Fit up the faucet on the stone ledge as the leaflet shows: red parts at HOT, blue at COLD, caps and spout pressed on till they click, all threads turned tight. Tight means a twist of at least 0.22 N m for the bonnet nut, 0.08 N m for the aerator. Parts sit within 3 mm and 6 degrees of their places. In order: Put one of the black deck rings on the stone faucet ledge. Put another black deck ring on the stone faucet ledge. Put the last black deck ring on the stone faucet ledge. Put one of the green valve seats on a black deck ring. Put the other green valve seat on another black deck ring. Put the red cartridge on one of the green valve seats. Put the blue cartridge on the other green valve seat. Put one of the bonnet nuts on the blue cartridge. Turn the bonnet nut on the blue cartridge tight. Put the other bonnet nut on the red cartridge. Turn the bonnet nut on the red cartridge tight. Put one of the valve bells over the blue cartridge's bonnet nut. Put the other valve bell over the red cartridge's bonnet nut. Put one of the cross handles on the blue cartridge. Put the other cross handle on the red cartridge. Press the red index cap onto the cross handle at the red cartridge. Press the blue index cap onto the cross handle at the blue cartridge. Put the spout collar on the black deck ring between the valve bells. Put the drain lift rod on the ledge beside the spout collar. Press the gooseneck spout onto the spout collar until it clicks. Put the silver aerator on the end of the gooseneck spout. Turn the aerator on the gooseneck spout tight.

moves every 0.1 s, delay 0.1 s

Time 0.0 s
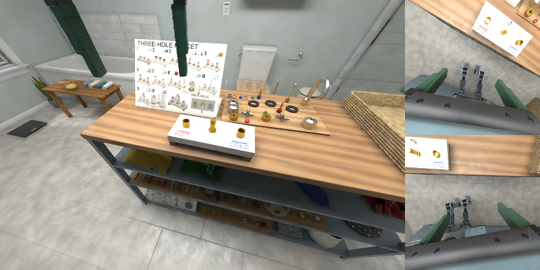C546 R568518280500600499600500502110e618481225 L478521301500600500600500504110e412493272 E499545

hold
R500498500 L500497500e501503505
R500492499e498491497 L500491499e502508512
R500484499e497483495 L500484499e504506515
R500477499501500500500e497478495 L500478499501500500500e506499512
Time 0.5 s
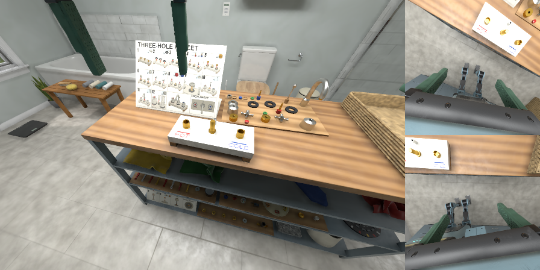C546 R568518281500600499600500502110e617480225 L478520301500600500600500504110e413498277 E499545

R500472499e496475495 L500472499e506488505
R500474499e496475496 L500473499e504481499
R500477499e497476496 L500476499e502478496
R500479500e498477496 L500480500e501478496
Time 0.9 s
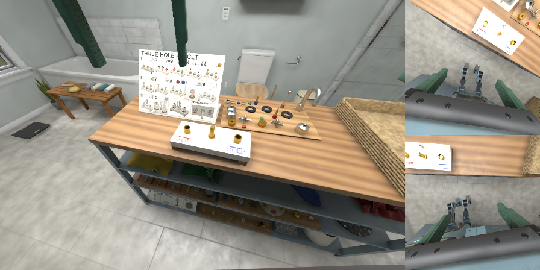C546 R568516284500600500600500502110e616480226 L478518304500600501600500504110e415501281 E499545

R500479500e498477497 L500479500e501478496
R500479500e498476497 L500479500e501479496
R500479500e498475496 L501479500e501479496
R500480501e498475497 L501481501e501480496
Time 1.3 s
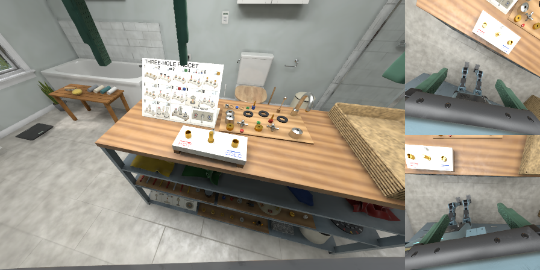C546 R568518288500600500600500502110e615480229 L478519308500600501600500504110e415502283 E499545

R500484502e498475498 L500484501e500481496
R500492502e499481500 L500493502e499487497
R500499502499500500500 L500500503499500500500
R500502502 L499503502
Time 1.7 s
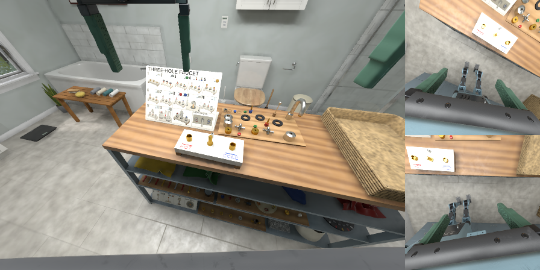C545 R568522293500600499600500502110e614480233 L478524313500600500600500504110e415505286 E499545

hold
L500497499
hold
hold
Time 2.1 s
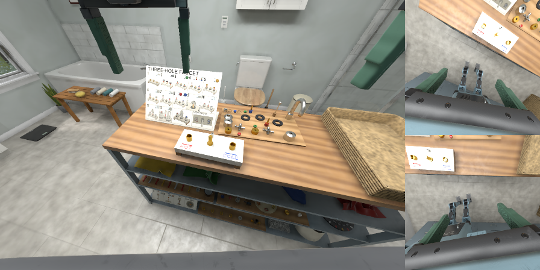C546 R568522293500600499600500502110e614480233 L478524313500600500600500503110e415505286 E499545

B500497503
B501493508
B502489514
B503485519
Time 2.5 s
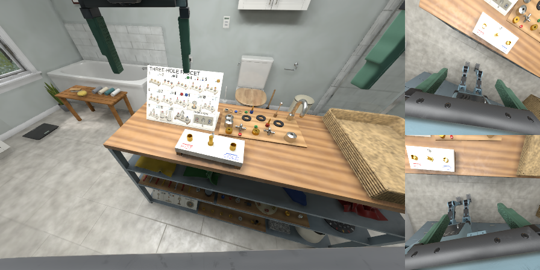C546 R568522293500600499600500502110e614480233 L478524313500600500600500503110e415505286 E499545

B504480523
B504477528
B505474532
B506471535
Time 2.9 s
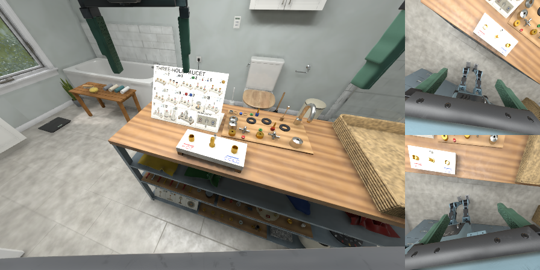C546 R568522293500600499600500502110e614480233 L478524313500600500600500503110e415505286 E499545

B506468538
B506466541
B507465543
B508464544
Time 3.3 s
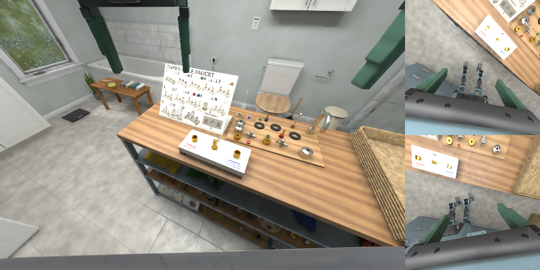C546 R568522293500600499600500502110e614480233 L478524313500600500600500503110e415505286 E499545

B508463545
B508463546
B507463546
B507463545
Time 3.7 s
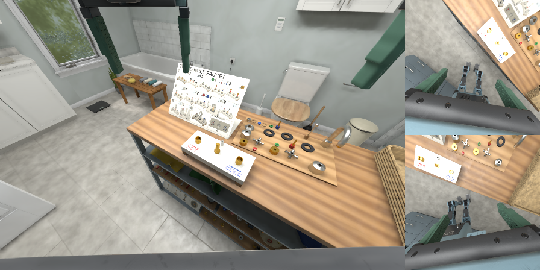C546 R568522293500600499600500502110e614480233 L478524313500600500600500503110e415505286 E499545

B507464543
B507466541
B506469538
B506471535
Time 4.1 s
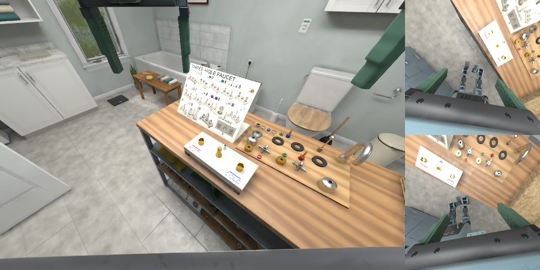C546 R568522293500600499600500502110e614480233 L478524313500600500600500503110e415505286 E499545

B505475532
B504478528
B503481523
B503485518
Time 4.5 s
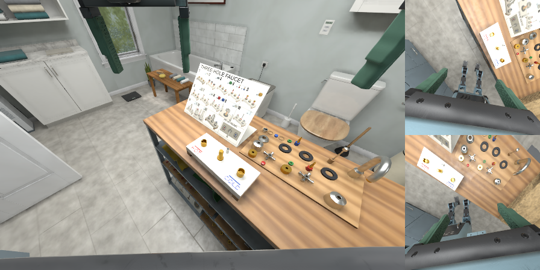C546 R568522293500600499600500502110e614480233 L478524313500600500600500504110e415505286 E499545

B502489514
B501493509
hold
hold
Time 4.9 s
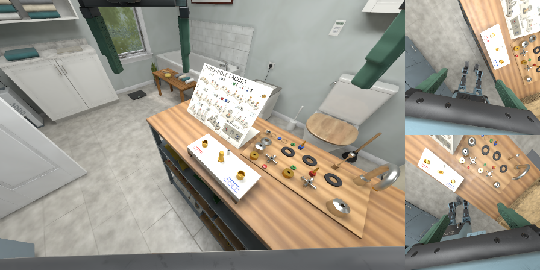C546 R568522293500600499600500502110e614480233 L478524313500600500600500503110e415505286 E499545

hold
hold
hold
hold
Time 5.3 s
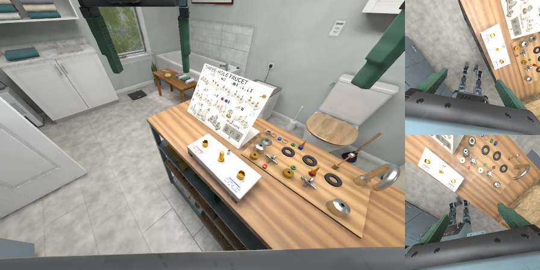C546 R568522293500600499600500502110e614480233 L478524313500600500600500503110e415505286 E499545

hold
hold
E492501
E468503
E435507
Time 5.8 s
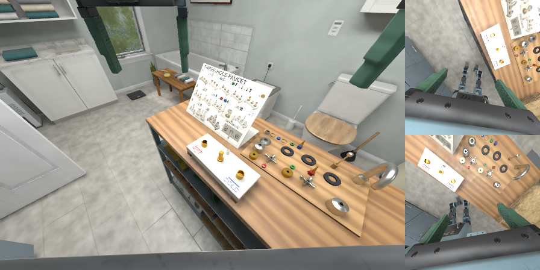C546 R566522295500600499600500506110e614480237 L474524312500600500600500507110e413505283 E496545

E407510
E394511
E401510
E427507
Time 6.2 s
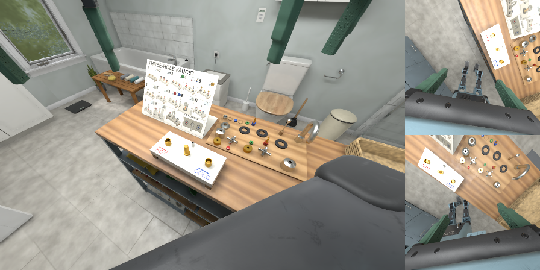C548 R533521316500600499589500546110e601479282 L443523295500600500588500547110e399504243 E473548

hold
hold
hold
hold
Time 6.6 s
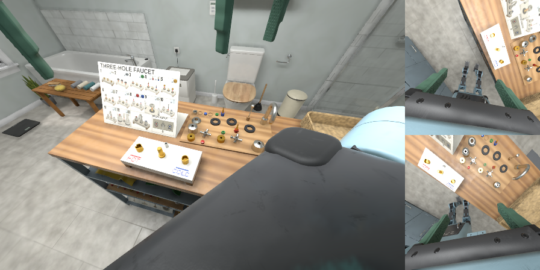C549 R521520320500600499582500558110e592479296 L435523286500600500581500559110e398504229 E465548

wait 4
R502500502500501500500
R504499504500502501500
R507498507501503502500
R511498510501504503500e511504497
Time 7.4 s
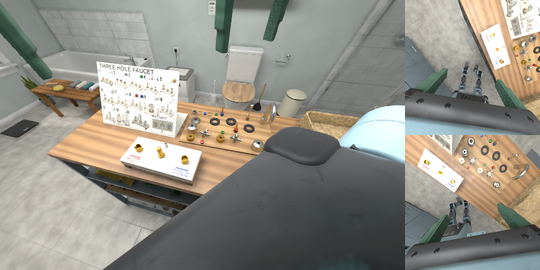C549 R522520321499600499583501556110e594480296 L435523286500600500581500559110e398504229 E465548

R514498512501505504500e514505496
R517498515501507504500e516508496
R521499518501508505500e518511496
R524500519501509505500e521513496
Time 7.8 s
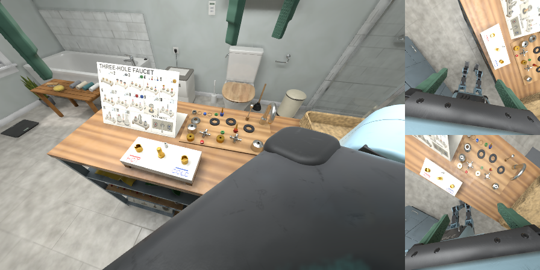C549 R529520327493600501587505548110e601484295 L435523286500600500581500559110e398504229 E465548

R527500520501509506500e522514496
R529503521501510506500e523517496
R531506523500510507500e524520497
R532509523499510507500e524523498
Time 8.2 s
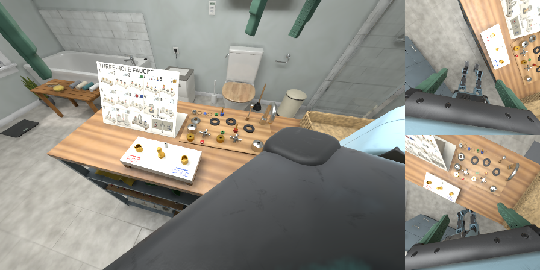C549 R540521336484599504592514536110e611491293 L435523286500600500581500559110e398504229 E465548

R533513523499510507500e524526499
R532518523498510507500e523528500
R530521522498510508500e521530501
R527525522497509508500
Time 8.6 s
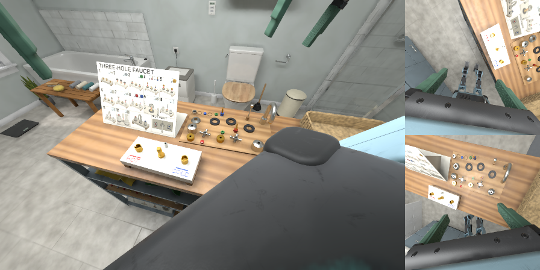C549 R554527346473596504594525521110e621504293 L435523286500600500581500559110e398504229 E465548

R524530521496508507500
R520534520496507506500
R514538519495505505500e509534511
R507539518494504505500e505536515
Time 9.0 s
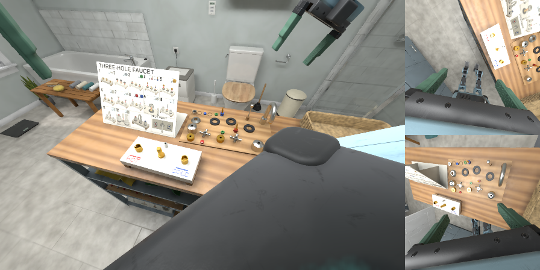C549 R563541355463593502593537509110e627519297 L435522286500600500581500559110e398503229 E465548

R501541516494503504500e502536516
R495542515495501503500e498535518
R489541514495499502500e494532520
R483540512495498500500e490529522
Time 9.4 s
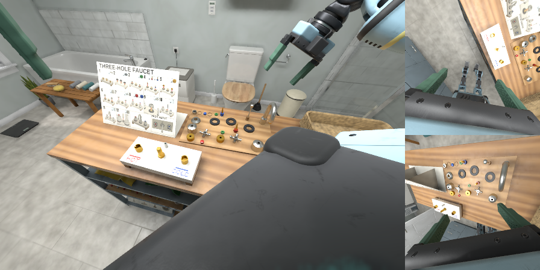C549 R563559362458590495590543503110e627535305 L435523286500600500581500559110e398504229 E465548

R478538510496497499500e488526524
R474536509497495499500
R471532508498494498500
R470529506498494496500e479516524
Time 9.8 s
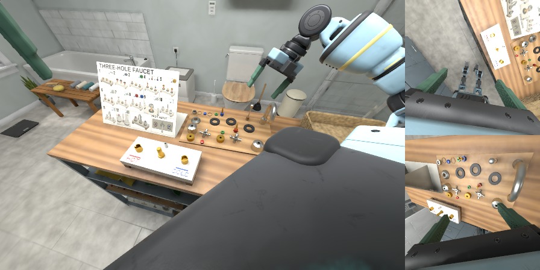C549 R552575366459590487591542506110e620545315 L435523286500600500581500559110e398503229 E465548

R469526506499494495500e477508524
R469521505501493495500e477505521
R469519504502493494500e475505521
R471515504503493493500e474500520
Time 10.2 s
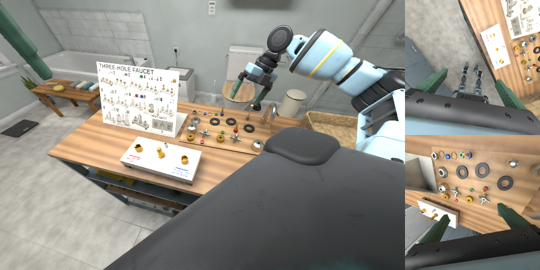C549 R539585368468593483592535515110e609548324 L435523286500600500581500559110e398503229 E465548

R473513504504493493500e475497518
R476510504504494493500e478494515
R479508504505494493500e478493514
R482505505505494493500e479492512
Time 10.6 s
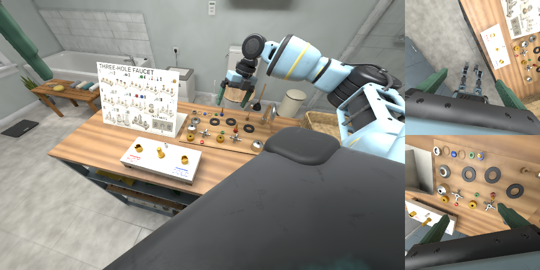C549 R528591370480597486594523526110e599546331 L435523286500600500581500559110e398504229 E465548

R484503505505495493500e479490511
R486502504505496493500e483490508
R488501504505496494500e486491506
R491499505505496495500e486491506
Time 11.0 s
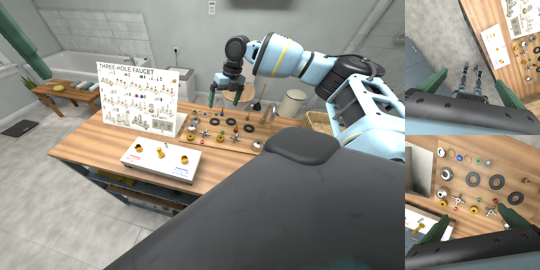C549 R521592372491599492593511535110e591542335 L435523286500600500581500559110e398504229 E465548

R493499505505497495500e489491504
R494499504504498496500e491493503
R495498503503498497500e491493503
R497499502502499498500
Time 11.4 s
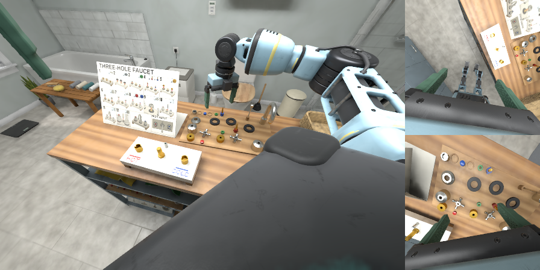C549 R518591374498600498592502539110e586539337 L435523286500600500581500559110e398504229 E465548

R498499502501499499500
hold
R500500500
hold
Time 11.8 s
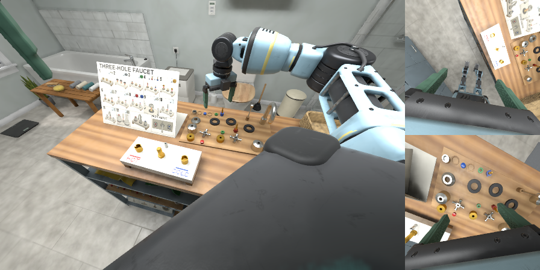C549 R517591374500600500591501540110e586538337 L435523286500600500581500559110e398504229 E465548

hold
R500500508501500500460 L489500492e494495487
R499503517501501499460 L476500483e487490470
R498520525500501499463 L458499471e481487451
R498537528 L444499461e475497445
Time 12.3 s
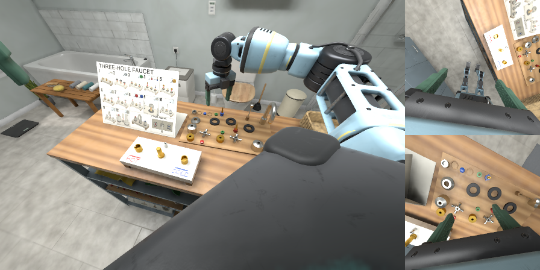C549 R517594381500600500592500540073e582539338 L425523279500600500581500559110e393500216 E465548

R499537523 L438500457e475506444
R500527515 L441500459e480508449
R500514506 L465499474e490505470
R500503502 L489499491
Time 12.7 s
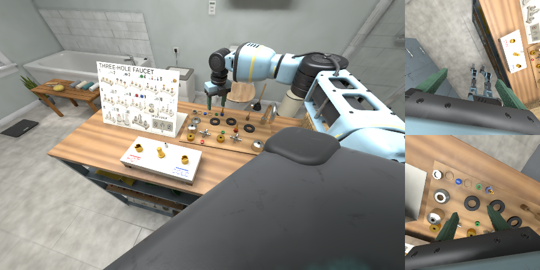C549 R517606388500600500592500540065e577544340 L403523263501600501581499559110e385503197 E465548

hold
hold
hold
hold
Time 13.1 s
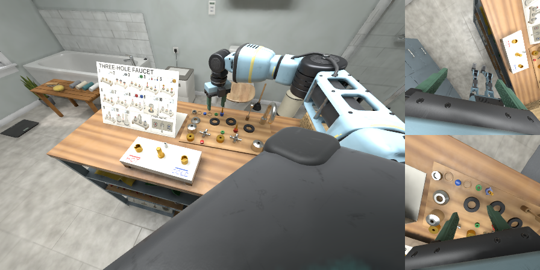C549 R517607388500600500592500540065e577544340 L402523262500600500581500559110e385503196 E465548

hold
hold
hold
hold
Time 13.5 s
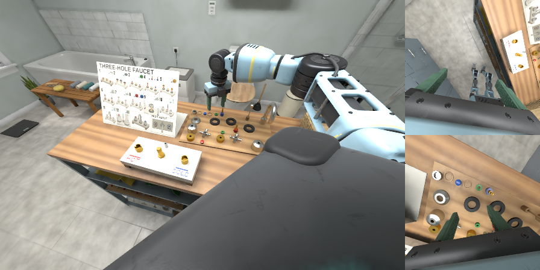C549 R517606388500600500592500540065e577544340 L402523262500600500581500559110e385503196 E465548

hold
R500514496
R500528492
R501531492
R500523494
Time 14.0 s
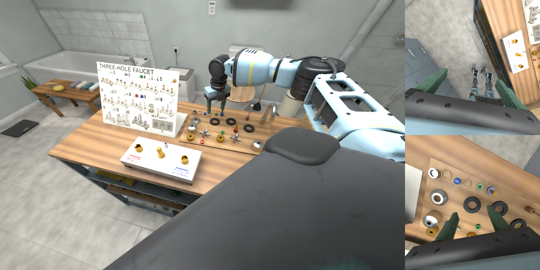C549 R517614386500600500592500540065e578548340 L402523263500600500581500559110e385503196 E465548

R500512496
R500504499
hold
hold
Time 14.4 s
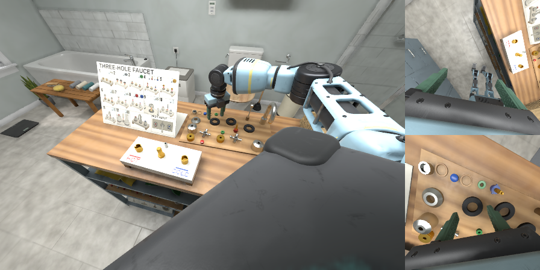C549 R517619385500600500592500540065e578549340 L402523263500600500581500559110e385503196 E465548

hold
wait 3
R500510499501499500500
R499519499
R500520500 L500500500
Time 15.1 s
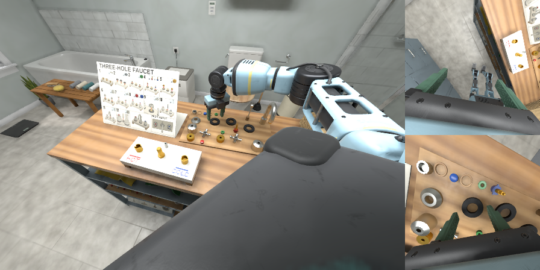C549 R517623384500600501591499541065e578551340 L402523263500600500581500559110e385503196 E465548

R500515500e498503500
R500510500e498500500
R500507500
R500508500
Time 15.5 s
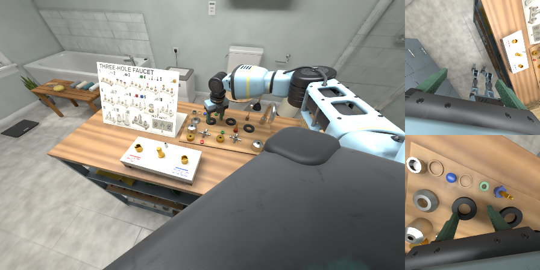C549 R516626385499600501591500541064e577551340 L402523263500600500581500559110e384503197 E465548

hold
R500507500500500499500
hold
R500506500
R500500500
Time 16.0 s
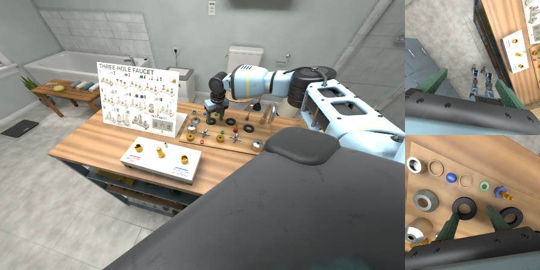C549 R516626385499600500591501541064e577552340 L402523263500600500581500559110e384503197 E465548

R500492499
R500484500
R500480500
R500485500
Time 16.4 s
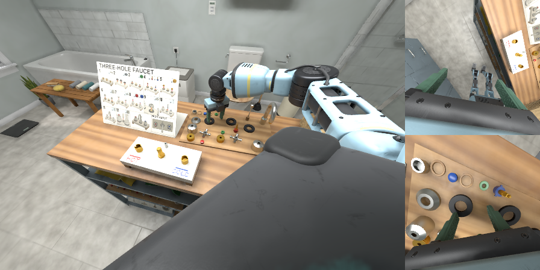C549 R516622384500600501591500541065e578549339 L402523263500600500581500559110e385503196 E465548

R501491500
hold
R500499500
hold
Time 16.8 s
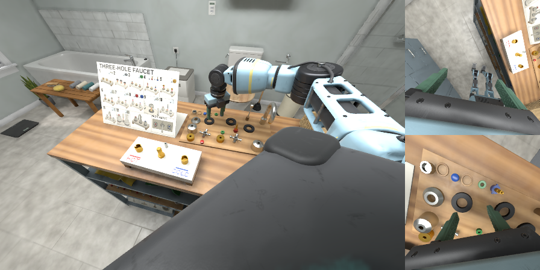C549 R516618384500600501591500540065e579549339 L402523263500600500581500559110e385503196 E465548

hold
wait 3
R491501502
R483501503499500500500
R482501503
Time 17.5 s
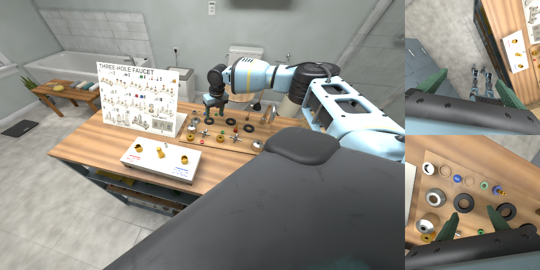C549 R514619385500600501591500540065e577549340 L402523263500600500581500559110e384503196 E465548

R486501503
R492501502
hold
hold
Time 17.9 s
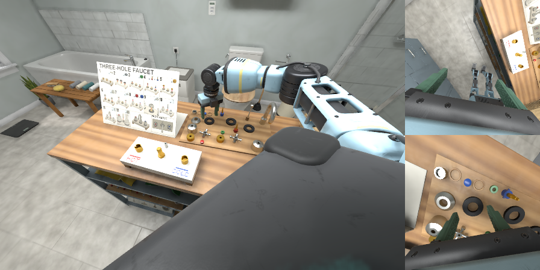C549 R509619386500600500591500541065e571550341 L402523263500600500581500559110e385503196 E465548

hold
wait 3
R501510500500501500500
R501519500
R500520500
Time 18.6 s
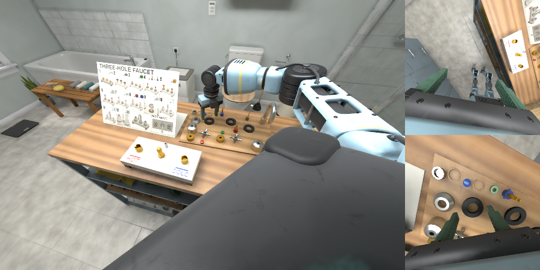C549 R509622386500600500592500540065e571550341 L402523263500600500581500559110e385503196 E465548

R499515500e497503500
R500510500
R500505500
R500503500
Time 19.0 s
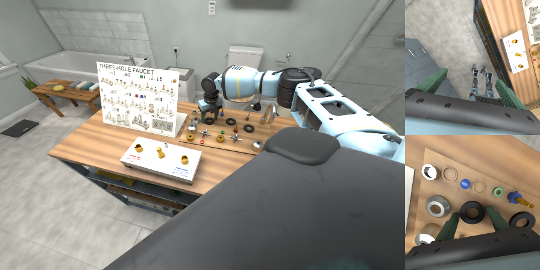C549 R509628386500600500592500540065e569553341 L402523263500600500581500559110e385503196 E465548

hold
hold
R500500500500500500486
hold
hold
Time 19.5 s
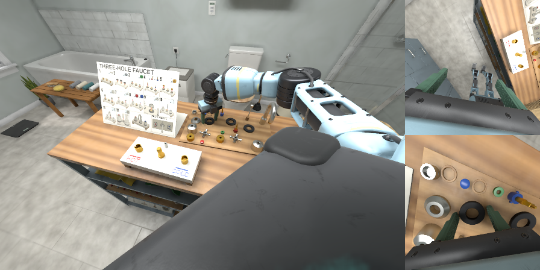C549 R509628386500600500592500540055e569553341 L402523263500600500581500559110e385503196 E465548

hold
R499500500
R499494498500500500495
R499485494
R499479482
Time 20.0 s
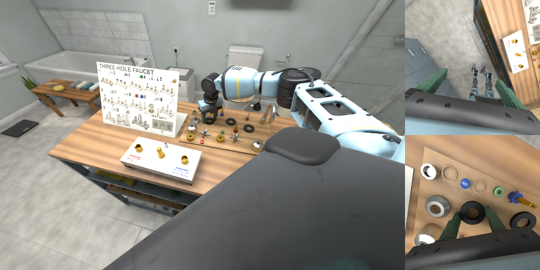C549 R509627385500600500592500540055e570552341 L402523263500600500581500559110e385503196 E465548

R497479468
R495481456
R494484448499501500500
R492487444e513491497
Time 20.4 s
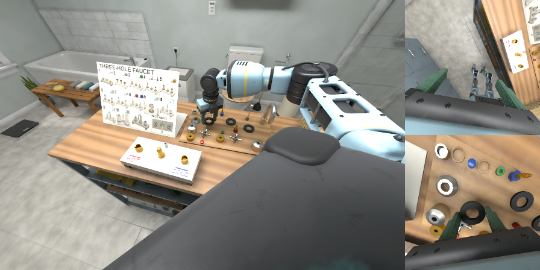C549 R507618370500600501592500539055e579548339 L402523263500600500581500559110e385503196 E465548

R489488444499501500500e505491499
R484488445e497494501
R480488446e488495503
R475488449499501500500e479495505
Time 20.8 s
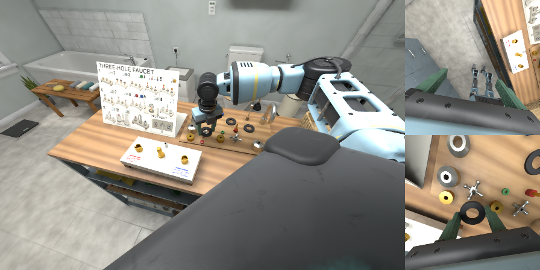C549 R502612346500600501592500538055e578544340 L402523262500600500581500559110e385503196 E465548

R471488451e471495506
R471489455e468495506
R474490462499500500500e467495504
R478493469
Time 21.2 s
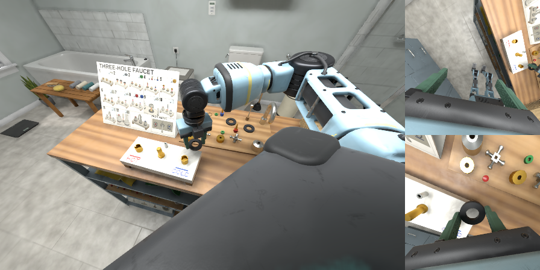C549 R492607328500600501593500537055e568543341 L402523262500600500581500559110e385503196 E465548

R481494475
R487499482
R493503489
R497505495
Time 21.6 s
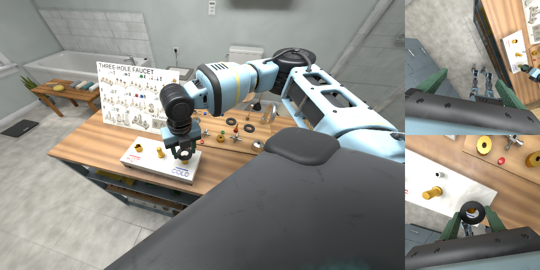C549 R484605316500600500593500537055e557542342 L402522262500600500581500559110e385503196 E465548

R499504498
R500503500
R500501500
hold
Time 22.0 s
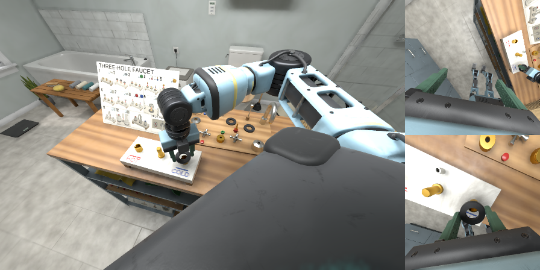C549 R483606315500600500593500537055e556543342 L402522262500600500581500559110e385503196 E465548

hold
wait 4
R500500502
R501501504
R502501505
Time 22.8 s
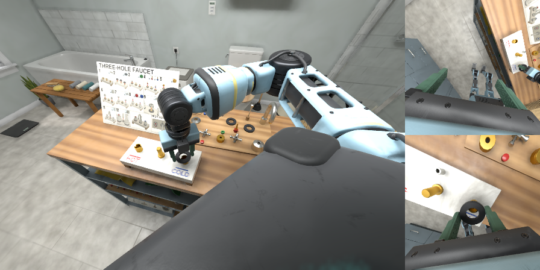C549 R484606316500600500593500537055e556543342 L402522262500600500581500559110e385503196 E465548

R501503503
R500504501500501499500
R500505500
R500505500500500500500
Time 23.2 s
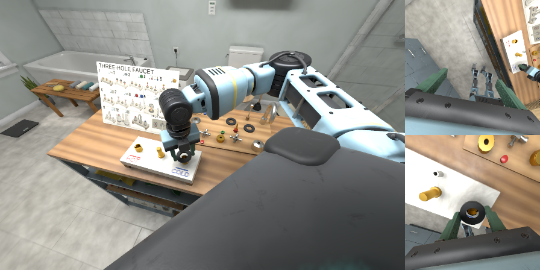C549 R484608316501600500593499537055e556543342 L402522262500600500581500559110e385503196 E465548

R500506500
R500506500
R500505500
R500505500
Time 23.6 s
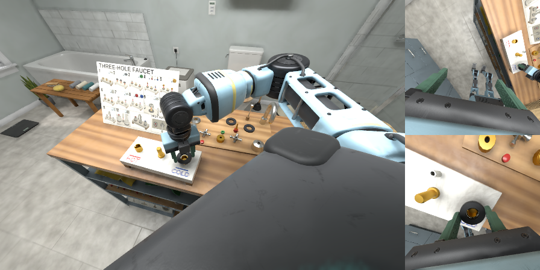C549 R484610316500600500593500537055e556545342 L402522262500600500581500559110e385503196 E465548

R500506500
R500505500
R500505500
R500505500
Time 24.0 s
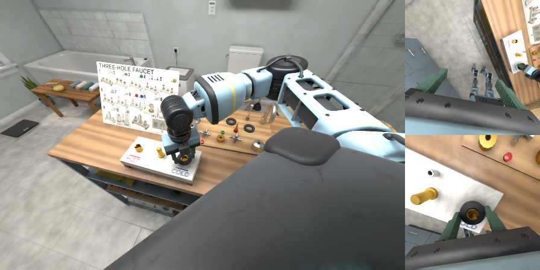C549 R484613316500600500593500537055e556546342 L402522262500600500581500559110e385503196 E465548

R500506500
R500506500
R500505500
R500505500
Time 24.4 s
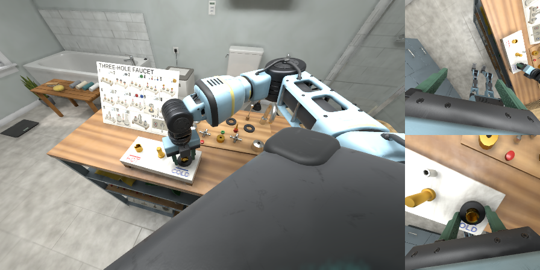C549 R484615316500600500593500537055e556547342 L402522262500600500581500559110e385503196 E465548

R500505500
R500505500e499499500
hold
hold
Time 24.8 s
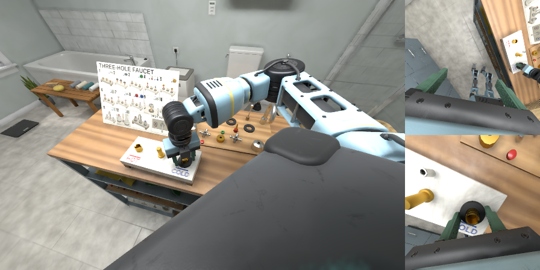C549 R484617316500600500593500537055e556547342 L402522262500600500581500559110e385503196 E465548

hold
R500500500
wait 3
R500500500500500500510
hold
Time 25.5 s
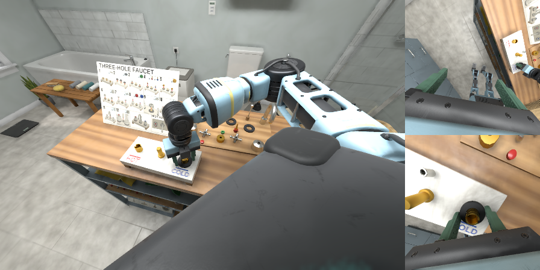C549 R484616316500600500593500537055e556547342 L402522262500600500581500559110e385503196 E465548

hold
hold
R500496500
R500487500
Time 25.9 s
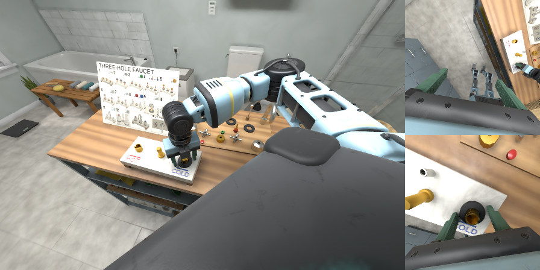C549 R484616316500600500593500537065e556547342 L402522262500600500581500559110e385503196 E465548

R503478503
R509473510
R517476521
R528489535
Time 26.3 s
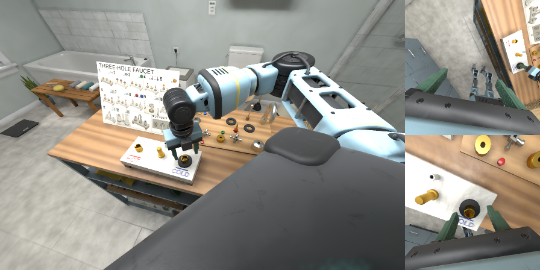C549 R488606321500600500593500537065e562542342 L402522262500600500581500559110e385503196 E465548

R536501544e545499495
R540507547500499500500e545501492
R540508547e540503490
R539509548e534504490
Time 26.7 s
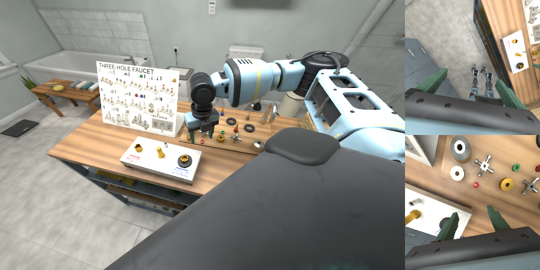C549 R504607341500600499593500538065e581543339 L402522262500600500581500559110e385503196 E465548

R539511547e530505490
R539510547501499500500e526505490
R539509547e521503491
R538510547e515503493
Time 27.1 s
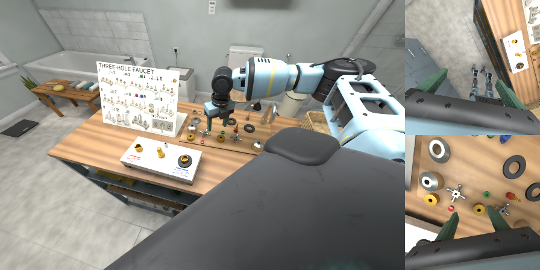C549 R521612361500600499592500539065e593545334 L402522262500600500581500559110e385502196 E465548

R537510545
R532509539501499500500
R527510532
R520507525
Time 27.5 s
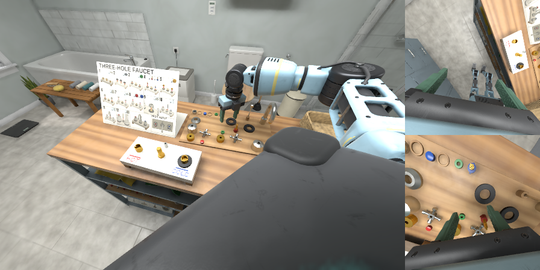C549 R535616379500600500592501540065e596547333 L402523262500600500581500559110e385503196 E465548

R515506518
R508505511
R504505505
hold
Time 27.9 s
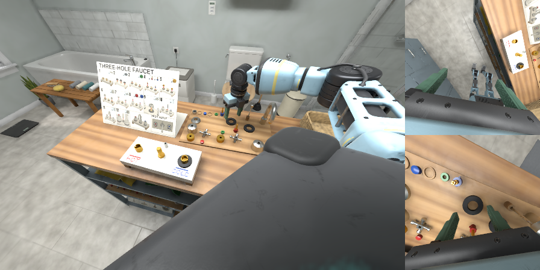C549 R539618384500600500592501540065e596548333 L402522262500600500581500559110e385503196 E465548

hold
hold
R500509501
R499519502500499499500
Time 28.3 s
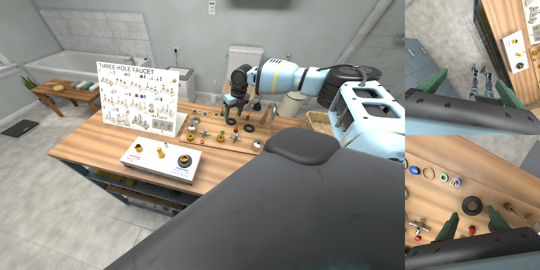C549 R539620385500600500592500539065e595548333 L402522262500600500581500559110e385503196 E465548

R499521501
R499516500
R500510500e498500501
R501506500
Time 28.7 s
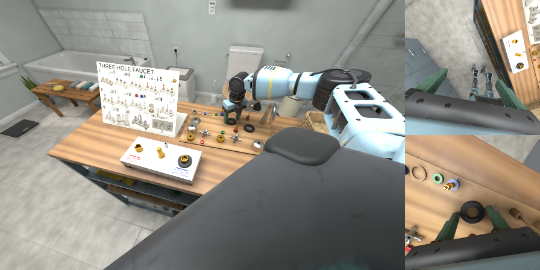C549 R539627385501600500591499540065e593550334 L402522262500600500581500559110e385503196 E465548

hold
hold
hold
R500501500500500500486
hold
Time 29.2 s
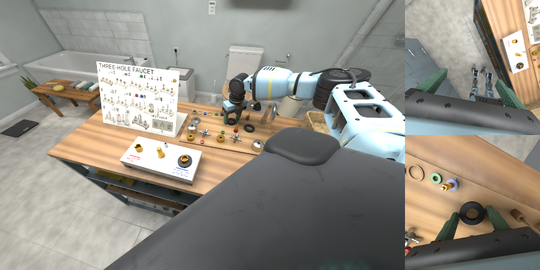C549 R539628385501600500591499540064e593550334 L402522262500600500581500559110e385502196 E465548

hold
hold
R498496499
R494488497500500500494
R484482492
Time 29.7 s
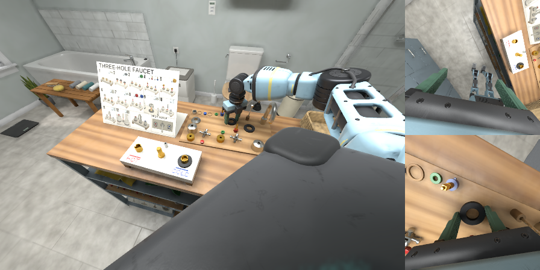C549 R538626384501600500591499540055e593549334 L402522262500600500581500559110e385503196 E465548

R471481485
R460482479
R452485476499501500500e476493510
R449487474
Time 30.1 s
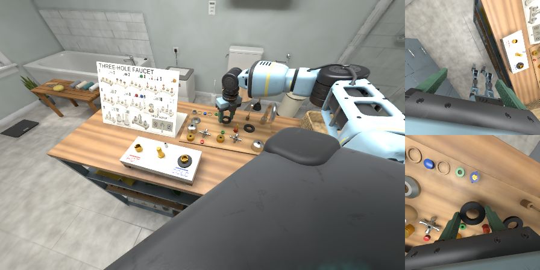C549 R525618377501600500592499540055e587547337 L402522262500600500581500559110e385503196 E465548

R448488473
R448490473
R447491473e462495508
R447490472e459494507
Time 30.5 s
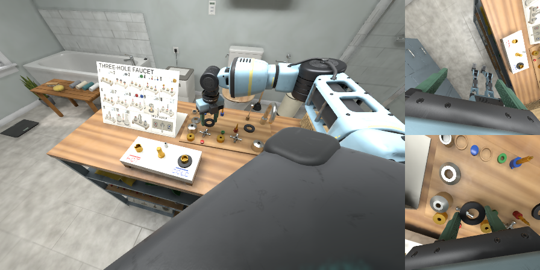C549 R502614366501600500592499539055e572545341 L402522262500600500581500559110e385502196 E465548

R448490473500501500500e457495505
R448490473e457497502
R447489474e454496499
R448491473e452496497
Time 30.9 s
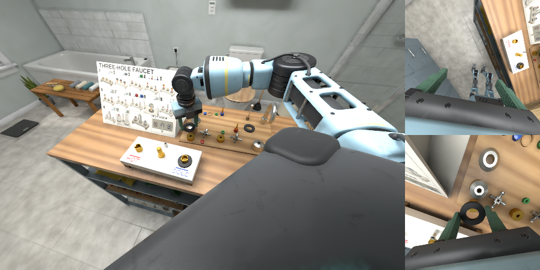C549 R479609354501600500592499538055e552544342 L402522262500600500581500559110e385502196 E465548

R448491473e452497494
R447490473500501501500e451497490
R447489473e450496486
R451493474e452498483
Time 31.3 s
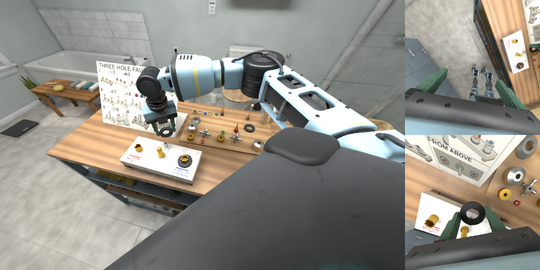C549 R457605341501600500593499538055e531542337 L402522262500600500581500559110e385502196 E465548

R456495477e457500482
R463497482e464501483
R472503486e472503485
R482507491
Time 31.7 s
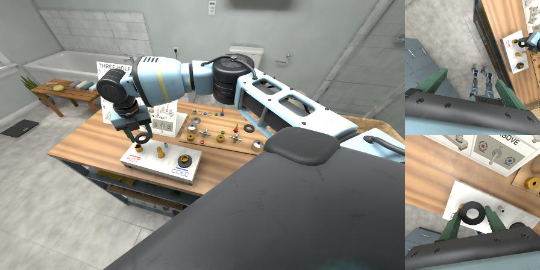C549 R439603332501600500593499538055e515542330 L402523262500600500581500559110e385502196 E465548

R492510496
R499512499
R500507501500501500500
hold
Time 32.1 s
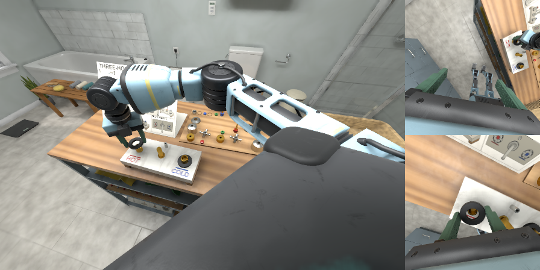C549 R435608330500600500593500538055e512545329 L402523263500600500581500559110e385503196 E465548

R500501500
hold
hold
hold
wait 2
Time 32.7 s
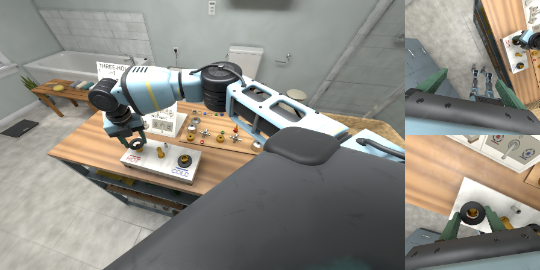C549 R435608330501600500593499537055e512545329 L402523263500600500581500559110e385503196 E465548

hold
R500500499
R501502498
R501503498
R501505499
R500505499
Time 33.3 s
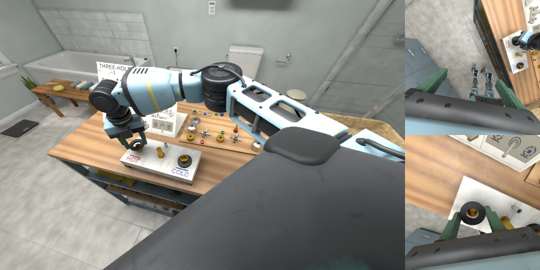C549 R436609330501600500593499537055e513546329 L402523263500600500581500559110e385503196 E465548

R500506500
R500505500
R500505500
R500505500
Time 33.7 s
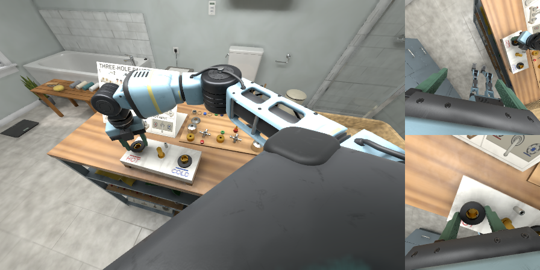C549 R436611330501600500593499537055e513547329 L402523263500600500581500559110e385503196 E465548

R500506500
R500506500
R500505500
R500505500
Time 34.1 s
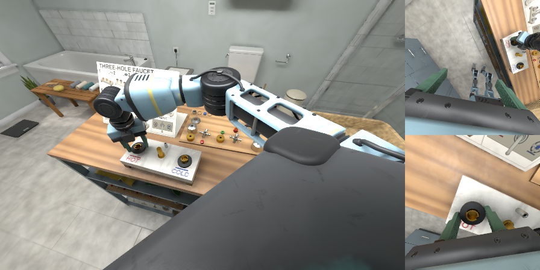C549 R436614330501600500593499537055e512549328 L402523263500600500581500559110e385503196 E465548

R500505500
R500506500
R500505500
R500504500
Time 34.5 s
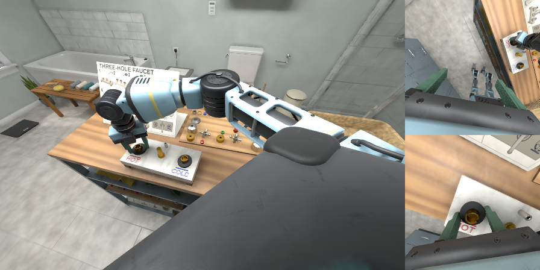C549 R436617330501600500593499537055e512550328 L402523263500600500581500559110e385503196 E465548

hold
hold
R500501500500500500510
hold
hold
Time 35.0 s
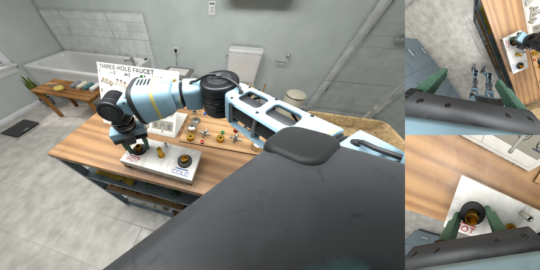C549 R435617330501600500593499537063e512550328 L402523263500600500581500559110e385503196 E465548

hold
R501499500
R501490500
R502479501
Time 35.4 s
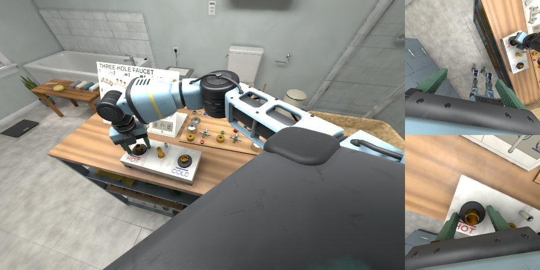C549 R436617330501600500593499537065e512550328 L402523263500600500581500559110e385503196 E465548

R510471504500499500500e511481508
R521472507500498500500
R538482514500497500500
R552493519500496500500
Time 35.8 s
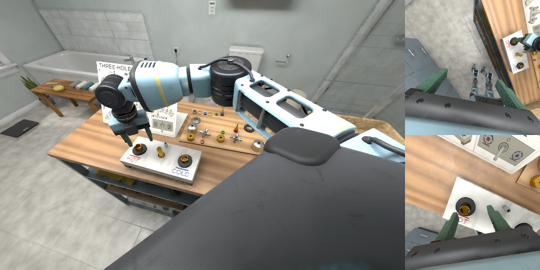C549 R445604333501600501592499540065e523542334 L402522262500600500581500559110e385502196 E465548

R559500522500496500500e558497520
R560502521499496500500e559497515
R560503521499496500500e559499511
R559505520500496499500e557502507
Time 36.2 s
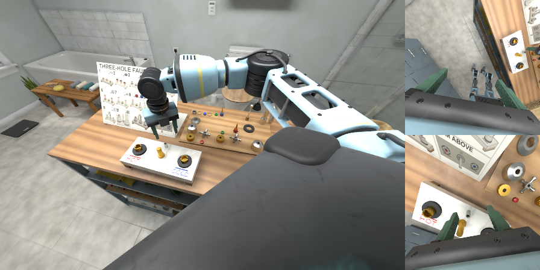C549 R471605343500600500589500545065e548542342 L402523263500600500581500559110e385503196 E465548

R559504521500496499500e556502502
R558503521500496500500e555501497
R559504521500496500500e555501493
R559506521500496499500e552503490
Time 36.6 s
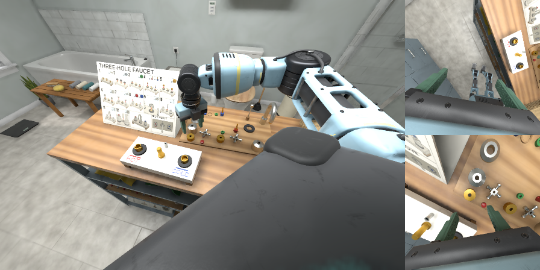C549 R493606351500600500587500550065e567542342 L402522262500600500581500559110e385503196 E465548

R559504522500496499500e549503487
R558503521500496500500e547503484
R559504520500496500500e545503481
R559504521500496499500e541503480
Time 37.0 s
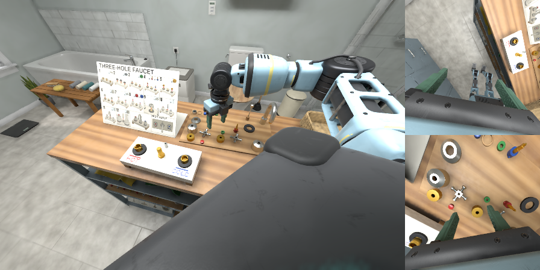C549 R522609361500600500583500556065e594544334 L402523262500600500581500559110e385503196 E465548

R559504521500497499500e537503479
R557507520500497500500e533504479
R551506519500497500500
R544509516500497499500
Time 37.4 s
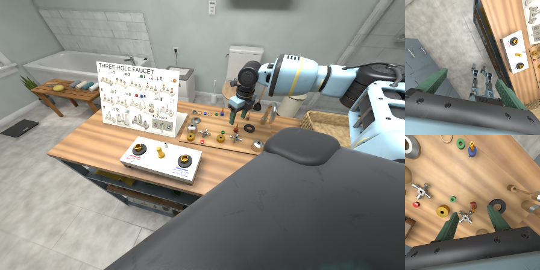C549 R546611370500600500580500560065e609545325 L402522262500600500581500559110e385502196 E465548

R532511512501497499500
R522512508
R512510504500499500500
R505508502
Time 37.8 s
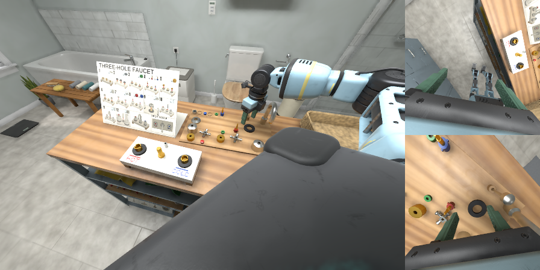C549 R557615374500600500578500563065e613546322 L402522262500600500581500559110e385502196 E465548

hold
hold
hold
R500500500
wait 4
R503506498500497500500
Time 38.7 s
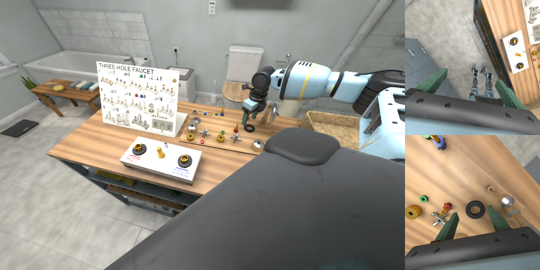C549 R557616374500600500578500563065e613546322 L402522262500600500581500559110e385502196 E465548

R506512496500493500500
R508514495500492500500
R507514495501492500500
R504516497
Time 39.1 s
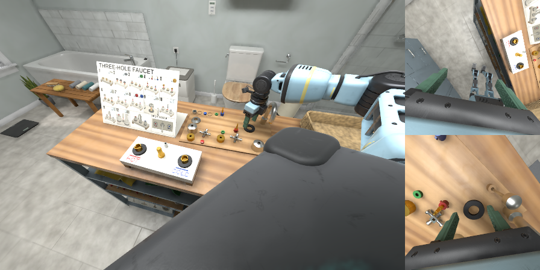C549 R560621372500600500572500570065e615547320 L402522262500600500581500559110e385502196 E465548

R501517499500498500500
R500513500
R500507501
hold
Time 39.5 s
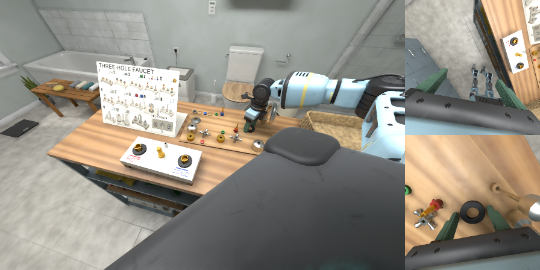C549 R560627372500600500569500572065e614548320 L402522262500600500581500559110e385502196 E465548

hold
hold
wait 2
R500501500500500500485
hold
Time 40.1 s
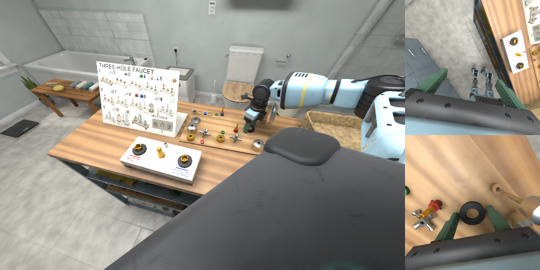C549 R560627372500600500569500572064e614548321 L402522262500600500581500559110e385502196 E465548

hold
hold
R499496498
R497487495500501500495
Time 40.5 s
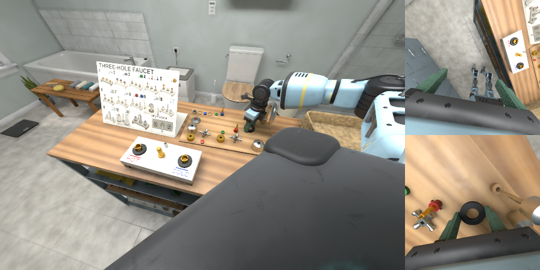C549 R560627371500600500569500572055e614548320 L402522262500600500581500559110e385502196 E465548

R490479486500502500500
R481479471500504500500
R472482460500505500500
R466485453499506500500
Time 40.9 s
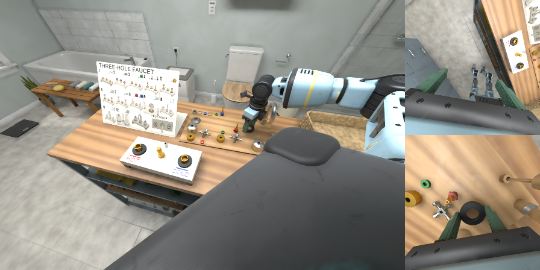C549 R553618360500600501573499568055e616547318 L402522262500600500581500559110e385502196 E465548

R460487453499506500500e491496509
R454489457499506500500e480495518
R448488464499506500500
R444489470499507500500
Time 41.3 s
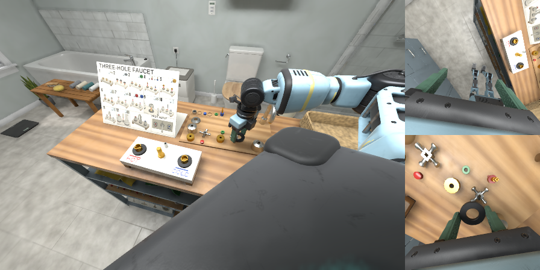C549 R533613342501600501579499561055e608546325 L402522262500600500581500559110e385503196 E465548

R441489476499507501500
R440489481499506500500e446494529
R439488484499506500500e440492525
R438488486500507501500e438492520
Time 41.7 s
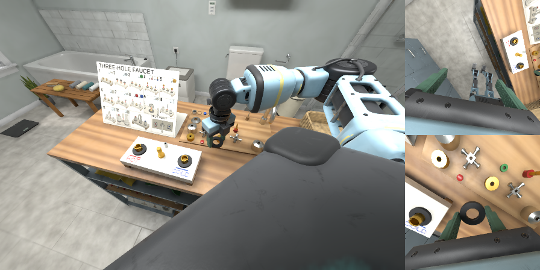C549 R507608333501600500585499553055e584544338 L402523263500600500581500559110e385503196 E465548

R438489487500507501500e439494515
R438488488500506500500e436494509
R438487488500506500500e436494503
R438489488500506501500e438494498
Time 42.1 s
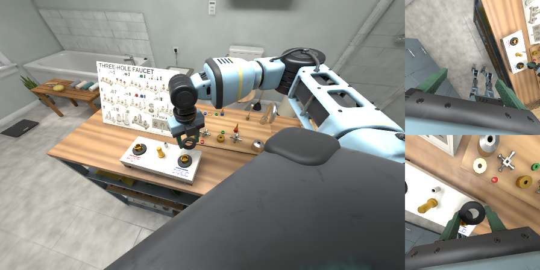C549 R480603327501600500590499544055e556541342 L402522262500600500581500559110e385502196 E465548

R444494488500506501500
R452498491500505501500
R468508494500503501500
R487522498
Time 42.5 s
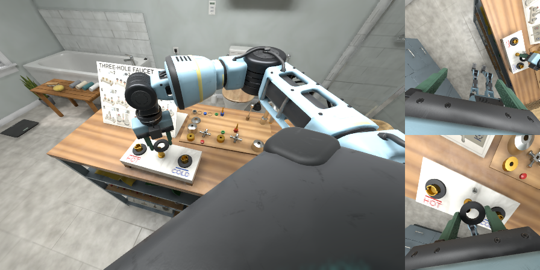C549 R460602323501600500593499537055e536541339 L402522262500600500581500559110e385502196 E465548

R499526501
R501521501
R500513501
R500507500
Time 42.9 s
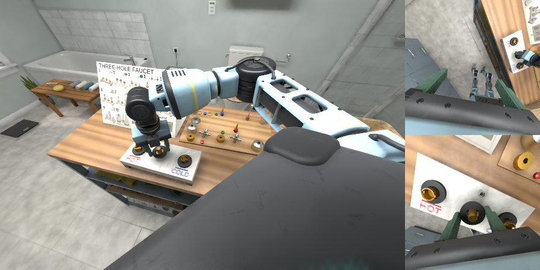C549 R459611323500600500593500537055e535546339 L402522262500600500581500559110e385502196 E465548

R501504500
hold
hold
hold
hold
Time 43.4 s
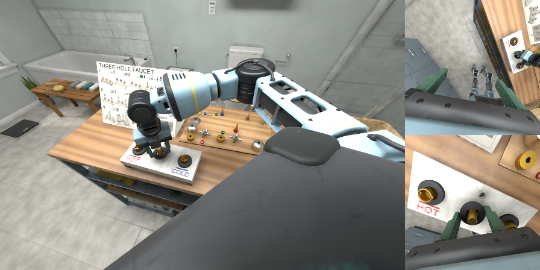C549 R460612323500600500593500538055e535547339 L402522262500600500581500559110e385503196 E465548

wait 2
R500501500
R500503501
R500505501
R499505500
R499505500
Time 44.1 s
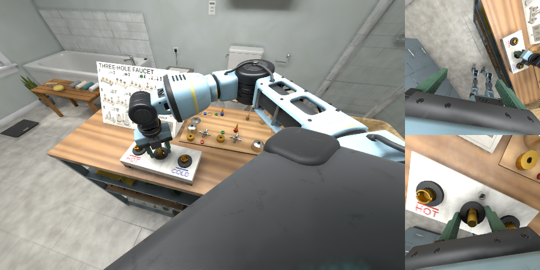C549 R460614323500600500593500538055e535547339 L402522262500600500581500559110e385503196 E465548

R500505500e498499499
R501505500
R500505500
R501505500
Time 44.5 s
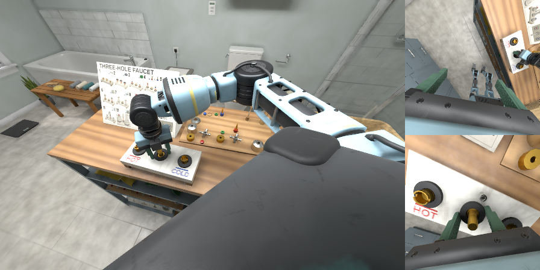C549 R460617323500600500593500538055e535548339 L402523263500600500581500559110e385503196 E465548

R500502500
hold
hold
R500501500500500500510
hold
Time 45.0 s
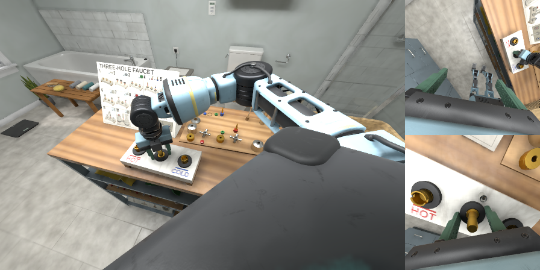C549 R459617323500600500593500538063e534548339 L402523263500600500581500559110e385503196 E465548

hold
hold
R501495500
R501485500
R500471500
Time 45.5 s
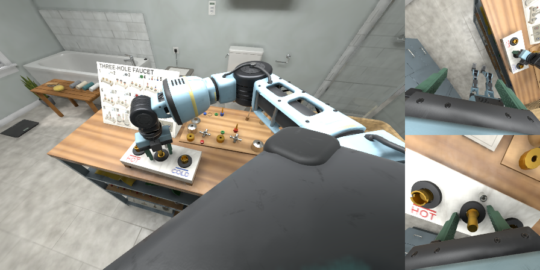C549 R460615323500600500593500538065e535547339 L402523263500600500581500559110e385503196 E465548

R499459500
R510462506
R528478517e529485506
R543495527
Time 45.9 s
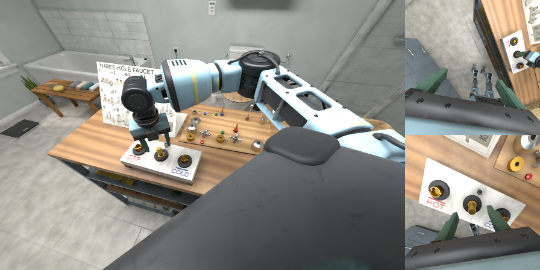C549 R463601325500600500593500538065e542540341 L402523263500600500581500559110e385503197 E465548

R549506531500499500500
R551512531
R550515530
R549515530e548505496
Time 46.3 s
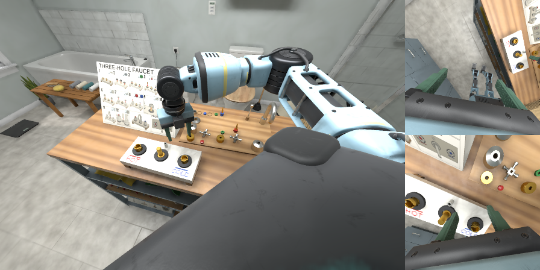C549 R484603338500600500592500538065e564543342 L402523262500600500581500559110e385503196 E465548

R550515531e547504493
R550515531500499500500e543505491
R550517531
R546515529
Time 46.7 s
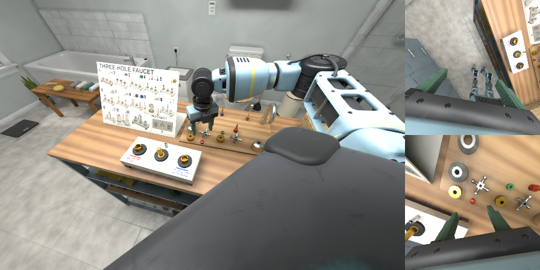C549 R505610352500600500592500539065e584545338 L402523262500600500581500559110e385503196 E465548

R540514525
R533512521501499499500
R525510515
R517508510
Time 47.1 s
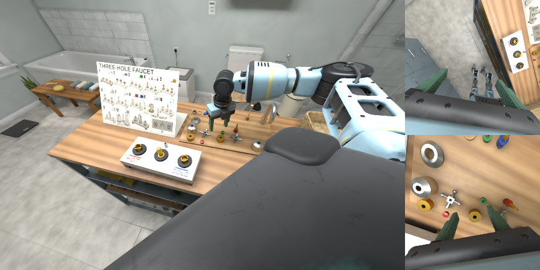C549 R522616362500600500592500540065e594547334 L402522262500600500581500559110e385503196 E465548

R510506506
R504504503
R501502501
hold
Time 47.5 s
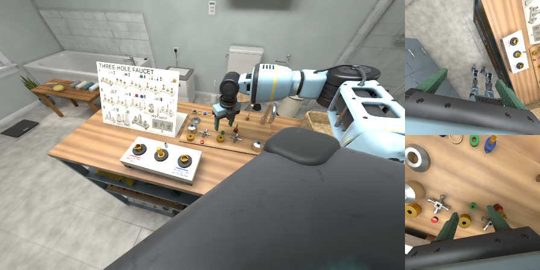C549 R525618364500600500592500540065e595548333 L402522262500600500581500559110e385503196 E465548

R500500500
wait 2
R500510500500500501463
R500519501
R500520501e496503502
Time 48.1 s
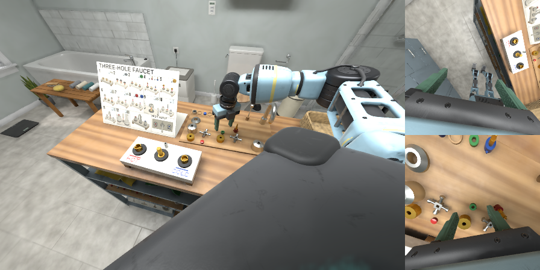C549 R526621365500600500592500540055e595549334 L402523262500600500581500559110e385503196 E465548

R499515500
R499509500500500500500
R500506500
hold
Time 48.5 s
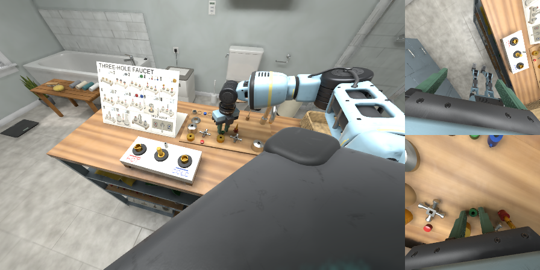C549 R525626365500600500592500540028e594550334 L402522262500600500581500559110e385503196 E465548

R501501500
hold
hold
R500500500500500500486
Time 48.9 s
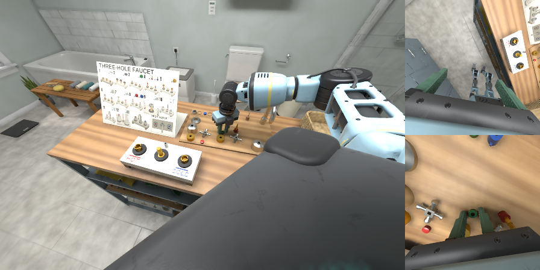C549 R525627365500600500592500540028e594550334 L402522262500600500581500559110e385503196 E465548

hold
hold
hold
R499499499
R497492497500500500495
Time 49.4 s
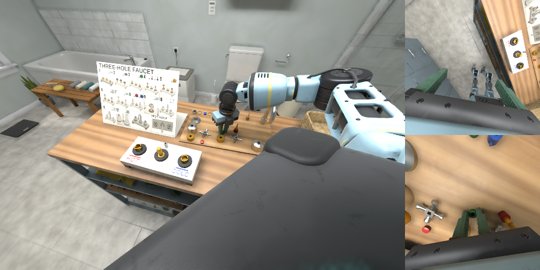C549 R525627365500600500592500540018e594550334 L402522262500600500581500559110e385503196 E465548

R494484493
R485480483
R476480473499501500500
R469481466
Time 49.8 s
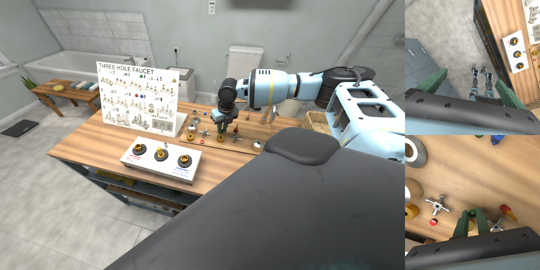C549 R521620359500600500592500540018e592548335 L402522262500600500581500559110e385503196 E465548

R465482461e478492509
R463484459500501500500
R463485458
R463487458
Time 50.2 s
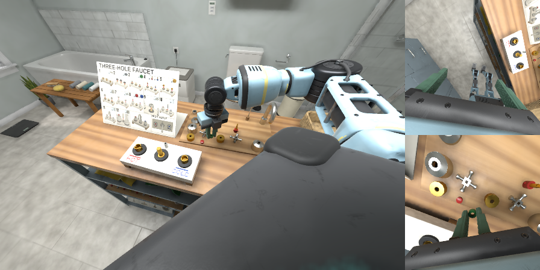C549 R506613342500600500592500538018e581546339 L402523262500600500581500559110e385503196 E465548

R463487459e462494509
R467489463499501500500e463493507
R472490468e466494504
R476492473
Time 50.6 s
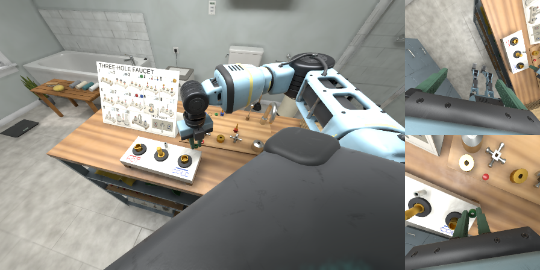C549 R491607325500600500593500537018e565543342 L402522262500600500581500559110e385502196 E465548

R481495479
R488500486
R493503492
R497504497
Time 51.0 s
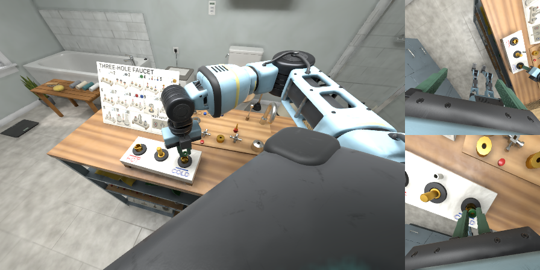C549 R484606317500600500593500537018e557543342 L402523262500600500581500559110e385503196 E465548

R499504500
R500502500
hold
hold
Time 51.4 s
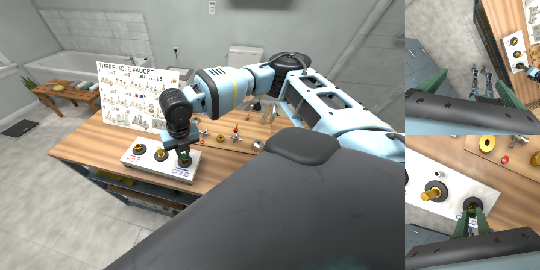C549 R483607317500600500593500537018e557544342 L402523262500600500581500559110e385503196 E465548

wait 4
R500501500
R501503500
R502505500
R501505500
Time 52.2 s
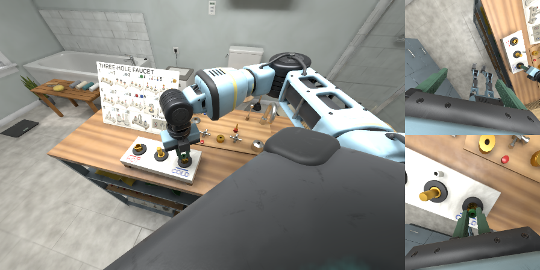C549 R484609317500600500593500537018e557544342 L402523262500600500581500559110e385503196 E465548

R500505500
R500505500
R500504500
hold
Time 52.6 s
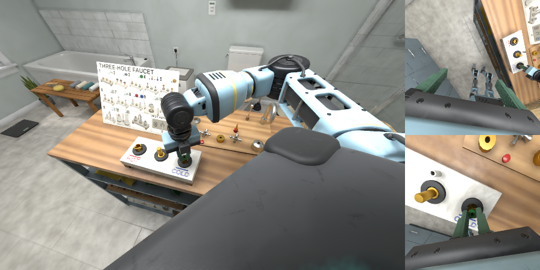C549 R484610317500600500593500537018e557545342 L402523262500600500581500559110e385503196 E465548

hold
R500500500
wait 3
R500500500500500500510
hold
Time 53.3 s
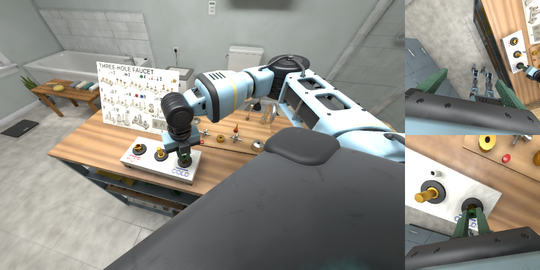C549 R484610317500600500593500537028e557545342 L402523262500600500581500559110e385503196 E465548

hold
hold
R501498502
R503492506
R507488515500498500500
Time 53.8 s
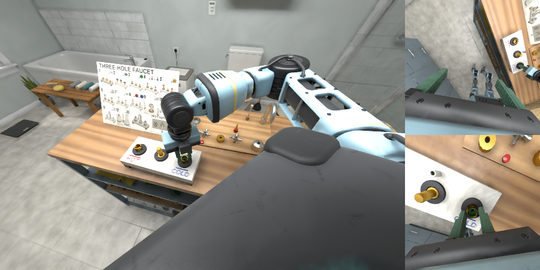C549 R484610317500600500593500537028e558545342 L402523262500600500581500559110e385503196 E465548

R512491529500494500500
R518496541500492500500
R521501548500491500500
R523504552501490500500e526500496
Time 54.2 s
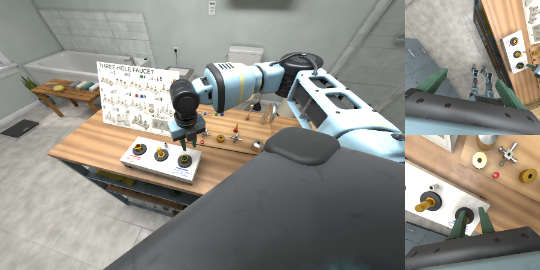C549 R490606331500600499589501546028e569544341 L402523262500600500581500559110e385503196 E465548

R523506553501490500500e523500496
R523507553501490500500e517501497
R524509553500489499500
R523507553501489500500
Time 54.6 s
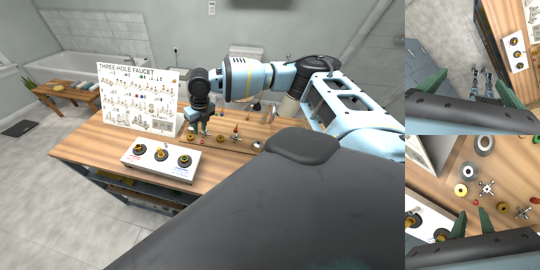C549 R500609354500600499581500559028e576545340 L402523262500600500581500559110e385503196 E465548

R523507552501490500500
R523508552501490500500
R523509553501490500500e493503502
R522509551501490500500e490502502
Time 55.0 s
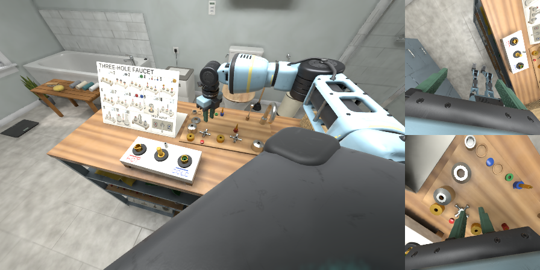C549 R510613377500600499571501571028e577547340 L402522262500600500581500559110e385503196 E465548

R519508545501491500500
R515508536501492499500
R511507528501494499500
R508505520501496500500
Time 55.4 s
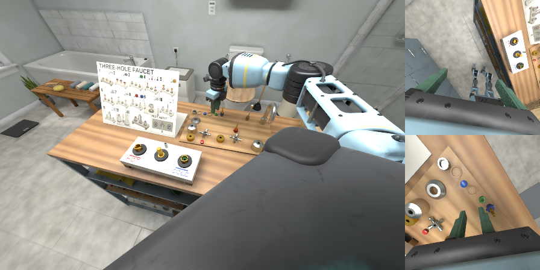C549 R518616396500600499561500579028e570549341 L402523262500600500581500559110e385503196 E465548

R504505512
R502504506
R500502502
hold
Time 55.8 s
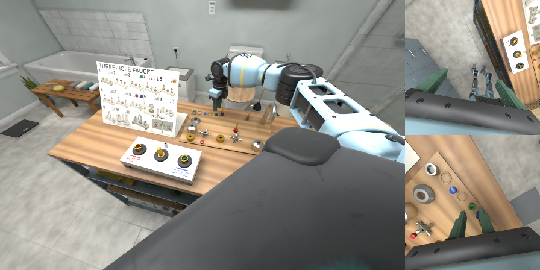C549 R520618400500600500559500580028e568551341 L402523262500600500581500559110e385503196 E465548

hold
hold
R499510498
R498519497
R498521498
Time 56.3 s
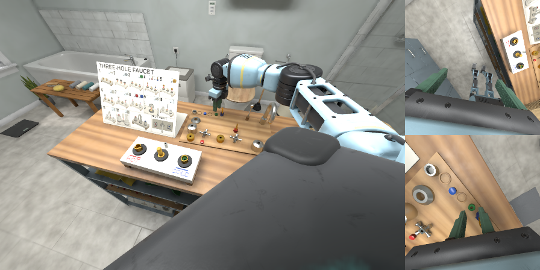C549 R519621400500600500559500580028e568552341 L402523262500600500581500559110e385503196 E465548

R499516500
R500511500
R500506500
R500502500
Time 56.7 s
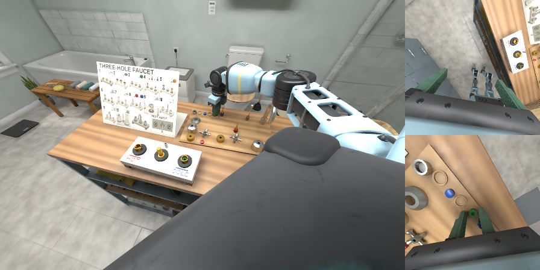C549 R519627400500600500559500580028e567555341 L402523262500600500581500559110e385503196 E465548

R500501500
hold
hold
R500500500500500500486
hold
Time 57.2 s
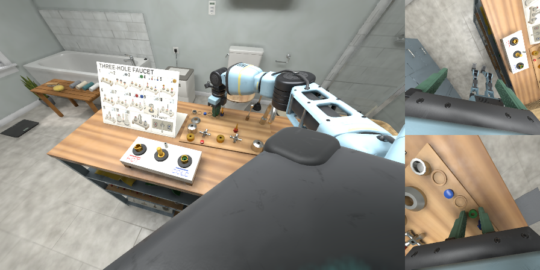C549 R519628400500600500559500580026e567555341 L402523262500600500581500559110e385503196 E465548

hold
hold
R500499499500500500495
R497491496
R493483492500501500500
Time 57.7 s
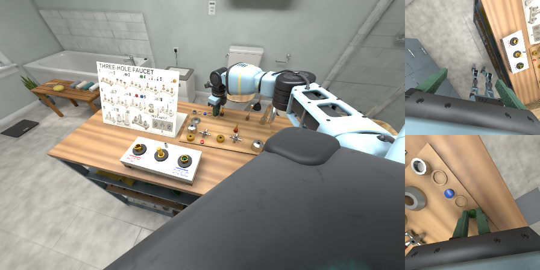C549 R518626399500600500559500580018e568554341 L402523262500600500581500559110e385503196 E465548

R484481481500504500500e506486501
R474483469500506500500
R466485460499507500500
R462487456499508500500
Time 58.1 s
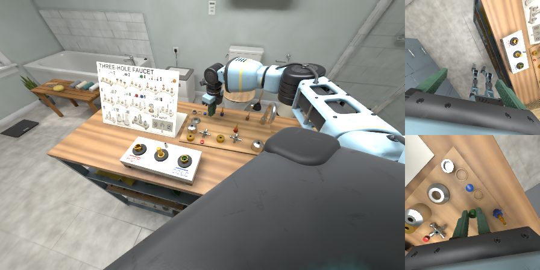C549 R508618387500600501566499575018e570549341 L402523262500600500581500559110e385503196 E465548

R460490454499509500500
R459491455499509500500e485494502
R458492456499509500500e478493502
R456492457499509500500e474495501
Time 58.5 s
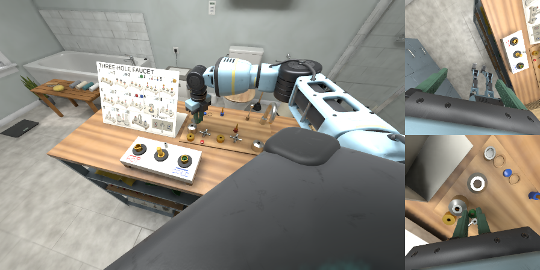C549 R493615369500600500574499567018e566548342 L402522262500600500581500559110e385503196 E465548

R453491460500509501500e467496501
R452492462500509500500e462497499
R451491464499509500500e457497497
R450491467499509501500e455497494
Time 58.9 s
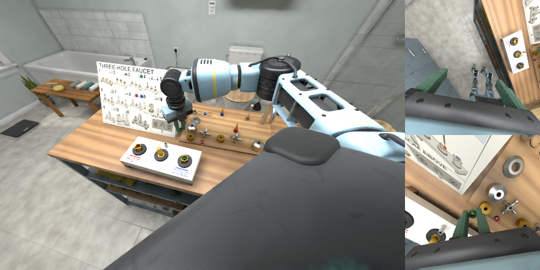C549 R473611352500600500583499556018e552546342 L402522262500600500581500559110e385503196 E465548

R449493468500508500500e452498490
R448491470500508500500e450497486
R452493473500508501500e455498485
R458494477500507501500e460499484
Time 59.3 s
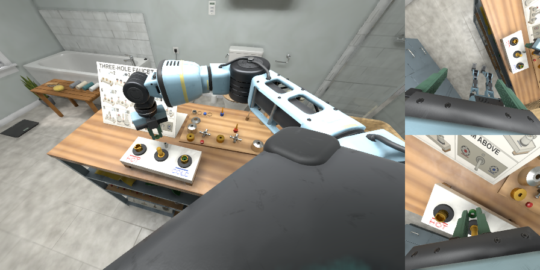C549 R449607337500600500590500544018e526545336 L402523262500600500581500559110e385503196 E465548

R467496482500505500500e466500484
R474497486500504500500e474500486
R482501490500503501500e484501491
R490504494
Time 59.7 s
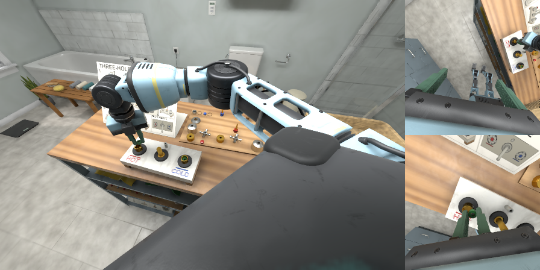C549 R437606330500600500593500538018e514545330 L402523262500600500581500559110e385503196 E465548

R495504498
R499504500
hold
hold
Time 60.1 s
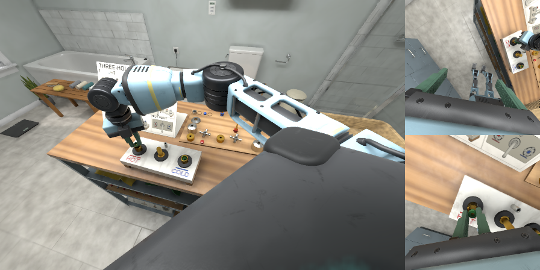C549 R436608329500600500593500538018e513545329 L402523262500600500581500559110e385503196 E465548

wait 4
R500502500
R499503501500501499500
R499504501
R499505500
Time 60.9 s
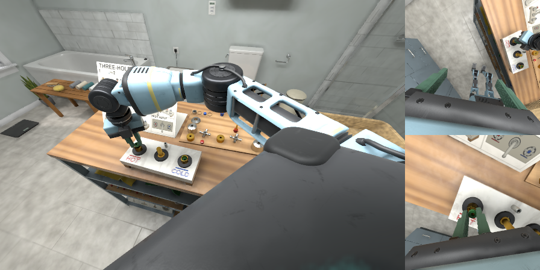C549 R435609330501600500593500537018e513546329 L402523262500600500581500559110e385503196 E465548

R500505500
R500505500
R500504501
hold
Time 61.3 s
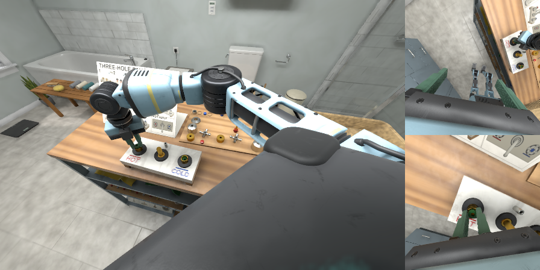C549 R435610330501600500593500537018e512547329 L402522262500600500581500559110e385503196 E465548

hold
R500500501
hold
hold
hold
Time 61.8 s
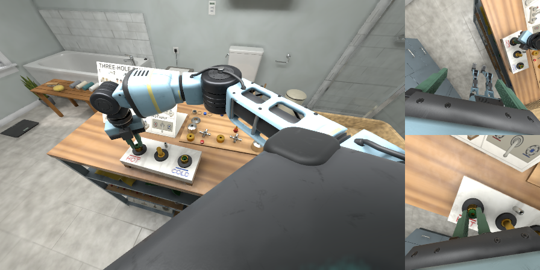C549 R435610330501600500593500537018e512547329 L402523262500600500581500559110e385503196 E465548

hold
hold
R500500500500500500510
hold
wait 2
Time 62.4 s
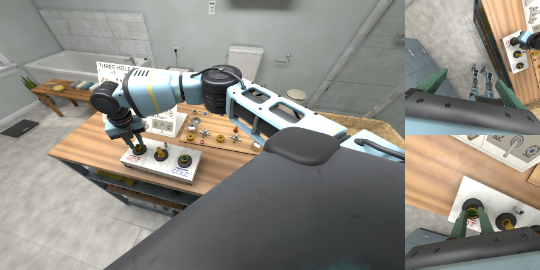C549 R435610330501600500593500537028e513547329 L402522262500600500581500559110e385503196 E465548

hold
R504496501
R509489502
R521486507
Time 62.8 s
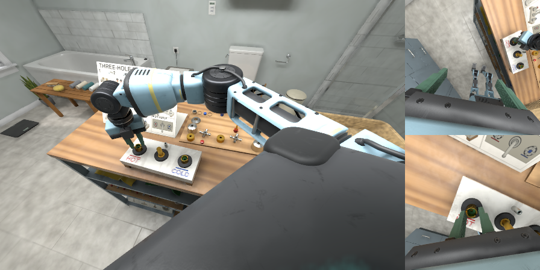C549 R437608330500600500593500537028e515546330 L402523262500600500581500559110e385503196 E465548

R536490512
R549495516500499500500
R556498518e555495520
R558500519e557495516
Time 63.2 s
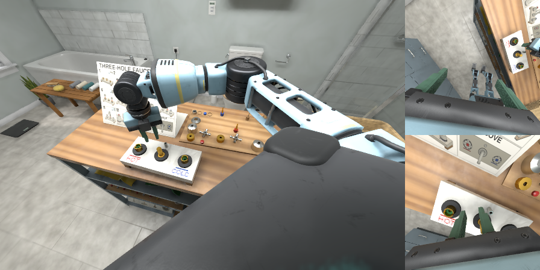C549 R457605337500600501593500538028e534544339 L402523262500600500581500559110e385503196 E465548

R559501519e557498511
R560503519e559500507
R560502520e559500502
R561504520500499499500e558502498
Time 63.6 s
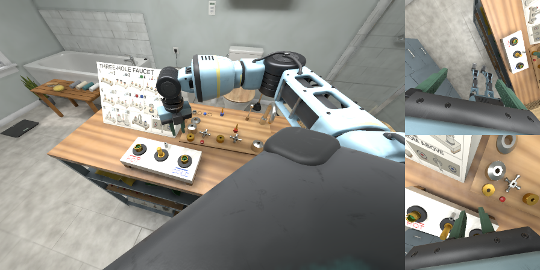C549 R479606345500600500592500538028e553543342 L402523263500600500581500559110e385503196 E465548

R559502520e555501494
R559503519e555502490
R559502519e554501486
R560503519500499500500e550501483
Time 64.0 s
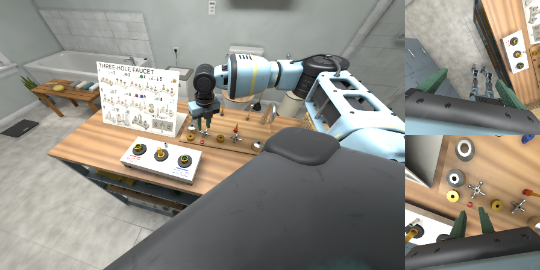C549 R505607353500600500592500539028e578544340 L402523262500600500581500559110e385503196 E465548

R559504519e548502480
R554503518e540502480
R548503516
R538503513
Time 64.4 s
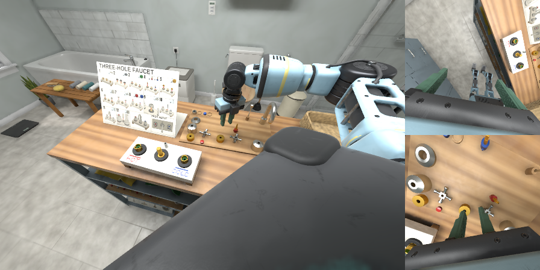C549 R532609362500600500592500540028e602545330 L402523263500600500581500559110e385503196 E465548

R529504510
R519504507
R511504504
R506503502
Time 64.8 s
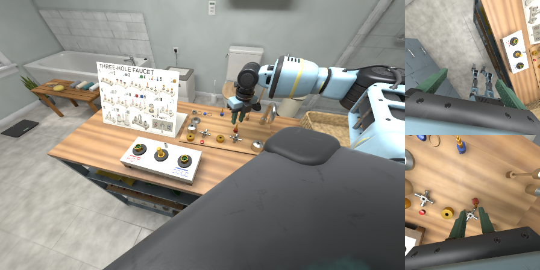C549 R541610366500600500592500540028e607546326 L402523263500600500581500559110e385503196 E465548

hold
hold
R500501500
R501506502500499500500
R503513504
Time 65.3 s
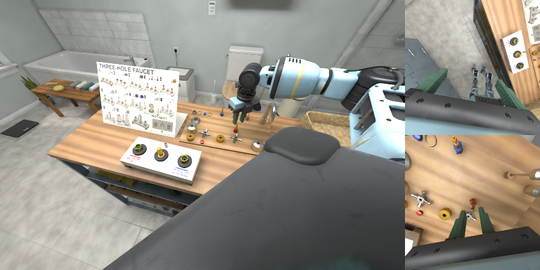C549 R542611366500600500592500540028e608546326 L402523263500600500581500559110e385503196 E465548

R503520503
R501523501
R500524500
R500521501
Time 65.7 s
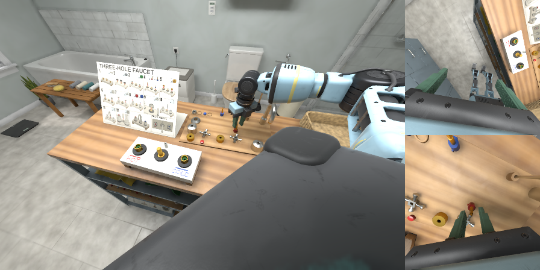C549 R543620367500600500591500541028e607548326 L402523263500600500581500559110e385503196 E465548

R500515500
R500508500
hold
hold
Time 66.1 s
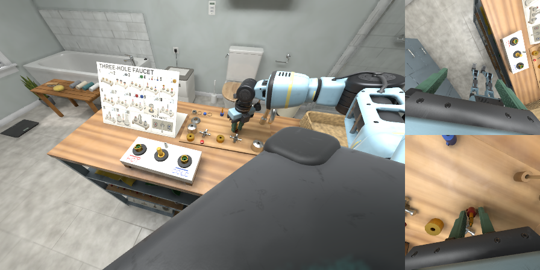C549 R543626367500600500591500540028e606550327 L402523263500600500581500559110e385503196 E465548

hold
R500500500500500500486
hold
hold
hold
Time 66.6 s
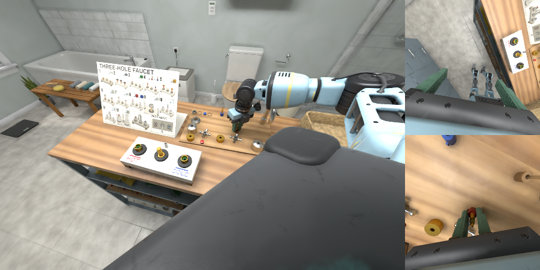C549 R543626367500600500591500540018e606550327 L402523263500600500581500559110e385503196 E465548

R497495500
R493487499500500500495
R481482497
R465482494e479493514
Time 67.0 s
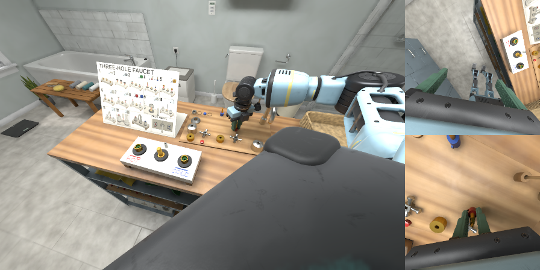C549 R539621367500600500591500540018e604549328 L402523263500600500581500559110e384503196 E465548

R452484492
R442486492
R439489491
R438490489e450497519
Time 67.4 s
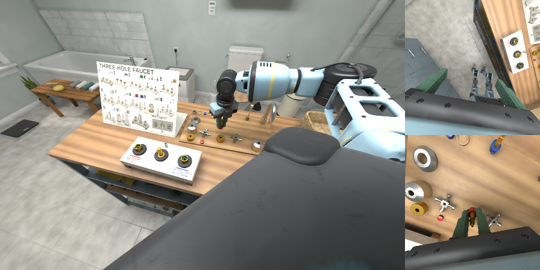C549 R515615363500600500591500540018e588547337 L402523262500600500581500559110e385503196 E465548

R438491487e449496515
R438491485e446496512
R439492483e446497508
R441493480e446498504
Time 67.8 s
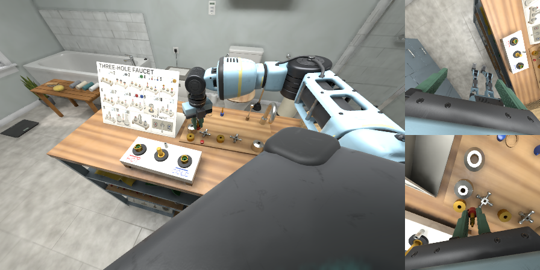C549 R489611356501600500591499540018e564545342 L402522262500600500581500559110e385503196 E465548

R440490478500499501500e445497500
R442491475e446497496
R443492473e446498492
R444492471e446498488
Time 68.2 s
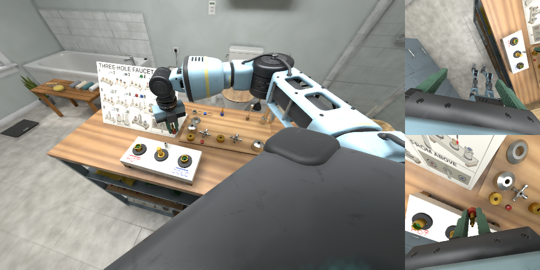C549 R463607345500600500591500541018e540544340 L402522262500600500581500559110e385503196 E465548

R448493472e450498485
R453493474e455498483
R461495479e463499484
R469497483e469500485
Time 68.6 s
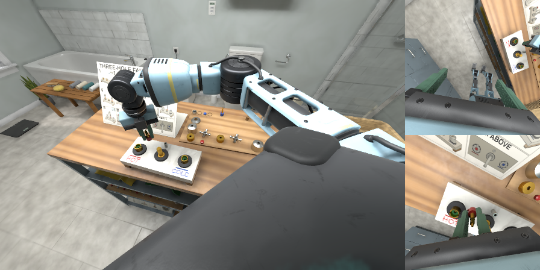C549 R443604334500600500591500541018e520543333 L402523263500600500581500559110e385503196 E465548

R478499488
R485501492
R493505496499500500500
R497504499
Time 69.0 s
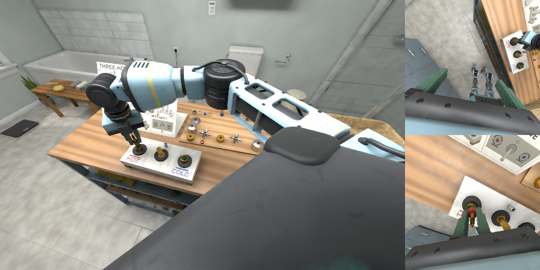C549 R436605330500600500591500541018e514544330 L402523263500600500581500559110e385503196 E465548

R499503500
hold
hold
hold
hold
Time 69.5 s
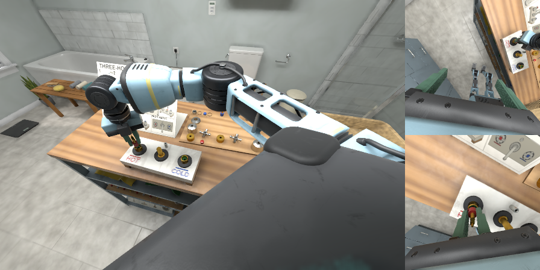C549 R435606330500600500591500541018e513545329 L402523263500600500581500559110e385503196 E465548

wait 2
R501501500500501500500
R502503500500502500500
R501504500501503500500
R500505500
R500505500500500500500
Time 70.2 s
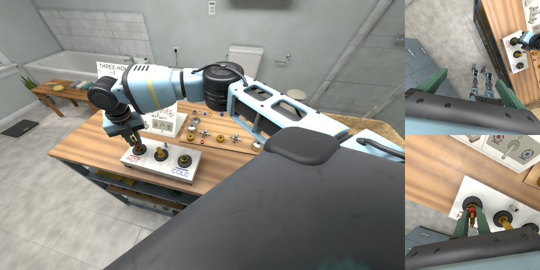C549 R436607330500600500592500538018e513546329 L402523263500600500581500559110e385503196 E465548

R500505500
R500504500
R501504500
R500504500
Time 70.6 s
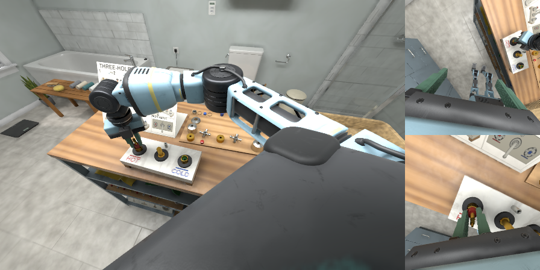C549 R436609330500600500592500539018e513547329 L402523263500600500581500559110e385503196 E465548

R500505500
hold
hold
R501501500500500500510
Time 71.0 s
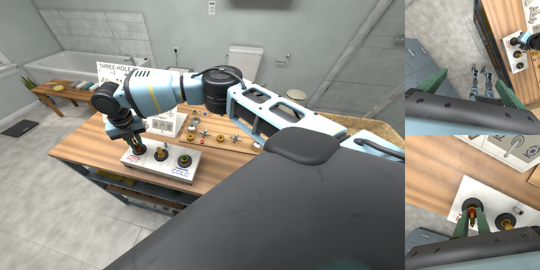C549 R436610330500600500592500539018e513547329 L402523263500600500581500559110e385503196 E465548

hold
hold
hold
R500499500
R500490500
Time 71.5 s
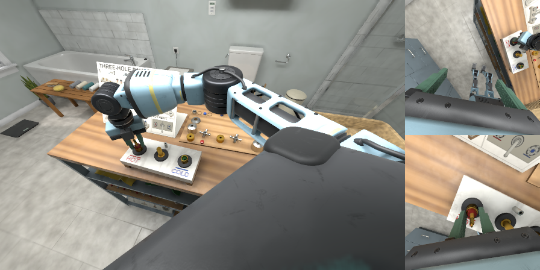C549 R436610330500600500592500539028e513547329 L402523263500600500581500559110e385503196 E465548

R500477500
R501463501500499500500e501478501
R505458504500498500500
R523471518500494500500
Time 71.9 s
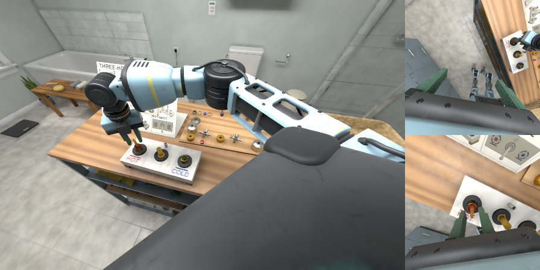C549 R436599330500600500592500539028e515539330 L402523262500600500581500559110e385503196 E465548

R543490531500491500500
R552502539500490500500e550500522
R553507539500489500500e550501518
R551509538500489500500e548505514
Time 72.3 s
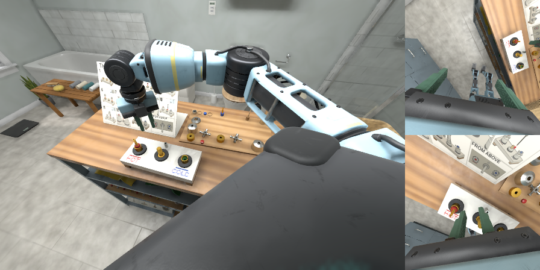C549 R454594343500600501586500551028e535539338 L402522262500600500581500559110e385503196 E465548

R551510538500490499500e546506510
R551509538500490499500e544505506
R552510538500490499500e544505503
R552510538500489500500e539505502
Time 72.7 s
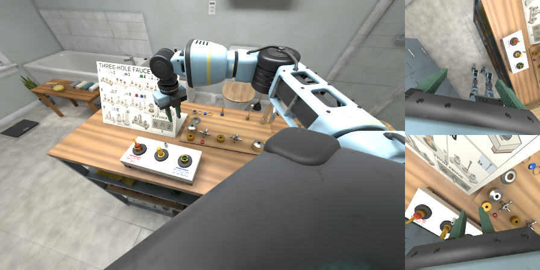C549 R474598358500600500578500563028e550541342 L402522262500600500581500559110e385503196 E465548

R552511538500489500500e537506500
R552509539501490500500e534505498
R551509538501490500500e529504497
R552510538500489499500
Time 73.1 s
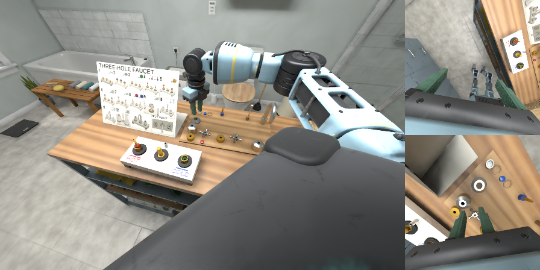C549 R499603377499600500565500576028e570544341 L402523263500600500581500559110e385503196 E465548

R551511537500489499500
R545509534501491500500
R539509529501492500500
R529508522501494500500
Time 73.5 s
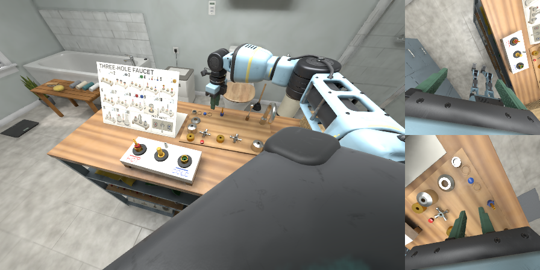C549 R519607393500600500553500585028e577547340 L402523263500600500581500559110e385503196 E465548

R521507516501496499500
R514506510500497499500
R507505505
R502502502
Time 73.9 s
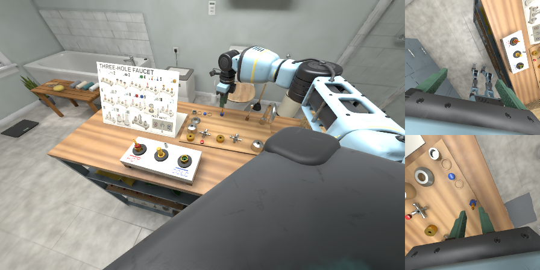C549 R528610399500600500548500588028e577548340 L402523263500600500581500559110e385503196 E465548

hold
R500500500
Re501496500
hold
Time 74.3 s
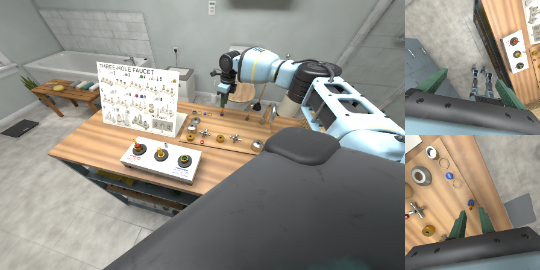C549 R528611399500600500548500588028e577547340 L402523262500600500581500559110e385503196 E465548

hold
R498504499
R496512497500500501500
R496519497
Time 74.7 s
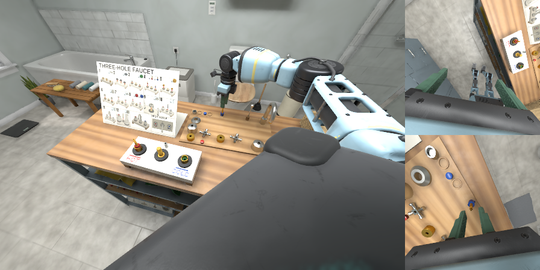C549 R527613399500600500548500588028e577548340 L402522262500600500581500559110e385502196 E465548

R499523499
R500524500
R500522500
R500515500
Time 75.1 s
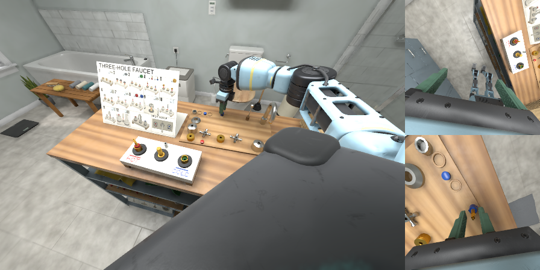C549 R527623398499600500548500588028e576552340 L402522262500600500581500559110e385502196 E465548

R500507500
R500502500
hold
hold
R500501500500500500486
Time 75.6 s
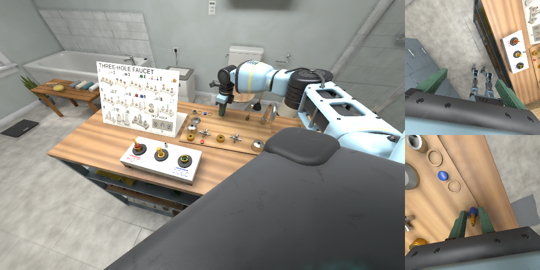C549 R527624398499600500548500588028e576553340 L402522262500600500581500559110e385502196 E465548

hold
hold
hold
R499495498500501500500
R497487495500502500495
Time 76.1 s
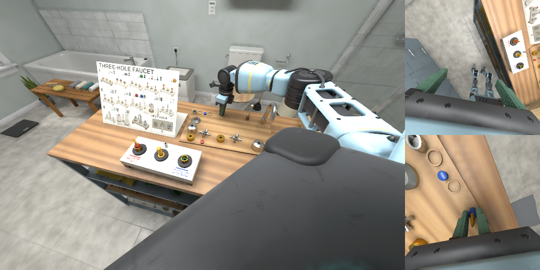C549 R527625398499600500548500588018e576553340 L402522262500600500581500559110e385503196 E465548

R492482486500508500500
R485481472500516500500e513488497
R479483461500523500500e513488497
R475485454499527501500e511491497
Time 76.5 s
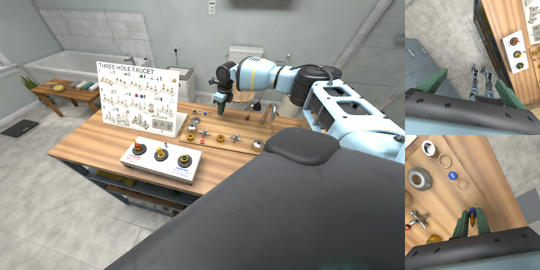C549 R522617390500600501563499578019e581548339 L402522262500600500581500559110e385503196 E465548

R473488449498529501500
R471488448499529500500
R472491449499529500500
R471490449499529501500
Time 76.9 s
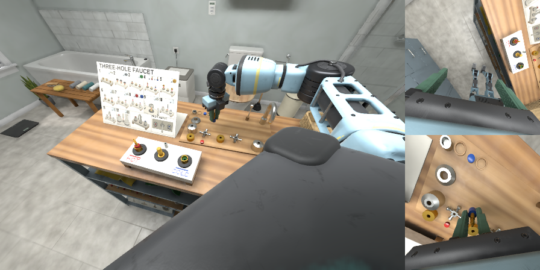C549 R511612368500600501589499545019e582547338 L402523262500600500581500559110e385503196 E465548

R471490448499530500500e487494504
R471491448499530500500e482493505
R472491448499529500500e478495505
R472490449499529501500e474497505
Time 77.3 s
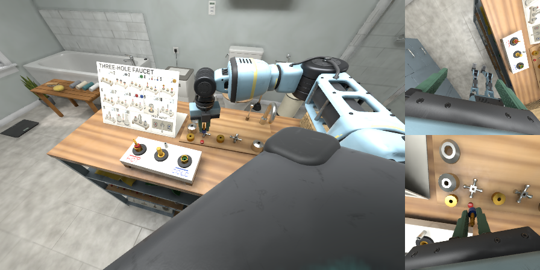C549 R499608345500600502600500502019e575545340 L402523262500600500581500559110e385503196 E465548

R473491451499528501500e472497505
R477493457499525500500e471497504
R480494464499521500500e474497503
R484496471499517500500
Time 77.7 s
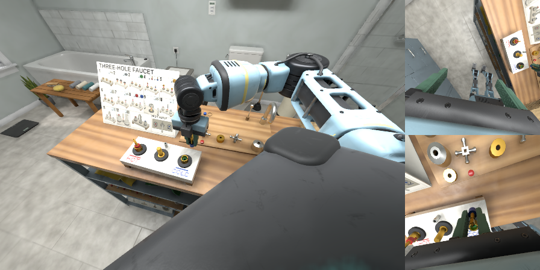C549 R488604325500600502593501464019e563543342 L402523262500600500581500559110e385503196 E465548

R489499479499513500500
R493501487500508500500
R496504493
R498505497
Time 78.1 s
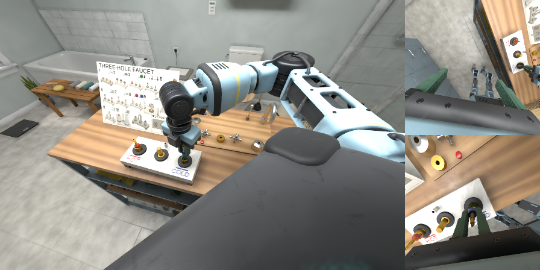C549 R484604317500600501586500449019e557543342 L402522262500600500581500559110e385503196 E465548

hold
hold
hold
hold
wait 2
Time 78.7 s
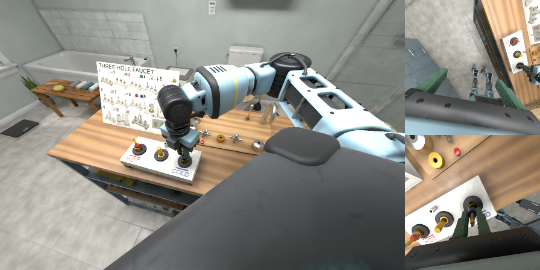C549 R484605317500600501586500449019e557544342 L402522262500600500581500559110e385503196 E465548

hold
R501502500499499500500
R501503500499496501500
R501504500499496501500
R500505500500498500500
R500506500
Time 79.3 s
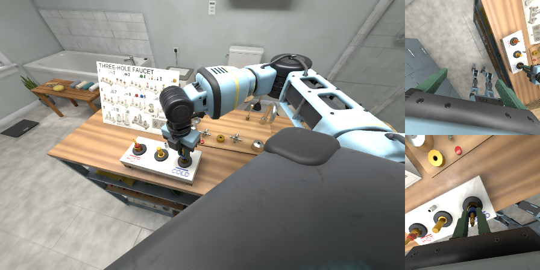C549 R484606317499600500588500453019e558545342 L402522262500600500581500559110e385503196 E465548

R500506499
R500506500
R500506500
R500504500
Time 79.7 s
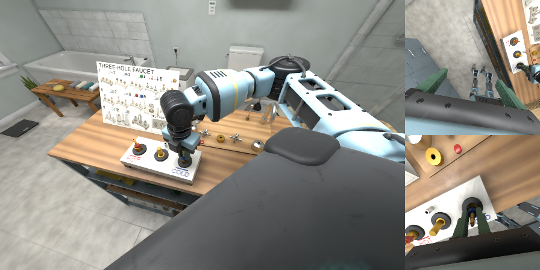C549 R484609317500600500588500453019e557546342 L402522262500600500581500559110e385503196 E465548

hold
hold
R500500500500500500527
hold
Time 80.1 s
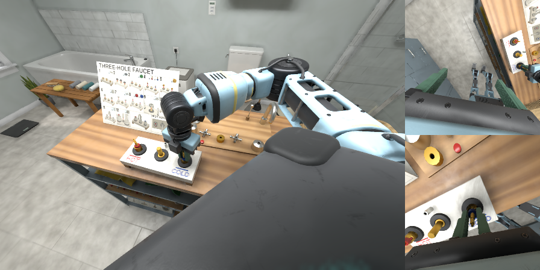C549 R484610317500600500588500453019e557547342 L402522262500600500581500559110e385503196 E465548

hold
hold
R500498500
R500489500
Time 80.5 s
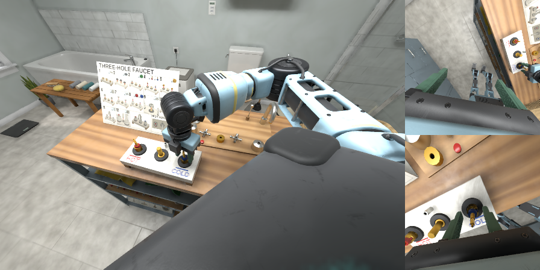C549 R484610317500600500588500453046e557547342 L402522262500600500581500559110e385503196 E465548

R500478500500499500500
R500467500500496500500e503481500
R500462501500490500500
R500475509500475500500
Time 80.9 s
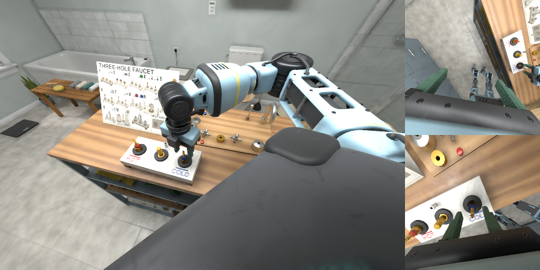C549 R484599317500600500590501457046e558540342 L402522262500600500581500559110e385502196 E465548

R501493518500461500500
R501506522500454500500
R501511522501452500500e506505500
R501513521501452500500e505504500
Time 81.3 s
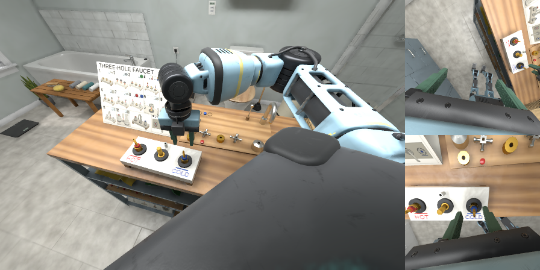C549 R484596324500600500599501514046e561541342 L402522262500600500581500559110e385502196 E465548

R501513521501452500500e504506500
R501514521501451500500e504507500
R501513521501451500500e503506500
R501514521501452500500e502507500
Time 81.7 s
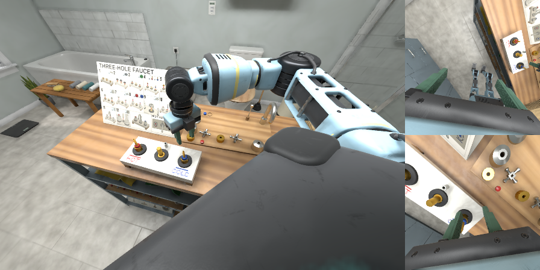C549 R485602333500600500565500576046e562544342 L402523262500600500581500559110e385503196 E465548

R501514521501452500500e502507500
R501514521501452500500e501506500
R501515520501452500500e500506500
R501515520501452500500e499505500
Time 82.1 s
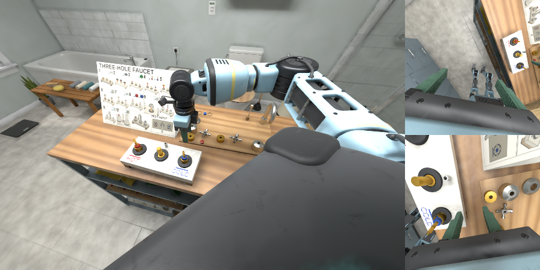C549 R485608342500600500498500600046e562547342 L402523262500600500581500559110e385503196 E465548

R500514520501452500500e499505500
R500513517500457500500e498505500
R501512514500464500500e498505500
R501509512501471501500e499503500
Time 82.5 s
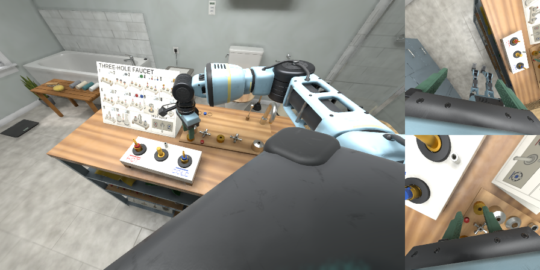C549 R485614350500600499436501577046e562549342 L402522262500600500581500559110e385502196 E465548

R500508509501478501500
R500506506501488500500
R500506504500495500500
R500504502500498500500
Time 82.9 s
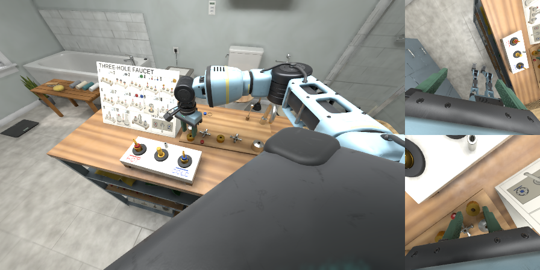C549 R485617354500600500418500557046e561550342 L402522262500600500581500559110e385503196 E465548

hold
hold
hold
hold
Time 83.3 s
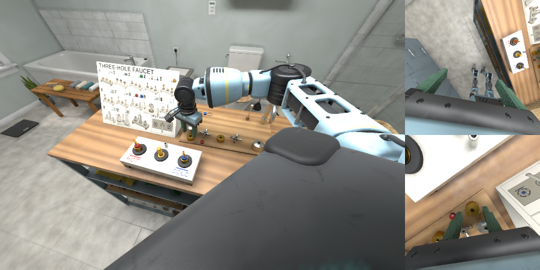C549 R485618354500600500417500556046e561550342 L402522262500600500581500559110e385503196 E465548

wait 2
R501507501
R503515501
R502519501
R501516500
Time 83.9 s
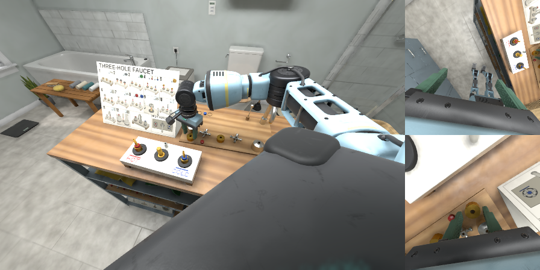C549 R486623354500600500417500556046e561553342 L402522262500600500581500559110e385503196 E465548

R500511500
R500506500
hold
R500501500
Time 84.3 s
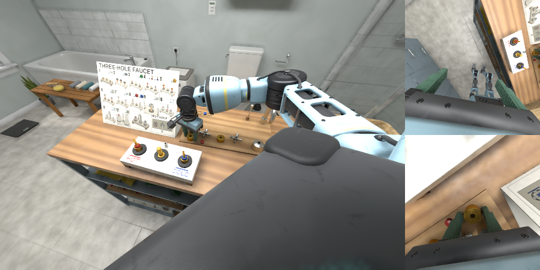C549 R486627354500600500417500556046e561554341 L402522262500600500581500559110e385503196 E465548

hold
hold
R500500500500500500482
hold
hold
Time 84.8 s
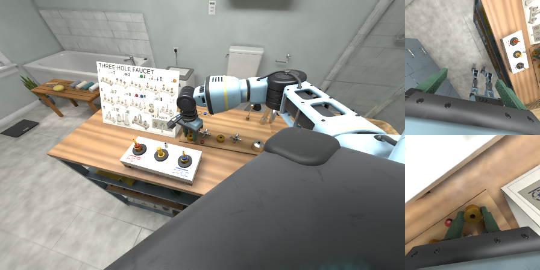C549 R486627354500600500417500556037e561554341 L402522262500600500581500559110e385503196 E465548

hold
R500499500
R500491499500498500500
R500482498500494500500
R499475494500483500500
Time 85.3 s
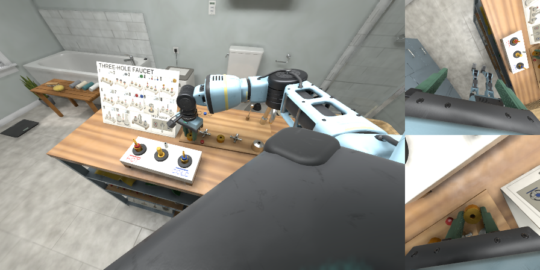C549 R486623354500600500415500553037e562553342 L402522262500600500581500559110e385503196 E465548

R499472489500471500500e502485501
R499471482500463500500e504484500
R498472476500459500500e503486500
R498475472500458500500e501488500
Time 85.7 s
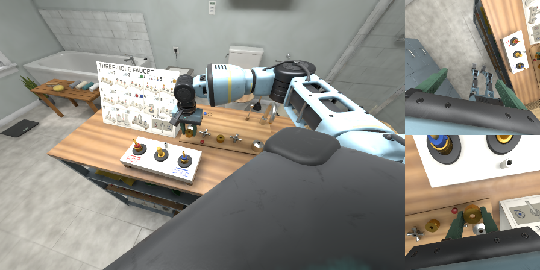C549 R485613348500600500401500512037e563549342 L402523263500600500581500559110e385503196 E465548

R498478469500457500500e499490500
R498478468501457500500e498490500
R498481466500457500500e495491500
R497482466500457500500e493491500
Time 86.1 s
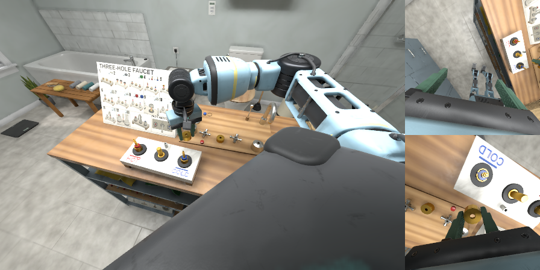C549 R485602333500600500418500442037e562543342 L402523263500600500581500559110e385503196 E465548

R497482467500458500500e492491500
R498484469500462500500
R499488473500468500500
R499498481500478500500
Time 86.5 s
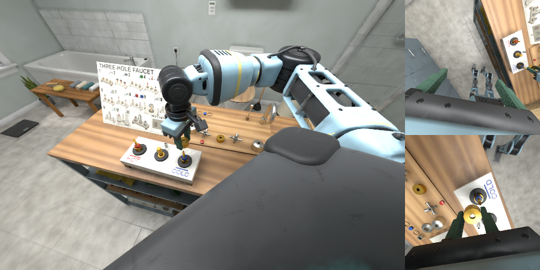C549 R484595320500600500463500407037e559540342 L402523262500600500581500559110e385503196 E465548

R499508489500488500500
R499512495499495500500
R500512499
R500509500500500500500
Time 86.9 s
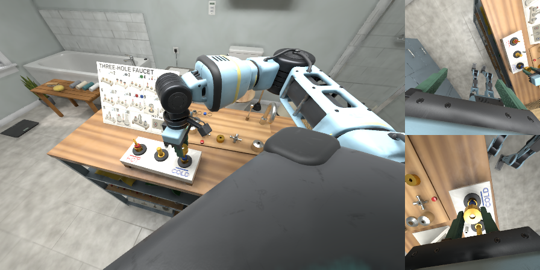C549 R484599317500600499474499403037e557542342 L402523262500600500581500559110e385503196 E465548

R500505500
hold
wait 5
R500501500
R501503500
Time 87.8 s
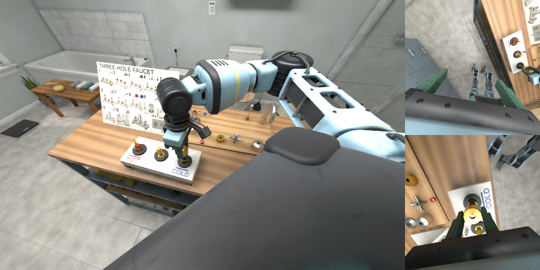C549 R484601317500600500474500404037e557543342 L402523263500600500581500559110e385503196 E465548

R501504500
R500505500
R500505500
R500505500
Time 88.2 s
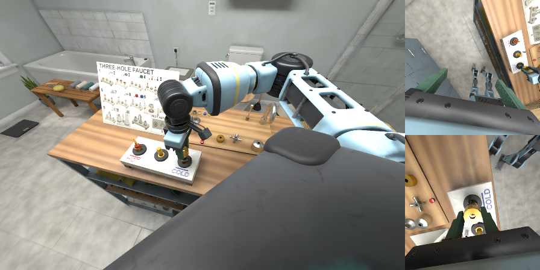C549 R484603317500600500474500404037e557544342 L402523263500600500581500559110e385503196 E465548

R500505500
R500505500
R500505500
R500505500
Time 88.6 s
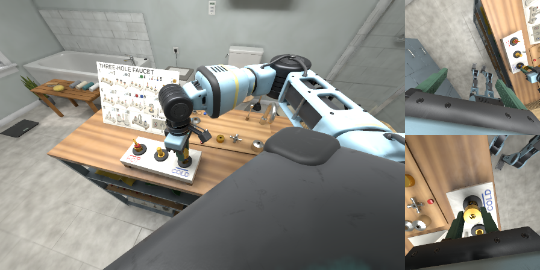C549 R484605317500600500474500404037e557546342 L402523263500600500581500559110e385503196 E465548

R500505500
R500505500e498498500
R500505500
R500504500
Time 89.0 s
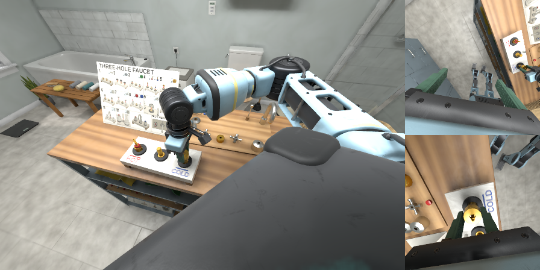C549 R484607317500600500474500404037e557545342 L402523262500600500581500559110e385503196 E465548

R500505500
R500506500
R500504500
hold
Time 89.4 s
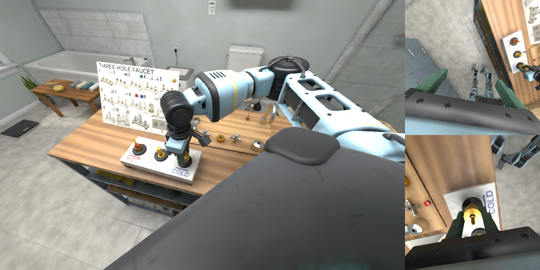C549 R484610316500600499474499404037e557547342 L402522262500600500581500559110e385503196 E465548

R501500501501500499500
hold
hold
R501500501501509500500
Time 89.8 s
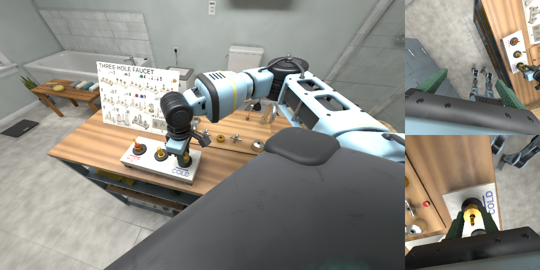C549 R484610316500600499474500404037e557546342 L402522262500600500581500559110e385503196 E465548

R501501501500524500500
R501501501500535499500
R501501501500540499500
R501501501500540499500
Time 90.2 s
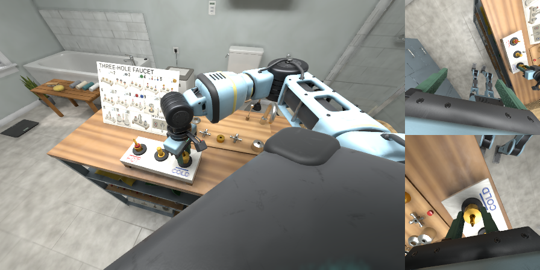C549 R484610316500600500440500420037e557548342 L402522262500600500581500559110e385503196 E465548

R501501501500539500500
R501502501500540500500
R501502501500540499500
R501501501500540499500
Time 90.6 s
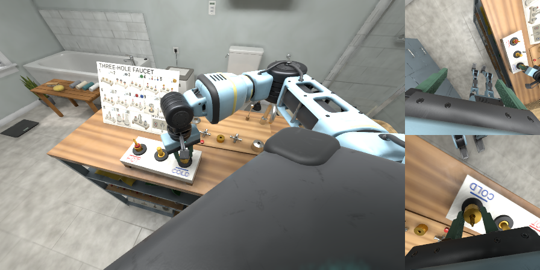C549 R484610316500600500406500467037e557549342 L402522262500600500581500559110e385503196 E465548

R501501501500540500500
R502501501500540500500
R502501501499540499500
R502501501499539499500
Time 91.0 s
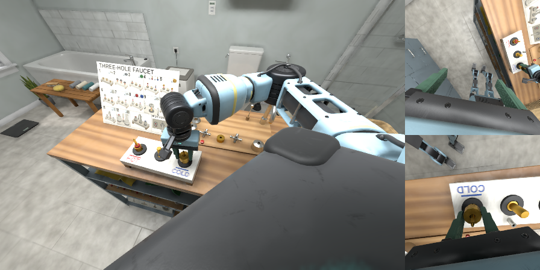C549 R484610316500600500403500525037e558551342 L402522262500600500581500559110e385503196 E465548

R502501501500539500500
R502501501500540499500
R502501501500541499500
R502501501500540499500
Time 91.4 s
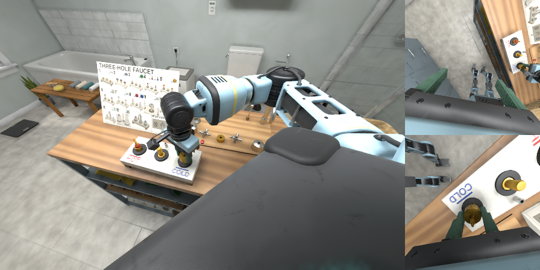C549 R484610316500600500433500575037e558553342 L402522262500600500581500559110e385503196 E465548

R502501501499539499500
R503501501499539499500
R503501501500540499500
R503502501500540499500
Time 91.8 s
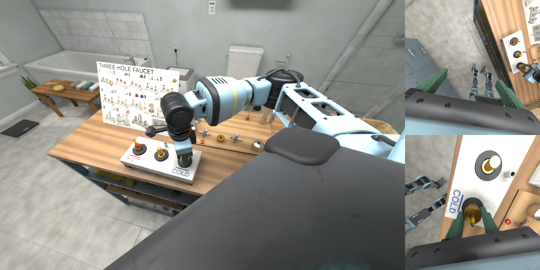C549 R484610316500600500486500599037e558554342 L402522262500600500581500559110e385503196 E465548

R503502501499540499500
R503502500499540499500
R502501500499540499500
R502502500499540499500
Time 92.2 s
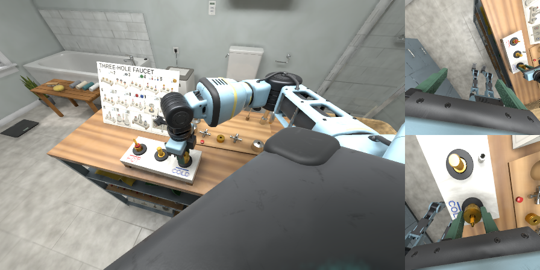C549 R484610316500600500543500590037e558556341 L402522262500600500581500559110e385503196 E465548

R502501500500540500500
R502501500500540500500
R502502500499539500500
R502502500499540500500
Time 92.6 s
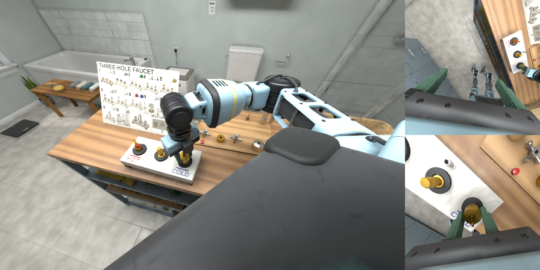C549 R484610316500600501586500551037e558559341 L402522262500600500581500559110e385503196 E465548

R502501500499540500500
R502501500499539500500
R502501500500540500500
R502501500500540499500
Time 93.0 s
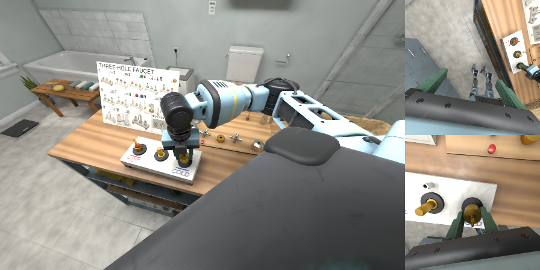C549 R484610316500600500600500502037e558560341 L402522262500600500581500559110e385503196 E465548

R502502500500539499500
R502502500500540500500
R502501500499540500500
R502501500499536499500
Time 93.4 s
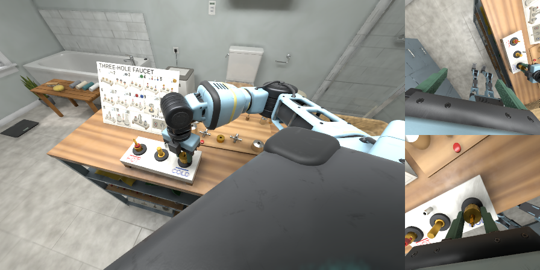C549 R484610316500600500580500440037e558563340 L402522262500600500581500559110e385503196 E465548

R502501500500522499500
hold
hold
R500500500500500500500
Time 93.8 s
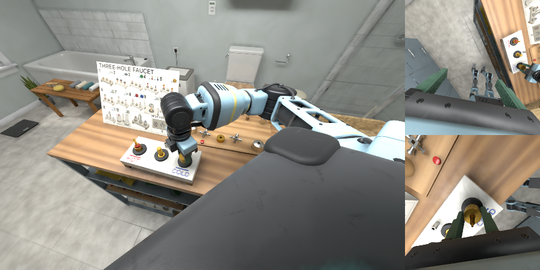C549 R484610316500600500561500421037e557564340 L402522262500600500581500559110e385503196 E465548

hold
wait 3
R501501500500487500510
R502501500500471499508
R501501500500458499500
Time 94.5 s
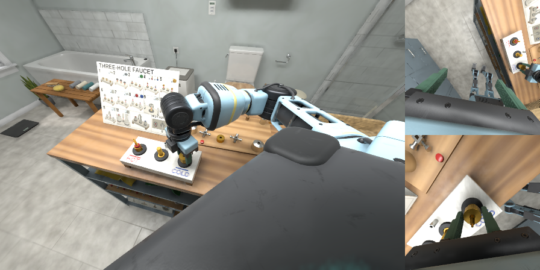C549 R484610316501600500576500435046e557564340 L402522262500600500581500559110e385503196 E465548

R500500500500449500500
R500500500500444501500e501493501
R500500500500444500500
R500500500500443500500
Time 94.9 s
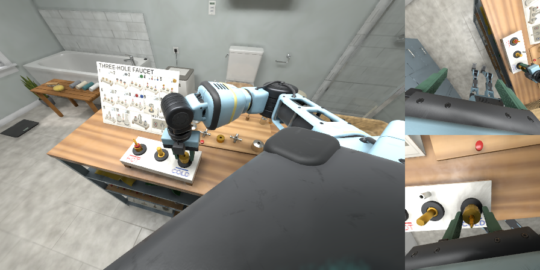C549 R484610316500600500600500510045e558562340 L402522262500600500581500559110e385503196 E465548

R499500500500444500500
R500500500500444500500e500493501
R500500500500444500500
R500500500500443500500
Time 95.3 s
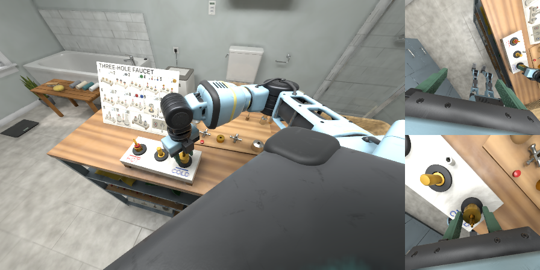C549 R484610316500600500558500581045e558560341 L402523262500600500581500559110e385503196 E465548

R500500500500443500500
R500500500500444500500e500494501
R500500500500444500500
R500500500500444500500
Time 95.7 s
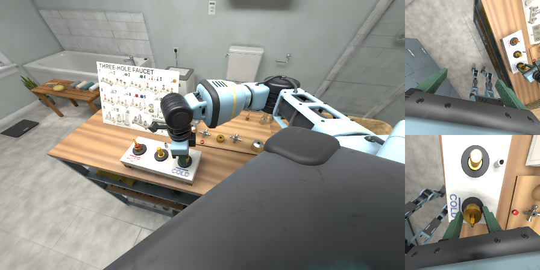C549 R484611316501600500477500597045e557558341 L402523262500600500581500559110e385503196 E465548

R500500500500444500500
R500500500500444501500e500494501
R500500500500444501500
R500500500501443500500
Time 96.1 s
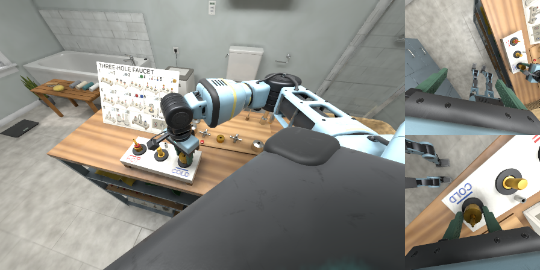C549 R484610316500600500412500548045e558556341 L402523262500600500581500559110e385503196 E465548

R500500500501444500500
R500500500500443500500e500495501
R500500500500443500500
R500500500500444500500
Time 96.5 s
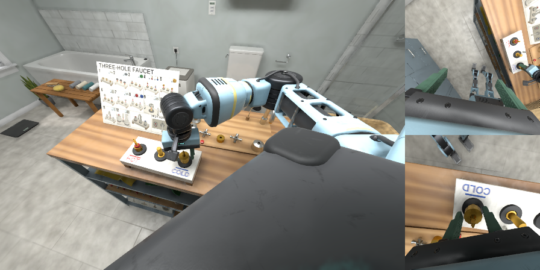C549 R484610316501600500406501465045e557554342 L402522262500600500581500559110e385502196 E465548

R500500500500444500500e500495500
R500500500500443500500
R500500500500444501500
R500501500500444501500
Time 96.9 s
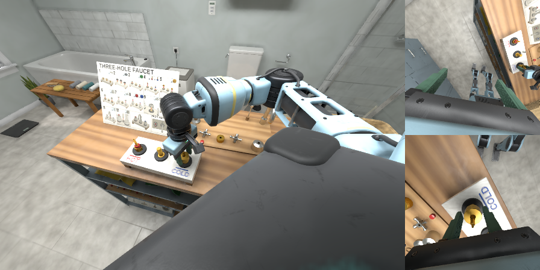C549 R484611316501600500464500407045e557553342 L402523262500600500581500559110e385503196 E465548

R500500500500447500500e500495501
R500499500500467500500
R500499500500488500500
hold
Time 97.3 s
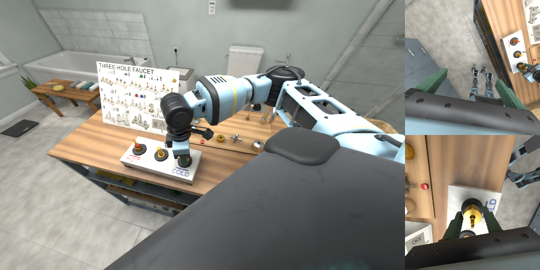C549 R484610316500600500514500401045e557552342 L402522262500600500581500559110e385503196 E465548

hold
R500500500500507500482
R500500500500515500500
R500500500500530500500
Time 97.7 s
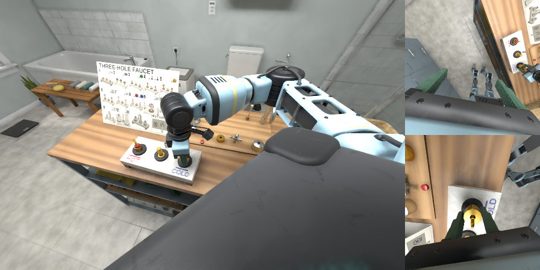C549 R484610316500600500504500400037e557552342 L402522262500600500581500559110e385503196 E465548

R500500500500545500500
R500500500500553500500
R500500500500554500500e500501500
R500500501500554500500
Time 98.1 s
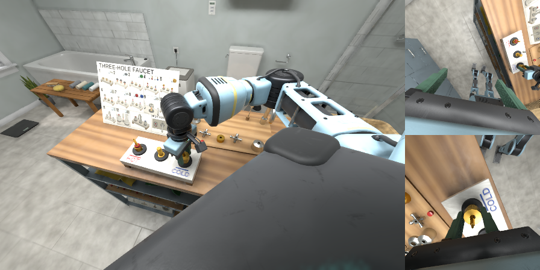C549 R484610316500600500436500423037e557553342 L402522262500600500581500559110e385503196 E465548

R500500501500554500500
R500500501500554500500
R501500501499554500500e500502499
R501500501499553500500
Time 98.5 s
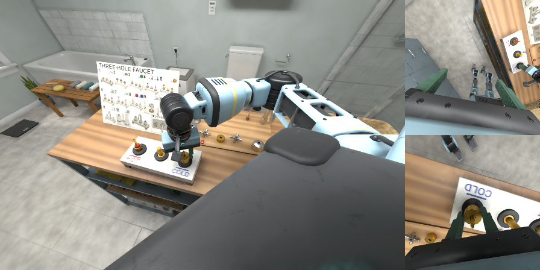C549 R484610316500600500400500494037e557555342 L402522262500600500581500559110e385503196 E465548

R501500501500554500500
R501500502500554500500
R502500501500554500500e501502500
R502500501500554500500
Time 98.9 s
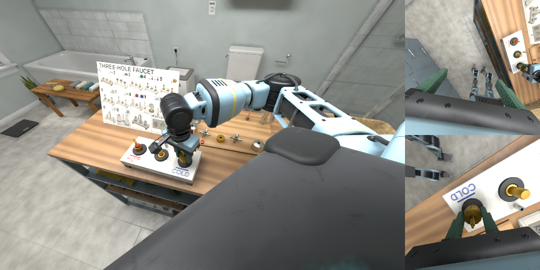C549 R484610316500600500426500568037e557556341 L402522262500600500581500559110e385503196 E465548

R502500501500554499500
R502500501500554499500
R503500501500554500500e502502499
R503500501499553500500
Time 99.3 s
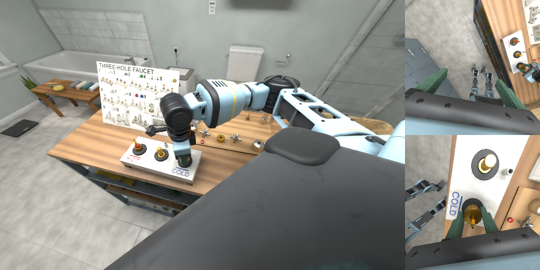C549 R484610316500600500499500600037e558558341 L402522262500600500581500559110e385503196 E465548

R503500500499553499500
R503500500499554499500
R503500500499554499500e501502500
R502500500499554500500
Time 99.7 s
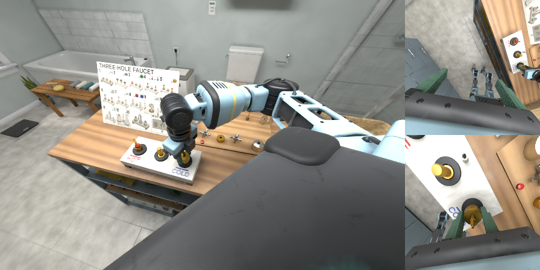C549 R484610316500600501571499571037e558560341 L402523262500600500581500559110e385503196 E465548

R502500499499554500500
R502500499499553500500
R502500499499554500500e501503499
R502500499499554500500
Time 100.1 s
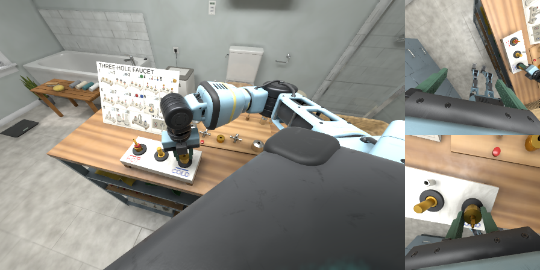C549 R484610316500600501600500497037e557562340 L402523262500600500581500559110e385503196 E465548

R502500499499554500500
R501499499499554500500
R501499499500550500500e500503500
R501499499500531500500
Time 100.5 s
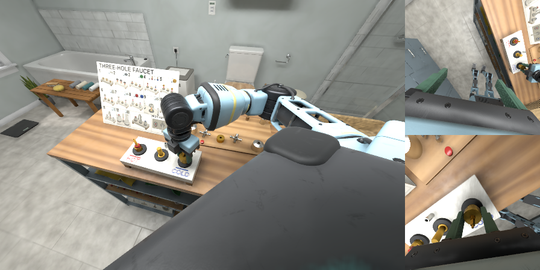C549 R484610316500600500569500427037e557564340 L402523262500600500581500559110e385503196 E465548

hold
hold
R501499500500500500500
hold
R501499500500497500510
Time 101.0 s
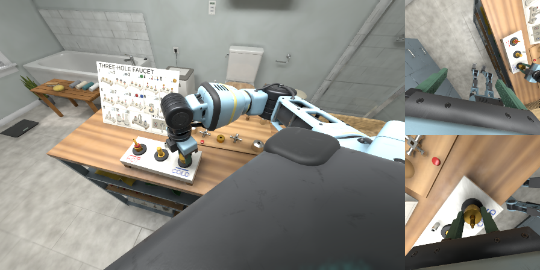C549 R484610316500600500561500420037e558564340 L402522262500600500581500559110e385502196 E465548

R501499500500486500507
R500499500500472500500
R500500499500458500500
R499500499500449500500
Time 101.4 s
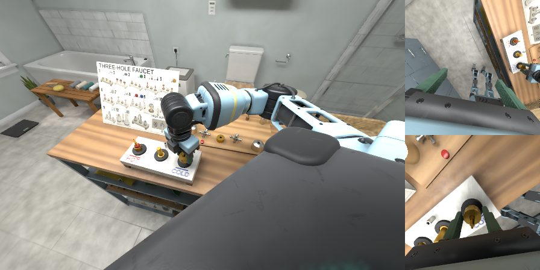C549 R484610316500600500586500449044e558563340 L402522262500600500581500559110e385503196 E465548

R500500500500445500500e500493501
R500500500500443500500
R500500500500443500500
R500501500500444500500e500494501
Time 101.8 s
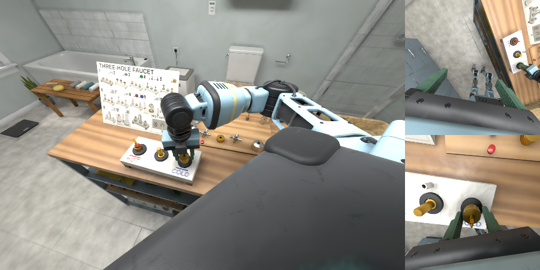C549 R484610316501600500595499531044e557561341 L402523262500600500581500559110e385503196 E465548

R500500500500444500500
R500500500500444500500
R500500500500444500500
R500499500500443500500e500494501
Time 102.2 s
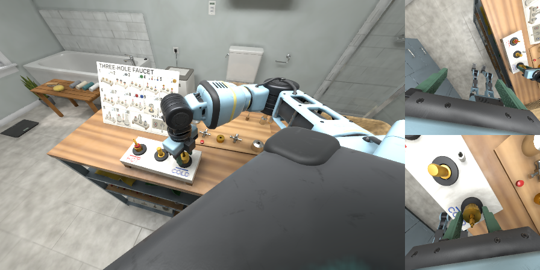C549 R484611316501600500541500591044e557560341 L402523262500600500581500559110e385503196 E465548

R500499500500443500500
R500500500500444500500
R500501501500444500500
R500500501500444501500e500494501
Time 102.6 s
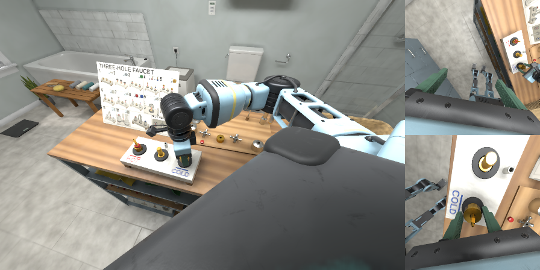C549 R484611316501600500468500595044e557558341 L402523263500600500581500559110e385503196 E465548

R500500500500444501500
R500500499500444500500
R500499500501444500500
R500500500501444500500e500494501
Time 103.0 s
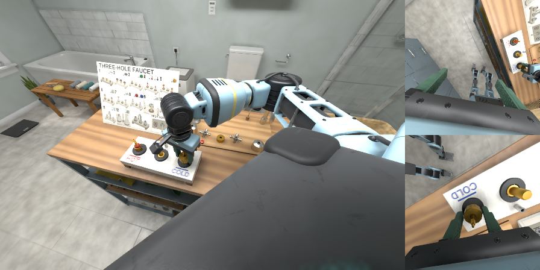C549 R484610316501600500404501529044e557556341 L402522262500600500581500559110e385503196 E465548

R500500500500444500500
R500500500500444500500
R500500500500444501500
R500500500500444500500e500495500
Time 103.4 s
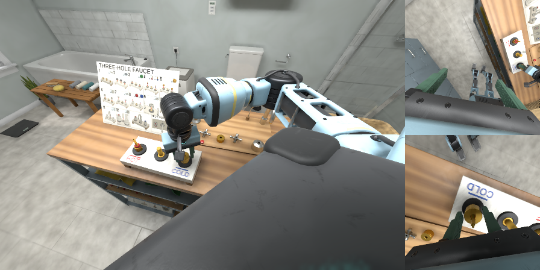C549 R484610316500600500415500448044e558554342 L402522262500600500581500559110e385503196 E465548

R500500500500443500500
R500500500500447500500
R500501500500468500500
R500499500500488500500
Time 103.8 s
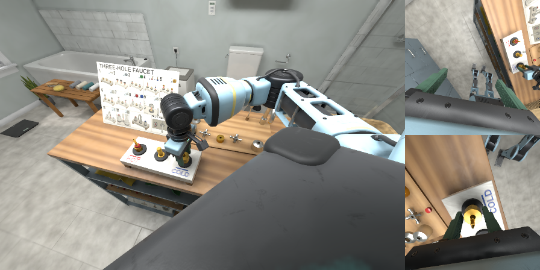C549 R484611316501600500469500405044e557553342 L402523263500600500581500559110e385503196 E465548

R500499500
R500500500
R500500500500502500483
R500500500500506500500
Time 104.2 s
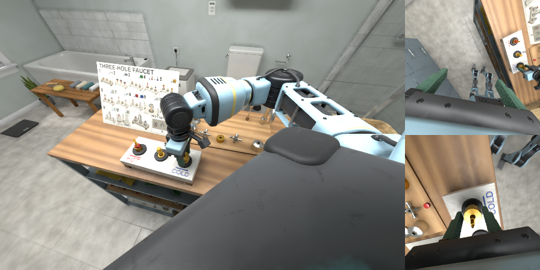C549 R484611316501600500470500405044e557553342 L402523263500600500581500559110e385503196 E465548

R500500500500514500500
R500500501500530500500e501499501
R500500501500545500500
R500500501500553500500
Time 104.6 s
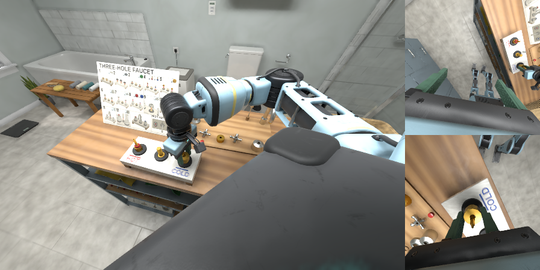C549 R484610316501600500434500425037e557553342 L402522262500600500581500559110e385503196 E465548

R500500501500554500500
R500500501500553500500e501501500
R501500501500554500500
R501500501500554500500
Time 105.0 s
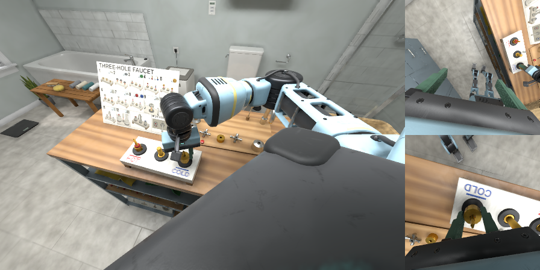C549 R484610316500600500400500496037e557554342 L402522262500600500581500559110e385502196 E465548

R501500501500554500500
R501500501500553500500e502502500
R502500501500553500500
R502500501500553500500
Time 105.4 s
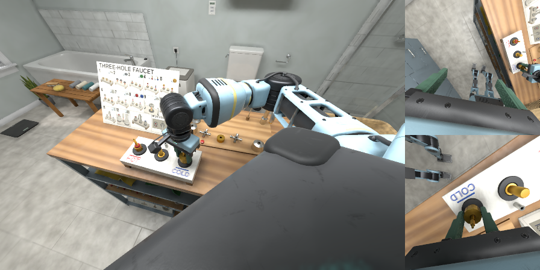C549 R484610316500600500428500569037e557556341 L402522262500600500581500559110e385502196 E465548

R502500501500554499500
R502500501499554499500e501502500
R502500501499554500500
R503500501500554499500
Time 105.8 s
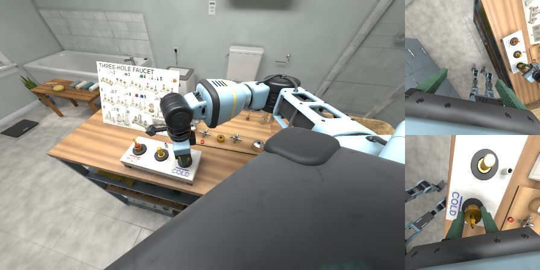C549 R484610316500600500500500600037e558558341 L402522262500600500581500559110e385503196 E465548

R503500500499554499500
R503500500499553499500e501502499
R503500500499553499500
R502500500499553500500
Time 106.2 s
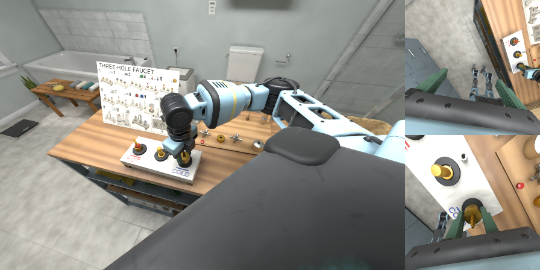C549 R484611317500600500572500569037e558560341 L402523262500600500581500559110e385503196 E465548

R502500499499554500500
R502500499499554500500e501503500
R502500499499553500500
R502500499500553500500
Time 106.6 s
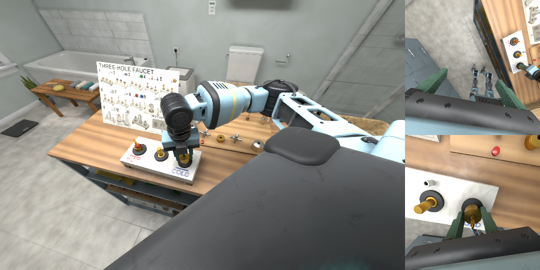C549 R484610316500600500600500496037e558561340 L402522262500600500581500559110e385503196 E465548

R502500499500553500500
R501500499500554500500
R501500499499550500500e500503499
R501499499499531500500
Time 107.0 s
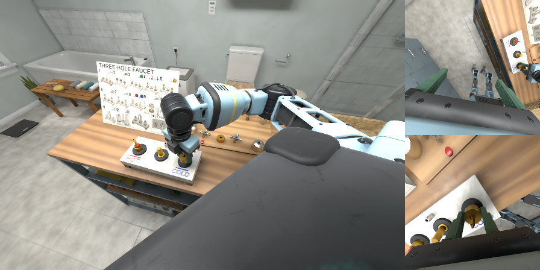C549 R484610316500600500574500433037e558564340 L402522262500600500581500559110e385502196 E465548

R501499500500511500500
hold
hold
R501499500500486499510
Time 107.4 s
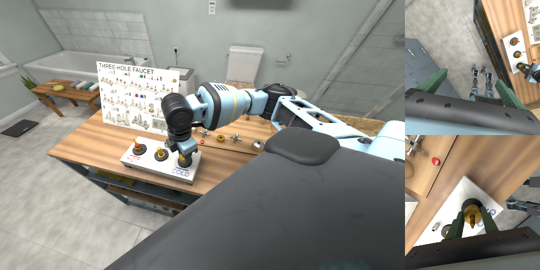C549 R484610316500600500560500420037e558564340 L402522262500600500581500559110e385503196 E465548

R501499500500471500508
R500500499500457500500
R500500499500448500500
R499500500500444500500e499492501
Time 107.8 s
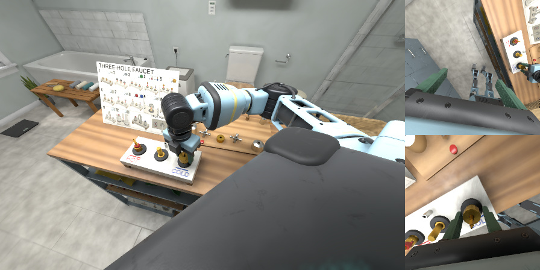C549 R484610316500600500595500468045e558563340 L402522262500600500581500559110e385503196 E465548

R500500500500444500500
R500500500500443500500
R500500500500443500500
R499500501500444500500e500494502
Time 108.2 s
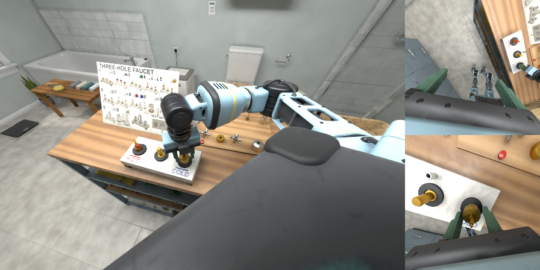C549 R484610316500600500587500550045e558561341 L402523262500600500581500559110e385503196 E465548

R500500500500444500500
R500500500500443500500
R500499500500443501500
R500500500500444500500e500494501
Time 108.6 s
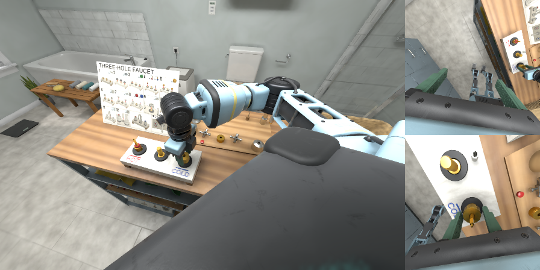C549 R484610316500600500530500595045e558559341 L402522262500600500581500559110e385503196 E465548

R500500500501444500500
R500500500501444500500
R500500500500444500500e500495501
R500500500500444500500
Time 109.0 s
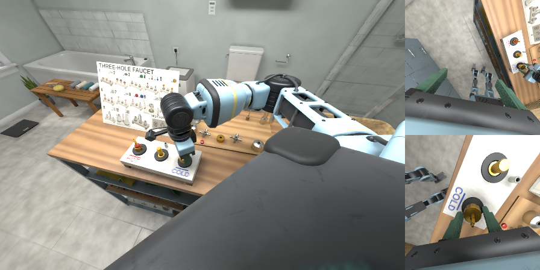C549 R484610316501600500440500580045e558556341 L402522262500600500581500559110e385503196 E465548

R500500500500444500500
R500500500500443500500
R500500500500443500500e500494500
R500500500500444500500
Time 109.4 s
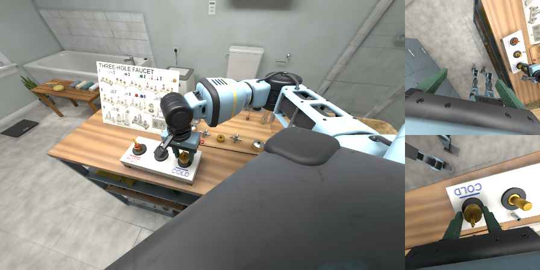C549 R484610316501600500400501507045e557555341 L402522262500600500581500559110e385503196 E465548

R500500500500444501500
R500501500500443501500
R500500500500444500500e500495501
R500499500501444500500
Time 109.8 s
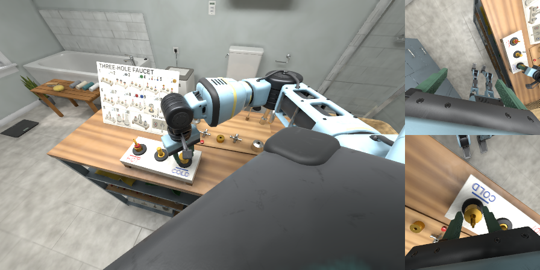C549 R484611316501600500429500430045e557554342 L402523262500600500581500559110e385503196 E465548

R500499500501443500500
R500500500500443500500
R500500500500448500500e500496501
R500500500500467500500
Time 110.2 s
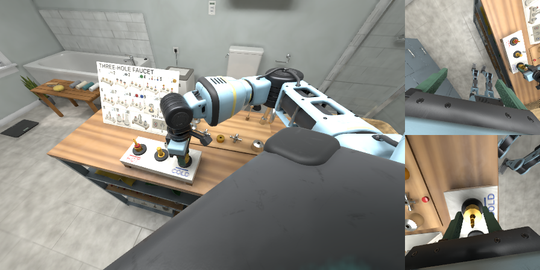C549 R484610316501600500504500400045e557552342 L402522262500600500581500559110e385503196 E465548

R500500500500488500500
hold
hold
R500500500500506500482
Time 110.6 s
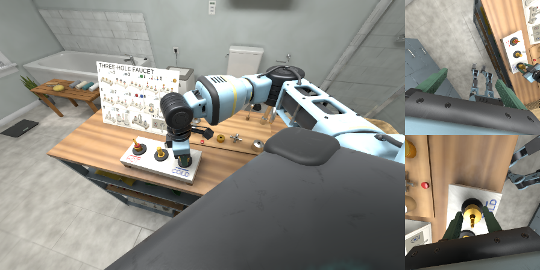C549 R484610316501600500514500401045e557552342 L402522262500600500581500559110e385502196 E465548

R500500500500515500500
R500500500500531500500
R500500500500545500500
R500500500500552500500e501501500
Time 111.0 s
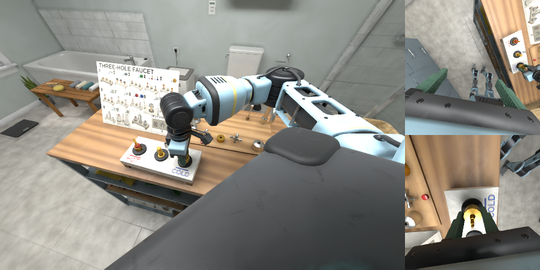C549 R484610316501600500471501404037e557553342 L402522262500600500581500559110e385502196 E465548

R500500500499553500500
R500500501499553500500
R500500501500554500500
R500500501500554500500e501501500
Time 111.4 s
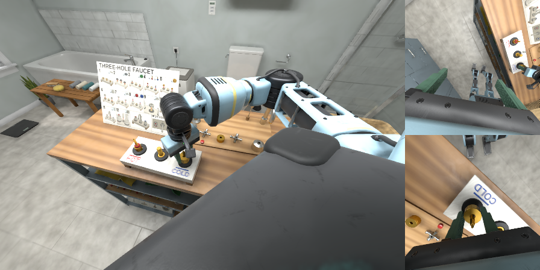C549 R484610316501600500411501454037e557554342 L402522262500600500581500559110e385503196 E465548

R501500501500554500500
R501500501500554500500
R501500501500554500500
R501500501500554500500e501502500
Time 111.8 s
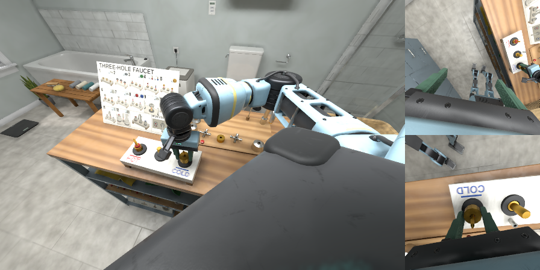C549 R484610316500600500405500533037e557556341 L402522262500600500581500559110e385503196 E465548

R502500501500554500500
R502500501500554500500
R502500501500554500500
R502500501500554499500e502502500
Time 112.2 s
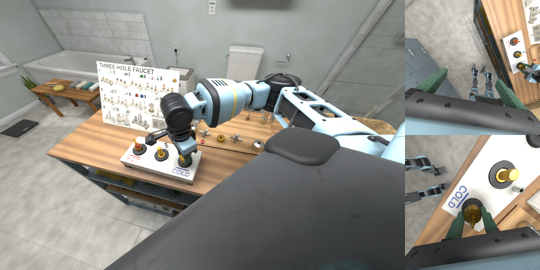C549 R484610316500600500459500591037e558557341 L402522262500600500581500559110e385502196 E465548

R502500501500554499500
R502500500499554499500
R502500500499554499500
R502500500499554500500e500502499
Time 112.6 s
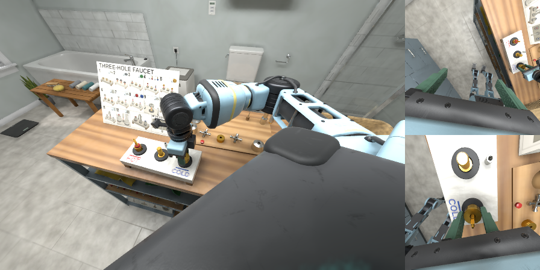C549 R484610316500600500538500593037e557559341 L402522262500600500581500559110e385503196 E465548

R502500500499553500500
R502500500499553500500
R502500500499553500500
R502499499499554500500e501503500
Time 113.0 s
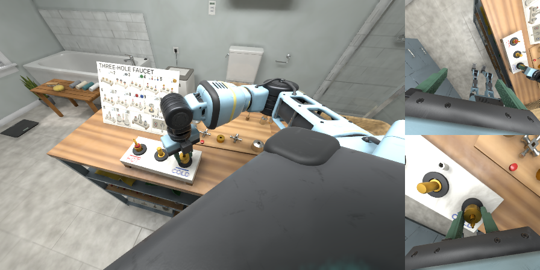C549 R484610316500600500593500538037e558561341 L402523262500600500581500559110e385503196 E465548

R502499499499554500500
R502499499499553500500
R501499499500553500500
R501499500500554500500e500503499
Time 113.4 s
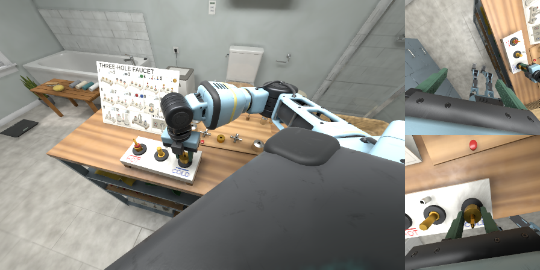C549 R484610316500600500591500459037e558563340 L402522262500600500581500559110e385502196 E465548

R501499500500551500500
R501499500500532500500
hold
hold
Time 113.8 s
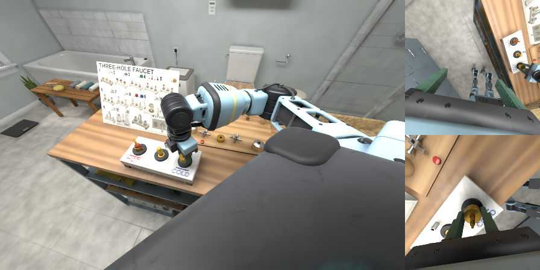C549 R484610316500600500561500421037e558564340 L402522262500600500581500559110e385502196 E465548

hold
R501499500500486500510
R501499500500471500507
R500500499500458500500
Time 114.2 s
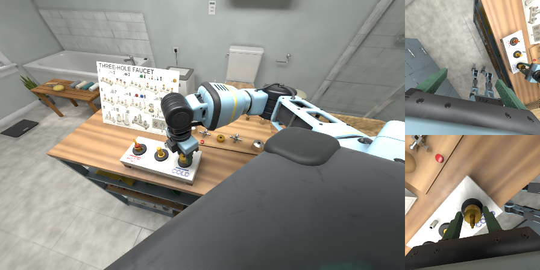C549 R484610316500600500572500430047e558564340 L402522262500600500581500559110e385502196 E465548

R500500499500451500500e500493501
R500500500500448500500
R500500501500447500500
R500500500500446500500
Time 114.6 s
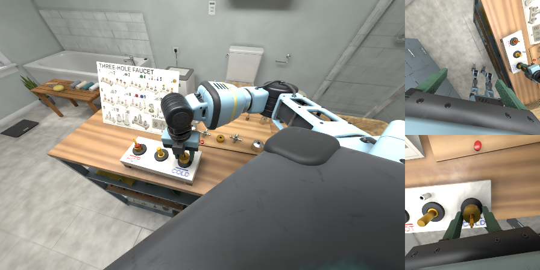C549 R484611316500600500600500506044e558562340 L402523262500600500581500559110e385503196 E465548

R500499500500446500500e500493502
R500500500500447500500
R500500500500447500500
R500500500500447500500
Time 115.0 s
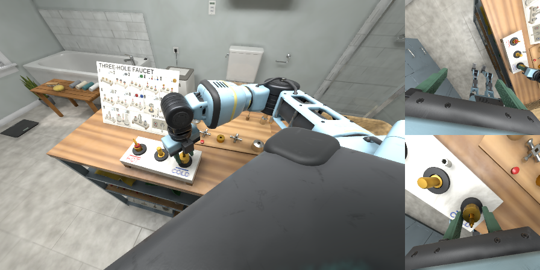C549 R484610316500600500565500576044e558559341 L402522262500600500581500559110e385502196 E465548

R500500500500446500500e500493501
R500500500500446500500
R500500500500446500500
R500500500500447500500
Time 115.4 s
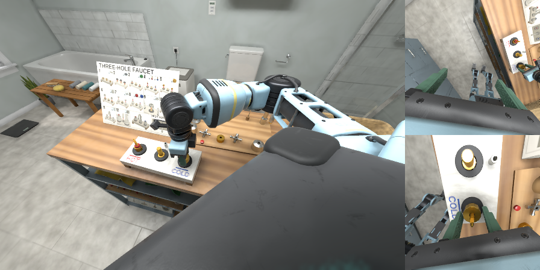C549 R484610316501600500489500599044e558558341 L402522262500600500581500559110e385503196 E465548

R499500500500447501500e500494501
R500500500500446501500
R500500500501447500500
R500499500501447500500
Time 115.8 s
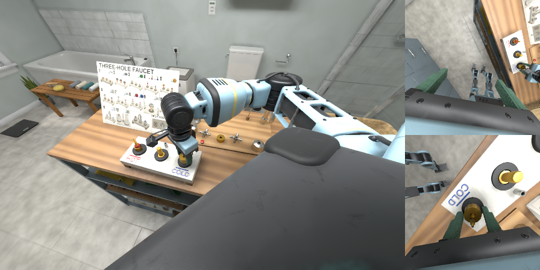C549 R484610316500600500421500561044e558556341 L402522262500600500581500559110e385502196 E465548

R500500500500446500500
R500500500500446500500e500495500
R500500500500450500500
R500500500500469500500
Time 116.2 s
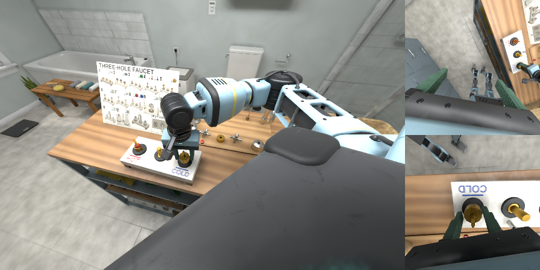C549 R484610316501600500401501487044e557554342 L402522262500600500581500559110e385503196 E465548

R500501500500489500500
hold
hold
R500499500500506500483
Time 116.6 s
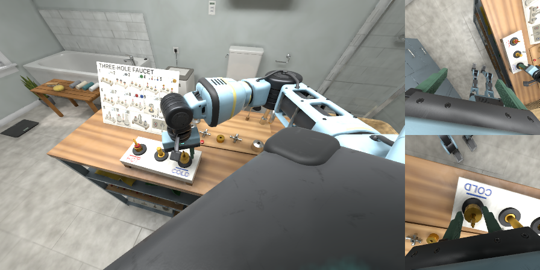C549 R484611316501600500403501477044e557555342 L402523262500600500581500559110e385503196 E465548

R500500500500515500500
R501500500500531500500
R501500500500547500500e501501500
R501500500500554500500
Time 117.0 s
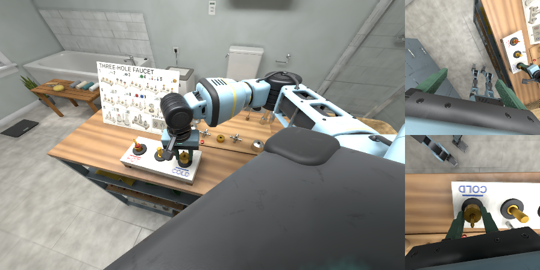C549 R484610316500600500402500521037e557555341 L402523262500600500581500559110e385503196 E465548

R501500500500555500500
R501500500500555500500
R501500500500555500500e501502500
R501500500499556500500
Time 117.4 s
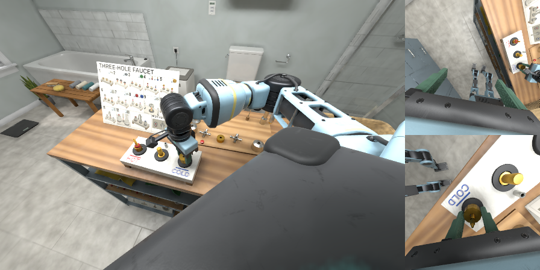C549 R484610316500600500449500586037e557557341 L402523262500600500581500559110e385503196 E465548

R501500500499556500500
R501500500499555500500
R501500500499555499500e500502500
R501500500499555499500
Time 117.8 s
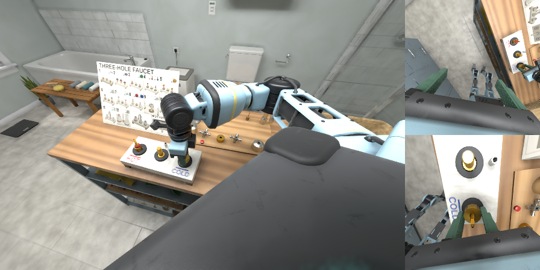C549 R484610316500600500530500596037e557558341 L402522262500600500581500559110e385503196 E465548

R501500500499556500500
R501500500499555500500
R501500500499555500500e501503499
R501500500499555500500
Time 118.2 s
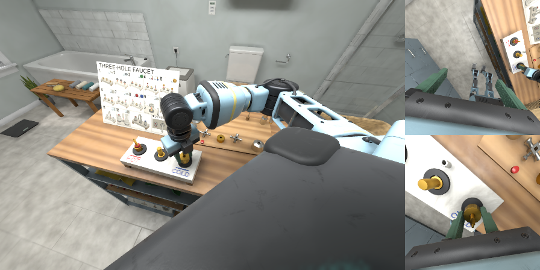C549 R484610316501600500591499542037e557560341 L402522262500600500581500559110e385503196 E465548

R501499500500551500500
R501499500500533500500
hold
hold
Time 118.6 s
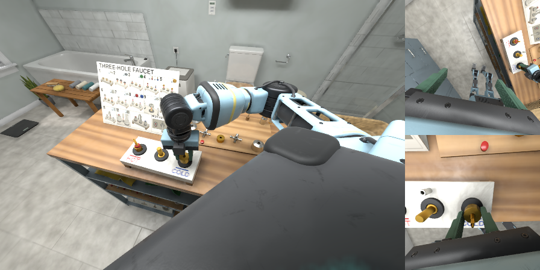C549 R484611316501600500600499495037e557562340 L402523262500600500581500559110e385503196 E465548

R501499500500501500500
R500500500500500500500
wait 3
R501500500500500500510
R501500500500500500509
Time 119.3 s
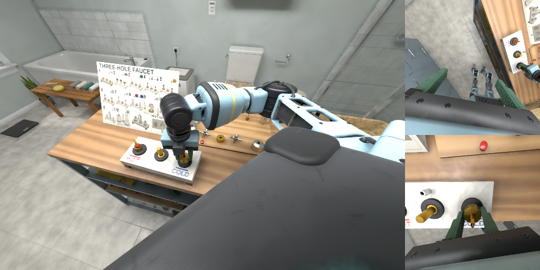C549 R484611316501600500600499495044e557562340 L402523262500600500581500559110e385503196 E465548

R500500500
hold
R500499500
R500491500
R500480500
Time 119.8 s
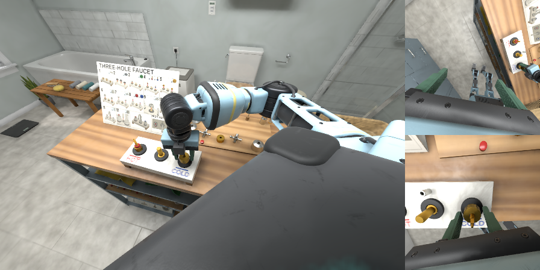C549 R484609316501600500600499495046e557561340 L402523262500600500581500559110e385503196 E465548

R500468500
R501459501500497500500
R512469511500484500500
R526490524500469500500
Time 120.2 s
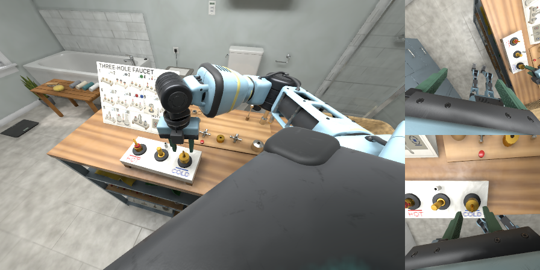C549 R486595318500600500600500505046e559555342 L402523262500600500581500559110e385503197 E465548

R535507532500461500500
R537515534500460500500e547500494
R536518534501460500500e545499491
R536519534501459500500
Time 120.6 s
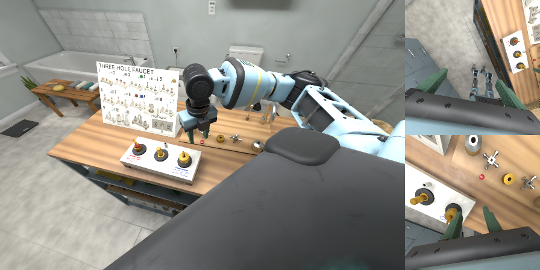C549 R501600333500600500580500560046e578555339 L402523262500600500581500559110e385503196 E465548

R536521532501459500500
R536523532501460500500
R531521529501464500500
R526520524500468499500
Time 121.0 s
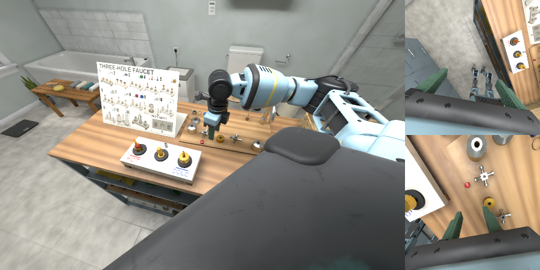C549 R515610346499600500534500594046e593556334 L402523263500600500581500559110e384503196 E465548

R519518517500474499500
R513517512501481500500
R507513507501489500500
R503509503500495500500
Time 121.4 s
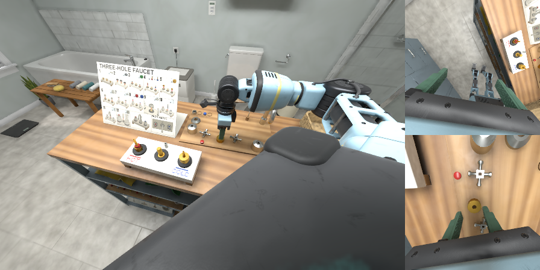C549 R522617352500600500505500600046e597557332 L402523263500600500581500559110e385503196 E465548

R501505501
hold
hold
hold
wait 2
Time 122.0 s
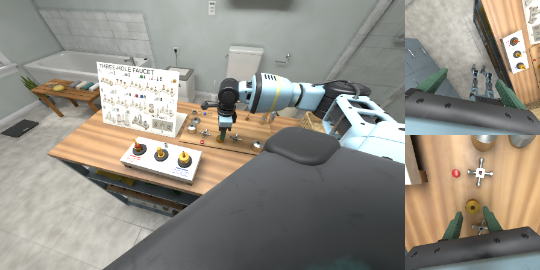C549 R522618352500600500504500600046e597557332 L402523263500600500581500559110e385503196 E465548

R498509500
R497518500501500500500
R498520500
R499516501
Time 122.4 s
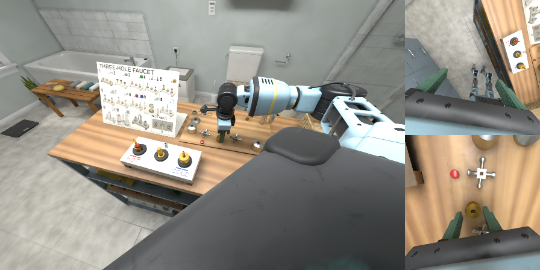C549 R521623352500600500504500600046e596559332 L402523263500600500581500559110e385503196 E465548

R500512500
R500507500e499499501
hold
hold
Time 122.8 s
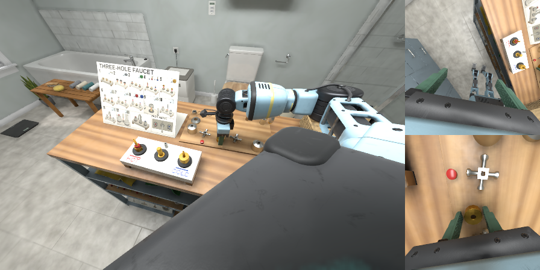C549 R521627352500600501504499600046e595560332 L402523262500600500581500559110e385503196 E465548

hold
hold
R500500500500500500481
hold
hold
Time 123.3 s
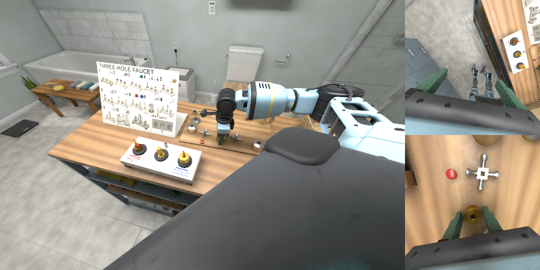C549 R521627352500600501504499600038e596560332 L402523262500600500581500559110e385503196 E465548

hold
R499499500
R496491499500497500500
R490482497500492500500
R476477494500480500500
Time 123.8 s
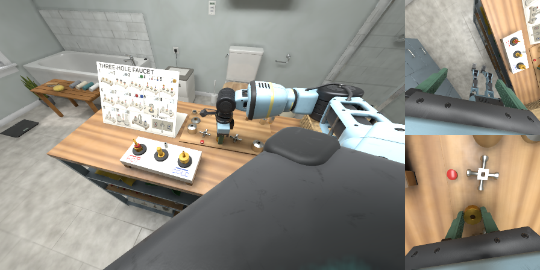C549 R520625352500600501500499600037e594559332 L402523262500600500581500559110e385503196 E465548

R463477491500468500500
R452478488500459500500
R446478486500454500500e452496516
R444480486501453500500e447493514
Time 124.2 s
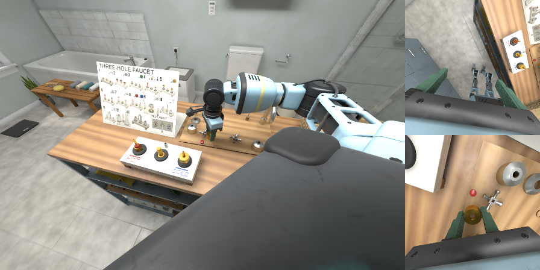C549 R503615347499600500451500587037e578558339 L402523262500600500581500559110e385503196 E465548

R444481485501453500500
R444482485501453500500
R443482485500452500500
R443482486500452500500
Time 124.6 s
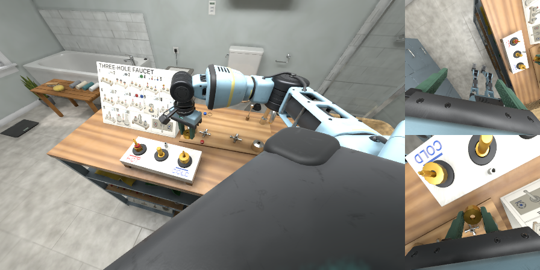C549 R479606341500600500406500534037e553556341 L402522262500600500581500559110e385503196 E465548

R443482486500452501500e444487493
R444482486501452501500e445485489
R444482485501453501500e445486485
R449486486501457501500e450489482
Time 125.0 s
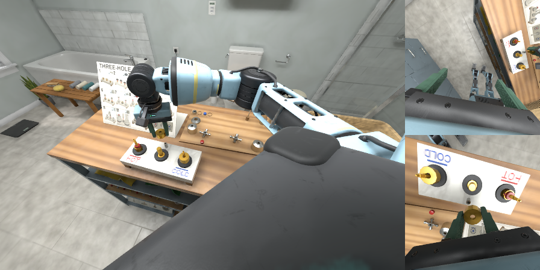C549 R454599334500600500407500462037e528550336 L402523262500600500581500559110e385503196 E465548

R456488489500463501500e457490481
R469497493500474501500
R481508496501485501500
R491512499501493501500
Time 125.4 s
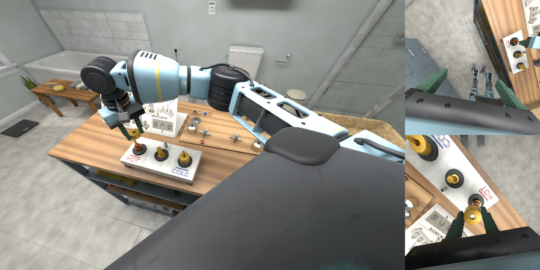C549 R437596330500600499435500424037e514548330 L402522262500600500581500559110e385503196 E465548

R498513500
R500510500
R500506500
hold
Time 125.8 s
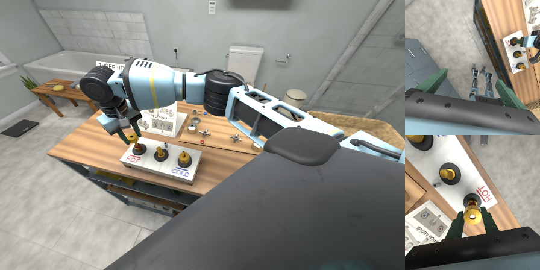C549 R436600329499600500438500421037e514550329 L402522262500600500581500559110e385502196 E465548

hold
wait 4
R501500500
R501502500499500499500
R501504499
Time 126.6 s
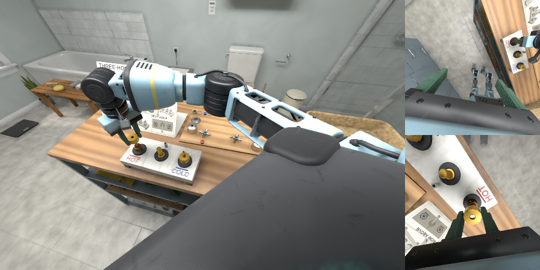C549 R436601329500600500438500422037e514550329 L402522262500600500581500559110e385503196 E465548

R501505499
R500505500
R500506500
R500506500
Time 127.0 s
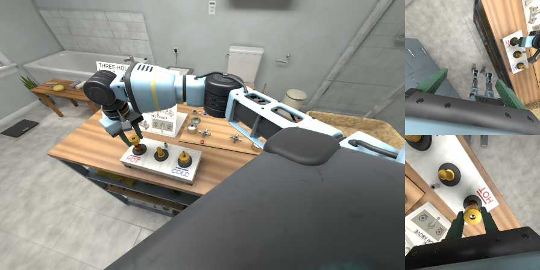C549 R436603329500600499438499422037e514552329 L402522262500600500581500559110e385503196 E465548

R500505500
R500505500
R500506500
R500505500
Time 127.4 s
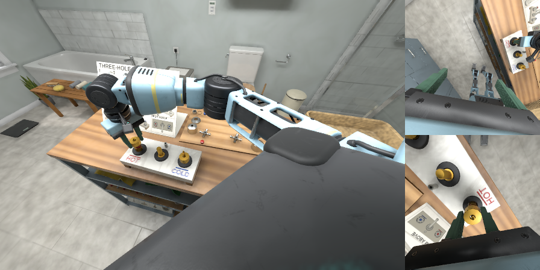C549 R436606329500600499438500422037e514553329 L402522262500600500581500559110e385503196 E465548

R500505500
R500505499
R500505499
R500505500
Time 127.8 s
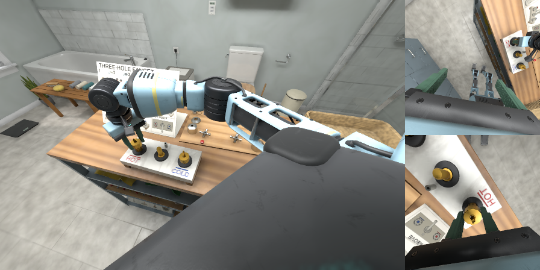C549 R436608329500600499438500422037e514554329 L402522262500600500581500559110e385503196 E465548

R500506500
R500504500
hold
hold
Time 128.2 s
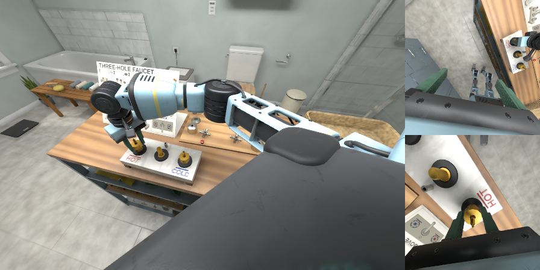C549 R436610329500600499438499422038e514555329 L402522262500600500581500559110e385503196 E465548

R501501500500509500500
R501501500500525500500
R501501501500536499500
R501501501500540499500
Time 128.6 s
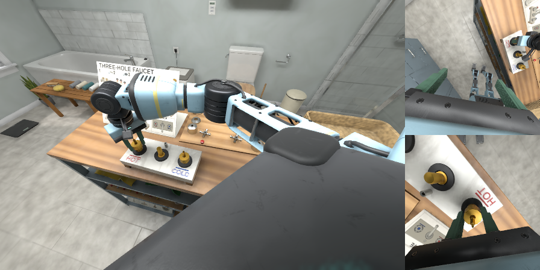C549 R436610329500600499426499433037e514556329 L402522262500600500581500559110e385503196 E465548

R501501501500540499500
R501501501500541499500
R501501501499541499500
R502502501499541499500
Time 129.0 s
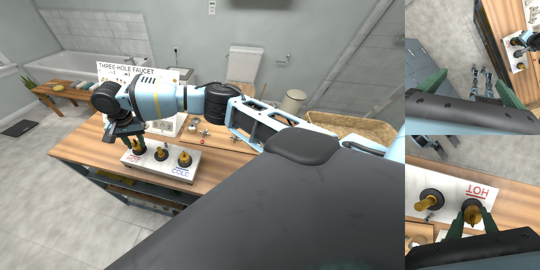C549 R436610329500600499401499486037e514557328 L402522262500600500581500559110e385503196 E465548

R502502501500540499500
R502502501500540499500
R502501501499541499500
R503501501499541499500
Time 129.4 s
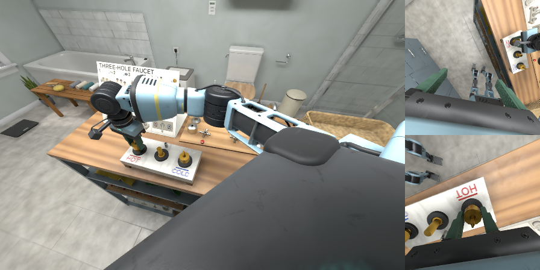C549 R435610329499600500414499551037e514560328 L402522262500600500581500559110e385503196 E465548

R503502501499541498500
R503501501499541498500
R503501501499541498500
R503501501499541499500
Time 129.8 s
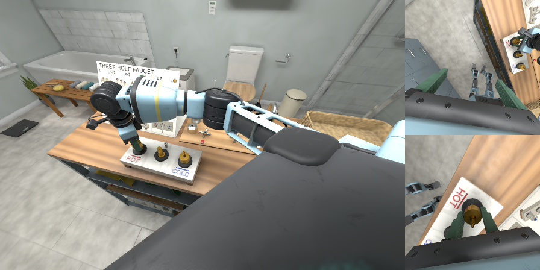C549 R435610329499600500459500591037e513562327 L402522262500600500581500559110e385503196 E465548

R503502501499541499500
R504502501499541499500
R504501501499540499500
R503501500499540498500
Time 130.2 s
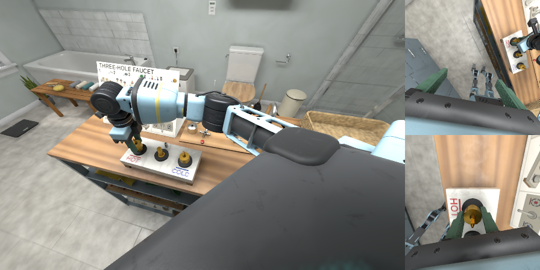C549 R436610329499600500519500598038e513565326 L402522262500600500581500559110e385503196 E465548

R503501500499541498500
R503501500499541499500
R503501500499540499500
R503502500499540499500
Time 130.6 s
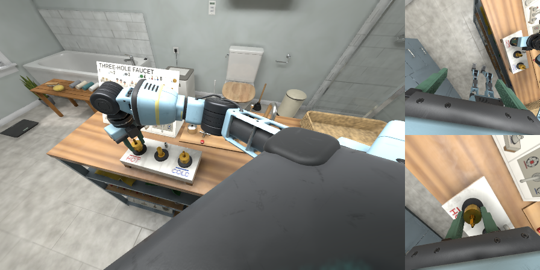C549 R436610329500600500571500570037e513567325 L402522262500600500581500559110e385503196 E465548

R503502500499541499500
R503501500499541500500
R503501500499541500500
R503501500499540499500
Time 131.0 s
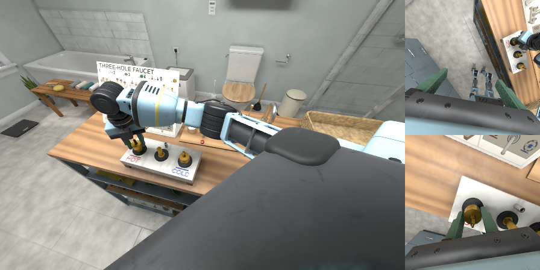C549 R436610329500600500598500517037e512570323 L402522262500600500581500559110e385503196 E465548

R503502500499540499500
R503502500499541499500
R503501500499541499500
R503502500500540499500
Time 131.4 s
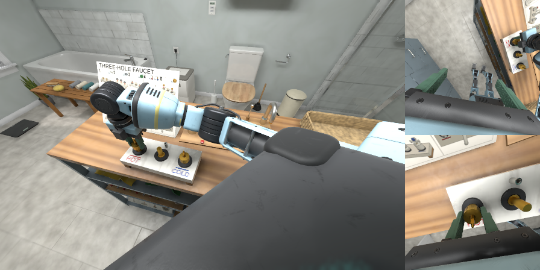C549 R436610329499600499591500458037e511573322 L402522262500600500581500559110e385503196 E465548

R503502500500540499500
R503501500499541499500
R503501500499541499500
R503501500499533499500
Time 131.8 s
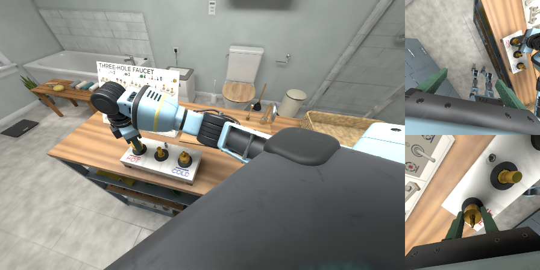C549 R436610329499600500551500414037e510577319 L402522262500600500581500559110e385503196 E465548

R503501500499517498500
hold
R503501500499501499500
hold
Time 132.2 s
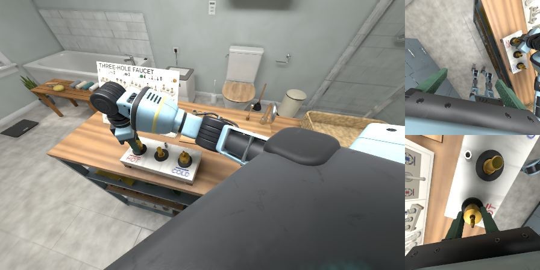C549 R436610329499600500531500405037e510578318 L402522262500600500581500559110e385503196 E465548

hold
R501500500500500500500
hold
hold
hold
R500500500
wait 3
R502501500500487499510
R503501500500471499507
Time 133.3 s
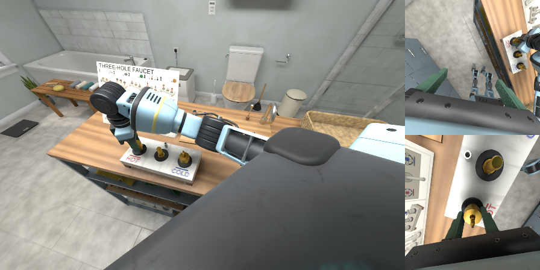C549 R436610329500600500538500407040e509577318 L402522262500600500581500559110e385503196 E465548

R502501500500458500500e506489510
R500500500500449501500e506484513
R500500500500445500500
R500500500500444500500
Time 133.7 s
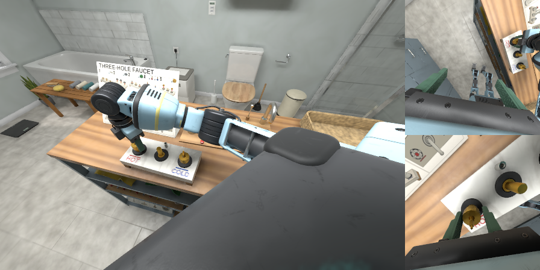C549 R436610329500600500590500455044e511572322 L402522262500600500581500559110e385503196 E465548

R500499500500444500500
R500500500500444501500e503490506
R500500500500444501500
R500500500500444500500
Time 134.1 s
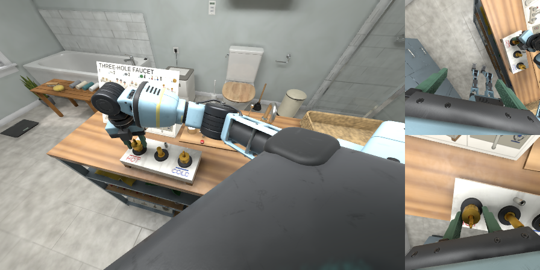C549 R436610329500600499593500537044e513569325 L402522262500600500581500559110e385502196 E465548

R500500500500443500500
R500499500500443501500
R500500500500444501500
R500500500501444500500e501491503
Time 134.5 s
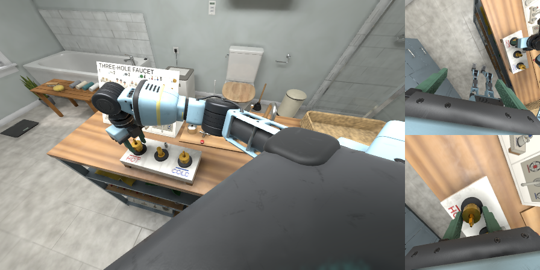C549 R436610329500600499533501594044e513566326 L402522262500600500581500559110e385503196 E465548

R500500500501444500500
R500500500500444501500
R500500500500443501500
R500500500501443500500
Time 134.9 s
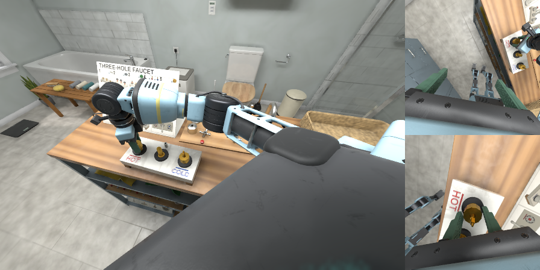C549 R436610329500600499451501587044e514564327 L402522262500600500581500559110e385503196 E465548

R499500500500444500500e500492502
R499500500500444501500
R500499500500444501500
R500499500501444501500
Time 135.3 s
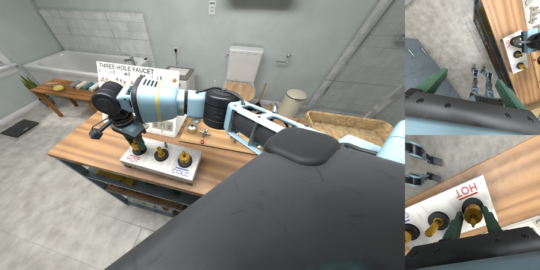C549 R436610329500600499402500521044e514561328 L402522262500600500581500559110e385502196 E465548

R500500500501444501500
R500500500500444500500e501493501
R500500500500444500500
R500500500500447501500
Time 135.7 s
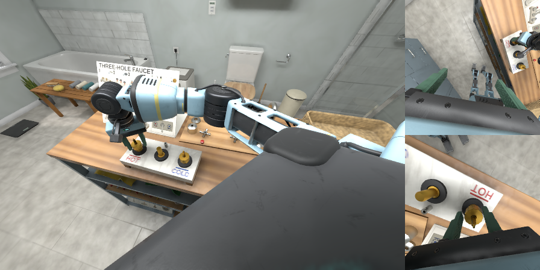C549 R436610329500600499419500441044e514558328 L402522262500600500581500559110e385502196 E465548

R500501500500467501500
R500499500501488500500
R500499500
R500500500
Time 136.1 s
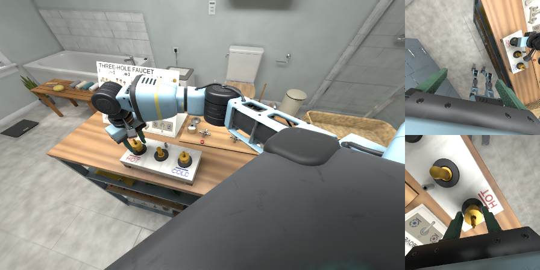C549 R436610329500600500440500420044e514558328 L402522262500600500581500559110e385502196 E465548

hold
hold
R500500500499506500483
R500500500499515500500
R501500501500531500500
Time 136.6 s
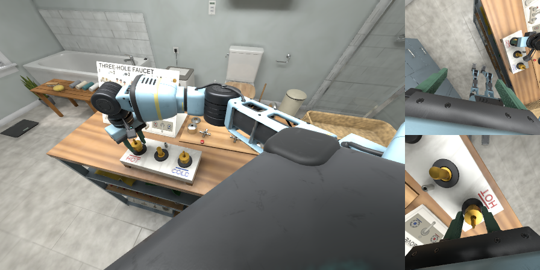C549 R436610329500600499437499422038e514558328 L402522262500600500581500559110e385502196 E465548

R501500501500545500500e501501500
R501500501500552499500
R501500502500555499500
R502500502499555499500
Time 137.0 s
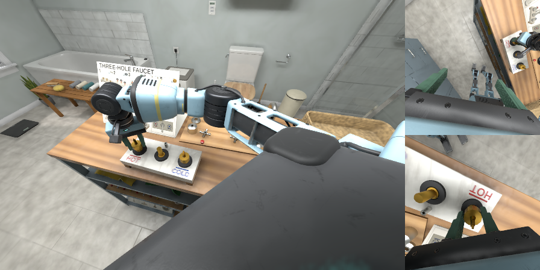C549 R436611329500600499402500480037e514560328 L402522262500600500581500559110e385503196 E465548

R502500502499554499500e500503500
R503500502499554499500
R503500502500554499500
R504500502500554498500
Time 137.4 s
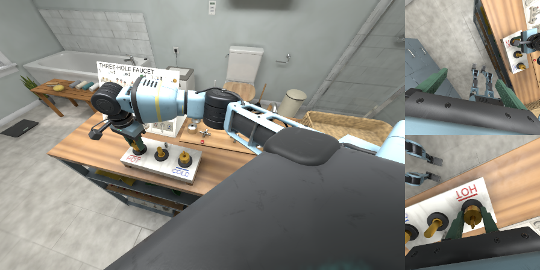C549 R436610329499600499418500557037e514562327 L402522262500600500581500559110e385503196 E465548

R504500502499555498500
R504500501499555498500e500503499
R505500501499554498500e500502499
R505500500498554498500e500504499
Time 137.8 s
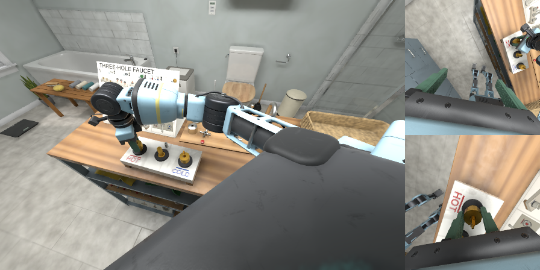C549 R435610329499600500484500599037e514564326 L402522262500600500581500559110e385502196 E465548

R505500500498554498500
R505500500498554498500
R505500499498554499500
R505500499498554499500
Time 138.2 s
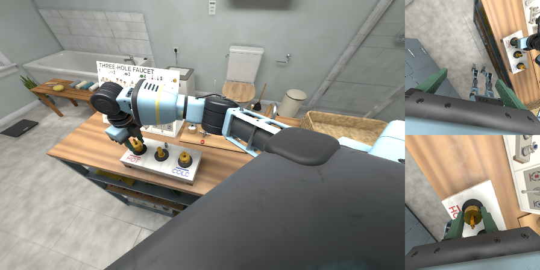C549 R436610329499600500560500580037e513567325 L402522262500600500581500559110e385502196 E465548

R504500499498554499500
R504500498498554499500e500506498
R504500498499554499500e500505498
R503500498499554499500
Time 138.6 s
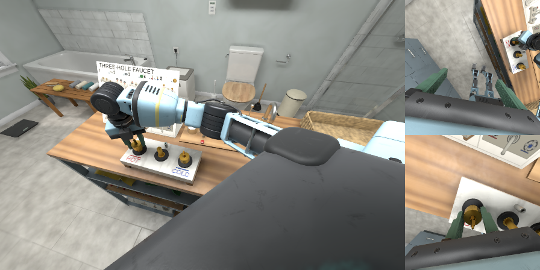C549 R436610329500600500599500511037e512569324 L402522262500600500581500559110e385502196 E465548

R503500498499554499500
R503500498499554499500
R502500498499553499500
R502500499499553499500e498507495
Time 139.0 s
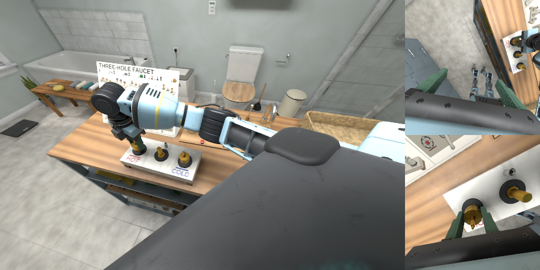C549 R436610329500600500577500436037e511574321 L402522262500600500581500559110e385503196 E465548

R502500499499550500500
R502500499499532500500
R501500499499512499500
hold
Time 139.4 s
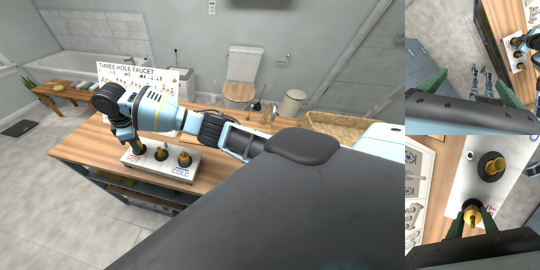C549 R436610329499600500531500405037e511576320 L402522262500600500581500559110e385503196 E465548

hold
R501500500499487500510
R501500500499471500508
R501499500500457500500
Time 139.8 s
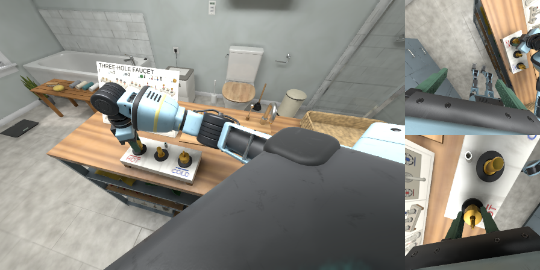C549 R436610329500600500542500409047e511575321 L402522262500600500581500559110e385503196 E465548

R500499500500449500500e503489507
R500500499500445500500
R500500500500444500500
R500500500500444500500
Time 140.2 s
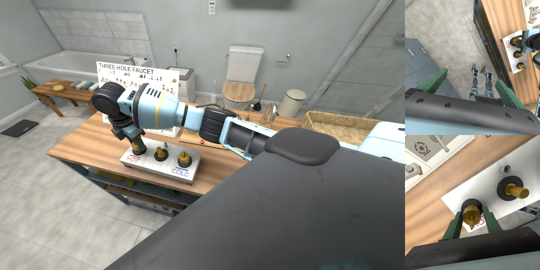C549 R436610329500600500589500454045e512572323 L402522262500600500581500559110e385503196 E465548

R500499500500444501500
R500500500500444501500e503490506
R500500500500444500500
R500499500500444500500
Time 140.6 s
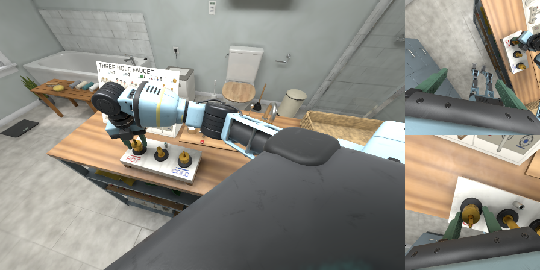C549 R436610329500600500589500546045e513567325 L402522262500600500581500559110e385502196 E465548

R500500500500444501500
R500500500500444501500
R500500500501444500500
R499500500500444500500e501491502
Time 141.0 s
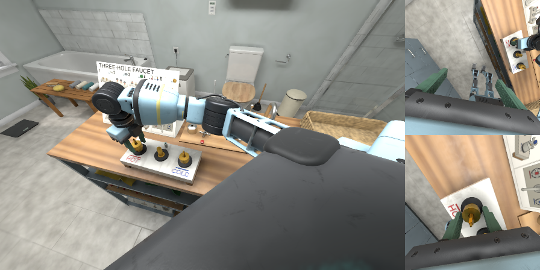C549 R436610329500600499524501597045e513565326 L402522262500600500581500559110e385503196 E465548

R499500500500444501500
R500499500500444501500
R500500499500444501500
R500500500501443501500
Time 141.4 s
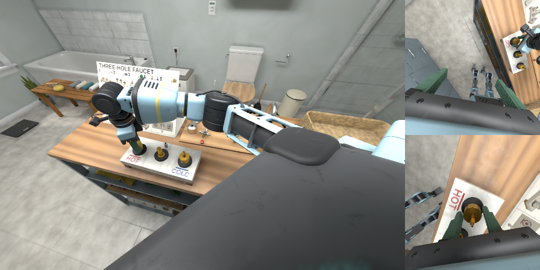C549 R436610329500600499444501583045e513563327 L402522262500600500581500559110e385503196 E465548

R500500500501443501500e501492503
R500499500501444500500
R500500501501444500500
R500500500500444500500
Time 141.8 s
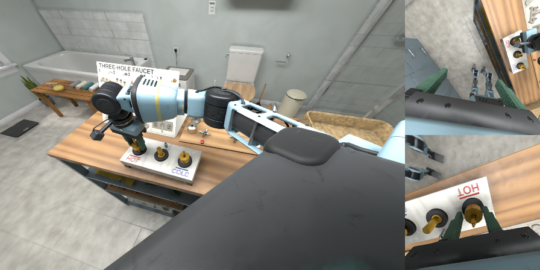C549 R436610329500600500401500512045e514560328 L402522262500600500581500559110e385503196 E465548

R500500500500445501500
R500500500500444501500
R500500500500447501500e501494502
R500500500500468500500
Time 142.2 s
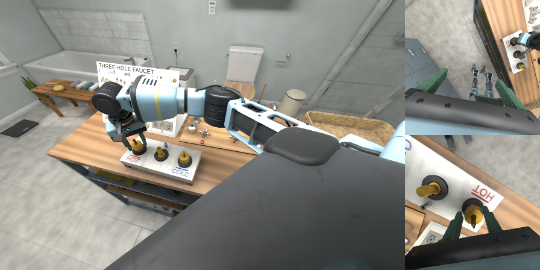C549 R436610329500600499425500434045e514558328 L402522262500600500581500559110e385503196 E465548

R500500500500489500500
R500500500500498500500
hold
R500500500500501500482
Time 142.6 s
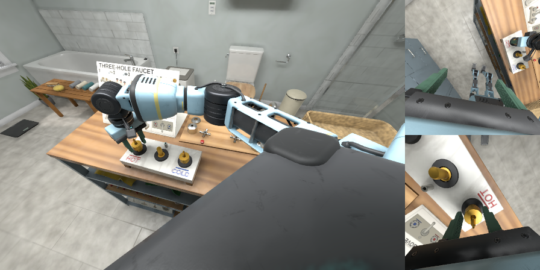C549 R436610329500600499439499421045e514558328 L402522262500600500581500559110e385502196 E465548

R500500500500506500500
R500500500500514500500
R501500501500531500500
R501500501500546499500
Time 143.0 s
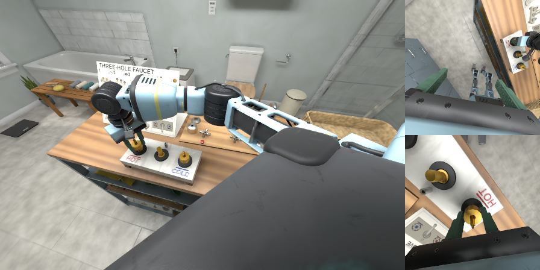C549 R436610329500600499427499432037e514559328 L402522262500600500581500559110e385502196 E465548

R501500501500552499500
R502500501500554499500e501502500
R502500501499554499500
R502500501499554499500
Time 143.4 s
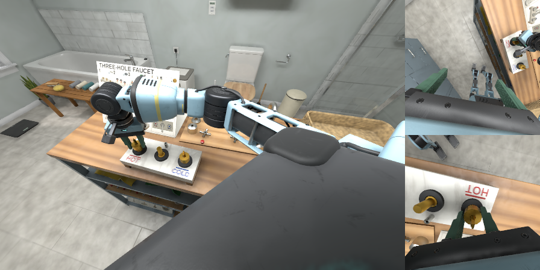C549 R436610329499600500400499501037e514560328 L402522262500600500581500559110e385502196 E465548

R503500502499555499500
R503500501499555499500
R503500501499555498500e500502499
R504500501499554498500
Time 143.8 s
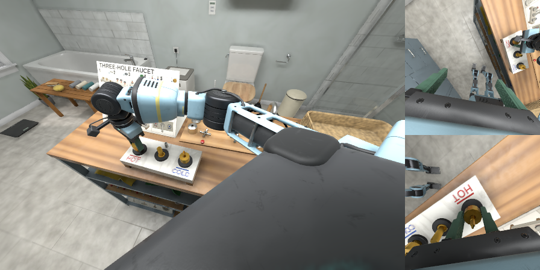C549 R436610329499600500432499573037e514562327 L402522262500600500581500559110e385502196 E465548

R504500501499554498500
R504500501499554498500
R504500500498555498500
R504500500498554498500
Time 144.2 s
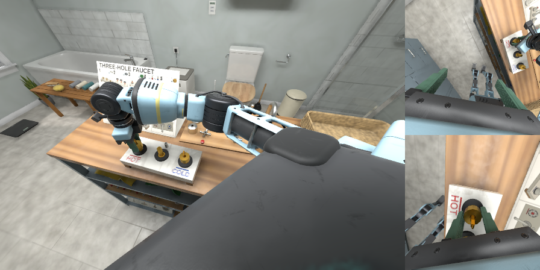C549 R436610329499600500505500600037e514565326 L402522262500600500581500559110e385502196 E465548

R504500500499554498500e500504498
R504500499499554499500e500504499
R504500499498554499500e500506498
R504500499498554499500e499507497
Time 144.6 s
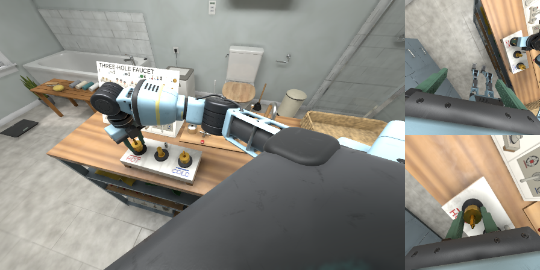C549 R436610329499600501576500565037e513567325 L402522262500600500581500559110e385502196 E465548

R504500499498554499500
R503500499499554499500
R503500499499554499500
R503500499499554500500
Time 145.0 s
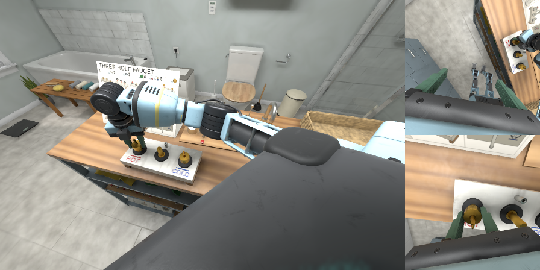C549 R436610329500600500600500491037e512571323 L402522262500600500581500559110e385503196 E465548

R503500499499554499500e499507497
R503500499499554499500
R502500499499554499500
R502500499499550499500
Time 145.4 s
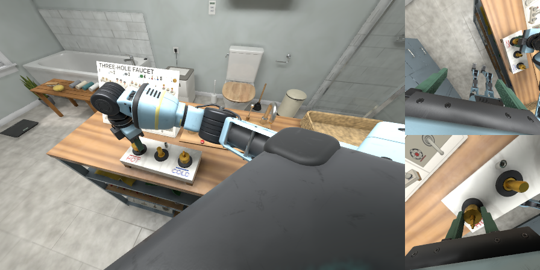C549 R436610329500600500563500422037e511574321 L402522262500600500581500559110e385502196 E465548

R502500500499532499500
hold
hold
hold
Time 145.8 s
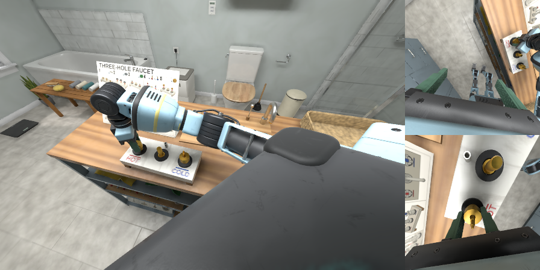C549 R436610329500600500529500404037e510576320 L402522262500600500581500559110e385502196 E465548

R500500500500500500500
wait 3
R501500500499487500510
R502500500499472500508
R502500500500458500500
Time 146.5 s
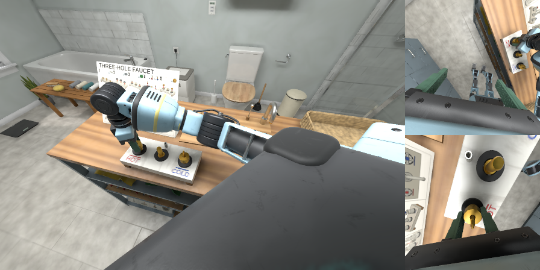C549 R436610329499600500542500409037e511575321 L402522262500600500581500559110e385502196 E465548

R502499500500449500500
R502499499500445500500e503490507
R502499499500444500500
R501499500501443501500
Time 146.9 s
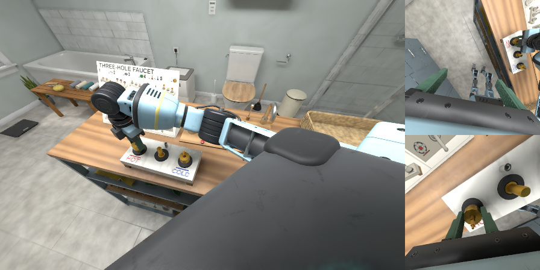C549 R436610329500600499593499463045e512571323 L402522262500600500581500559110e385502196 E465548

R500500500501444501500
R500500500500444500500
R500500500500444500500e501489505
R499500500500444501500
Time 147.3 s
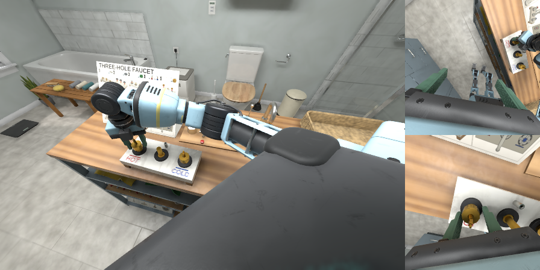C549 R436610329500600499589500545045e513568325 L402522262500600500581500559110e385502196 E465548

R500500500500444501500
R500500500500444500500
R500499500501444500500
R500500499500445501500
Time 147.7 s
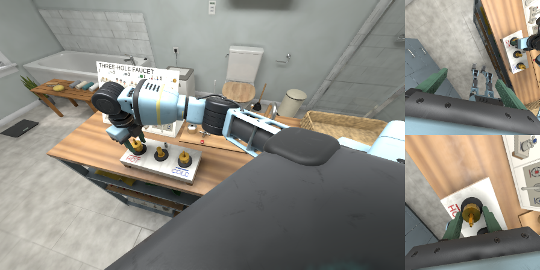C549 R436610329500600499526501596045e513565326 L402522262500600500581500559110e385502196 E465548

R500500500500444501500e502492503
R500500501501444500500
R500499501501444500500
R500500499500445501500
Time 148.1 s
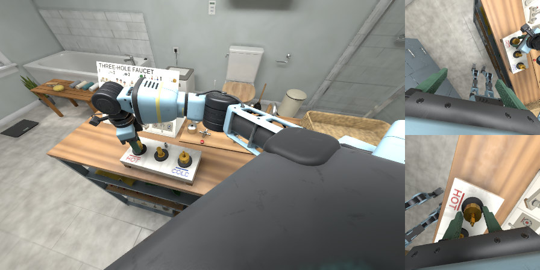C549 R436610329500600500446501584045e513563327 L402522262500600500581500559110e385503196 E465548

R500500500500445501500
R500500500500445500500e500493502
R500500500500444500500
R500500500501444501500
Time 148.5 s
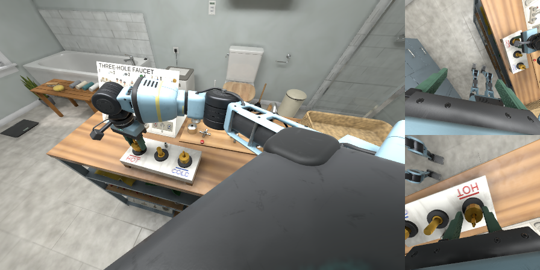C549 R436610329501600499401501516045e514560328 L402522262500600500581500559110e385502196 E465548

R500499500501444501500
R500500500500444501500
R500500500500448501500e500494501
R500500500500468500500
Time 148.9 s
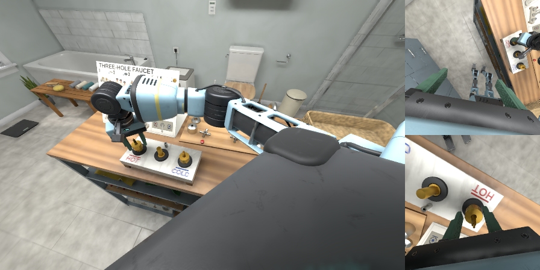C549 R436610329500600499422499437045e514558328 L402522262500600500581500559110e385502196 E465548

R500500500500489500500
R500501500
hold
hold
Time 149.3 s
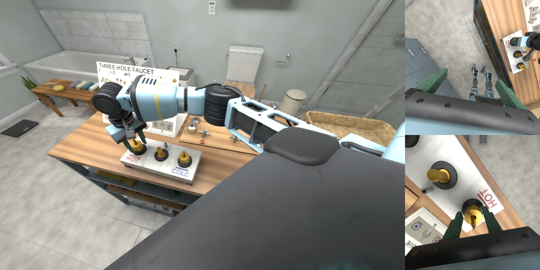C549 R436610329500600499435499424045e514558328 L402522262500600500581500559110e385503196 E465548

hold
R500500500500506500482
R500500500500514500500
R500500500500530500500
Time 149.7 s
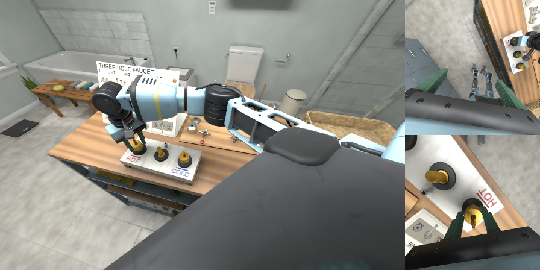C549 R436610329500600499428499430038e514559328 L402522262500600500581500559110e385503196 E465548

R501500501500545499500
R501500502500551499500
R501500502500553499500e500502500
R502500502500554499500
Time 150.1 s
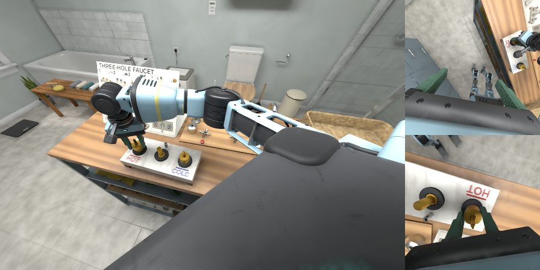C549 R436610329500600499400500495038e514560328 L402522262500600500581500559110e385502196 E465548

R502500502499554499500
R503500502499553499500
R503500502500553498500e500502499
R504500502500554498500
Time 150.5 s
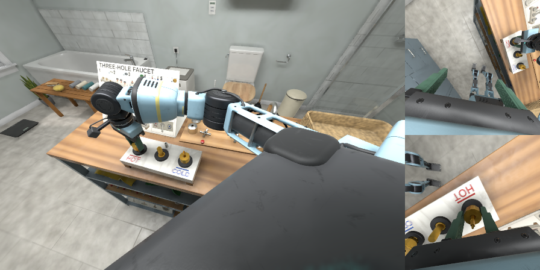C549 R436610329499600499427500568038e514562327 L402522262500600500581500559110e385502196 E465548

R504500501499554498500
R504500501499554498500
R505500501499553498500
R505500500499553499500e501504499
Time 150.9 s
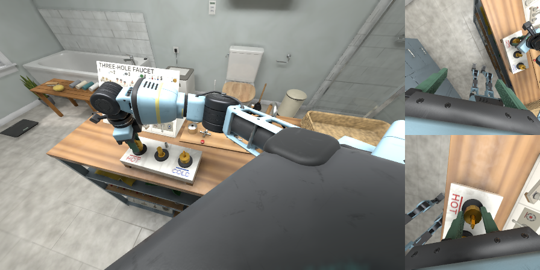C549 R436610329499600500497500600038e513564326 L402522262500600500581500559110e385502196 E465548

R505500500498554499500e501503499
R504500500498553499500e499505498
R503500500498553498500e498507497
R503500500498553499500
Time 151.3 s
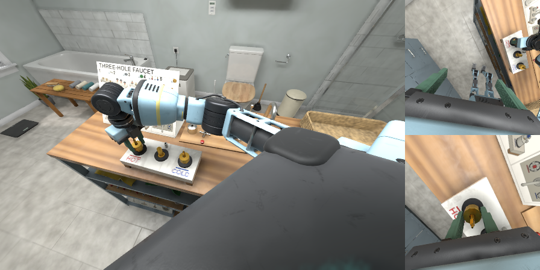C549 R436610329500600500570500572037e513567325 L402522262500600500581500559110e385503196 E465548

R503500500499553499500
R503500500499554499500
R503500500499554499500e499506497
R503500500499554499500
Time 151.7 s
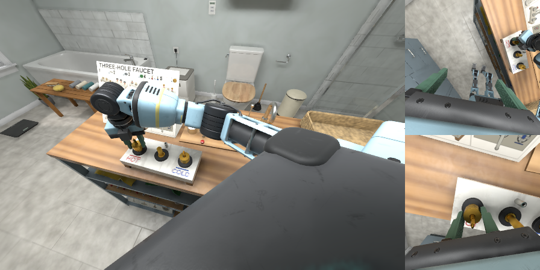C549 R436610329500600500600500500037e512570324 L402522262500600500581500559110e385502196 E465548

R503500500499553499500
R503500500499553499500
R503500500499554499500e499507496
R503500500499554499500
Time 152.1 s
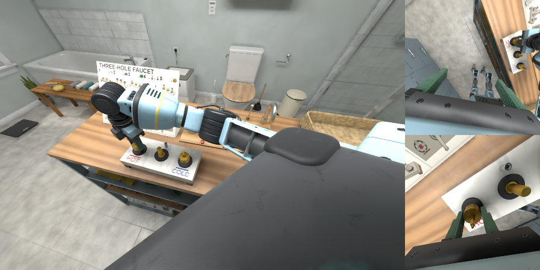C549 R436610329499600499570500428037e512573322 L402522262500600500581500559110e385502196 E465548

R503500500499549498500
R503500500499531498500
hold
hold
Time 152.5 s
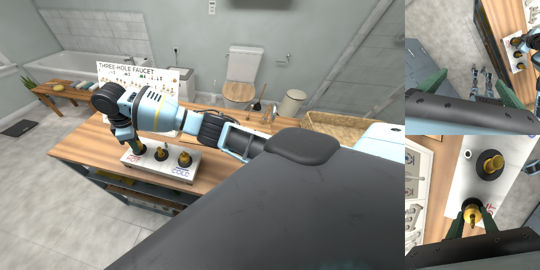C549 R436610329499600500530500405037e511576320 L402522262500600500581500559110e385502196 E465548

hold
R501500500500500500500
hold
hold
hold
R500500500
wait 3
R502500500500487499510
R503500500500472499507
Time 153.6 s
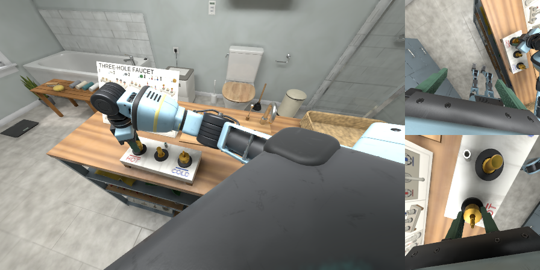C549 R436610329500600499537500407045e510575320 L402522262500600500581500559110e385503196 E465548

R502499500500459500500
R501499500500449500500
R500500500500445500500e503490507
R499500500500445501500
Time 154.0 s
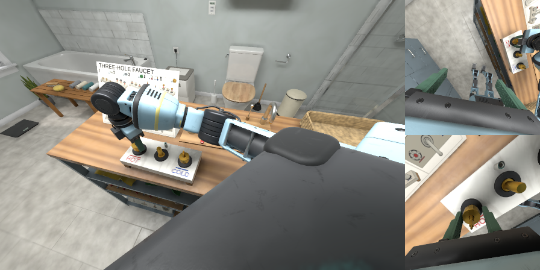C549 R436610329500600499589499454044e511572322 L402522262500600500581500559110e385502196 E465548

R500500501500445501500
R500499500500445501500
R500500500500445500500
R500500500501445500500e502490504
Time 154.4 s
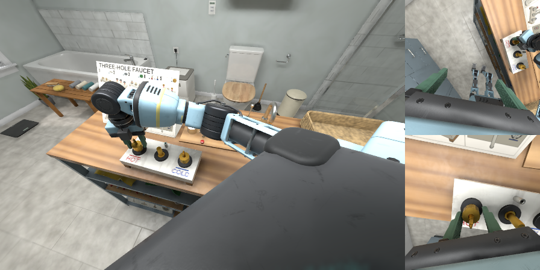C549 R436610329500600499594500534044e512569324 L402522262500600500581500559110e385502196 E465548

R500500500500445501500
R500499500500445501500
R500500500500446500500
R500499500501445500500
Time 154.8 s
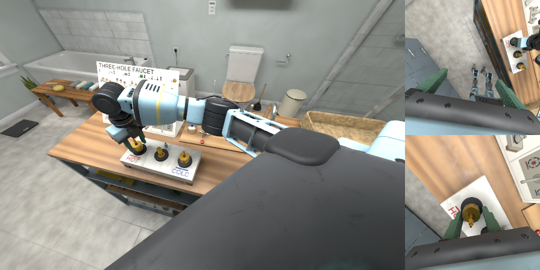C549 R436610329500600499548501588044e513567325 L402522262500600500581500559110e385502196 E465548

R500500499500445501500e502492503
R500500500500445501500
R500500501501445501500
R500501500501445500500
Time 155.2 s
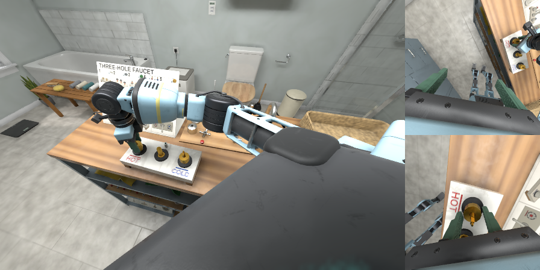C549 R436610329500600499458500591044e514563327 L402522262500600500581500559110e385503196 E465548

R499500499500445500500
R500499499500445500500e500492502
R500500500500445501500
R500499501500446501500
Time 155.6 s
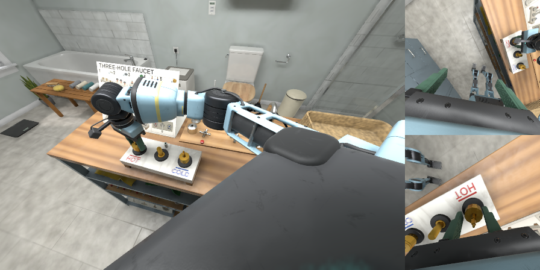C549 R436610329500600499405500531044e514561328 L402522262500600500581500559110e385503196 E465548

R500500500500445501500
R500500500501445501500
R500500500501445501500e501494502
R500500500501445500500
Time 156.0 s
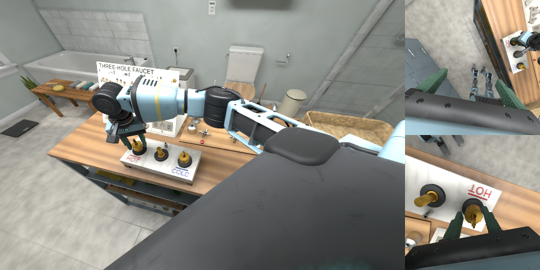C549 R436610329500600499413500450044e514559328 L402522262500600500581500559110e385503196 E465548

R500500500500445500500
R500500500500449501500
R500499501500468501500
R500500500500489500500
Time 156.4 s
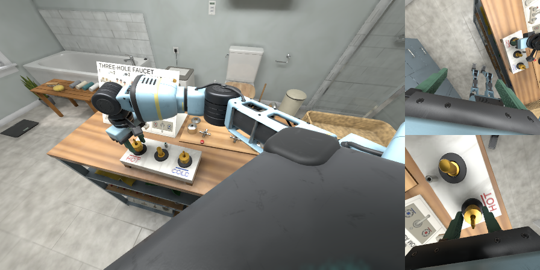C549 R436610329500600499464499407044e514558328 L402522262500600500581500559110e385503196 E465548

hold
R500500500500500500500
hold
R500500500500501500483
R500500500500506500500
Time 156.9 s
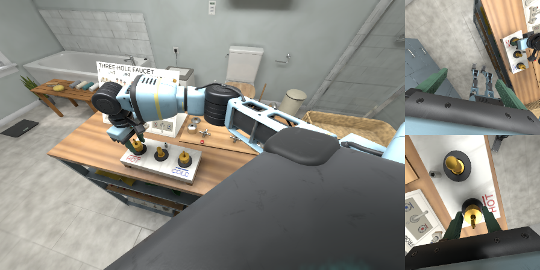C549 R436610329500600499465499406042e514558328 L402522262500600500581500559110e385503196 E465548

R500500500500514500500
R500500501500530500500e500499501
R500500501500544499500
R500500501500551499500
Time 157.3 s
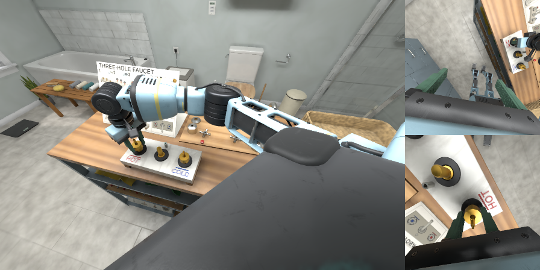C549 R436610329500600499430500428037e514558328 L402522262500600500581500559110e385503196 E465548

R501500501500553499500
R501500502500552499500
R501500502500552499500e500502499
R502500502500553499500
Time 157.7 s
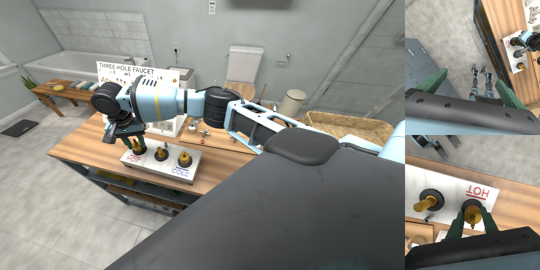C549 R436610329500600499400500499037e514560328 L402522262500600500581500559110e385502196 E465548

R502500502500552499500
R503500502499552499500
R503500502499553499500e500502500
R504500502499553498500
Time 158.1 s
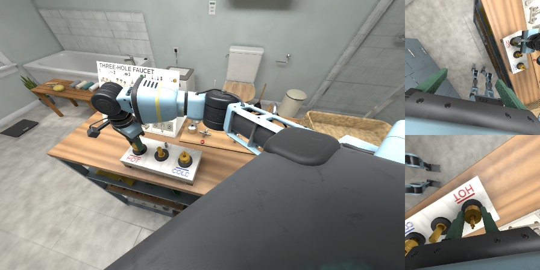C549 R435610329499600499428500569037e514562327 L402522262500600500581500559110e385502196 E465548

R504500502499553498500
R504500501499552498500
R505500501499552498500
R504500500499552498500
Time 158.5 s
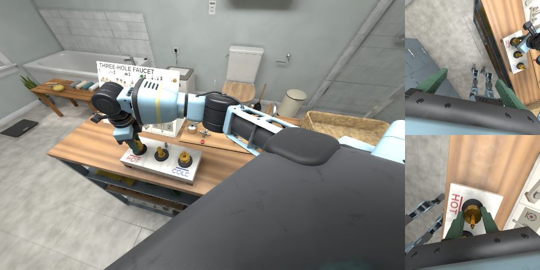C549 R436610329499600500498500600038e514565326 L402522262500600500581500559110e385502196 E465548

R504500500499553498500e499503498
R504500500499553498500e499503499
R503500500499552499500e499505498
R503500500499552499500
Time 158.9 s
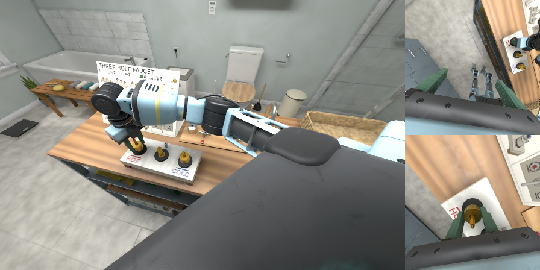C549 R436610329500600500569500572037e513567325 L402522262500600500581500559110e385503196 E465548

R503500500498553499500
R503500499498552499500
R503500499499552499500
R503500499499552499500e500506498
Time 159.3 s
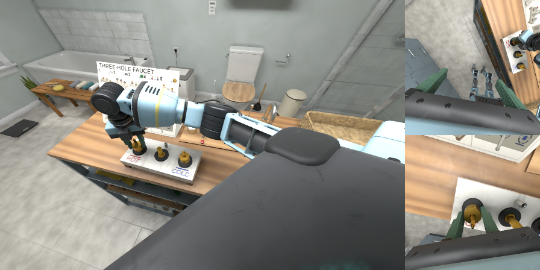C549 R436610329500600499600500502037e512570323 L402522262500600500581500559110e385502196 E465548

R503500500499552499500
R503500500500552499500
R503500500500549499500
R503499500500531499500
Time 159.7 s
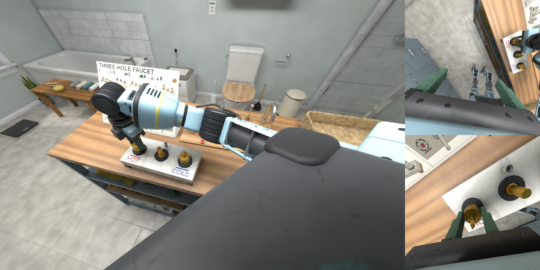C549 R436610329499600500574500432037e512573322 L402522262500600500581500559110e385502196 E465548

R503499500499511499500
hold
hold
R502499500500512499500
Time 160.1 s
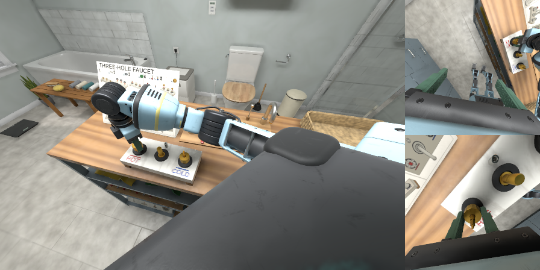C549 R436610329499600499567500426037e511574321 L402522262500600500581500559110e385502196 E465548

R503500500500522499500
R503500500500517499500
hold
hold
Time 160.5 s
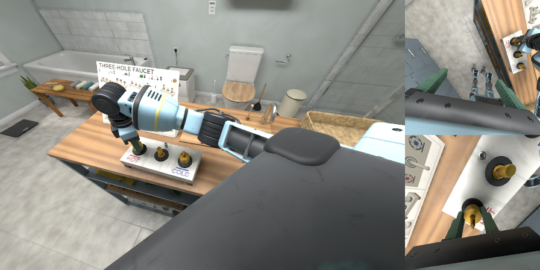C549 R436610329499600500550500413037e511575321 L402522262500600500581500559110e385502196 E465548

R502500499499507499500e500497501
R502500499499511499500
R502500499500508499500
R501499499500504499500
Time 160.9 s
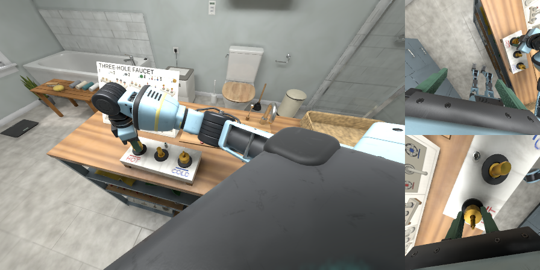C549 R436611329500600500541500409038e511575321 L402522262500600500581500559110e385503196 E465548

hold
hold
R500500499499500500524
hold
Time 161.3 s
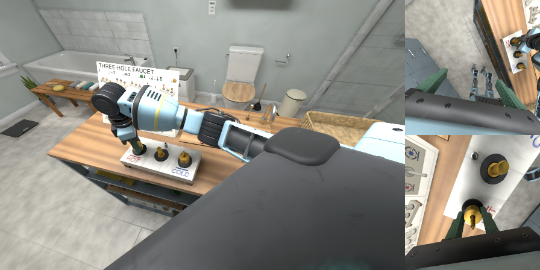C549 R436610329500600500540500408043e511575321 L402522262500600500581500559110e385503196 E465548

hold
hold
R500494500
R500484500
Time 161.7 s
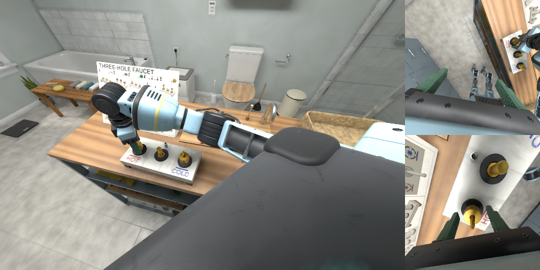C549 R436610329500600499540499408061e511574321 L402522262500600500581500559110e385503196 E465548

R500471500501500500500
R500460500
R512464504e509478515
R534481510e535485529
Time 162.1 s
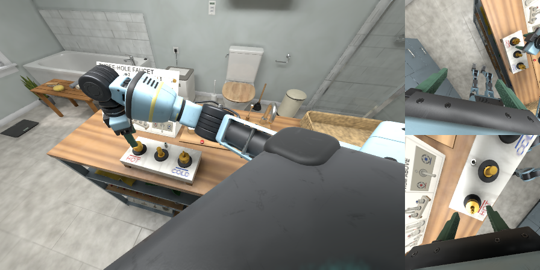C549 R438595330500600500540500408061e511567324 L402522262500600500581500559110e385503197 E465548

R551500517500500500500e555492534
R556512519e563490531
R555518522e562492524
R553520526e558501516
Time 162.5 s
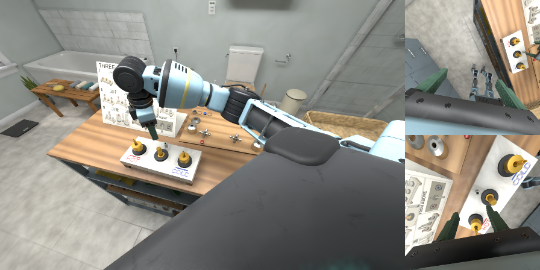C549 R460598338500600501540501408061e535563337 L402522262500600500581500559110e385503196 E465548

R549520532e550506509
R544519539e543505505
R538518540
R532517536
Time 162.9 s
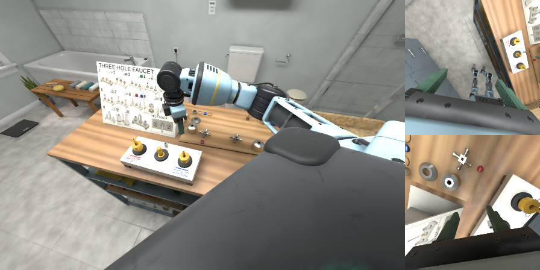C549 R479606354500600500540500408061e555565339 L402522262500600500581500559110e385502196 E465548

R525513530
R518511523
R512510515
R507508509
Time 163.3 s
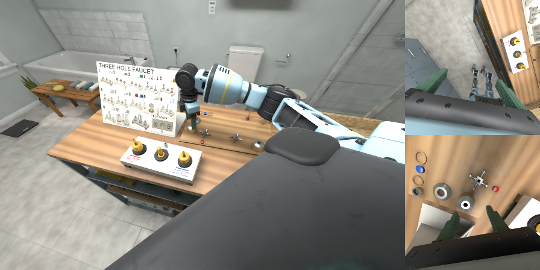C549 R488611364500600499540500408061e561566339 L402522262500600500581500559110e385502196 E465548

R503505504
R501502501
hold
hold
R498509505501500500500
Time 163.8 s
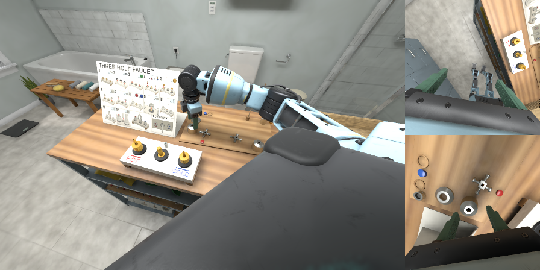C549 R489613365500600500540500408061e561567339 L402522262500600500581500559110e385502196 E465548

R496519509
R497524507
R499523503
R500520500e500505498
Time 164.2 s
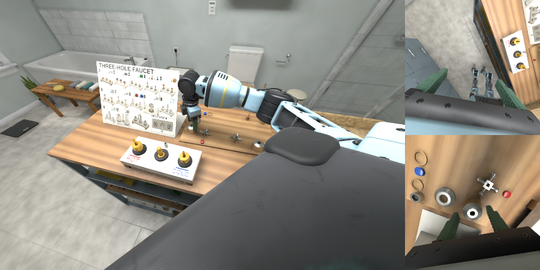C549 R488621368500600500540500408061e559570338 L402522262500600500581500559110e385502196 E465548

R500516499
R500510500
R500506500
R500502500
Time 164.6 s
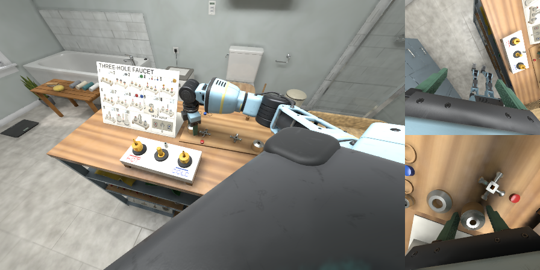C549 R487627368500600500540500408061e559572338 L402522262500600500581500559110e385503196 E465548

R500501500
hold
hold
R500500500500500500483
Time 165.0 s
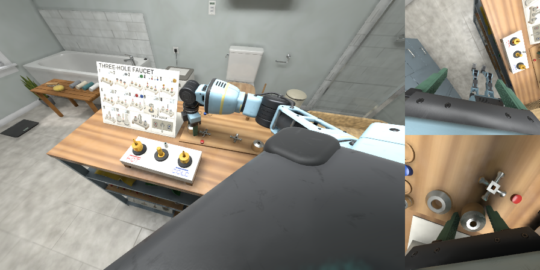C549 R487627368500600501540501408061e559572338 L402522262500600500581500559110e385503196 E465548

hold
hold
hold
R500494500
R500484499500499500500
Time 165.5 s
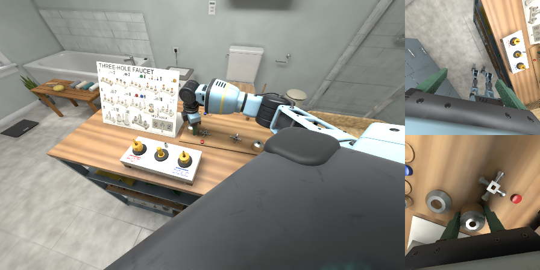C549 R487627368500600500540500408051e559572338 L402522262500600500581500559110e385503196 E465548

R499473492500495500490
R498466480500490500500
R497463468500486500500
R496466456500484500500
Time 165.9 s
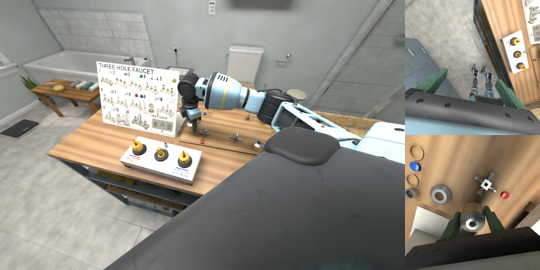C549 R487615362500600501549501413051e561567339 L402522262500600500581500559110e385502196 E465548

R495469448500482500500e503490502
R496473445500482499500e499489503
R496476444499482499500e495484504
R495478442499482500500e492480505
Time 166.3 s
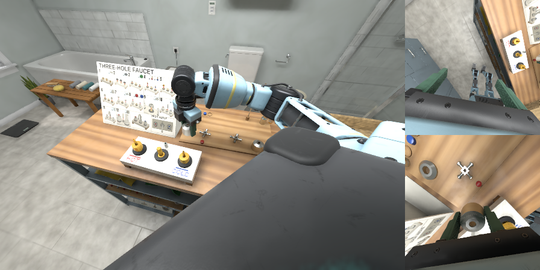C549 R485603340500600502570501429051e561563340 L402522262500600500581500559110e385503196 E465548

R495480446499483500500e489478504
R496486452499486499500e486484503
R497497466499490500500e488488501
R499515485e498497500
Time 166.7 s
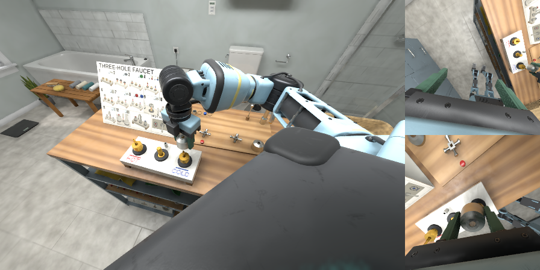C549 R484595319500600501585501447051e557555342 L402522262500600500581500559110e385503196 E465548

R499522497e502505499
R500519500e502508499
R500513500
R500506500
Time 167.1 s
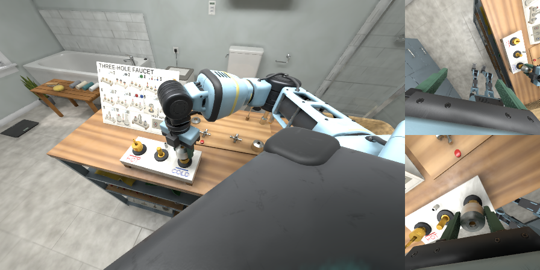C549 R484604316500600500586500449051e557558341 L402522262500600500581500559110e385503196 E465548

R500502500
R500501500
hold
hold
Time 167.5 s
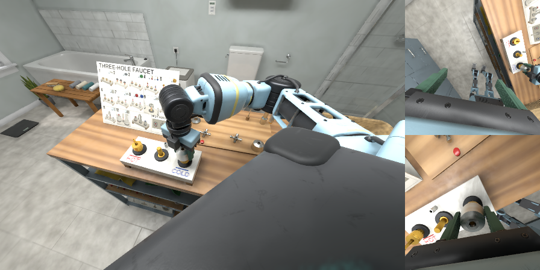C549 R484605317499600500586501449051e557558341 L402522262500600500581500559110e385503196 E465548

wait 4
R500500500
R501502500
R501504500
R501505500
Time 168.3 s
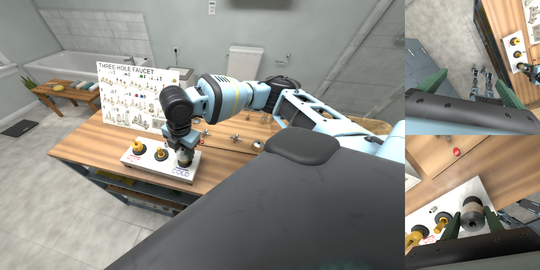C549 R484606317499600500586501449051e558559341 L402522262500600500581500559110e385503196 E465548

R500505500
R500505500
R500505500
R500505500
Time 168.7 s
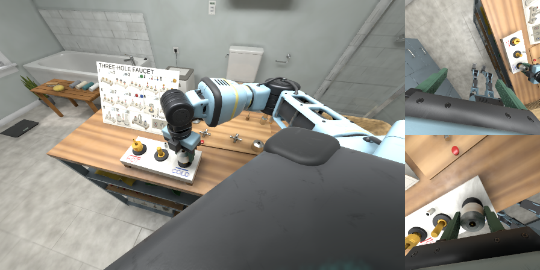C549 R484608317500600500586501449051e558560341 L402522262500600500581500559110e385503196 E465548

R500505500
R500505500
R500505500
R500505500
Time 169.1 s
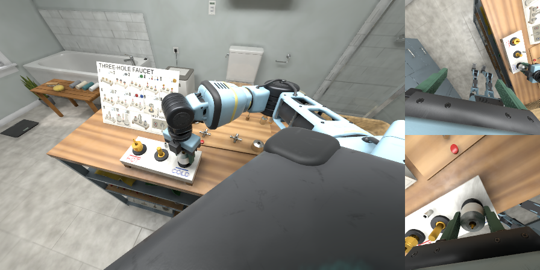C549 R484611317499600500586501449051e558561340 L402522262500600500581500559110e385503196 E465548

R500505500
R500505500
R500505500
R500505500
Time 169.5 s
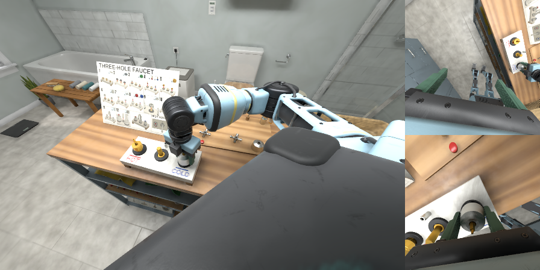C549 R484613317499600500586501449051e558562340 L402522262500600500581500559110e385503196 E465548

R500504500
hold
hold
R500501500500500500510
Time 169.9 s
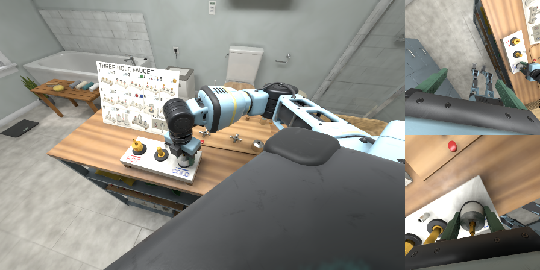C549 R484614317500600500586501449051e558563340 L402522262500600500581500559110e385503196 E465548

hold
hold
hold
R500495500
R500485500
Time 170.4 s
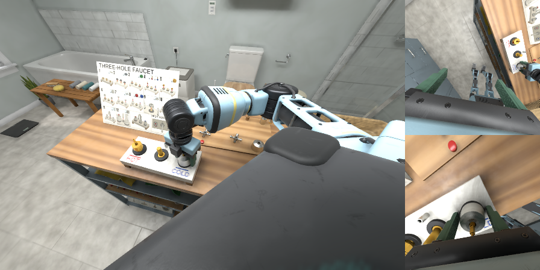C549 R484614317500600500586501449061e558563340 L402522262500600500581500559110e385503196 E465548

R500473500
R500462500e495479503
R506459501
R518464505
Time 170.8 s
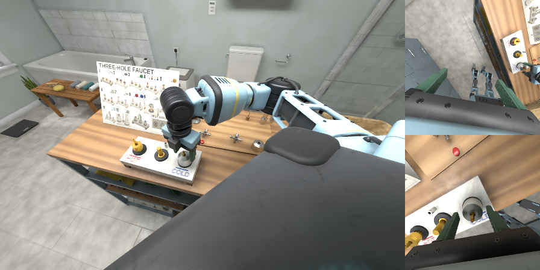C549 R484601317499600501586501449061e558555341 L402522262500600500581500559110e385502196 E465548

R533478510
R545496514500499500500
R553509516
R554514516
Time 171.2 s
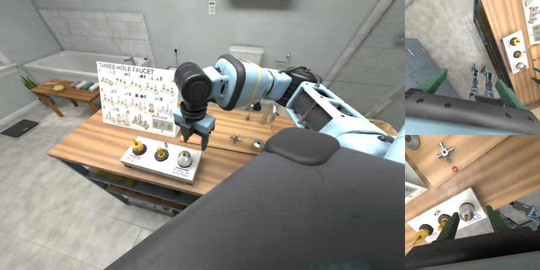C549 R500595322499600501586501449061e578553339 L402522262500600500581500559110e385503196 E465548

R553515516
R553515516500499499500
R553515516
R553515516
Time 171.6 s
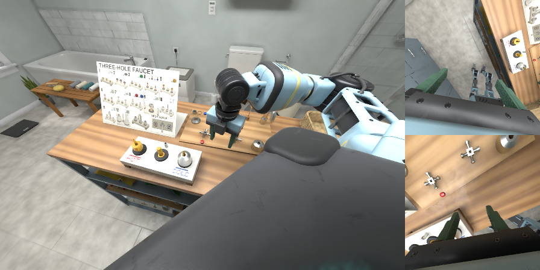C549 R523601329500600500587500450061e604552328 L402522262500600500581500559110e385503196 E465548

R553515516
R553516515500499499500
R550515515
R544514514
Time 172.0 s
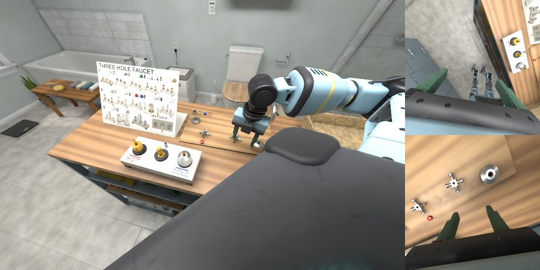C549 R546608336500600500587500451061e622546312 L402522262500600500581500559110e385503196 E465548

R535512511501500500500
R527510508e512495483
R518508505
R509506503500499500500
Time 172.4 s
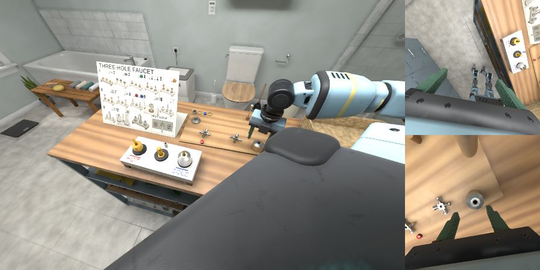C549 R560613340500600500587500451061e627543305 L402522262500600500581500559110e385503196 E465548

R505504501
hold
hold
hold
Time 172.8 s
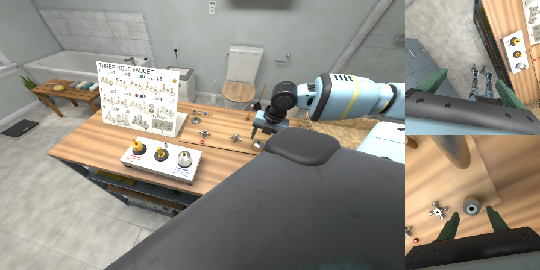C549 R562615341500600500588500452061e628542303 L402522262500600500581500559110e385503196 E465548

R500507502500501500500
R501514503
R501520503
R501522501
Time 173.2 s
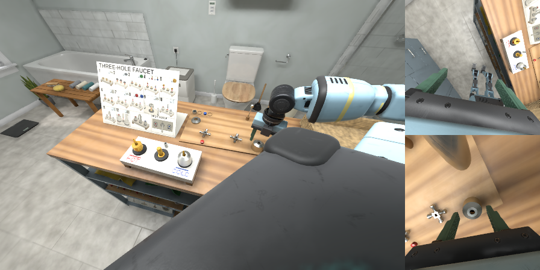C549 R562620342500600500587500451061e627543305 L402522262500600500581500559110e385503196 E465548

R500520500
R500515500
R500510500
R500506500
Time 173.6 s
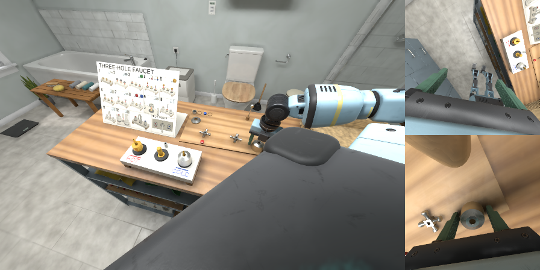C549 R563627341500600500587500451061e626544306 L402522262500600500581500559110e385503196 E465548

hold
hold
hold
R500500500500500500483
hold
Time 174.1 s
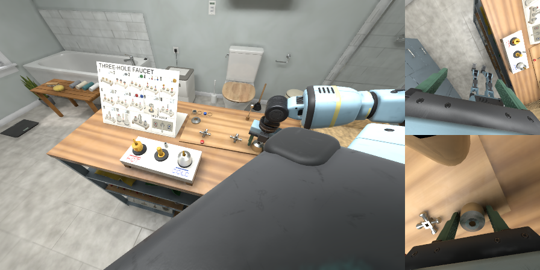C549 R563628341500600500587500451059e626544307 L402522262500600500581500559110e385503196 E465548

hold
hold
R498496500
R494487499
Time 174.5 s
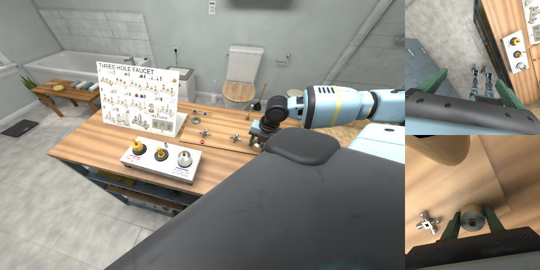C549 R562627341500600500587500451052e626544307 L402522262500600500581500559110e385503196 E465548

R482481498500500500490
R467479497
R453480497
R445482496
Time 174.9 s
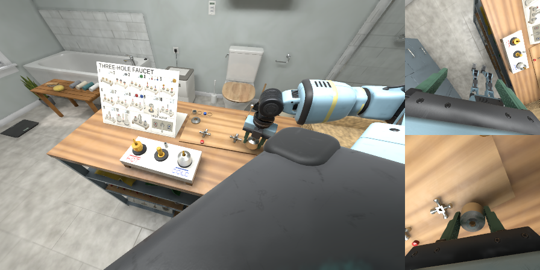C549 R549619340500600500587500451051e620548314 L402522262500600500581500559110e385502196 E465548

R441484495
R440486494500501500500e452514538
R439487494
R439487495500500501500
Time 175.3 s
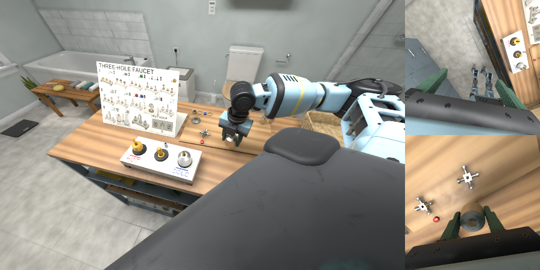C549 R523612338501600500587499450051e600554330 L402522262500600500581500559110e385502196 E465548

R440487495
R440486495
R440487494e439501517
R439487494e438497512
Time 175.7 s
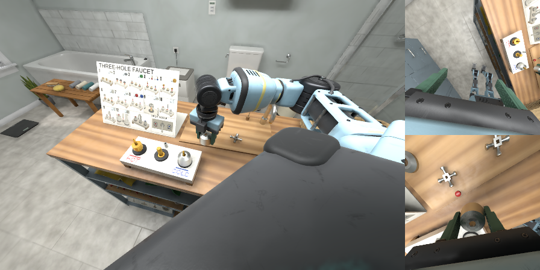C549 R497607335500600500587500451051e574557339 L402522262500600500581500559110e385502196 E465548

R439487495500501500500e438497507
R439487495e439497502
R440487495e440494498
R440486495e441492493
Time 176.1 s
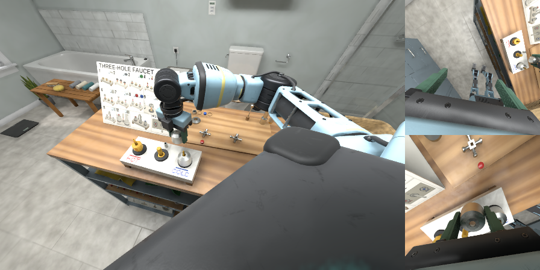C549 R471601333501600500586499450051e547555341 L402522262500600500581500559110e385503196 E465548

R440487495500500501500e441491488
R440487495e442489483
R444490496e446490480
R450493497e452491478
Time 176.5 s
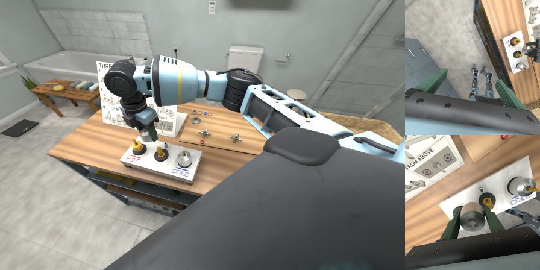C549 R445596330501600500586499450051e522551333 L402522262500600500581500559110e385502196 E465548

R465503498
R485516500
R498524501
R501519502
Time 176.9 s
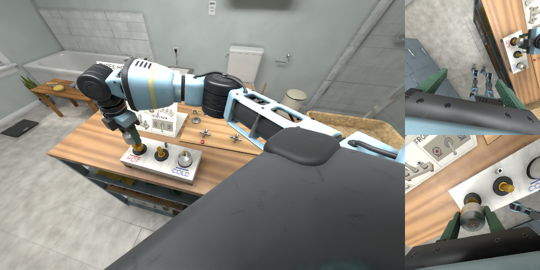C549 R436601329500600500586500450051e513553328 L402522262500600500581500559110e385502196 E465548

R501512501
R500507500
hold
R500501501
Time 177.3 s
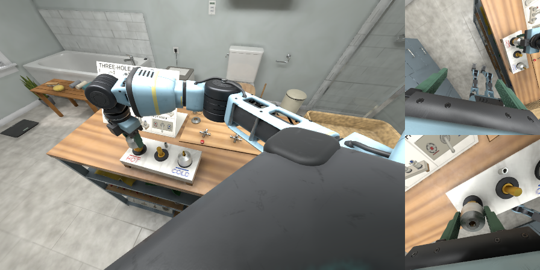C549 R436605329500600500586500450051e513555328 L402522262500600500581500559110e385502196 E465548

hold
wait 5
R501500500
R502502500
R502504500
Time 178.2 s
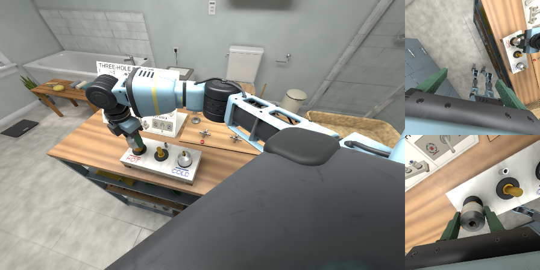C549 R436605329500600500586500450051e514555329 L402522262500600500581500559110e385502196 E465548

R501504500
R500504500
R499505499
R500506499
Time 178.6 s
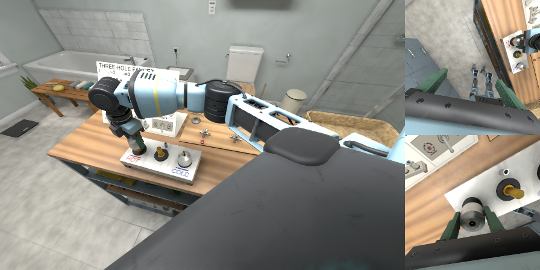C549 R436607330500600500586500450051e514556329 L402522262500600500581500559110e385502196 E465548

R500506500
R501505500
R501505500
R501505500
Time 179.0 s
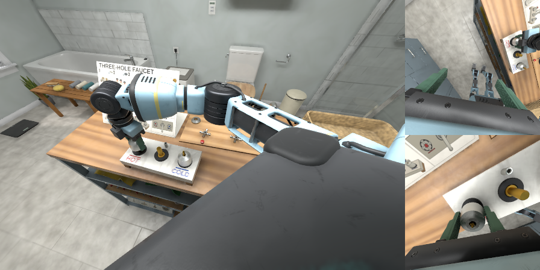C549 R436610329500600500586500450051e514558328 L402522262500600500581500559110e385502196 E465548

R501505500
R501505500
R501505500
R501505500
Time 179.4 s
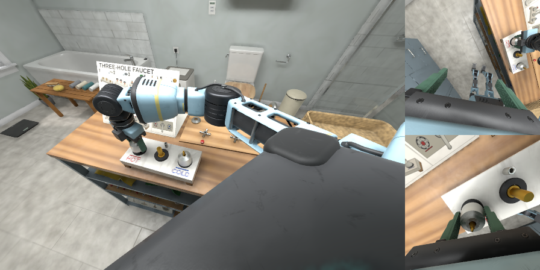C549 R436612329500600500586500450051e514559328 L402522262500600500581500559110e385502196 E465548

R501506500
R501504500
R501502500
hold
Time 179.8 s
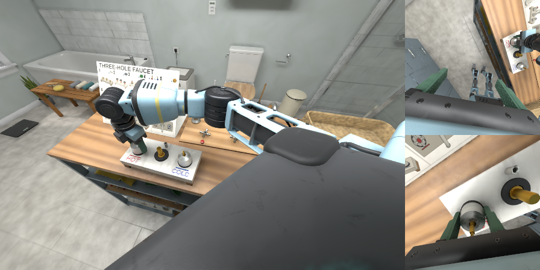C549 R436614329500600500586500450051e514560328 L402522262500600500581500559110e385502196 E465548

hold
R500499500
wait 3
R500500500500500500515
hold
hold
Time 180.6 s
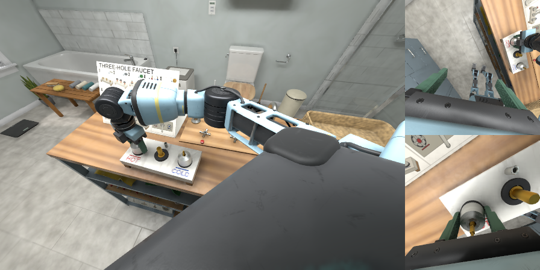C549 R436614329500600500586500450067e514560328 L402522262500600500581500559110e385502196 E465548

hold
R500496500
R501487500
R500475500
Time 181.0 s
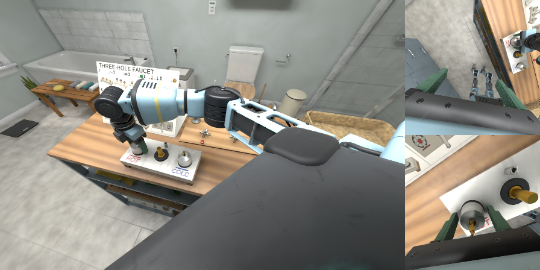C549 R436612329500600500586500450066e514559328 L402522262500600500581500559110e385502196 E465548

R500461500
R505457502
R520466509500498500500
R535482517500497500500e533492519
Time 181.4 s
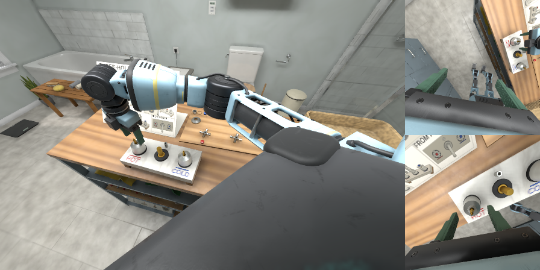C549 R440596331500600500587500451066e517552331 L402522262500600500581500559110e385502196 E465548

R547500523500497500500e546500521
R552514525500497500500e552509519
R554520525499496499500e553512515
R553521525499496499500e552511511
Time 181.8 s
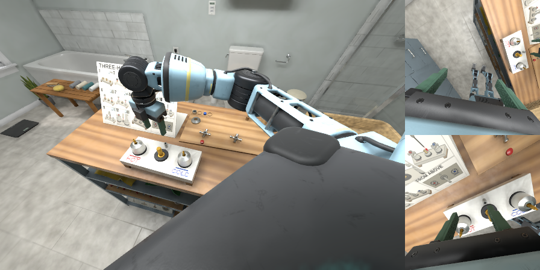C549 R461600342500600500589500455066e538554339 L402522262500600500581500559110e385503196 E465548

R553520525500496500500
R553521525500497500500
R553521525500497499500
R550521524500496499500
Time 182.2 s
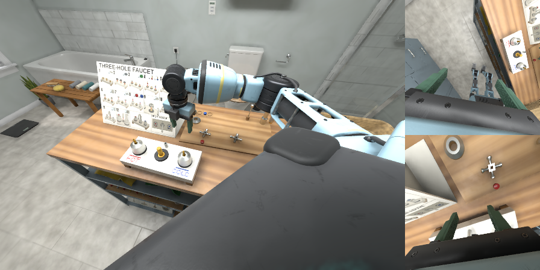C549 R484609353500600500592500460066e561558341 L402522262500600500581500559110e385502196 E465548

R544519521500497500500e539502496
R537516518500498500500
R528513513500498500500
R519510509
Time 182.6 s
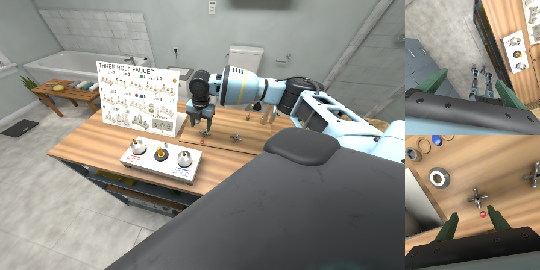C549 R500616361500600500593500464066e575559339 L402522262500600500581500559110e385502196 E465548

R511508506
R506506503
hold
hold
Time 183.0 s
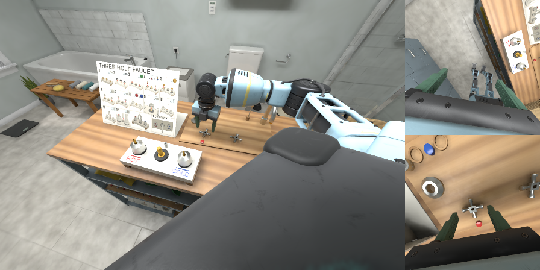C549 R504618362500600500593500464066e578560338 L402522262500600500581500559110e385502196 E465548

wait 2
R498509499501499500500
R497518498501498500500
R499520498
R500515500
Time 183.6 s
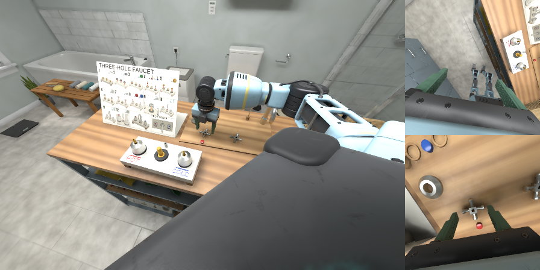C549 R503623362500600500594500466066e577562338 L402522262500600500581500559110e385502196 E465548

R500510500
R500506500
hold
hold
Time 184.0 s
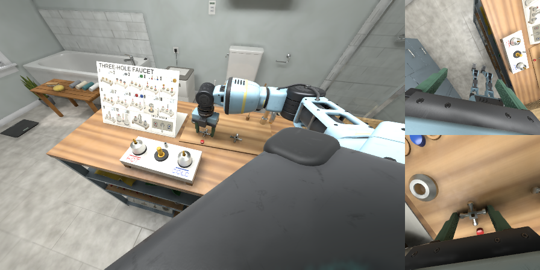C549 R503627362500600500594500466066e577564338 L402522262500600500581500559110e385502196 E465548

hold
R500500500500500500485
hold
hold
hold
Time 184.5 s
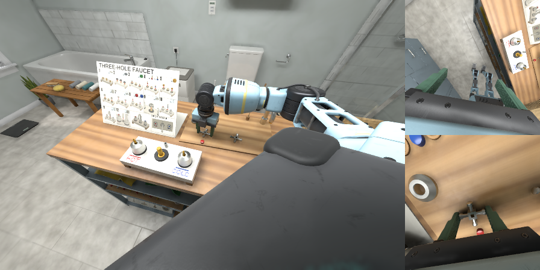C549 R503627362500600500594500466057e577564338 L402522262500600500581500559110e385502196 E465548

R499495498
R498485495500500500493
R494475487500499500504
R489468474e497487503
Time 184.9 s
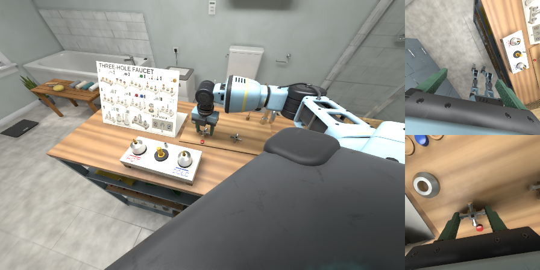C549 R502621359500600501594501466057e577562338 L402522262500600500581500559110e385502196 E465548

R484465463500498500500e492486504
R481464456499498500500e487489505
R479464451499498500500e481491505
R478464449499497499500e475489506
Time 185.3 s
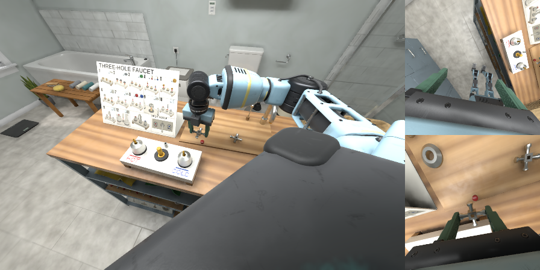C549 R494606341500600501595501469057e572557340 L402522262500600500581500559110e385502196 E465548

R479467452
R481473456499498500500
R483479463500498500500
R487487469500498500500
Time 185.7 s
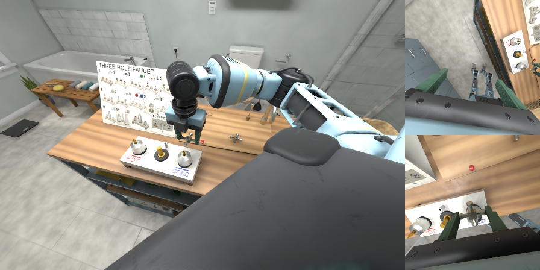C549 R486593322500600501596500472057e560553342 L402522262500600500581500559110e385502196 E465548

R491496479
R496506491
R499510498
R500508500
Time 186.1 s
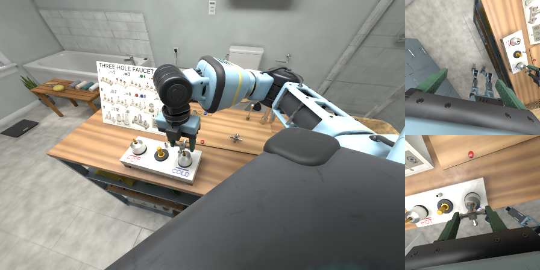C549 R484594316500600501596500473057e556554341 L402522262500600500581500559110e385502196 E465548

R500504500
hold
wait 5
R500501500
R500503501499499500500
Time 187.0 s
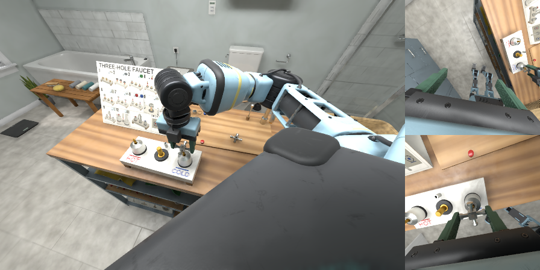C549 R484595316500600501596500473057e556554341 L402522262500600500581500559110e385502196 E465548

R500504501
R500505500
R500505500
R500504500
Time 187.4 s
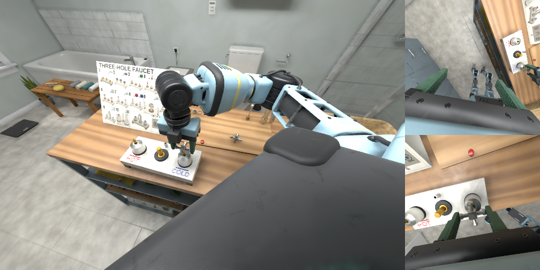C549 R484598316500600500597500474057e557556341 L402522262500600500581500559110e385502196 E465548

R500504500
R500505500
R500505500
R500505500
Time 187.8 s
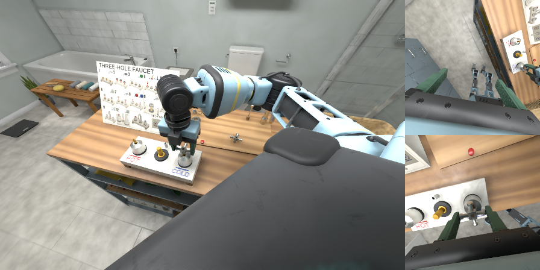C549 R484600316500600500597500474057e557557341 L402522262500600500581500559110e385502196 E465548

R500505500
R500505500
R500504500
R500504500
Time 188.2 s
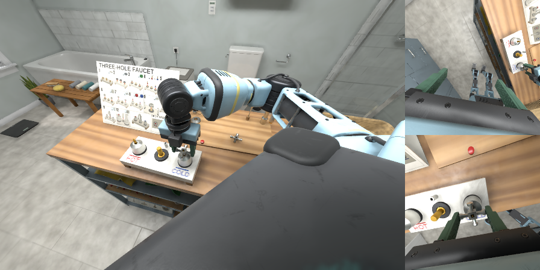C549 R484602316500600500597500474057e557558341 L402522262500600500581500559110e385502196 E465548

R500504500
hold
hold
R500501500500500500510
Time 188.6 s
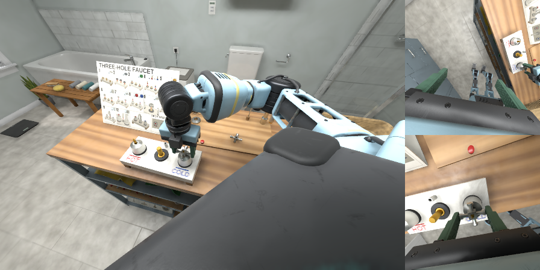C549 R484603316500600500597500474057e557558341 L402522262500600500581500559110e385502196 E465548

hold
hold
hold
R500498500
R500490500
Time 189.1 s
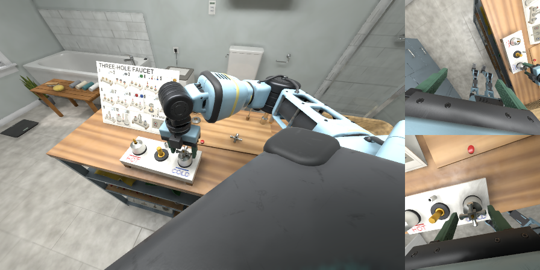C549 R484603316500600500597500474067e557558341 L402522262500600500581500559110e385502196 E465548

R502481501
R510479506500501500500
R520484513500502500500e523488500
R534497522500503500500e539493497
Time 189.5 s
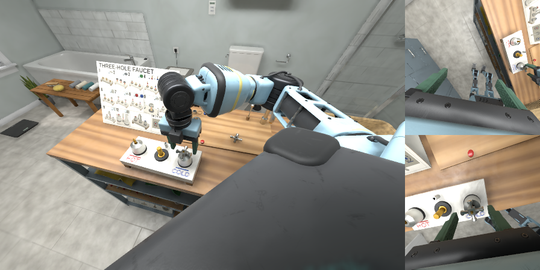C549 R487596318500600500596500473067e562554341 L402522262500600500581500559110e385502196 E465548

R543510528500503500500e552500493
R547519530500503500500e554504489
R546519530500503500500e552502485
R546520530500503499500e549500483
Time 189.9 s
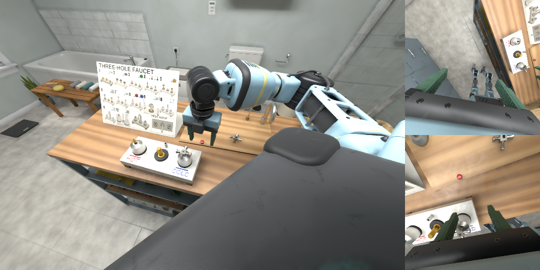C549 R505601330500600500595500469067e585555337 L402522262500600500581500559110e385502196 E465548

R546519530500504500500
R546521529500504500500
R545520529501503500500
R540519526501503499500
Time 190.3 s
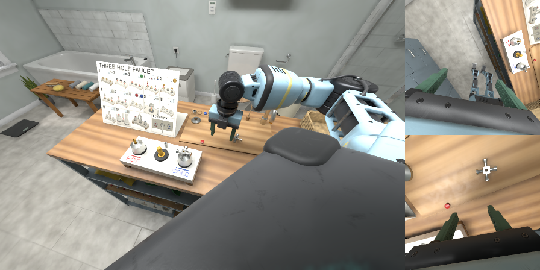C549 R525609343500600499593500464067e603554328 L402522262500600500581500559110e385502196 E465548

R534516522
R526513517500502500500
R519511512500502500500
R512508507
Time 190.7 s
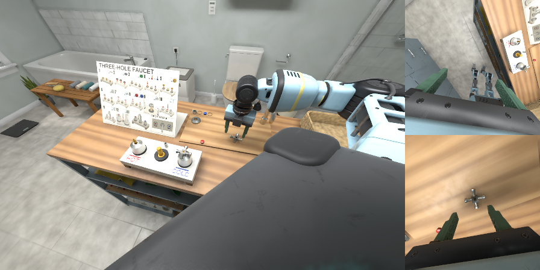C549 R538616352500600499592500461067e611552323 L402522262500600500581500559110e385502196 E465548

R506506504
R502503502
hold
R500500500
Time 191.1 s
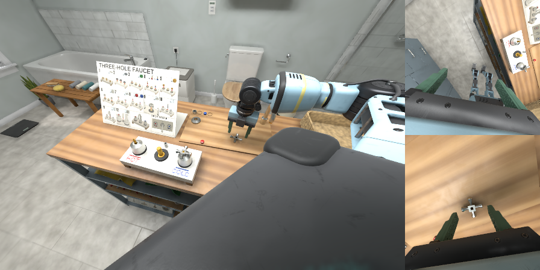C549 R541618354500600500592500460067e611552322 L402522262500600500581500559110e385502196 E465548

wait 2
R499510500501501500500
R498518501
R498519501
R499515501
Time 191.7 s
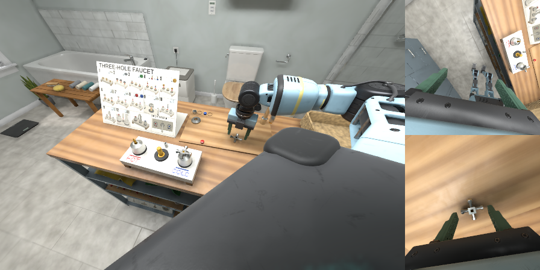C549 R540623354500600500591500459067e610554323 L402522262500600500581500559110e385502196 E465548

R500510500
R500506499
hold
R500501500
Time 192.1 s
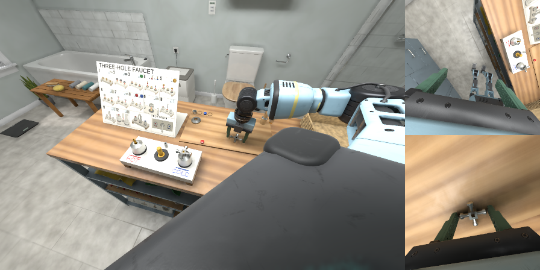C549 R540627354500600500591500459067e610555323 L402522262500600500581500559110e385502196 E465548

hold
hold
R500500501500500500484
hold
R500500500
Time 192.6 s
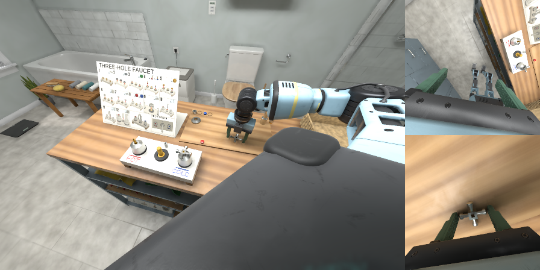C549 R540627354500600500591500459057e610555323 L402522262500600500581500559110e385502196 E465548

hold
R498496499
R494487498500500500493
R483480496500499500504e491498507
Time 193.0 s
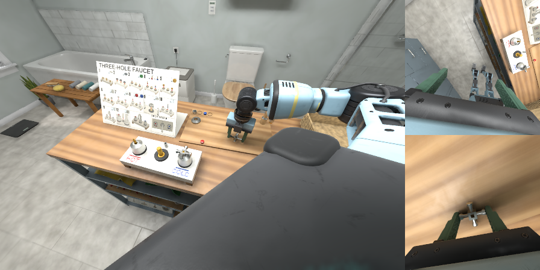C549 R539625354500600501591500459057e609555324 L402522262500600500581500559110e385502196 E465548

R469478493e479499515
R456479491500498500500
R448481489500497500500
R443483487
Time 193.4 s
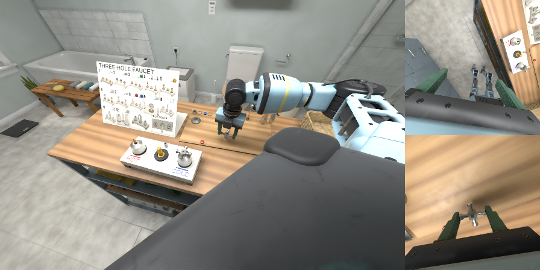C549 R522616350500600501593500462057e597556331 L402522262500600500581500559110e385502196 E465548

R442484487499498500500
R442484487499497500500
R442485487500497500500e445500515
R442486487e444497511
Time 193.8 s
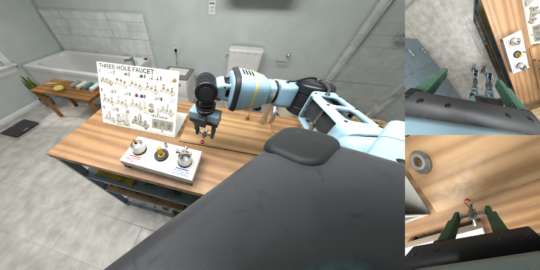C549 R496609344501600500594499466057e574558339 L402522262500600500581500559110e385502196 E465548

R442485487500498501500e443496507
R442485487500497501500
R442486487500497500500
R442485487
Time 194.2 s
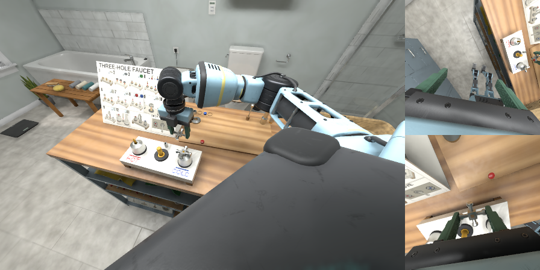C549 R471602338501600500595499469057e548556341 L402522262500600500581500559110e385502196 E465548

R442485486500498501500
R446486487501497501500
R451488489e452487484
R459490492500498501500
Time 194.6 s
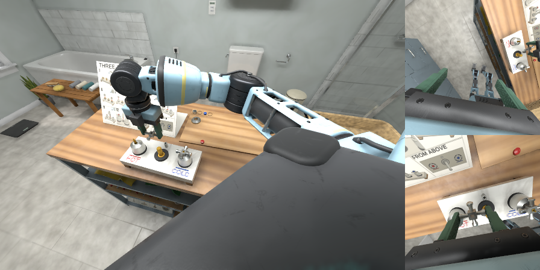C549 R448597332501600500596499472057e524552335 L402522262500600500581500559110e385502196 E465548

R467492493
R476497495
R485501497
R492503499
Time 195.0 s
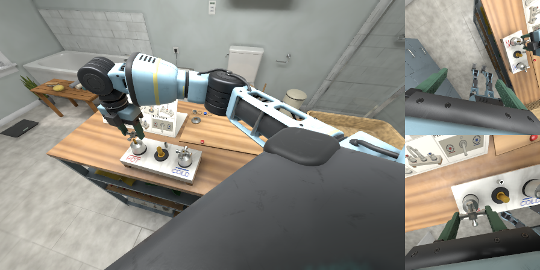C549 R437595330500600500596500473057e514550329 L402522262500600500581500559110e385502196 E465548

R497503500
R500503500
hold
hold
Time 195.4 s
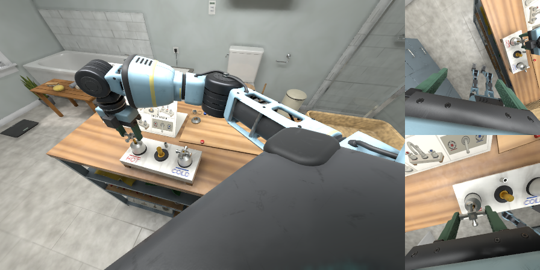C549 R436596329500600500596500473057e513551329 L402522262500600500581500559110e385502196 E465548

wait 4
R500501501
R501503501501499500500
R501504500
R500505500
R500505500
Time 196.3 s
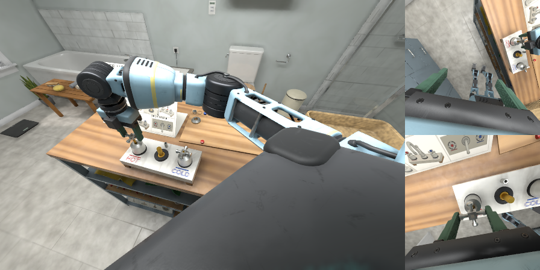C549 R436597330500600501597500474057e513552329 L402522262500600500581500559110e385502196 E465548

R500506500
R500505500
R500505500
R500505500
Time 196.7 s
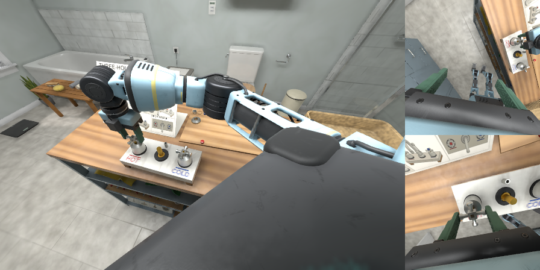C549 R436600329500600501597500474057e514553329 L402522262500600500581500559110e385502196 E465548

R500507500
R501506501
R501506501
R501505501
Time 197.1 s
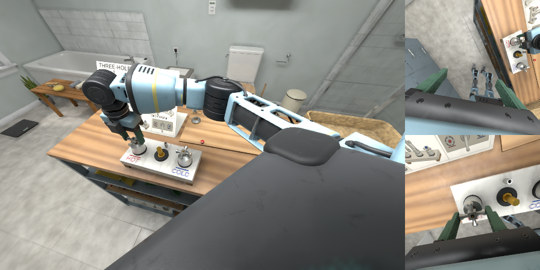C549 R436602329500600501597500474057e514554329 L402522262500600500581500559110e385502196 E465548

hold
hold
R501501501500500499510
hold
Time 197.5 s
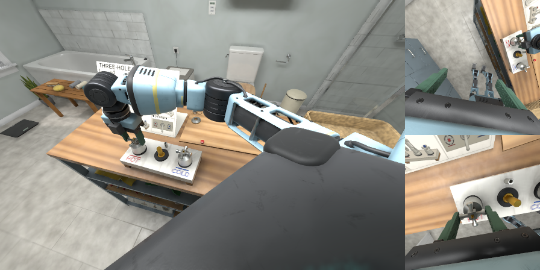C549 R436603330500600501597500474060e514555329 L402522262500600500581500559110e385502196 E465548

hold
hold
R499498499
R499490499
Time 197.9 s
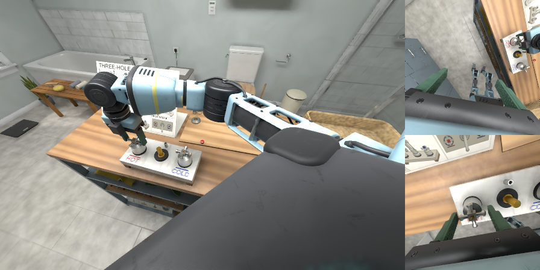C549 R436603330501600501597500474067e513555328 L402522262500600500581500559110e385502196 E465548

R502481500
R512478503e511487508
R523482507
R537495511
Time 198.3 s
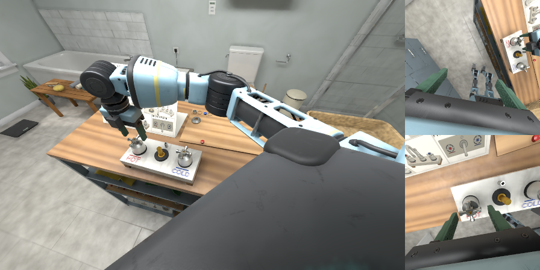C549 R441595331500600501597500474067e518550332 L402522262500600500581500559110e385502196 E465548

R549507514499499500500
R554514515
R554517516e555509514
R553518515
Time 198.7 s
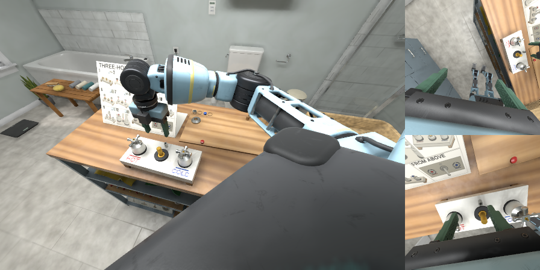C549 R463600338500600500597500475067e540555339 L402522262500600500581500559110e385502196 E465548

R553518515
R552520515500499500500
R551519515
R545519513
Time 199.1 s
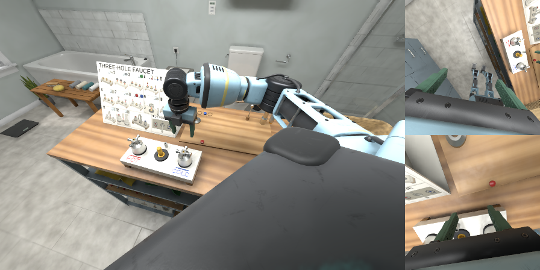C549 R486608344499600500597501476067e564559341 L402522262500600500581500559110e385503196 E465548

R537519511
R527518508e525501496
R519516505500500499500
R510512503
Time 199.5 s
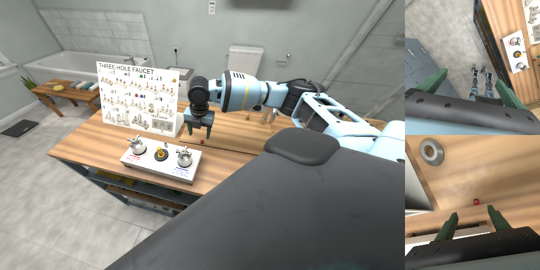C549 R498615348500600500597500476067e574560339 L402522262500600500581500559110e385502196 E465548

R503508501
R500504500
R500501500
hold
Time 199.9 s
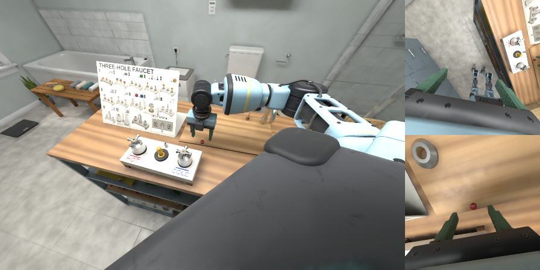C549 R499618348500600500597500476067e577561338 L402522262500600500581500559110e385502196 E465548

hold
R501510501499500500460
R502519501
R502520500
R500515500
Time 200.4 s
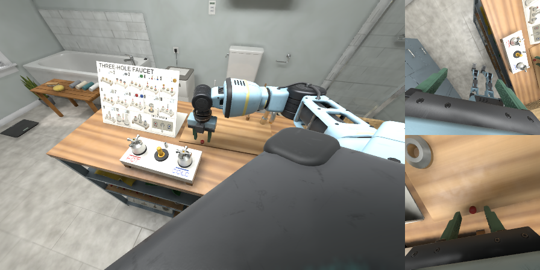C549 R500624349500600499597500476038e577563338 L402522262500600500581500559110e385502196 E465548

R500510500
R500506500
hold
hold
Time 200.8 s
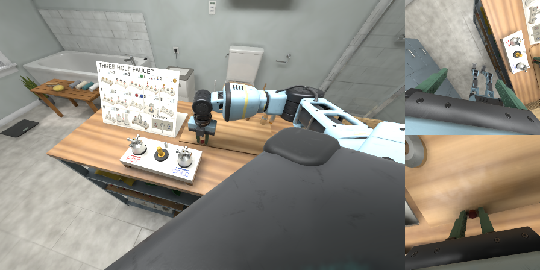C549 R500627349500600499597500476027e577564338 L402522262500600500581500559110e385502196 E465548

hold
R500500500500500500482
hold
hold
hold
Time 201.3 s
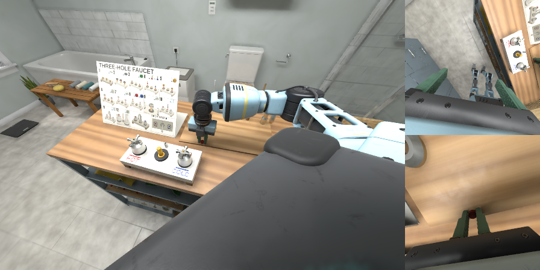C549 R500627349500600499597500476017e577565338 L402522262500600500581500559110e385502196 E465548

R498495499
R494486498
R484478496
R470475492
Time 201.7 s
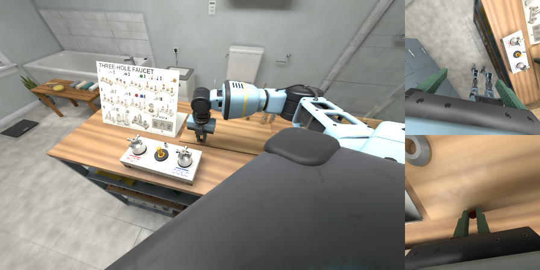C549 R497622348500600499597500476017e574563338 L402522262500600500581500559110e385502196 E465548

R458474488e460491507
R450473485500501500500
R446474484
R444476484
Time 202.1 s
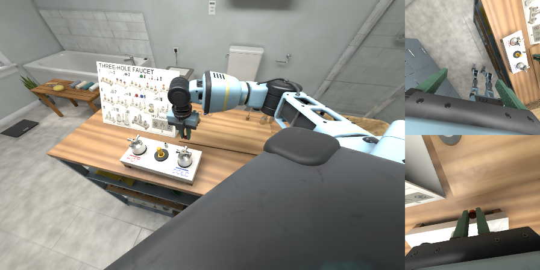C549 R476611342500600499597499475017e554560341 L402522262500600500581500559110e385503196 E465548

R444476484500501500500
R444477484e444485490
R447478485
R452480486
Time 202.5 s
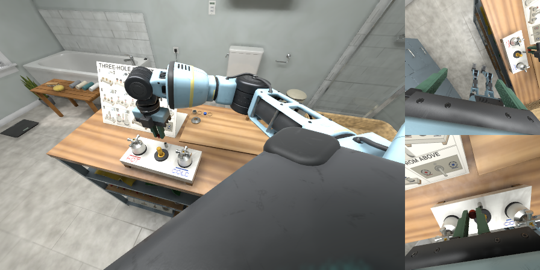C549 R455602335501600499597499474017e535556338 L402522262500600500581500559110e385503196 E465548

R461485489
R468488491500501501500
R477493494
R485498496
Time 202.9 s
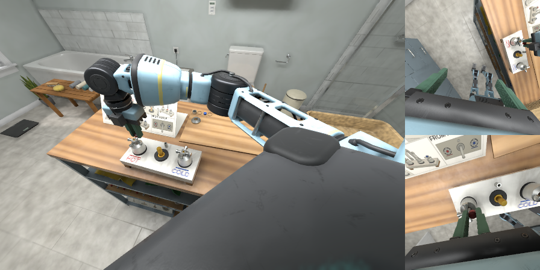C549 R438595330501600499596499473017e515551330 L402522262500600500581500559110e385503196 E465548

R492502498
R496504499
hold
hold
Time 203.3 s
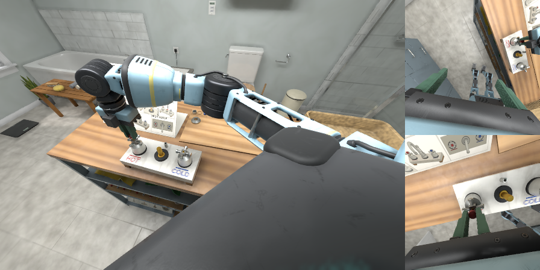C549 R436596330500600499596500473017e513551328 L402522262500600500581500559110e385503196 E465548

R501500500
hold
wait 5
R500501500
R500503500
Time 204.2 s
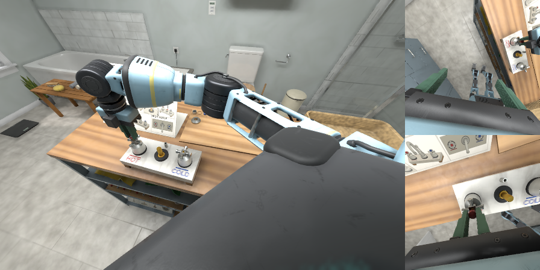C549 R436596330500600499596500473017e513552328 L402522262500600500581500559110e385503196 E465548

R500505500
R501505500
R500505500
R500505500
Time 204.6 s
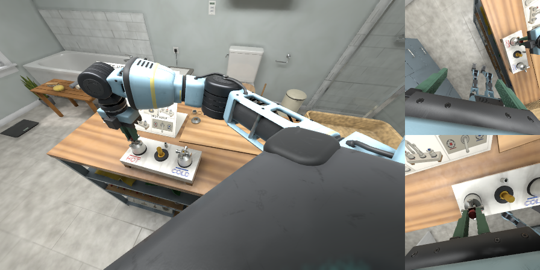C549 R436598330500600499596500473017e513553328 L402522262500600500581500559110e385503196 E465548

R500504500
R500502500
hold
hold
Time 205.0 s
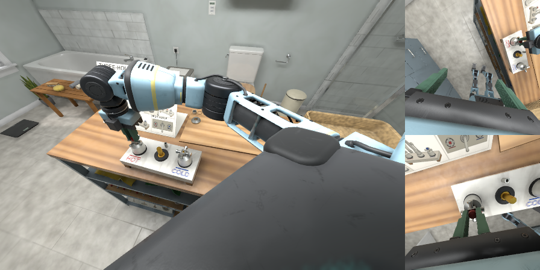C549 R436600330500600499596500473017e513553329 L402522262500600500581500559110e385503196 E465548

R500503500
R500505500
R500507500
R500509500
R501509500
hold
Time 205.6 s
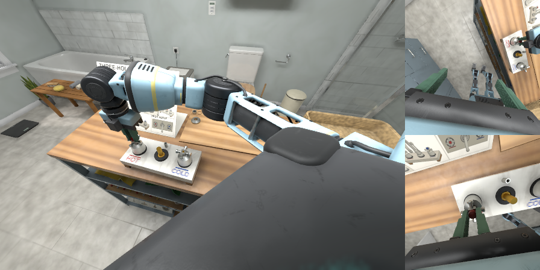C549 R436600330499600499596500473017e513554329 L402522262500600500581500559110e385503197 E465548

hold
R501506500
R501503500499500498500
R501501500
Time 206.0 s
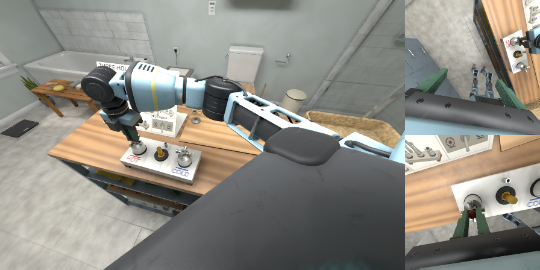C549 R436600330500600499596499473017e513554328 L402523262500600500581500559110e385503196 E465548

R501498500
hold
hold
R500500500500500500500
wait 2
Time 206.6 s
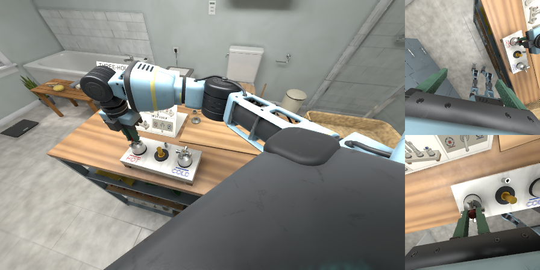C549 R436600330501600499596499473017e513554328 L402522262500600500581500559110e385502196 E465548

hold
R501500500500500500510
hold
R500500500
hold
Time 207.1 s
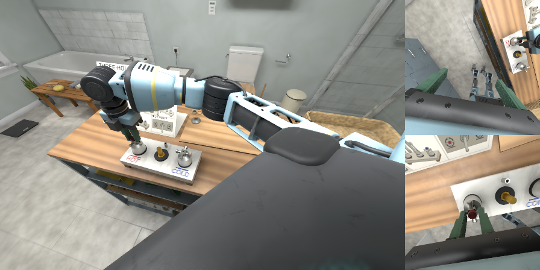C549 R436600330501600499596499473027e513554328 L402522262500600500581500559110e385503196 E465548

R500496500
R500486500
R506480502500497500500
R521484509500491500500
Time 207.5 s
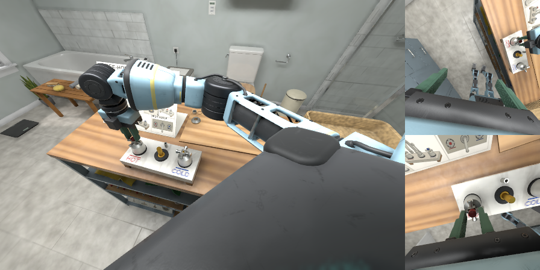C549 R436596330501600499597499474027e513551329 L402522262500600500581500559110e385503196 E465548

R537494517500485500500
R549506522500480500500
R554512524500478500500e553507520
R554514526500478500500e554505516
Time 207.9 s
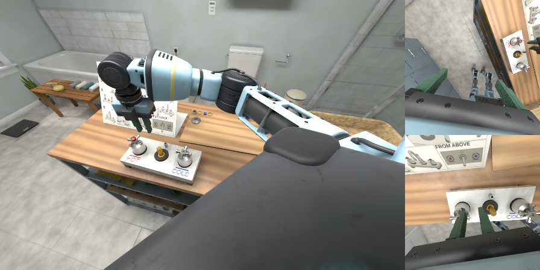C549 R453595337501600499600499498027e533553338 L402522262500600500581500559110e385503196 E465548

R552514528500478499500e552506511
R551516532500478499500e549506508
R547516536500478500500e544504504
R543516541500478500500
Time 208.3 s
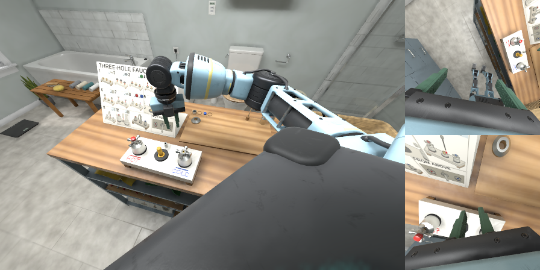C549 R476601351501600499595499531027e554555341 L402522262500600500581500559110e385502196 E465548

R538514546501478500500
R534516549501477500500
R529515552501477500500
R525515554500478500500
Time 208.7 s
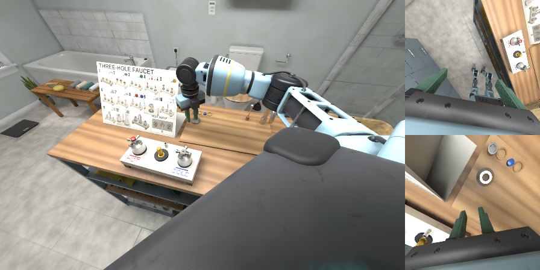C549 R491608371500600500579500561027e563557341 L402522262500600500581500559110e385503196 E465548

R522515553500478500500
R518514547501481500500
R515512539502484500500
R511510530501488500500
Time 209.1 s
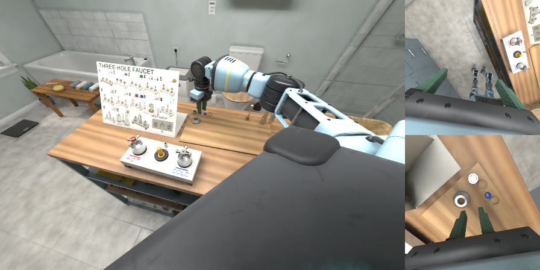C549 R500615393500600499558501582027e557558341 L402522262500600500581500559110e385503196 E465548

R507508521501491500500
R503506512
R501504506
hold
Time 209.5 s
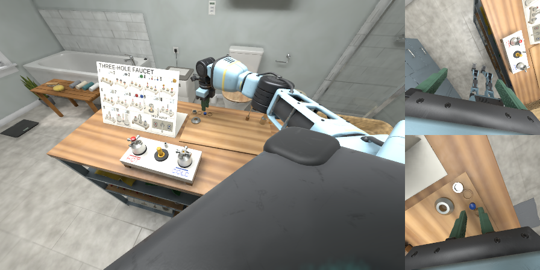C549 R504618401500600500548500587027e552558341 L402522262500600500581500559110e385503196 E465548

hold
hold
R500501500
hold
R500500500
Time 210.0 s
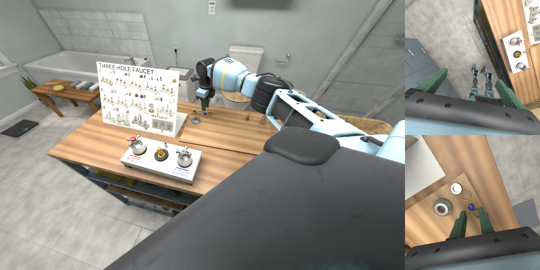C549 R504618401500600500549500587027e552558341 L402522262500600500581500559110e385503196 E465548

hold
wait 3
R499510499500499500500
R497519498e497505499
R498521498
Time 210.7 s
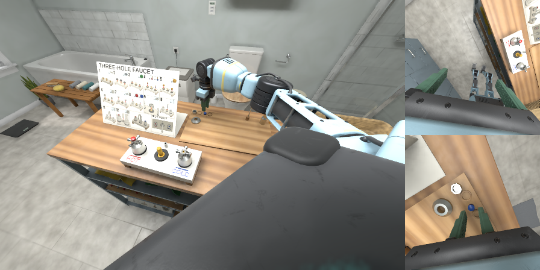C549 R503621401500600500548500588027e551560341 L402522262500600500581500559110e385503196 E465548

R499514499
R500510500
R500506500
hold
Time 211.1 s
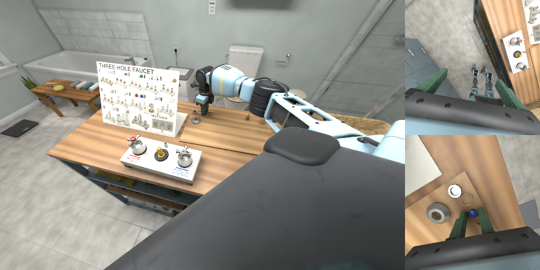C549 R503627400500600500548500588027e550561340 L402522262500600500581500559110e385502196 E465548

hold
hold
R500500500500500500482
hold
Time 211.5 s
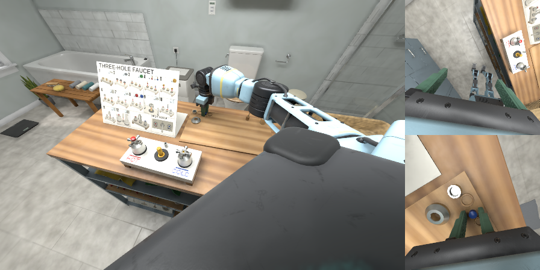C549 R503627400500600500548500588026e550562340 L402522262500600500581500559110e385502196 E465548

hold
hold
R500496498
R499488495500501500500
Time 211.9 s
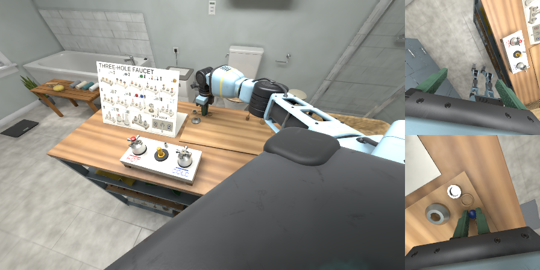C549 R503627400500600500548500588017e551561340 L402522262500600500581500559110e385503196 E465548

R497480486500503500500
R493477473500507500500
R491477462499510500500
R489478453499511500500
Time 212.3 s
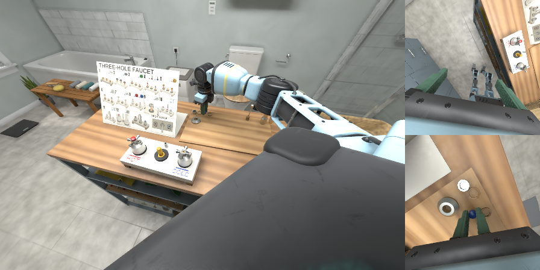C549 R501619392500600501554499584017e561559341 L402522262500600500581500559110e385503196 E465548

R488480448499512500500e522495499
R487482446499513500500e516495499
R487482446499513500500e509495500
R487483446498513500500e504496500
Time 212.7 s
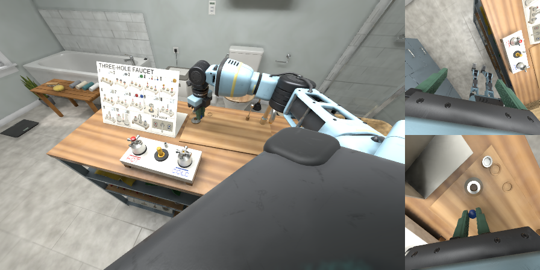C549 R497611373500600501567499574017e568557341 L402522262500600500581500559110e385503196 E465548

R487483446498513500500
R487483446499513500500
R487484446499512500500
R486483446499512500500
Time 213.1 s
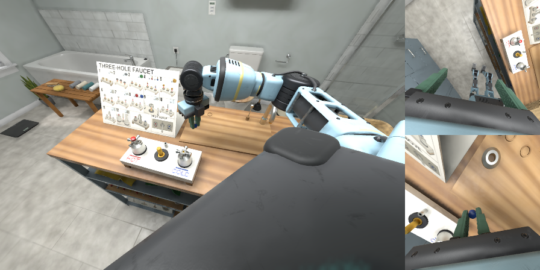C549 R491603347500600501581499558017e567556341 L402522262500600500581500559110e385503196 E465548

R487484449499512500500
R489486454499511500500
R491489461499509500500e481495501
R492492469499507499500e484495501
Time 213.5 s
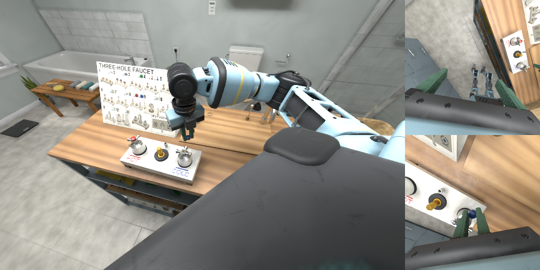C549 R486596326500600501590500544017e560555342 L402522262500600500581500559110e385503196 E465548

R494496477499505500500
R496500486499503500500
R498503493
R499504497
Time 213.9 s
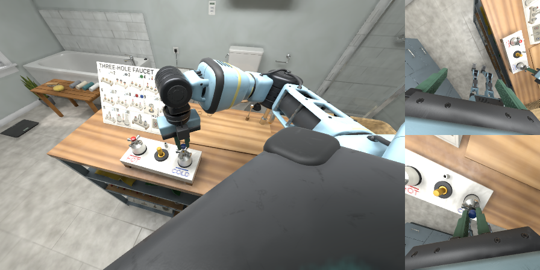C549 R484595317501600500593499538017e556555342 L402523262500600500581500559110e385503196 E465548

R500503499
hold
hold
hold
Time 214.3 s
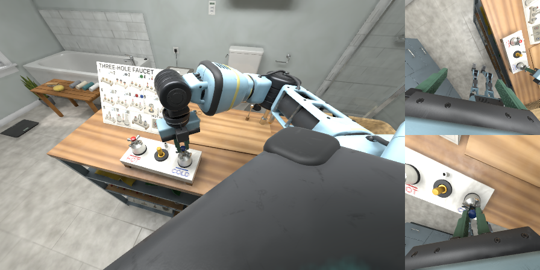C549 R484596317501600500593500538017e556555341 L402523262500600500581500559110e385503196 E465548

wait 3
R500501500
R500503500501500501500
R500505500
R500505500
R500505500
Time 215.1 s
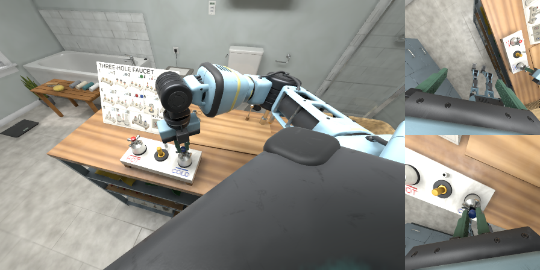C549 R484598317500600500593500538017e556556341 L402523262500600500581500559110e385503196 E465548

R500505500
R500504500
R500502500
hold
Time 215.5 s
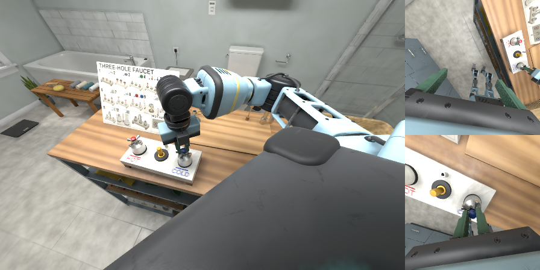C549 R484600317500600500593500538017e557557341 L402523262500600500581500559110e385503196 E465548

hold
R500502500
R500505500
R500507500
R500509500
hold
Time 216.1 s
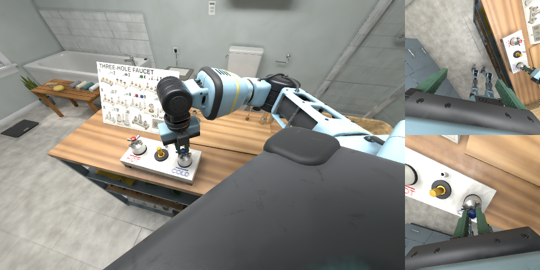C549 R484600317499600501593500538017e557557341 L402523262500600500581500559110e385503197 E465548

hold
hold
hold
R501505501
R501503500
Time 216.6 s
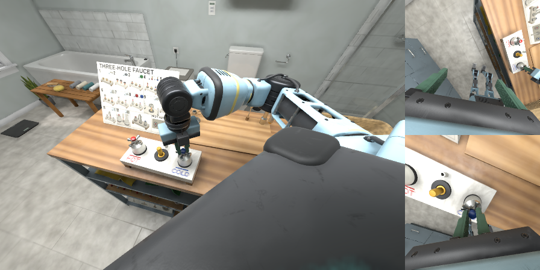C549 R484600317499600501593500538017e557558341 L402523262500600500581500559110e385503197 E465548

R501500500
R501498500
hold
R500497500500500499500
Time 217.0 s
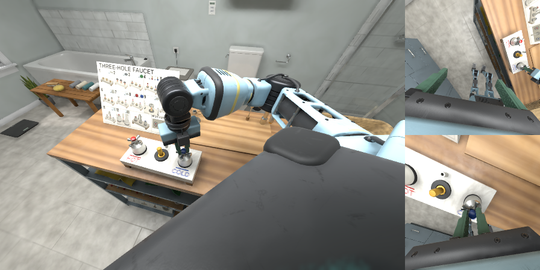C549 R484600317500600500593500538017e557557341 L402522262500600500581500559110e385503196 E465548

hold
hold
hold
R500500500
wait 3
R500500500500500500540
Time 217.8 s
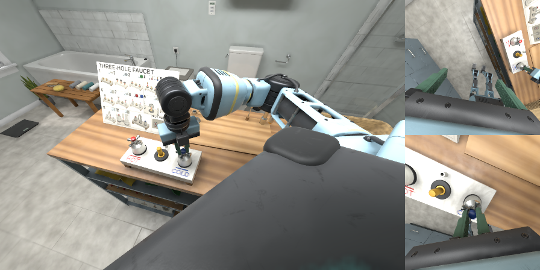C549 R484600317500600500593500538017e556558341 L402523262500600500581500559110e385503196 E465548

R500500500500500500540
R500500500500500500540
R500500500500500500540
R500500500500500500540
R500500500500500500540
R500500500500500500534
hold
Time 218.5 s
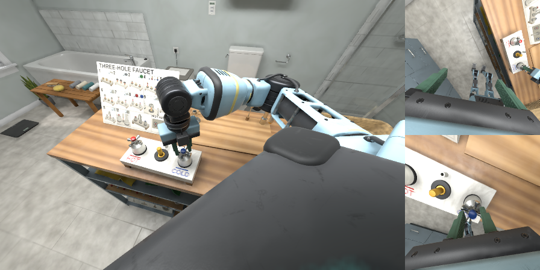C549 R484600317500600500593500538048e556558341 L402523262500600500581500559110e385503196 E465548

hold
hold
R500499500
R500491500
R501482502
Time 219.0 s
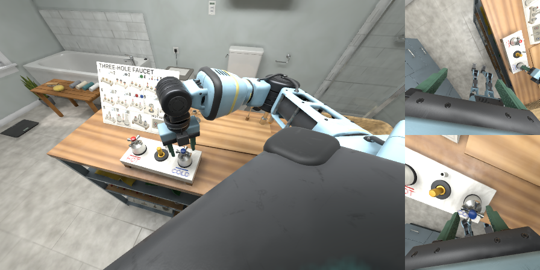C549 R484600317500600500593500538061e556557341 L402523262500600500581500559110e385503196 E465548

R502484514501500500500
R503494530503500501500
R504505544504500502500
R506514552505499502500
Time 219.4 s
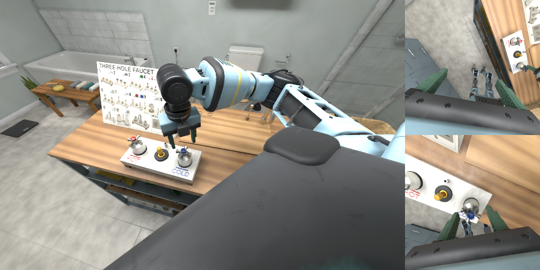C549 R484595326499600503593500538061e560555342 L402523262500600500581500559110e385503196 E465548

R506519555506499502500
R506520554506499502500
R506520554506499502500e512502499
R505520555506500503500
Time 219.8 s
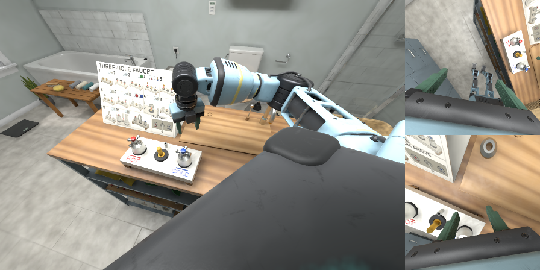C549 R487603349496599511592499539061e567557341 L402523262500600500581500559110e385503196 E465548

R505520556507500503500
R506520554506499503500
R505520548506499502500
R504517542505500502500
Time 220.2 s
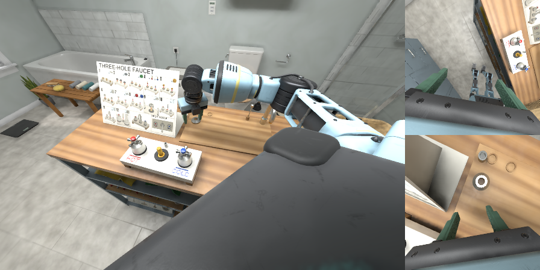C549 R489611372492598518592500540061e568559340 L402522262500600500581500559110e385502196 E465548

R503514532504500502500
R502511523
R500509514502500501500
R500507508
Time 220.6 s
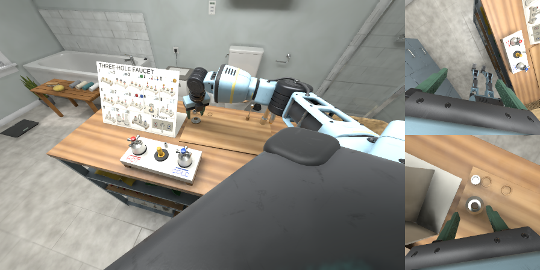C549 R490617385490597523592500540061e566561340 L402522262500600500581500559110e385502196 E465548

hold
R500501501
hold
hold
R500508500
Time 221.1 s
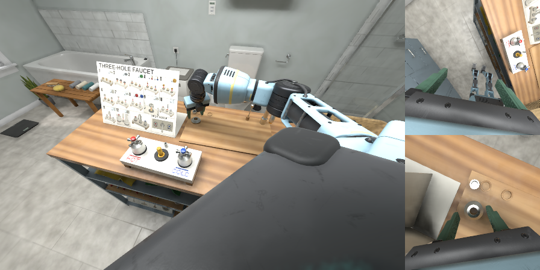C549 R490618386490597523592500540061e566562340 L402522262500600500581500559110e385503196 E465548

R500516500501499500500e499503499
R500519500
R500515500
R500512500
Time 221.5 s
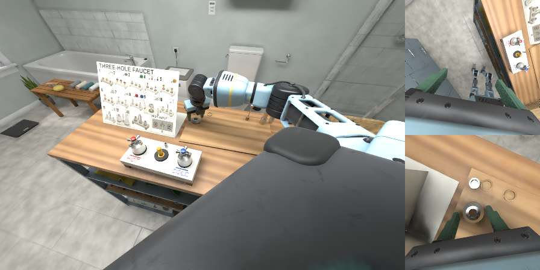C549 R490625387490596524591500541061e565564340 L402523263500600500581500559110e385503196 E465548

R500505500
R500502500
hold
hold
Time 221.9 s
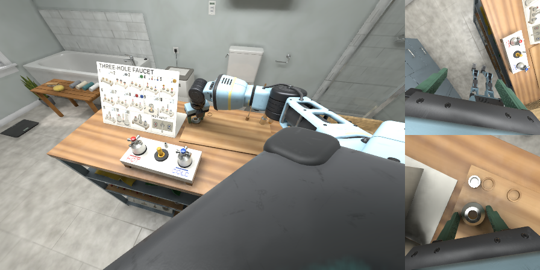C549 R490627387490596524591500541061e565565339 L402523262500600500581500559110e385503196 E465548

hold
R500500500500500500485
hold
hold
hold
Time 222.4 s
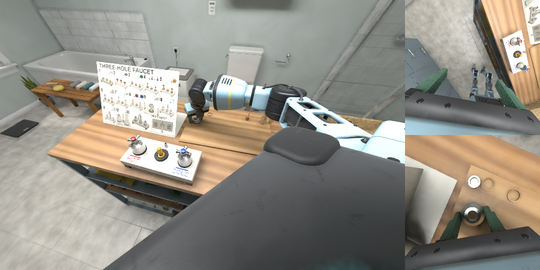C549 R490627387490596524591500541051e565565339 L402523262500600500581500559110e385503196 E465548

R500495499
R500486497500500500493
R499479488500500500504
R499476473
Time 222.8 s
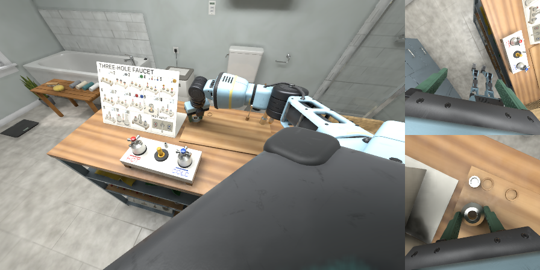C549 R490624385490596524591500541051e566564339 L402523262500600500581500559110e385503196 E465548

R497478461500501500500
R493481453
R488484449e499494502
R481484450
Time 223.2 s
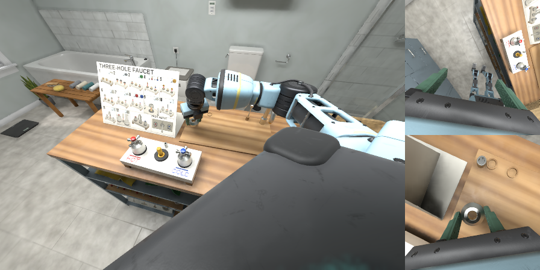C549 R487614365490596525592500540051e570560340 L402522262500600500581500559110e385503196 E465548

R475484452499501500500
R470483454
R468484455
R467484456e460495500
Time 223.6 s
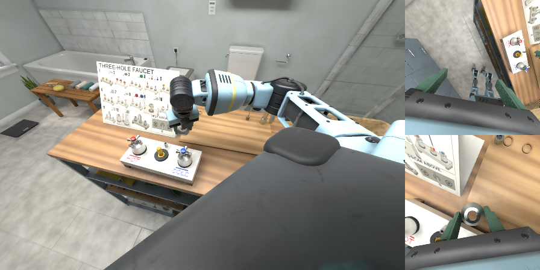C549 R478607347490596525592500539051e562560341 L402522262500600500581500559110e385502196 E465548

R469485459500501499500e461494499
R472487464e462496497
R476491470e468498496
R480491476e476497496
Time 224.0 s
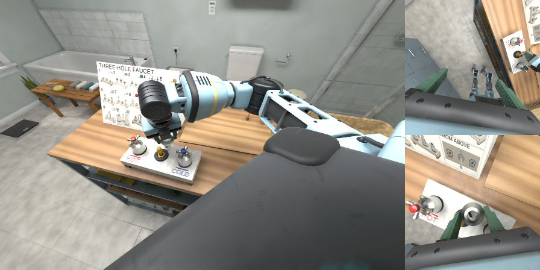C549 R464601329491596525593499538051e542558339 L402522262500600500581500559110e385503196 E465548

R486495482
R492501489
R496504495
R499504498499500501500
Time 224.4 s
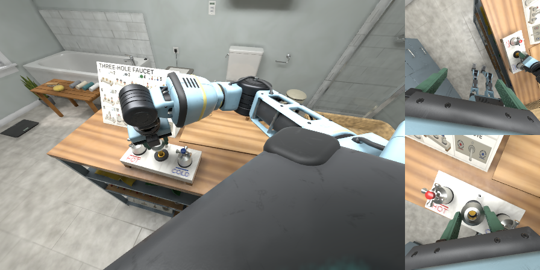C549 R459601323491596525593499538051e536558338 L402523262500600500581500559110e385503196 E465548

hold
R500500500500500500500
hold
hold
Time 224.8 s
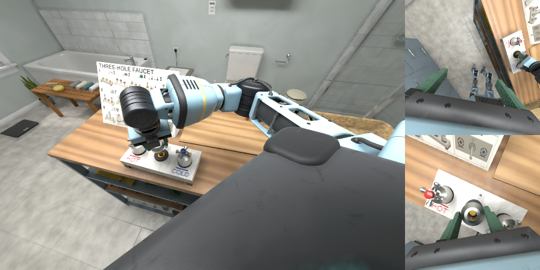C549 R459601323491597524593500538051e536559338 L402522262500600500581500559110e385503196 E465548

R500500500
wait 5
R500500500
R500502501
R500504501
R500505500
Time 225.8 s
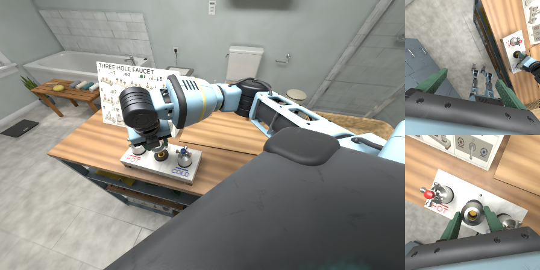C549 R459602323491597524593499538051e536559338 L402522262500600500581500559110e385503196 E465548

R500505500
R500505500
R500505500
R500505500
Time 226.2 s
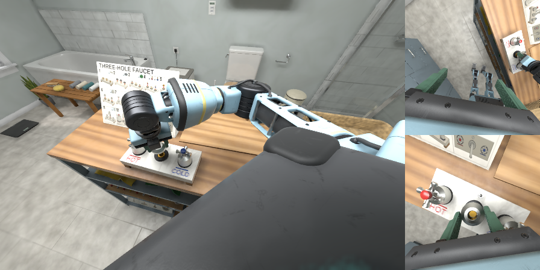C549 R459604323491597524593500538051e537561338 L402522262500600500581500559110e385503196 E465548

R500505500
R501505500
R501505500
R500505500
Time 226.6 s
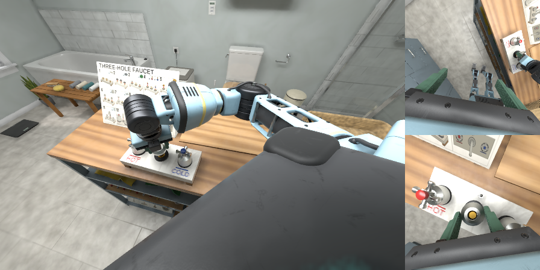C549 R459607324491597524593499538051e537562338 L402522262500600500581500559110e385503196 E465548

R500505500
R500504499
R500504500
R500505500
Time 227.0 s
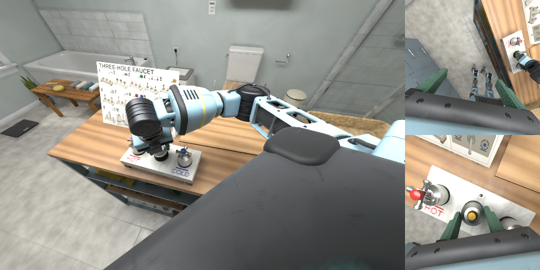C549 R459609323491597524593500538051e537563337 L402522262500600500581500559110e385503196 E465548

R500506500
R500505500
R500504500
R500505499
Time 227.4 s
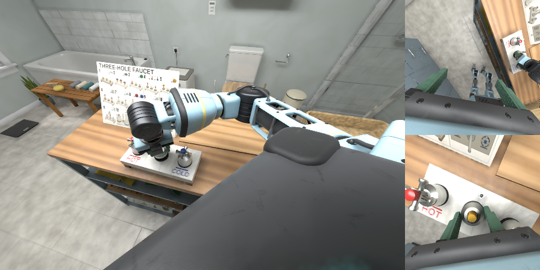C549 R459612323491597524593500538051e537564337 L402522262500600500581500559110e385503196 E465548

R500505499
R500505500
R500503500
hold
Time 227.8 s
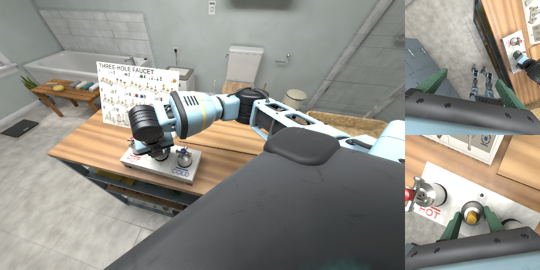C549 R459614323491597524593500538051e537566337 L402522262500600500581500559110e385503196 E465548

hold
R500501500500500500510
hold
hold
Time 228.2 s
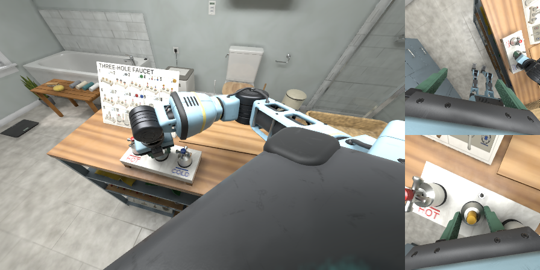C549 R459614323491596524593500538061e537566337 L402522262500600500581500559110e385503196 E465548

hold
R500495500
R500485500
R501472500e499483503
R503462501e499477504
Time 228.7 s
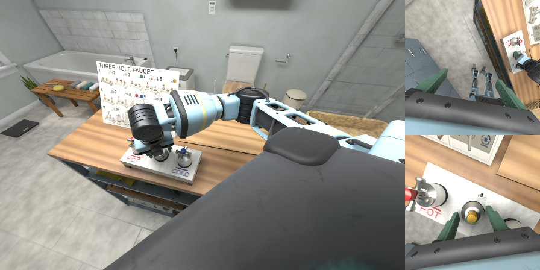C549 R459610323490597524593500538061e537562338 L402522262500600500581500559110e385503196 E465548

R514464509499500499500
R533478521497500498500
R546488530496500499500
R551495533496500499500
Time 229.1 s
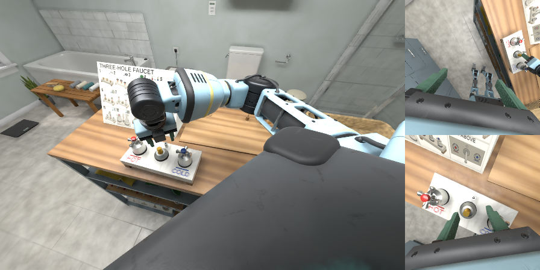C549 R469597330492597522593499538061e550557341 L402523263500600500581500559110e385503197 E465548

R551498532497499498500
R550499531497499498500e554494498
R550499531496500499500e553492494
R550499532496500499500e550494490
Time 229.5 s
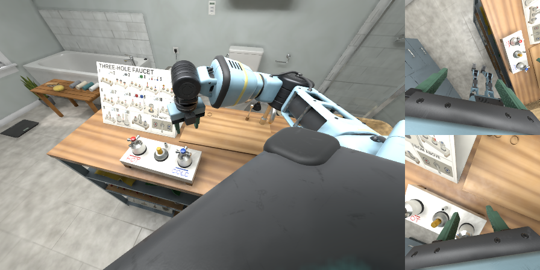C549 R488596342493598517592500539061e568555341 L402522262500600500581500559110e385503196 E465548

R550499533497500498500e545494488
R551501532497500498500
R550500531497500498500
R550499532497500498500
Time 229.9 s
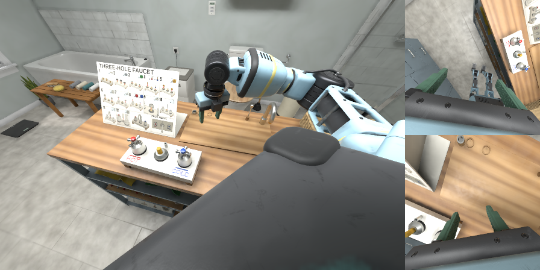C549 R513596358495599511592500539061e592553334 L402523262500600500581500559110e385503196 E465548

R550499532497500498500
R550499532497500498500
R550500531497499498500
R551500531497499499500
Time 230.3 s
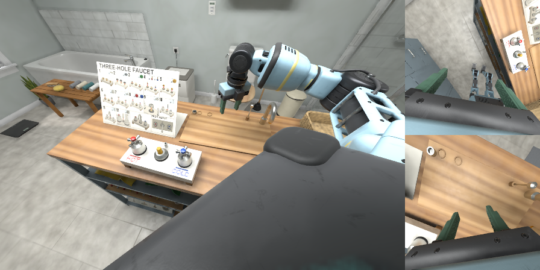C549 R534596372498600506592500540061e603551329 L402523262500600500581500559110e385503196 E465548

R547500530497500499500
R541501526497500498500
R533502521e503496498
R526502517499500499500
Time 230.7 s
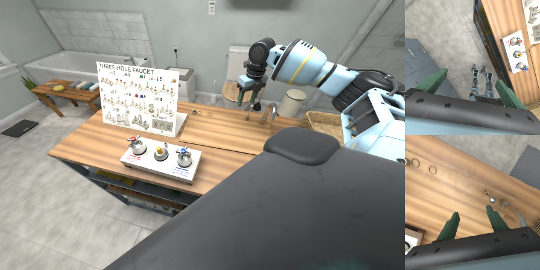C549 R554596384499600501592500540061e606550327 L402523262500600500581500559110e385503196 E465548

R518502511
R510504506
R505503504
hold
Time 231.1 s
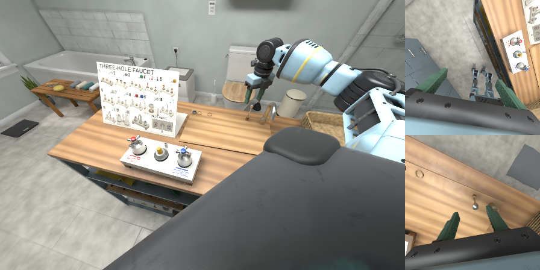C549 R560598389500600500592500540061e607550326 L402523263500600500581500559110e385503196 E465548

hold
hold
R502508501500500499464
R504516503
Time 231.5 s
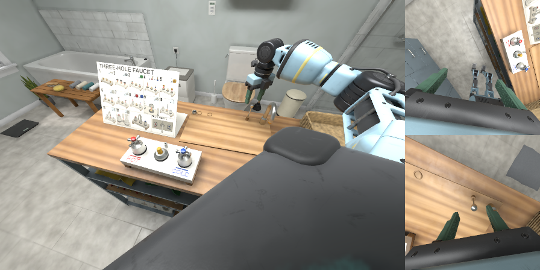C549 R561599389500600500592500540059e607550326 L402523263500600500581500559110e385503196 E465548

R503519502
R501517501
R500512500
R500507500
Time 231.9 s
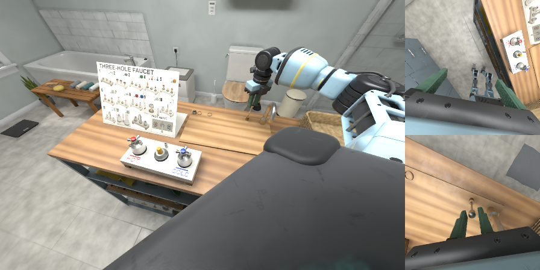C549 R562606390501600500592499540025e606552326 L402523263500600500581500559110e385503196 E465548

hold
hold
hold
R500500500500500500485
hold
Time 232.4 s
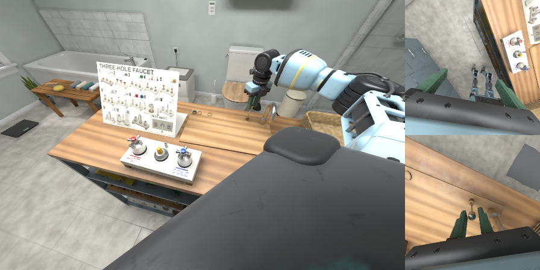C549 R562607390501600500592499540018e606552326 L402523263500600500581500559110e385503196 E465548

hold
hold
R500495500
R500485500500500500495
R496474498500500500504
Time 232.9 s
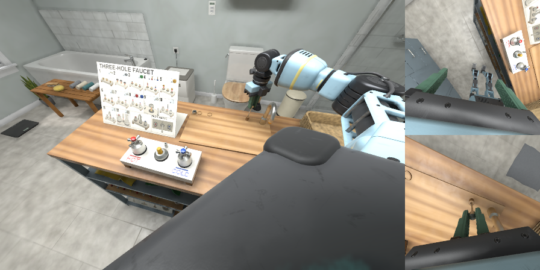C549 R562605390501600500592499540015e607551326 L402523263500600500581500559110e385503196 E465548

R490466494
R477469487
R461478479
R450488473e486497510
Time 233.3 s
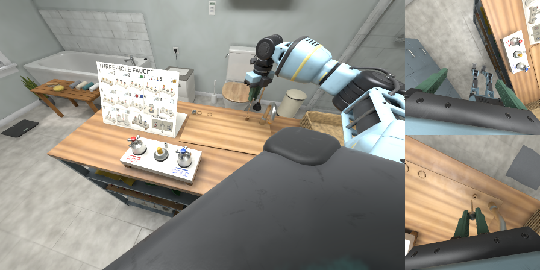C549 R555593386501600500592499540015e604550328 L402523263500600500581500559110e385503196 E465548

R447492471499501500500
R446493470
R447493471
R448495472
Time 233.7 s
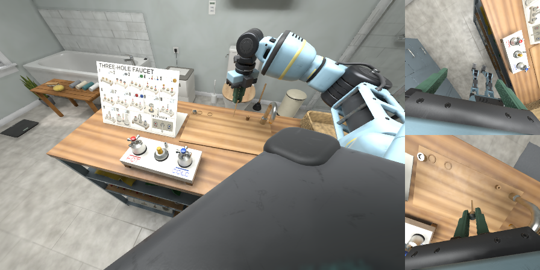C549 R532588373501600500592499539015e595549333 L402522262500600500581500559110e385502196 E465548

R446495471
R446494471499501500500e462499514
R447494471e460497512
R447495471e459496510
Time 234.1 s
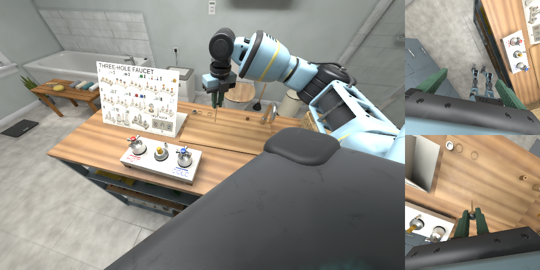C549 R509586360501600500592499538015e578549339 L402522262500600500581500559110e385502196 E465548

R447495471500500501500e459491508
R446495471e455490506
R447494471e451493503
R450495472499501500500e453495500
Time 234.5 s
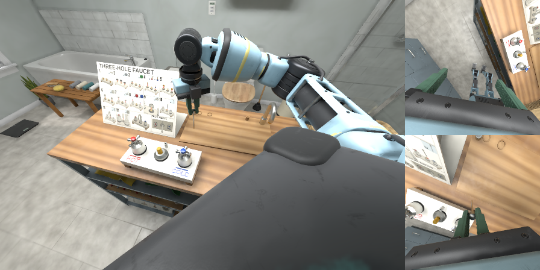C549 R486584347501600500592499538015e558546342 L402523263500600500581500559110e385503196 E465548

R455495476e459487498
R463497480e466487497
R470497484500500501500e472493496
R478499488e480498496
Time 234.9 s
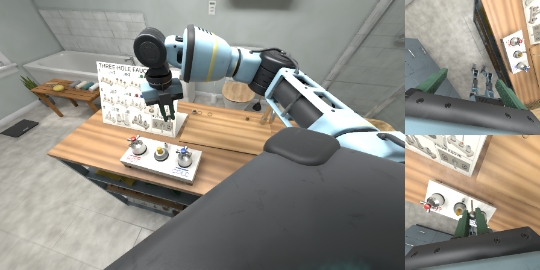C549 R468582337501600499593499537015e542541340 L402522262500600500581500559110e385502196 E465548

R486503493
R493506496
R498505499
hold
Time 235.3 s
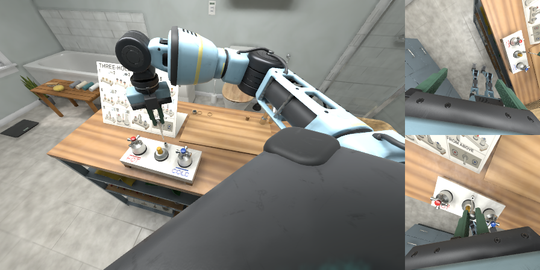C549 R462583334501600499593500537015e539542340 L402522262500600500581500559110e385503196 E465548

R500501500
hold
hold
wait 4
R501500500500500499500
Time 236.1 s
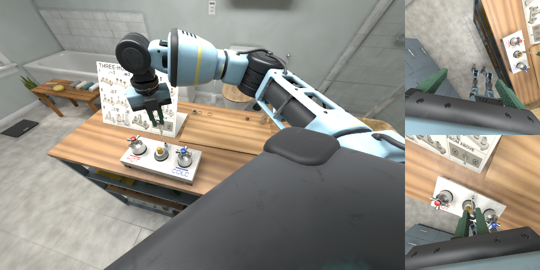C549 R462584334500600499593500537015e538542340 L402522262500600500581500559110e385503196 E465548

R501501500501500498500
R501502500501500498500
R501504500
R500505501500500499500
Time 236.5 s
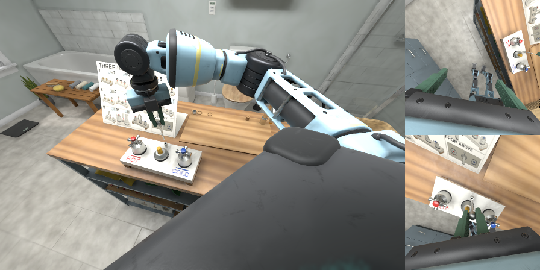C549 R463584334503600500593497537015e538542340 L402522262500600500581500559110e385503196 E465548

R500505501
R500505500
R500506500
R500506500
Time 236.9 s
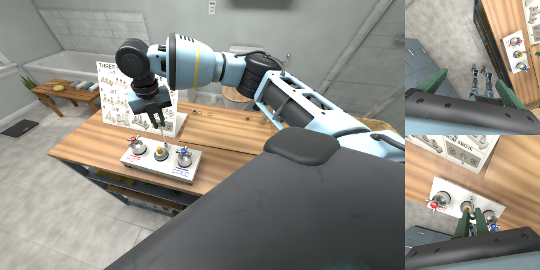C549 R463587334503600500593497537015e538544339 L402522262500600500581500559110e385503196 E465548

R500505500
R501505500
R501505500
R500505500
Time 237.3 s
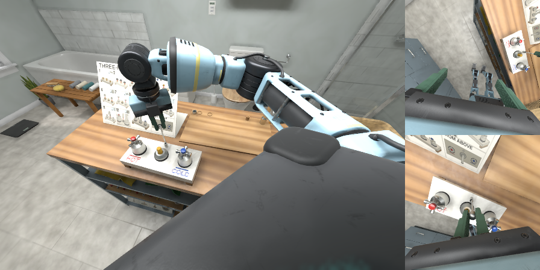C549 R463589334504600500593497537015e538545340 L402522262500600500581500559110e385503196 E465548

R500505500
R500506500
R500506500
R500505500
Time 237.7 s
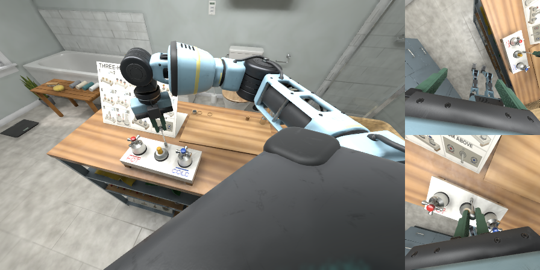C549 R463592334503600500593497537015e538546340 L402522262500600500581500559110e385503196 E465548

R500505500
R500505500
R500505500
R501505500
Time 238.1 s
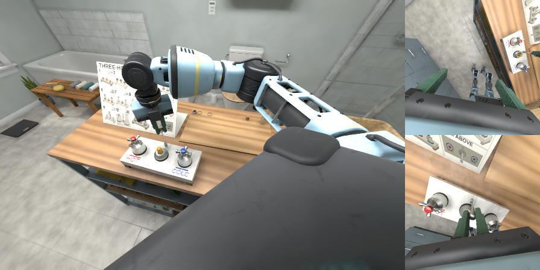C549 R463594334503600500593497537015e538547340 L402522262500600500581500559110e385503196 E465548

R501505500
R500504500
hold
hold
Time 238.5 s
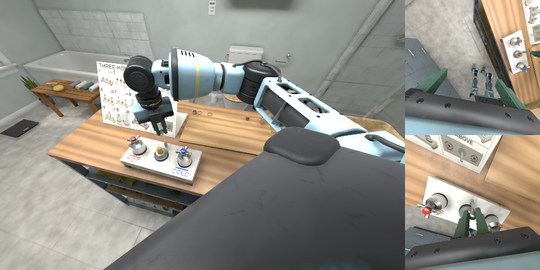C549 R463595334503600500593497537015e538548340 L402522262500600500581500559110e385503196 E465548

R501501500500500500523
hold
hold
hold
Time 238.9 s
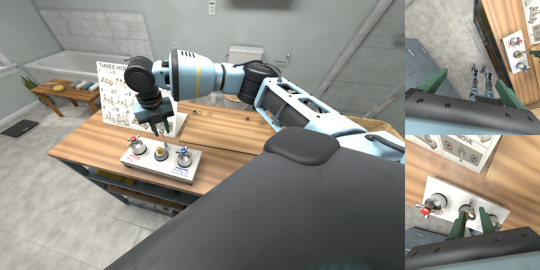C549 R463596334503600500593497537038e539548340 L402522262500600500581500559110e385503196 E465548

R499498500
R499489500
R502480501
R513476507500502500500
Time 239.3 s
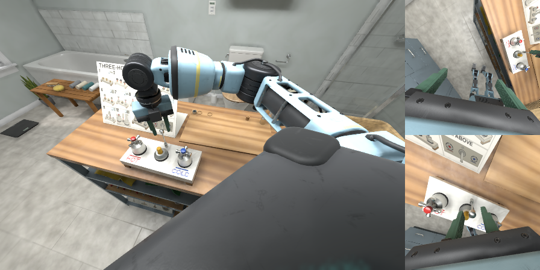C549 R463591334503600500593497537038e538546340 L402522262500600500581500559110e385503196 E465548

R525478515500504500500e524487504
R539485523500506500500e538491506
R549493529500508500500e548497505
R553500531499508500500e551503502
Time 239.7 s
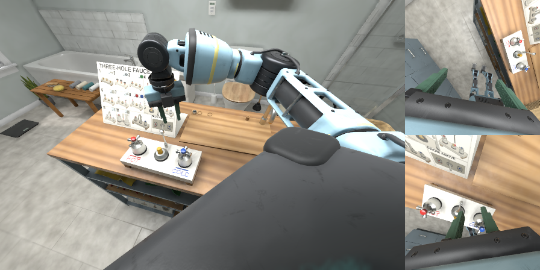C549 R479585343503600500596497529038e554543342 L402523262500600500581500559110e385503196 E465548

R552498532500508501500e551501498
R553502530500508500500e549502495
R554502529500508500500e547502493
R554501527500508500500e545501490
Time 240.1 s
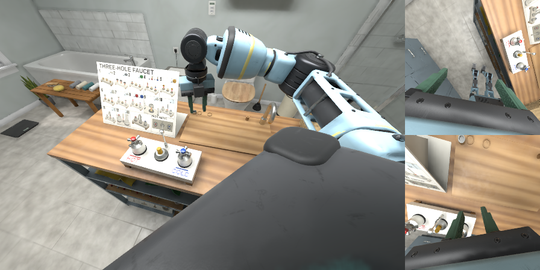C549 R502585357502600500598498517038e575544340 L402523262500600500581500559110e385503196 E465548

R555501525500508500500
R556499524501508500500
R558501522500508500500
R558501520500508500500
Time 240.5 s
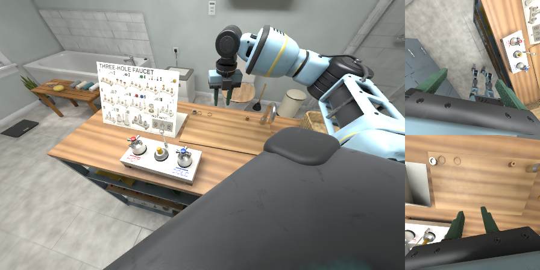C549 R526585368501600499600499505038e594545334 L402523263500600500581500559110e385503196 E465548

R558501519500508500500
R558501517501508500500
R559502515501508500500
R560502514500508500500
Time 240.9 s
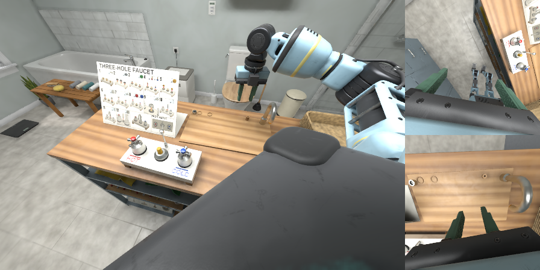C549 R551586376500600500600500493038e609545325 L402523262500600500581500559110e385503196 E465548

R559503514500508500500
R552505512500507500500
R544507510500506500500
R532509508501505500500
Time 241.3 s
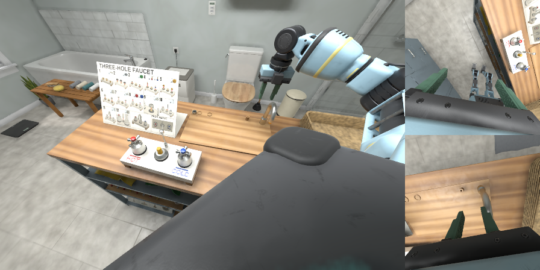C549 R574588381500600499599500483038e617545317 L402523262500600500581500559110e385503196 E465548

R523511506501504499500
R513510503
R505508501
R501504500500500500500
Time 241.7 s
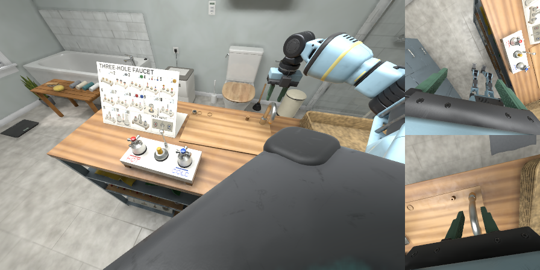C549 R581592383500600500598500479038e619545315 L402523262500600500581500559110e385503196 E465548

hold
hold
hold
R500501499500503500500
R501504497500506500500
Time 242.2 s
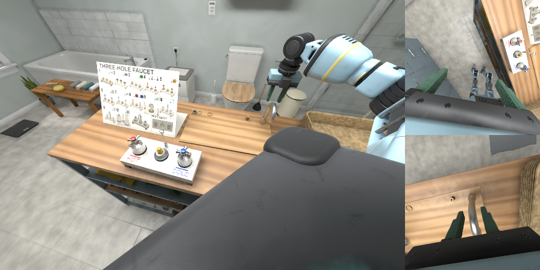C549 R581592383500600500598500479038e619545315 L402523262500600500581500559110e385503196 E465548

R501512497500505500500
R501520499
R501525500
R500524500
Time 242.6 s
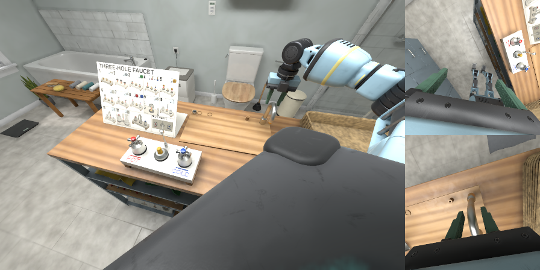C549 R581599382500600500596500473038e620546314 L402523263500600500581500559110e385503196 E465548

R500519500
R500513500
R500509500
R500506500
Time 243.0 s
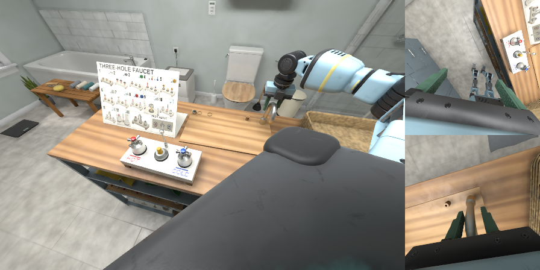C549 R581606382500600500596500473038e620546315 L402523263500600500581500559110e385503196 E465548

R500503500
hold
hold
R500500500500500500472
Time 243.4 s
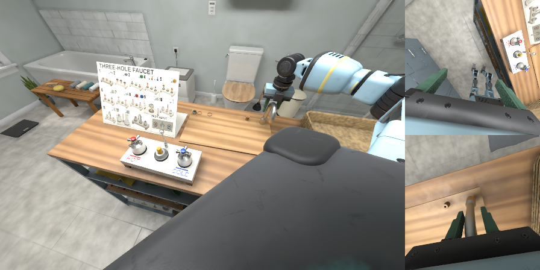C549 R581608382500600500596500473038e620546315 L402523262500600500581500559110e385503196 E465548

hold
hold
hold
R501498500
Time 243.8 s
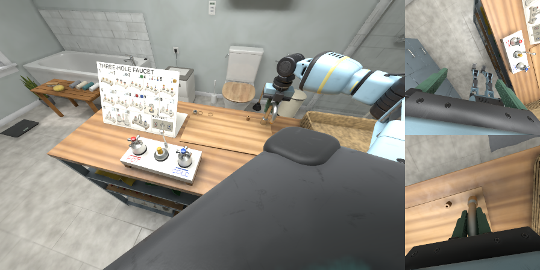C549 R581608382500600500596500473020e620546314 L402523263500600500581500559110e385503196 E465548

R501489500
R500477500
R496464497
R488458494
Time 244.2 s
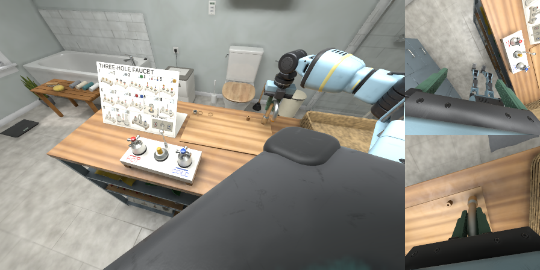C549 R581601382500600500596500473020e620545314 L402523262500600500581500559110e385503196 E465548

R469467485499500500500
R450481477498500500500
R441489473
R439491472498500501500
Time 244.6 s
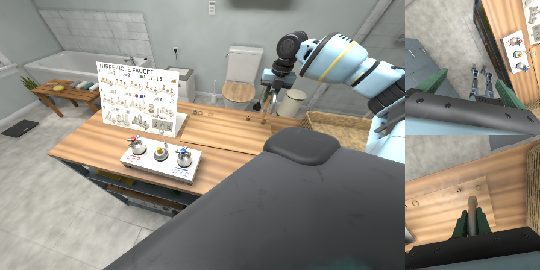C549 R566589374501600499596499473020e616546318 L402523262500600500581500559110e385503196 E465548

R440493472
R441494472498500501500e475501521
R440494472498500501500e469501523
R439494472498500501500e464500524
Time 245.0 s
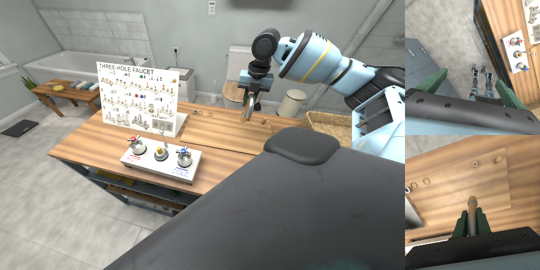C549 R540586362500600498596499473020e605547328 L402523262500600500581500559110e385503196 E465548

R440495472
R441494473498499501500
R441494472
R441494472498500501500
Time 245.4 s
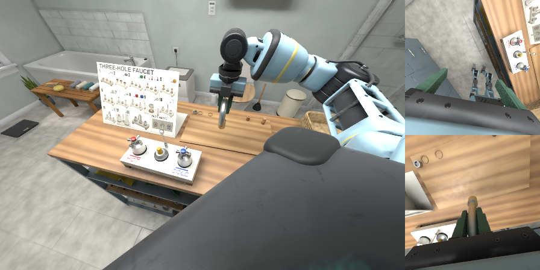C549 R517585351500600496596499473020e591547335 L402523263500600500581500559110e385503196 E465548

R441494472e446498515
R441494473e445495511
R441494472498500501500e443496506
R442493472e443496502
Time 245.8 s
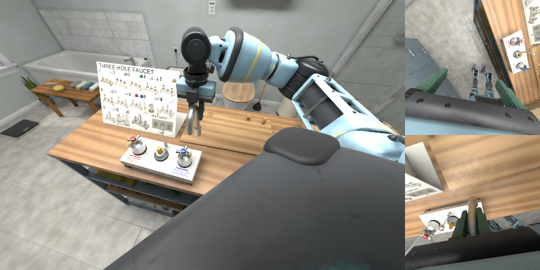C549 R489582337499600495596499473020e561546342 L402522262500600500581500559110e385502196 E465548

R448495475e448496498
R455497479499500501500e455497496
R462496483e463496494
R471500486e471499494
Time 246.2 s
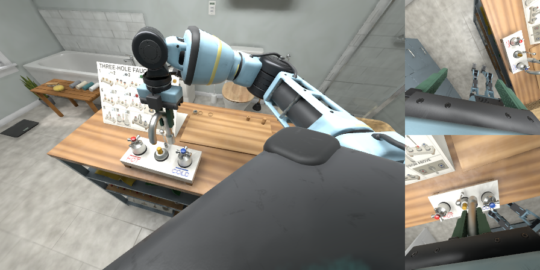C549 R467580327499600493596500473020e541545340 L402523262500600500581500559110e385503196 E465548

R480500491
R489504495499500500500
R496504498
R499503499
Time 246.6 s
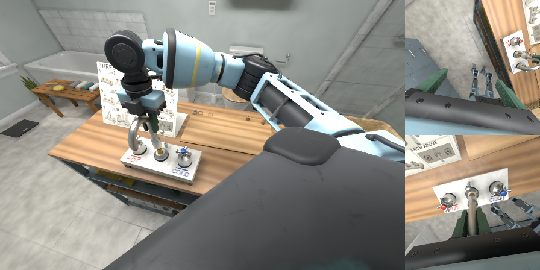C549 R459581323498600493596499473020e535545339 L402523263500600500581500559110e385503196 E465548

R500501500
hold
hold
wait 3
R501500501
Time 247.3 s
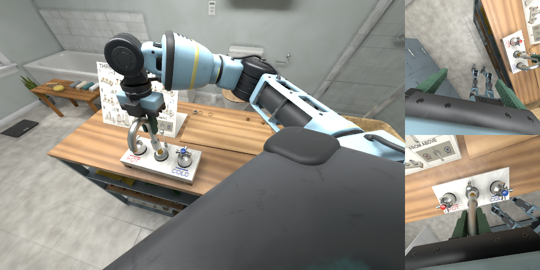C549 R459582323498600492596500473020e535546339 L402523263500600500581500559110e385503196 E465548

R503500502
R503501501
R501503500
R500504500
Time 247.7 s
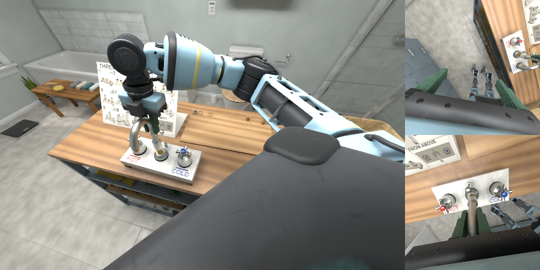C549 R460583324498600492596500473020e536546339 L402523263500600500581500559110e385503196 E465548

R500504500
R500504500
R500505500
R500505500
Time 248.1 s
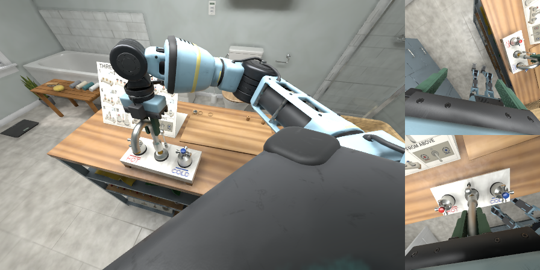C549 R460585324498600493596500473020e536547339 L402523263500600500581500559110e385503196 E465548

R500505499500500500500
R501504499
R501504500
R501505500
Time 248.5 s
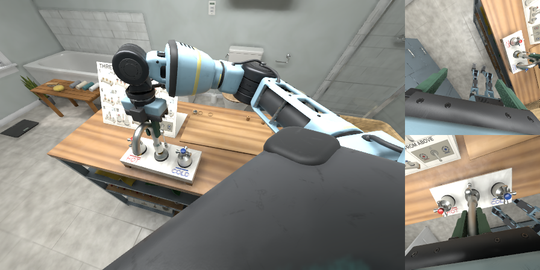C549 R460587324498600493596500473020e537549339 L402523263500600500581500559110e385503196 E465548

R500505500
R500504500
R500504500
R501503500
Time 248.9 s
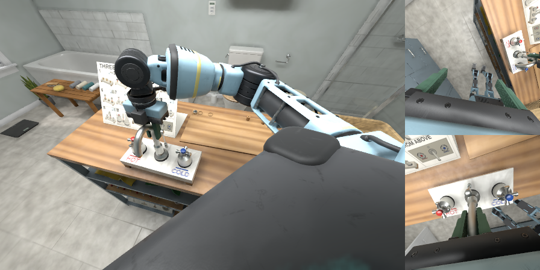C549 R460590324498600493596500473020e537550339 L402523263500600500581500559110e385503196 E465548

hold
R501500500
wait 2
R501502500
R501505500
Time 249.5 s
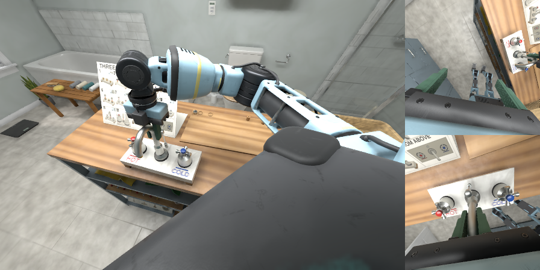C549 R460590324497600493596501473020e537550339 L402523263500600500581500559110e385503196 E465548

R501506500
R501508500
R500510500
R500512500
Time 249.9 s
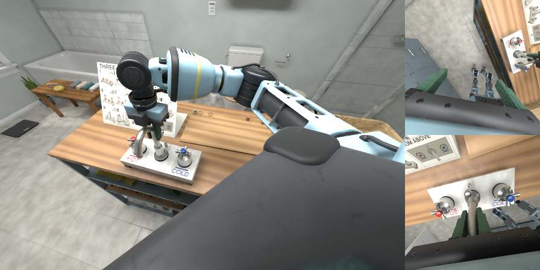C549 R460591324497600493596501473020e537551340 L402523263500600500581500559110e384503197 E465548

hold
R501512501
hold
hold
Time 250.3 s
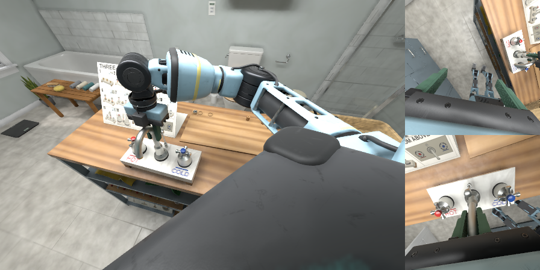C549 R460591324497600493596501473020e537551340 L402523263500600500581500559110e384503197 E465548

R501507502
R501504502
R501501502
R501498502
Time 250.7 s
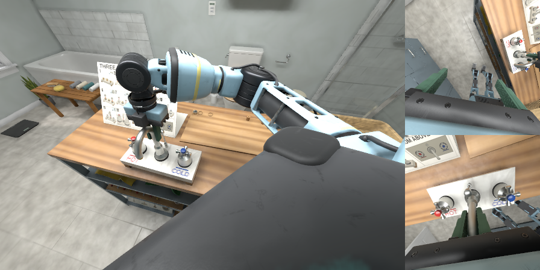C549 R460591323497600493596501473020e537551339 L402523263500600500581500559110e385503197 E465548

R501497502
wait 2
R501499501499504499500
R500501500499508499500
hold
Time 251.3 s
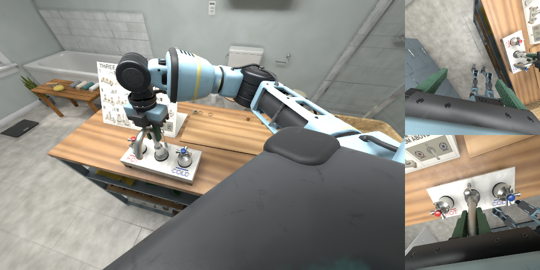C549 R460591323497600493596501471020e537551339 L402523263500600500581500559110e385503197 E465548

hold
hold
hold
hold
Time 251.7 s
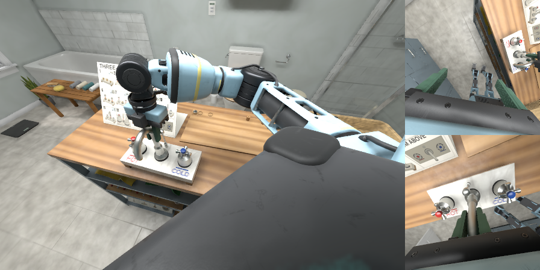C549 R459591323496600494595501468020e537551339 L402523263500600500581500559110e385503197 E465548

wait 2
R501500502499501499500
R501499501
R501497501499500499500
R501495501
R501493500499500500500
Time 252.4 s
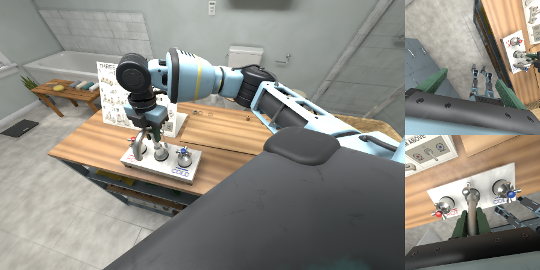C549 R459591322496600493595501468020e537551339 L402523263500600500581500559110e385503196 E465548

R501491500
R501490500e500492501
R501489500
hold
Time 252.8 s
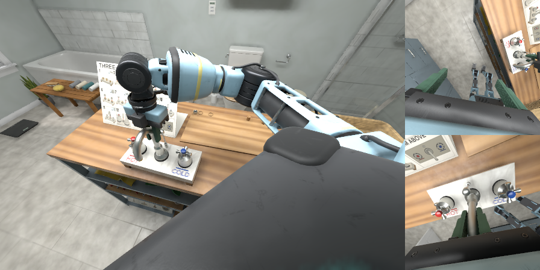C549 R460590322496600493595501468020e537550339 L402522262500600500581500559110e385502196 E465548

R501488500
R501489500
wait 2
R501489500
R501488500
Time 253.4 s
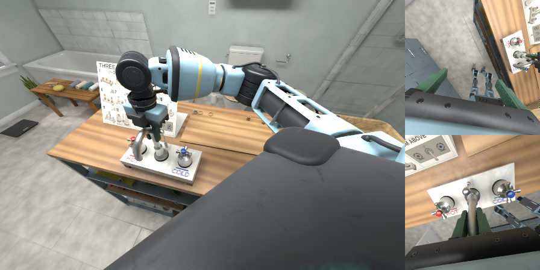C549 R460590322496600493595501468020e537550339 L402522262500600500581500559110e385502196 E465548

R501488500
R501487500
hold
hold
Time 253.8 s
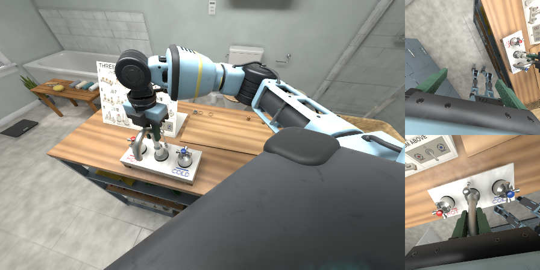C549 R460589322496600493595501468020e537549339 L402522262500600500581500559110e385502196 E465548

hold
R501499499500500500500
hold
hold
hold
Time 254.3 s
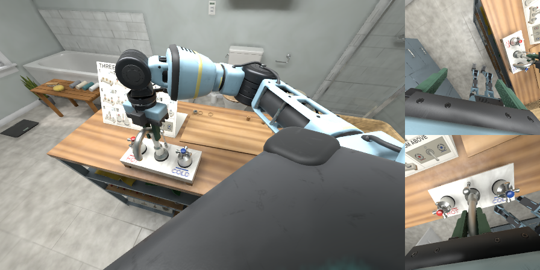C549 R460589323496600493595502468020e537549339 L402523262500600500581500559110e385503196 E465548

R500499500
hold
hold
hold
R500499500500500500524
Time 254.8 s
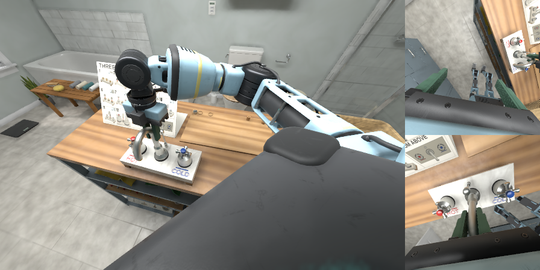C549 R460589323496600493595502468020e537549339 L402523262500600500581500559110e385503196 E465548

R500500500
hold
hold
hold
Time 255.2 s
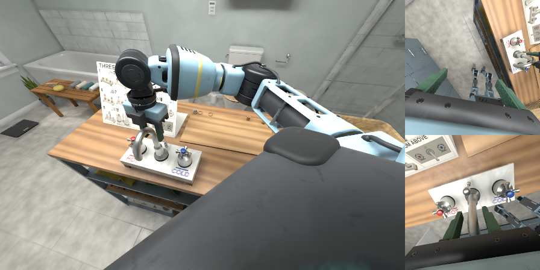C549 R460589323496600493595502468044e537549339 L402523262500600500581500559110e385503196 E465548

R500497499
R501492497
R500490495500501504500
R497492495500502510500
R496493495500503516500
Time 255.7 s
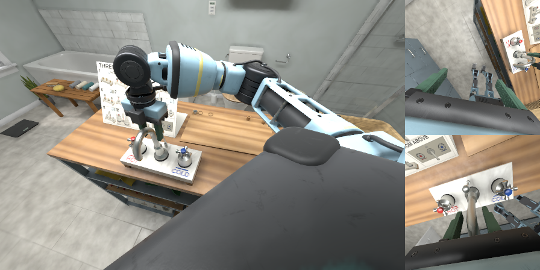C549 R459586321492599493594506467044e540549340 L402522262500600500581500559110e385503196 E465548

R495492494500503521500
R494491494499504524500
R494488495499505525500
R495488495500505526500
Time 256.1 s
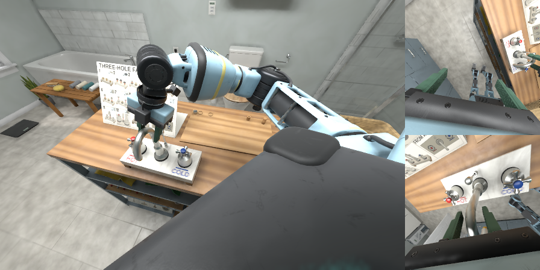C549 R457583319460591493586535461044e553555341 L402522262500600500581500559110e385503196 E465548

R495490495500504526500
R496493496500504523500
R497495497500503520500e527515495
R498497498500502514500
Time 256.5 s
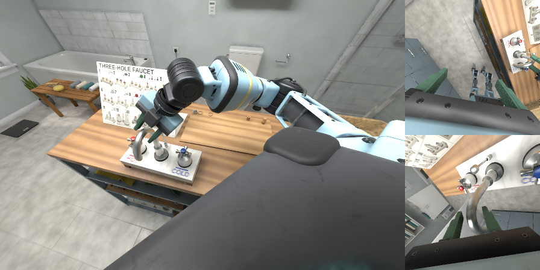C549 R455579317430571497565562456044e566563340 L402522262500600500581500559110e385503196 E465548

hold
hold
hold
hold
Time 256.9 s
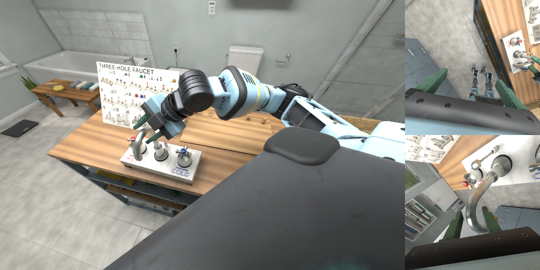C549 R455578316424565498559568456044e568564339 L402523262500600500581500559110e385503196 E465548

R500500500500500501466
R498499500
R497499501499501501500
hold
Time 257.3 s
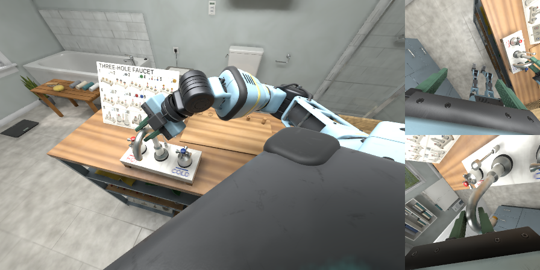C549 R454578316423564498558568455021e568564339 L402523262500600500581500559110e385503196 E465548

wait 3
R498499500
hold
R498497500
R498496500
R498494499
R498492499
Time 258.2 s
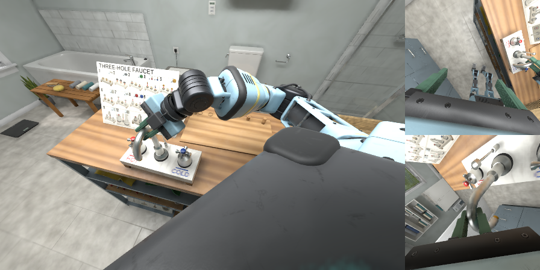C549 R454578316423564498558567454021e568564339 L402522262500600500581500559110e385503196 E465548

R498491499
R498489499
R497488499
R497487499
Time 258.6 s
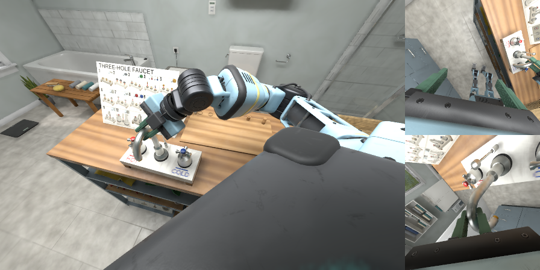C549 R454576316423564498558567454021e567564339 L402522262500600500581500559110e385502196 E465548

hold
hold
hold
hold
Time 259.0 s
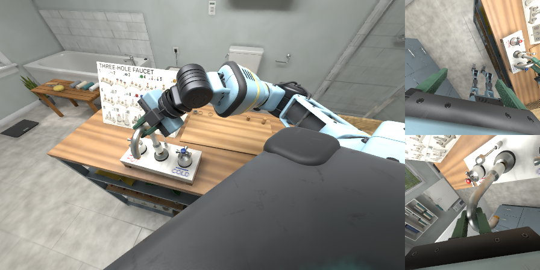C549 R454575316423564498558568454021e566563340 L402523262500600500581500559110e385503196 E465548

hold
hold
R500500501500504501500
R500500502500507502500
R500502501500505501500
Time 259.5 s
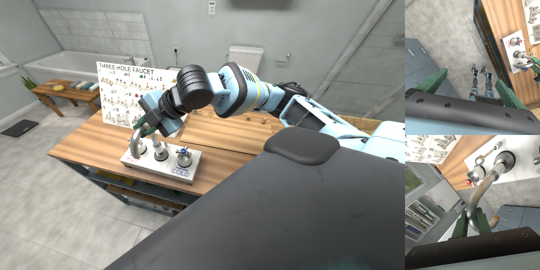C549 R454575317422563502554568451021e566564340 L402523262500600500581500559110e385503196 E465548

R500504500
R500505500
R500504500
hold
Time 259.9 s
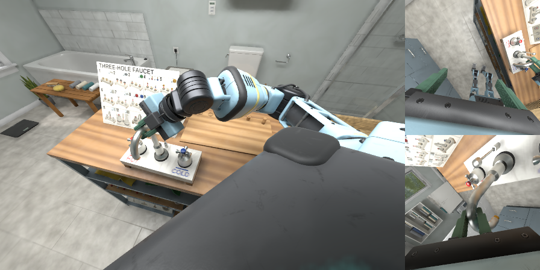C549 R453577317423563503554568450021e566565339 L402523262500600500581500559110e385503196 E465548

hold
hold
R500502500
R500504501
R500505501
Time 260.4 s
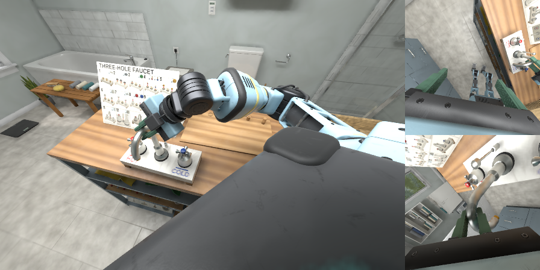C549 R453578317422563503554568451021e566565339 L402523262500600500581500559110e385503196 E465548

R500508502
hold
hold
hold
R500508502500501499500
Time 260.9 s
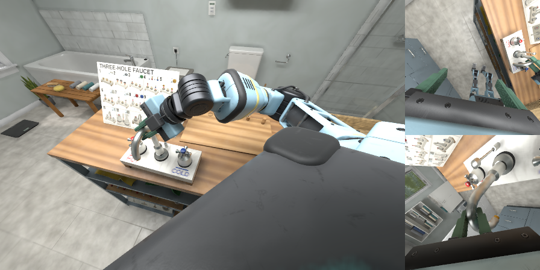C549 R453578317422562503553569451021e567566339 L402523263500600500581500559110e385503197 E465548

hold
hold
R500510502
R500512502
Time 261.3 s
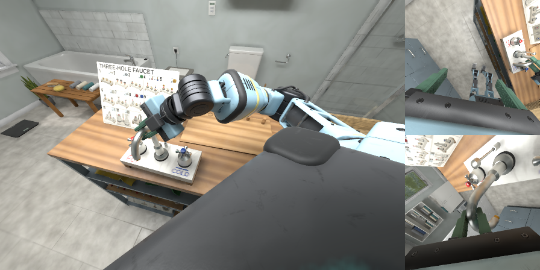C549 R453578317422562503553569451021e567566339 L402523262500600500581500559110e385503197 E465548

hold
hold
hold
R499508501
R499505501
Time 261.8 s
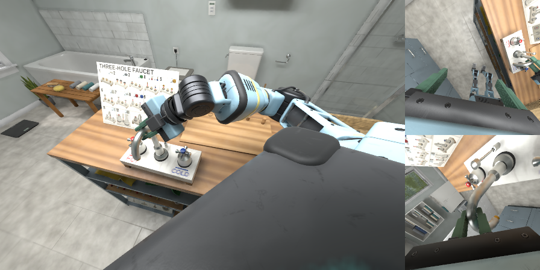C549 R453578317421561504552570450021e567566339 L402523262500600500581500559110e384503197 E465548

R500501500
R500498500
R499497499
hold
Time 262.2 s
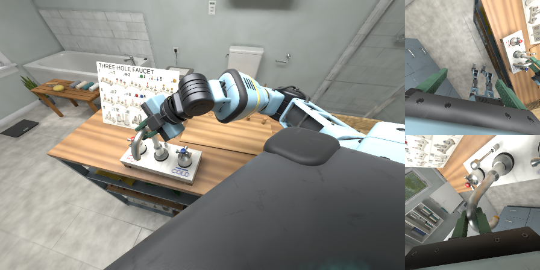C549 R454578317422563503553568450021e567566339 L402522262500600500581500559110e385503196 E465548

hold
hold
R500499499500500500500
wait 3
R500499500
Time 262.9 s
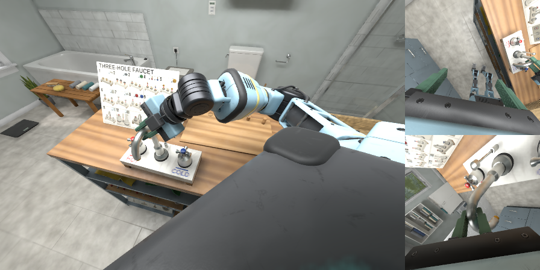C549 R454578317423563503553568450021e567566339 L402522262500600500581500559110e385503196 E465548

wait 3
R500499500500500500517
R500500500
hold
hold
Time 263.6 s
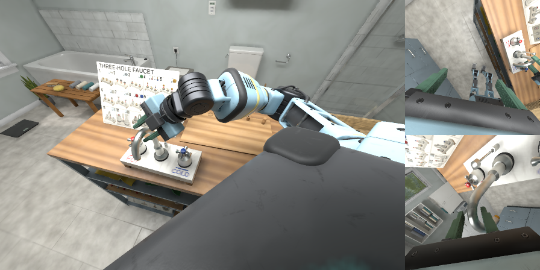C549 R454578317422563503553568450038e567566339 L402523262500600500581500559110e385503196 E465548

hold
R505496499
R513488498
R520479502
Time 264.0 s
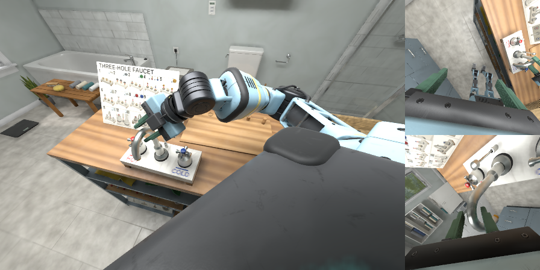C549 R456575316423563503553568450038e569564339 L402523262500600500581500559110e385503196 E465548

R525474507498502499500
R527487521495506497500
R528510539490511496500
R529526549487514495500e537500489
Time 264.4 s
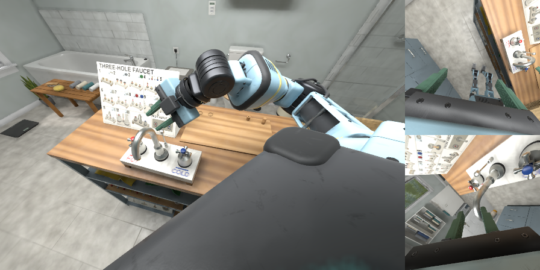C549 R468571326425566505551562440038e581560338 L402523262500600500581500559110e385503197 E465548

R529530552486515495500e533500489
R527531552487515496500e527503489
R524532551487515498500e519504491
R521531552486516499500
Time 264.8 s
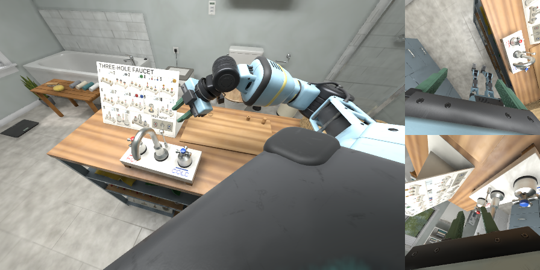C549 R479585349431572507538545419038e592561333 L402522262500600500581500559110e385503196 E465548

R518532553486516499500
R514530555486515500500
R511531555486515501500
R508531555487515502500
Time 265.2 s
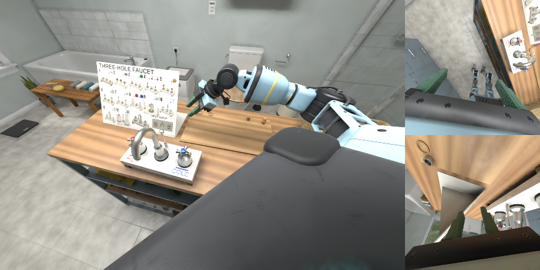C549 R485598372433574507517524405038e591565333 L402522262500600500581500559110e385503196 E465548

R505530556487515502500
R503528552488514503500
R502526545490513503500
R502522535492511503500
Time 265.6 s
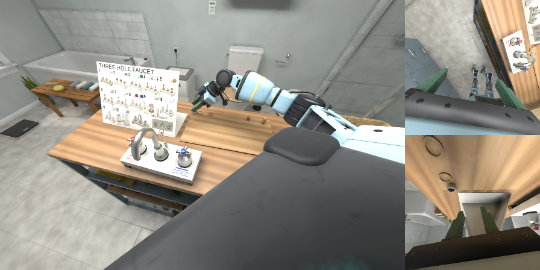C549 R487611394431572507496506400038e580571335 L402522262500600500581500559110e385503196 E465548

R501516527494508503500
R500512518497505501500
R499508510499502500500
R500504504500501500500
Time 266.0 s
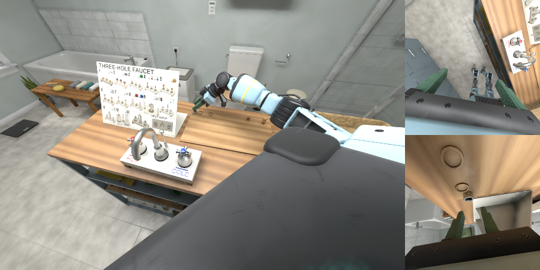C549 R487617403430571508488500401038e572573336 L402522262500600500581500559110e385503196 E465548

R500502501
hold
hold
R499501500500500500495
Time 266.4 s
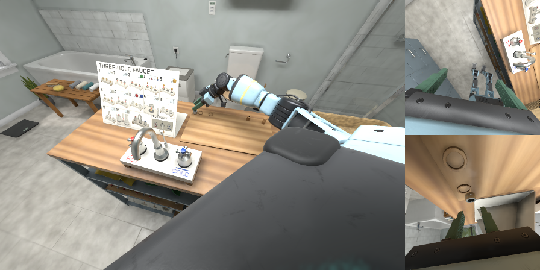C549 R487617403430571508488500401038e572574336 L402522262500600500581500559110e385503196 E465548

R500508499
R501515498501501500500e502504498
R501518499e502504498
R501515500e499505498
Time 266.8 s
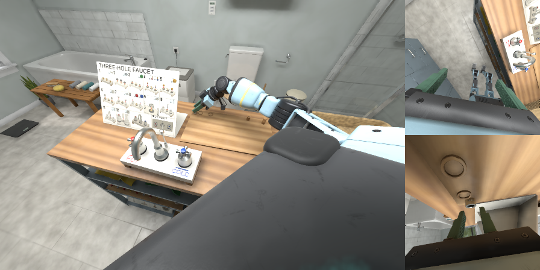C549 R488622403430571510487501401033e572575335 L402522262500600500581500559110e385503196 E465548

R500511500e497505499
R500505500
hold
hold
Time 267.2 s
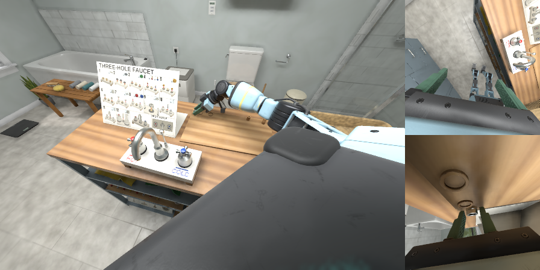C549 R488626402430571510487501401033e571576335 L402522262500600500581500559110e385503196 E465548

hold
hold
R500500501500500500485
hold
hold
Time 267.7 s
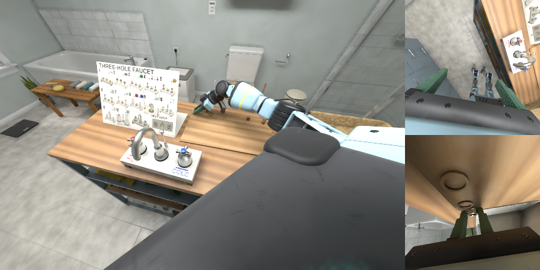C549 R488626402430571510487501401024e571576335 L402522262500600500581500559110e385503196 E465548

hold
R500496497500499500492
R501488493500496500500
R504483485500487500500
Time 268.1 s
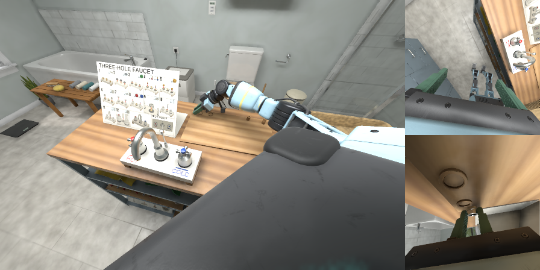C549 R488623401430571508489501401024e573576335 L402522262500600500581500559110e385503196 E465548

R506483473500473500500
R508486463500462500500
R510487457499456500500
R513489453499453499500
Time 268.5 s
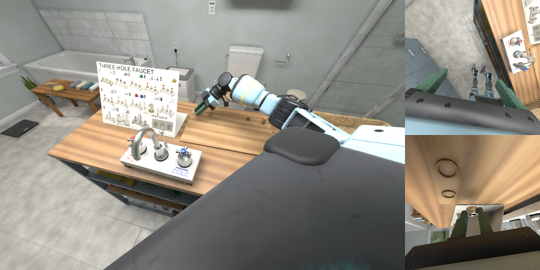C549 R492617387435571473539501408024e569573336 L402522262500600500581500559110e385503196 E465548

R515489452500451499500
R516491453500451500500e477488506
R517491454499451500500
R518491456500451499500e484489504
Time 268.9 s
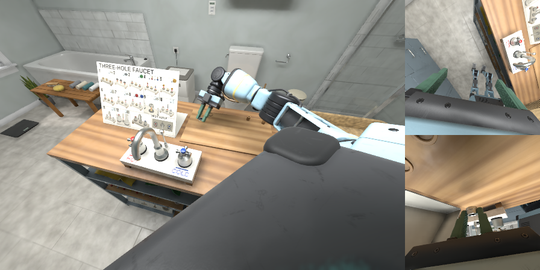C549 R499613367468571437590501456024e561569339 L402522262500600500581500559110e385503196 E465548

R518492457500451499500e491483505
R519492460500452499500e496476506
R519492463499455499500e497472506
R518492464499455500500e497470505
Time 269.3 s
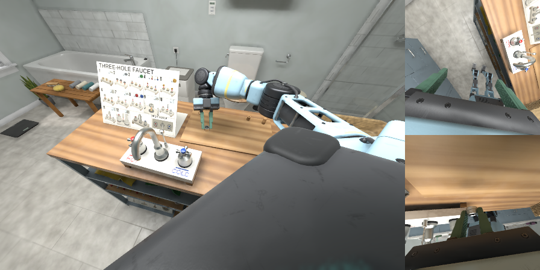C549 R507609350517571432597500525024e559560341 L402522262500600500581500559110e385503196 E465548

R518493464499454500500e496470504
R517492465500453500500e493471503
R514492466500452500500e488465501
R510491466500452500500e480455499
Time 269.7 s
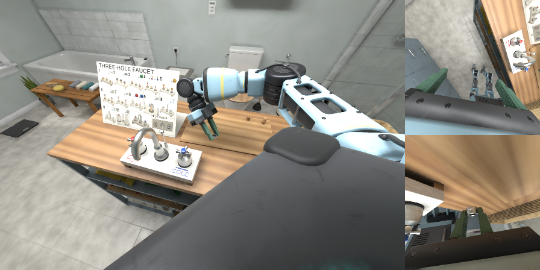C549 R514606335557571459558501582024e557546342 L402522262500600500581500559110e385503196 E465548

R505491466500452500500e470448495
R500491467500452500500e466457492
R494490468500452500500e462470489
R486491470500452500500e455472484
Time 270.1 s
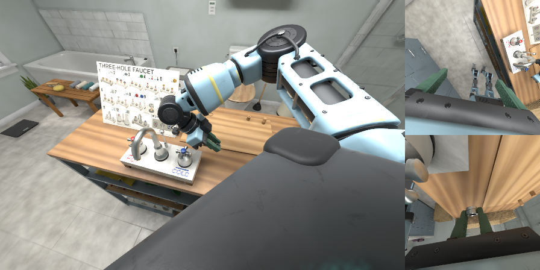C549 R515601321570571507489501599024e543528339 L402522262500600500581500559110e385503196 E465548

R478491473500453500500e453474481
R471492476500453500500e450471474
R465492480500453500500e455475472
R461493483500453500500e465483476
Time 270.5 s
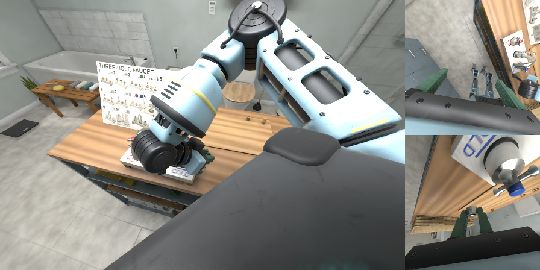C549 R503598311548570552426501567024e522517328 L402522262500600500581500559110e385503196 E465548

R457493485500453501500e474488480
R455495487500453501500e481488482
R453494487500453501500
R452494486500453501500
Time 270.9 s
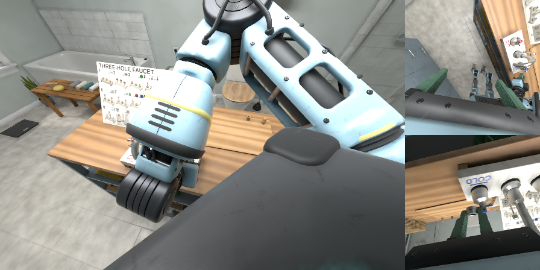C549 R483595304503571570400501503024e513511320 L402523262500600500581500559110e385503196 E465548

R453494485500453501500e506494501
R455495484500455501500e511497506
R459497485500460501500e513498508
R465499491500470501500e511498506
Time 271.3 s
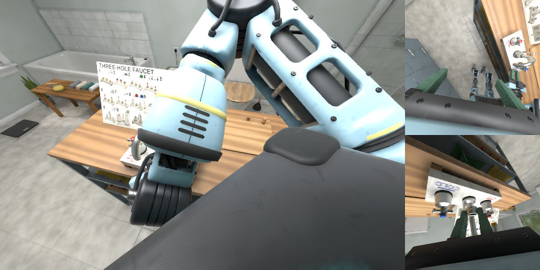C549 R464594297459571557420501441024e516509321 L402522262500600500581500559110e385503196 E465548

R472502505499484501500
R479503515
R485502516
R490500511500501500500
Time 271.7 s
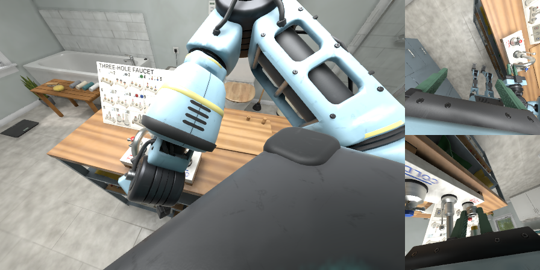C549 R454594300451571550429500430024e519510323 L402523262500600500581500559110e385503196 E465548

R495500506
R497500503
hold
R500500501
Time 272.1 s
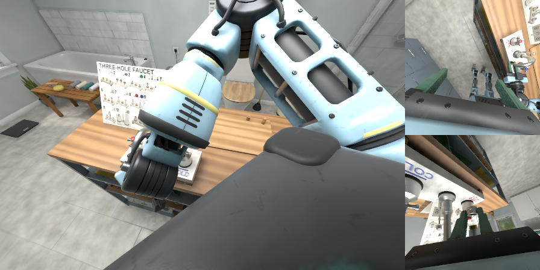C549 R452594302451571551429501430024e519510324 L402522262500600500581500559110e385503196 E465548

hold
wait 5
R501499501
R502497501
R501495500
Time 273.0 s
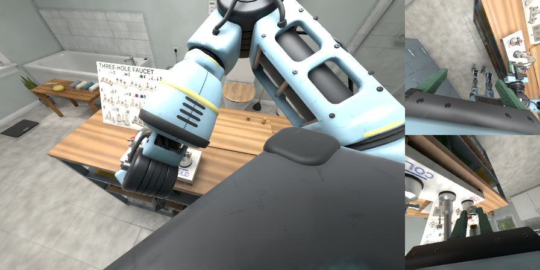C549 R453594303451571551428500430024e520510324 L402522262500600500581500559110e385503196 E465548

R500495500
R500495500
R500495500
R500495500
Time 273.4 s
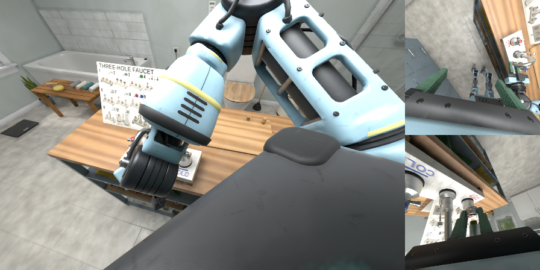C549 R453592302451571551428501430024e521509324 L402522262500600500581500559110e385503196 E465548

R500495500
R500495500
R500495500
R500496500
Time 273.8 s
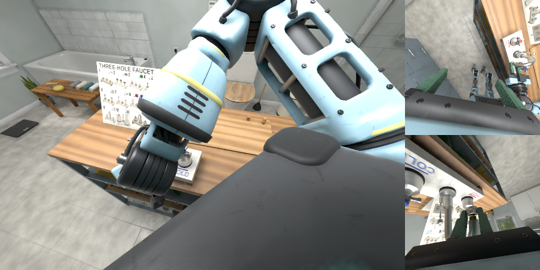C549 R453590302451571551428500430024e522507324 L402522262500600500581500559110e385503196 E465548

R500496500
R500496500
R500497500
R500497500
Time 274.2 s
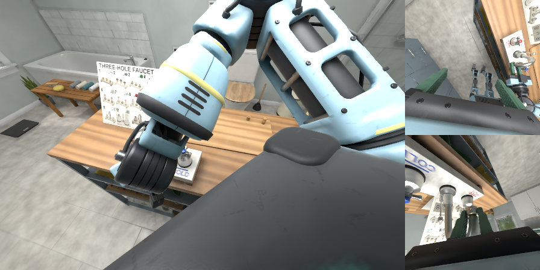C549 R453588303451571551428501430024e523506323 L402522262500600500581500559110e385503196 E465548

R499497500
R499495499
hold
R500500500
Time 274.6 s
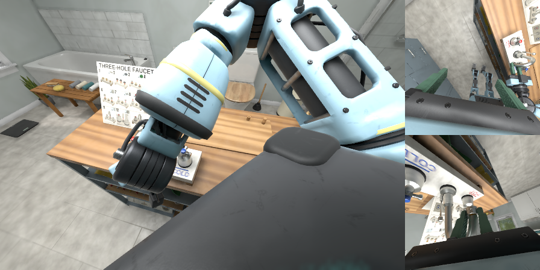C549 R453588302452572550428501430024e523506323 L402522262500600500581500559110e385503196 E465548

hold
hold
hold
hold
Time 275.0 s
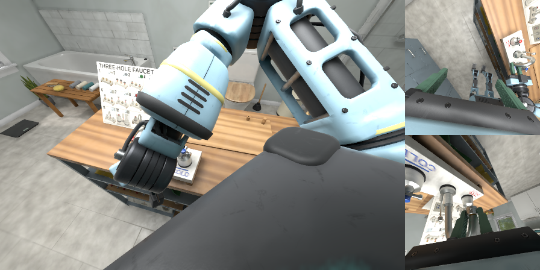C549 R453588303451571551428501430024e523506323 L402523262500600500581500559110e385503196 E465548

hold
R499499499501491501500
R499499499501482501500
R499498498500479501500
R500498498500479500500
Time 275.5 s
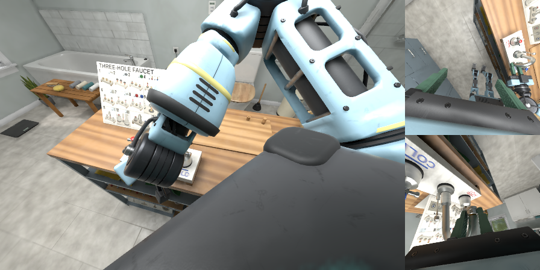C549 R453588302443571542441501419024e530507327 L402522262500600500581500559110e385503196 E465548

R500498498500479500500
R500498498500479501500
R500498498500480501500
R500498499501481500500
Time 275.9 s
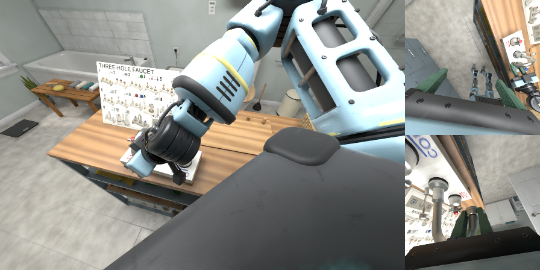C549 R453588302433571522469500405024e542508331 L402522262500600500581500559110e385503196 E465548

R500500499501488500500
R500502499
R500503499
R500503499500500500500
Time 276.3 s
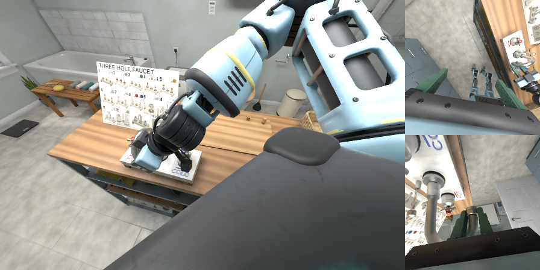C549 R453588302430571513483501401024e545508332 L402522262500600500581500559110e385503196 E465548

hold
hold
R501501500499500499510
R502500500499502499507
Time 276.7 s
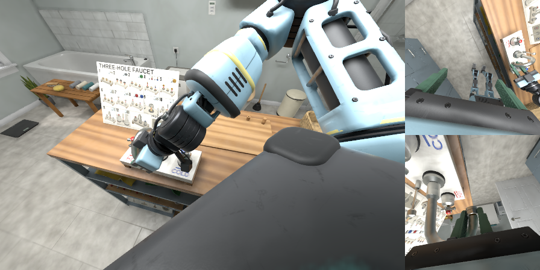C549 R453588302430571512484501401030e545508332 L402523262500600500581500559110e385503196 E465548

R504502500499511500500
R506505498499519500500
R505505495499515500500
R502504494
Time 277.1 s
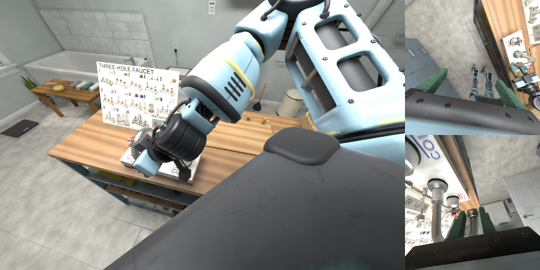C549 R455589301434571524465499406031e540510332 L402522262500600500581500559110e385503196 E465548

R496502498
R490501501
R486500503
R486500505
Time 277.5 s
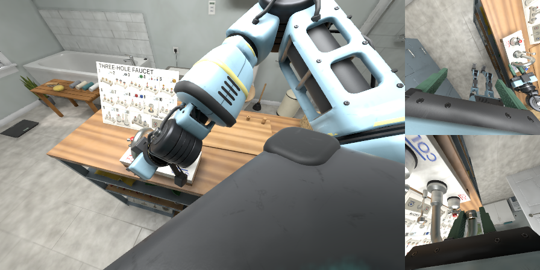C549 R451590301434571525464500407032e537510331 L402522262500600500581500559110e385503196 E465548

R492500508
R501500510e507497500
R508500506e509498501
R513500499
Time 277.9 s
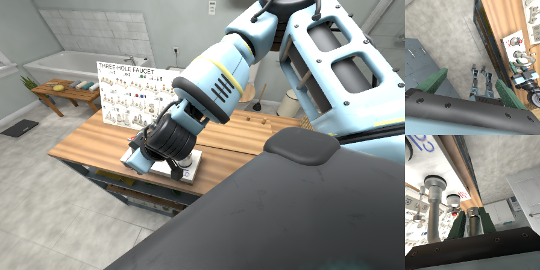C549 R451590304434571524465499406032e539510332 L402523262500600500581500559110e385503196 E465548

R515500498
R515500497
R508500494
R499500492
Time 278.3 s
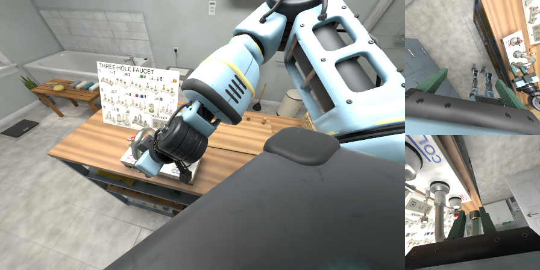C549 R456590302434571524465499406031e541510332 L402522262500600500581500559110e385503196 E465548

R492500495
R487500501
R485500504
R486500505
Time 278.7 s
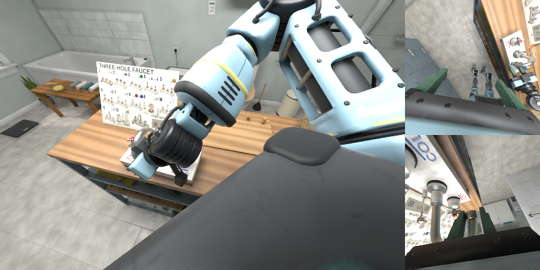C549 R451590302434571525464500407031e537510331 L402522262500600500581500559110e385503196 E465548

R493500507
R501500510
R509500506
R513500499
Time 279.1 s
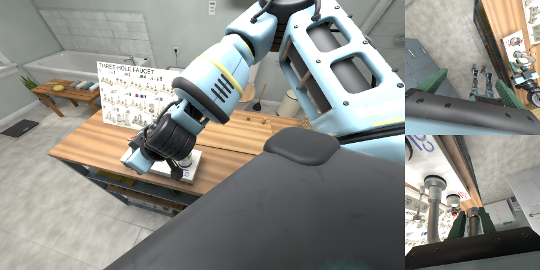C549 R451590304434571524465499406032e539510332 L402523262500600500581500559110e385503196 E465548

R515500498
R514500497
R508500494
R500500492
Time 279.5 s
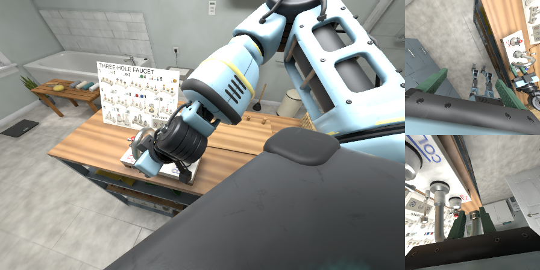C549 R456590302434571524465499406031e541510332 L402522262500600500581500559110e385503196 E465548

R492500495
R487500501
R486500504
R487500504
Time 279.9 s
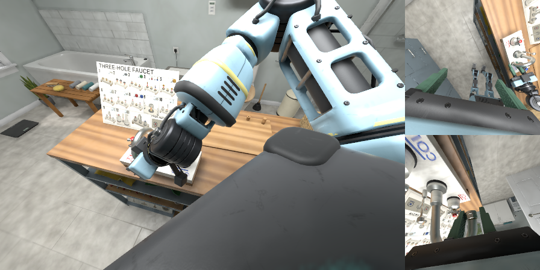C549 R451590302434571525464500407031e537510331 L402522262500600500581500559110e385503196 E465548

R493500507
R501500510
R508500507
R513500499
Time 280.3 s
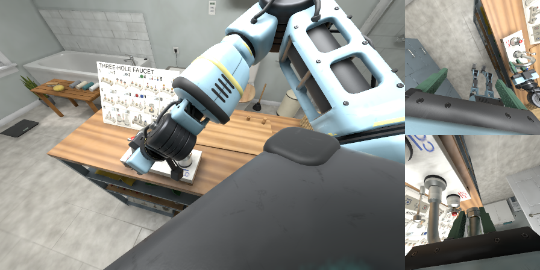C549 R450590304434571524465499406032e539510332 L402523262500600500581500559110e385503196 E465548

R516500498
R515500497
R508500494
R500501492
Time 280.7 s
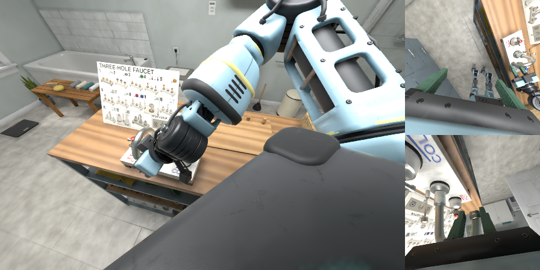C549 R456590302434571524465499406031e541510333 L402522262500600500581500559110e385503196 E465548

R492501495
R487500501
R485499504
R486500504
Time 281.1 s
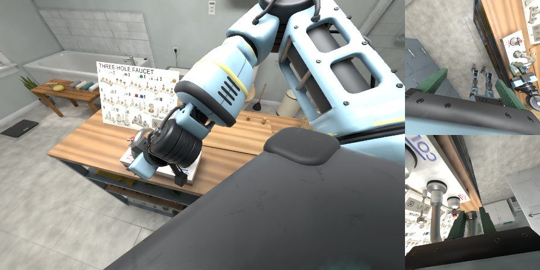C549 R451590302434571525464500407031e537510331 L402522262500600500581500559110e385503196 E465548

R493500507
R501500510
R508499506500500500500
R513500499
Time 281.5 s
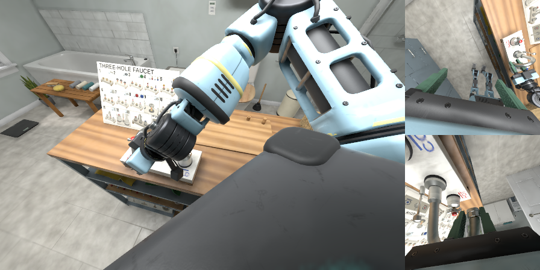C549 R451590304434571524465499406032e539510332 L402523262500600500581500559110e385503196 E465548

R516500498e508495499
R515501497e507496500
R508500494e499500499
R500500492
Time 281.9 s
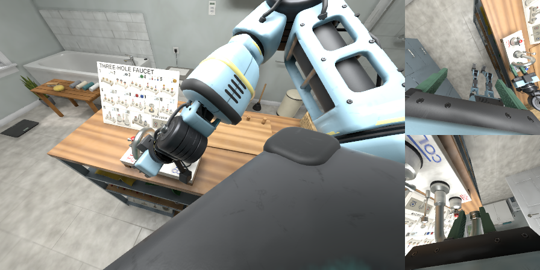C549 R456590302434571524465499406031e541510332 L402523262500600500581500559110e385503196 E465548

R492500495
R487500501
R485500504
R487500504
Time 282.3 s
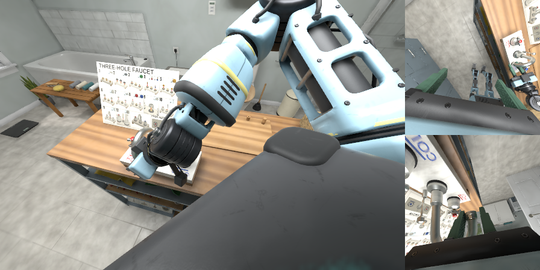C549 R451590302434571525464500407031e537510331 L402522262500600500581500559110e385503196 E465548

R493500507
R500500510
R503500509
hold
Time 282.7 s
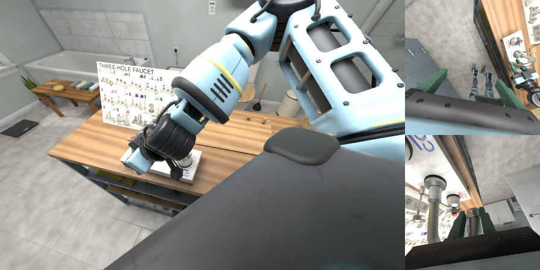C549 R450590304434571524465499406032e539510332 L402522262500600500581500559110e385503196 E465548

hold
hold
R507500501
R513500499
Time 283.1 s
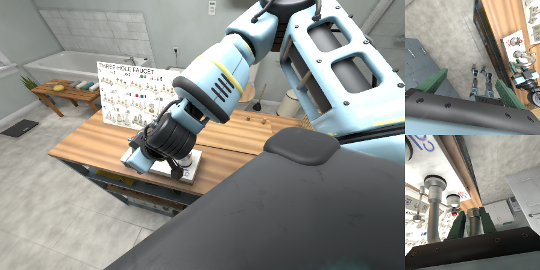C549 R451590304434571524465499406032e539510332 L402523262500600500581500559110e385503197 E465548

R516500498
R515500497
R508500494
R499500492
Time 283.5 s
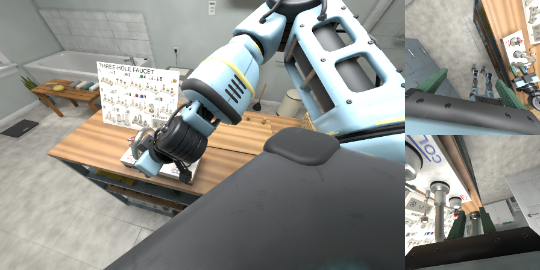C549 R456590302434571524465499406031e541510332 L402522262500600500581500559110e385503196 E465548

R492500495
R488500501
R486500504
R486500505
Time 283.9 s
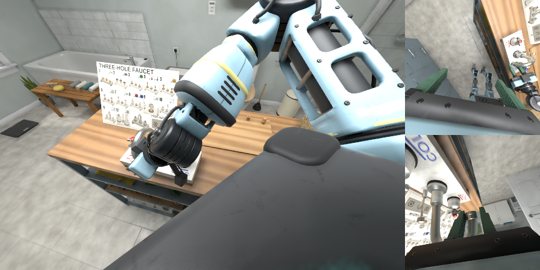C549 R451590301434571525464500407031e537510331 L402522262500600500581500559110e385503196 E465548

R493500507
R501500510
R509500506
R513500499
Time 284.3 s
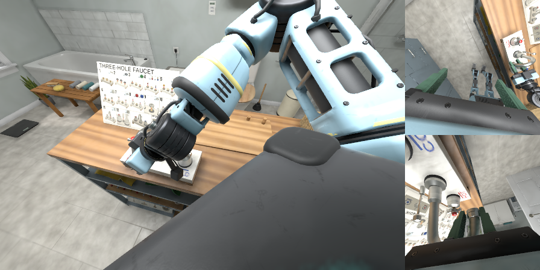C549 R450590304434571524465499406032e538510332 L402523262500600500581500559110e385503196 E465548

R515500498
R514500497
R508501494
R500501492
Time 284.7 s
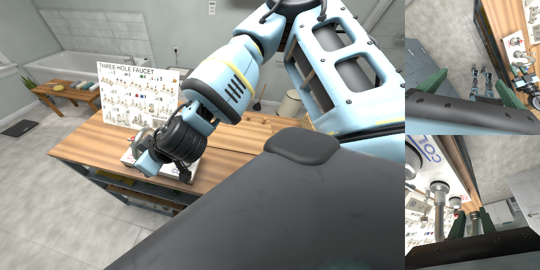C549 R456590302434571524465499406031e541510333 L402522262500600500581500559110e385503196 E465548

R492500495
R488500501
R486500503
R486500504
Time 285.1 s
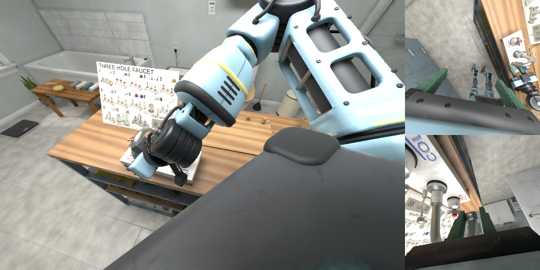C549 R452590301434571525464500407031e538510332 L402522262500600500581500559110e385503196 E465548

R492499508
R501499510
R509500506
R513501499
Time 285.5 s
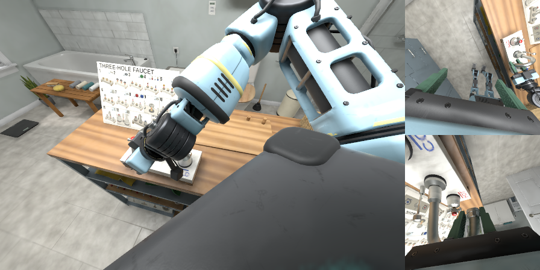C549 R451590304434571524465499406032e539510332 L402523262500600500581500559110e385503197 E465548

R516501498
R515501498
R509501497
R502500497
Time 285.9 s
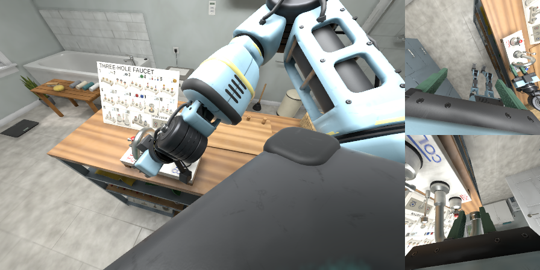C549 R456590302434571524465499406031e542511333 L402522262500600500581500559110e385503196 E465548

R497497499
R493494501e495491494
R493494502e497492495
R496496501
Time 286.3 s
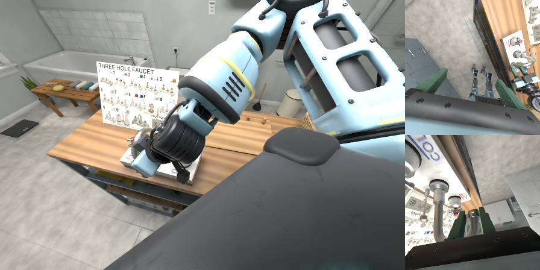C549 R454588302434571525465500406031e540508331 L402522262500600500581500559110e385503196 E465548

hold
hold
hold
hold
R500500500500500500487
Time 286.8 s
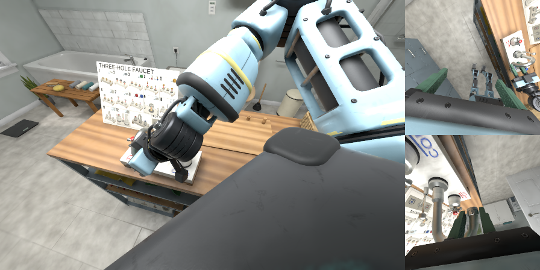C549 R453587302434571525465499406031e540508331 L402522262500600500581500559110e385502196 E465548

hold
hold
R500500501
R500500501500497500500
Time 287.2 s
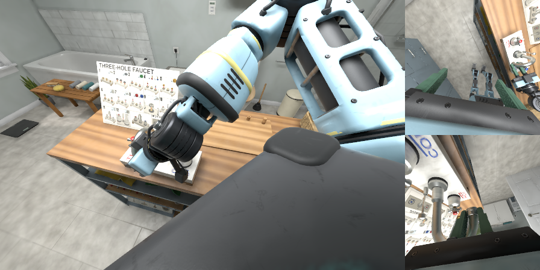C549 R453587302434571524465499406024e540508331 L402522262500600500581500559110e385502196 E465548

R500500501500491500492
R500500500500486500500
R500500500501485500500
R500499500501488500500
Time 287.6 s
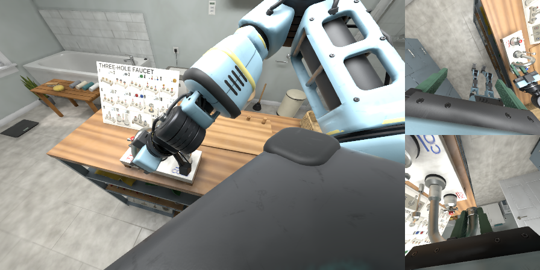C549 R453587302431571513482500402024e546507332 L402522262500600500581500559110e385502196 E465548

hold
hold
hold
R500500501500495501500
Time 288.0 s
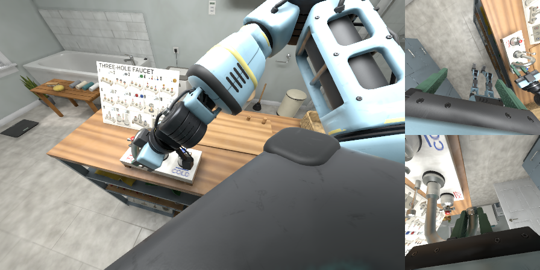C549 R453587302431571510486500401024e547507332 L402522262500600500581500559110e385502196 E465548

R500499500500491501500
R500499500500489500500
R500499500500490500500
R500499500500494500500
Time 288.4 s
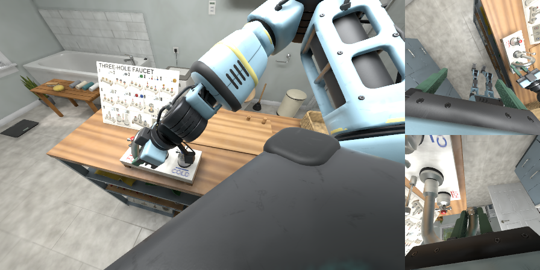C549 R453588302430571500500500400024e549505331 L402522262500600500581500559110e385502196 E465548

hold
hold
R500499500500499500516
hold
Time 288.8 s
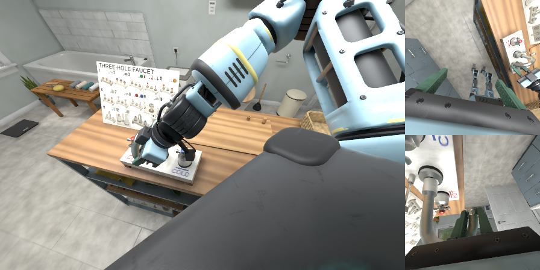C549 R453587302430571498502500400031e549504331 L402522262500600500581500559110e385502196 E465548

hold
hold
R502501499
R507500499
R513499500e515505504
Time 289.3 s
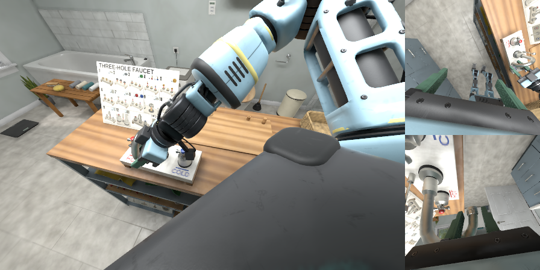C549 R454587301430571498503500400040e551504331 L402522262500600500581500559110e385502196 E465548

R519494501e525507505
R523488500e534505504
R525480500e539500499
R525475500e540498495
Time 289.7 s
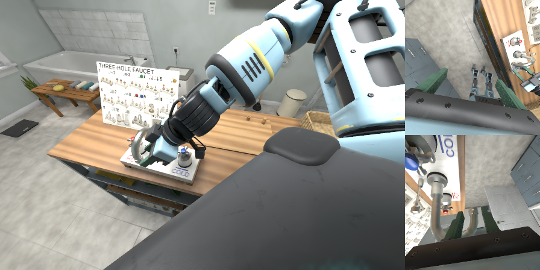C549 R462584302430571498502499400040e564507332 L402522262500600500581500559110e385503196 E465548

R520475500500500501500e535497493
R516478499e529498493
R512483500e523503496
R509487501e518508499
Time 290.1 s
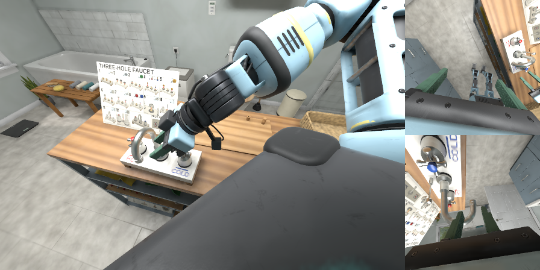C549 R471573302429571498502499400040e578507330 L402523262500600500581500559110e385503196 E465548

R506492500e511507500
R503495500e506506501
hold
hold
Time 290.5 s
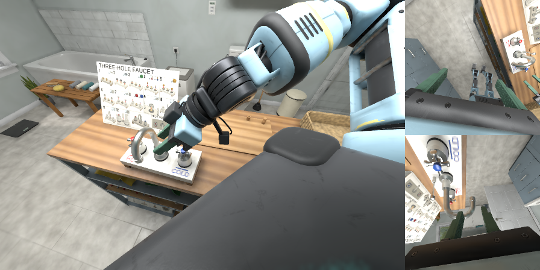C549 R473570302429571498502499400040e581509330 L402522262500600500581500559110e385503196 E465548

R500500500
hold
hold
hold
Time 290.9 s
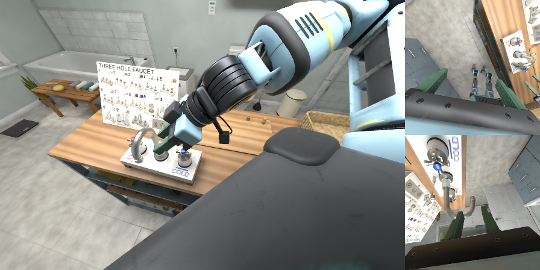C549 R473570302430571498502499400040e581509330 L402522262500600500581500559110e385503196 E465548

hold
hold
hold
hold
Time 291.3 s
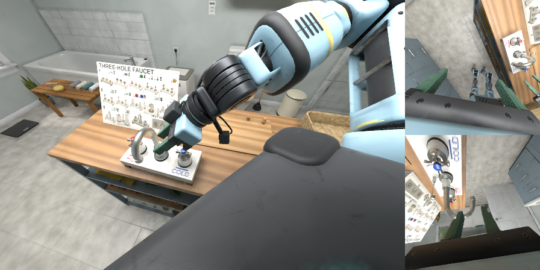C549 R473570302430571498502499400040e581509330 L402522262500600500581500559110e385503196 E465548

done
